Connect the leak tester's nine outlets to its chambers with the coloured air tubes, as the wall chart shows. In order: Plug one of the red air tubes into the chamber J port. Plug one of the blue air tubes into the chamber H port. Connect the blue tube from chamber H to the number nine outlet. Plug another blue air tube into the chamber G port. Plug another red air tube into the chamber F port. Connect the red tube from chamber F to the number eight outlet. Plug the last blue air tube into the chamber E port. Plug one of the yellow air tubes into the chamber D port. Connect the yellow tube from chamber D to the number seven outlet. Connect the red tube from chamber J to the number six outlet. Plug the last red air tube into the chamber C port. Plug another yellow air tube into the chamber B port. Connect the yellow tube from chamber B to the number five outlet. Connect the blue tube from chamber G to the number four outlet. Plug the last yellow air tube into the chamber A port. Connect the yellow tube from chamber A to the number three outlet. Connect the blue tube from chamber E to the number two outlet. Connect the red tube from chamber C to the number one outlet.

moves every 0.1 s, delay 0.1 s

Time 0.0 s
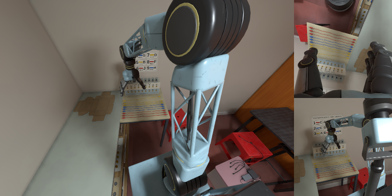C543 R470617402500600500405500469152t500408676i530590678m500590678r470590678e525508308

hold
Ri500503499r500503499
Ri500513494r500513494
Ri500521490r500521490
Ri500528482r500528482
Ri500521485r500521485
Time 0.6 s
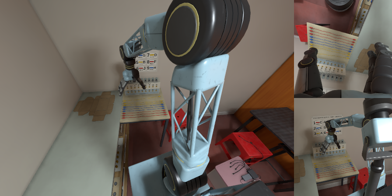C543 R470617402500600500405500469152t500408676i530611668m500590678r470611668e525508308

Ri500512490r500512490
hold
Ri500508494r500508494
Ri500507494r500507494
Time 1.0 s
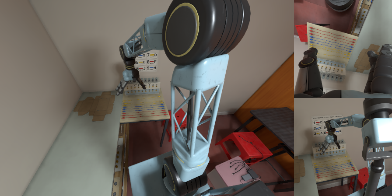C543 R470617402500600500405500469152t500407676i530619662m500590678r470619662e525508308

Ri500505496r500505496 B503500495
Ri500503497r500503497 B512500482
B524499464
R501501504 B533499449
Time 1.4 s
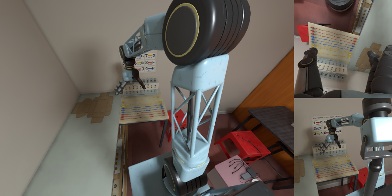C543 R470617402500600501405500469152t500407676i530622659m500590678r470622659e525508309

R502501503i500504497r500504497 B538498442
B539498440
Ri500503497r500503497 B536498445
Ri500501499r500501499 B529499457
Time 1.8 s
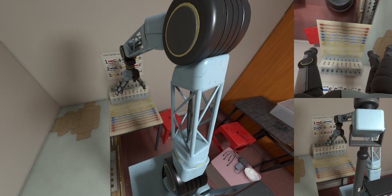C543 R471617402500600500405500469152t500407676i530625657m500590678r470625657e525508307

B518499473
hold
R499499497
hold
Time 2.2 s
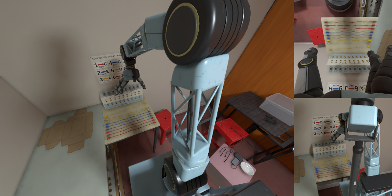C543 R470617402499600500405500469152t500407676i530625657m500590678r470625657e525508308

hold
hold
hold
R501502500500501500500t500501500m500499500
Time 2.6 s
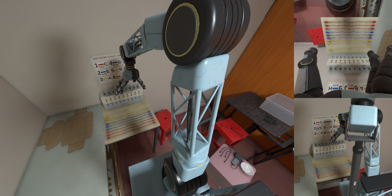C543 R470617402500600500405500469152t500407676i530625657m500590678r470625657e525508308

R502505500500503500500t500504500m500496500
R505509501500505500500t500508500m500492500
R507513501501507500500t500510500m500490500
R508517501501509501500t500511500m500490500
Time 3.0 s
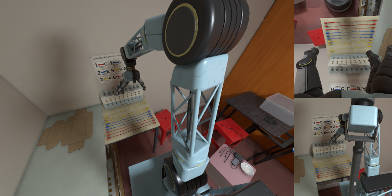C543 R472620402500600501403500474148t500413676i530625657m500584679r470625657e525508308

R509518500501510501500t500509499m500490499
R510519501501511500500t500508499m500489499
R510519501501511500500t500506499m500489499
R510520501501511500500t500506500m500490500
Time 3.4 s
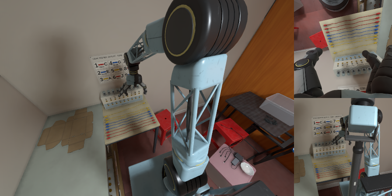C543 R476629403499600502400499491121t500425676i530625657m500569678r470625657e525509310

R510520501502510500500t500507500m500489500
R510520501502510500500t500508500m500489500
R509519501501511501500t500509500m500488500
R509519500501511501500t500509500m500488500
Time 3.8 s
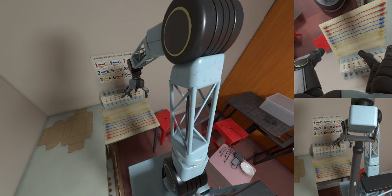C543 R480637403499600504400499507101t500432676i530625657m500556678r470625657e524509312

R510519501501511500500t500509500m500488497
R510519501501510500500t500509500m500488492
R510520501501510500500t500509500m500488487
R510520501502511500500t500509500m500489485
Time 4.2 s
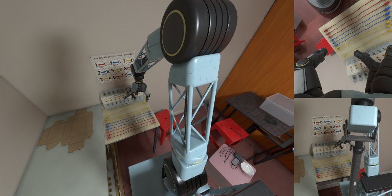C543 R484646404500600505403498522075t500442676i530625657m500540670r470625657e524510314

R509519500502511500500t500509500m500490490
R509519501501511500500t500510496m500490495
R510519501501511499500t500511491m500490499
R510520501501511499500t500511486m500490499
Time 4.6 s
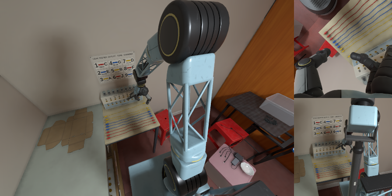C543 R488653404500600506407498536055t500451675i530625657m500530661r470625657e523511317

R510519501502510500500t500511485m500494500
R510519501501510500500t500510489m500495500
R510519501501511500500t500509494m500497500
R509520501501511499500t500507499
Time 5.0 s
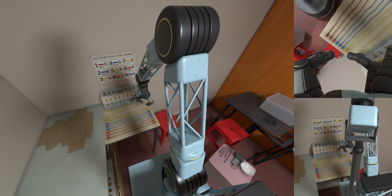C543 R492662405502600508415498552031t500467657i530625657m500521660r470625657e520514322

R509520500501510499500t500506501
R510519501502510499500t500505501
R510519501502511500500t500506500
R509519501501511500500t500505500
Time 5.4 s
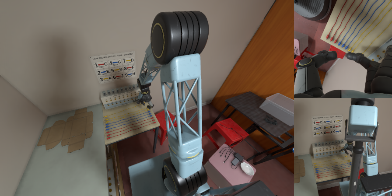C543 R496671405504600509424497565024t500473658i530625657m500520660r470625657e517516326

R509519501501511499500t500505500
R510520501501511499500t500501499i500499501m500497499r500499501
R510520501501511499500t500503498i500494505m500492497r500494505
R510519501501510499500t500502500i500499500m500499500r500499500
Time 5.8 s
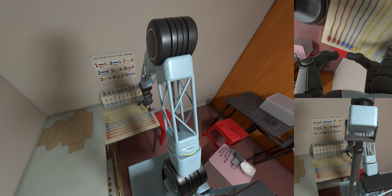C543 R501679406507599509436498577018t500476658i530624658m500518659r470624658e514519331

R510519501501510499500i500501499m500502501r500501499
R510519500501511499500
R510520501501511499500
R509519501501511499500
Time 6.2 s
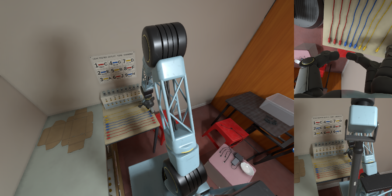C543 R505687406509599509449497586018t500478658i530625657m500519660r470625657e510523337

R509519501501510499500
R509517501501509499500
R508515501501508500500
R505510500501506500500
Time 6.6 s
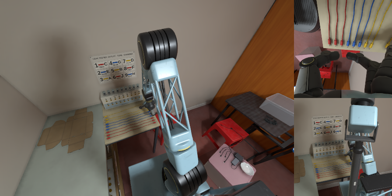C543 R508695407511599508461497592018t500478658i530625657m500519660r470625657e506528342

R503506500501504500500
R501503500
hold
hold
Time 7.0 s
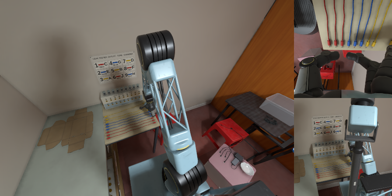C543 R509697407512599509465496593018t500478658i530625657m500519660r470625657e505529343

hold
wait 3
R500505500
R499512499
R497524499
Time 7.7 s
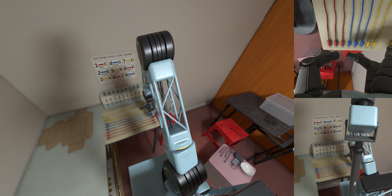C543 R509699407512599509465496593018t500478658i530625657m500519660r470625657e505530344

R496532499
R496536499
R496535499500499499500
R497530499
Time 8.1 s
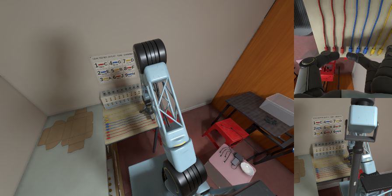C543 R508711406512599508465497593018t500478658i530625657m500519660r470625657e501537351

R498523499500500500500
R502516500
R503511500
R502507501
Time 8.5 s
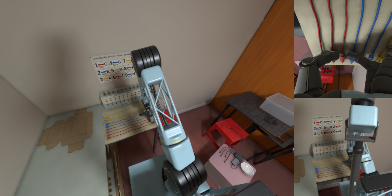C543 R507721406513599508464497593018t500478658i530625657m500519660r470625657e497545358

R501505501
hold
hold
Rt500499500
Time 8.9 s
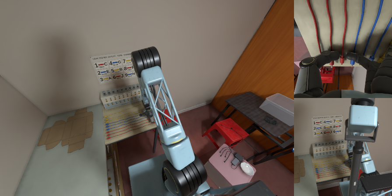C543 R507722407512599508464497593017t500479658i530625656m500519660r470625656e497546359

hold
Rt500501500m500499500
Rt500504500m500496500
Rt500504501
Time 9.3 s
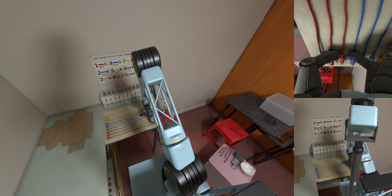C543 R508722407512599508464497593015t500480657i530625656m500518660r470625656e497546359

Rt500504501m500496501
Rt500503501m500496501
Rt500503500m500496500
Rt500504500m500495500
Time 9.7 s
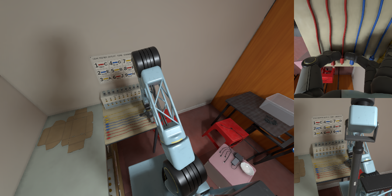C543 R508722407512599508464496593007t500484658i530625656m500513660r470625656e497546359

Rt500504500m500495500
Rt500504500m500495500
Rt500499500m500499500
Rt500503498i500497503m500494497r500497503
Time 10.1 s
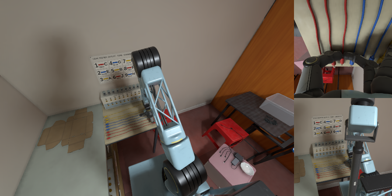C543 R508722407512599509464496593000t500486658i530625656m500510661r470625656e497546359

R501500499i500495504r500495505
R501497499i500494505r500494505
R500493499i500496504r500496503
R500488499i500496504
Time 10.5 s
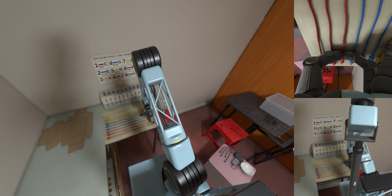C543 R508720407512599509464496593000t500486658i530621660m500509660r470618662e498545358

R498482499i500496503r500502498
R497478499i500498501r500503497
R497481499
R498487500i500504497
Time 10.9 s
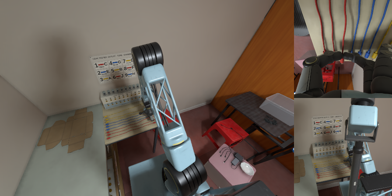C543 R507713406512599508464496593000t500486658i530613666m500509660r470614666e499539353

R499494500r500504496
hold
hold
hold
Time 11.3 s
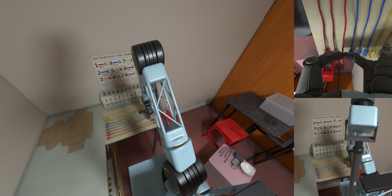C543 R506711406512599508464497593000t500486658i530618663m500509660r470613667e499538352

R499496503499497500500
R497492507499493500500
R494487513499487500500
R491484518498482499500
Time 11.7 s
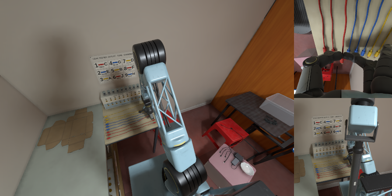C543 R505709408512599508458498591000t500486658i530619662m500509660r470613667e500537352

R488482524497478498500r500506495
R487484527497475498500i500501499
R486488528498474498500r500507495
R487492528498473498500
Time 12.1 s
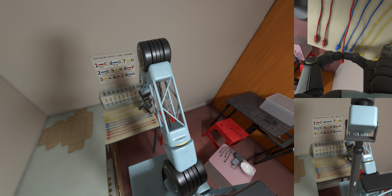C543 R500701420512599509427503568000t500486658i530618663m500509660r470615666e506536353

R486496527498473498500
R487499528498473498500
R487501528499473497500
R486501527499473497500
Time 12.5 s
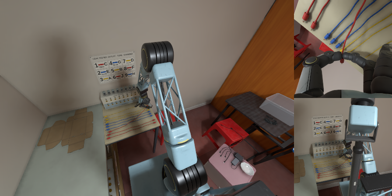C543 R494700431512599510406508534000t500486658i530617664m500509660r470620661e509540358

R486502527499474497500
R487503528500474497500
R487506528501473497500
R486508527501473497500
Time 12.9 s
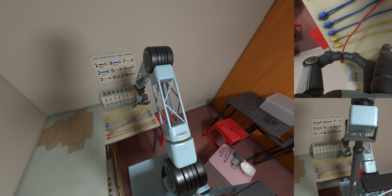C543 R489701442512598513401512500000t500486658i530617664m500509660r470620661e511545363

R487509526501476498500
R488509526501480498500
R489509524501485499500
R490509522501490499500
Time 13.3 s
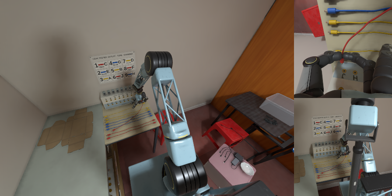C543 R483706454511598518408517465000t500486658i530617664m500509660r470620661e513554372

R492508519
R494506515501499500500
R496504510
R498503506
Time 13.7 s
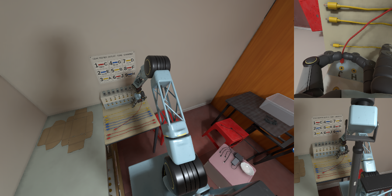C543 R480708460511598519409517462000t500486658i530617664m500509660r470620661e512559375

hold
hold
R500499500
hold
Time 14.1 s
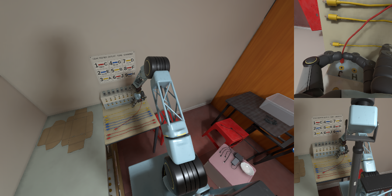C543 R480709462510598519409517462000t500486658i530617664m500509660r470620661e511560376

hold
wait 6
R499499502501500500500
R497498505502501501500
R496498507502501501500
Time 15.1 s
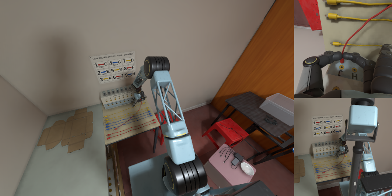C543 R479708463510597521409517463000t500486658i530617664m500509660r470620661e511560376

R496498507502501501500
R497500506
R497502505
R498503504
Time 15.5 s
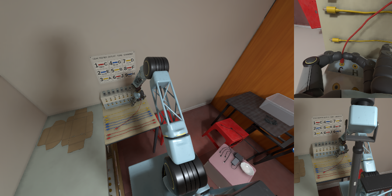C543 R478708465509597522408517464000t500486658i530617664m500509660r470620661e510561376

R499502504
R499500502
R499499502
hold
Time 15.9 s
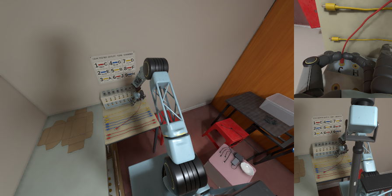C543 R478709466509597522408517464000t500486658i530617664m500509660r470620661e510562377

hold
Rt500504498m500494497r500499501
Ri500502498m500493496
Rt500505498
R499500502501498500500t500505497i500501499m500492495r500499501
R498500503501495500500t500506497m500491495r500499501
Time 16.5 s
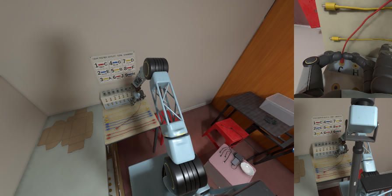C543 R478709466509597522408517464000t500487658i530615665m500509660r470619662e510562377

R497499504500493500500m500490494
R497499506500494500500t500507496i500503498r500498501
R497499507500496500500t500508496i500502498m500489494
R496498508t500506497m500492496
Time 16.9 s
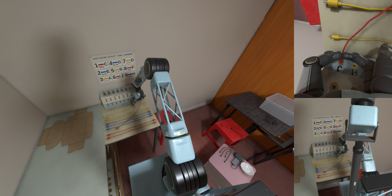C543 R477709468508597523412518457000t500486658i530615665m500508660r470617664e511563378

R496498508t500504498i500502498m500495498r500497502
R496498507i500499501r500498502
R497498505i500499501r500499501
hold
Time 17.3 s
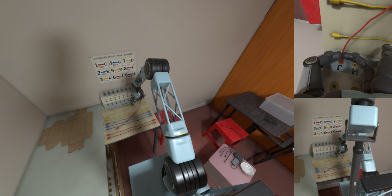C543 R477709469508597523412518456000t500486658i530617664m500508660r470615665e512564378

Ri500501499r500502498
hold
hold
hold
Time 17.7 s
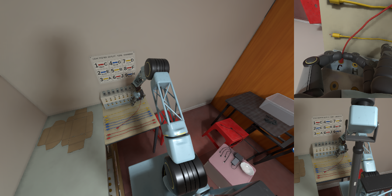C543 R477709469508597523412518456000t500486658i530617664m500508660r470616664e512564378

R498499504
R498499502
R499500501
R500500500t500501498i500502498m500499498r500502499
Rt500496499i500505496m500506499r500505496
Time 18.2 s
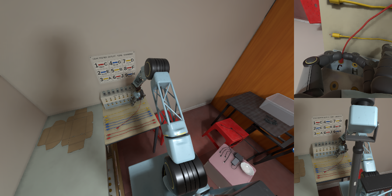C543 R477709469508597523412518456000t500486658i530617663m500508660r470617663e512563378

R500500499t500492499i500507494m500511500r500507494
Rt500492500i500506495m500511501
R501497498
R502494496
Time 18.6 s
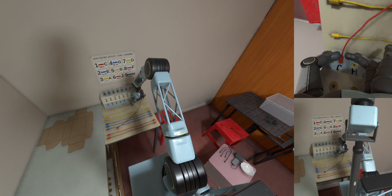C543 R477709468507597524412518456013t500481657i530623658m500517660r470623658e512563378

R505488493500501500500t500499500
R506484489499503501500
R508482486499508501500
R508483484499513501500
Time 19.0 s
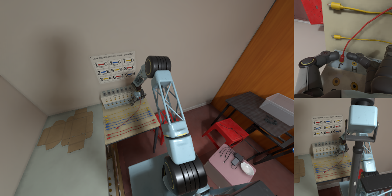C543 R479703465507597523411517459019t500478657i530624657m500520660r470624657e514556374

R509486482499519502500
R512489480498523502500
R514492480498526503500
R513496479499526503500
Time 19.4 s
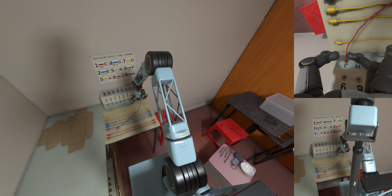C543 R483698457510598519402513486019t500478658i530624657m500520660r470624657e512550368

R513497478499526503500
R513498478499526503500
R513499480499526503500
R512500482500526503500
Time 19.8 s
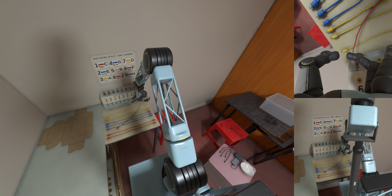C543 R489697448511598514403508524019t500478658i530624657m500520660r470624657e510545363

R512500484500526503500
R511499485500526503500
R511499485501526502500
R512500484501526502500
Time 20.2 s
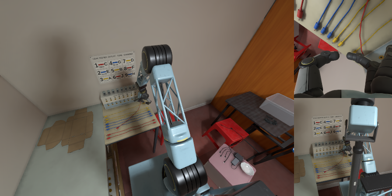C543 R494697441511599510419503559019t500478658i530624657m500520660r470624657e508542360

R511500483502526502500
R512500483502525502500
R511500484502523502500
R510499486502520502500
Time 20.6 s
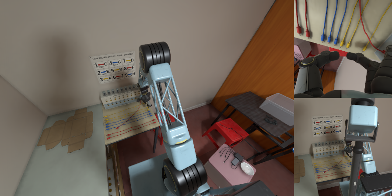C543 R498697435512599509443499582019t500478658i530624657m500520660r470624657e506540357

R507499490501514501500
R504499493500509500500
R502501497
R501500499500501500500
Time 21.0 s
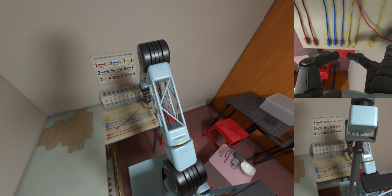C543 R501697430512599508464497593019t500478658i530624657m500520660r470624657e504538354

R501500500
hold
hold
hold
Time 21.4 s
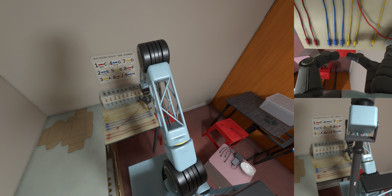C543 R501697430512599508464497593019t500478658i530624657m500520660r470624657e504538354

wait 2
R499505500
R498513499
R496524498
R495532498
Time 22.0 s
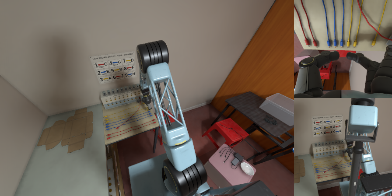C543 R501700430512599508464497593019t500478658i530624657m500520660r470624657e503541356

R495536497
R495535498
R497529498
R499523499
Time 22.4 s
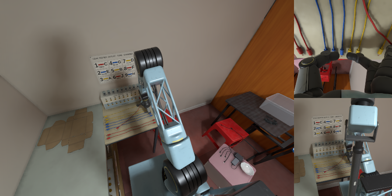C543 R499713429512599508464497593019t500478658i530624657m500520660r470624657e499548362

R501516500
R502511500
R502507500
R502505500
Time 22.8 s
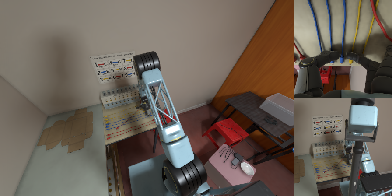C543 R499721429512599508464497593018t500478657i530624657m500520660r470624657e498553366

Rt500500501
hold
Rm500501501
hold
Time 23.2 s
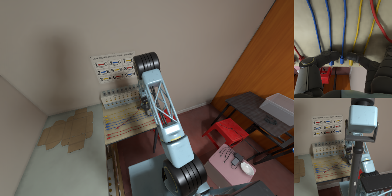C543 R499722429512599508464497593017t500479657i530624657m500519659r470624657e498553366

Rt500499502
Rt500501501m500500501
Rt500504501m500496501
hold
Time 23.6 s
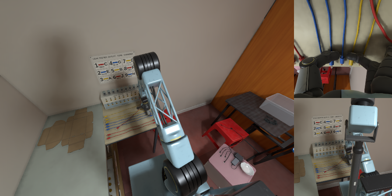C543 R499722429512599508464497593016t500480657i530624657m500519659r470624657e498553366

Rt500504501m500496501
Rt500504500m500496500
Rm500495500
Rt500503500m500495500
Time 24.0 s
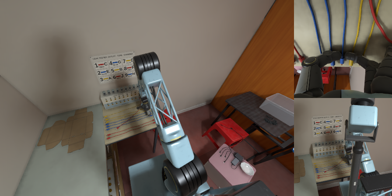C543 R499722429512599508464497593006t500484658i530624657m500514660r470624657e498554366

Rt500503500m500496500
Rt500504500m500496500
Rt500502499m500496498r500499501
Rt500508495i500494505m500486491r500495505
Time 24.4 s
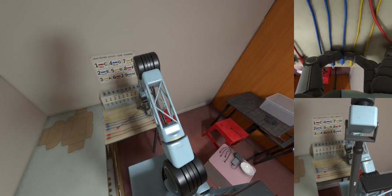C543 R499722429512599508464497593001t500486658i530624657m500510660r470624657e498553366

Rt500511493i500493506m500481488r500493506
Rt500508496i500493506m500485492r500493506
R501499500t500505497i500492506m500490495r500494505
R501497500t500504498i500492506m500494497r500495504
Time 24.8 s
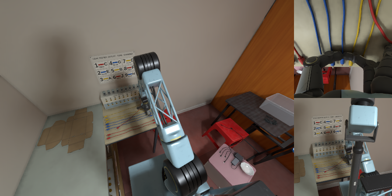C543 R499722429512599508464496593000t500487657i530620661m500508659r470618663e498553366

R500493499t500502499i500495504m500496498r500498502
R499488499i500497502r500502498
R498482499i500500499
R497478499
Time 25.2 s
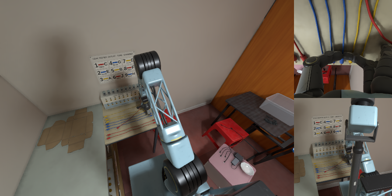C543 R499719429511599508464496593000t500487658i530614665m500509659r470615665e498551365

R497481499i500502499m500495498r500499500
R498487499t500503498
R499494500t500504498i500500501m500494497r500498502
Rt500505497i500498501m500493496r500498501
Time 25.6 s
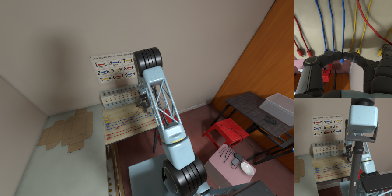C543 R498711428512599508464496593000t500487658i530616664m500509660r470616664e499546360

R500500500i500499501m500492496r500498502
Rt500506497i500499500m500491495r500497502
Ri500498501
R500499500500499500500t500507496i500499501m500490494r500497502
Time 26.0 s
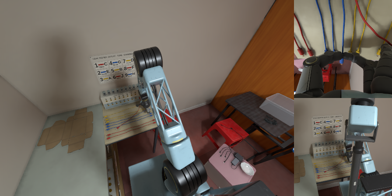C543 R498711428512599508464497593000t500487658i530614666m500508660r470614666e499546360

R498496502500497499500i500497502m500489494
R496492503499493499500t500508496r500497502
R493487505498488499500i500499501m500488493
R491484508498483499500t500509495i500498501m500487492r500497502
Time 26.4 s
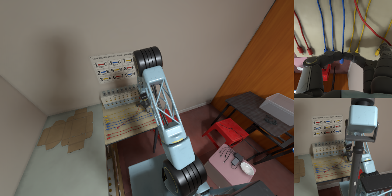C543 R497710429512599508459497591000t500487658i530611668m500508660r470611667e499545360

R487482510497478499500i500497501m500486492
R485483512497474498500t500509494i500499500m500485491r500497502
R485487513497473498500t500510494i500498501m500484491
R484493512498473498500i500498502m500484490r500497502
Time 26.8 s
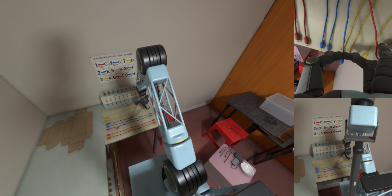C543 R491702433512599508430503571000t500487658i530609668m500508660r470608669e504543359

R485497512498473497500t500511493i500496503m500483489
R485498512498473497500m500482489r500497501
R485499512498473497500t500512492m500482488r500497501
R485500513499474497500i500498501m500481488
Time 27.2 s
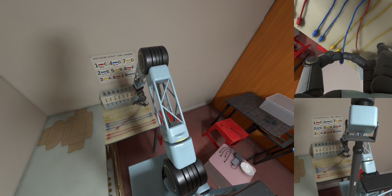C543 R485700439513599510408508538000t500487658i530606671m500508660r470605671e506545362

R485503512500474497500t500513492m500480487r500498501
R485504512500473497500i500498501r500498501
R485505512500473497500t500514491i500497501m500479486r500498502
R485506513500474497500r500497502
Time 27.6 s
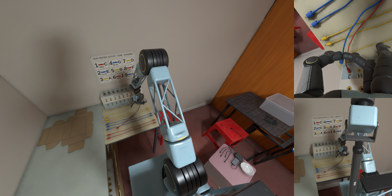C543 R478701444513598514401513500000t500487658i530604672m500508660r470603672e506549366

R486508512501476497500t500515491i500496502m500478485
R487508514501479498500t500515490m500477484r500497501
R488508515501485499500i500497502m500476484r500497501
R490509517501490499500t500516489i500497501m500476483
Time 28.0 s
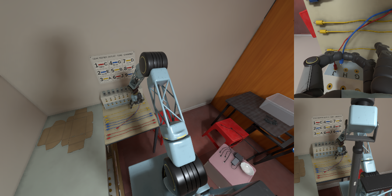C543 R473704449512598518406517470000t500488658i530600674m500508660r470600674e506553369

R492508516i500497501m500475482r500498501
R494506514t500517489m500474482r500498501
R496504511t500517488i500498501m500474481r500498501
R498503506r500498501
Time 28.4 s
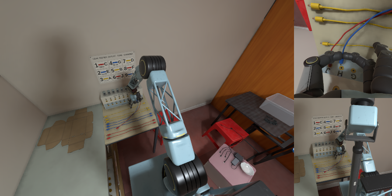C543 R469707456511597519409518462000t500488658i530597675m500508660r470597675e505559373

R499501503i500498501r500498501
hold
hold
R500500500500499500500
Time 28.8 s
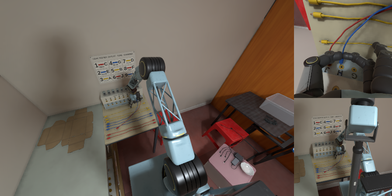C543 R469708457511597520409518462000t500488658i530595676m500508660r470595676e505560374

hold
hold
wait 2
R499499502499499500500
R498498504498498500500
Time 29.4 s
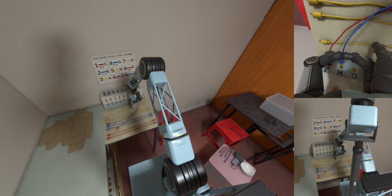C543 R469708457511597520410518461000t500488658i530595676m500508660r470595676e505560374

R497499506498498500500
R496500506498498500500
R497501505
R498502505
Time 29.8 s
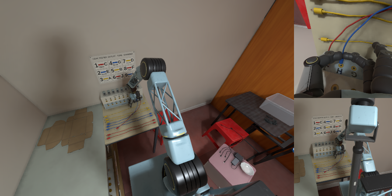C543 R467708459511598517411517458000t500488658i530595676m500508660r470595676e506562376

R499502504
R499502504
R499500503
R499499502
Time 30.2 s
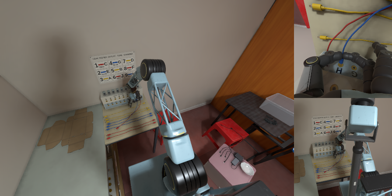C543 R467709461511598517411517458000t500488658i530595676m500508660r470595676e506564377

hold
hold
R499500502501499500500
R499499503
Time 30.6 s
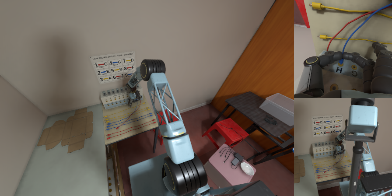C543 R467709462510598517411517458000t500488658i530595676m500508660r470595676e506565377

R498499504501499500500
R498499506501499500500
R497499507
R497498507
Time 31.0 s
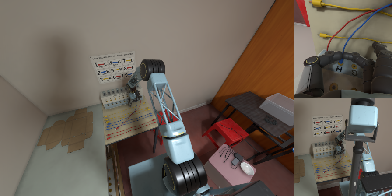C543 R466709463511598518412518457000t500488658i530595676m500508660r470595676e506565377

R497498508
R497498508
hold
hold
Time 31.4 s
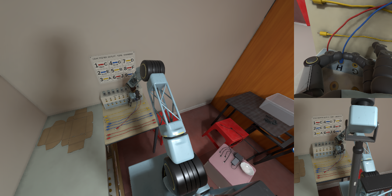C543 R466708464511598518412518457000t500488658i530595676m500508660r470595676e506566378

hold
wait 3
R499499503t500517488
R499499501t500511491i500507497m500482487r500507497
R500499500t500500497i500517491m500498496r500520489
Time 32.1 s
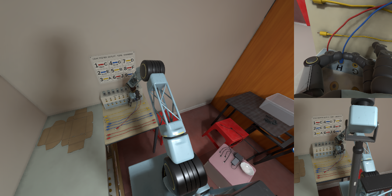C543 R466708464510598518412518457000t500488658i530596676m500508660r470596676e506566378

Rt500492500i500522487m500510500r500522486
R500499499t500490500m500513500r500520486
R500499498t500490500i500515488m500513501r500514489
R501499497t500495500i500510492m500506501
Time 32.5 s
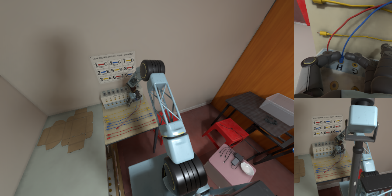C543 R466708464510598519412518457016t500479658i530618663m500519660r470620660e506565377

R502496496
R502491494m500499500
R500483489500498501500m500499500
R496476484500495501500
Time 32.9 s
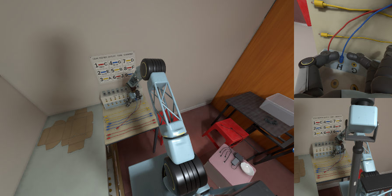C543 R466706462510598519412517456019t500478658i530625657m500520660r470624657e506563376

R488470477499490501500
R479468472498485502500
R472470467498480502500
R466473464498476503500
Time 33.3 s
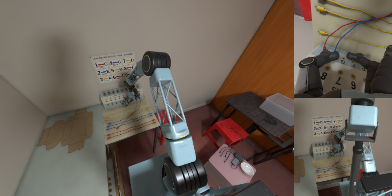C543 R458692450503598519423515438019t500478658i530625657m500520660r470624657e511550368

R461480461497474503500
R460487460496473502500
R460493459496473502500
R460496459496473503500
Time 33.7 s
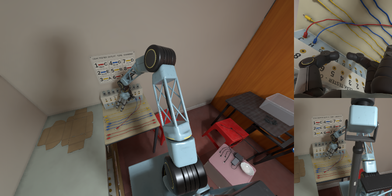C543 R442686433494599515452510413019t500478658i530625657m500520660r470624657e514544364

R460498459496473503500
R460501459496473502500
R459503459495473501500
R459503459495473501500
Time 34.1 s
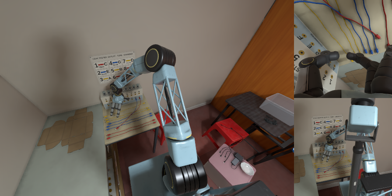C543 R424686415488599506489505401019t500478658i530625657m500520660r470624657e513547366

R460504460495473501500
R461506460496474501500
R464507463496476500500
R469506469497479500500
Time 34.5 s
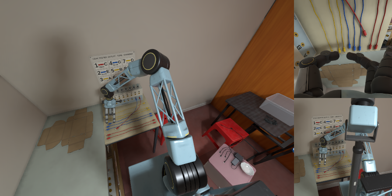C543 R410687400487599497523500403019t500478658i530625657m500520660r470624657e509552369

R478504478498485500500
R487503486498491500500
R493501493
hold
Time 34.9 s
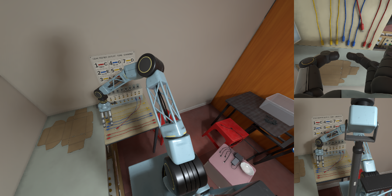C543 R401689392489599491542497409019t500478658i530625657m500520660r470624657e503559372

hold
hold
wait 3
R501500501
hold
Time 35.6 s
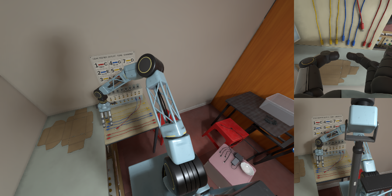C543 R401689392489599491541496409019t500478658i530625657m500520660r470624657e504559372

hold
hold
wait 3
R501505499
R502512499
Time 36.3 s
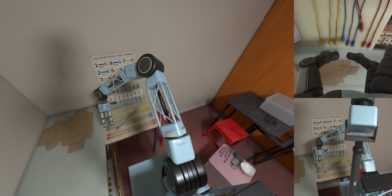C543 R402690392489599491541496409019t500478658i530625657m500520660r470624657e503559373

R504524500500501500500
R506532500
R507538500500502500500
R507539500
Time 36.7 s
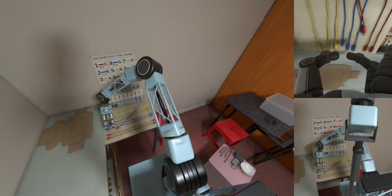C543 R404702392489599491540496408019t500478658i530625657m500520660r470624657e501565375

R506537499501502500500
R505534499
R503526500
R502519501
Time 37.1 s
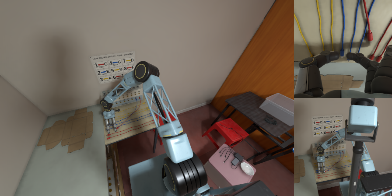C543 R406716392489599492538497408019t500478658i530625657m500520660r470624657e499570378

R501513500
R500511499500501500500
R500509500
R500505500
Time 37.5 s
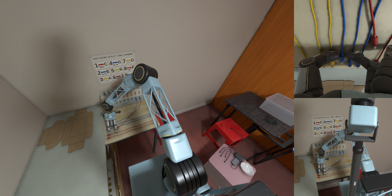C543 R406722392489599492537497407019t500478658i530625657m500520660r470625657e496574379

R501502500
hold
Rt500500501
hold
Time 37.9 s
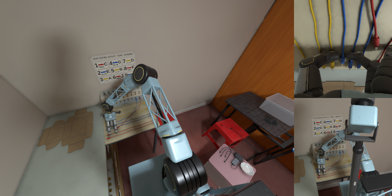C543 R406722392488599492537497407019t500478657i530625657m500520660r470625656e496574379

Rt500501501m500498500
Rt500504500m500495500
hold
Rt500504500m500495500
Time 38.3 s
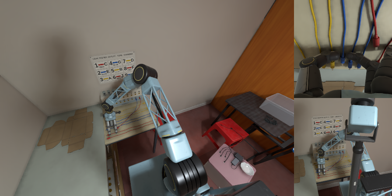C543 R406722392488599492537497407013t500480657i530625657m500517660r470625656e496574379

Rt500504500m500495500
Rm500495500
Rt500503500m500495500
Rt500504500m500495500
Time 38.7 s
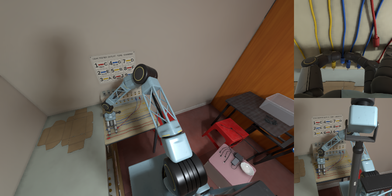C543 R406722392489599492537497407005t500483657i530625657m500512660r470625656e496574379

Rm500495500
Rt500499500m500499500
Rt500505497i500498502m500490494r500496503
R500502499t500508496i500495504m500487492r500493506
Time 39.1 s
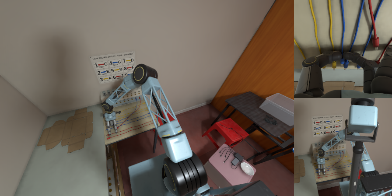C543 R406722392489599492537497407002t500484657i530625657m500509660r470625657e496574379

Rt500505498i500494505m500492496r500493506
R500500500t500502499m500497499r500493506
R500498500t500502499i500494504r500492506
R501493500t500503499i500495504r500494505
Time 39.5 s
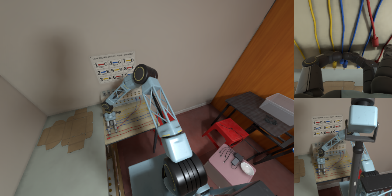C543 R406721392489599491537496407000t500485657i530620661m500507659r470621660e497575379

R501488500m500496498
R502482501m500495498r500497502
R503478501t500504498i500498501m500494497r500498502
R503480502i500498502m500493496r500498502
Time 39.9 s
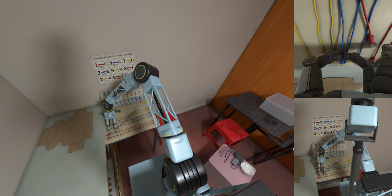C543 R407715392489599492537497407000t500486657i530616664m500507660r470616664e499570378

R503487501t500505498i500497502m500492496r500498502
R501494501t500506497r500501499
Ri500499501m500491495
Rt500507496i500498501m500490494r500502498
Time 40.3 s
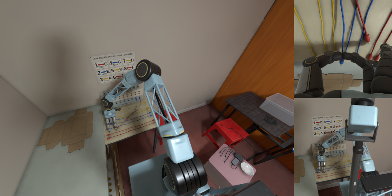C543 R407711392489599492537497407000t500486658i530613666m500507660r470615665e501567377

Rm500489494r500498501
R501499500t500508496i500499500m500488493r500496503
R503494502500501500500i500498501r500495504
R507488505500504501500t500509495i500497502m500487492r500495504
R513478510501508501500m500486491r500497502
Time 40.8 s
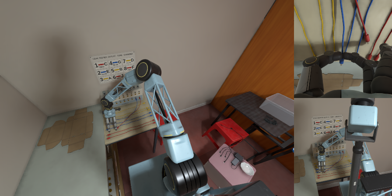C543 R408709393488599492536497407000t500486658i530611667m500507660r470613667e503566376

R519468514502511500500t500510495i500497502m500485491r500499500
R525461520502514500500t500510494i500497502
R530460524502517500500m500484490r500498501
R536464529502521500500t500511493i500497502m500483489r500495503
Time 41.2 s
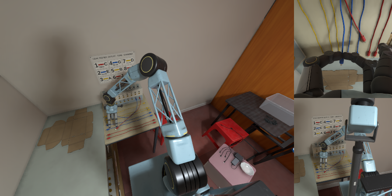C543 R415698398487599496522499403000t500487658i530608669m500507660r470610668e509556372

R538471531502523500500m500482488
R540480532503524500500t500512493i500497501m500481488r500495503
R542487534503525499500i500497501
R543493534503525499500t500513492m500480487r500497502
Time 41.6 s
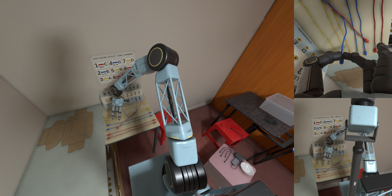C543 R433685413486599506485503401000t500487658i530604671m500507660r470605671e519542363

R544497535504525498500i500498501m500479486r500497501
R544500535504526498500t500514491r500497501
R542500535503526498500i500498502m500478485r500497501
R543502535503525497500t500515491i500497502m500477484r500498501
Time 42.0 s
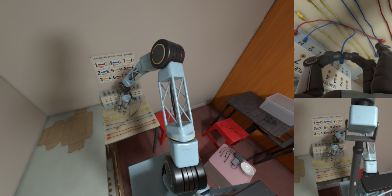C543 R451684428492599514450508414000t500487658i530602672m500507660r470601673e521539360

R544503535503525497500t500515490r500498501
R543505534503526497500t500516490i500497501m500476483
R541506534503525497500i500497501m500475482r500498501
R537508533502522496500t500516489r500497502
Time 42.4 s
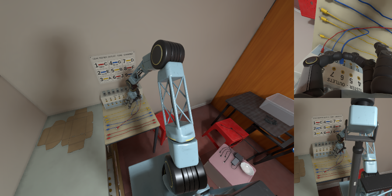C543 R468685441500598518425512435000t500487658i530599674m500507660r470600674e520540361

R530507531502519496500t500517489i500498501m500474481
R519507527502513497500
R508508523501508498500i500498501m500473480r500498501
R500507519
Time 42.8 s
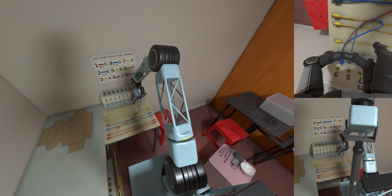C543 R481688455509598519410517460000t500487658i530597675m500507661r470597675e517546367

R496506515
R496504510501500500500
R498503506
R499501503
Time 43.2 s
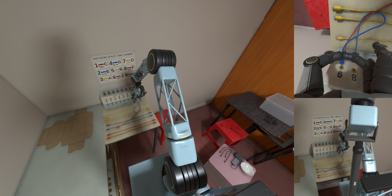C543 R480691461510598519409517462000t500487658i530596676m500507661r470596676e516550370

hold
hold
hold
hold
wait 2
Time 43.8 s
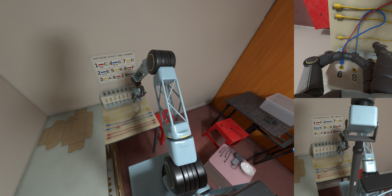C543 R480691462510598519409517462000t500487658i530596676m500507661r470596676e515551370

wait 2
R499500502498501499500
R497499505496502498500
R496500507495503498500
R495501507495503498500
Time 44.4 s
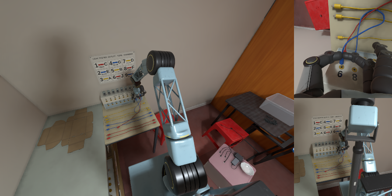C543 R479691463512598516409517463000t500487658i530596676m500507661r470596676e515554372

R497501506496502498500
R498503505
R499503504500500500500
R499502503
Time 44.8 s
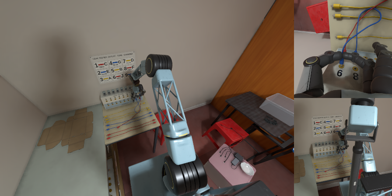C543 R478692465514598511408517464000t500487658i530596676m500507661r470596676e513558374

R499500503
R499499502
R499497502
R499496502
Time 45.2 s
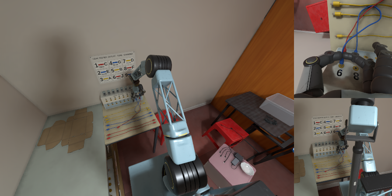C543 R478692466514598511408517464000t500487658i530596676m500507661r470596676e513558375

R499496501
R499496501
hold
hold
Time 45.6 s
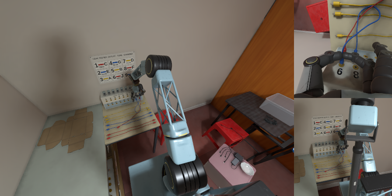C543 R477691466514598511408517464000t500487659i530596676m500507661r470596676e513558375

hold
R499498502501497500500
R498498503502494501500
R497497504502493501500
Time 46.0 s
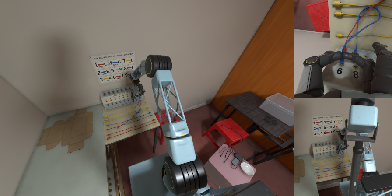C543 R477691466514598511409517462000t500487659i530596676m500507661r470596676e513558375

R497497505501494501500t500518487i500499501r500499500
R497497506
R496497508
R496497508
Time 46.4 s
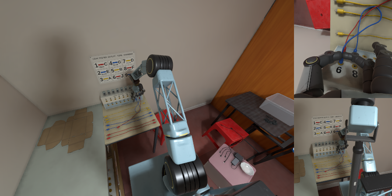C543 R477691468513598513412517456000t500487659i530595676m500507661r470595676e514559376

R496497507
hold
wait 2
R498498503t500518488
R499499502t500512491i500508496m500481486r500508497
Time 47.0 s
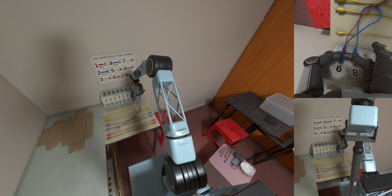C543 R476691469513598513412517456000t500487659i530595676m500507661r470595676e514559376

R500499501t500500497i500517491m500499495r500513493
R500500500t500492500i500528482m500511499r500522487
R500500499t500490500m500514499r500523484
R500499498t500490500i500514488m500514501
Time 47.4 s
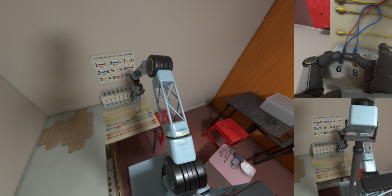C543 R477691468512598513412517456009t500482658i530619662m500514659r470615665e515558375

R501499498m500506501
R502495497t500498499
R503491494t500501499
R506487490500503500500t500502500r500501499
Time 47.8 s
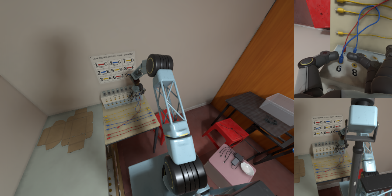C543 R477689467512598514412517456021t500476658i530624657m500520660r470624658e515557374

R507486485500507501500
R509489482500513502500
R512494479500518502500i500500501
R514499477500523503500
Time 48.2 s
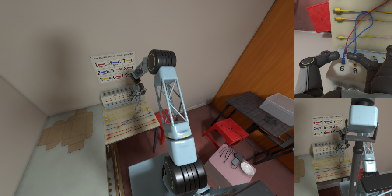C543 R481685460512599512405515472019t500478658i530625656m500520660r470625657e516549368

R514501476500526503500i500500501
R515502475500528503500
R515502475501528503500
R516501475501528503500i500501499
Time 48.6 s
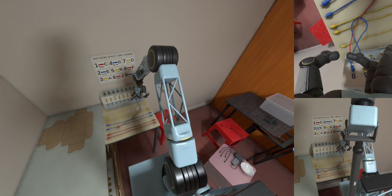C543 R487686449511599509401510512019t500478658i530624658m500520660r470625657e516543363

R515499475501528503500
R515500476502528503500
R515502476502527503500
R515504476502527502500
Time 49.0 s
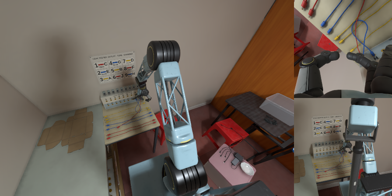C543 R493686439509599508414504551019t500478658i530623658m500520660r470625657e515536356

R516508475503528502500
R515513475503528501500
R515517475503527501500
R513518478503524501500
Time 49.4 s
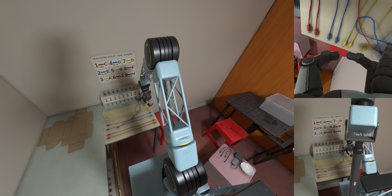C543 R500691429510599508441499581019t500478658i530623658m500520660r470625657e511534352

R511516481502521500500
R508512487502515500500
R505508492501509500500
R504504496500504500500
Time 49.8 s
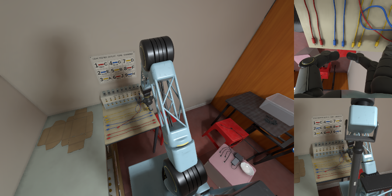C543 R504696423511599509462496592019t500478658i530623658m500520660r470625657e507534351

hold
hold
hold
hold
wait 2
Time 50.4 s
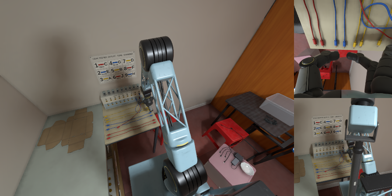C543 R504697422511599508463497593019t500478658i530623658m500520660r470625657e507534351

R498506500
R497514501500499499500
R495526501500497499500
R494534502501496500500
R495538502501497500500
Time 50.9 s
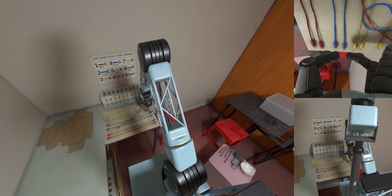C543 R502705423512599508461497592019t500478658i530623658m500520660r470625657e504540357

R495536502500497500500
R497528502
R500520502
R504513502
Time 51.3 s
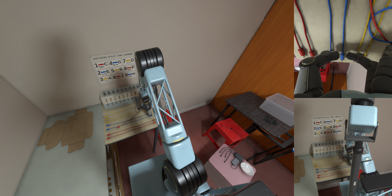C543 R501718424512599509457497590019t500478658i530623658m500520660r470625657e500549363

R505510501
R504506501
R502504501
hold
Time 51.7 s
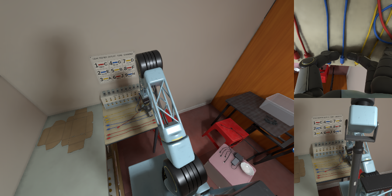C543 R502722424512599509458497591018t500479658i530623658m500520660r470625657e500551366

hold
Rt500499501
hold
hold
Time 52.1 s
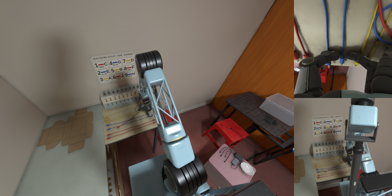C543 R502722425512599509458497591018t500479657i530623658m500520660r470625657e501551366

hold
hold
hold
hold
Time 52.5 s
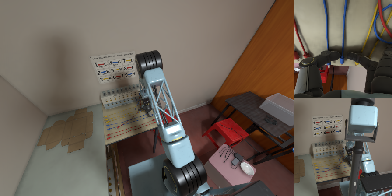C543 R502722425512599509458497591018t500479657i530623658m500520660r470625657e501551366

hold
hold
Rt500498501
hold
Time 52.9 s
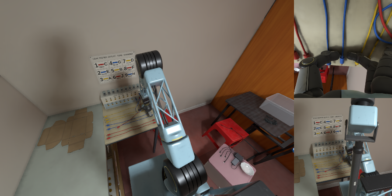C543 R502722425512599509458497591018t500479657i530623658m500520660r470625657e501551366

hold
hold
Ri500501499
Rt500503501m500496500
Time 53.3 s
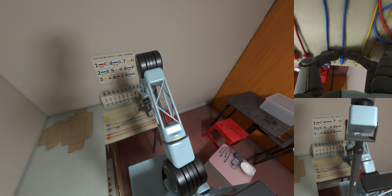C543 R502722425512599509458497591019t500478657i530623658m500520660r470625657e501551366

Rt500505500m500495500
Rm500495500
R501502500501499500500t500504500m500495500
Rt500503500m500495500
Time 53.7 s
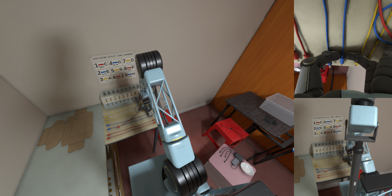C543 R502722425512599509458497590010t500482657i530623659m500515660r470625657e500551366

R500501500t500503500m500495500
Rt500503500m500495500
Rt500504500m500495500
Rm500495500
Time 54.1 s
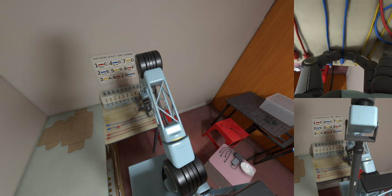C543 R502722425512599509457497590002t500484657i530623659m500510660r470625657e500551365

Rt500503499m500495497r500499501
Rt500509495i500498501m500484490r500494505
Rt500515491i500495504m500476483r500493506
R500500500t500515491i500492507m500476483r500493506
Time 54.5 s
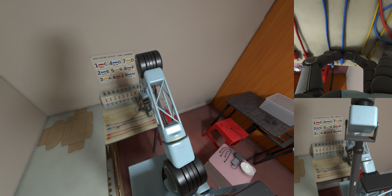C543 R502722425512599509457497590000t500486657i530621660m500508660r470622659e500551365

R500499500t500513493i500492506m500481487r500492506
R500495499t500511494m500483490r500492506
R500490498t500509495i500495504m500486492r500492505
R498484498t500507496i500496503m500489494r500494504
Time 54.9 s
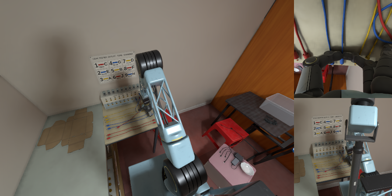C543 R502720424511599510457496590000t500486658i530614666m500507660r470613666e501549364

R497479499t500505498i500498501m500493497r500497502
R497480499t500504498i500503497m500495497r500502499
R498484499r500505497
R498491499i500504497r500506496
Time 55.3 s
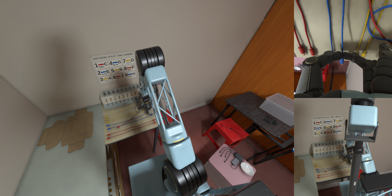C543 R501713424511599510457496590000t500486658i530611667m500507660r470609669e502545360

R499496500r500505496
Ri500501499
Rr500502498
hold
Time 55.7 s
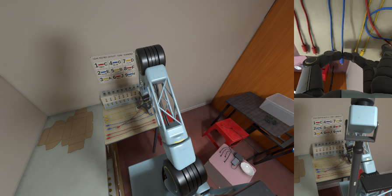C543 R501711424512599510457496590000t500486658i530616664m500508660r470615665e502543359

hold
hold
hold
hold
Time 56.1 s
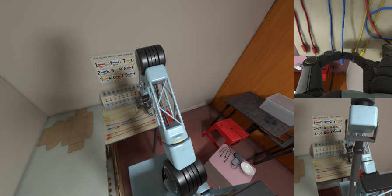C543 R501711424512599510457496590000t500486658i530616664m500507660r470616664e502543359

R498497500499498500500
R496492499499494500500
R493487498499488499500
R489483495498483499500
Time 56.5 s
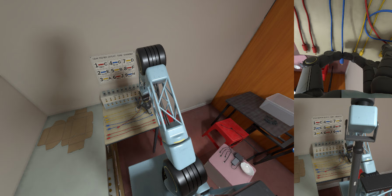C543 R500710424511599509453497588000t500486658i530616664m500507660r470616664e503543358

R486482494497478499500
R485483493497476498500
R484488493497475497500
R482493495498474497500
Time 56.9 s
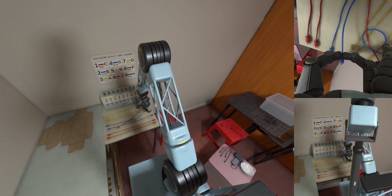C543 R494702421511599510426502567000t500486658i530616664m500507660r470616664e506537354

R482497499498474497500
R480498504498474497500
R477500512498475497500
R474501518498475497500
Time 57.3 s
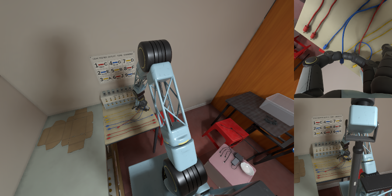C543 R486700421512599511406507534000t500486658i530616664m500507660r470616664e505538355

R472503523499474497500
R471503528500474497500
R469505531500475497500
R469507533501475497500
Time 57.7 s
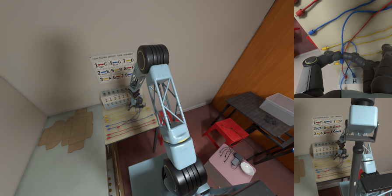C543 R475701430512598513401512502000t500486658i530616664m500507660r470616664e504543360

R472508531501477498500
R476508528501481498500
R481508526501487499500
R485509522501492499500
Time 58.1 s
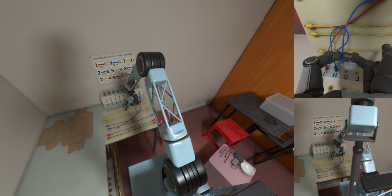C543 R462705445511598518407516467000t500486658i530616664m500507660r470616664e502555369

R490508518501496500500
R493506514
R497504510
R498502507
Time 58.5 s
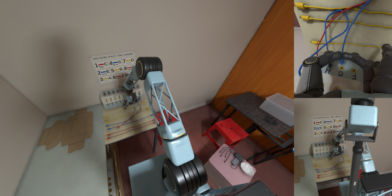C543 R459708451511598518409517462000t500486658i530616664m500507660r470616664e501560372

R499501503
R500500501501499500500
R500500500
hold
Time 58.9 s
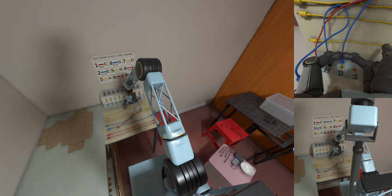C543 R458708453510598519409517462000t500486658i530616664m500507660r470616664e500561373

hold
hold
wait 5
R500499500500501500500
R499498501499501500500
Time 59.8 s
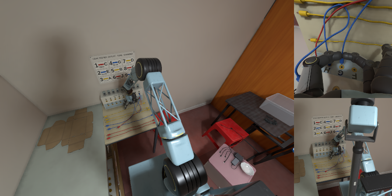C543 R458708453510598520409517462000t500486658i530616664m500507660r470616664e500561373

R497496501499502500500
R497496502499502499500
R497496502499502499500
hold
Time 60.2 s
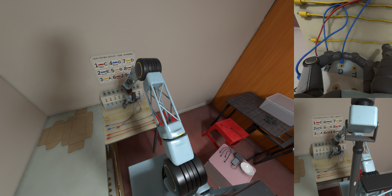C543 R457707454512598518408517464000t500486658i530616664m500507660r470616664e500562373

R500499501499501500500
hold
hold
hold
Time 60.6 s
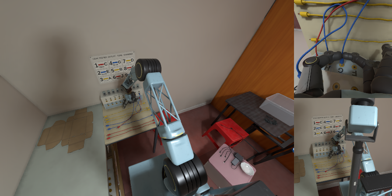C543 R457706454512598517408517465000t500486658i530616664m500507660r470616664e500562373

R500499500
hold
hold
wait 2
R499501502499500500500
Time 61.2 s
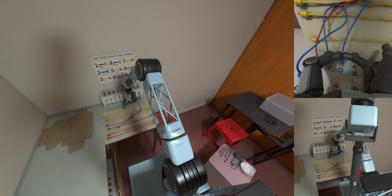C543 R457706454512598517408517465000t500486658i530616664m500507660r470616664e500562373

R499502504498500499500
R499504506498501499500
R498504507498501499500
R498504505
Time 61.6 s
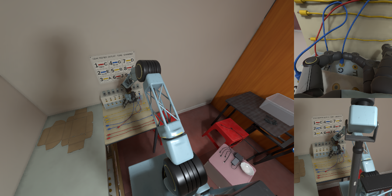C543 R456707456513598514408517466000t500486658i530616664m500507660r470616664e500564375

R499503505
R499502504
R498501503
R498500502
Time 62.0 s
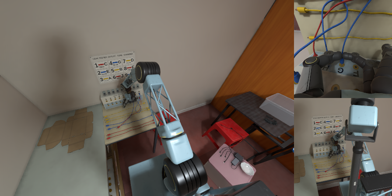C543 R455709458514598513408517465000t500486658i530616664m500507660r470616664e499568377

R498499502
hold
hold
hold
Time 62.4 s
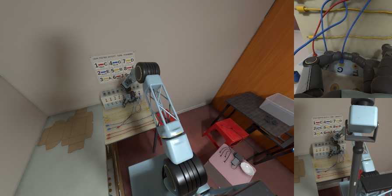C543 R455709458514598513408517465000t500486658i530616664m500507660r470616664e499568377

R499499502502496501500
R498499503503493501500
R498498504503493501500
R497499505502494501500m500493497
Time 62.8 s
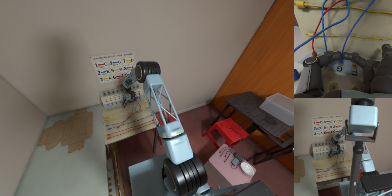C543 R455708459512598517410518460000t500486658i530616664m500508660r470616664e499567376

R497498507502496501500t500505497i500499501m500492496r500499501
R496498508t500506497i500498502r500498502
R496497509501499501500m500491495r500497502
R496498507t500507496i500497502r500497502
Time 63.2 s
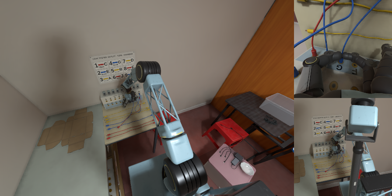C543 R454708460510598518411518457000t500486659i530615665m500507660r470615665e500567377

Ri500497502m500490494r500497502
Rt500508495i500497502m500489493
Rm500488493r500498501
Rt500509495i500498502r500498501
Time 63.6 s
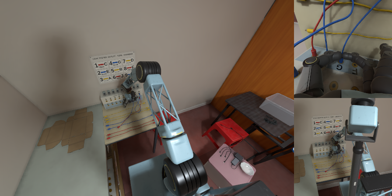C543 R454708460510598518411517457000t500486659i530612667m500507660r470611667e500567377

Ri500498501m500487492r500498502
R497498505t500510494i500497502m500486491r500498502
Ri500498501m500485491r500497502
R498499503i500498501m500485490r500498501
R499499502t500511493
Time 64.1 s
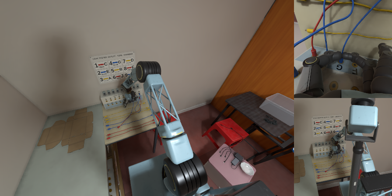C543 R454708460510598519411517457000t500486659i530609669m500507660r470608669e500567377

R500500501t500507495i500503498m500491493r500505497
R500500500t500498498i500511492m500503497r500512492
R500500499t500493499i500514489m500512500r500515489
R500499499t500492500i500513490m500513501
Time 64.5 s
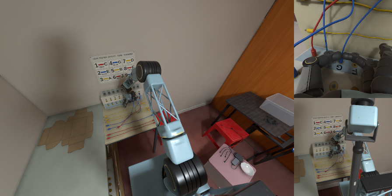C543 R455709460510598519412517457000t500485658i530614665m500508659r470616665e500566376

R501495497t500492501r500506494
R503491495t500496501
R507484490500502500500t500499500r500503497
R511477485499505500500r500503497
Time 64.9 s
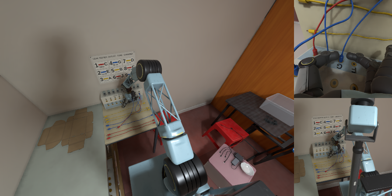C543 R456705457510598519411517457019t500478658i530624657m500520660r470620661e501562374

R516470480499511501500r500503497
R521467475499516502500r500503497
R527468471499521503500r500503497
R532471469499525503500r500503497
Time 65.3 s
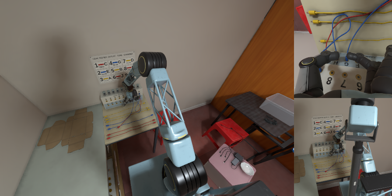C543 R463694449510598517405515473019t500478658i530624657m500520660r470619662e505552368

R535480467499528503500
R535487467499529503500r500503497
R535493467499528503500r500503497
R534496467500528504500
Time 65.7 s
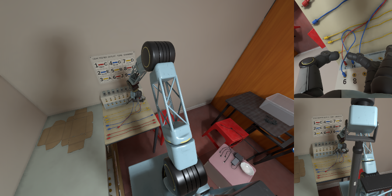C543 R477686435511599513401509513019t500478658i530624657m500520660r470617664e510538356

R535499466501528503500
R535501467501528503500r500506495
R534505467501527503500r500506495
R535509467501527502500
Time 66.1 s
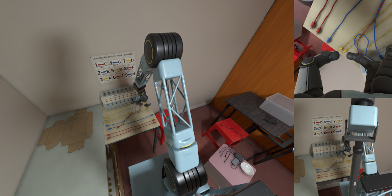C543 R493686420510599510417502556019t500478658i530624657m500520660r470617663e514528345

R535514467502528502500r500505496
R534517468502527502500r500505496
R531518470502524502500r500505496
R526516475502521501500r500504496
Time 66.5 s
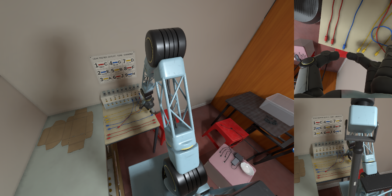C543 R508693406510599510444498583019t500478658i530624657m500520660r470622660e513526342

R519512482501515500500r500503497
R511508488501509500500
R506504494500505500500
R502501498
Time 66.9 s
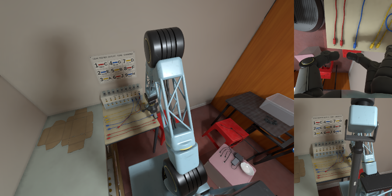C543 R513697401511599509459496591019t500478658i530624657m500520660r470624657e512526342

hold
hold
hold
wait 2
R499506500500501500500
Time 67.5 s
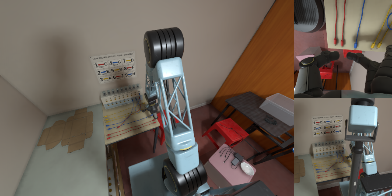C543 R513697401511599509459496591019t500478658i530624657m500520660r470624657e512526342

R498513499500502500500
R496525499500504500500
R495533498500506499500
R494537498500507499500
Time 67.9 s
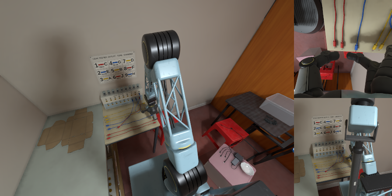C543 R512703401511599509462496592019t500478658i530624657m500520660r470624657e509530346

R495535498500506500500
R497529499501504500500
R500522500501502500500
R502515500
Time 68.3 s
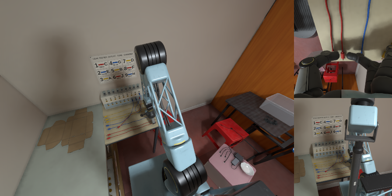C543 R511717400513599507470497595019t500478658i530624657m500520660r470624657e501540355

R504510501
R504506500
R502504500
hold
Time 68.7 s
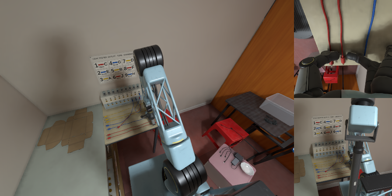C543 R512722400513599507471497596018t500479657i530624657m500520660r470624657e500544359

Rt500499501
hold
hold
Rt500502501m500496500
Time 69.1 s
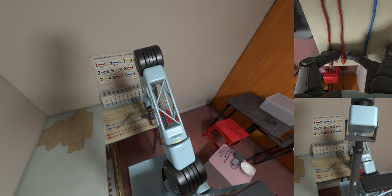C543 R512722400513599507471497596018t500479657i530624657m500520660r470624657e500544359

Rt500504501m500495500
Rm500495500
Rt500504501m500495500
Rt500503500m500495500
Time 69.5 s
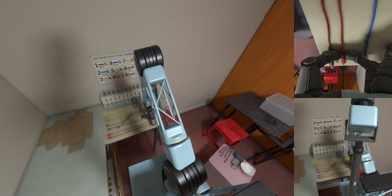C543 R512722400513599507471497596009t500483657i530624657m500515660r470624657e500544359

Rt500503500m500495500
Rt500503500m500495500
Rt500503500m500495500
Rt500499501m500499500
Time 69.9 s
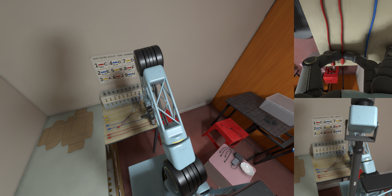C543 R512722400513599507471497596001t500485657i530624657m500510660r470624657e500544359

Rt500502499i500498502m500495498r500498502
R500501500i500496504r500496504
R500499500i500495504r500494505
R500495500r500496503
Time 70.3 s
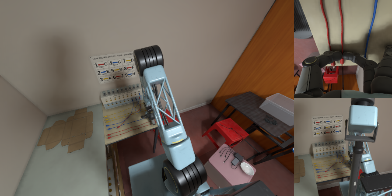C543 R512722400513599508471497596000t500485657i530622660m500509660r470621660e500544359

R499490500t500503499i500499501r500499501
R498484499i500498502r500498501
R497479499
R497479499i500499500m500495497r500498501
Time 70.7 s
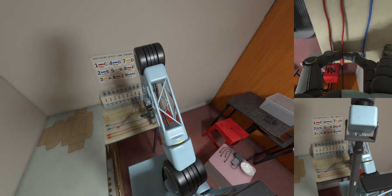C543 R511716400513599508470496595000t500486657i530619662m500509660r470617663e501539354

R498484499i500501499r500499500
R499491500i500501499
R499496501i500499501
hold
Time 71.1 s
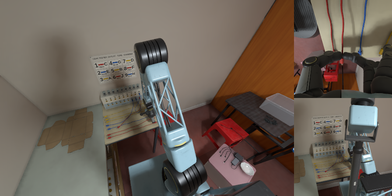C543 R510711400513599508470496595000t500486657i530619662m500509660r470616663e502536351

hold
hold
R497497502499497500500
R492492505499493500500
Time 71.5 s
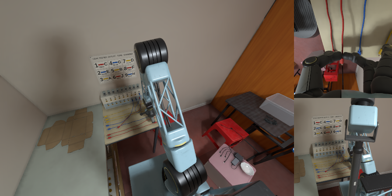C543 R510711400513599508470496595000t500486657i530617663m500509660r470616663e502536351

R484487510499488500500
R477483513498482499500
R472482517497477498500
R468483520497474498500
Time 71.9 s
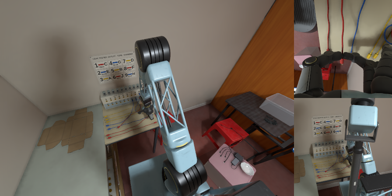C543 R501704405512599508447500585000t500486657i530617663m500509660r470616663e504533348

R467488521497472498500
R466493521497472498500
R465497522498472498500
R465498523498473498500
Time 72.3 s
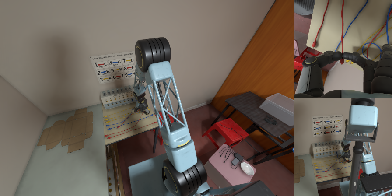C543 R487701414512599509417505556000t500486657i530617663m500509660r470616663e503535351

R465500523498473498500
R465500525499472498500
R465502526500472497500
R464503526500472497500
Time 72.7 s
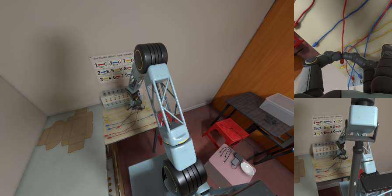C543 R472701425512599512402510518000t500486657i530617663m500509660r470616663e501541357

R464506526500472497500
R464507527500473497500
R466507527501475497500
R469508526502478498500
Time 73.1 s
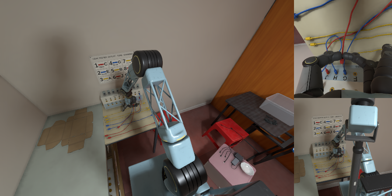C543 R457703436512598516403515479000t500486657i530617663m500509660r470616663e498551364

R476509524502483499500
R482509522501489500500
R488508519501495500500
R492506516
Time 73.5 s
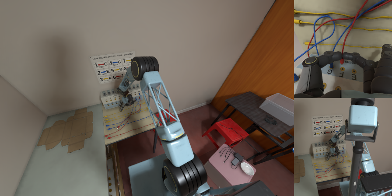C543 R448707446511598519409517462000t500486657i530617663m500509660r470616663e495559369

R496504511
R498502507
hold
R500501501
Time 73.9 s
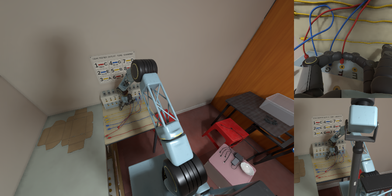C543 R447708449511598519409517462000t500486657i530617663m500509660r470616663e494562371

hold
hold
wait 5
R498499501499500500500
R497498503499501500500
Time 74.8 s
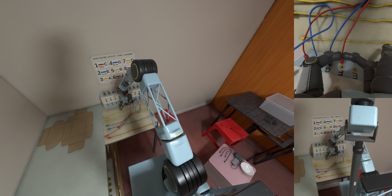C543 R447708449510598519409517463000t500486657i530617663m500509660r470616663e495562371

R496498505499502499500
R495499506499502499500
R496501506
R498502505
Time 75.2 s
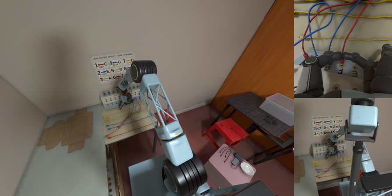C543 R445708451512598517408517464000t500486657i530617663m500509660r470616663e494565373

R499503504
R499502504
R499501504
R499500503
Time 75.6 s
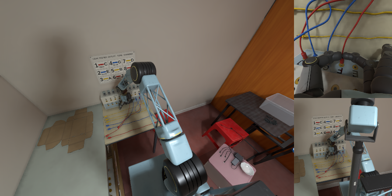C543 R445709453512598517408518464000t500486657i530617663m500509660r470616663e493567374

R499499502
hold
Rr500500501
hold
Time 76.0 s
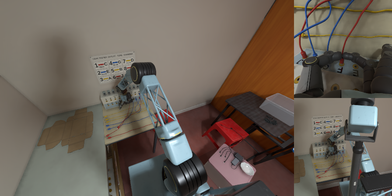C543 R445709454512598517408518464000t500486657i530617663m500509660r470616663e493567374

R499499501
hold
hold
R499500502500497500500
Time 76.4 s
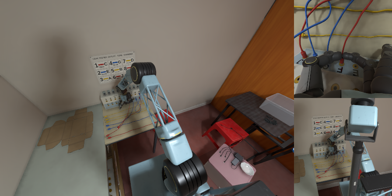C543 R444709454512598517408518464000t500486657i530617663m500509660r470617664e493567374

R499500502500493500500
R498499504500493501500
R498498506500495501500
R498499506500497500500
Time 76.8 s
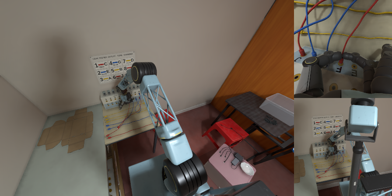C543 R444708455510598518411517457000t500486657i530617663m500509660r470616664e495567375

R497499507
R496499507
R496498507
R497499505
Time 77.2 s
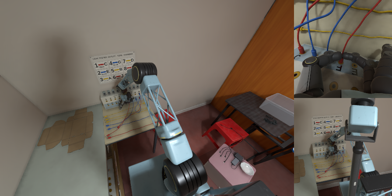C543 R444708456510598518412517456000t500486658i530617663m500508660r470616664e495568375

Rt500504498i500499501m500494497
Rr500499501
Rt500505498m500493496r500498501
Ri500500499m500492496
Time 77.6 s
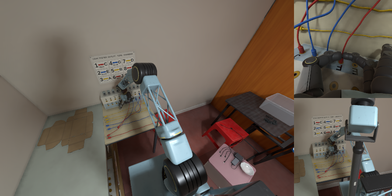C543 R444708456510598518412517456000t500486658i530617664m500508660r470616664e495568375

R498499503t500506497i500501499m500491495r500498501
Ri500501499r500498501
R499499502t500503498i500503498m500496497r500502499
R499500501t500497499i500505496m500505499r500507495
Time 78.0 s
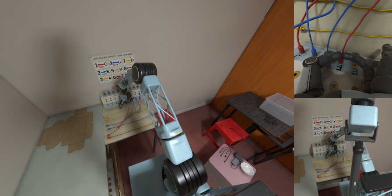C543 R444708456510598518412517456000t500486658i530617663m500508660r470613666e495568375

R499500500t500493501i500507494m500511500r500510492
R500500499t500492501m500512501r500508493
R500499499t500492501m500509501
R501499499t500494500
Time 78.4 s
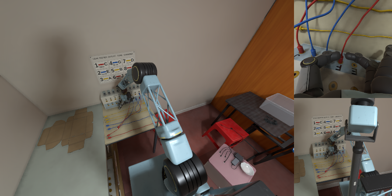C543 R444708456510598519412517456016t500479658i530624657m500519660r470623658e495568375

R501495497t500498500m500501500
R502491494
R502483488500498500500t500501500
R500477482500496501500
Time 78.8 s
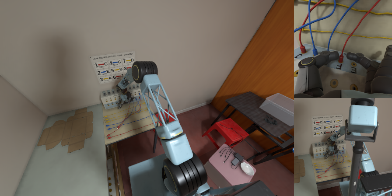C543 R444705453510598519412517455020t500477658i530625657m500520660r470624657e496564372

R496471474499492501500
R491468467498487502500
R486469459498482502500
R483472452498478502500
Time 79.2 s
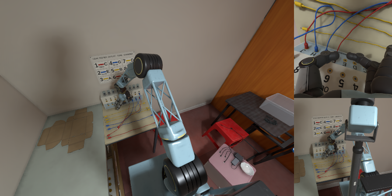C543 R441692440504598519422515440019t500478658i530625657m500520660r470624657e501550365

R480479447497475503500
R479485445496474503500
R480492445496474503500
R479496444496474502500
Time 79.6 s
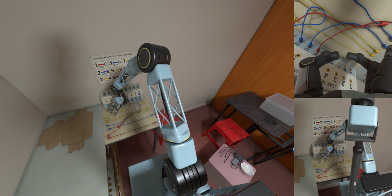C543 R432685417494599515448510415019t500478658i530625657m500520660r470624657e507540358

R478498444495474502500
R478500444495474502500
R479502445495473502500
R478503444495473501500
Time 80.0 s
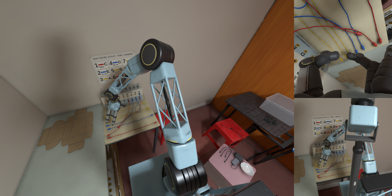C543 R423685393488599507484505401019t500478658i530625657m500520660r470624657e510538356

R478504444495474501500e501510510
R478506445495474500500
R481506451496476500500
R484506457496480500500
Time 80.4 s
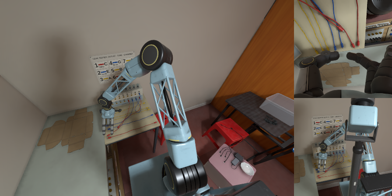C543 R414687370487599497521499402019t500478658i530625657m500520660r470624657e508542359

R488505469497486500500
R493503481498491500500
R497501491
R499500497499499500500
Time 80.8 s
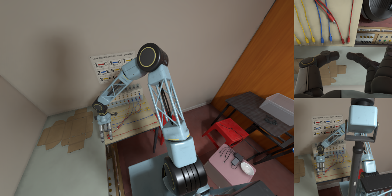C543 R411689361489599492536497407019t500478658i530625657m500520660r470624657e506544361

hold
hold
hold
hold
hold
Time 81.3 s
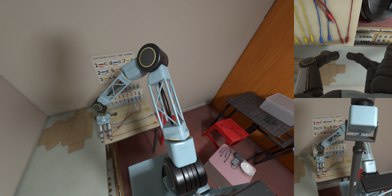C543 R410689361489599492536496407019t500478658i530625657m500520660r470624657e506544361

R500506501500498500500
R501513501500495500500
R501524501500492500500
R500533501500490501500
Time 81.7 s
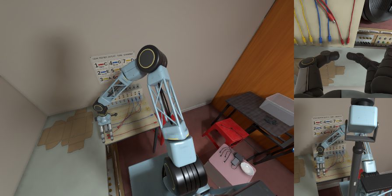C543 R411692361489599491540496408019t500478658i530625657m500520660r470624657e505546363

R500539502500487501500
R501540502500487500500
R501538502500488500500
R500534501500490501500
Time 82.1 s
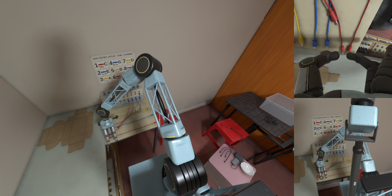C543 R411710362491599488558496418019t500478658i530625657m500520660r470624657e500561372

R500527501501493501500
R500520500501496500500
R499513499
R500511499
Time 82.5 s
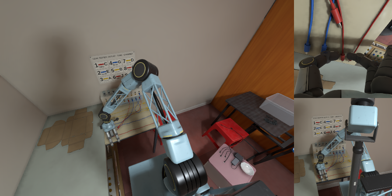C543 R410720362491599488564496423019t500478658i530625657m500520660r470624657e496568375

R500508500
R500505500
hold
hold
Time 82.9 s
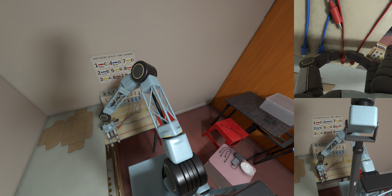C543 R410722362491599489563497423018t500478657i530625657m500520660r470624657e495569375

hold
hold
Rt500500501
Rt500499502
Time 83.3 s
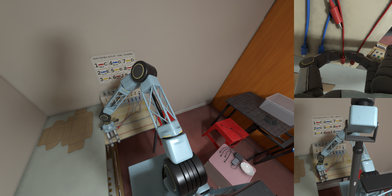C543 R410722362491599489563497423018t500478657i530625657m500520660r470624657e495568375

Rt500501501m500498500
Rt500504501m500495500
hold
Rt500504501m500495500
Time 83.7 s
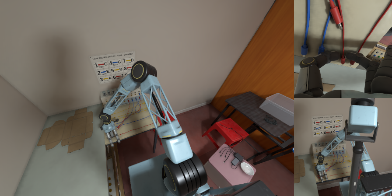C543 R410722362491599489563497423012t500481657i530625657m500516660r470624657e495568375

Rt500503501m500495500
Rt500503500m500495500
Rt500503500m500495500
Rt500503500m500495500
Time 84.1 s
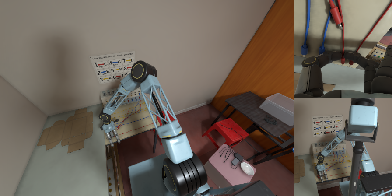C543 R410722362491599489563497423004t500484657i530625657m500512660r470624657e495568375

Rt500503501m500495500
Rt500499500m500499499
R500502499t500506497i500496504m500489494r500497503
Rt500512492i500493506m500479486r500494505
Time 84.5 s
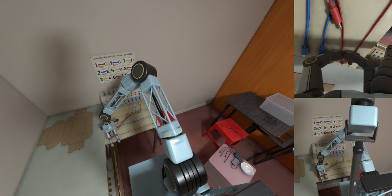C543 R410722362491599489563497423000t500486657i530624657m500509660r470624657e495569375

R500501499t500516490i500493506m500474482r500493506
R500499500t500514492i500492506m500477485r500492506
R500497500t500512493i500492506m500481487r500492506
R500492500t500513493i500492506m500480487r500492506
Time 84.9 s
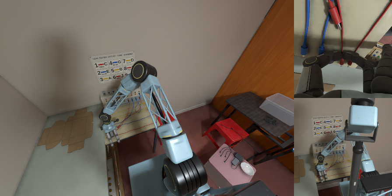C543 R410722362491599489563497423000t500487657i530615665m500507659r470615664e495568375

R501486500t500510495i500492505m500484491r500492505
R502480502t500508496i500492505m500488493r500492505
R503478503i500492505m500488493r500492505
R503482502i500492505r500492505
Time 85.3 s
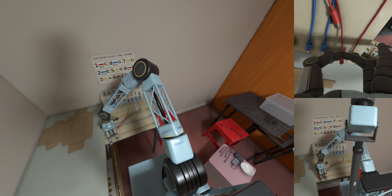C543 R411714363491599489563497423000t500486658i530606671m500507660r470606670e499564374

R502488501i500493504r500492505
R501495500i500496502r500493504
hold
R500500500i500498500
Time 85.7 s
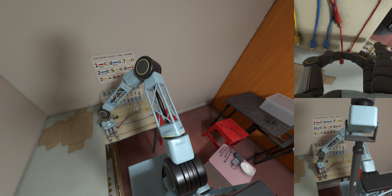C543 R412711363491599489563497423000t500486658i530599675m500507660r470598675e501562373

Ri500498501
Ri500497501
Ri500497501
hold
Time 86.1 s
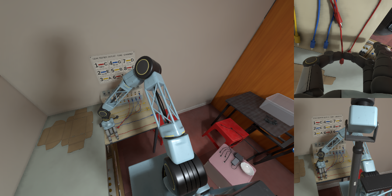C543 R412711363491599489563497423000t500486658i530596676m500507660r470597676e501562373

hold
hold
hold
R503494503500502500500
R505487507500505501500
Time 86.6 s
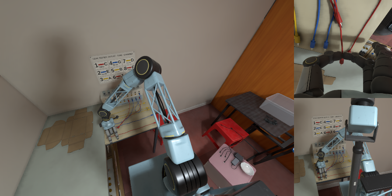C543 R412710363491599489562497422000t500486658i530595676m500507660r470597676e501561373

R510476514501509501500
R515468521501512501500
R520462528501517501500t500509495m500486492
R524461533501520501500t500511494m500484490
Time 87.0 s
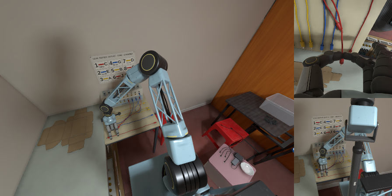C543 R418698372488599492548499412000t500486658i530595676m500507660r470597676e511551369

R526465537502523500500t500513493m500481488
R527472539503525500500t500514491m500479486
R528480541503526500500t500516490m500477484
R530486543503526500500t500517488m500474481
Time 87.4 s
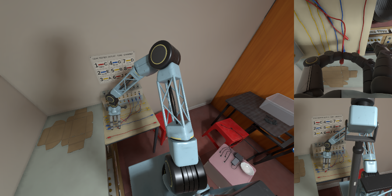C543 R427687386486599499518502402000t500487658i530595676m500507660r470597676e519542363

R530492543503526500500
R529496543503526499500
R529499542503526499500
R530500542504526498500
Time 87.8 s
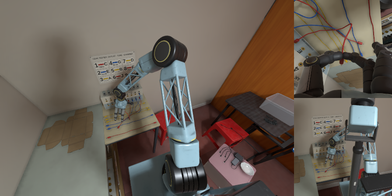C543 R440683404487599508480505402000t500487658i530595676m500507660r470597676e523536358

R531501543504527498500
R530501543503527498500
R529503543503526498500
R530504542503526497500
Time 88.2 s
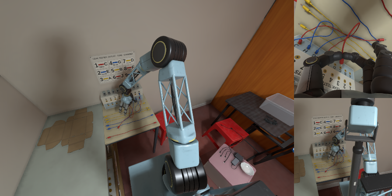C543 R453684422494599516444510418000t500487658i530595676m500507660r470597676e521536357

R530505542503526497500
R529506542503526497500
R526507540502524497500
R520507537502520497500
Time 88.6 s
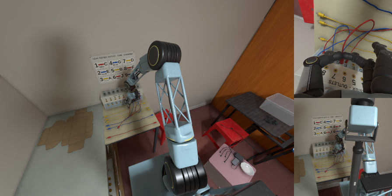C543 R467687442505598519416514448000t500487658i530595676m500507660r470597676e516541362

R513507532502514498500
R505508527501509498500
R499507521501505499500
R496507516
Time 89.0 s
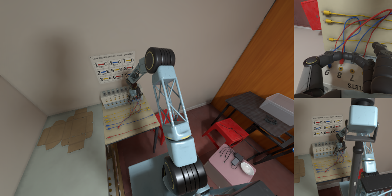C543 R470689453510598518409516461000t500487658i530595676m500507660r470597676e513547366

R496504510t500514491i500498501m500478485r500498500
R498502506t500511493i500495502m500483489r500497501
R498501503t500508495i500496502m500487492r500497501
Ri500499501r500497501
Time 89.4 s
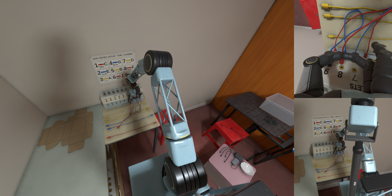C543 R469691457510598519409517462000t500487658i530591677m500507660r470594677e512551369

Ri500502499r500499500
Rt500509495
Ri500502499
Rr500501500
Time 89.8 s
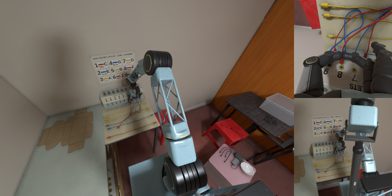C543 R469691457510598519409517462000t500487659i530593677m500507660r470593677e512551369

hold
Rr500501500
hold
hold
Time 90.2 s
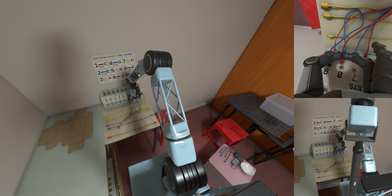C543 R469691457510598519409517462000t500487659i530594676m500507660r470594677e512551369

hold
hold
hold
hold
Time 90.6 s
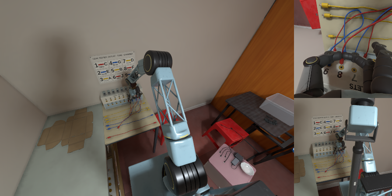C543 R469691457510598519409517462000t500487659i530594676m500507660r470594677e512551369

hold
hold
hold
hold
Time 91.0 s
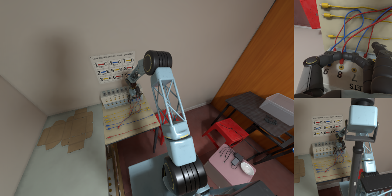C543 R469691457510598519409517462000t500487659i530594676m500507660r470594677e512551369

hold
R499499502498500499500
R498498505496501498500
R496499508495501497500
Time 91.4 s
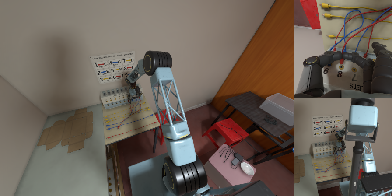C543 R468691458512598516409517462000t500487659i530594676m500507660r470594677e511553371

R496500508495501497500
R497501507
R499502505
R499502504
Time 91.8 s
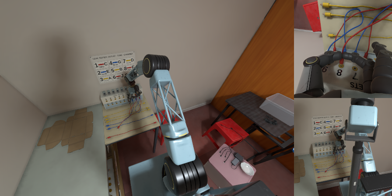C543 R467691461514598512409518462000t500487659i530594676m500507660r470594677e510558373

R499502503
R499500503
R499498502
R499497502t500511493m500484490
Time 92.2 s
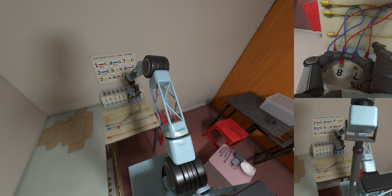C543 R467691462514598512409518462000t500487659i530594676m500507660r470594677e510559374

R498497502t500512492m500482488
Rt500514491m500479486
Rt500515490m500477484
Rt500517489m500475482
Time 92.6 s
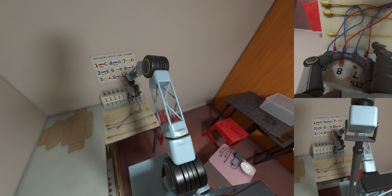C543 R466691462514598512409518462000t500487659i530594676m500507660r470594677e510559374

Rt500518488m500474481
hold
R499499503500498500500m500473480
R498498504501496501500
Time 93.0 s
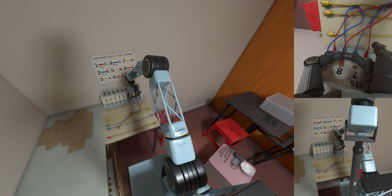C543 R466691462514598512410518461000t500488659i530594676m500508661r470594677e510559374

R498498505501495501500
R497498505501495501500
R496498507
R496498509
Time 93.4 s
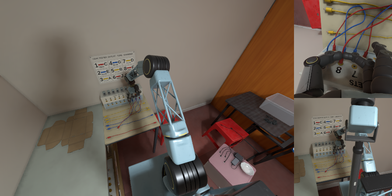C543 R466691463513598513412517456000t500487659i530594676m500508661r470594677e510559375

R496497509
R497498507501500500500
hold
hold
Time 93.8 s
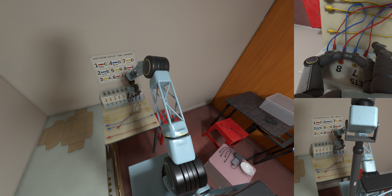C543 R465691465513598513412518456000t500487659i530594676m500508661r470594677e510560375

hold
R498498505
R499499503
R500499502i500501500
R500499500t500512491i500508496m500481486r500508496
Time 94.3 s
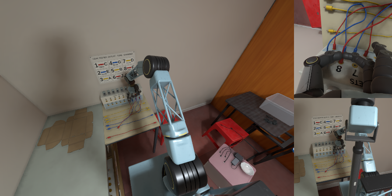C543 R466691464513598514412517456000t500487659i530594676m500508661r470594677e510559375

R500499500t500500497i500517491m500498495r500517491
R500499499t500491500i500522486m500511499r500528482
Rt500490500i500516490m500513499r500523484
R501496497t500490500i500515488m500514501r500513490
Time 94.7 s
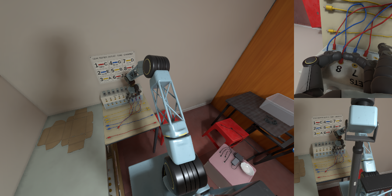C543 R466690464513598514412518456009t500482658i530614665m500514659r470619662e510559374

R503494495t500495499i500510492m500506501r500506495
R505489492500501500500t500499499
R508486488500504501500i500504497
R512487484500510501500
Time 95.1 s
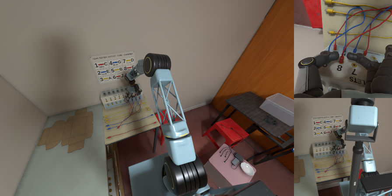C543 R468686460512598514411517458020t500478657i530624657m500520660r470625657e512554371

R516491479500515502500m500499500
R520496477500520503500
R524500475500524503500
R526502475500527504500
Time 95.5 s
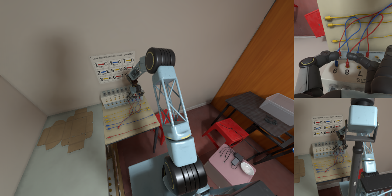C543 R476684451512599511402514485019t500478658i530625657m500520660r470625657e514546365

R526502474500528504500
R526500474501527503500
R526500475501527503500
R525500475501527503500
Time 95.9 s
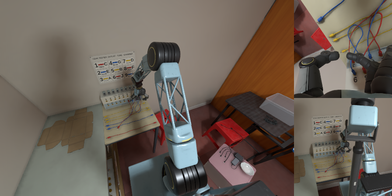C543 R486685440510599509404508525018t500478658i530625657m500520660r470625657e516538358

R526501475502527503500
R526504474502527502500
R526508474503527502500
R526514475503527502500
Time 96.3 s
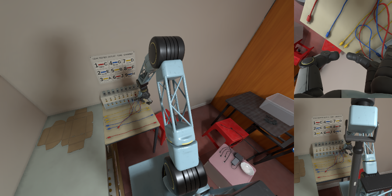C543 R497687430509599508421502561018t500478658i530625657m500520660r470625657e517532352

R525517475503526502500
R523518477503524501500
R519516480502521500500
R514512486502515500500
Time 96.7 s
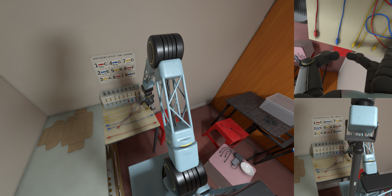C543 R507694420510599509448498585018t500478658i530625657m500520660r470625657e514531349

R509508491501509500500
R505504495
hold
hold
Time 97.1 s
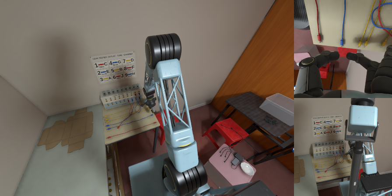C543 R510696418511599509455497589018t500478658i530625657m500520660r470625657e513531349

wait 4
R499505500
R499513499500501500500
R498525499
R497533499500501500500
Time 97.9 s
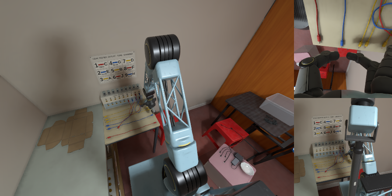C543 R509700417511599509455497589018t500478658i530625657m500520660r470625657e511535353

R496537498
R496535498501501500500
R498528499
R499521499
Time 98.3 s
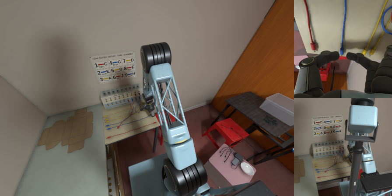C543 R508715417511599509457497590018t500478658i530625657m500520660r470625657e506544361

R500515499
R500512499
R500508500
R500505500
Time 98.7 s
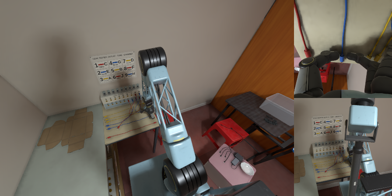C543 R508721417511599509457497590018t500478658i530625657m500520660r470625657e504548364

R500502500
hold
Rt500500501
hold
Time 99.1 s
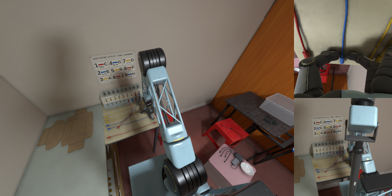C543 R508722417511599510457496590018t500478657i530625657m500520660r470625657e504548364

Rm500499500
Rt500504501m500496501
hold
Rm500495500
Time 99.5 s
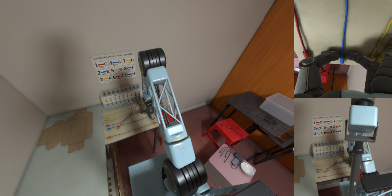C543 R508722417511599510457496590015t500480657i530625657m500518660r470625657e504548364

Rt500503501m500495500
Rt500503500m500495500
Rm500495500
Rt500503500m500495500
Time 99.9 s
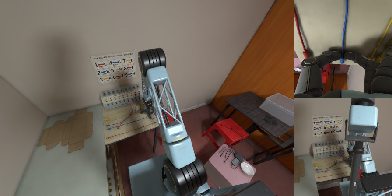C543 R508722417511599510457496590005t500484657i530625657m500512660r470625657e504548364

Rt500503500m500495500
Rt500499501m500499500
Rt500505497i500497503m500490494r500498502
Rt500512493i500493506m500481487r500495505
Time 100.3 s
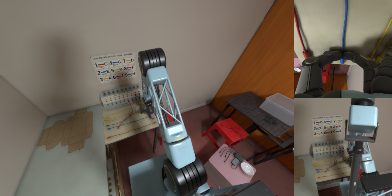C543 R508722417511599510457496590001t500485658i530625657m500509660r470625657e504548364

Rt500516490m500475482r500491508
R500499500t500515491i500492507m500477484r500491507
R500497499t500513493m500480487r500492506
R500493499t500511494i500492506m500483490r500492506
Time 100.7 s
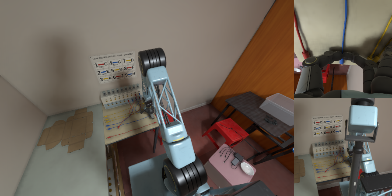C543 R507722417511599510457495590000t500486657i530622660m500507659r470616664e504547364

R499488499t500509495i500491507m500486492r500492505
R498482499t500507496i500495504m500489494r500494504
R497478498t500505498i500495504m500493496r500498501
R497481498t500503499i500499501m500495498r500499500
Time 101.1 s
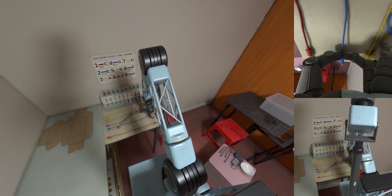C543 R507717417511599510457496590000t500486658i530614666m500507660r470608670e505544361

R498487499i500503498r500501499
R499494500i500505496r500502498
Rr500504498
hold
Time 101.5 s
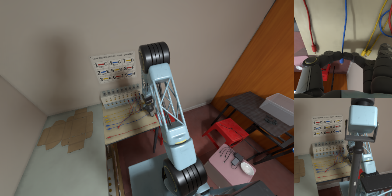C543 R506711416511599510457496590000t500486658i530614666m500508660r470609669e506540357

hold
R498493501499498500500i500504497r500501499
R494485501499495500500
R488472500499491499500
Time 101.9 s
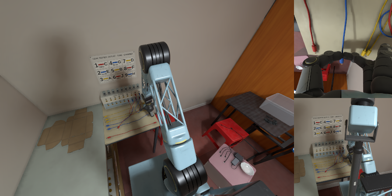C543 R506709416511599509455497589000t500486658i530614666m500508660r470612667e507538356

R482463499499488499500i500503498e510478479
R476456499498483499500r500501499e513476476
R472456499497479498500r500502499
R467464498497475498500i500502498r500502498
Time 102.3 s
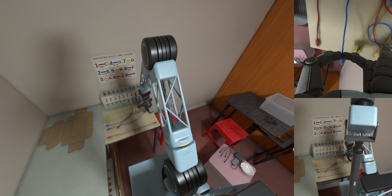C543 R499696416511599510440498580000t500486658i530617664m500508660r470612666e510531348

R463474499497473497500r500502498
R462484502497473497500i500503497r500502498
R460492505497473497500
R458498510498472497500i500505496r500502499
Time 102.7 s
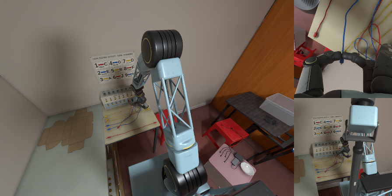C543 R484684416511599510415504552000t500486658i530615665m500508660r470615665e510527343

R457502515498472496500
R455509520499473496500
R454517523500473497500
R454526525500473497500
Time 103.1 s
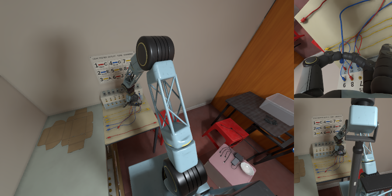C543 R463685423512598512401511509000t500486658i530617663m500508660r470617663e503536352

R455532526501474497500
R458536526501477498500
R463535524501480498500
R472529523502485499500
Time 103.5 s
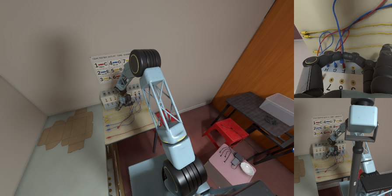C543 R445699434512598516405516474000t500486658i530618663m500508660r470617663e493553363

R479523521502490500500
R487515519
R493509516501498501500
R496504511
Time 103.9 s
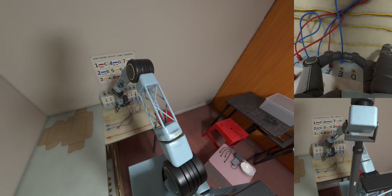C543 R437707442511598518409517462000t500486658i530618663m500508660r470617663e489563369

R498502507
Ri500501499r500498501
Rr500497502
hold
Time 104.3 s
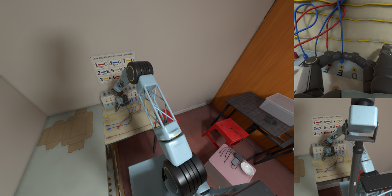C543 R436708445510598519409517462000t500486658i530617664m500508660r470615664e489564370

R500500500i500501499
hold
hold
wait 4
R499499502
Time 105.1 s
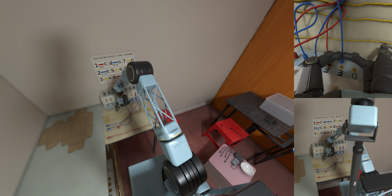C543 R436708445510598519409517462000t500486658i530614666m500508660r470614665e489564370

R498498504499501499500
R497498506
R496499506499501499500
R497500505
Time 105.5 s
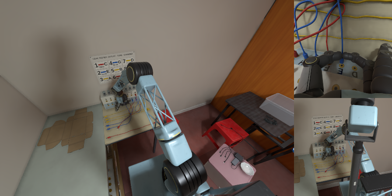C543 R435708447511598518409518462000t500486658i530614666m500508660r470614665e489565370

R498501505
R499502504
R499503504
R499502503
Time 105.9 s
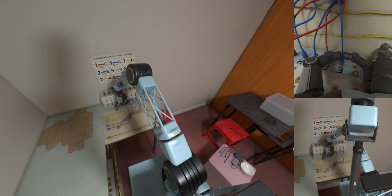C543 R434708449512598518409518463000t500486658i530614666m500508660r470614665e488568372

R499501503
hold
R499499502r500499501
Ri500504497
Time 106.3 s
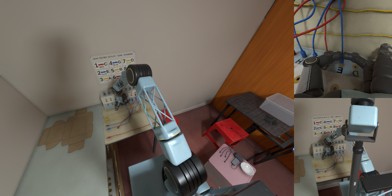C543 R434709449512598517409518463000t500486658i530614666m500508660r470614665e488569372

Ri500505496r500501500
R500499501
Rr500502499
Ri500503497r500502499
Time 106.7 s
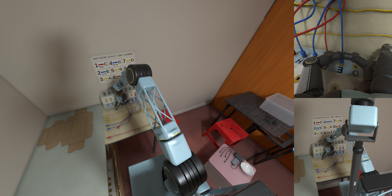C543 R434709450512598518409518463000t500486658i530617664m500508660r470615665e488569372

Rt500504498m500494497r500503498
Ri500503498m500493496r500503497
R500499502500499500500t500505497i500503497m500492496
R499499502500497500500
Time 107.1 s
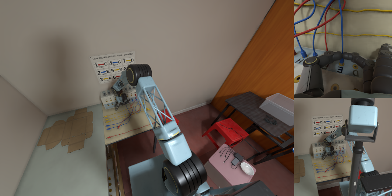C543 R434709450512598518409518462000t500486658i530617663m500508660r470618663e488569372

R498499503500496501500t500506497i500501499m500491495r500496503
R497499505501495501500i500495503m500490494r500494504
R497499506t500507496i500494504m500489494
R496499506500498500500i500494504m500489493r500496503
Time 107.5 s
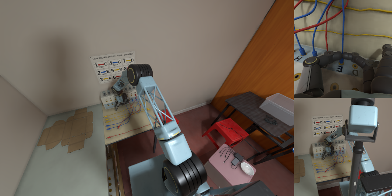C543 R433709451511598519411518457000t500486658i530614665m500507660r470613666e488569373

R495498507t500508496i500496503m500488493r500498502
R496498508t500508495m500487492r500498502
R496497508t500509495i500497502r500497502
Rm500486491
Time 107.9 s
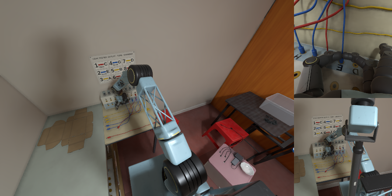C543 R433708452511598518411518457000t500486658i530611668m500507660r470611668e489570374

Rt500510494i500497502m500485490
Rm500484490r500498501
Rt500511494i500497502r500497501
Rt500511493m500483489r500497502
R497499504
R498499503
R499499502t500504496i500506496m500493494r500506496
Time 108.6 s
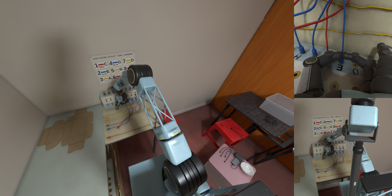C543 R433708452511598518411518457000t500486658i530607670m500508660r470606671e488570374

R500499501t500496499i500514490m500505498r500515490
R500500500t500492501i500516489m500512500r500516489
R501499500t500491501i500513490m500513501r500513489
R501499499t500491501
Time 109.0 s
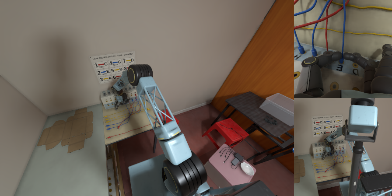C543 R433709452510598518412518457012t500481658i530622660m500516660r470621660e489570373

R501498498t500496500m500504500r500504496
R501495496t500499500
R501489494500499500500t500501500m500499500r500505496
R500481490500497500500r500505496
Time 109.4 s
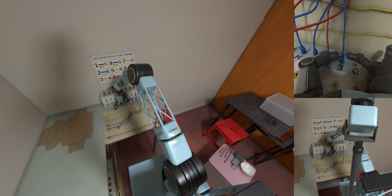C543 R434706450510598519412518456019t500477658i530624657m500520660r470621660e490567372

R496474486500493501500
R489468484499488502500r500501499
R483467483498483502500r500501499
R477469482497478502500
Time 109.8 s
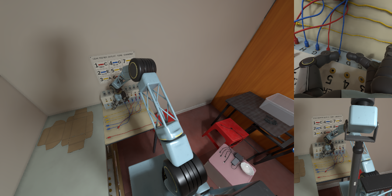C543 R429694444505598519420516442018t500478658i530624657m500519660r470623658e494557368

R473474480497474503500
R472482479497473503500
R473490478497473503500
R473496477496473502500
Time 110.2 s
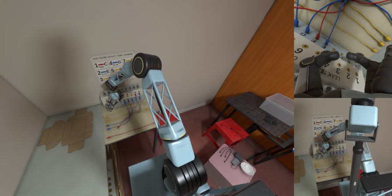C543 R418686435495599516448511415018t500478658i530624657m500519660r470623658e499554367

R472499477496473502500
R472500479496474502500
R471502482496474502500
R470506483496473501500
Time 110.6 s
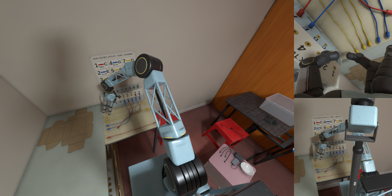C543 R407685427489599508479506402018t500478658i530624657m500519660r470623658e501557370

R470511485496473501500
R470516484495473501500
R472518484496475500500
R474518485497477500500
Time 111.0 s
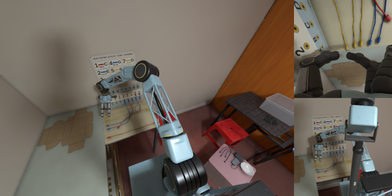C543 R393692419488599496523499403018t500478658i530624657m500519660r470623658e496572378

R479516487497481500500
R487512492498487500500
R492507495499493500500
hold
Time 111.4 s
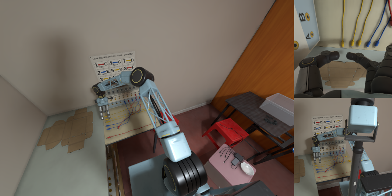C543 R387697415490599491543496410018t500478658i530624657m500519660r470623658e491581380

hold
hold
hold
hold
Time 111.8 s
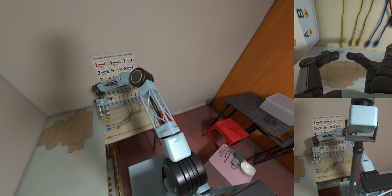C543 R386697415490599491543496410018t500478658i530624657m500519660r470623658e491581380

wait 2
R501505500
R501513500e502510505
R503524501e501515507
R504532502500500501500
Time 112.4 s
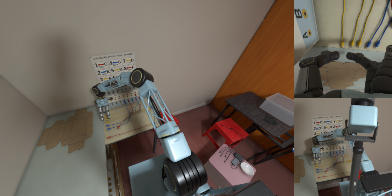C543 R387700415490599491543496410018t500478658i530624657m500519660r470623658e491585382

R504536501
R504535501
R503529500
R501522500
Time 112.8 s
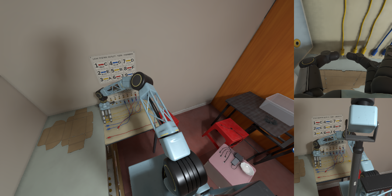C543 R388715415489599491543496410018t500478658i530624657m500519660r470623658e490592384

R500516499
R498512499
R498508499
R499504499
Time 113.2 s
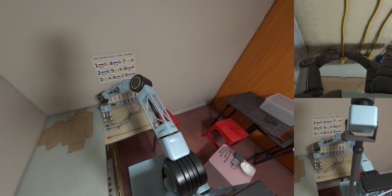C543 R388722415489599491543496410018t500478658i530624657m500519660r470624658e489596384

R500503499r500499501
hold
hold
Rt500499501
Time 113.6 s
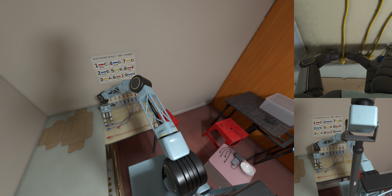C543 R388722415489599491543496410017t500479657i530624657m500519660r470624657e489596385

Rt500502501m500496500r500500499
Rt500504501m500495500
Rm500495500
Rt500504501m500495500
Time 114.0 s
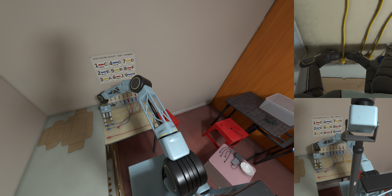C543 R388722415489599491543496410014t500480657i530624657m500517660r470623658e489596385

Rt500503500m500495500
Rt500503500m500495500
Rt500503500m500495500
Rt500499500m500499499
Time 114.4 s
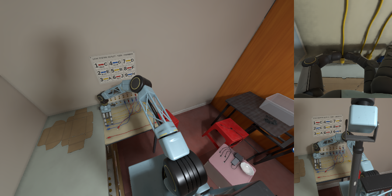C543 R388722415489599490543496410003t500484657i530624657m500511660r470622659e489596385

Rt500505497i500497503m500490494r500501500
Rt500512493i500493506m500481487r500497502
Rt500516490m500475482r500493506
Rt500514493i500492506m500480487r500493506
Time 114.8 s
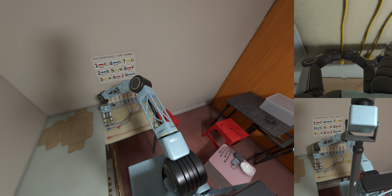C543 R388722415489599490543496410000t500486657i530621661m500507658r470623658e489596385

R500501500t500511494i500492506m500482490r500492506
R500500500t500509495i500492506m500485492r500491507
R500496500t500507496i500492506m500488494r500492506
R501492501t500506498i500495504m500491496r500496503
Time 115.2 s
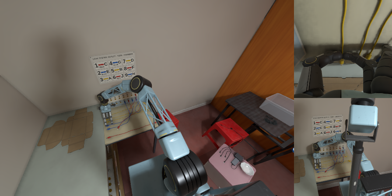C543 R388721415489599489543494410000t500486657i530613666m500507659r470617664e489596385

R502486501t500503499i500499500m500495498r500501499
R503479501i500504497r500507495
R504479501i500506495r500508494
R503484502i500503498
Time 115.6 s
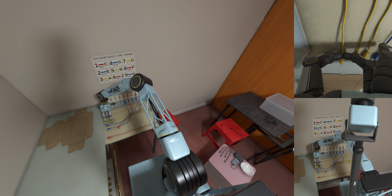C543 R388715415489599491543497410000t500486658i530612667m500508660r470613667e491590384

R502491501
Ri500498501
hold
hold
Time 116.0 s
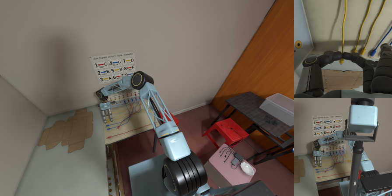C543 R389711416489599491543497410000t500486658i530612666m500508660r470615665e492589383

R500496500
R500491499
R499484498501501500500
R499479497501503500500
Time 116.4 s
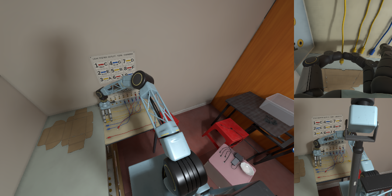C543 R389708415489599491543497410000t500486658i530612666m500508660r470615665e492586382

R498470496501504500500
R499463496500504500500
R499455494500505501500
R498449494501505501500
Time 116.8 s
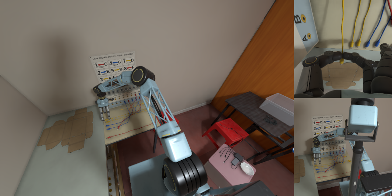C543 R388693413487599493537498407000t500486658i530612666m500507660r470615665e494575379

R498444493501506500500
R499442493500506499500i500501499
R499441493500506500500i500502499r500503497e508471484
R499439493500506500500e509472483
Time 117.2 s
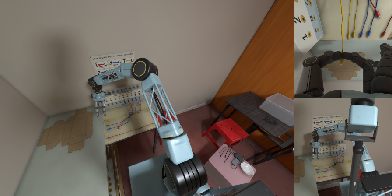C543 R388669410486599496529500404000t500486658i530613666m500507660r470615665e498561372

R499438492500507500500i500502499r500504497e507472482
R498437493500507499500i500502499
R500437493500506499500r500506495
R503438493500506500500i500501499
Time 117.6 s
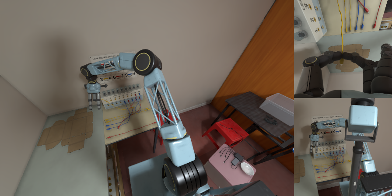C543 R387642407486599498519500402000t500486658i530616664m500507660r470618663e501549363

R509441494499507500500
R516445495499507500500
R523449497500507500500
R531452497500507499500
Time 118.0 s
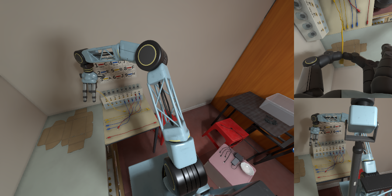C543 R394619405485599499509500400000t500486658i530616664m500507660r470616664e507537355

R539455497500508499500
R545460499499508500500
R550464500499508500500
R554468500499508499500
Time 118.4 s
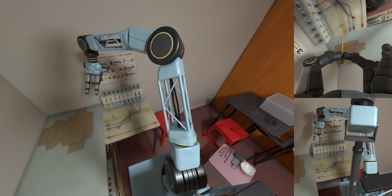C543 R411602404485599501497501400000t500486658i530616664m500507660r470616664e520525343

R555474500499508499500
R556479500499508499500
R557484501499508499500e530481468
R558488500499508499500e527482466
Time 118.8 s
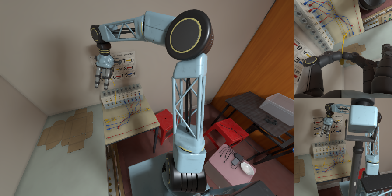C543 R434592404486599502485500401000t500486658i530616664m500507660r470616664e533516329

R558493500499508499500e522483463
R558496500500508499500e517485461
R558499501500509499500
R559500501499509499500
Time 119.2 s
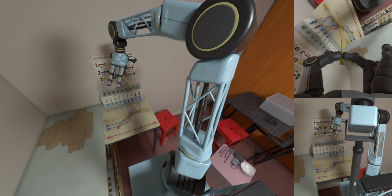C543 R456590404486599504475501403000t500486658i530616664m500507660r470616664e540510316

R559500500499509500500
R557500500500508500500
R554500500500508499500
R549501500499508499500
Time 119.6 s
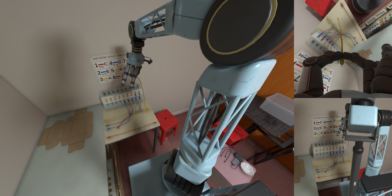C543 R480590404486599506463500407000t500486658i530616664m500507660r470616664e541506300

R539503502499508499500
R528505503500507499500
R512508504500506499500
R500510506501506499500r500503497
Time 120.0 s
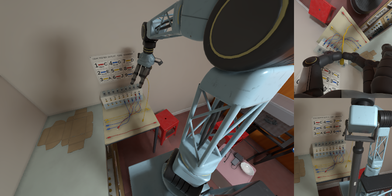C543 R495592405487599507452500412000t500486658i530616664m500507660r470616664e540504293

R486512508501506499500i500498501r500503498
R475513508501505499500i500498502
R466515510501504499500
R463517510501504499500
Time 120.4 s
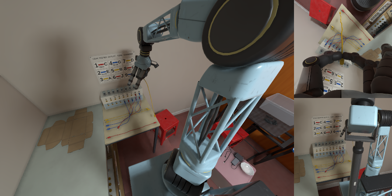C543 R486598409489599509446502416000t500486658i530615665m500507660r470617664e542506301

R462520511501505499500i500500499
R462523511502506499500i500501499
R463527511502507499500r500503498
R465531511502507499500i500502499
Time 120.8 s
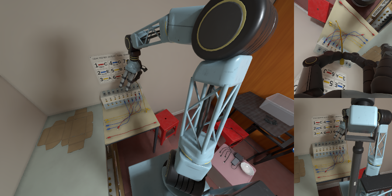C543 R472606413492599511440503420000t500486658i530615665m500507660r470617664e542509312

R467536512503508499500
R468540513503509499500
R469545513503510499500
R471549513503510498500e479519536
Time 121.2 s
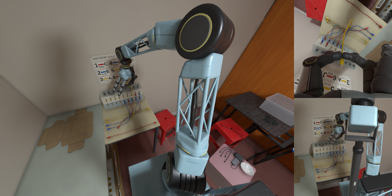C543 R456624419496599514429507430000t500486658i530616664m500507660r470620661e535517331

R473552512503510498500
R474553512503510498500
R475555511503509499500t500504498m500494497r500499501
R475557511502509499500
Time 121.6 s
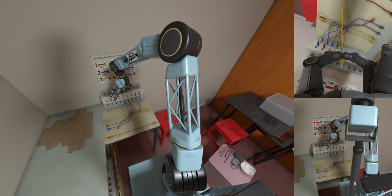C543 R445647424501598517420511441000t500486658i530616664m500507660r470620661e523527346

R478559510502508498500t500505497i500499501m500492496r500498501
R479560510502508498500i500498501m500492495
R480560509502507499500t500506497m500491495
R483560509502507499500m500490494r500495503
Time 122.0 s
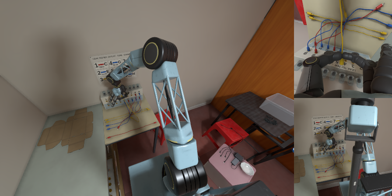C543 R436672428506598518414514452000t500486658i530614665m500507660r470617663e509540358

R485559510502506499500t500507496i500497502r500494504e470536523
R486556510502505499500m500489493r500494504e473536521
R487550511502504499500t500508496i500496503m500488493r500496503
R489543513501503500500t500508495i500497502m500487492r500497502
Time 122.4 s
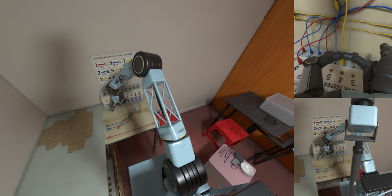C543 R429695433510598519410517459000t500487658i530612667m500507660r470611667e496556367

R491535513501502500500t500509495i500497502m500486492r500497502
R494527514m500485491
R494518512t500510494i500497502r500497502
R496511511i500497502m500484490r500497502
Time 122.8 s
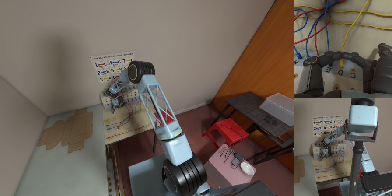C543 R426708438511598519410518461000t500487658i530609669m500507660r470609669e490567372

R498505508t500511493i500495503m500483489r500496503
R499502505500501500500t500510495i500494504m500485491r500492504
R499501503t500508495i500493504m500487492r500492505
R500500502501500501500i500494503r500493504
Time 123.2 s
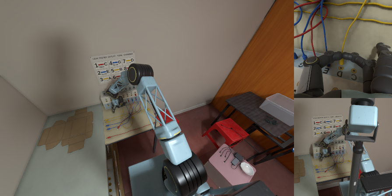C543 R425709441511598519409518462000t500487658i530603673m500507660r470601673e489570373

Rt500509495r500494503
Ri500497501
Ri500496502
Rr500498501
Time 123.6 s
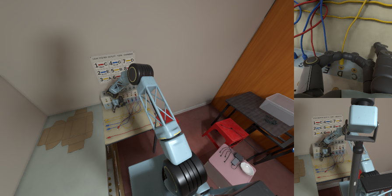C543 R425709441510597520409517461000t500487658i530598675m500507661r470596676e490569373

Ri500497501
hold
hold
hold
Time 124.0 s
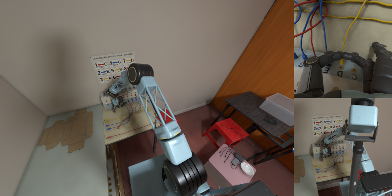C543 R425709441510597520409517461000t500487658i530595676m500507661r470594677e490569373

hold
hold
hold
hold
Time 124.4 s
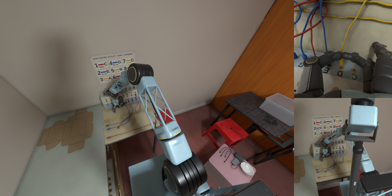C543 R425709441510597520409517461000t500487658i530595676m500507661r470594677e490569373

hold
hold
hold
hold
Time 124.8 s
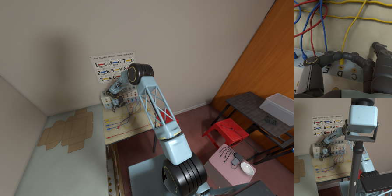C543 R425709441510597520409517461000t500487658i530595676m500507661r470594677e490569373

hold
hold
R499500502497502498500
R497500504495503497500
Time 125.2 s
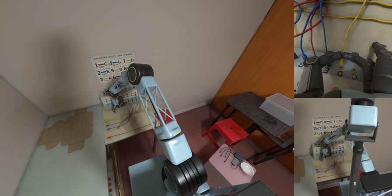C543 R425709441510598520409517462000t500487658i530595676m500507661r470594677e490569373

R496502507494504497500t500509494m500485491
R497502507495503498500t500509495i500499500m500486492
R498502506497502499500
R499503504
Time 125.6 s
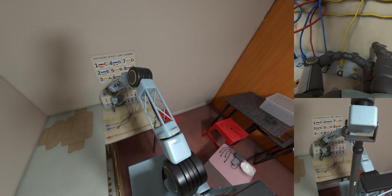C543 R423710443514598511408518465000t500487658i530594676m500507661r470594677e488576376

R499503504i500501500
R499502504
R499501503
R500499502
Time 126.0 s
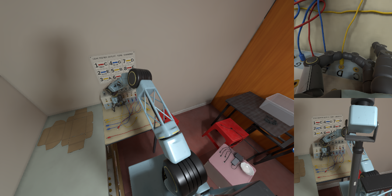C543 R423711445515598511408518465000t500487659i530595676m500507661r470594677e488578377

R500497501t500510494m500485490
R499496501t500511493m500482489
R499495501t500513491m500480486
R499495501t500515490m500478484
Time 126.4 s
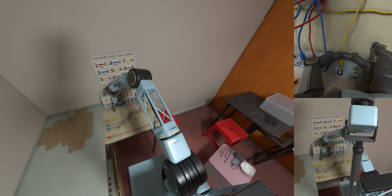C543 R423710445515598511408518465000t500487659i530595676m500507661r470594677e488578377

R499495501t500516489m500475482
R499494502t500518488m500473480
R499494502m500473479
R499495502
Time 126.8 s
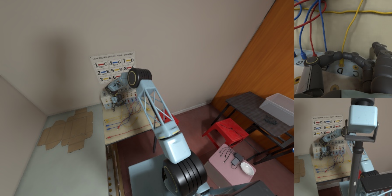C543 R423709445515598511408518465000t500487659i530595676m500507661r470594677e488578377

Rt500519487m500472478
R499496502
hold
hold
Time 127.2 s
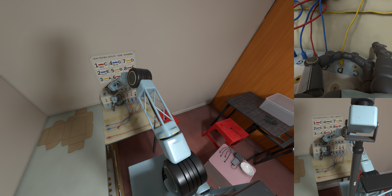C543 R423708445515598510408518465000t500488660i530595676m500507662r470594677e488578377

R499497502503496501500
R498497503505493502500
R498496504505493503500
R497496505504494502500
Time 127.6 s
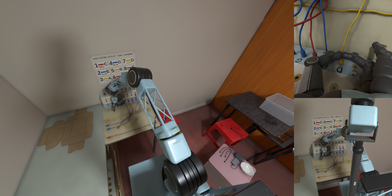C543 R422708446513598514410518460000t500488660i530595676m500507662r470594677e488576376

R497496506503496502500
R496495507
R496495508502499501500
R496495508
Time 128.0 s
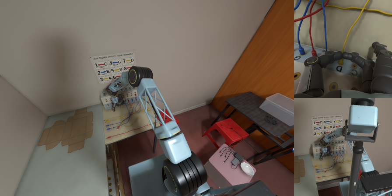C543 R422708447511598517412517457000t500488660i530595676m500507662r470594677e489575376

R496495506
hold
hold
hold
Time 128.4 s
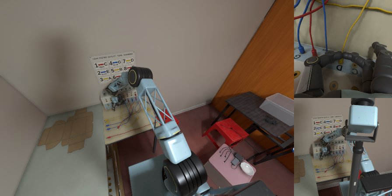C543 R422708447511598517412518457000t500488660i530595676m500507662r470594677e489575376

R497496504
hold
R498497502
R499498501
R500499500t500513490i500508496m500480485r500508496
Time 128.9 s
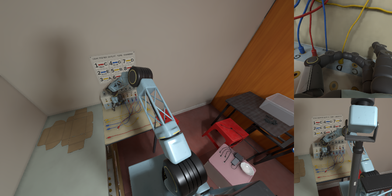C543 R422708447511598517412518457000t500488660i530595676m500507662r470594677e489575376

R500499499t500500497i500520489m500498494r500519490
R500499499t500492498i500522487m500511498r500528482
R500499498t500490498i500520487m500514498r500522484
R501497497t500490499i500514489m500514500
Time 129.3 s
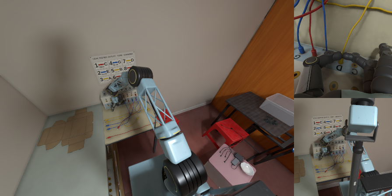C543 R422708447510598518412517457003t500485658i530614666m500511659r470616664e489574376

R502495496t500494500m500507501r500505496
R504488494500501500500t500498500m500501501r500508493
R506481490500502500500i500503497r500505496
R512473486499506501500r500504496e514474491
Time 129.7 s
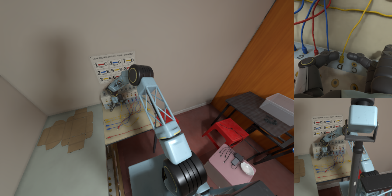C543 R423704444511598518411518458020t500477658i530622659m500520660r470624658e491569373

R520468483499510502500e520468488
R530466480499516502500e523462484
R537468477499520503500
R541474475499524504500
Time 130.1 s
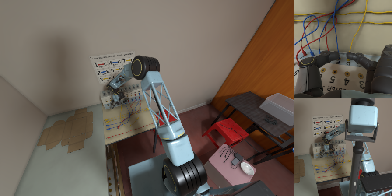C543 R432692437510598516405514473019t500478658i530622659m500520660r470624657e497558369

R545482474499526504500
R546489473499527504500
R546495473499527504500
R546499473500526503500
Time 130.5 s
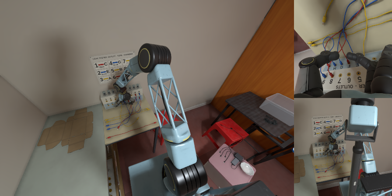C543 R453685424508599512401507515019t500478658i530622659m500520660r470625657e509539357

R547501473501526503500
R546503472501527504500
R545505473501526504500
R541506476502523502500
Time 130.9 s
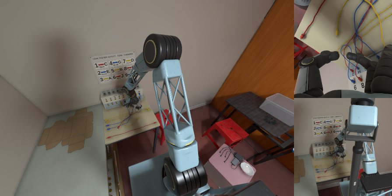C543 R472687413507599512414500551019t500478658i530622659m500520660r470625657e514530348

R535506479502520502500
R525504484501515501500
R517503491500509500500
R507502496500504500500
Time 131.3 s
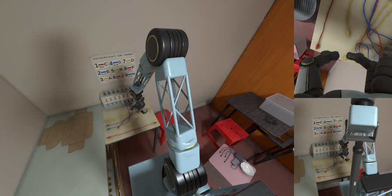C543 R483689406507599512428497569019t500478658i530622659m500520660r470625657e515526342

hold
hold
hold
hold
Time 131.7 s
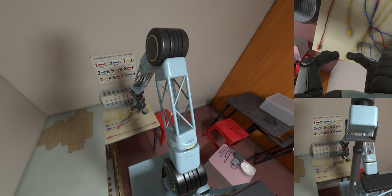C543 R484689406507599512429497570019t500478658i530622659m500520660r470625657e515526342

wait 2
R497505500500498500500
R494512499500496500500
R489523497500494500500
R485532496500491500500
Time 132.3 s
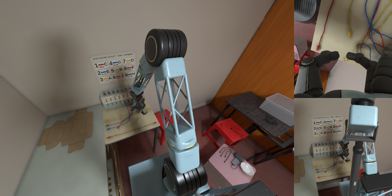C543 R482692406507599512426497567019t500478658i530622659m500520660r470625657e512528345

R482537496500489500500
R481538496500488500500
R482537496501489500500
R484534496501491501500
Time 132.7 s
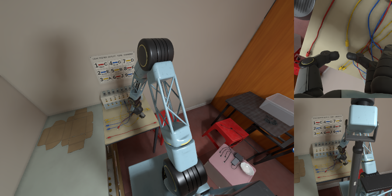C543 R475708404506599513416498555019t500478658i530622659m500520660r470625657e502538353

R489528497501493501500
R494522498
R497516499500498500500
R499512500
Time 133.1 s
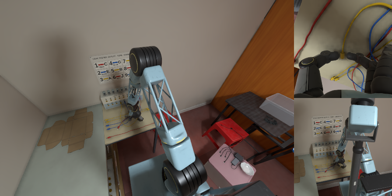C543 R470719403504599514412497548019t500478658i530622659m500520660r470625657e495545358

R500508500
R501506499
hold
Rt500500501
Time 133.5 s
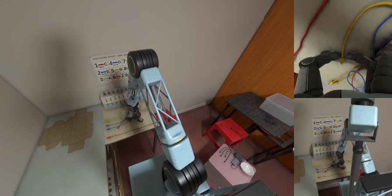C543 R470722403504599514412497547018t500478657i530622659m500519660r470625657e494547359

Rt500500501
hold
Rt500501501i500503498m500499500
Rt500504501m500495500
hold
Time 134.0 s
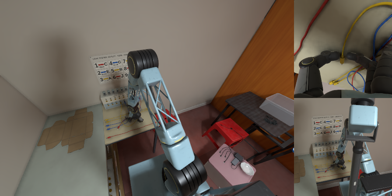C543 R470722403504599514412497547017t500479657i530623658m500519660r470625657e494547358

Rt500504501
Rt500503501m500495501
Rt500503501
Rt500503501m500495501
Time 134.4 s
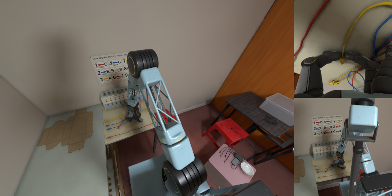C543 R470722403504599514412497547008t500483657i530624657m500514660r470625656e494547358

Rt500503500m500495500
Rt500503500m500495500
Rt500502499i500499501m500495498r500499501
Rt500502499i500496504m500495497r500495504
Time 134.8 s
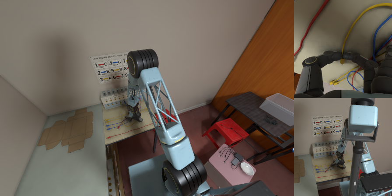C543 R470722403504599514412497547001t500485658i530625657m500510660r470625657e494547358

R500500500i500494505r500495505
R500498500t500502499i500494505r500495505
R500493500i500498502r500495504e507495498
R501487499i500497503r500498501e510491496
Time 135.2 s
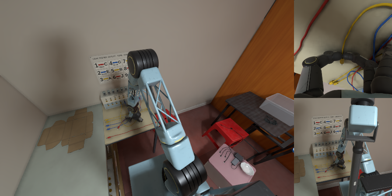C543 R470722403504599514412497547000t500485657i530619661m500509660r470621660e495546358

R500481498i500497502r500499500e512486492
R498478497i500499501r500496503e512484490
R498481497e511487492
R499487498i500498501r500495504
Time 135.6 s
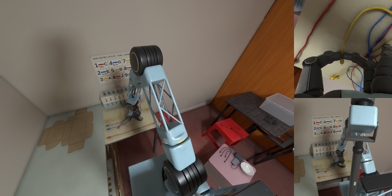C543 R470714402504599514412497547000t500485657i530618663m500509660r470617663e499540354

Ri500499500
R500498500
Ri500497502r500499501
hold
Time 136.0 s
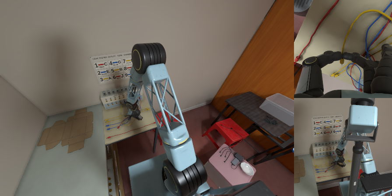C543 R470711401504599514412497547000t500485657i530617663m500509660r470614666e500539354

hold
R499494502500499500500
R499487505500498500500
R498474509500495499500
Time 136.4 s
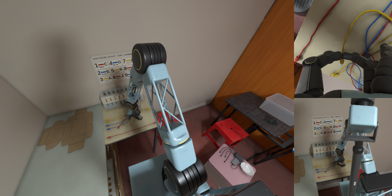C543 R470710402504599514411497546000t500485657i530613666m500509660r470613666e502538353

R498465513499492498500
R496458520499489498500
R495457526498485497500i500501500
R493463533498481496500i500501499r500501499
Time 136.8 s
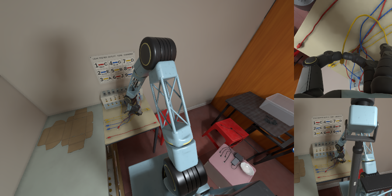C543 R468695409505599514406500534000t500485657i530613666m500509660r470613666e513532350

R492474537498479495500i500501499
R492487540499477495500i500502498r500502498
R492496542500476494500r500502498
R492502542501476494500r500502498
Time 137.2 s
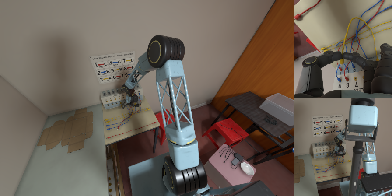C543 R465685424508599514400507502000t500485657i530615665m500509660r470614665e518537357

R490506542501477495500r500502499
R491508539501479496500i500501499
R492509535502482496500
R492509529502488498500e498520517
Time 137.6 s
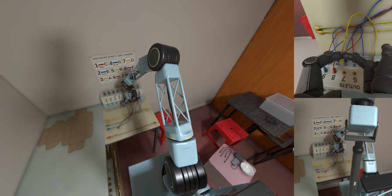C543 R462687441510598517406515470000t500485657i530616664m500509660r470617663e517547367

R492509524502493499500e498518514
R495508519
R495506514
R496504510
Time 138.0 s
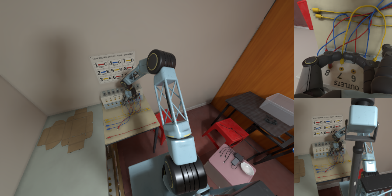C543 R459691451510598519409517462000t500485657i530616663m500509660r470617664e516554372

R498503506i500499501r500499501
Ri500498502r500498501
R500500500i500497502
Ri500497502r500499500
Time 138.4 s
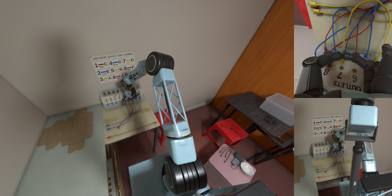C543 R458692453510598519409517462000t500485657i530616664m500509660r470615665e515555373

Rr500498501
hold
hold
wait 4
R498498502498501499500
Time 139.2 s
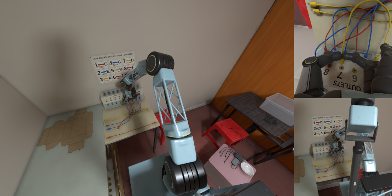C543 R458692453510598520409517462000t500485657i530613666m500509660r470613666e515555373

R497497504497502498500
R496497507496502498500
R496497507495503498500
R497498506
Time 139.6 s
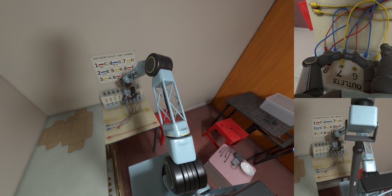C543 R457690455513598514408517464000t500485657i530613666m500509660r470613666e514559376

R498501505498501499500
R499502504
R499503504
R498502504
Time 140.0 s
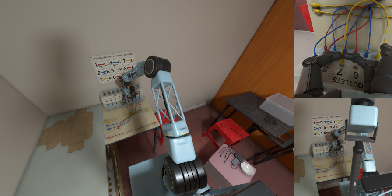C543 R456691457514598512408518465000t500485657i530613666m500509660r470613666e513562377

R498500503
Rt500503499i500499501m500496498
R499499502m500495498r500499501
Rt500504498i500498501m500494497
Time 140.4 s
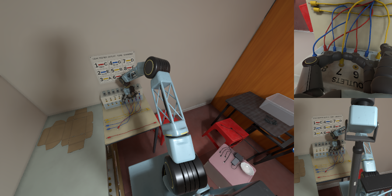C543 R455691458514598512408518465000t500486657i530613666m500508659r470613666e512563378

R499499501m500493497r500498501
Rt500505498i500499501m500492496
Rt500506497
Rm500491495
R499499502501497500500t500507496m500490494
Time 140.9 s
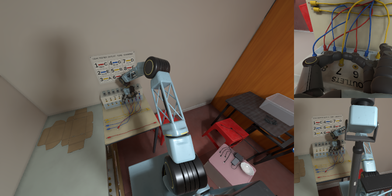C543 R455691458514598512408518465000t500486658i530612667m500508660r470611667e512563378

R499499503501494500500i500499500m500489494r500500501
R498498504500493500500
R497499505500494501500t500509496i500498501m500488493r500498501
R496498506t500509495m500487492r500497502
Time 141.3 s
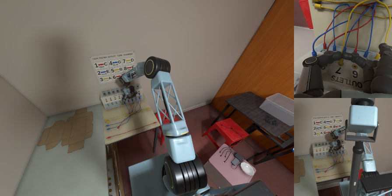C543 R455691459514598513411518458000t500486658i530610668m500507660r470611667e513563378

R496498507501498500500
R495498508t500511494i500498502m500485491r500498501
hold
R497498505t500511493i500497502m500484489r500498501
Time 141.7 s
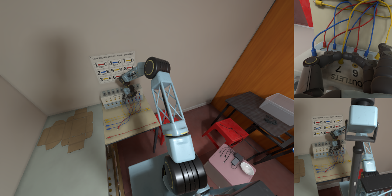C543 R454691460513598514412518457000t500486659i530609669m500507660r470607670e512564378

Rt500512493m500483489r500498501
Rt500513492m500482488
Ri500498501m500481488r500497502
hold
R497499504t500514491i500497502m500480486r500497502
hold
R498499502t500509493i500503498m500487490r500504497
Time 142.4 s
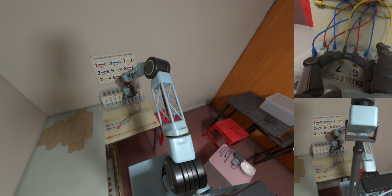C543 R454691460513598514412518457000t500486659i530604672m500507661r470603672e512564378

R499499501t500499497i500514491m500501496r500515490
R499500500t500493499i500520486m500511499r500516489
R499499499t500491500i500515489m500513500r500514490
R500498499t500491501i500508493m500513502r500510492
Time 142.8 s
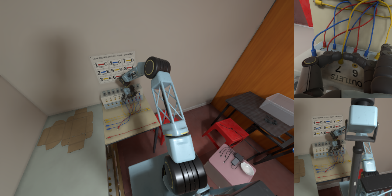C543 R455691460513598514412518456009t500482657i530621661m500514659r470618662e513563378

R501498499t500493501i500504496m500506501
R502495496t500497500
R503490493t500501500i500505496m500499500
R502486488500497501500
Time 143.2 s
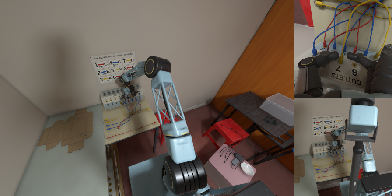C543 R455689458513598514412518456021t500477658i530621660m500520660r470624657e514560376

R500486484499493501500
R497489478499486501500i500501499
R493493473499480502500
R491497470499476502500
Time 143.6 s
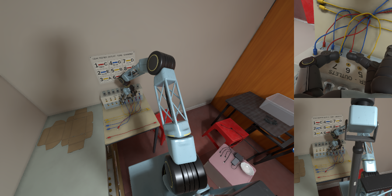C543 R454684451509598516419517443018t500478658i530625656m500519660r470624657e517555373

R489501469498474503500e519491497
R488502470498472503500e521495499
R489502469497472503500
R488502468497472502500
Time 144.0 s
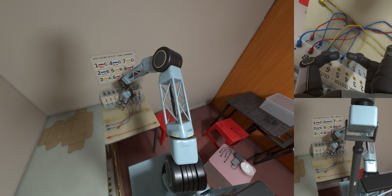C543 R449684438500599516447513416018t500478658i530625657m500519660r470624657e524550370

R488501469497472502500
R488501469497472502500
R488501469497472502500
R488500470497472502500
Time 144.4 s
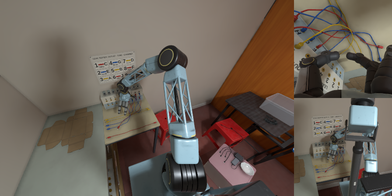C543 R444685425492599511485509402018t500478658i530625657m500519660r470624657e530549371

R488500469496472501500
R489500469496473501500
R488501469496473501500
R488501469496472500500e509516512
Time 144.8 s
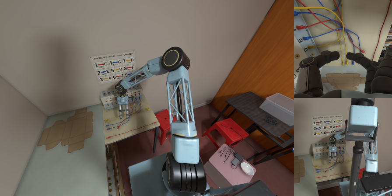C543 R438685410488599501530505405018t500478658i530625657m500519660r470624657e537553374

R488502469497472500500
R488503470497472500500
R488504469497472499500
R488505469496472499500
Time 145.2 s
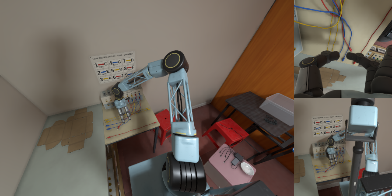C543 R433686397491599493567501425018t500478658i530625657m500519660r470624657e537559378

R488506470497473499500
R489506473497476499500
R490504476498479499500
R493503483498485499500
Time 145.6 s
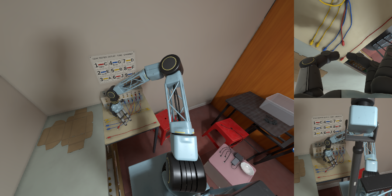C543 R429688385496599487589497454018t500478658i530625657m500519660r470624657e533565382

R496502489499491499500
R498501495500496499500
R499500498
hold
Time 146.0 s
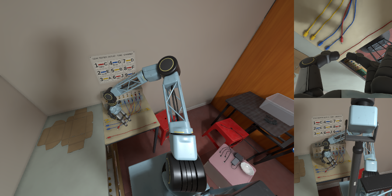C543 R428689382499599486592496462018t500478658i530625657m500519660r470624657e531566382

hold
hold
hold
hold
R500508501
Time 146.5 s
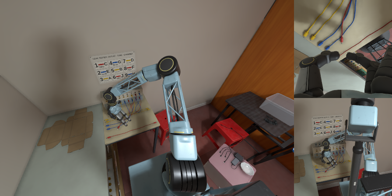C543 R428689382498599486592496462018t500478658i530625657m500519660r470624657e531566382

R500518501
R500530502499499501500e496520511
R500537503e495525513
R500540504e492526512
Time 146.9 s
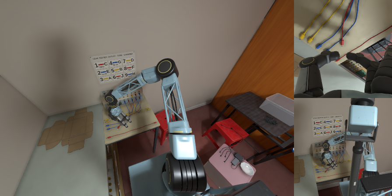C543 R428701383498599485593496463018t500478658i530625657m500519660r470624657e529574386

R499540504501499500500e490525510
R499536503e491522508
R500531503e492518506
R500523501e493512504
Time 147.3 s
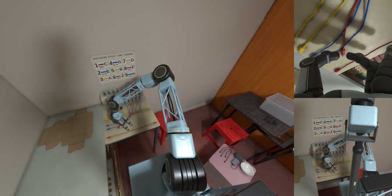C543 R427716385498599485593496463018t500478658i530625657m500519660r470624657e525583390

R499516501
R496508502
R493504503
R492503503
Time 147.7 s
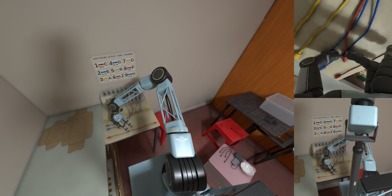C543 R426720385498599486593496463018t500478658i530625657m500519660r470624657e523586391

R493503502
R495504501
R498504501
hold
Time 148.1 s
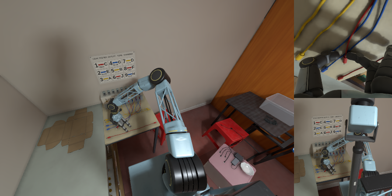C543 R424722386498599486593496463017t500479658i530625657m500519660r470624657e521588391

hold
Rt500499501
hold
Rt500498501
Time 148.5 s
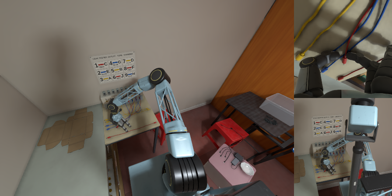C543 R423722386498599486593497463017t500479657i530625657m500519660r470624657e520588391

hold
R502502499
R503502498t500500501m500498500
R503501498t500504501m500495500
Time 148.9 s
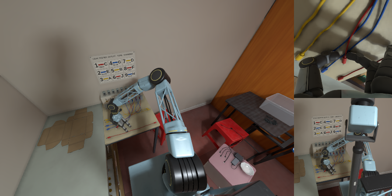C543 R424722386498599486593497463018t500478657i530625657m500519660r470624657e521588391

hold
Rm500495500
Rt500504500m500495500
Rm500495500
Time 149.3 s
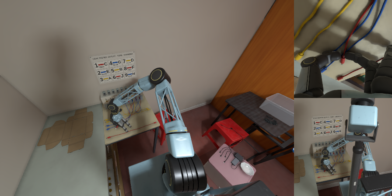C543 R424722386498599486593497463008t500482658i530625657m500514660r470624657e521588391

Rt500503500m500495500
Rt500504500m500495500
Rm500501500
Rt500504500
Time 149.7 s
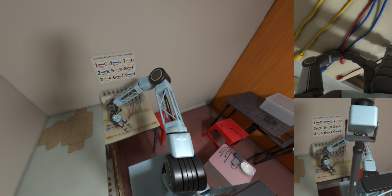C543 R424722386498599486593497463002t500485658i530625657m500510660r470624657e521588391

Rt500502499i500499501m500494497r500499501
Rt500508495i500495504m500483491r500495505
Rt500513492i500493506m500475484r500493506
Rt500515490i500493506m500474482r500493506
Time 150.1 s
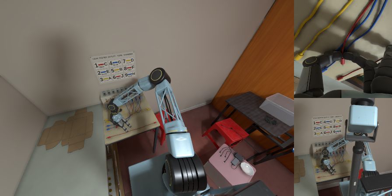C543 R424722386498599486593497463000t500486657i530621660m500508659r470621660e521588391

Rt500513492i500492506m500478486r500492506
R501500500t500511494i500492506m500482489r500492506
R501498500t500509495i500492506m500485492r500492506
R500493501t500507496i500492506m500488494r500494504
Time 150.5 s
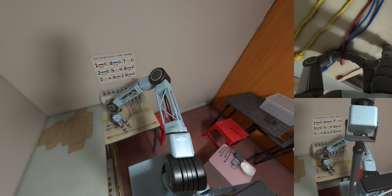C543 R424722386499599486593496463000t500486658i530616664m500507659r470612667e521587391

R500487501t500505497m500491495r500498501
R501481502t500503499i500498501m500495498r500502498
R502478503t500504498i500502498
R501481503i500502498
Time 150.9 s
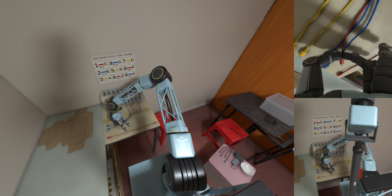C543 R425715386498599486593497463000t500485658i530611668m500507660r470611668e523583390

R501487502
R501494501
hold
hold
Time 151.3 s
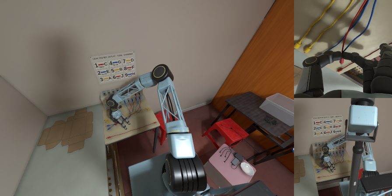C543 R425711387498599486593497463000t500486658i530612667m500507660r470612667e524581389

hold
hold
hold
R501494502500503501500
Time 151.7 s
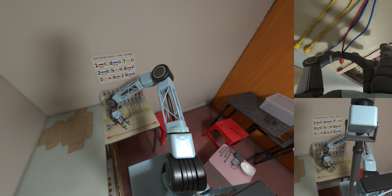C543 R425711387498599486593496463000t500486658i530612667m500507660r470612667e524581389

R502487505500507501500
R505475510500512501500e514483494
R506466514500517501500i500501499r500501499e518477491
R509461518501522501500i500502499r500502499e521471487
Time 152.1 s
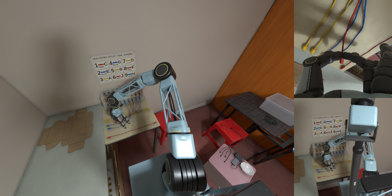C543 R427702391494599487586498448000t500486658i530612666m500507660r470612667e530574386

R510462520501525502500r500502498
R510468521501526502500i500502499r500502498
R510475521502527501500i500502499r500502499
R510481521502527501500r500503498
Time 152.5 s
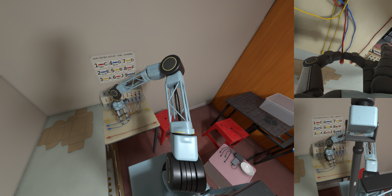C543 R431688400488599492560501420000t500486658i530615665m500507660r470615665e536561380

R509486520502526501500i500501499
R510492521502526501500i500501499
R510496521502526500500
R510498520503526500500
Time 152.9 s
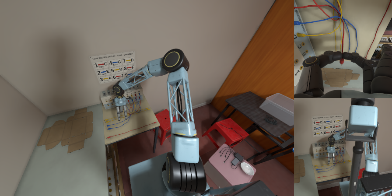C543 R434684407485599499530504405000t500486658i530616664m500507660r470616664e537555375

R510499520503527500500
R510500520503527500500
R510500521503526499500e487489491
R509500521503526499500
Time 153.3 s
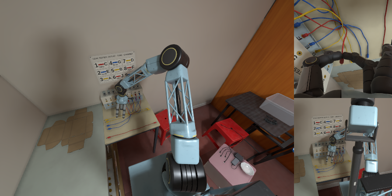C543 R438684416486599508490507401000t500486658i530617663m500507660r470616663e533548370

R510500521503526499500
R510501521503526499500
R510502521503527498500
R510503521502527498500
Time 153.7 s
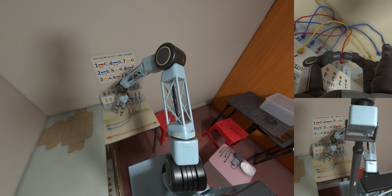C543 R443685427494598517449511415000t500486658i530617663m500507660r470616663e524545366

R509504521502526498500
R510504521502526498500
R509504521502526498500
R508505520502524497500
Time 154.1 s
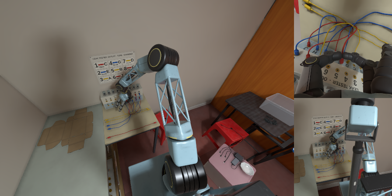C543 R447686436503598519421514441000t500486658i530617663m500507660r470616663e516546366

R506506520502520497500
R502507520501514498500
R498507519501509499500
R497507518
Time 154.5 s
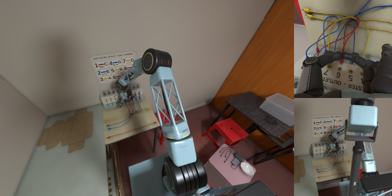C543 R449689444510598519410517460000t500486658i530617663m500507660r470616663e509551369

R495506514501501500500
R496504510
R497503507500500500500i500499501
Ri500498501r500498501
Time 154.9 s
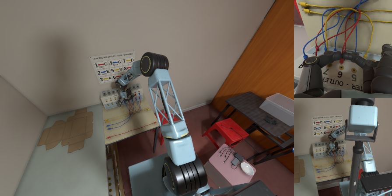C543 R447691449510598519409517461000t500486658i530617663m500507660r470616663e508556371

Ri500497502r500497502
hold
Ri500498501
hold
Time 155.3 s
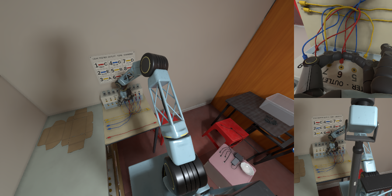C543 R447691449510598519409517461000t500486658i530614665m500507660r470614665e508556372

hold
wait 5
R499498502499501500500
R497497505
R496498507498502499500
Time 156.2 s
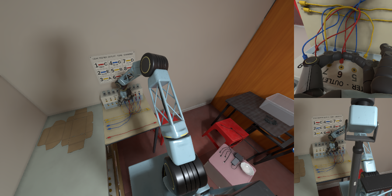C543 R446691450510598518409517462000t500486658i530613666m500507660r470614665e508556372

R496499507
R496501506499501499500
R498502505
R499502504
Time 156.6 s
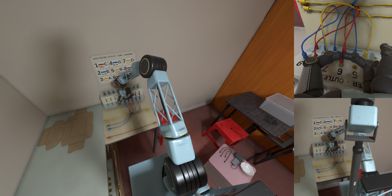C543 R445691452512598516409517463000t500486658i530613666m500507660r470614665e506560374

R499501504
R499500503
R499500503
hold
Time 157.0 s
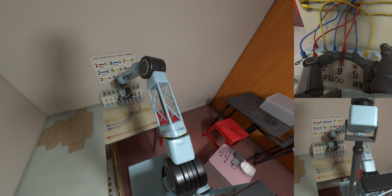C543 R444691454512598516409517463000t500486658i530613666m500507660r470614665e505561374

Ri500501500
Ri500502499r500501500
Ri500502499r500502499
Ri500502499
R499499502500498500500r500501499
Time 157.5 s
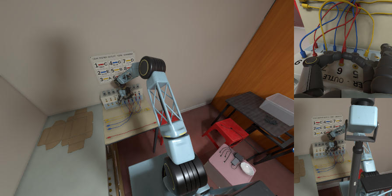C543 R444691454512598516409517463000t500486658i530615665m500507660r470615665e505561374

R499499503500496500500i500501499m500494497r500501499
R498500504500495500500i500502498
R498500505500495500500
R497499507i500499500m500493496
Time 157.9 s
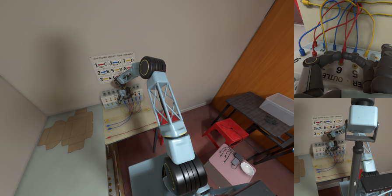C543 R444691455511598517411518458000t500486658i530617663m500507660r470616664e506561375

R497498508
R496498508
R496499507t500505497i500499501r500499501
Rm500492495r500498502
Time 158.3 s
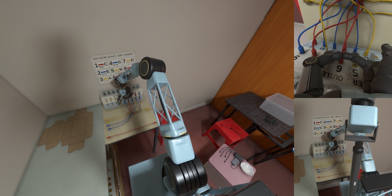C543 R443691456511598517411518457000t500486658i530615664m500507660r470616664e506562376

Rt500506497i500499501m500491495
Rt500506496i500498502m500490494r500497502
Rt500507496i500498502
Ri500497502m500489494
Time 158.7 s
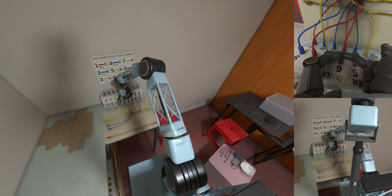C543 R443691456511598517411518457000t500486658i530614666m500507660r470613666e505562376

R498499505t500508496m500488493r500498501
R498499504
R499499503t500504497i500503498m500494495r500502499e505501502
R500499502t500497499i500509493m500504498r500509493e505501502
R500499501t500493500i500512491m500512499r500512491e503500501
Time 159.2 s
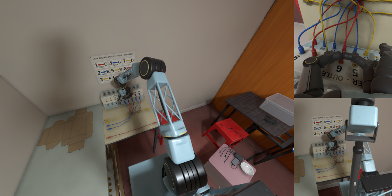C543 R444691456511598517411517457000t500486658i530613666m500507660r470613666e507562376

R500499500t500491501i500511491m500513501r500511491e501499499
R500499499t500491501e500499499
R501499499m500504501e500499499
R501496497t500498500i500501499r500501499
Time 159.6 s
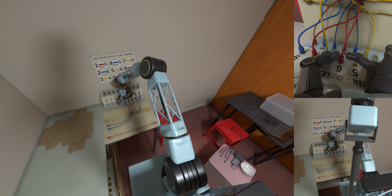C543 R444691456511598517411517457018t500478658i530624657m500520660r470624657e507562375

R502493495t500501500
R504489491500501500500
R508487487500503501500
R516487482499509501500
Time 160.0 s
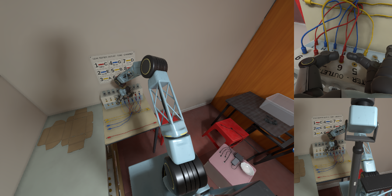C543 R445687453511598517411517458019t500478658i530625657m500520660r470625657e509557372

R524490477499514502500
R530496473499519502500
R535500470499524503500
R537502469499526503500
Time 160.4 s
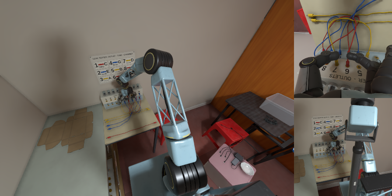C543 R456684443511598515403514479019t500478658i530625657m500520660r470625657e514546366

R539501468500526503500
R539501468500526503500
R539500468500527503500
R539500469500527503500
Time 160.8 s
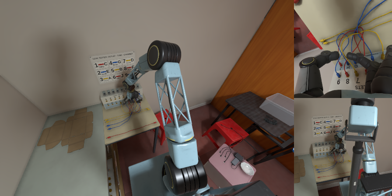C543 R472685429511599511402509517019t500478658i530625657m500520660r470625657e518536357

R538500468500526502500
R538501468501526502500
R538503468501526502500
R538506468502526502500
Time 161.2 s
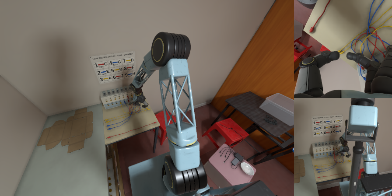C543 R488686416510599509416504554019t500478658i530625657m500520660r470625657e522528347

R539509468502526502500
R538513468502526501500
R538516469502525501500
R534517472502523501500
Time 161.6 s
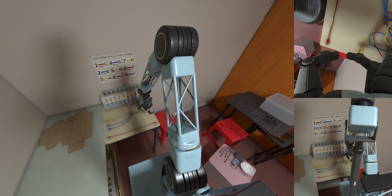C543 R504690403511599508442499582019t500478658i530625657m500520660r470625657e522523341

R529515476502520500500
R521511482501514500500
R513507489500509500500
R507503495
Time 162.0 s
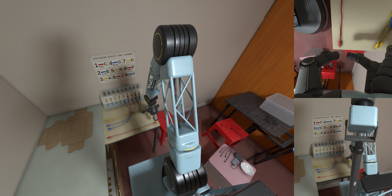C543 R514696394511599508464496593019t500478658i530625657m500520660r470625657e520523340

R502501498500501499500
hold
hold
hold
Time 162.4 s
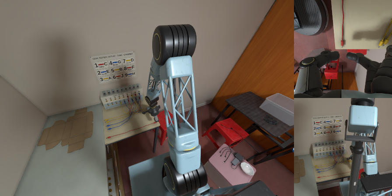C543 R516696393512599508467497594018t500478658i530625657m500520660r470625657e520523340

hold
hold
hold
R500506500
R499514500500499500500
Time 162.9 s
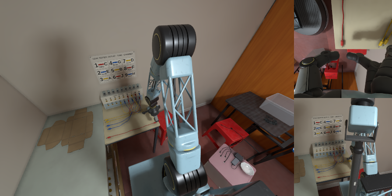C543 R516697393512599508467497594018t500478658i530625657m500520660r470625657e519524341

R498525500500498500500
R498533499500498500500
R498537499501498500500
R498535499501498500500
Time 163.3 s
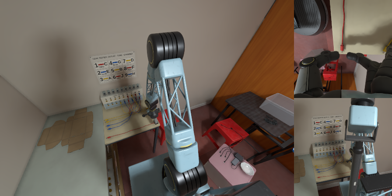C543 R515710393512599508465497593018t500478658i530625657m500520660r470625657e512532350

R499528499
R500521500500499500500
R500515500
R500512500
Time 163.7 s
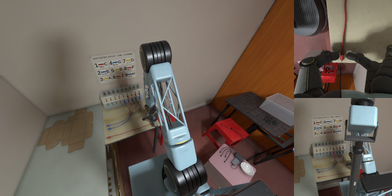C543 R515720392512599508463497593018t500478658i530625657m500520660r470625657e506540357

R499508500
R500505500
hold
hold
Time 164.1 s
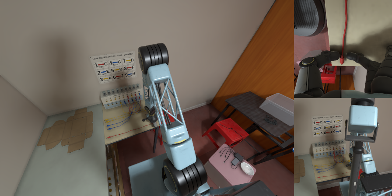C543 R514722393512599508463497593018t500479657i530625657m500520660r470625657e505542359

Rt500500501m500498500
Rt500504501m500495500
hold
Rm500495501
R500502501t500503501m500495501
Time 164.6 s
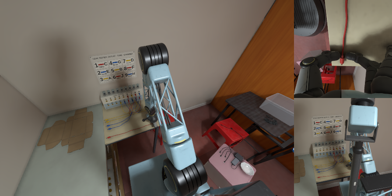C543 R515722392512599508463497593012t500481657i530625657m500516660r470625657e505542359

Rt500503501
Rm500495500
Rt500503500m500495500
Rt500503500
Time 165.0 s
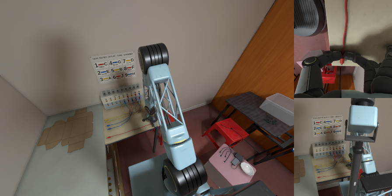C543 R514722393512599508463497593003t500485657i530625657m500511660r470625657e505542359

Rt500502499i500499501m500496498r500499501
Rt500508496i500494505m500486492r500494505
Rt500514492i500493506m500477485r500493506
Rt500515491i500492506m500475483r500492506
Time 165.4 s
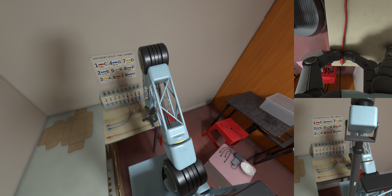C543 R514722392512599508463497593000t500486656i530622659m500508659r470622659e505542359

R501500500t500514492i500492506m500478485r500492506
R501498500t500512493i500492506m500481488r500492506
R500493499500500500500t500510495i500492506m500484491r500492505
R499487499t500508496i500492506m500487493r500492505
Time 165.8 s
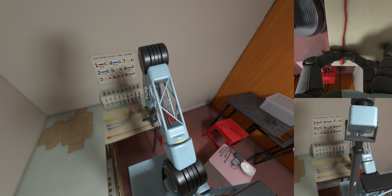C543 R515721393511599509463496593000t500486657i530617663m500507659r470613666e505541357

R498481499t500506497i500492505m500490495r500492505
R498478499t500504498i500493505m500494497r500496503
R497481499i500497502m500495498r500501500
R498487499t500504498i500501500r500504497
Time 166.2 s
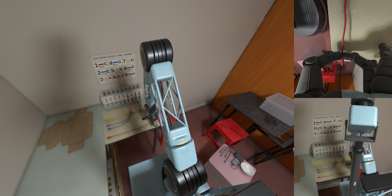C543 R514715392511599509463496593000t500486658i530609669m500507660r470605671e508536353

Ri500503498r500505497e507495498
R500498500i500504497r500505497
hold
hold
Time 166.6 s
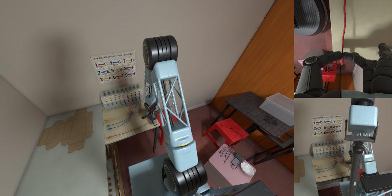C543 R513711392511599509463496593000t500486658i530610668m500508660r470611668e511533351

Ri500502499r500501499
hold
R498497501500499500500
R494492502500497500500
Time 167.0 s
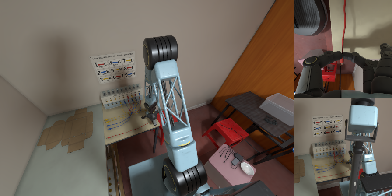C543 R513711392512599509463496593000t500486658i530613666m500508660r470612667e511533351

R488482504499494500500
R481471507498491500500
R472463511498487499500
R464459514498483499500r500501499
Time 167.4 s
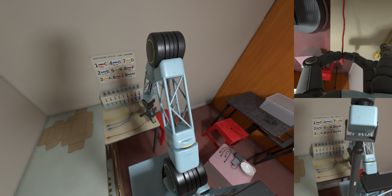C543 R507702394511599508454498589000t500486658i530613666m500508660r470612666e514529347

R457461516498480499500i500501499r500502499
R452466519498478498500i500502499
R448475521497476498500i500502498r500502499
R444483522497474498500i500502498r500501499
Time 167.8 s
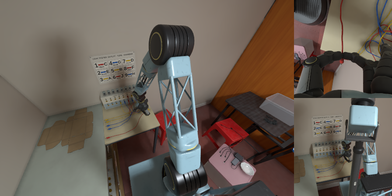C543 R485685402511599509426502567000t500486658i530615665m500508660r470615665e517524340

R444490522498473497500r500501499
R443496521498473497500i500502499
R442501521499473497500r500502499
R443505522499473497500
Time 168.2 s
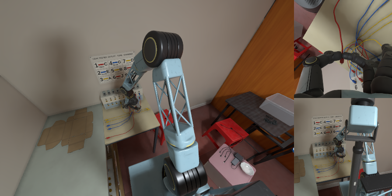C543 R465683410512599510408507538000t500486658i530616664m500508660r470616664e512529346

R444509521500473497500
R445516521500474498500r500502499
R446524520501475498500
R449531520501476497500e472540526
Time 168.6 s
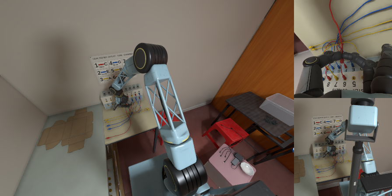C543 R441688419512598513401512500000t500486658i530617664m500508660r470618663e502540356

R451534518501477498500
R457533518502480498500r500502498
R465529518502484499500
R473523519502489500500
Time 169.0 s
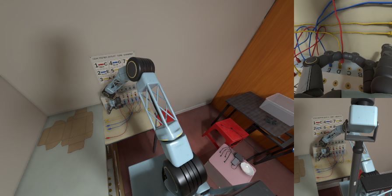C543 R420702428512598518407517467000t500486658i530616664m500508660r470617664e488562368

R483517519501494500500
R491510517501497501500
R495506513501499501500
R497503509
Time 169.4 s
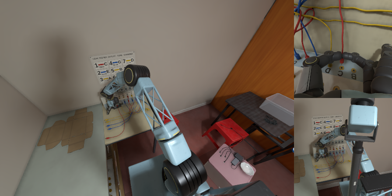C543 R415708435511598519409517462000t500486658i530616664m500508660r470616664e485571372

R498502505i500499501r500503498
hold
Rr500502498
Ri500501499
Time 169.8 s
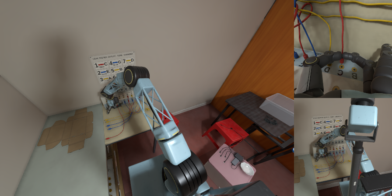C543 R414708437510598519409517462000t500486658i530616665m500508660r470618663e484572372

Rr500499500
Rr500496502
Ri500499501r500495503
Ri500498502
Ri500498501
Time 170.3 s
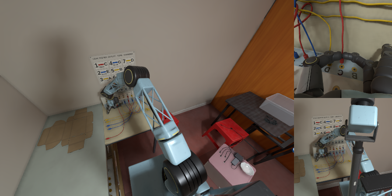C543 R414708436510598519409517462000t500486658i530617664m500508660r470614665e484572372

Ri500501499r500499501
hold
Ri500499501
Ri500498502
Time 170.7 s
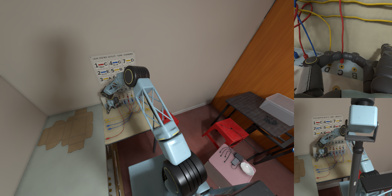C543 R414708436510598519409517462000t500486658i530616664m500508660r470613666e484572372

Ri500498501
R500500501i500501499
R498499503500501500500i500502498
R496499505501502500500
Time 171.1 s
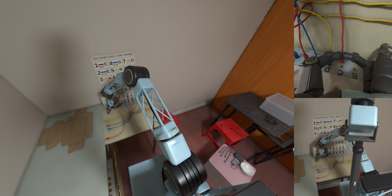C543 R414708437510598519409517462000t500486658i530612667m500508660r470613666e484572372

R495500507501503500500
R496501507
R498502506
R499502505
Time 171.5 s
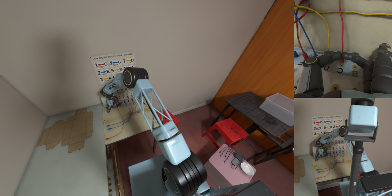C543 R412708439511597520408518465000t500486658i530612667m500508660r470613666e482574372

R499502504
R499501503
R499500502
R499499502
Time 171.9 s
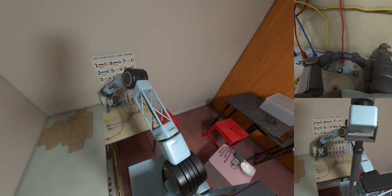C543 R412709441511597520408518465000t500486658i530612667m500508660r470613666e482576373

hold
Ri500506495r500501499
Rr500502499
Ri500507495
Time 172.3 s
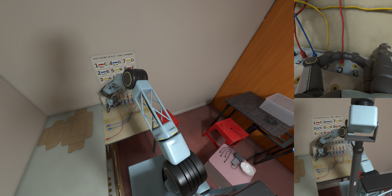C543 R411709441511597520408518465000t500486658i530613667m500508660r470613666e482576373

R500499502500499501500r500503499
R499499502500496501500i500506495r500502499
R499499504500494500500i500505496
R498499505500493500500m500494497r500502498
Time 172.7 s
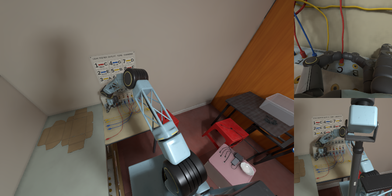C543 R411709441510597520409517462000t500486658i530616664m500508660r470616664e483576373

R497499506500495500500
R497498507t500505498i500501499m500493496r500500499
R496498508t500506497m500492495r500497502
R496498508i500499501m500491495r500496503
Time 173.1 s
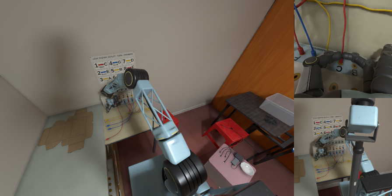C543 R411709443509597520411517457000t500486658i530620662m500508661r470617663e483576374

R497499506t500507496i500498501m500490494
Ri500497502r500497502
Rm500489494r500497502
Rt500508496i500495503m500488493
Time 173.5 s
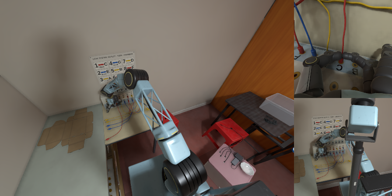C543 R411709444509597520411517457000t500486658i530616664m500507660r470612666e483577375

Rt500508495i500494504r500498502
Rt500509495i500494504m500487492r500498502
R498499504m500486491r500497502
R498499503t500510494i500497502r500498501
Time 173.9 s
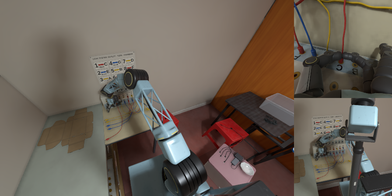C543 R411709443509597520411517457000t500486658i530610668m500507660r470610668e483577374

R499500502i500497502m500485490
R500500501t500509495i500499500m500487492r500502499
R501500500t500502497i500507495m500497496r500508495
R501500499t500495500i500513490m500508499r500513490
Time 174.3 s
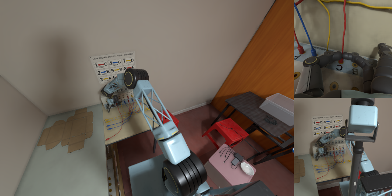C543 R411709443509597521411517457000t500486658i530608669m500507660r470610668e483577374

Rt500492501i500513491m500512500r500512491
R501498498t500491501i500509493m500514501r500506495
R501496497t500494500i500506496m500508501r500505496
R502491494500499500500t500498499i500503497m500503500r500503497
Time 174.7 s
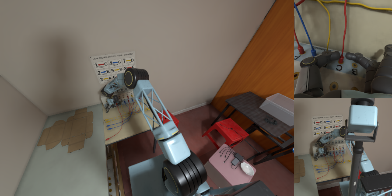C543 R411708442509597521411517457018t500478658i530622659m500520660r470623659e484575374

R502486491500498500500
R501483487500495501500r500503498
R498482484499490501500r500504496
R495483481498484501500r500503497
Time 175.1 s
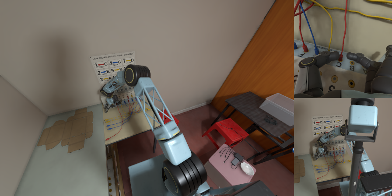C543 R411703438507597521414516452019t500478657i530624657m500520660r470623659e485570372

R491486480498479502500e519487501
R489491479497475503500
R489494479496474503500
R488497478496474503500
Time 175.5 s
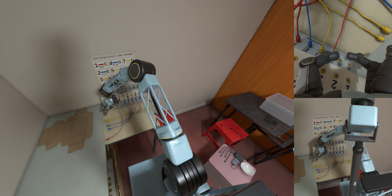C543 R407697430497598519433513427019t500478657i530624657m500520660r470625657e492564371

R487499478496474502500
R487499479496474502500
R487500479496474502500
R488500478496474501500
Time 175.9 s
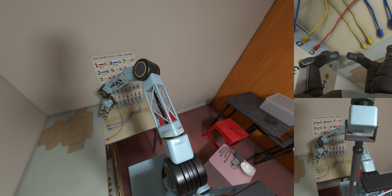C543 R402697420489599512466507406019t500478657i530624657m500520660r470625657e499565375

R488500478496474501500
R487500479496474501500
R488500479496474500500
R488500480496475500500
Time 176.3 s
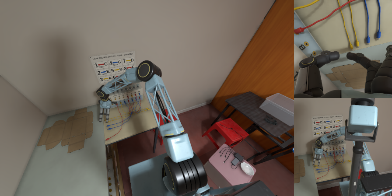C543 R396697411486599502504502400019t500478657i530624657m500520660r470625657e502570379

R489500482496478499500e500520510
R492500486497483499500
R495501491498489500500
R497500494499494500500
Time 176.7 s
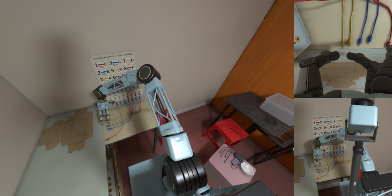C543 R392697403488599493534498406019t500478657i530624657m500520660r470625657e502578383

R499500498499497500500
hold
hold
hold
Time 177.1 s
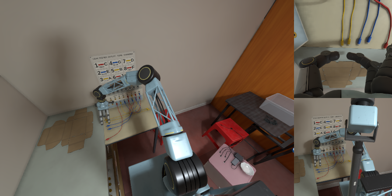C543 R392697403488599492537497407019t500478657i530624657m500520660r470625657e502579383

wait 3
R501505500
R503512501
R505523502
R507530503
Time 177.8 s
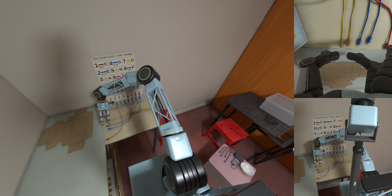C543 R392699403488599492537497407019t500478657i530624657m500520660r470625657e502580384

R508535502
R508534502
R506529502
R503523501
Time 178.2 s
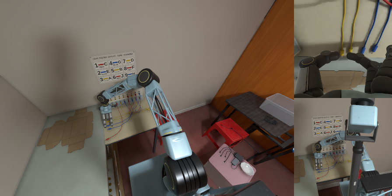C543 R396714405488599492537496407019t500478657i530624657m500520660r470625657e501588387

R499516499
R496511498
R494507497
R494505498
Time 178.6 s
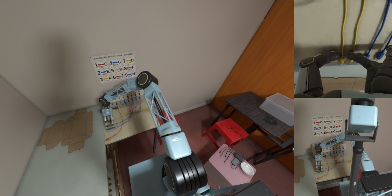C543 R395721404488599492537496407019t500478657i530624657m500520660r470625657e499592387

R496503499
R498503499m500500501
R499503499
Ri500500501
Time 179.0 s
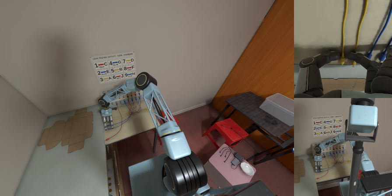C543 R394722404488599491537496407018t500478657i530625656m500520659r470625657e498593387

Rt500499501
hold
Rt500499502
Ri500498502m500501501
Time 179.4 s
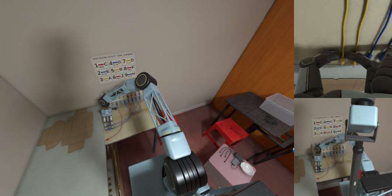C543 R393722404488599491537496407017t500479657i530626656m500519660r470625657e498593387

hold
hold
Rt500500502m500500501
Rt500503501i500499500m500496501
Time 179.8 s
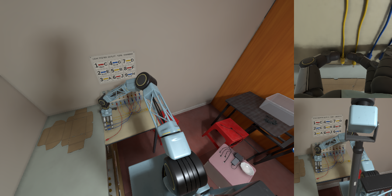C543 R393722404488599492537496407017t500479657i530625657m500519660r470625656e498593387

Rt500504501m500495500
Rm500495500
Rt500504501m500495500
Rt500503500i500502498m500495500
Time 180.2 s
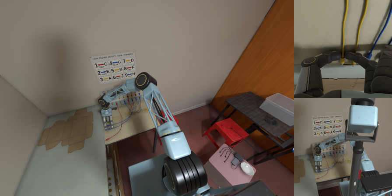C543 R393722404488599491537496407008t500483657i530623659m500514660r470625656e497593387

Rt500503500m500495500
Rt500503500m500495500
R500503499501501500500t500500499m500498499
Rt500507496i500499501m500488493r500495504
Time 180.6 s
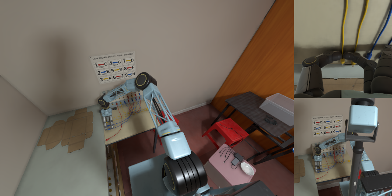C543 R393722404488599491537496407002t500485658i530623659m500510660r470625656e497593387

Rt500509495i500496503m500485491r500493506
R499501500t500506497i500495504m500489494r500493506
R499499500t500503499i500495504m500494497r500493506
R500495500t500502500i500497502m500496499r500493506
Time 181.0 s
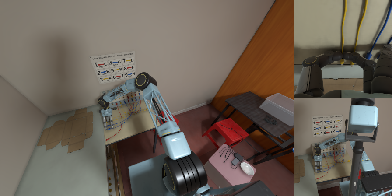C543 R393722404489599491536495407000t500486657i530620661m500508659r470620661e497593387

R501490500i500499501r500495503e505492499
R502483501i500502499m500496498r500498501
R503478501t500503499
R503479502m500495498r500502498
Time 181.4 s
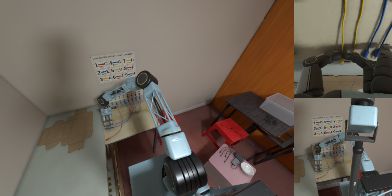C543 R394715404488599492536497407000t500486658i530618663m500508660r470615665e500588386

R502485501i500502498r500502499
R501493500
Rt500504498i500499500
Ri500498502
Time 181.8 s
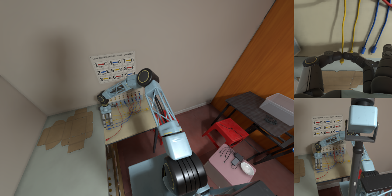C543 R395711404488599492536497407000t500486658i530619662m500508660r470617663e501586386

hold
hold
R500497500i500501499m500495497
R499493499
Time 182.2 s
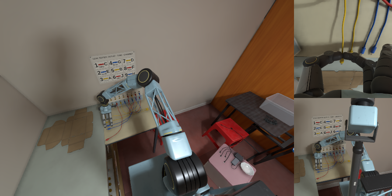C543 R395711404488599492536497407000t500486658i530618663m500508660r470617663e501585386

R498486498500501500500
R497479496500502500500
R496471495501503500500
R494465494501504500500
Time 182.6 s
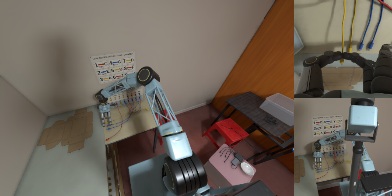C543 R394703402488599493534497406000t500486658i530616664m500508660r470617663e501580383

R492457493501505500500e503475489
R492451492501506500500
R493446491501506500500
R492442490500506500500
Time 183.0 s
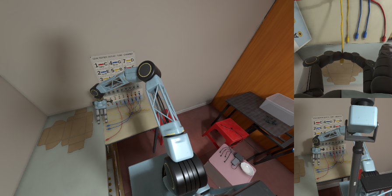C543 R390683399487599496526499403000t500486658i530616664m500508660r470617663e502567377

R492441491500506500500
R493440492500506500500
R493438491500507500500e503472481
R494436490500507500500e503474481
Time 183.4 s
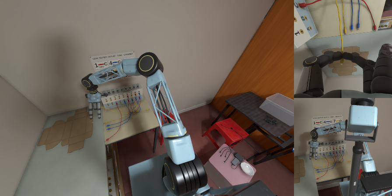C543 R387657395486599497517500401000t500486658i530616664m500508660r470617663e504554369

R496437491500507499500e503475481
R498438492500506499500
R503440494500506500500
R510443495500507500500
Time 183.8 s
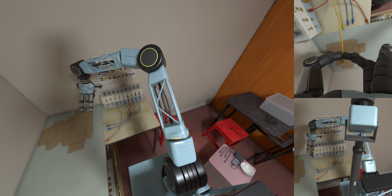C543 R387631392486599499507500400000t500486658i530616664m500508660r470617663e506544361

R519446497499507499500
R525449498499507499500
R534453501500507500500
R542456503500508500500
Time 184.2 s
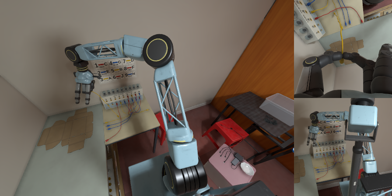C543 R397609391486599501496500400000t500486658i530616664m500508660r470617663e515532351

R549462504499508499500e537476477
R552468506499508499500e538478476
R553475506499507499500e537479473
R554479505500507499500e534480470
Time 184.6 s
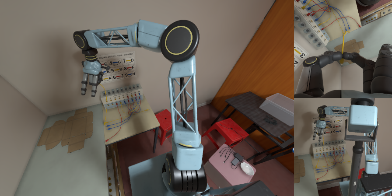C543 R415597393486599502486500401000t500486658i530616664m500508660r470617663e527524343

R553484505500507499500
R551490506499508499500
R550494506499508499500
R550497505499507499500e515483461
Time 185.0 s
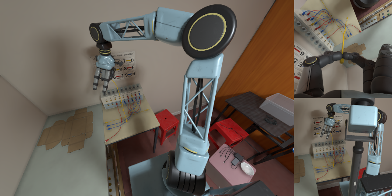C543 R439590395487599504474500403000t500486658i530616664m500508660r470617663e543514326

R550499505499507500500e507482455
R550499505500507500500e498483452
R550500505500507499500e495486455
R550500505500507499500r500498501
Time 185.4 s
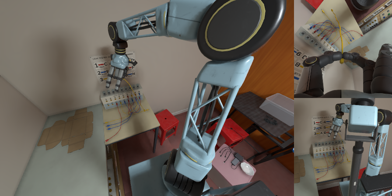C543 R460590397487599505464500407000t500486658i530616664m500508660r470617663e543507306

R549501505500508499500i500503498
R542502506500508499500i500502498r500498502
R530504506500507499500r500498501
R515507507500506499500
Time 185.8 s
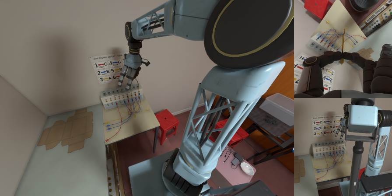C543 R477591399487599507455500411000t500486658i530618663m500508660r470615665e541505295

R502509507500506499500i500497502r500500499
R488511507500506499500i500495503r500501500
R476513507501505499500r500500501
R467516507501504499500r500499501
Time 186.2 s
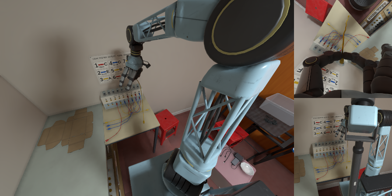C543 R475595402489599507448500415000t500486658i530614665m500508660r470615665e543505299

R462517507501504499500i500501500r500501499
R460519508502505499500i500502499
R460521509502505499500i500502499r500502498
R461525509502506499500i500501499
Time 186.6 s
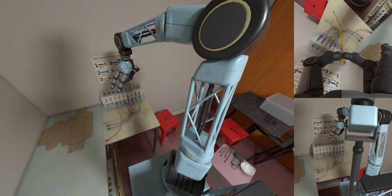C543 R457604406492599510442503419000t500486658i530615665m500508660r470615664e542511318

R463530509502507500500r500501499
R464534510503508500500i500501499
R465538510503509499500i500501499
R466543511503510498500i500501499
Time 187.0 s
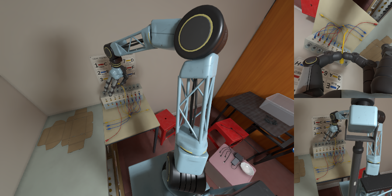C543 R444615410494599513434505425000t500486658i530616664m500508660r470616664e536516329

R468547512503510498500
R470550512503510499500e471523532
R472553511503509499500e470525531
R473555511503509499500e467527528
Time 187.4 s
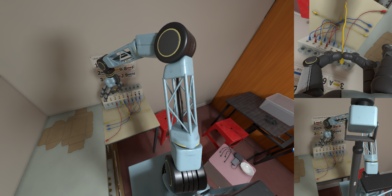C543 R429639415500599516423510437000t500486658i530616663m500508660r470616664e520528347

R473556510502509498500
R474557509502509498500
R476559509502508499500
R479560509502507499500
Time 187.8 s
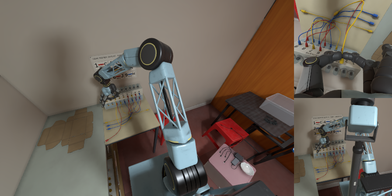C543 R418663419505598517415514448000t500486658i530616663m500508660r470616664e504541357

R481561509502507499500
R482560509502506499500
R483558508502505499500e471538517
R485551511502504500500
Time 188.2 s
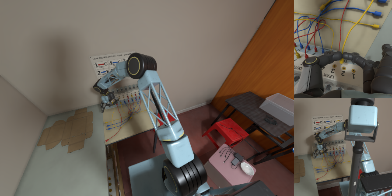C543 R410688423509598518411517457000t500486658i530616663m500508660r470616664e490558365

R488546513502504500500
R490538513501503500500
R491530513
R494521514501501501500
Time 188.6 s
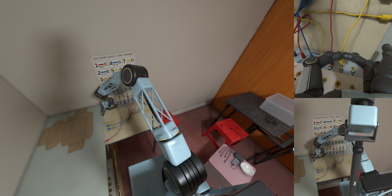C543 R405705428511598518410518461000t500486658i530616663m500508660r470616664e481572370

R496513512
R497507509
R498503506
R499501504i500499501r500499501
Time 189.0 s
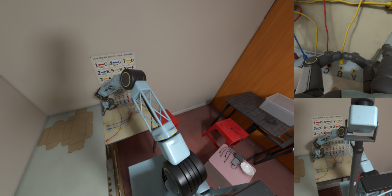C543 R403709432511598519409517462000t500486658i530616663m500508660r470616664e479577372

Ri500498502r500498502
Ri500497502r500497502
Ri500497502
Rr500498501
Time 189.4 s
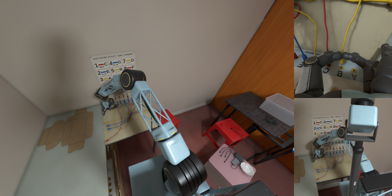C543 R403709432510598519409517461000t500486658i530613666m500508660r470613666e479577372

hold
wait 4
R499499501499501499500
R498497503497502499500
R496496506496502498500
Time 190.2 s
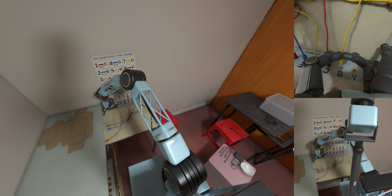C543 R402709433511598518409518462000t500486658i530613666m500508660r470613666e479578372

R496497507496503498500
R497499506497502498500
R498501505498501499500
R499502504
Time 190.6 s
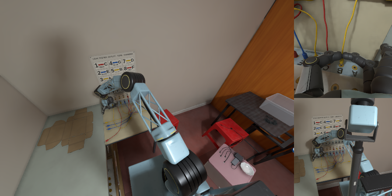C543 R401708435514598513408518464000t500486658i530613666m500508660r470613666e478582374

R499502504
R499502503
R499501503
hold
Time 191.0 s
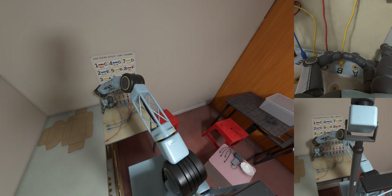C543 R401709436514598512408518464000t500486658i530613666m500508660r470613666e477585374

R500499502
hold
Ri500501500r500501499
Ri500502499r500502499
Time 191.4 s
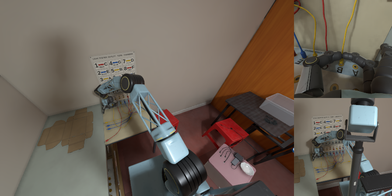C543 R400709437514598512408518464000t500486658i530613666m500508660r470613666e477585374

hold
Ri500501499r500502499
R499499502502497501500i500502499r500501499
R499499503503494502500r500501499
R498498504503493502500i500501499
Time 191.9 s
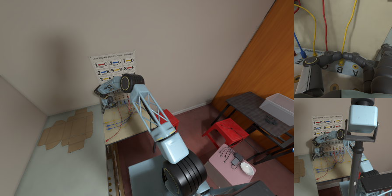C543 R400709437514598513409518463000t500486658i530616664m500508660r470615665e477585374

R498498505503494501500i500502498m500494497
R497498507m500493496r500499500
R496498508t500505497r500499501
R496498509501499501500t500506497i500504497m500492495r500498502
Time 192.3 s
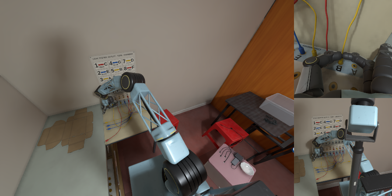C543 R400708438511598518412518457000t500486658i530614666m500508660r470616664e477583374

R497498507m500491495r500498502
Rt500507496r500497502
Ri500501499m500490494
Rt500508495m500489493r500498501
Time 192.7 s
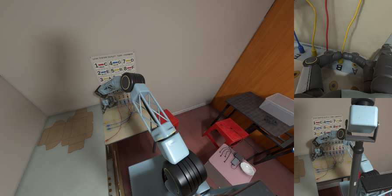C543 R399709439511598518412518457000t500486658i530618663m500507660r470613666e477583374

Rm500488493r500498501
Rt500509495i500498501r500498502
Ri500496503m500487492r500498502
R498498504t500510494i500495503m500486491r500497502
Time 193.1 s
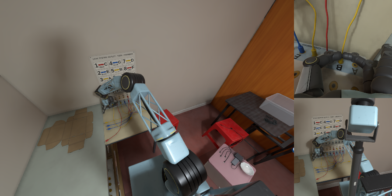C543 R399709439511598518412518457000t500486658i530616664m500507660r470611668e477583374

R499498503i500494504r500498501
R499499502i500496502r500500499
R500499500t500506496i500502499m500492494r500505496
R500500500t500498499i500510493m500503498r500511492
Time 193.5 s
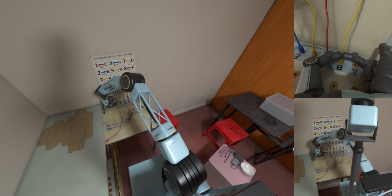C543 R400709439510598519412518457000t500486658i530610668m500507660r470610668e478582374

R500500499t500493500i500513490m500511500r500515489
R501499499t500492499i500511491m500513500
R501497497t500491501
R502494496t500496500m500505501
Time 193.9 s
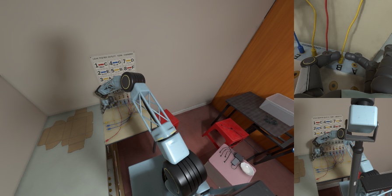C543 R400708438510598519412518456016t500479658i530624658m500518660r470624658e478582374

R504488493500501500500e507490499
R508481490499503500500e511483497
R515473486499506501500e515472494
R522467484499510502500
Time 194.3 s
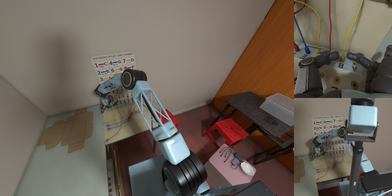C543 R403701434510598518410517460019t500478658i530625657m500520660r470624657e482574372

R531466481499516503500
R539468479499520503500
R545475476499524503500
R548482474499526504500
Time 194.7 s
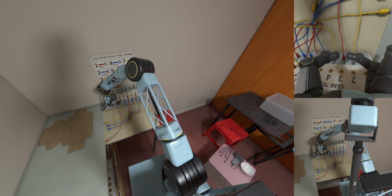C543 R418688425510598515402512486019t500478658i530625657m500520660r470624657e493555365

R550490475499526504500
R550495475499526504500
R550499474500527504500
R550501474501527504500
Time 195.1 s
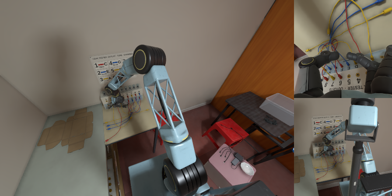C543 R436685416508599512402506519019t500478658i530625657m500520660r470624657e501543358

R551503474501527503500
R550505475501526503500
R544506477501523503500e513482482
R538506480502520502500e510486485
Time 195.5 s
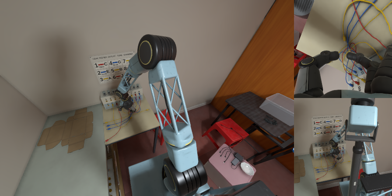C543 R457687405507599512416499555019t500478658i530625657m500520660r470624657e508532348

R528505485501514501500e505491489
R517503491500509501500e502495494
R507501496500504500500e501498497
hold
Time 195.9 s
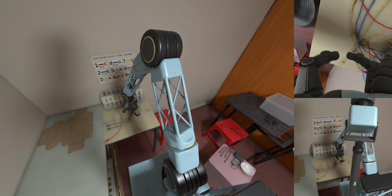C543 R468689400507599513428496570019t500478658i530625657m500520660r470624657e511527343

hold
hold
hold
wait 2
R498505501500498500500
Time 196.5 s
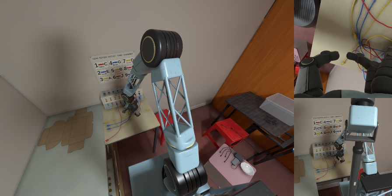C543 R468689400508599512428497569019t500478658i530625657m500520660r470624657e511527343

R494512502500494500500
R488523504500488500500
R483531506500484500500
R481537506500482500500
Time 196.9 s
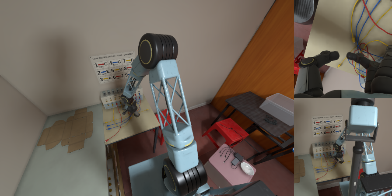C543 R463698401506599513418497558019t500478658i530625657m500520660r470624657e507533349

R480538507500481501500
R481537506501481501500
R482534505501483501500
R487528503501487501500
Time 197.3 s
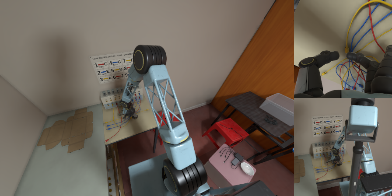C543 R455713404502599514406497534019t500478658i530625657m500520660r470624657e499545359

R493522502501493501500
R497516501500497501500
R499512500500499500500
R501509501
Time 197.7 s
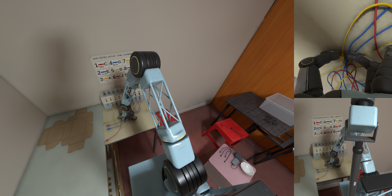C543 R453721404501599514404497527019t500478658i530625657m500520660r470624657e496550362

R500505500
R501504500
hold
Rt500501500
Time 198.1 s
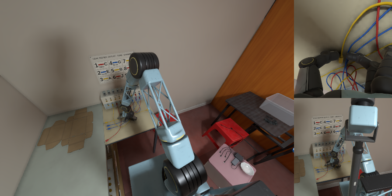C543 R452722405500599514404496527018t500478658i530625657m500519659r470624657e495551363

hold
Rt500502500m500500502
Rt500505501m500497502
Rm500502502
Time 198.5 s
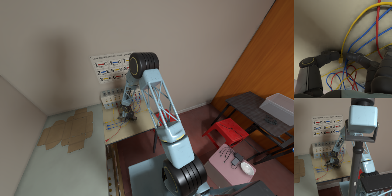C543 R452722405500599515404496527016t500480657i530625657m500519658r470624657e495551363

hold
Rt500504500
hold
Rt500503500
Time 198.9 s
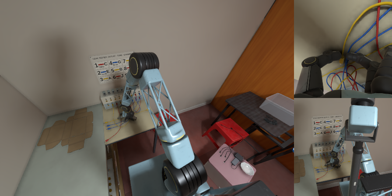C543 R452722405500599514404496527012t500484658i530625657m500519658r470624657e495551363

Rt500503500
Rt500503500
Rt500503500
Rt500503500
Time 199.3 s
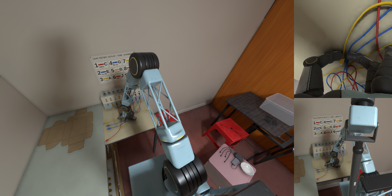C543 R452722405500599515404496527009t500487658i530625657m500519658r470624657e495551363

Rt500503500m500502502
Rt500503500
Rt500503500
Rt500503500
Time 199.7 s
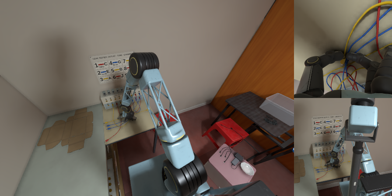C543 R452722405500599515404496527006t500490658i530625657m500519658r470624657e495551363

Rt500503500
Rt500503500
Rt500503500
Rt500500499i500499501m500499501
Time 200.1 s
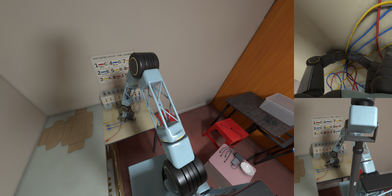C543 R452722405500599515404496527003t500493658i530625657m500519658r470624657e495551363

Rt500504496i500495504m500491497r500496503
Rt500509493i500493506m500482492r500493506
Rt500513491i500493506m500477488r500493506
Rt500511493i500492506m500481491r500492506
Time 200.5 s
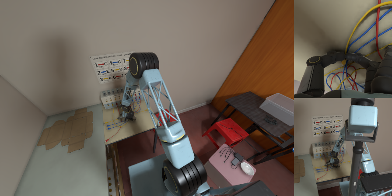C543 R452722405500599515404496527000t500495656i530623658m500516657r470619662e495551363

R502500499t500512492m500480490r500492506
R502498499t500512492i500492506m500479489r500492506
R501494499t500512492i500492506m500481490r500492505
R500488499t500510494i500492506m500484492r500492505
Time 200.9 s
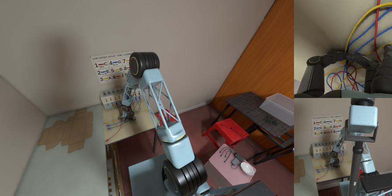C543 R453721404500599514404496527000t500495657i530618662m500515658r470610669e496550362

R500481498t500509495i500492506m500487494r500496502
R500478496t500507496i500492505m500491496r500497501
R500482497i500493505r500500499
R499487498i500496503m500489495r500502499
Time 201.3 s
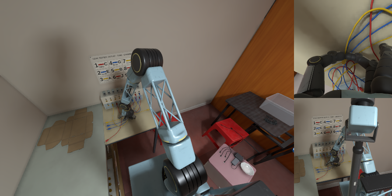C543 R453713403500599515404496527000t500495657i530608669m500516659r470604671e499545359

R499494499t500508495i500499501m500488494
hold
Rt500509494m500487493
Ri500499500m500486493r500499500
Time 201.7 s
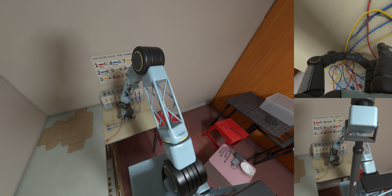C543 R452711403501599514404497527000t500495658i530607670m500516659r470607670e500544358

R500499501m500485492r500498501
R500493502500499500500t500508495m500487494e507497501
R499486504500498500500t500506496i500501500m500491496r500501500e512494500
R498473507500496499500t500504498i500503498m500495498r500503498e518489497
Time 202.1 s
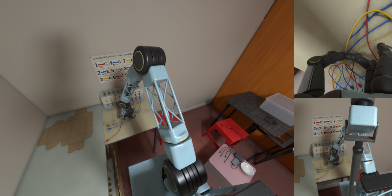C543 R453710403501599514404497527000t500495658i530606670m500516659r470606671e501543358

R496463511499494498500t500503498i500506497m500496498r500506496
R494456517499491497500i500506496r500507496
R493455524499487496500i500506496m500496498r500506496
R489463531499483495500i500504497r500504497
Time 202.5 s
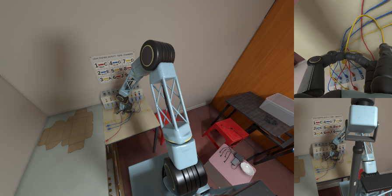C543 R450692411503599514401501513000t500495658i530613667m500516659r470615666e511537356

R487475536499480494500r500505496
R486490541500477493500i500502498
R486500543501477492500i500502499
R486507540502479493500r500505496
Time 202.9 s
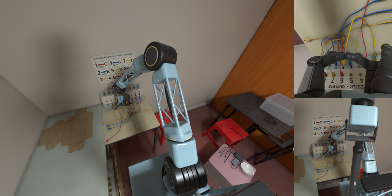C543 R445685427508599515402511482000t500495658i530616664m500516659r470618663e512544364

R486510537502482495500
R489511532502487496500i500502498e492525518
R491510526502492498500
R493509520
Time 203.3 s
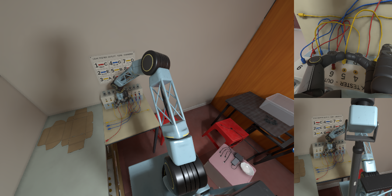C543 R440689440511598518409517463000t500495658i530616664m500516659r470620661e509555371

R494506515501499500500i500504497
R496505510
R497503506t500504498m500495498
R499501503t500504497i500502498r500499501
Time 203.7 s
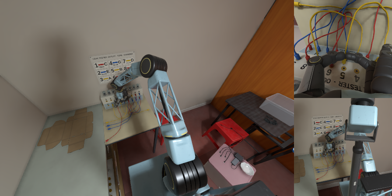C543 R438691445511598519409517462000t500495658i530618663m500516659r470620661e507559374

Rt500505497m500494497
Ri500499500m500493497r500498501
Ri500501499m500492496
Rt500506496i500502498r500499501
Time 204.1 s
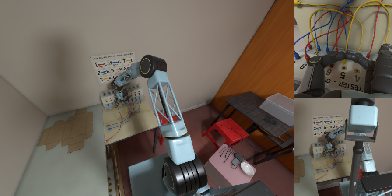C543 R438691446510598519409517462000t500495658i530614666m500516659r470617663e507559374

Rm500491496r500495503
Ri500503498m500490495r500494504
Rt500507496r500497502
Rt500507495m500489494r500496502
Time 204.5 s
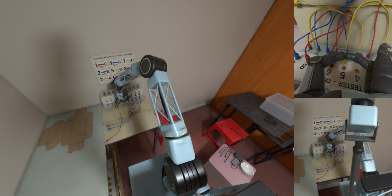C543 R438691446510598519409517462000t500495658i530614666m500516659r470613666e507559374

Rt500508495i500502498m500488494r500497502
Rt500508494m500487493r500495503
Ri500499500r500497502
Rt500509494m500486493r500497502
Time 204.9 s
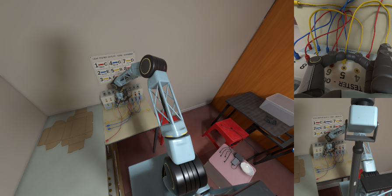C543 R438691446510598519409517462000t500495658i530612667m500516659r470609668e507559374

R500499500i500503498m500485492
R498498502t500510493i500504497m500484492r500498502
R497497504501500500500m500484491r500498502
R496498505t500511492m500483490r500497502
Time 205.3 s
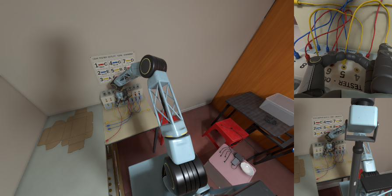C543 R437691447510597520409517462000t500495658i530613667m500516659r470607670e506560374

R496499505501499500500i500498501m500482490r500498501
R497500505t500512492i500496503
R499502505t500512491i500495503m500481489r500498501
R499502504i500495503m500480489r500497501
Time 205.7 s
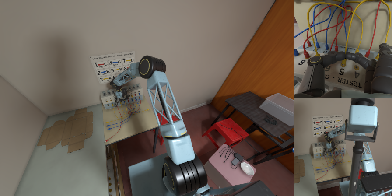C543 R436691449510597521409518461000t500496658i530610669m500516659r470605672e506561375

R499502504t500511492i500498501m500483490
R499500504t500509494i500498501m500486493r500499500
R499499504t500506495m500490495r500503498
R499498504t500504497i500501499m500494497r500506497
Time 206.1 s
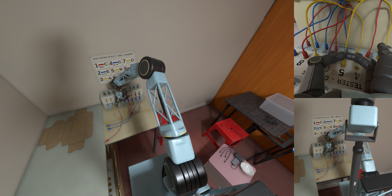C543 R436692449510597520410518461000t500495658i530606671m500516659r470602672e505562375

Ri500504497m500493497r500508496
hold
Rt500506496i500504498m500491496r500504497
hold
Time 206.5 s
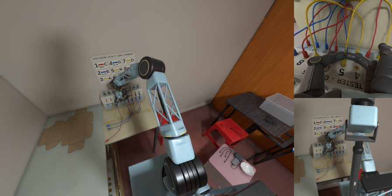C543 R436691449510597520410518461000t500495658i530610668m500516660r470610668e505562375

R499498504501499501500m500490495r500501499
R498498505501497501500t500507495m500489495
R498498507500496500500i500501499m500488494r500499501
R496498509500496500500t500508495
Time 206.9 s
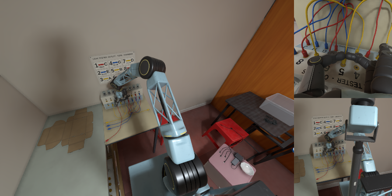C543 R435691450509597521411518458000t500495658i530612667m500516660r470611667e505562376

R495497510t500508494i500500499m500487493r500498502
R494495512t500509494i500498501m500486493r500498502
R494495513t500507495i500496502m500490495r500498501
R493495514t500504497i500499501m500494497r500500499
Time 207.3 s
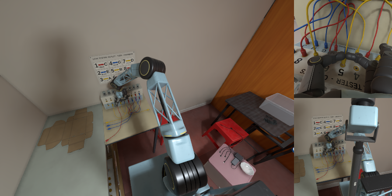C543 R435692451509597521412518456000t500495658i530611668m500516660r470609669e505563377

Rt500503498i500502499m500496498r500503497
Rt500504497i500504497m500495497r500506496
hold
Rt500505496m500493496
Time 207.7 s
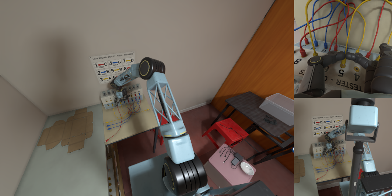C543 R435693451509597521412518456000t500495659i530613666m500516660r470613666e505563377

hold
R494493512t500506496i500500501m500492496r500499501
R495494510
R496495507t500507495i500498502m500490495r500498502
R498496504
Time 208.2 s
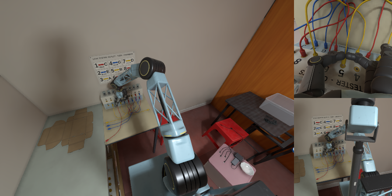C543 R436693451509597521412518456000t500495659i530614666m500516660r470614666e505563376

R499498502t500507494i500500499m500489494r500498501
R499498501499500500500t500508494i500499500m500488494r500500499
R498497500i500498501m500487493r500501499
R498497500498500499500i500497502m500486493r500497502
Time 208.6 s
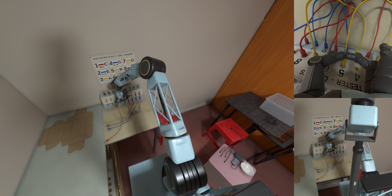C543 R436692450509597521412517456000t500495659i530612667m500516660r470612667e506562376

R498496500498500499500t500509493i500496503m500486492
R499496501498501499500
R499495501498501499500t500510492i500497502m500484491r500497502
R498495502498500499500
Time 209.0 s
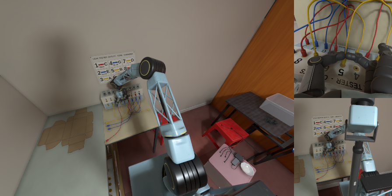C543 R436692450510598518412517456000t500495659i530608669m500516660r470609669e506563376

R496496502t500511491i500497501m500483490r500497501
R496496504499500500500
R496496506t500512491i500497501m500482489r500497502
R496497509
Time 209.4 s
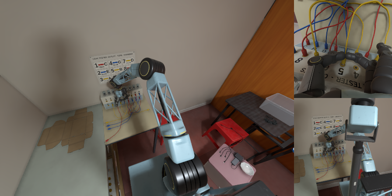C543 R435690450512598515412517456000t500495659i530605671m500516660r470605671e505565377

R495497510t500513490i500498502m500480488r500497502
R494496512
R494496513i500497502m500479487
R493496514t500514489m500478486r500497501
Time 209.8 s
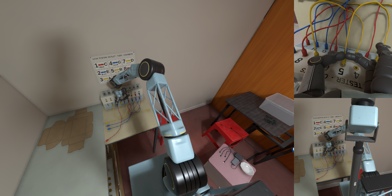C543 R435691450512598514412517456000t500495659i530603672m500516660r470603673e505566378

R493495514
Ri500498501m500477485r500497501
Rt500515488i500498501m500476485r500498501
hold
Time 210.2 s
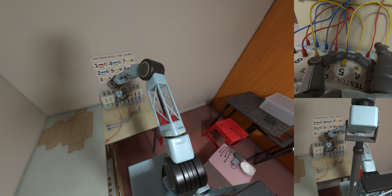C543 R435691451512598514412517456000t500495659i530600674m500516660r470599674e505566378

Rt500516487i500497501m500475483r500497502
R493494513
R493495512i500497501m500474483r500497502
R495495509
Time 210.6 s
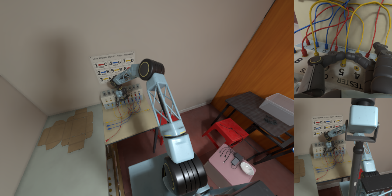C543 R435691451512598514412517456000t500495659i530597675m500515660r470597676e505566378

R496496506
R498497502
R500498499500500500500i500499501r500499500e503499500
R502499495500500500500e504497499
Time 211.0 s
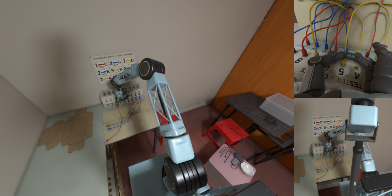C543 R436691450512598515412517456000t500495659i530596675m500515660r470595676e506564377

R504501492501501500500e504494497
R505500491502502501500
R505500492503503502500
R504500495503504502500
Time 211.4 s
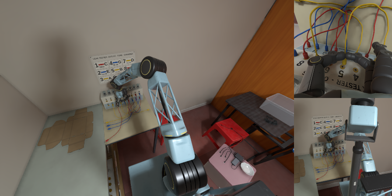C543 R438691446511598517411517459000t500495659i530595676m500515660r470595676e508561375

R503500496503503501500
hold
hold
R499499500
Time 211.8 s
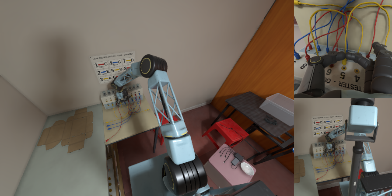C543 R438691445510597520409518462000t500495659i530595676m500515660r470595676e507559374

hold
hold
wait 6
R498500502498502499500
R497501505496503499500
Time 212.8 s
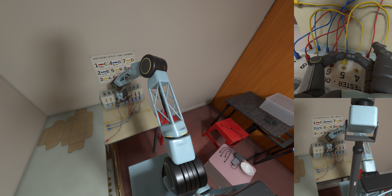C543 R438691445511598519409518462000t500495659i530595676m500515660r470595676e507560374

R496502508495503498500
R497503508495503498500
R497502506496502498500
R498504505498501499500
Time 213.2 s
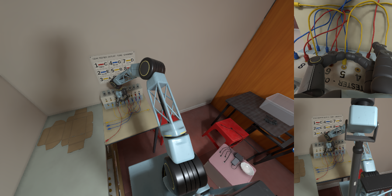C543 R436692448514598512408517465000t500495659i530595676m500515660r470595676e505566378

R499503505
R499503504
R499500503
R499499502
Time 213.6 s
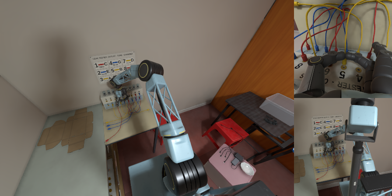C543 R436693450514598511408517465000t500495659i530595676m500515660r470595676e504568379

R499497502
R499496502
R499494501
R499494502
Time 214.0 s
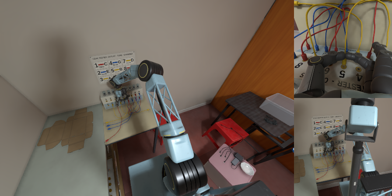C543 R436692450514598511408517465000t500495659i530595676m500515660r470595676e504568378

R499493502
R499493502
R499492502
hold
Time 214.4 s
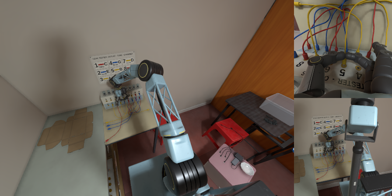C543 R436691450515598510408517465000t500495659i530595676m500515661r470595676e504568378

R498494502
hold
R499496502
hold
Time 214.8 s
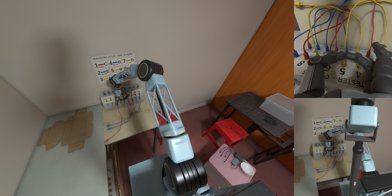C543 R435690450515598510408517465000t500495659i530595676m500515661r470595676e504568378

hold
R498496503502497501500
R497496504502494501500
R497496505502493501500
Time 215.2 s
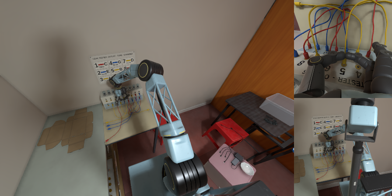C543 R435690450514598511409517462000t500495659i530595676m500515661r470595676e504567378

R497497505502494501500
R496496506
R495496507
R495496508
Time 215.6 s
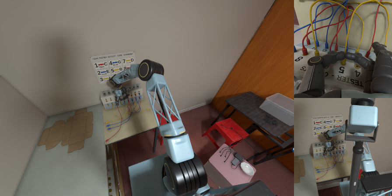C543 R435690452513598513412518457000t500495659i530595676m500515661r470595676e504568378

R496497507
R497496505
hold
hold
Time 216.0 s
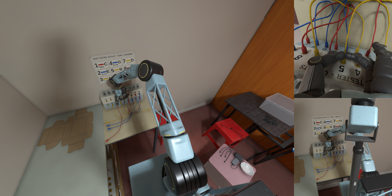C543 R434690452513598513412518456000t500495659i530595676m500515661r470595676e504568379

hold
R498497504
R498498503
R499499501t500516487
R499499500501500501500t500509490i500507496m500481487r500506497
Rt500495496i500519490m500494495r500513493
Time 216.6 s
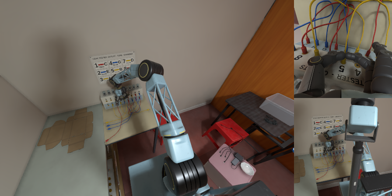C543 R434690452513598513412518457000t500495659i530595676m500515661r470595676e504567378

R500499499t500485499i500522486m500503499r500522487
Rt500483500i500520486m500506500r500523485
R501496498t500485500i500512491m500508501r500518487
R501495496t500493500i500509492m500504501
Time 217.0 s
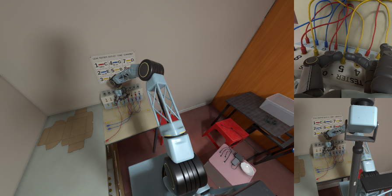C543 R435690452513598514412517457008t500485658i530615664m500516659r470614665e505567378

R501491492500499500500i500505496
R501486488500498500500r500502498
R498485482500493501500t500501500
R493489475499488502500
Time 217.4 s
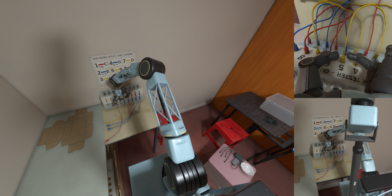C543 R435686449512598514412517455020t500477658i530625657m500520660r470624658e506563376

R487495469499483503500e512485494
R483499465498478503500e512489496
R481502462498475503500e511492497
R479503461498475504500
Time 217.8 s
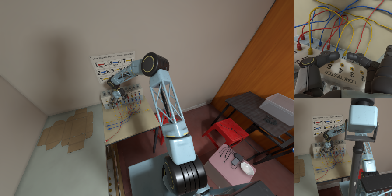C543 R430684437505599515425514436019t500478658i530625657m500520660r470625657e510556373

R478503461497475504500
R479502462497474504500
R479501461496474503500
R479501461496474503500
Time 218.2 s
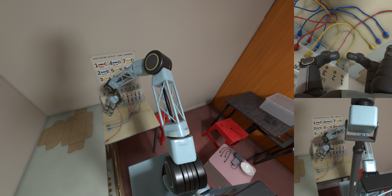C543 R419685418494599512458508410019t500478658i530625657m500520660r470625657e514555372

R478502461496474503500
R478503461496474502500
R478505460495474502500
R479506462495475502500e499519513
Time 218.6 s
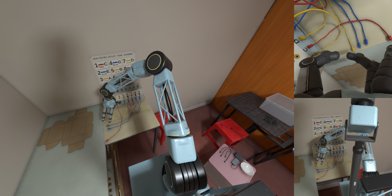C543 R410686401488599503495503400019t500478658i530625657m500520660r470625657e514558375

R482506466496478501500e497520512
R484506471497481501500e494518510
R488505478497486500500e494514507
R492503486498491500500
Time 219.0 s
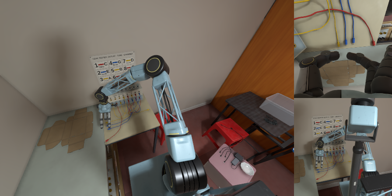C543 R403689387487599495526498403019t500478658i530625657m500520660r470625657e512565379

R497501494499496500500
hold
hold
R500500500
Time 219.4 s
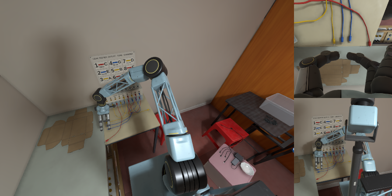C543 R401689385488599493531497405019t500478658i530625657m500520660r470625657e511566380

hold
hold
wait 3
R501506500
R502513501
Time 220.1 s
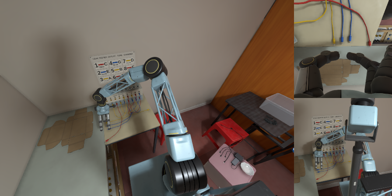C543 R401690385488599493531497405019t500478658i530625657m500520660r470625657e511567380

R504525501499499500500
R506534502
R507540502
R507540502
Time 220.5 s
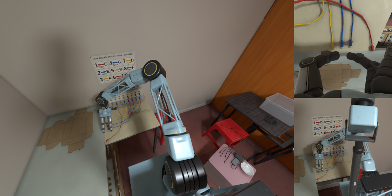C543 R403703386488599492532496405019t500478658i530625657m500520660r470625657e509573383

R506538501
R505534501
R502526500501499501500e496516506
R500519500
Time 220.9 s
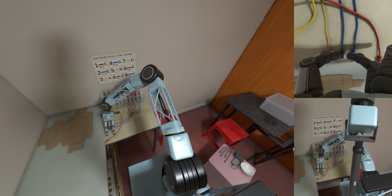C543 R405716386488599492532496405019t500478658i530625657m500520660r470625657e507579385

R497513499500500500500
R496509498
R496506498
R498503499
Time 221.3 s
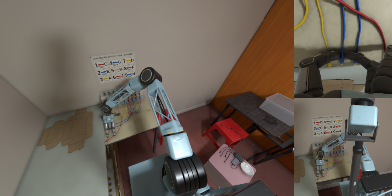C543 R404722386488599492533496406018t500478657i530625657m500520660r470625657e506584386

hold
Rm500499500
Rt500499501
hold
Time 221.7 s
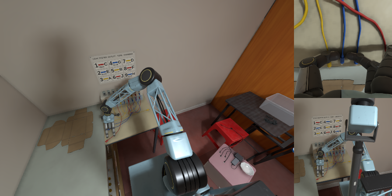C543 R404722386488599492532496405018t500479657i530625657m500520660r470625657e505584386

hold
Rm500500501
Rt500499502
hold
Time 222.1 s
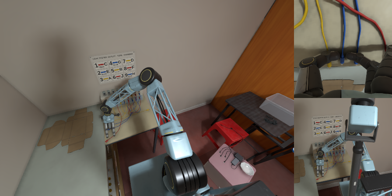C543 R404722386488599492532496405017t500479657i530625657m500519660r470625657e505584386

Rt500501501m500498500
Rt500504501m500495500
Rm500495500
Rt500504500m500495500
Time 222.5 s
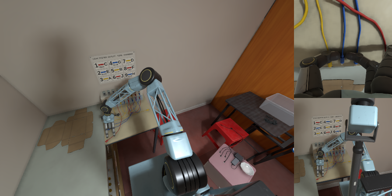C543 R404722386488599492532496405012t500481658i530625657m500516660r470625657e505584386

Rt500504500m500495500
Rm500495500
R500502500t500503500m500495500
Rt500503500m500495500
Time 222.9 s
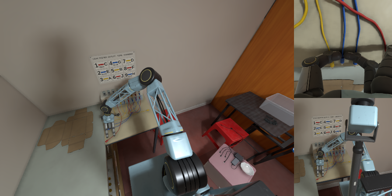C543 R404722386488599492533496406003t500484657i530625657m500511660r470625657e505584386

Rt500499500m500498499
Rt500506496i500496504m500489493r500496504
Rt500513492i500493506m500480486r500493506
Rt500516491i500493506m500476483r500493506
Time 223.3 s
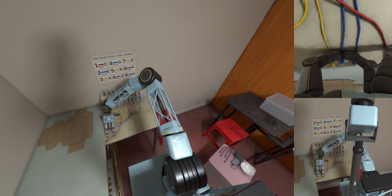C543 R404722386488599492533496406000t500486657i530623659m500507658r470622659e505585386

Rt500513493i500492506m500481488r500492506
R500499500t500510495i500492506m500484491r500492506
R500497500t500508496i500492506m500487493r500492506
R500492500t500506497i500492506m500490495r500492505
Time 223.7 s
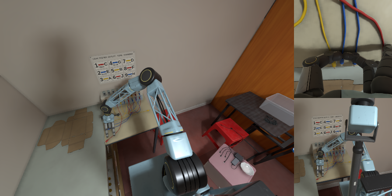C543 R404722386488599491532496406000t500486657i530618663m500508659r470613667e505584386

R501486500t500504498i500492506m500493497r500496502
R503480501t500503499i500496503m500496498r500501499
R504478502i500501499r500505497
R503482502i500504497r500506496
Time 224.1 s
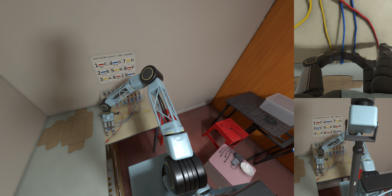C543 R405714386488599492532496405000t500486658i530611668m500508660r470611668e508579385

R502489500
R501495500i500503497r500504497
R500498500
hold
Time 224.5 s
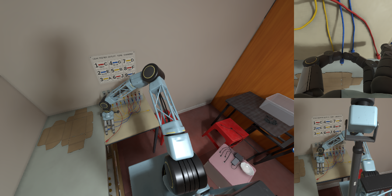C543 R405711386488599492532496405000t500486658i530615665m500508660r470615665e509577385

hold
hold
hold
hold
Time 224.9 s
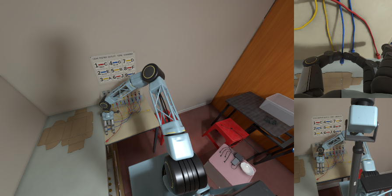C543 R405711386488599492532496406000t500486658i530616664m500508660r470616664e509577385

hold
hold
hold
hold
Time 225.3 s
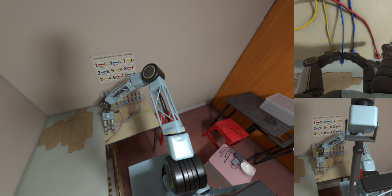C543 R405711386488599492533496406000t500486658i530616664m500508660r470616664e509577385

hold
hold
hold
hold
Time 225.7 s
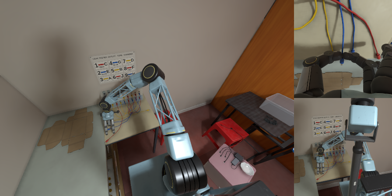C543 R405711386488599492533496406000t500486658i530616664m500508660r470616664e509577385

hold
R501493502500502500500
R503485505501504500500
R505473509502508500500i500501500m500495498
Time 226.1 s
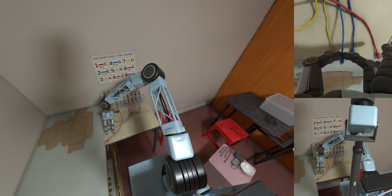C543 R405709387488599492531496405000t500486658i530616664m500508660r470616664e509577384

R507463513502513501500e514473489
R509457519502518501500
R512457523502521500500
R512464525503524500500
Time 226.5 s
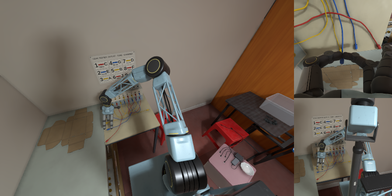C543 R408694393486599498510500401000t500486658i530617663m500508660r470616664e514565379

R513474527504526499500
R514484528504526499500
R514491529504526499500
R514496529504527498500
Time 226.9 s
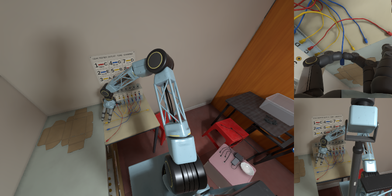C543 R415684406488599509468505405000t500486658i530617663m500507660r470616664e515551370

R514499528504527498500t500504498m500494497
R514501528504527497500i500498501m500493496r500499501e486496494
R514503528503527497500e485501496
R514504530503527497500t500505497i500497502m500492495r500497502e483503497
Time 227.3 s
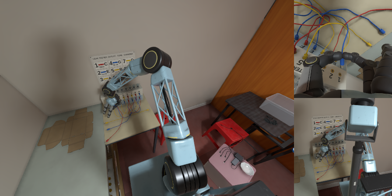C543 R421684419497599517434510426000t500487658i530615664m500507660r470616664e509550367

R513506528503526497500e482506499
R512506527503524496500t500506497i500498502m500490494r500497502e483509502
R509508527502520497500
R504508525502515498500t500507496i500497502m500489493r500498502
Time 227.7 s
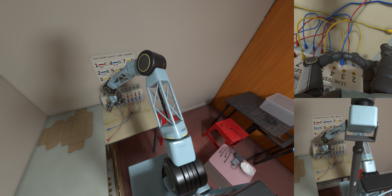C543 R426687430507598519413515453000t500487658i530613666m500507660r470613666e503554368

R501508522502509498500
R497507518501504499500t500508495i500497502m500487492r500497502
R496506515i500498501r500499501
R496505511t500509495i500498502m500486491
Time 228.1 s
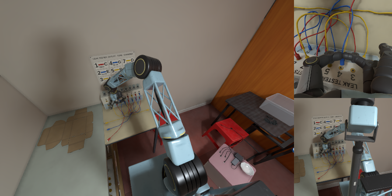C543 R426690439510598519409517462000t500487658i530610668m500507660r470610668e499560371

R497503507i500497502m500485491r500499500
Rt500510494m500484490r500501499
R500500501
Rt500511494i500498501m500483489r500497502
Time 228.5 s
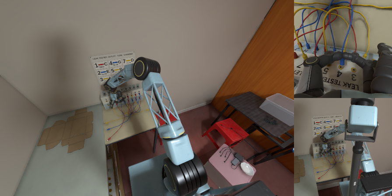C543 R425691440510598519409517461000t500487658i530607670m500507660r470610668e498561372

Rt500511493i500498501m500482488
hold
Rt500512493i500497501m500480487r500497502
hold
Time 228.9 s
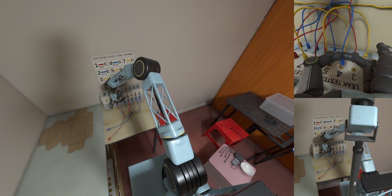C543 R425691440510598520409517461000t500487658i530605671m500507660r470607670e498561372

Rt500513492i500497502m500479486r500497501
Rt500514491m500478484r500498501
Ri500497502m500477484r500497501
Rt500515490m500477483r500495502
hold
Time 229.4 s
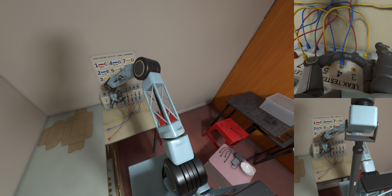C543 R425691440510598520409517461000t500487658i530602673m500507661r470604672e498561372

Rt500516490i500497501m500475482r500496502
hold
R500501503498502499500t500517489i500497501m500474481r500497502
R499502506496503498500
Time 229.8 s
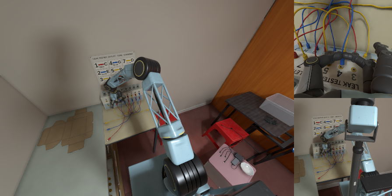C543 R425691441511598519409517462000t500488658i530598675m500507661r470598674e498562373

R499504508495504497500t500517488i500498501m500473479r500497501
R499504508495504498500
R499504507496502499500
R499504505
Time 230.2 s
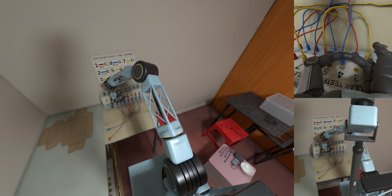C543 R424692444514598512408517465000t500488658i530596675m500507661r470595676e497567375

R499503504i500499501r500499501
R499502503
R499500502
R499499501
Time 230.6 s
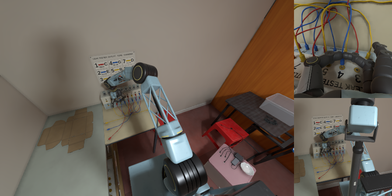C543 R424694445514598511408517465000t500488658i530595676m500507661r470595676e496571377

R498496501
R498495501
R497495501
R497494501
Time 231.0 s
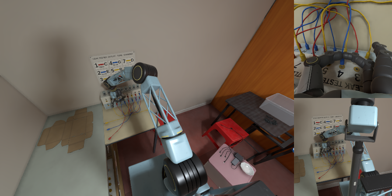C543 R423692445514598511408517465000t500488658i530595676m500507661r470594676e495570377

R497493501
R497493501501500500500
R497493501
R497494502
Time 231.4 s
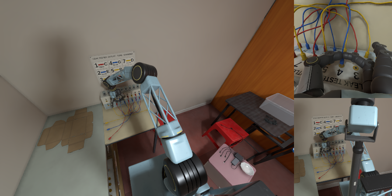C543 R423691445515598510408518465000t500488659i530595676m500507661r470594676e495570376

R498494502
hold
hold
hold
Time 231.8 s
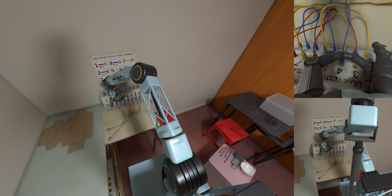C543 R422691445515598510408518465000t500488659i530595676m500507661r470594676e495570376

hold
R499497502502497501500
R499497503502493501500
R498496505502492501500
R498496506502494501500
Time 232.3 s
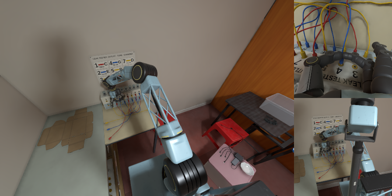C543 R422691445514598512410518460000t500488659i530595676m500507661r470594676e496570376

R497496507
R496496508
R496496508
R497496507
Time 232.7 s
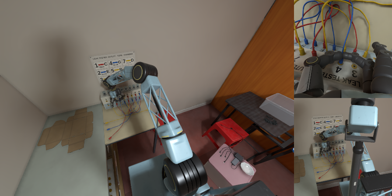C543 R422691447513598513412518457000t500488659i530595676m500507661r470594676e495570377

hold
hold
hold
R498497504
R499498503
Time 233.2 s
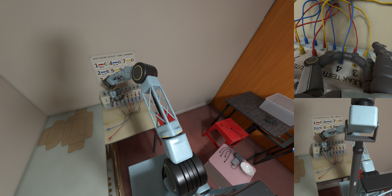C543 R422691447513598513412517457000t500488659i530595676m500507661r470594676e495570377

R499499502t500518487
R500499501t500512491i500507496m500481486r500508496
R500499500t500500496i500517491m500498494r500519489
R500499499t500492499i500522486m500511498r500523486
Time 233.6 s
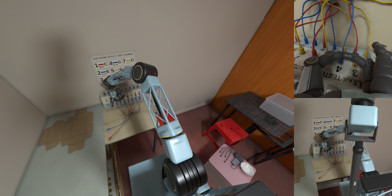C543 R422691447513598513412517457000t500488659i530598675m500507661r470598675e496570376

Rt500490499i500520486m500514499r500520487
R500496498t500490500i500514489m500515501r500514490
R501495496t500495500i500509493m500507501r500509493
R502490493500499500500i500505496m500501501
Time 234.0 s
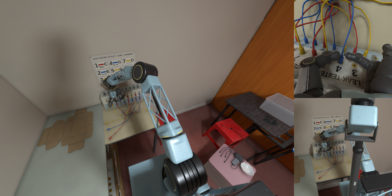C543 R422690446513598514412518457019t500478658i530621660m500520659r470622660e496568376

R502487489500497500500i500503498
R499487484500493501500
R496490479499488502500e512485495
R491495475498483503500e514488497
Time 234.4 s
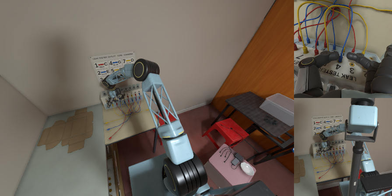C543 R422685441511598515415517450019t500478657i530625656m500520660r470624657e500562373

R487500473498478503500e513491499
R484502471498475503500e511494500
R483502470498474504500e512496501
R483501470497474504500e512499503
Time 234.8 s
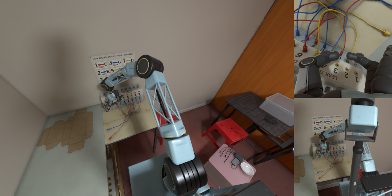C543 R417685431503599515432513428019t500478657i530625657m500520660r470625657e503559372

R483500471497474504500e512502505
R483500471496474503500
R483502471496475503500
R483504471496475503500
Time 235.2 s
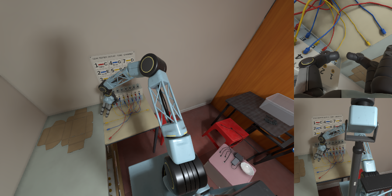C543 R408685417492599510468507406019t500478657i530625657m500520660r470625657e508560375

R483508470496474502500
R483513471496474502500
R484518471495475502500
R485519474496477501500
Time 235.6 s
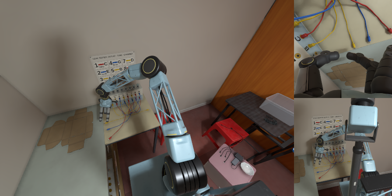C543 R401689404488599501505501400019t500478657i530625657m500520660r470625657e508567379

R487517477497480501500
R491513483497486500500
R495508490498492500500e498515507
R497504496499496500500e500509505
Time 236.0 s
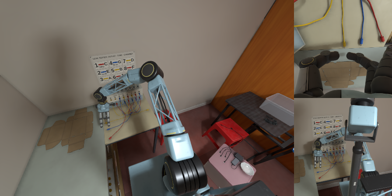C543 R396696395488599493530497405019t500478657i530625657m500520660r470625657e506575383

hold
hold
hold
hold
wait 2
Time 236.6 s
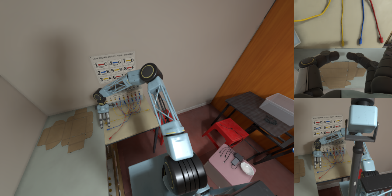C543 R396697395488599492532496405019t500478657i530625657m500520660r470625657e506576383

R501505500500499500500
R501513500500498501500
R501525499500497501500
R502533499500496500500
R502537499500496500500
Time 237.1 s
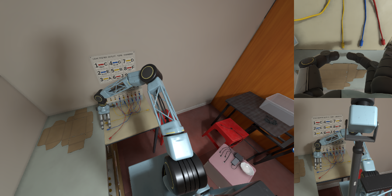C543 R396704394488599492536497407019t500478657i530625657m500520660r470625657e504581385

R501535500500496501500
R501528500
R501520499500499500500
R500514499
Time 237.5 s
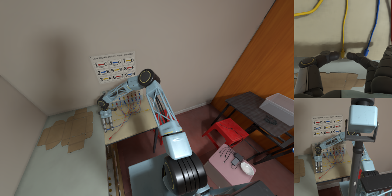C543 R397718394488599491540496408019t500478657i530625657m500520660r470625657e502589387

R500512500
R501509500
R501505500
hold
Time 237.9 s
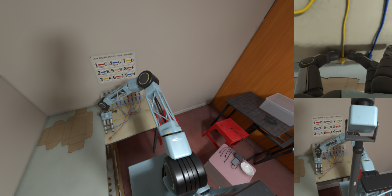C543 R397722394488599491540496408019t500478657i530625657m500520660r470625657e501591387

R500502500
Rt500501501
hold
Rm500498500
Rt500504501m500495500
hold
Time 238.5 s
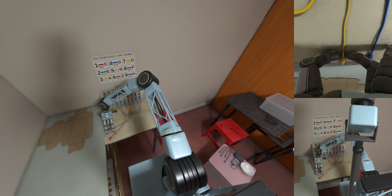C543 R396722395488599491540497408017t500479657i530625657m500519660r470625657e501591388

R501502499500500500500m500495500
Rt500503501m500495500
Rt500503501m500495500
R500502499m500495501
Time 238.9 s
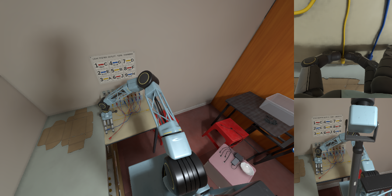C543 R397722395488599492540497408005t500483657i530625657m500512660r470625657e501590387

Rt500503500m500495500
Rt500499500m500499500
Rt500506497i500498502m500490494r500498502
Rt500512493i500494505m500481487r500495505
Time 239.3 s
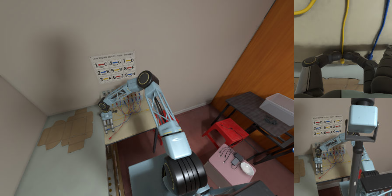C543 R397722395488599492540497408001t500484657i530625657m500509659r470624657e501590387

Rt500516491i500491508m500476483r500491508
Rt500513493i500491507m500480487r500491507
R500500499t500511495i500492506m500483490r500492506
R500497499t500508496i500492506m500486492r500494504
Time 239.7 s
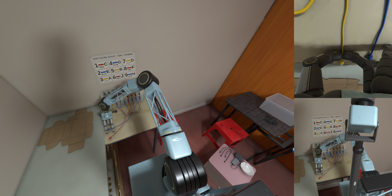C543 R397722394488599491540496408000t500486657i530619662m500507659r470614665e501591388

R500493500t500507497i500492506m500489494r500495503e504497500
R501487501t500505498i500493505m500492496e506494500
R503481501t500503499i500497502m500496498r500499500
R503478501i500501499r500503498
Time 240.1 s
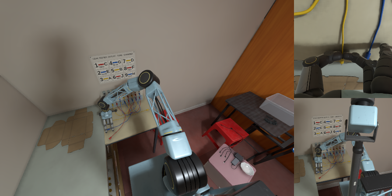C543 R397717394488599491540497408000t500486658i530611668m500508660r470609668e503588387

R503481501i500503497m500495498r500505497
R502487501i500504497r500505497
R501494501
Ri500503498r500502498
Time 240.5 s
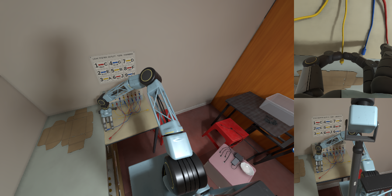C543 R398711395488599491540497408000t500486658i530615665m500508660r470615665e505584386

hold
hold
R499496499
R498492498
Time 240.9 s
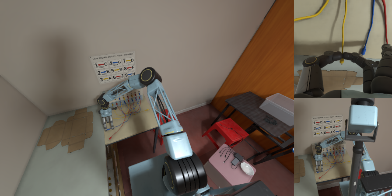C543 R398711395488599491540497408000t500486658i530616664m500508660r470616664e505584386

R496485496500501500500
R494479495501503500500
R491472494501504500500
R489465492501504500500
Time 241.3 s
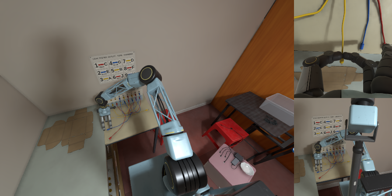C543 R396704393488599493537498407000t500486658i530616664m500508660r470616664e505580385

R487457490501504500500e499477488
R486451489501505500500
R486448489500506500500
R486445489500506500500
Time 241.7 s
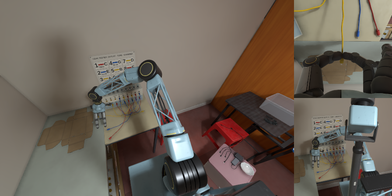C543 R390683389487599495530499405000t500486658i530616664m500508660r470616664e503567378

R486443488501506500500
R486441488501506500500e498473481
R487440488500506500500
R488439489499506500500
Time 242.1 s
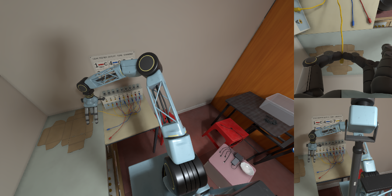C543 R385661384486599497522500403000t500486658i530616664m500508660r470616664e503557371

R489437490500507500500
R491438490500507499500
R497440492500507499500e502479481
R504443494500507500500
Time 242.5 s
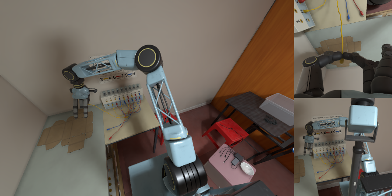C543 R381632379486599498511500401000t500486658i530616664m500508660r470616664e503545360

R513446497500507500500
R521449499500507500500
R530453503499507499500
R538456507499508499500r500501500
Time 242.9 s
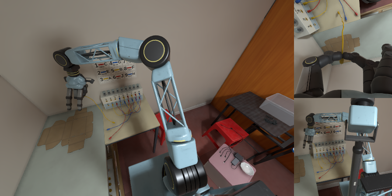C543 R387613379485599500502500400000t500486658i530616664m500508660r470616664e508537354

R545461509500508500500e537476481
R550466510500508500500
R552473511499508499500
R552478511499509499500r500501499
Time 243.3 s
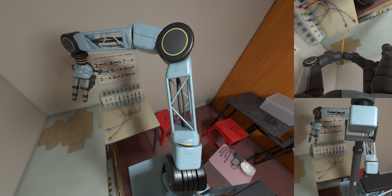C543 R408596383485599502489500401000t500486658i530616664m500507660r470617663e527524342

R551484511500509499500
R550488510500508499500
R549493510499507499500r500499500
R548497510499507499500e520484465
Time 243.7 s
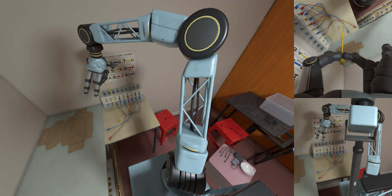C543 R429590387486599503477500403000t500486658i530616664m500507660r470618663e541516330

R549500511499508499500r500499501e509480452
R549500509500508499500e498478445
R549499510500508499500e495482448
R550500511500509499500r500498501
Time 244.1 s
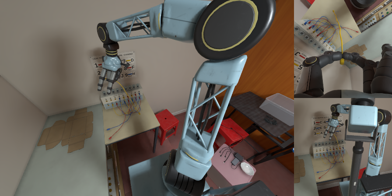C543 R447590390486599505467500405000t500486658i530616664m500507660r470618663e543510314

R549501511500509499500i500499501r500499500
R540503511500508499500r500499501
R528505510500508499500i500498502r500499501
R514507510500507499500r500498502
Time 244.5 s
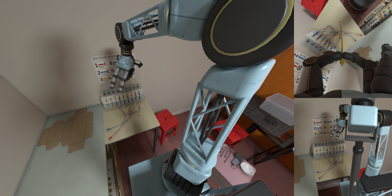C543 R466591396487599506454500411000t500486658i530616664m500507660r470616664e542505298

R501509508500506499500i500498501r500498501
R487512507501506499500i500499500r500498501
R475514507501505499500
R466516506501504499500i500499500
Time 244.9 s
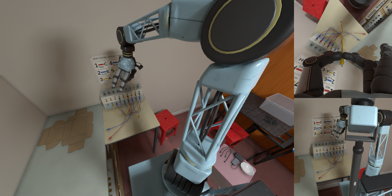C543 R464595398489599508448501415000t500486658i530613666m500507660r470614666e543506303

R461517506501504499500i500501500
R460520507502505500500r500501499
R460523507502506500500i500502499r500502499
R462526508502507499500
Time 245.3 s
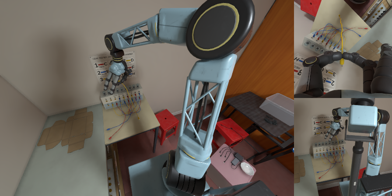C543 R448603401491599510442502419000t500486658i530615665m500507660r470614666e540511318

R462530509503507499500i500502498r500502499
R463535510503508499500r500501499
R465539510503509499500
R467544511503510499500
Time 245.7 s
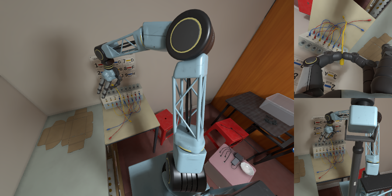C543 R431619406495599513432506427000t500486658i530617663m500507660r470616664e527520336

R469548511503510499500t500504498i500499501m500494497e469523530
R470551511503510499500i500498502m500493496r500499501
R471553511502509499500
R472554511502509498500t500506497i500497502m500492495r500497502
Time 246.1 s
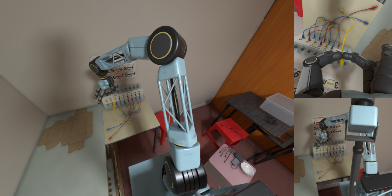C543 R418640411500599516422510438000t500486658i530616665m500507660r470616664e513530348

R473556510503509498500
R475558510503509499500m500490494r500497502
R477559509502508499500t500507497i500498501m500489494r500498502
R479560509502507499500e466537520
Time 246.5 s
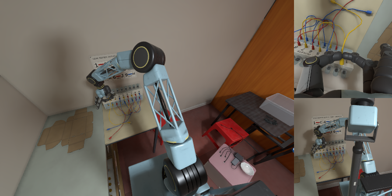C543 R407664415505598518415514449000t500487658i530613666m500507660r470613666e496544358

R479561509502506499500t500508496i500497502m500488493r500497502e467539519
R482560509502506499500t500509495i500497502m500486492r500499501e468539516
R484556509502505499500e470539513
R486551511501504500500i500497502m500485490r500499501
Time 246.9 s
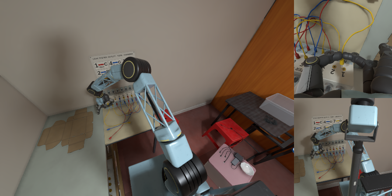C543 R400687418509598519411517457000t500487658i530610668m500507661r470611668e486558363

R487545513501503500500t500510494m500484490r500500499
R490536514501503500500
R492528513t500511493i500497502m500483488r500500499
R494518513501501501500t500512493m500482488r500495503
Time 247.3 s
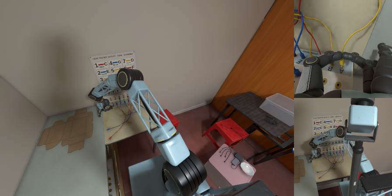C543 R394706424511598519410518461000t500487658i530608670m500507661r470611667e475576369

R496512512
R497506509t500512492i500497502m500480487r500493504
R498503506t500512493i500495503m500482488r500492504
Rt500508495i500493504m500486492r500492504
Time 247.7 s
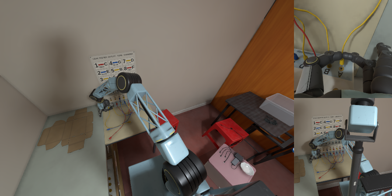C543 R392709427511598519409517462000t500487658i530604672m500507661r470603672e473581370

R500500501r500493504
Ri500496502r500494503
Rt500509495i500497501
hold
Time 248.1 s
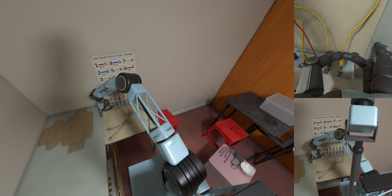C543 R392709428510598519409517462000t500487659i530597675m500507661r470595676e473581370

Ri500498501m500486491
Ri500498501
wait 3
R499500502498501499500
R498500505496502498500
R496501508495503498500
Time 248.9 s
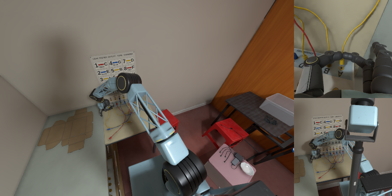C543 R392709428511598518409517462000t500487659i530595676m500507661r470595676e472582370

R496501508495504498500
R497502506
R498502505499501500500
R499503504
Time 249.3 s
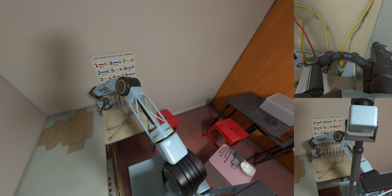C543 R391710431514598511408517465000t500487659i530595676m500507661r470595676e470590372

R500502504
R499501503
R499499502
R499497502
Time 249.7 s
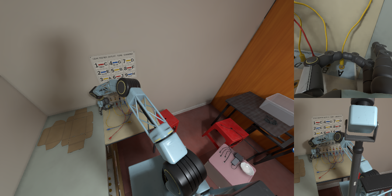C543 R390711432514598511408517465000t500487659i530595676m500507661r470595676e470591372

R499496502t500511493m500483489
R499495501t500512492m500481487
R499494502t500513492m500480487
R498494502t500511493i500502499m500483489r500502499
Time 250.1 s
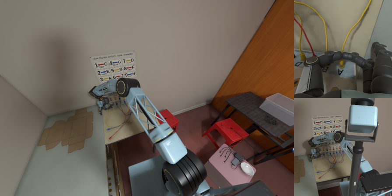C543 R390710432514598511408517465000t500487659i530595676m500507661r470595676e470591372

R498494502t500508495i500506497m500487492r500506497
R499494501t500506496i500510495m500490494r500510495
R499494502t500507496i500512494r500512494
Ri500510494m500489493r500510495
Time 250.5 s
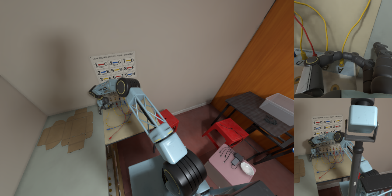C543 R390708432514598511408517465000t500487659i530602673m500507662r470602673e470590372

hold
Ri500504497m500490494r500504498
Rt500506497i500504497m500492495r500503498
Rt500506496m500491494r500503498
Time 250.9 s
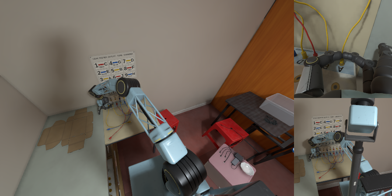C543 R389708433514598511408517465000t500487659i530610668m500507662r470611668e470590372

R500498501502496501500
R499498501504493502500t500507495m500489493
R498497503505493502500
R498498504504494501500t500508494i500499501m500488492
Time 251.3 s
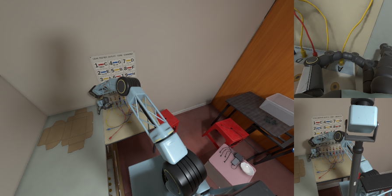C543 R389708433512598515410517460000t500487660i530613666m500507662r470613667e471587372

R497498506503496501500
R497497508t500509494i500498501m500486491
R497496508t500510494i500498501r500499500
R497497508
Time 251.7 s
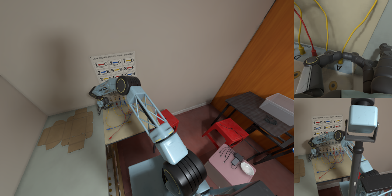C543 R389708434510598518412518457000t500486660i530611667m500507661r470613667e471587372

Rt500511493i500498501m500484490r500498501
Ri500498502r500496502
Rt500512492i500497502m500483489r500496503
hold
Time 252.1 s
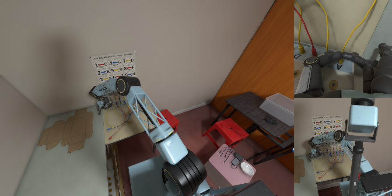C543 R388708435510598518412518457000t500486660i530609669m500507661r470610668e471587372

Rt500513492i500497502m500482488r500497502
hold
R499497504t500514491i500498501m500480487r500497502
R499498503
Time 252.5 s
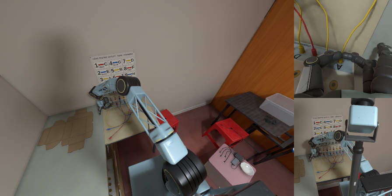C543 R389708435510598518412518457000t500487660i530606671m500507661r470606671e471587372

R500499501t500514490i500498501m500480486r500498501
Rt500509493i500504498m500487490r500504498
R500499500t500499496i500513491m500501496r500513491
R500499499t500492498i500516489m500511498r500516489
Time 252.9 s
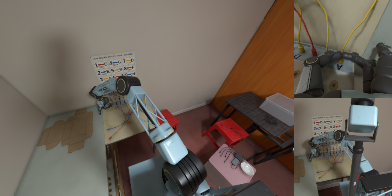C543 R389708434510598519412518457000t500486659i530609669m500507661r470609669e471587371

Rt500491499i500515488m500513499r500513490
R500496497t500491500i500510492m500513501r500510492
R502494495t500496500m500506501
R505487492500501500500
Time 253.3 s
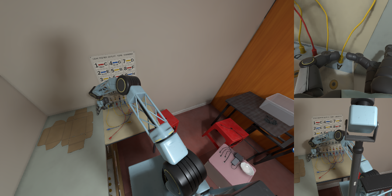C543 R389707433510598519412517457019t500478658i530624657m500520660r470624658e471585371

R508480489499502500500e511481498
R515472486499506501500m500499500e517471497
R524469484499511502500e522463494
R533467481499516503500
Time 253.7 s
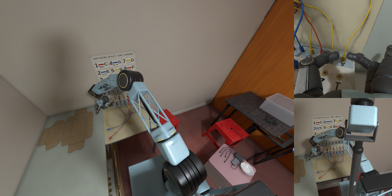C543 R394698429510598518409516462019t500478657i530625657m500520660r470625657e476577370

R540469478499521503500
R545476477499524503500
R548484476499526504500
R550491475499526504500
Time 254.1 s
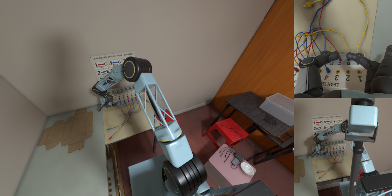C543 R410687419509598515401511491019t500478658i530625657m500519660r470625657e487557364

R551495475499526504500
R550499475500526504500
R550502475500527504500
R550504474501527503500e519475481
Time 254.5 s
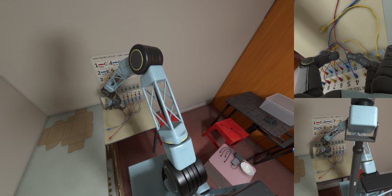C543 R431686409507599513404503529019t500478658i530625657m500519660r470625657e498542355

R549505475501526503500e516477480
R545506478501523503500e512481481
R538506481501519502500e508485483
R527505486501514501500e504490488
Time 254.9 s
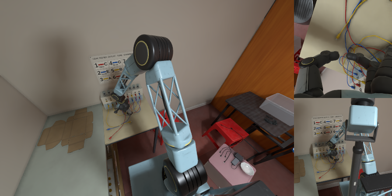C543 R452688398506599512423497563019t500478658i530625657m500519660r470625657e505530345

R517503491501509500500
R508502496500504500500
hold
hold
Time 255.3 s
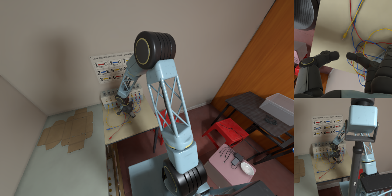C543 R457689396507599513428496570019t500478658i530625657m500519660r470625657e505528342

hold
hold
hold
hold
R498505499500503500500
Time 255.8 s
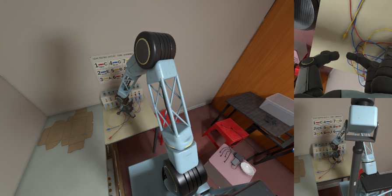C543 R457689396507599512428496569019t500478658i530625657m500519660r470625657e505528343

R496512499500506500500
R492523499500510500500
R489532499500514499500
R487537498500517499500
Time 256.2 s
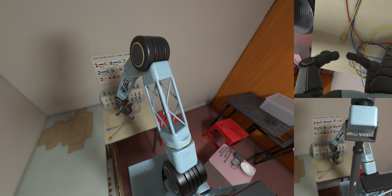C543 R454698395509599511439497579019t500478658i530625657m500519660r470625657e497534346

R486539497501517500500
R488537497501516500500
R489533498501514500500
R493527499500510500500
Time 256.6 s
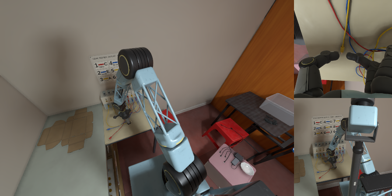C543 R449714394512599508459497591018t500478658i530625657m500519660r470625657e484545351

R496520499500505501500
R499515500
R500512500501500500500
R500508499
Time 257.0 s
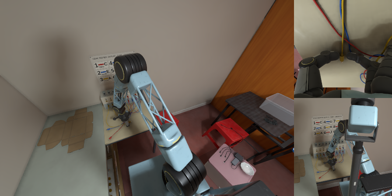C543 R447721394512599508464497593018t500478658i530625657m500519660r470625657e479550353

R500505499
hold
Rr500499500
Rm500501502
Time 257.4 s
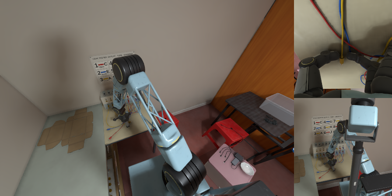C543 R447722394512599509463496593018t500478657i530625657m500519659r470625657e478551353

Rr500499500
Rt500501501
hold
Rt500502501m500500502
Rt500504500m500496501
Rt500505500
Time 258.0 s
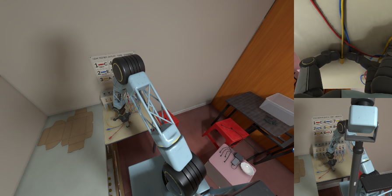C543 R447722394512599509463496593017t500479658i530625657m500519660r470624657e478551353

Rm500495500
Rt500504500m500501500
Rt500503500
Rt500503500
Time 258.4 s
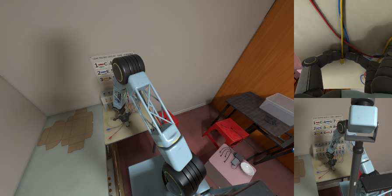C543 R447722394512599509463496593010t500484658i530625657m500518659r470624657e478551352

Rt500503500m500501501
Rt500503500m500501501
R500502500t500503500
Rt500503500
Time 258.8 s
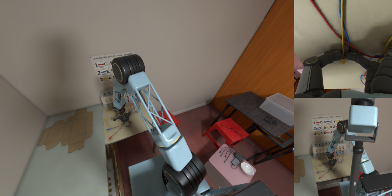C543 R447722394512599509463496593008t500487658i530625657m500518659r470624657e478551353

Rt500503500
Rt500503500
Rt500503500
Rt500503500
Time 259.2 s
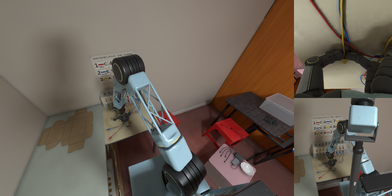C543 R447722394512599509464496593005t500490658i530625657m500518659r470624657e478551353

Rt500503500
Rt500503500
Rt500501500
Rt500501498i500497502m500497499r500499501
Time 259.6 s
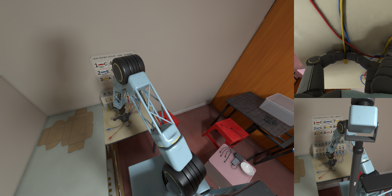C543 R447722394512599509464496593002t500493658i530625657m500518659r470624657e478551353

R501500500i500495504m500496499r500499502
R501498500i500495505r500498502
R500493499t500501499i500496504m500497500r500496504e508495502
R499487499i500496503r500494505e510491499
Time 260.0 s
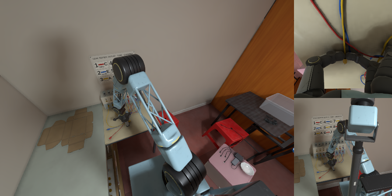C543 R447721394512599509463496593001t500493657i530621661m500517658r470623658e480550353

R498481499i500498502r500494505e510488495
R497478499e510486493
R497481499i500499500e508488494
R498487499i500501499e505492496
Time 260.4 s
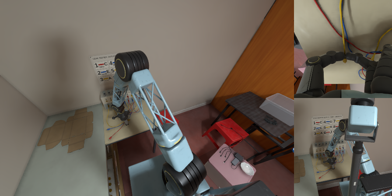C543 R446713394512599509463496593001t500493657i530619662m500517659r470618663e482546351

R499494499e503497498
Rm500498499e501499499
hold
hold
R500493500499498500500
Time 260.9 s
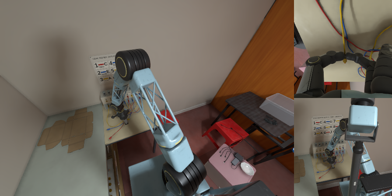C543 R446711393512599508463497593001t500493657i530617664m500517659r470617663e484544349

R499484500499495500500
R499471498499490500500
R497462495498485499500
R496457494498480499500
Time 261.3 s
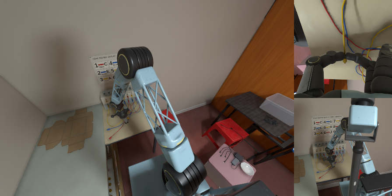C543 R445703393511599509454498589000t500493657i530617664m500516659r470617663e490537346

R496458492497476498500t500502499m500498499
R496466492497474498500i500503498m500497499r500498501
R495477493497473497500t500503499i500502498m500496499r500498502
R493488499497473497500m500495498r500497502
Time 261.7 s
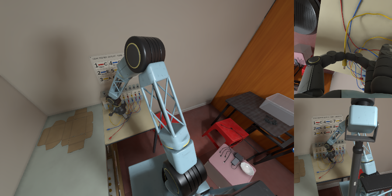C543 R444687390511599510426502567000t500493656i530618663m500515658r470616664e499530342

R489494506497473497500t500504499m500495498
R485498515497473497500t500505498i500496503m500493497
R482500525498472496500i500494504m500493497r500498501
R479502535499472496500t500505497m500492496
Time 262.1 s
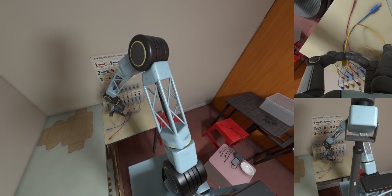C543 R439684394512599510406508532000t500494657i530617663m500515659r470613666e500534347

R476503544500473497500t500506496i500495503m500491495r500497502e496526529
R473504550500473497500i500497502m500490495e495530531
R473506552501473497500t500507496i500497502m500489495r500497502e493533530
R474508549501475497500i500497502m500488494
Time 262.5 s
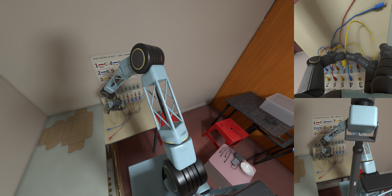C543 R428685412512598514401513492000t500495657i530611667m500515659r470611667e497547360

R477508545502478498500t500508495i500497502r500497502
R481508538502484499500m500486493
R484508531502489500500t500509494i500497502m500486492r500497502
R489508523
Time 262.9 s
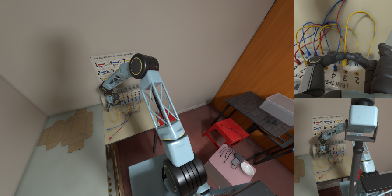C543 R419689430511598518408517465000t500495657i530608669m500515659r470608669e494559369

R493507517501498500500t500510493i500497502m500484491r500497502
R496504511
R497502507t500511493i500497501m500483490r500497502
R499501503
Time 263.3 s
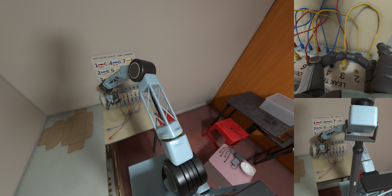C543 R416691437511598519409517462000t500495657i530605671m500515659r470605671e492564371

Rt500512492i500498501m500481489r500497501
hold
Rt500513491i500498502m500480488r500498501
Ri500497502m500479487r500498501
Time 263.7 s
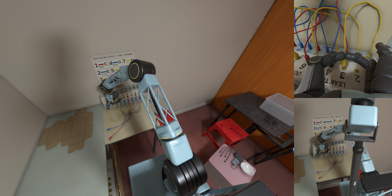C543 R416691437510598519409517462000t500495658i530603672m500515659r470602673e492564371

hold
Rt500514490i500497501m500477486r500497501
hold
Rt500515489i500497501m500476485r500497502
Rm500475484
Rt500516488i500497501m500474483r500497502
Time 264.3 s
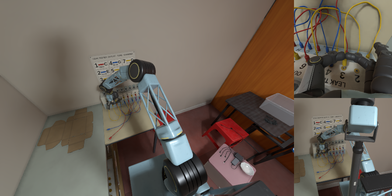C543 R416691437510598519409517462000t500495658i530598674m500515660r470598674e492564371

hold
hold
R499500503498502499500
R498501505495503498500i500499501r500499500
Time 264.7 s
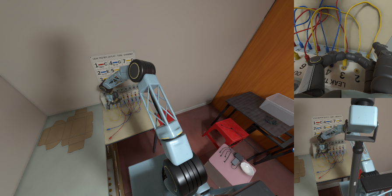C543 R416691438511598518409517463000t500496658i530596675m500515660r470596676e492564372

R498502506494503498500
R498503505495503498500
R499502504
R498503504
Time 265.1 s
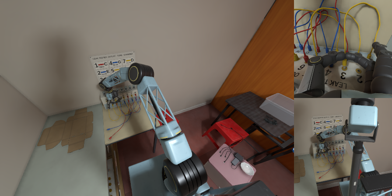C543 R415692439514598511408517465000t500496658i530595676m500515660r470595676e490570374

R498503504
R499502503
R499499502
R499496501
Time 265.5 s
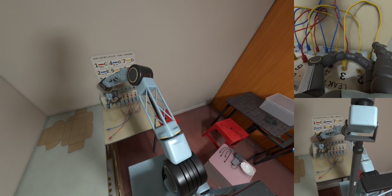C543 R415693441514598511408517465000t500496658i530595676m500515660r470595676e489572375

R499495500
R498495501
R498495501
R498494501
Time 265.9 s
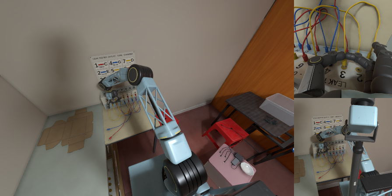C543 R414692441514598511408517465000t500496658i530595676m500515660r470595676e489572375

R498493502
R498493502
R498494503
R498495503
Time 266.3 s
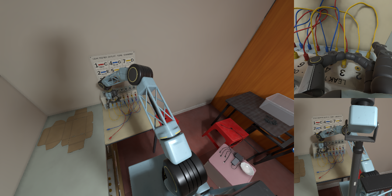C543 R414690440514598511408517465000t500496658i530595676m500515660r470595676e489571374

R499497503
hold
hold
R499498504501497501500
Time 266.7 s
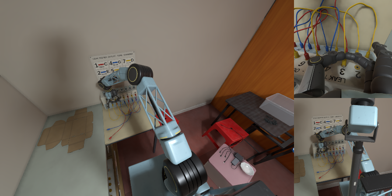C543 R414690440514598511408517465000t500496658i530595676m500515660r470595676e489571374

R499498505502494501500
R498498507502493501500
R497498509501494501500
R496497510
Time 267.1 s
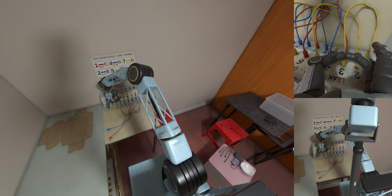C543 R413690441512598513411517457000t500495659i530595676m500515660r470595676e490570374

R496496512
R496495513
R496495513
R497495513
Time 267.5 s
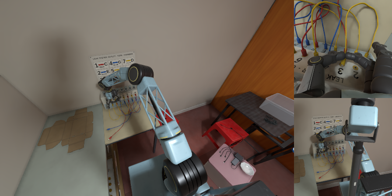C543 R413690442512598513412517456000t500495659i530595676m500515661r470595676e490571375

hold
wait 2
R497495512
R497496511
R498496508
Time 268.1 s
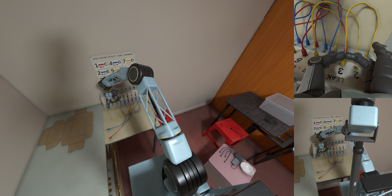C543 R413690442512598513412517456000t500495659i530595676m500515661r470595676e490570375

R499496505e503501502
R500497502
R502499498
R503500494
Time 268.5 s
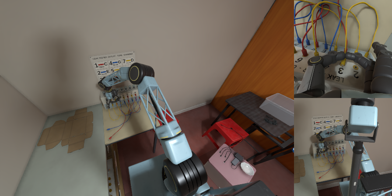C543 R413690441512598514412517456000t500495659i530595676m500515661r470595676e491569374

R504501491501501500500
R505502492502502501500
R505502494503503502500
R505502496504503502500
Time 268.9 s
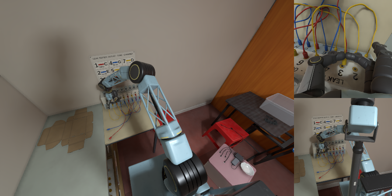C543 R415690438511598516411517458000t500495659i530595676m500515661r470595676e492565372

R503501498503502501500
R501500498502501501500
hold
hold
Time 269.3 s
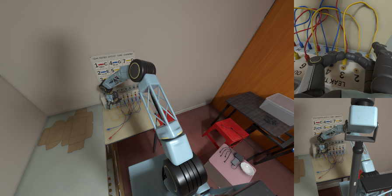C543 R416691437510598519409517461000t500495659i530595676m500515661r470595676e493563371

hold
hold
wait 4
R499500503498501499500
R498501506496502498500
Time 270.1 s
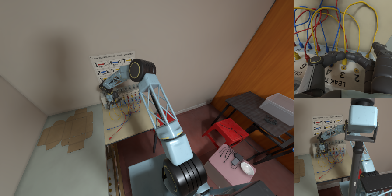C543 R416691437510598519409517462000t500495659i530595676m500515661r470595676e492564371

R496503508495502497500
R496503508495502497500
R497502507496502498500
R499503506
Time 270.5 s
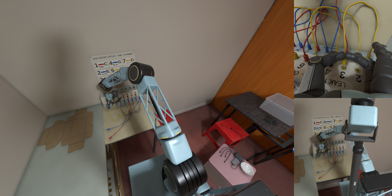C543 R415692440514598512409518463000t500495659i530595676m500515661r470595676e490571374

R499504504
R499502503
R499500502
R499498502
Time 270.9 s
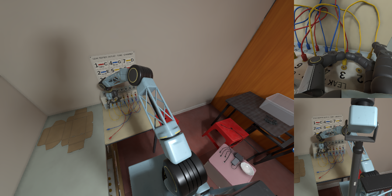C543 R414693442515598511409518464000t500495659i530595676m500515661r470595676e489573375

R498497502
R498495502
R499494502
R498493502
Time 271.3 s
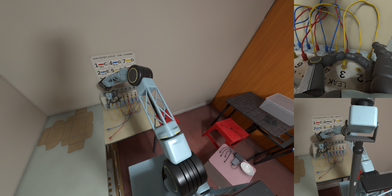C543 R414692442515598511409518464000t500495659i530595676m500515661r470595676e489573375

R498493502
R498492502
R498492502
R498493502
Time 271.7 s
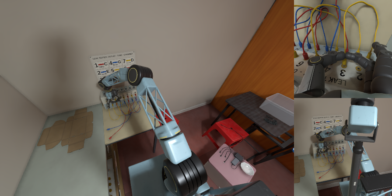C543 R414691442515598510409518463000t500495659i530595676m500515661r470595676e489573375

hold
hold
hold
R498495503502497501500
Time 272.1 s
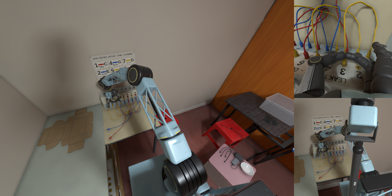C543 R414690442515598510409518463000t500495659i530595676m500515661r470595676e489572375

R497495504502494501500
R497496504502494501500
R497497506502496501500
R496497507502498501500
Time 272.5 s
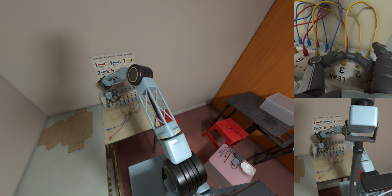C543 R413690443514598512411518457000t500495659i530595676m500515661r470595676e489572375

R496496508
R497496509
R497497507
hold
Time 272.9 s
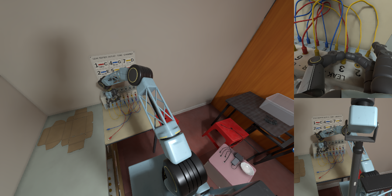C543 R413690444514598513412518457000t500495660i530595676m500515661r470595676e489573375

hold
R498496506
R498497505
R499498504501500501500
R499499502t500516487
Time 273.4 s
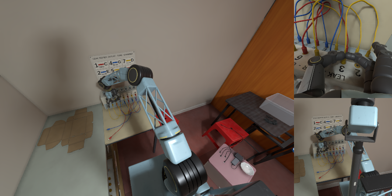C543 R413690444513598513412518457000t500495659i530595676m500515661r470595676e489572375

R500499501t500509490i500508496m500480487r500507497
R500499500t500495496i500520489m500493495r500517491
Rt500485500i500522487m500503499r500523487
R501498500t500483501i500520487m500506500r500516490
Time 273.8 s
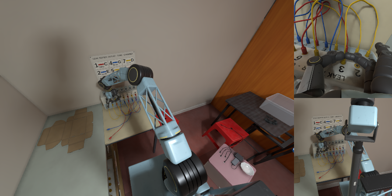C543 R413690443513598513412518457000t500490658i530611668m500513659r470609669e489572375

R502495498t500485500i500514489m500508501r500515489
R502493495t500493500m500505501r500509492
R502489491500498500500t500498499m500501500
R503486486500496501500
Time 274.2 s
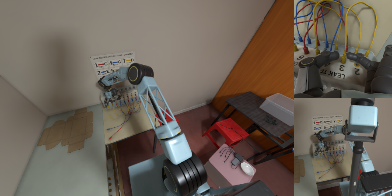C543 R413687441513598514412518456020t500478658i530624657m500520660r470623658e491569373

R502487479500491502500
R500490473499485502500e517479495
R497496467498479502500e519482496
R496501463498476503500
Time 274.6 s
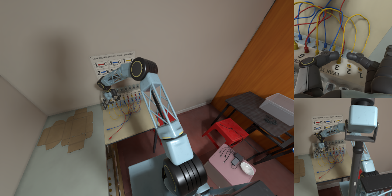C543 R413684431507599515422515439019t500478658i530625657m500520660r470624657e497560370

R495503461498474504500
R494502461497473504500
R495502462496473503500
R495502462496473503500
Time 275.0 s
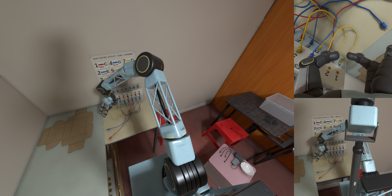C543 R411685414497599513451510413019t500478658i530625657m500520660r470624657e504554369

R494501461496473503500
R495501461496473503500
R495502462496473502500e516507510
R495503462495473502500
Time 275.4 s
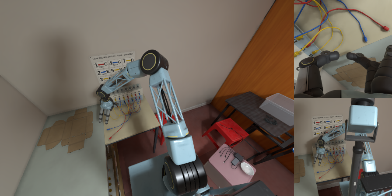C543 R408685398490599506489505401019t500478658i530625657m500520660r470624657e510554371

R494505462495473501500
R494506462495474501500
R495506465496476501500
R496506471496479500500
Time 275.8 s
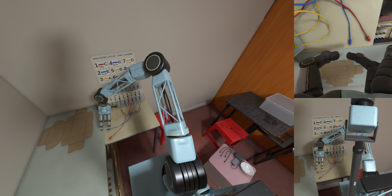C543 R406688382488599496527499404019t500478658i530625657m500520660r470624657e513559375

R497505479497485500500
R498503487498491500500
R500501493
R500500498499499500500
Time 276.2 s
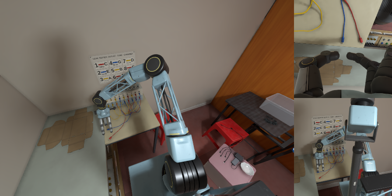C543 R405689375489599492542497409019t500478658i530625657m500520660r470624657e512562377

hold
hold
hold
hold
hold
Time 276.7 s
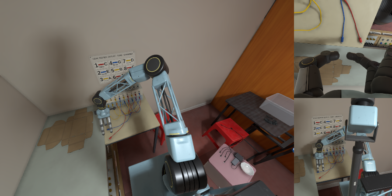C543 R405689375489599491542496409019t500478658i530625657m500520660r470624657e513563378

R501505500
R502513500500501500500
R502524500500503500500
R503532500500504500500
R504538500500504500500e492518508
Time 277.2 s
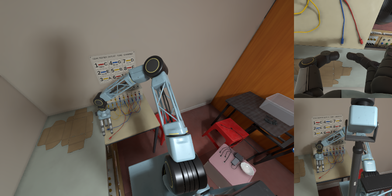C543 R405696375489599491539496408019t500478658i530625657m500520660r470624657e510566379

R504539500500503501500
R504538500500503501500
R504533500500503500500
R503526500500502500500
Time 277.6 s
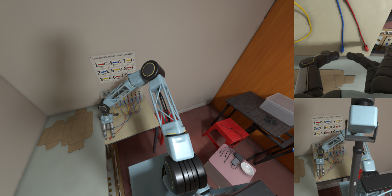C543 R407712375488599491535496406019t500478658i530625657m500520660r470624657e506574382

R502519500
R501514500
R500512499
R500508500
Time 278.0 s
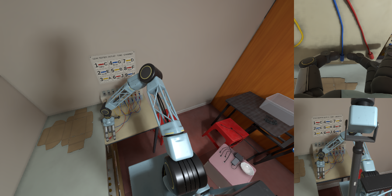C543 R407720376488599491534496406019t500478658i530625657m500520660r470624657e504578383

R500505500
hold
hold
R501502500500501500500t500501501m500498500
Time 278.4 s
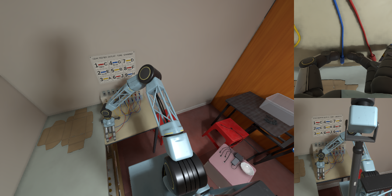C543 R407722376488599492534496406018t500479657i530625657m500520660r470624657e503578383

Rt500504501m500495500
R501502500500500500500
Rt500504501m500495500
Rt500503501m500495500
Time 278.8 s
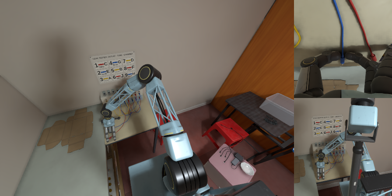C543 R407722376488599492533497406009t500482657i530625657m500515660r470624657e503578383

hold
Rt500503501m500496501
Rt500503501m500496501
Rt500500501m500495500
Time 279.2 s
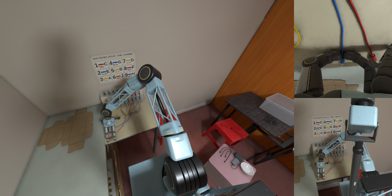C543 R407722376488599492533497406002t500485657i530625657m500511660r470624657e503578383

Rt500503498i500497503m500492495r500497503
Rt500503498i500494505m500493496r500496504
R500500500t500503499m500496498r500495504
R501497500t500502500i500497502r500494505
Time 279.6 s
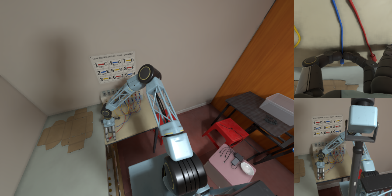C543 R407722376488599492533497406000t500486657i530620661m500509659r470621660e503578383

R501492500i500497503
R502487500t500503499i500497503m500495498
R503481501i500496503r500497502
R503479501i500499501r500497502
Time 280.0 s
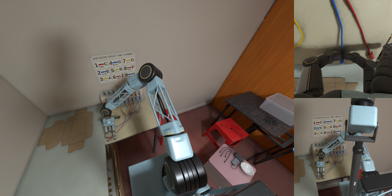C543 R408717376488599492533497406000t500486657i530617664m500508660r470617664e506574382

R502481501i500501499r500497502e510491499
R502487501i500499500
R502494501i500500499r500498501
hold
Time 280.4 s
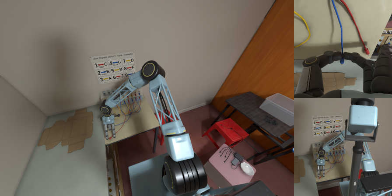C543 R409711376488599492533497406000t500486657i530613667m500508660r470614665e509571382

hold
hold
R499493502500502500500
R499485505501505500500
R499472510501509500500
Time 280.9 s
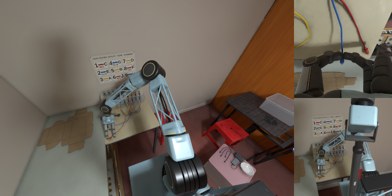C543 R409710377488599492531497405000t500486657i530612667m500508660r470613666e509569380

R500463514502513500500
R499457520503517500500r500501500
R498457523503521500500
R498464526503524500500i500507495r500502499
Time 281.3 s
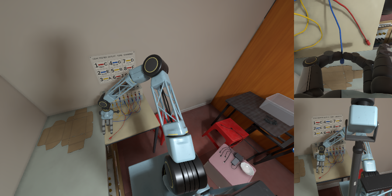C543 R408694383486599498511500401000t500486657i530612667m500508660r470614666e512557373

R499474528503526500500e496480483
R498484529504526499500r500502499e489486486
R497491529504527499500t500503499i500505496m500495498r500502499e483490487
R497496529504527498500m500495497r500500499e479494488
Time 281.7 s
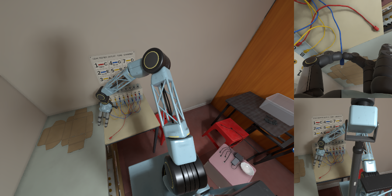C543 R407684395488599508473504404000t500486657i530617664m500507660r470616664e508550367

R498499529504527498500t500504498i500502498m500494496r500501499e477498490
R498502529504527497500e475502492
R498503529504527497500t500505497i500499501m500492495r500498501e474505494
R498505529504526497500t500506497i500497503m500491495r500496503e474509496
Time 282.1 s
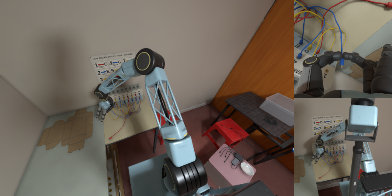C543 R407684408496599516438510422000t500486658i530619662m500507660r470617663e498551364

R498506530504526497500e474513498
R498507529503524497500t500507497i500498501m500490494r500497502e475517501
R497508527502521497500e478519503
R496508525502515497500t500508496i500499501m500488493r500497502e481520505
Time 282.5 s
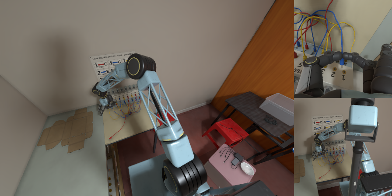C543 R406686420506598519414515450000t500487658i530616665m500508660r470612667e489558365

R495508523502510498500i500495503m500487492
R495508519t500508495i500494504m500486491r500498502
R495507515t500509495i500497502m500485491r500497502
R496504511i500495503r500496502
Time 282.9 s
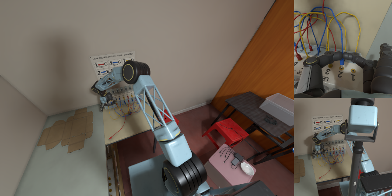C543 R404689429511598519409517462000t500487658i530612667m500508660r470610668e484564367

R497503507t500508495i500492505m500487492r500495503
Rr500493504
Ri500492505r500492504
Ri500493504
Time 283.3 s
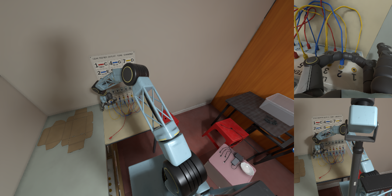C543 R403691432511597519409518462000t500487658i530604672m500508660r470604672e483567368

Rr500494503
Rr500495502
hold
Ri500498501
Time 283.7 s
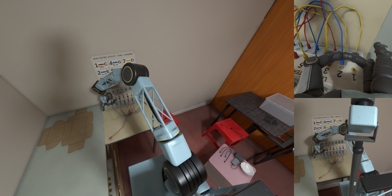C543 R403691432511597520409518462000t500487658i530599675m500508660r470596675e483567368

hold
hold
hold
R499500503498502499500
R498502505495504498500
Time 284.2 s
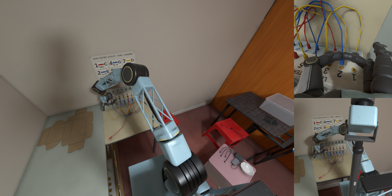C543 R403691432511598519409518462000t500487658i530597676m500508660r470594676e483567369

R497504507494504498500
R497504508495503498500
R498503507497502499500
R499503506
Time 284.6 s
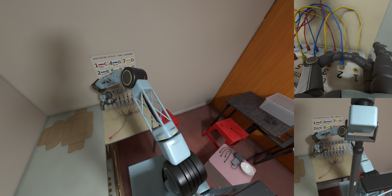C543 R402692435514598511408517465000t500487658i530597676m500507660r470594676e481574371

R500503504
R499501503
R498499502
R499497501
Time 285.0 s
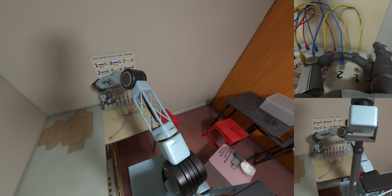C543 R401693436514598511408517465000t500487658i530597676m500507660r470594676e480577372

R499495501
R499494501t500510494i500499500m500484490
R499494502t500511493m500482488
R499494501t500513492i500499500m500479486
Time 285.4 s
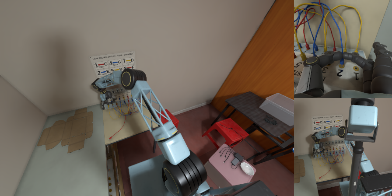C543 R401692436515598511408517465000t500487658i530596676m500507661r470594676e480576372

R499494501t500515490i500498500m500477483
R498494501t500517489m500475481
Rt500518488m500473479
hold
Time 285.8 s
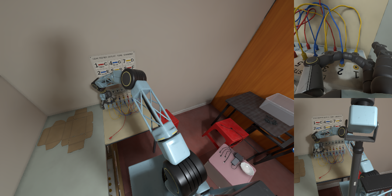C543 R401691436515598510408517466000t500488659i530594676m500507661r470594676e480576372

hold
R499497502502496501500
R498497503502493501500
R498496504502492501500
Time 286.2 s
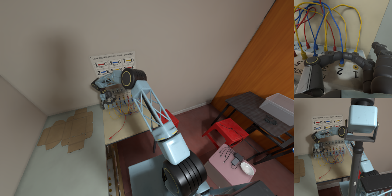C543 R401691437514598512409517461000t500488659i530594676m500507661r470594676e480575372

R497496506502494501500
R497496506
R496496507
R496496508
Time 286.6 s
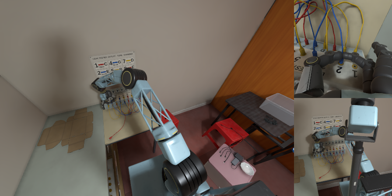C543 R400691438513598513411517457000t500488659i530594676m500507661r470594676e480576372

hold
R498496505
hold
hold
R498497504
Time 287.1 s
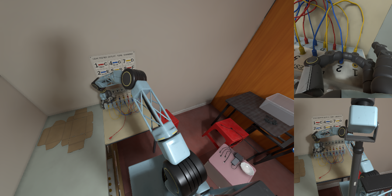C543 R400690439513598513411517457000t500488659i530594676m500507661r470594676e480576372

R499497503i500501500m500473479
R499498502t500512491i500508496m500481486r500508496
R500498501t500500496i500520489m500498494r500520489
R500499500t500492499i500523486m500511498r500524486
R500499499t500490499i500521486m500513499r500521486
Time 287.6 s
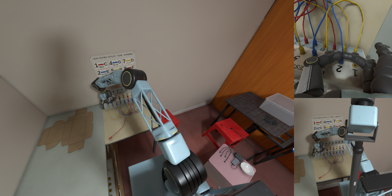C543 R400691438513598513411517457000t500487658i530606670m500508660r470606670e480576372

R501498499t500490500i500515489m500514501r500513490
R501498498t500495500i500508494m500507501r500508494
R502495497i500504497m500502501
R502491493500499500500
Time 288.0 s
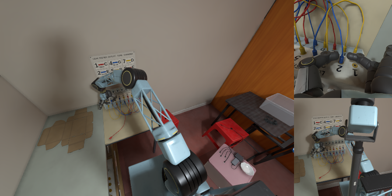C543 R400690438512598514411517457020t500478657i530625657m500521660r470625657e481574371

R504487487499496500500m500499500
R505485482499493501500m500499500
R506487476500487501500e519475495
R507492470499482502500
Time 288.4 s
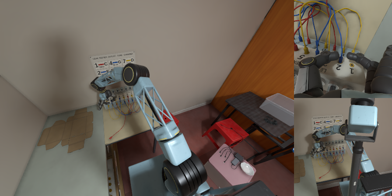C543 R402684431510598515417517448019t500478658i530625657m500520660r470624658e486566369

R507498466498477502500
R506501463498474503500
R506502462498472503500
R507502462498472503500
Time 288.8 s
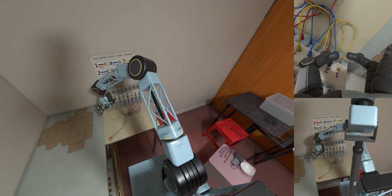C543 R404684417502599516437513424019t500478658i530625657m500520660r470624658e493558368

R507502463497472502500
R507501463496472502500
R507501464496472502500
R507501464496473502500e524499507
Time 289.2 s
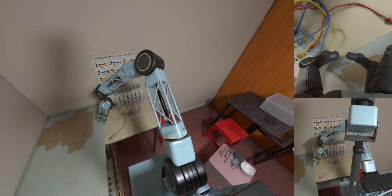C543 R407685400492599511478509403019t500478658i530625657m500520660r470624658e505551367

R506500463496473501500e522502508
R506500463496472501500e520504509
R506501463496472501500e518505509
R506502463496473501500e516508510
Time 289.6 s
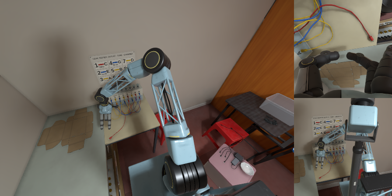C543 R410685384488599503518505402019t500478658i530625657m500520660r470624658e513552370

R506503463496473500500e513511511
R506504463496472500500
R507505463496472499500
R506505464496473499500
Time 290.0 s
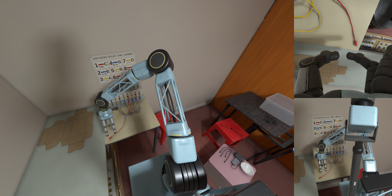C543 R412687368489599493556500417019t500478658i530625657m500520660r470624658e517556374

R505505467497476499500
R505505472497479499500
R504503480498485499500
R502502487498490499500
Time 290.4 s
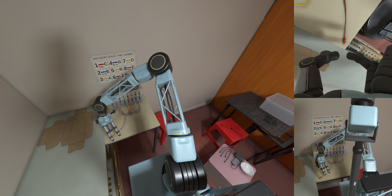C543 R414689356494599488579497438019t500478658i530625657m500520660r470624658e517560377

R501501493
hold
R501500500500500500500
R500500500
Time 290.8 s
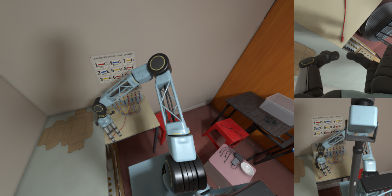C543 R415689354495599486581496442019t500478658i530625657m500520660r470624658e517561377

hold
hold
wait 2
R501506501500501500500
R502513501
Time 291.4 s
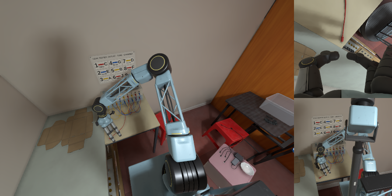C543 R415689354495599487581496442019t500478658i530625657m500520660r470624658e517561378

R502523501500502500500
R502532502500502500500e491516508
R503538503500503500500e490520510
R503540504501503500500e489520509
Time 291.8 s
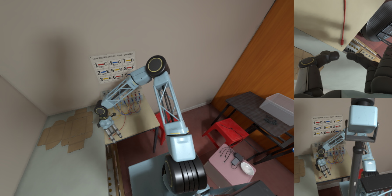C543 R416700355495599486579496439019t500478658i530625657m500520660r470624658e513568381

R504537502501503500500
R503534501501503500500
R502526501
R501519501
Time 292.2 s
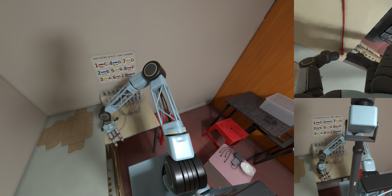C543 R417714356494599487577496436019t500478658i530625657m500520660r470624658e509574383

R500514500500500501500
R501512500
R501508500
R500504500
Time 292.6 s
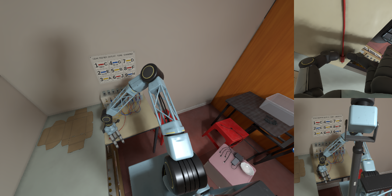C543 R417722356494599487576496436019t500478658i530625657m500520660r470624658e507578384

R500502500
Rt500500501
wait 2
Rt500502501m500497500
Rt500504501m500495500
hold
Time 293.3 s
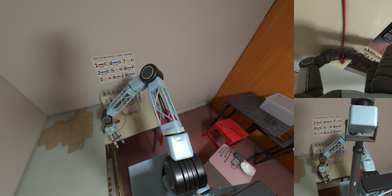C543 R417722356493599487576497436016t500479657i530625657m500519660r470624658e507578384

Rt500503501m500495500
Rt500503501m500495500
Rt500503501m500495500
Rm500495500
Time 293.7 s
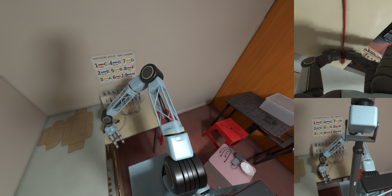C543 R417722356493599488576497436006t500483657i530625657m500513660r470624658e507578384

Rt500503500m500495500
Rt500503500
Rt500505498i500498502m500491495r500499500
Rt500507496i500495504m500488493r500496503
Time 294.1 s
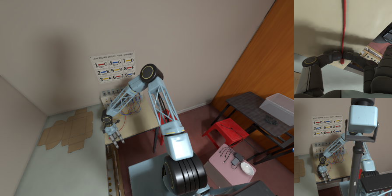C543 R417722356493599488576497436001t500485657i530625657m500509660r470624658e506578384

Rt500504498i500494505m500492496r500496504
R501500500t500502499m500496498
R501499500i500496503
R500495500r500502498
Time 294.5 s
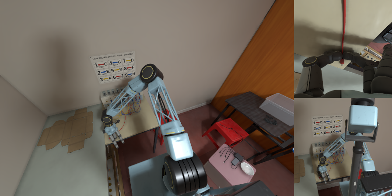C543 R417722356494599487576497436000t500486657i530619662m500508660r470618663e507578384

R500490501m500495497r500501499
R501483502i500498502r500499501
R502479502i500497502r500496503
R503479502r500497502
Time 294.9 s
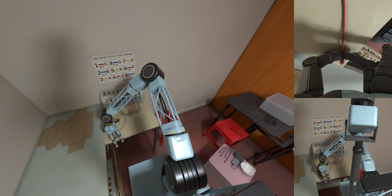C543 R417717357493599487576497435000t500485657i530617664m500508660r470619662e510574383

R502484502i500499501r500499500
R501490502i500499501r500498501
hold
Ri500501499r500497502
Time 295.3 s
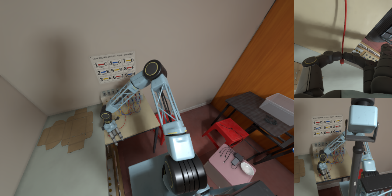C543 R418711358494599487576497436000t500485657i530615665m500508660r470615664e512571382

Ri500501499
hold
R499497501500502500500i500499501
R498491504500504500500
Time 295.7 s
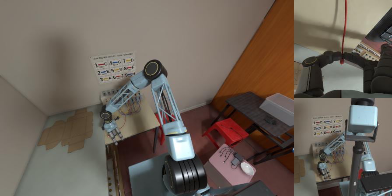C543 R418711358494599487576497435000t500485657i530615665m500508660r470613666e512571382

R497480509501508500500e508488495
R495468515501514501500i500501499
R493460520502519501500i500502498
R491458524502523501500
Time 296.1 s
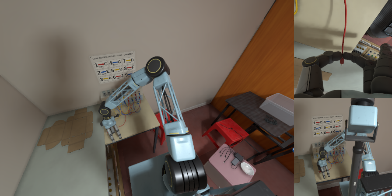C543 R416701362491599490565498424000t500485657i530614666m500508660r470613666e515566380

R489463526502526501500i500500499r500501500
R489470529502527502500r500502499
R489479529503527501500
R489486529503528500500i500501499r500502499
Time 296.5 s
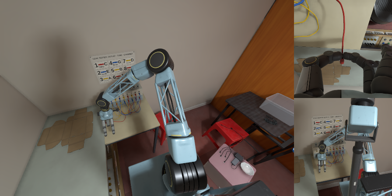C543 R411686375486599498528502404000t500485657i530614665m500508660r470615665e515552370

R488492528503528500500i500502499e484489487
R489496530504527500500r500501499e481492489
R490499530504527500500r500503497e478494489
R489500529504528500500e475496489
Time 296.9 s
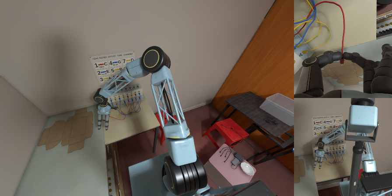C543 R406684388488599508487506401000t500485657i530617663m500508660r470614666e508549366

R489501528504528499500e474500490
R489500529504528499500
R489502529504527498500
R489503529503527498500
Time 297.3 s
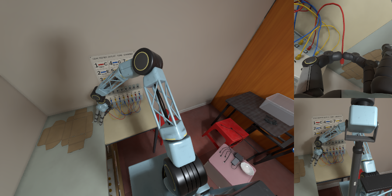C543 R402684401494599516448511415000t500485657i530616663m500508660r470614666e497550363

R489505529503528498500
R489505529503528498500
R489505528503526497500
R490507528503524497500
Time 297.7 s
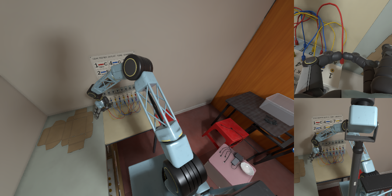C543 R397686413504598519420515442000t500485657i530616663m500508660r470614666e485557362

R490508527502519498500
R491508524502513499500
R492507521501507499500
R494507518501503500500
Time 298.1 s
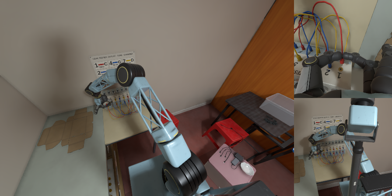C543 R393689423511598519410518461000t500485657i530616663m500508660r470614666e477566364

R495505514
R497504509
R498501504i500499501r500505496
Ri500498502
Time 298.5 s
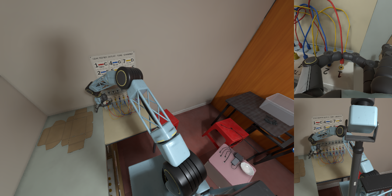C543 R392691427511598519409517462000t500485657i530616664m500508660r470614666e475570366

R500500501i500497502r500504497
hold
hold
hold
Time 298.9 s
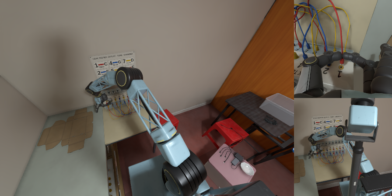C543 R392691428511598519409517462000t500485657i530613666m500508660r470617663e475570366

hold
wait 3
R500498502498501499500
R499497504497502498500
R497498507496503498500
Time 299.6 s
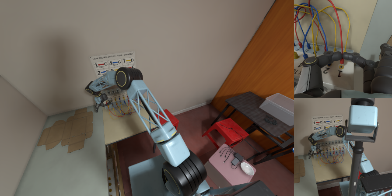C543 R392690429512598517409518463000t500485657i530613666m500508660r470618663e474572366

R497498507496503499500
R498500506497502499500
R499502505
R498503504
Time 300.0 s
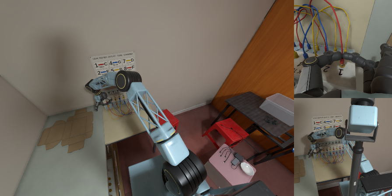C543 R391690431514598512408518465000t500485657i530613666m500508660r470618663e472577368

R499503504
R499501503
R498500503
R497499501
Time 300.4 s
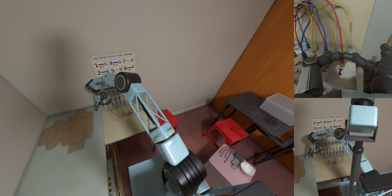C543 R390691432514598512408518465000t500486657i530613666m500508659r470618663e472579368

R498498501t500503499i500499501r500499500
R499498501i500498502m500494497r500499501
Rt500504498
Rt500505498m500493496r500496503
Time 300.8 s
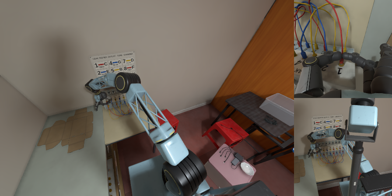C543 R389691432514598512408518465000t500485658i530612667m500508660r470618663e471580368

Ri500498501m500492496r500499501
Rt500506497i500499500m500491495
R500499502500497500500m500490495e503501503
R499499503500493500500t500507496m500489494e504501503
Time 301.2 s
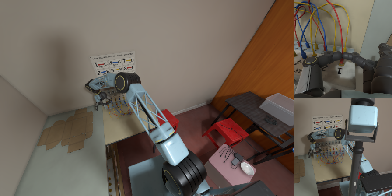C543 R389691433514598513409518463000t500486658i530610668m500508660r470616665e472580369

R499499504500493500500t500508496m500489493
R498499505501495500500i500499501m500488492
R497499506t500509495m500487492r500499500
R497498507500499501500
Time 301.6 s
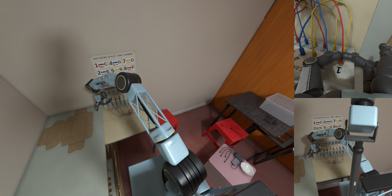C543 R389691434514598514412518457000t500485658i530610668m500507660r470616664e472580369

R497498507t500510494i500498501m500486491r500499501
R497498507t500511494i500497502m500485491r500495504
Rm500484490r500493504
R498498504501499500500t500512493i500497502m500483489r500498501
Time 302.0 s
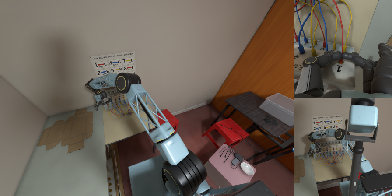C543 R389691435513598513411517457000t500485659i530608670m500507660r470611668e472581370

R498499504
Rt500513492i500497501m500482488
Rt500514492i500498501m500481487r500506496
R499499503t500514491i500498501
hold
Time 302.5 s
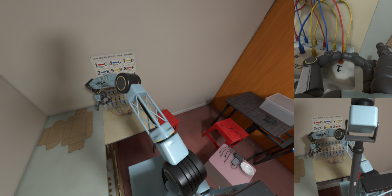C543 R389691435513598514412518457000t500486659i530604671m500507660r470609670e472581370

R500499501t500509494i500504498m500487491r500505496
R500499500t500500497i500513491m500501497r500505496
Rt500493499i500516489m500511499r500505496
R501499499t500492499i500515489m500513500r500513489
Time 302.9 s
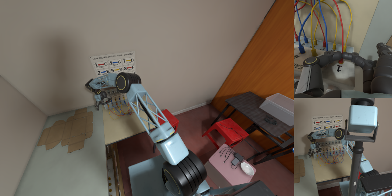C543 R389691435513598514412518456000t500485658i530611667m500508659r470613667e472580369

R501498498t500491500i500510492m500513501
R501498498t500495500i500506495m500506501
R502493496t500498500r500505496
R504488493r500504496
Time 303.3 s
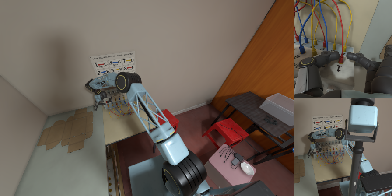C543 R389690434513598514412518456020t500477657i530623658m500520660r470622660e473579369

R510480490501500501500t500497500m500503500r500503497
R517477490502500502500t500493500m500507500
R526474491503501504500t500490501m500510500
R533476491504501506500t500488502m500512500
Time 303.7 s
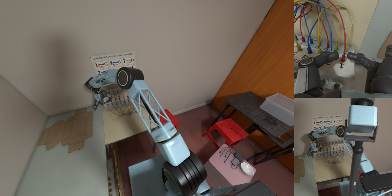C543 R394682430511598517412517457027t500474657i530624657m500524660r470625657e481565366

R538478492505501507500t500488505m500512505e543452488
R541479492506501507500t500488510m500512510e543454485
R543479493507501507500t500487514m500507512
R543479493507501507500t500487514m500507511
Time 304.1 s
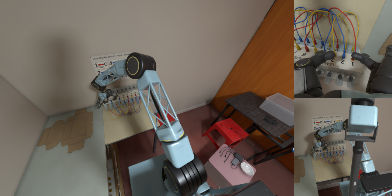C543 R410673427501597526409512459056t500460664i530624657m500539667r470625656e498545358

R542478493506501507500t500490509m500509509
R542479494506501507500
R542479494507502507500
R541479493507502507500
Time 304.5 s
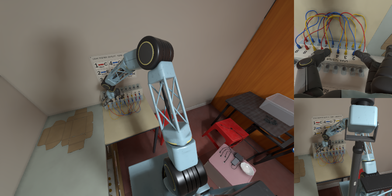C543 R427664424491593536408506462078t500448676i530624657m500549678r470625656e511529345

R537480494506502506500
R532483495505501505500
R523489497503501504500
R514493497502501502500
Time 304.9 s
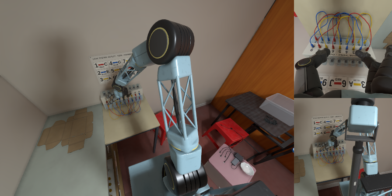C543 R441657422484589543407501464078t500448676i530624657m500550678r470625656e517520335

R507497500
R502499500
hold
hold
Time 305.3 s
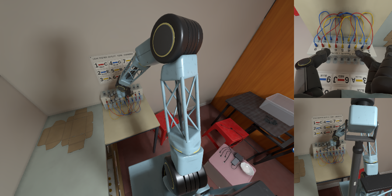C543 R445655422483588545407500464078t500448675i530624657m500550678r470625656e519518331

hold
hold
hold
hold
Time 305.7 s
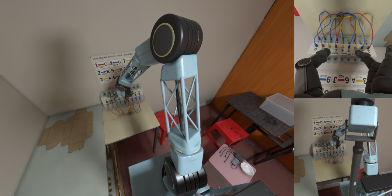C543 R444655422483588545407500465078t500448675i530624657m500550678r470625656e519518331

hold
hold
hold
hold
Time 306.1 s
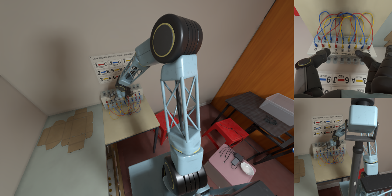C543 R444655422483588545407500465078t500448675i530624657m500550678r470625656e519518331

done
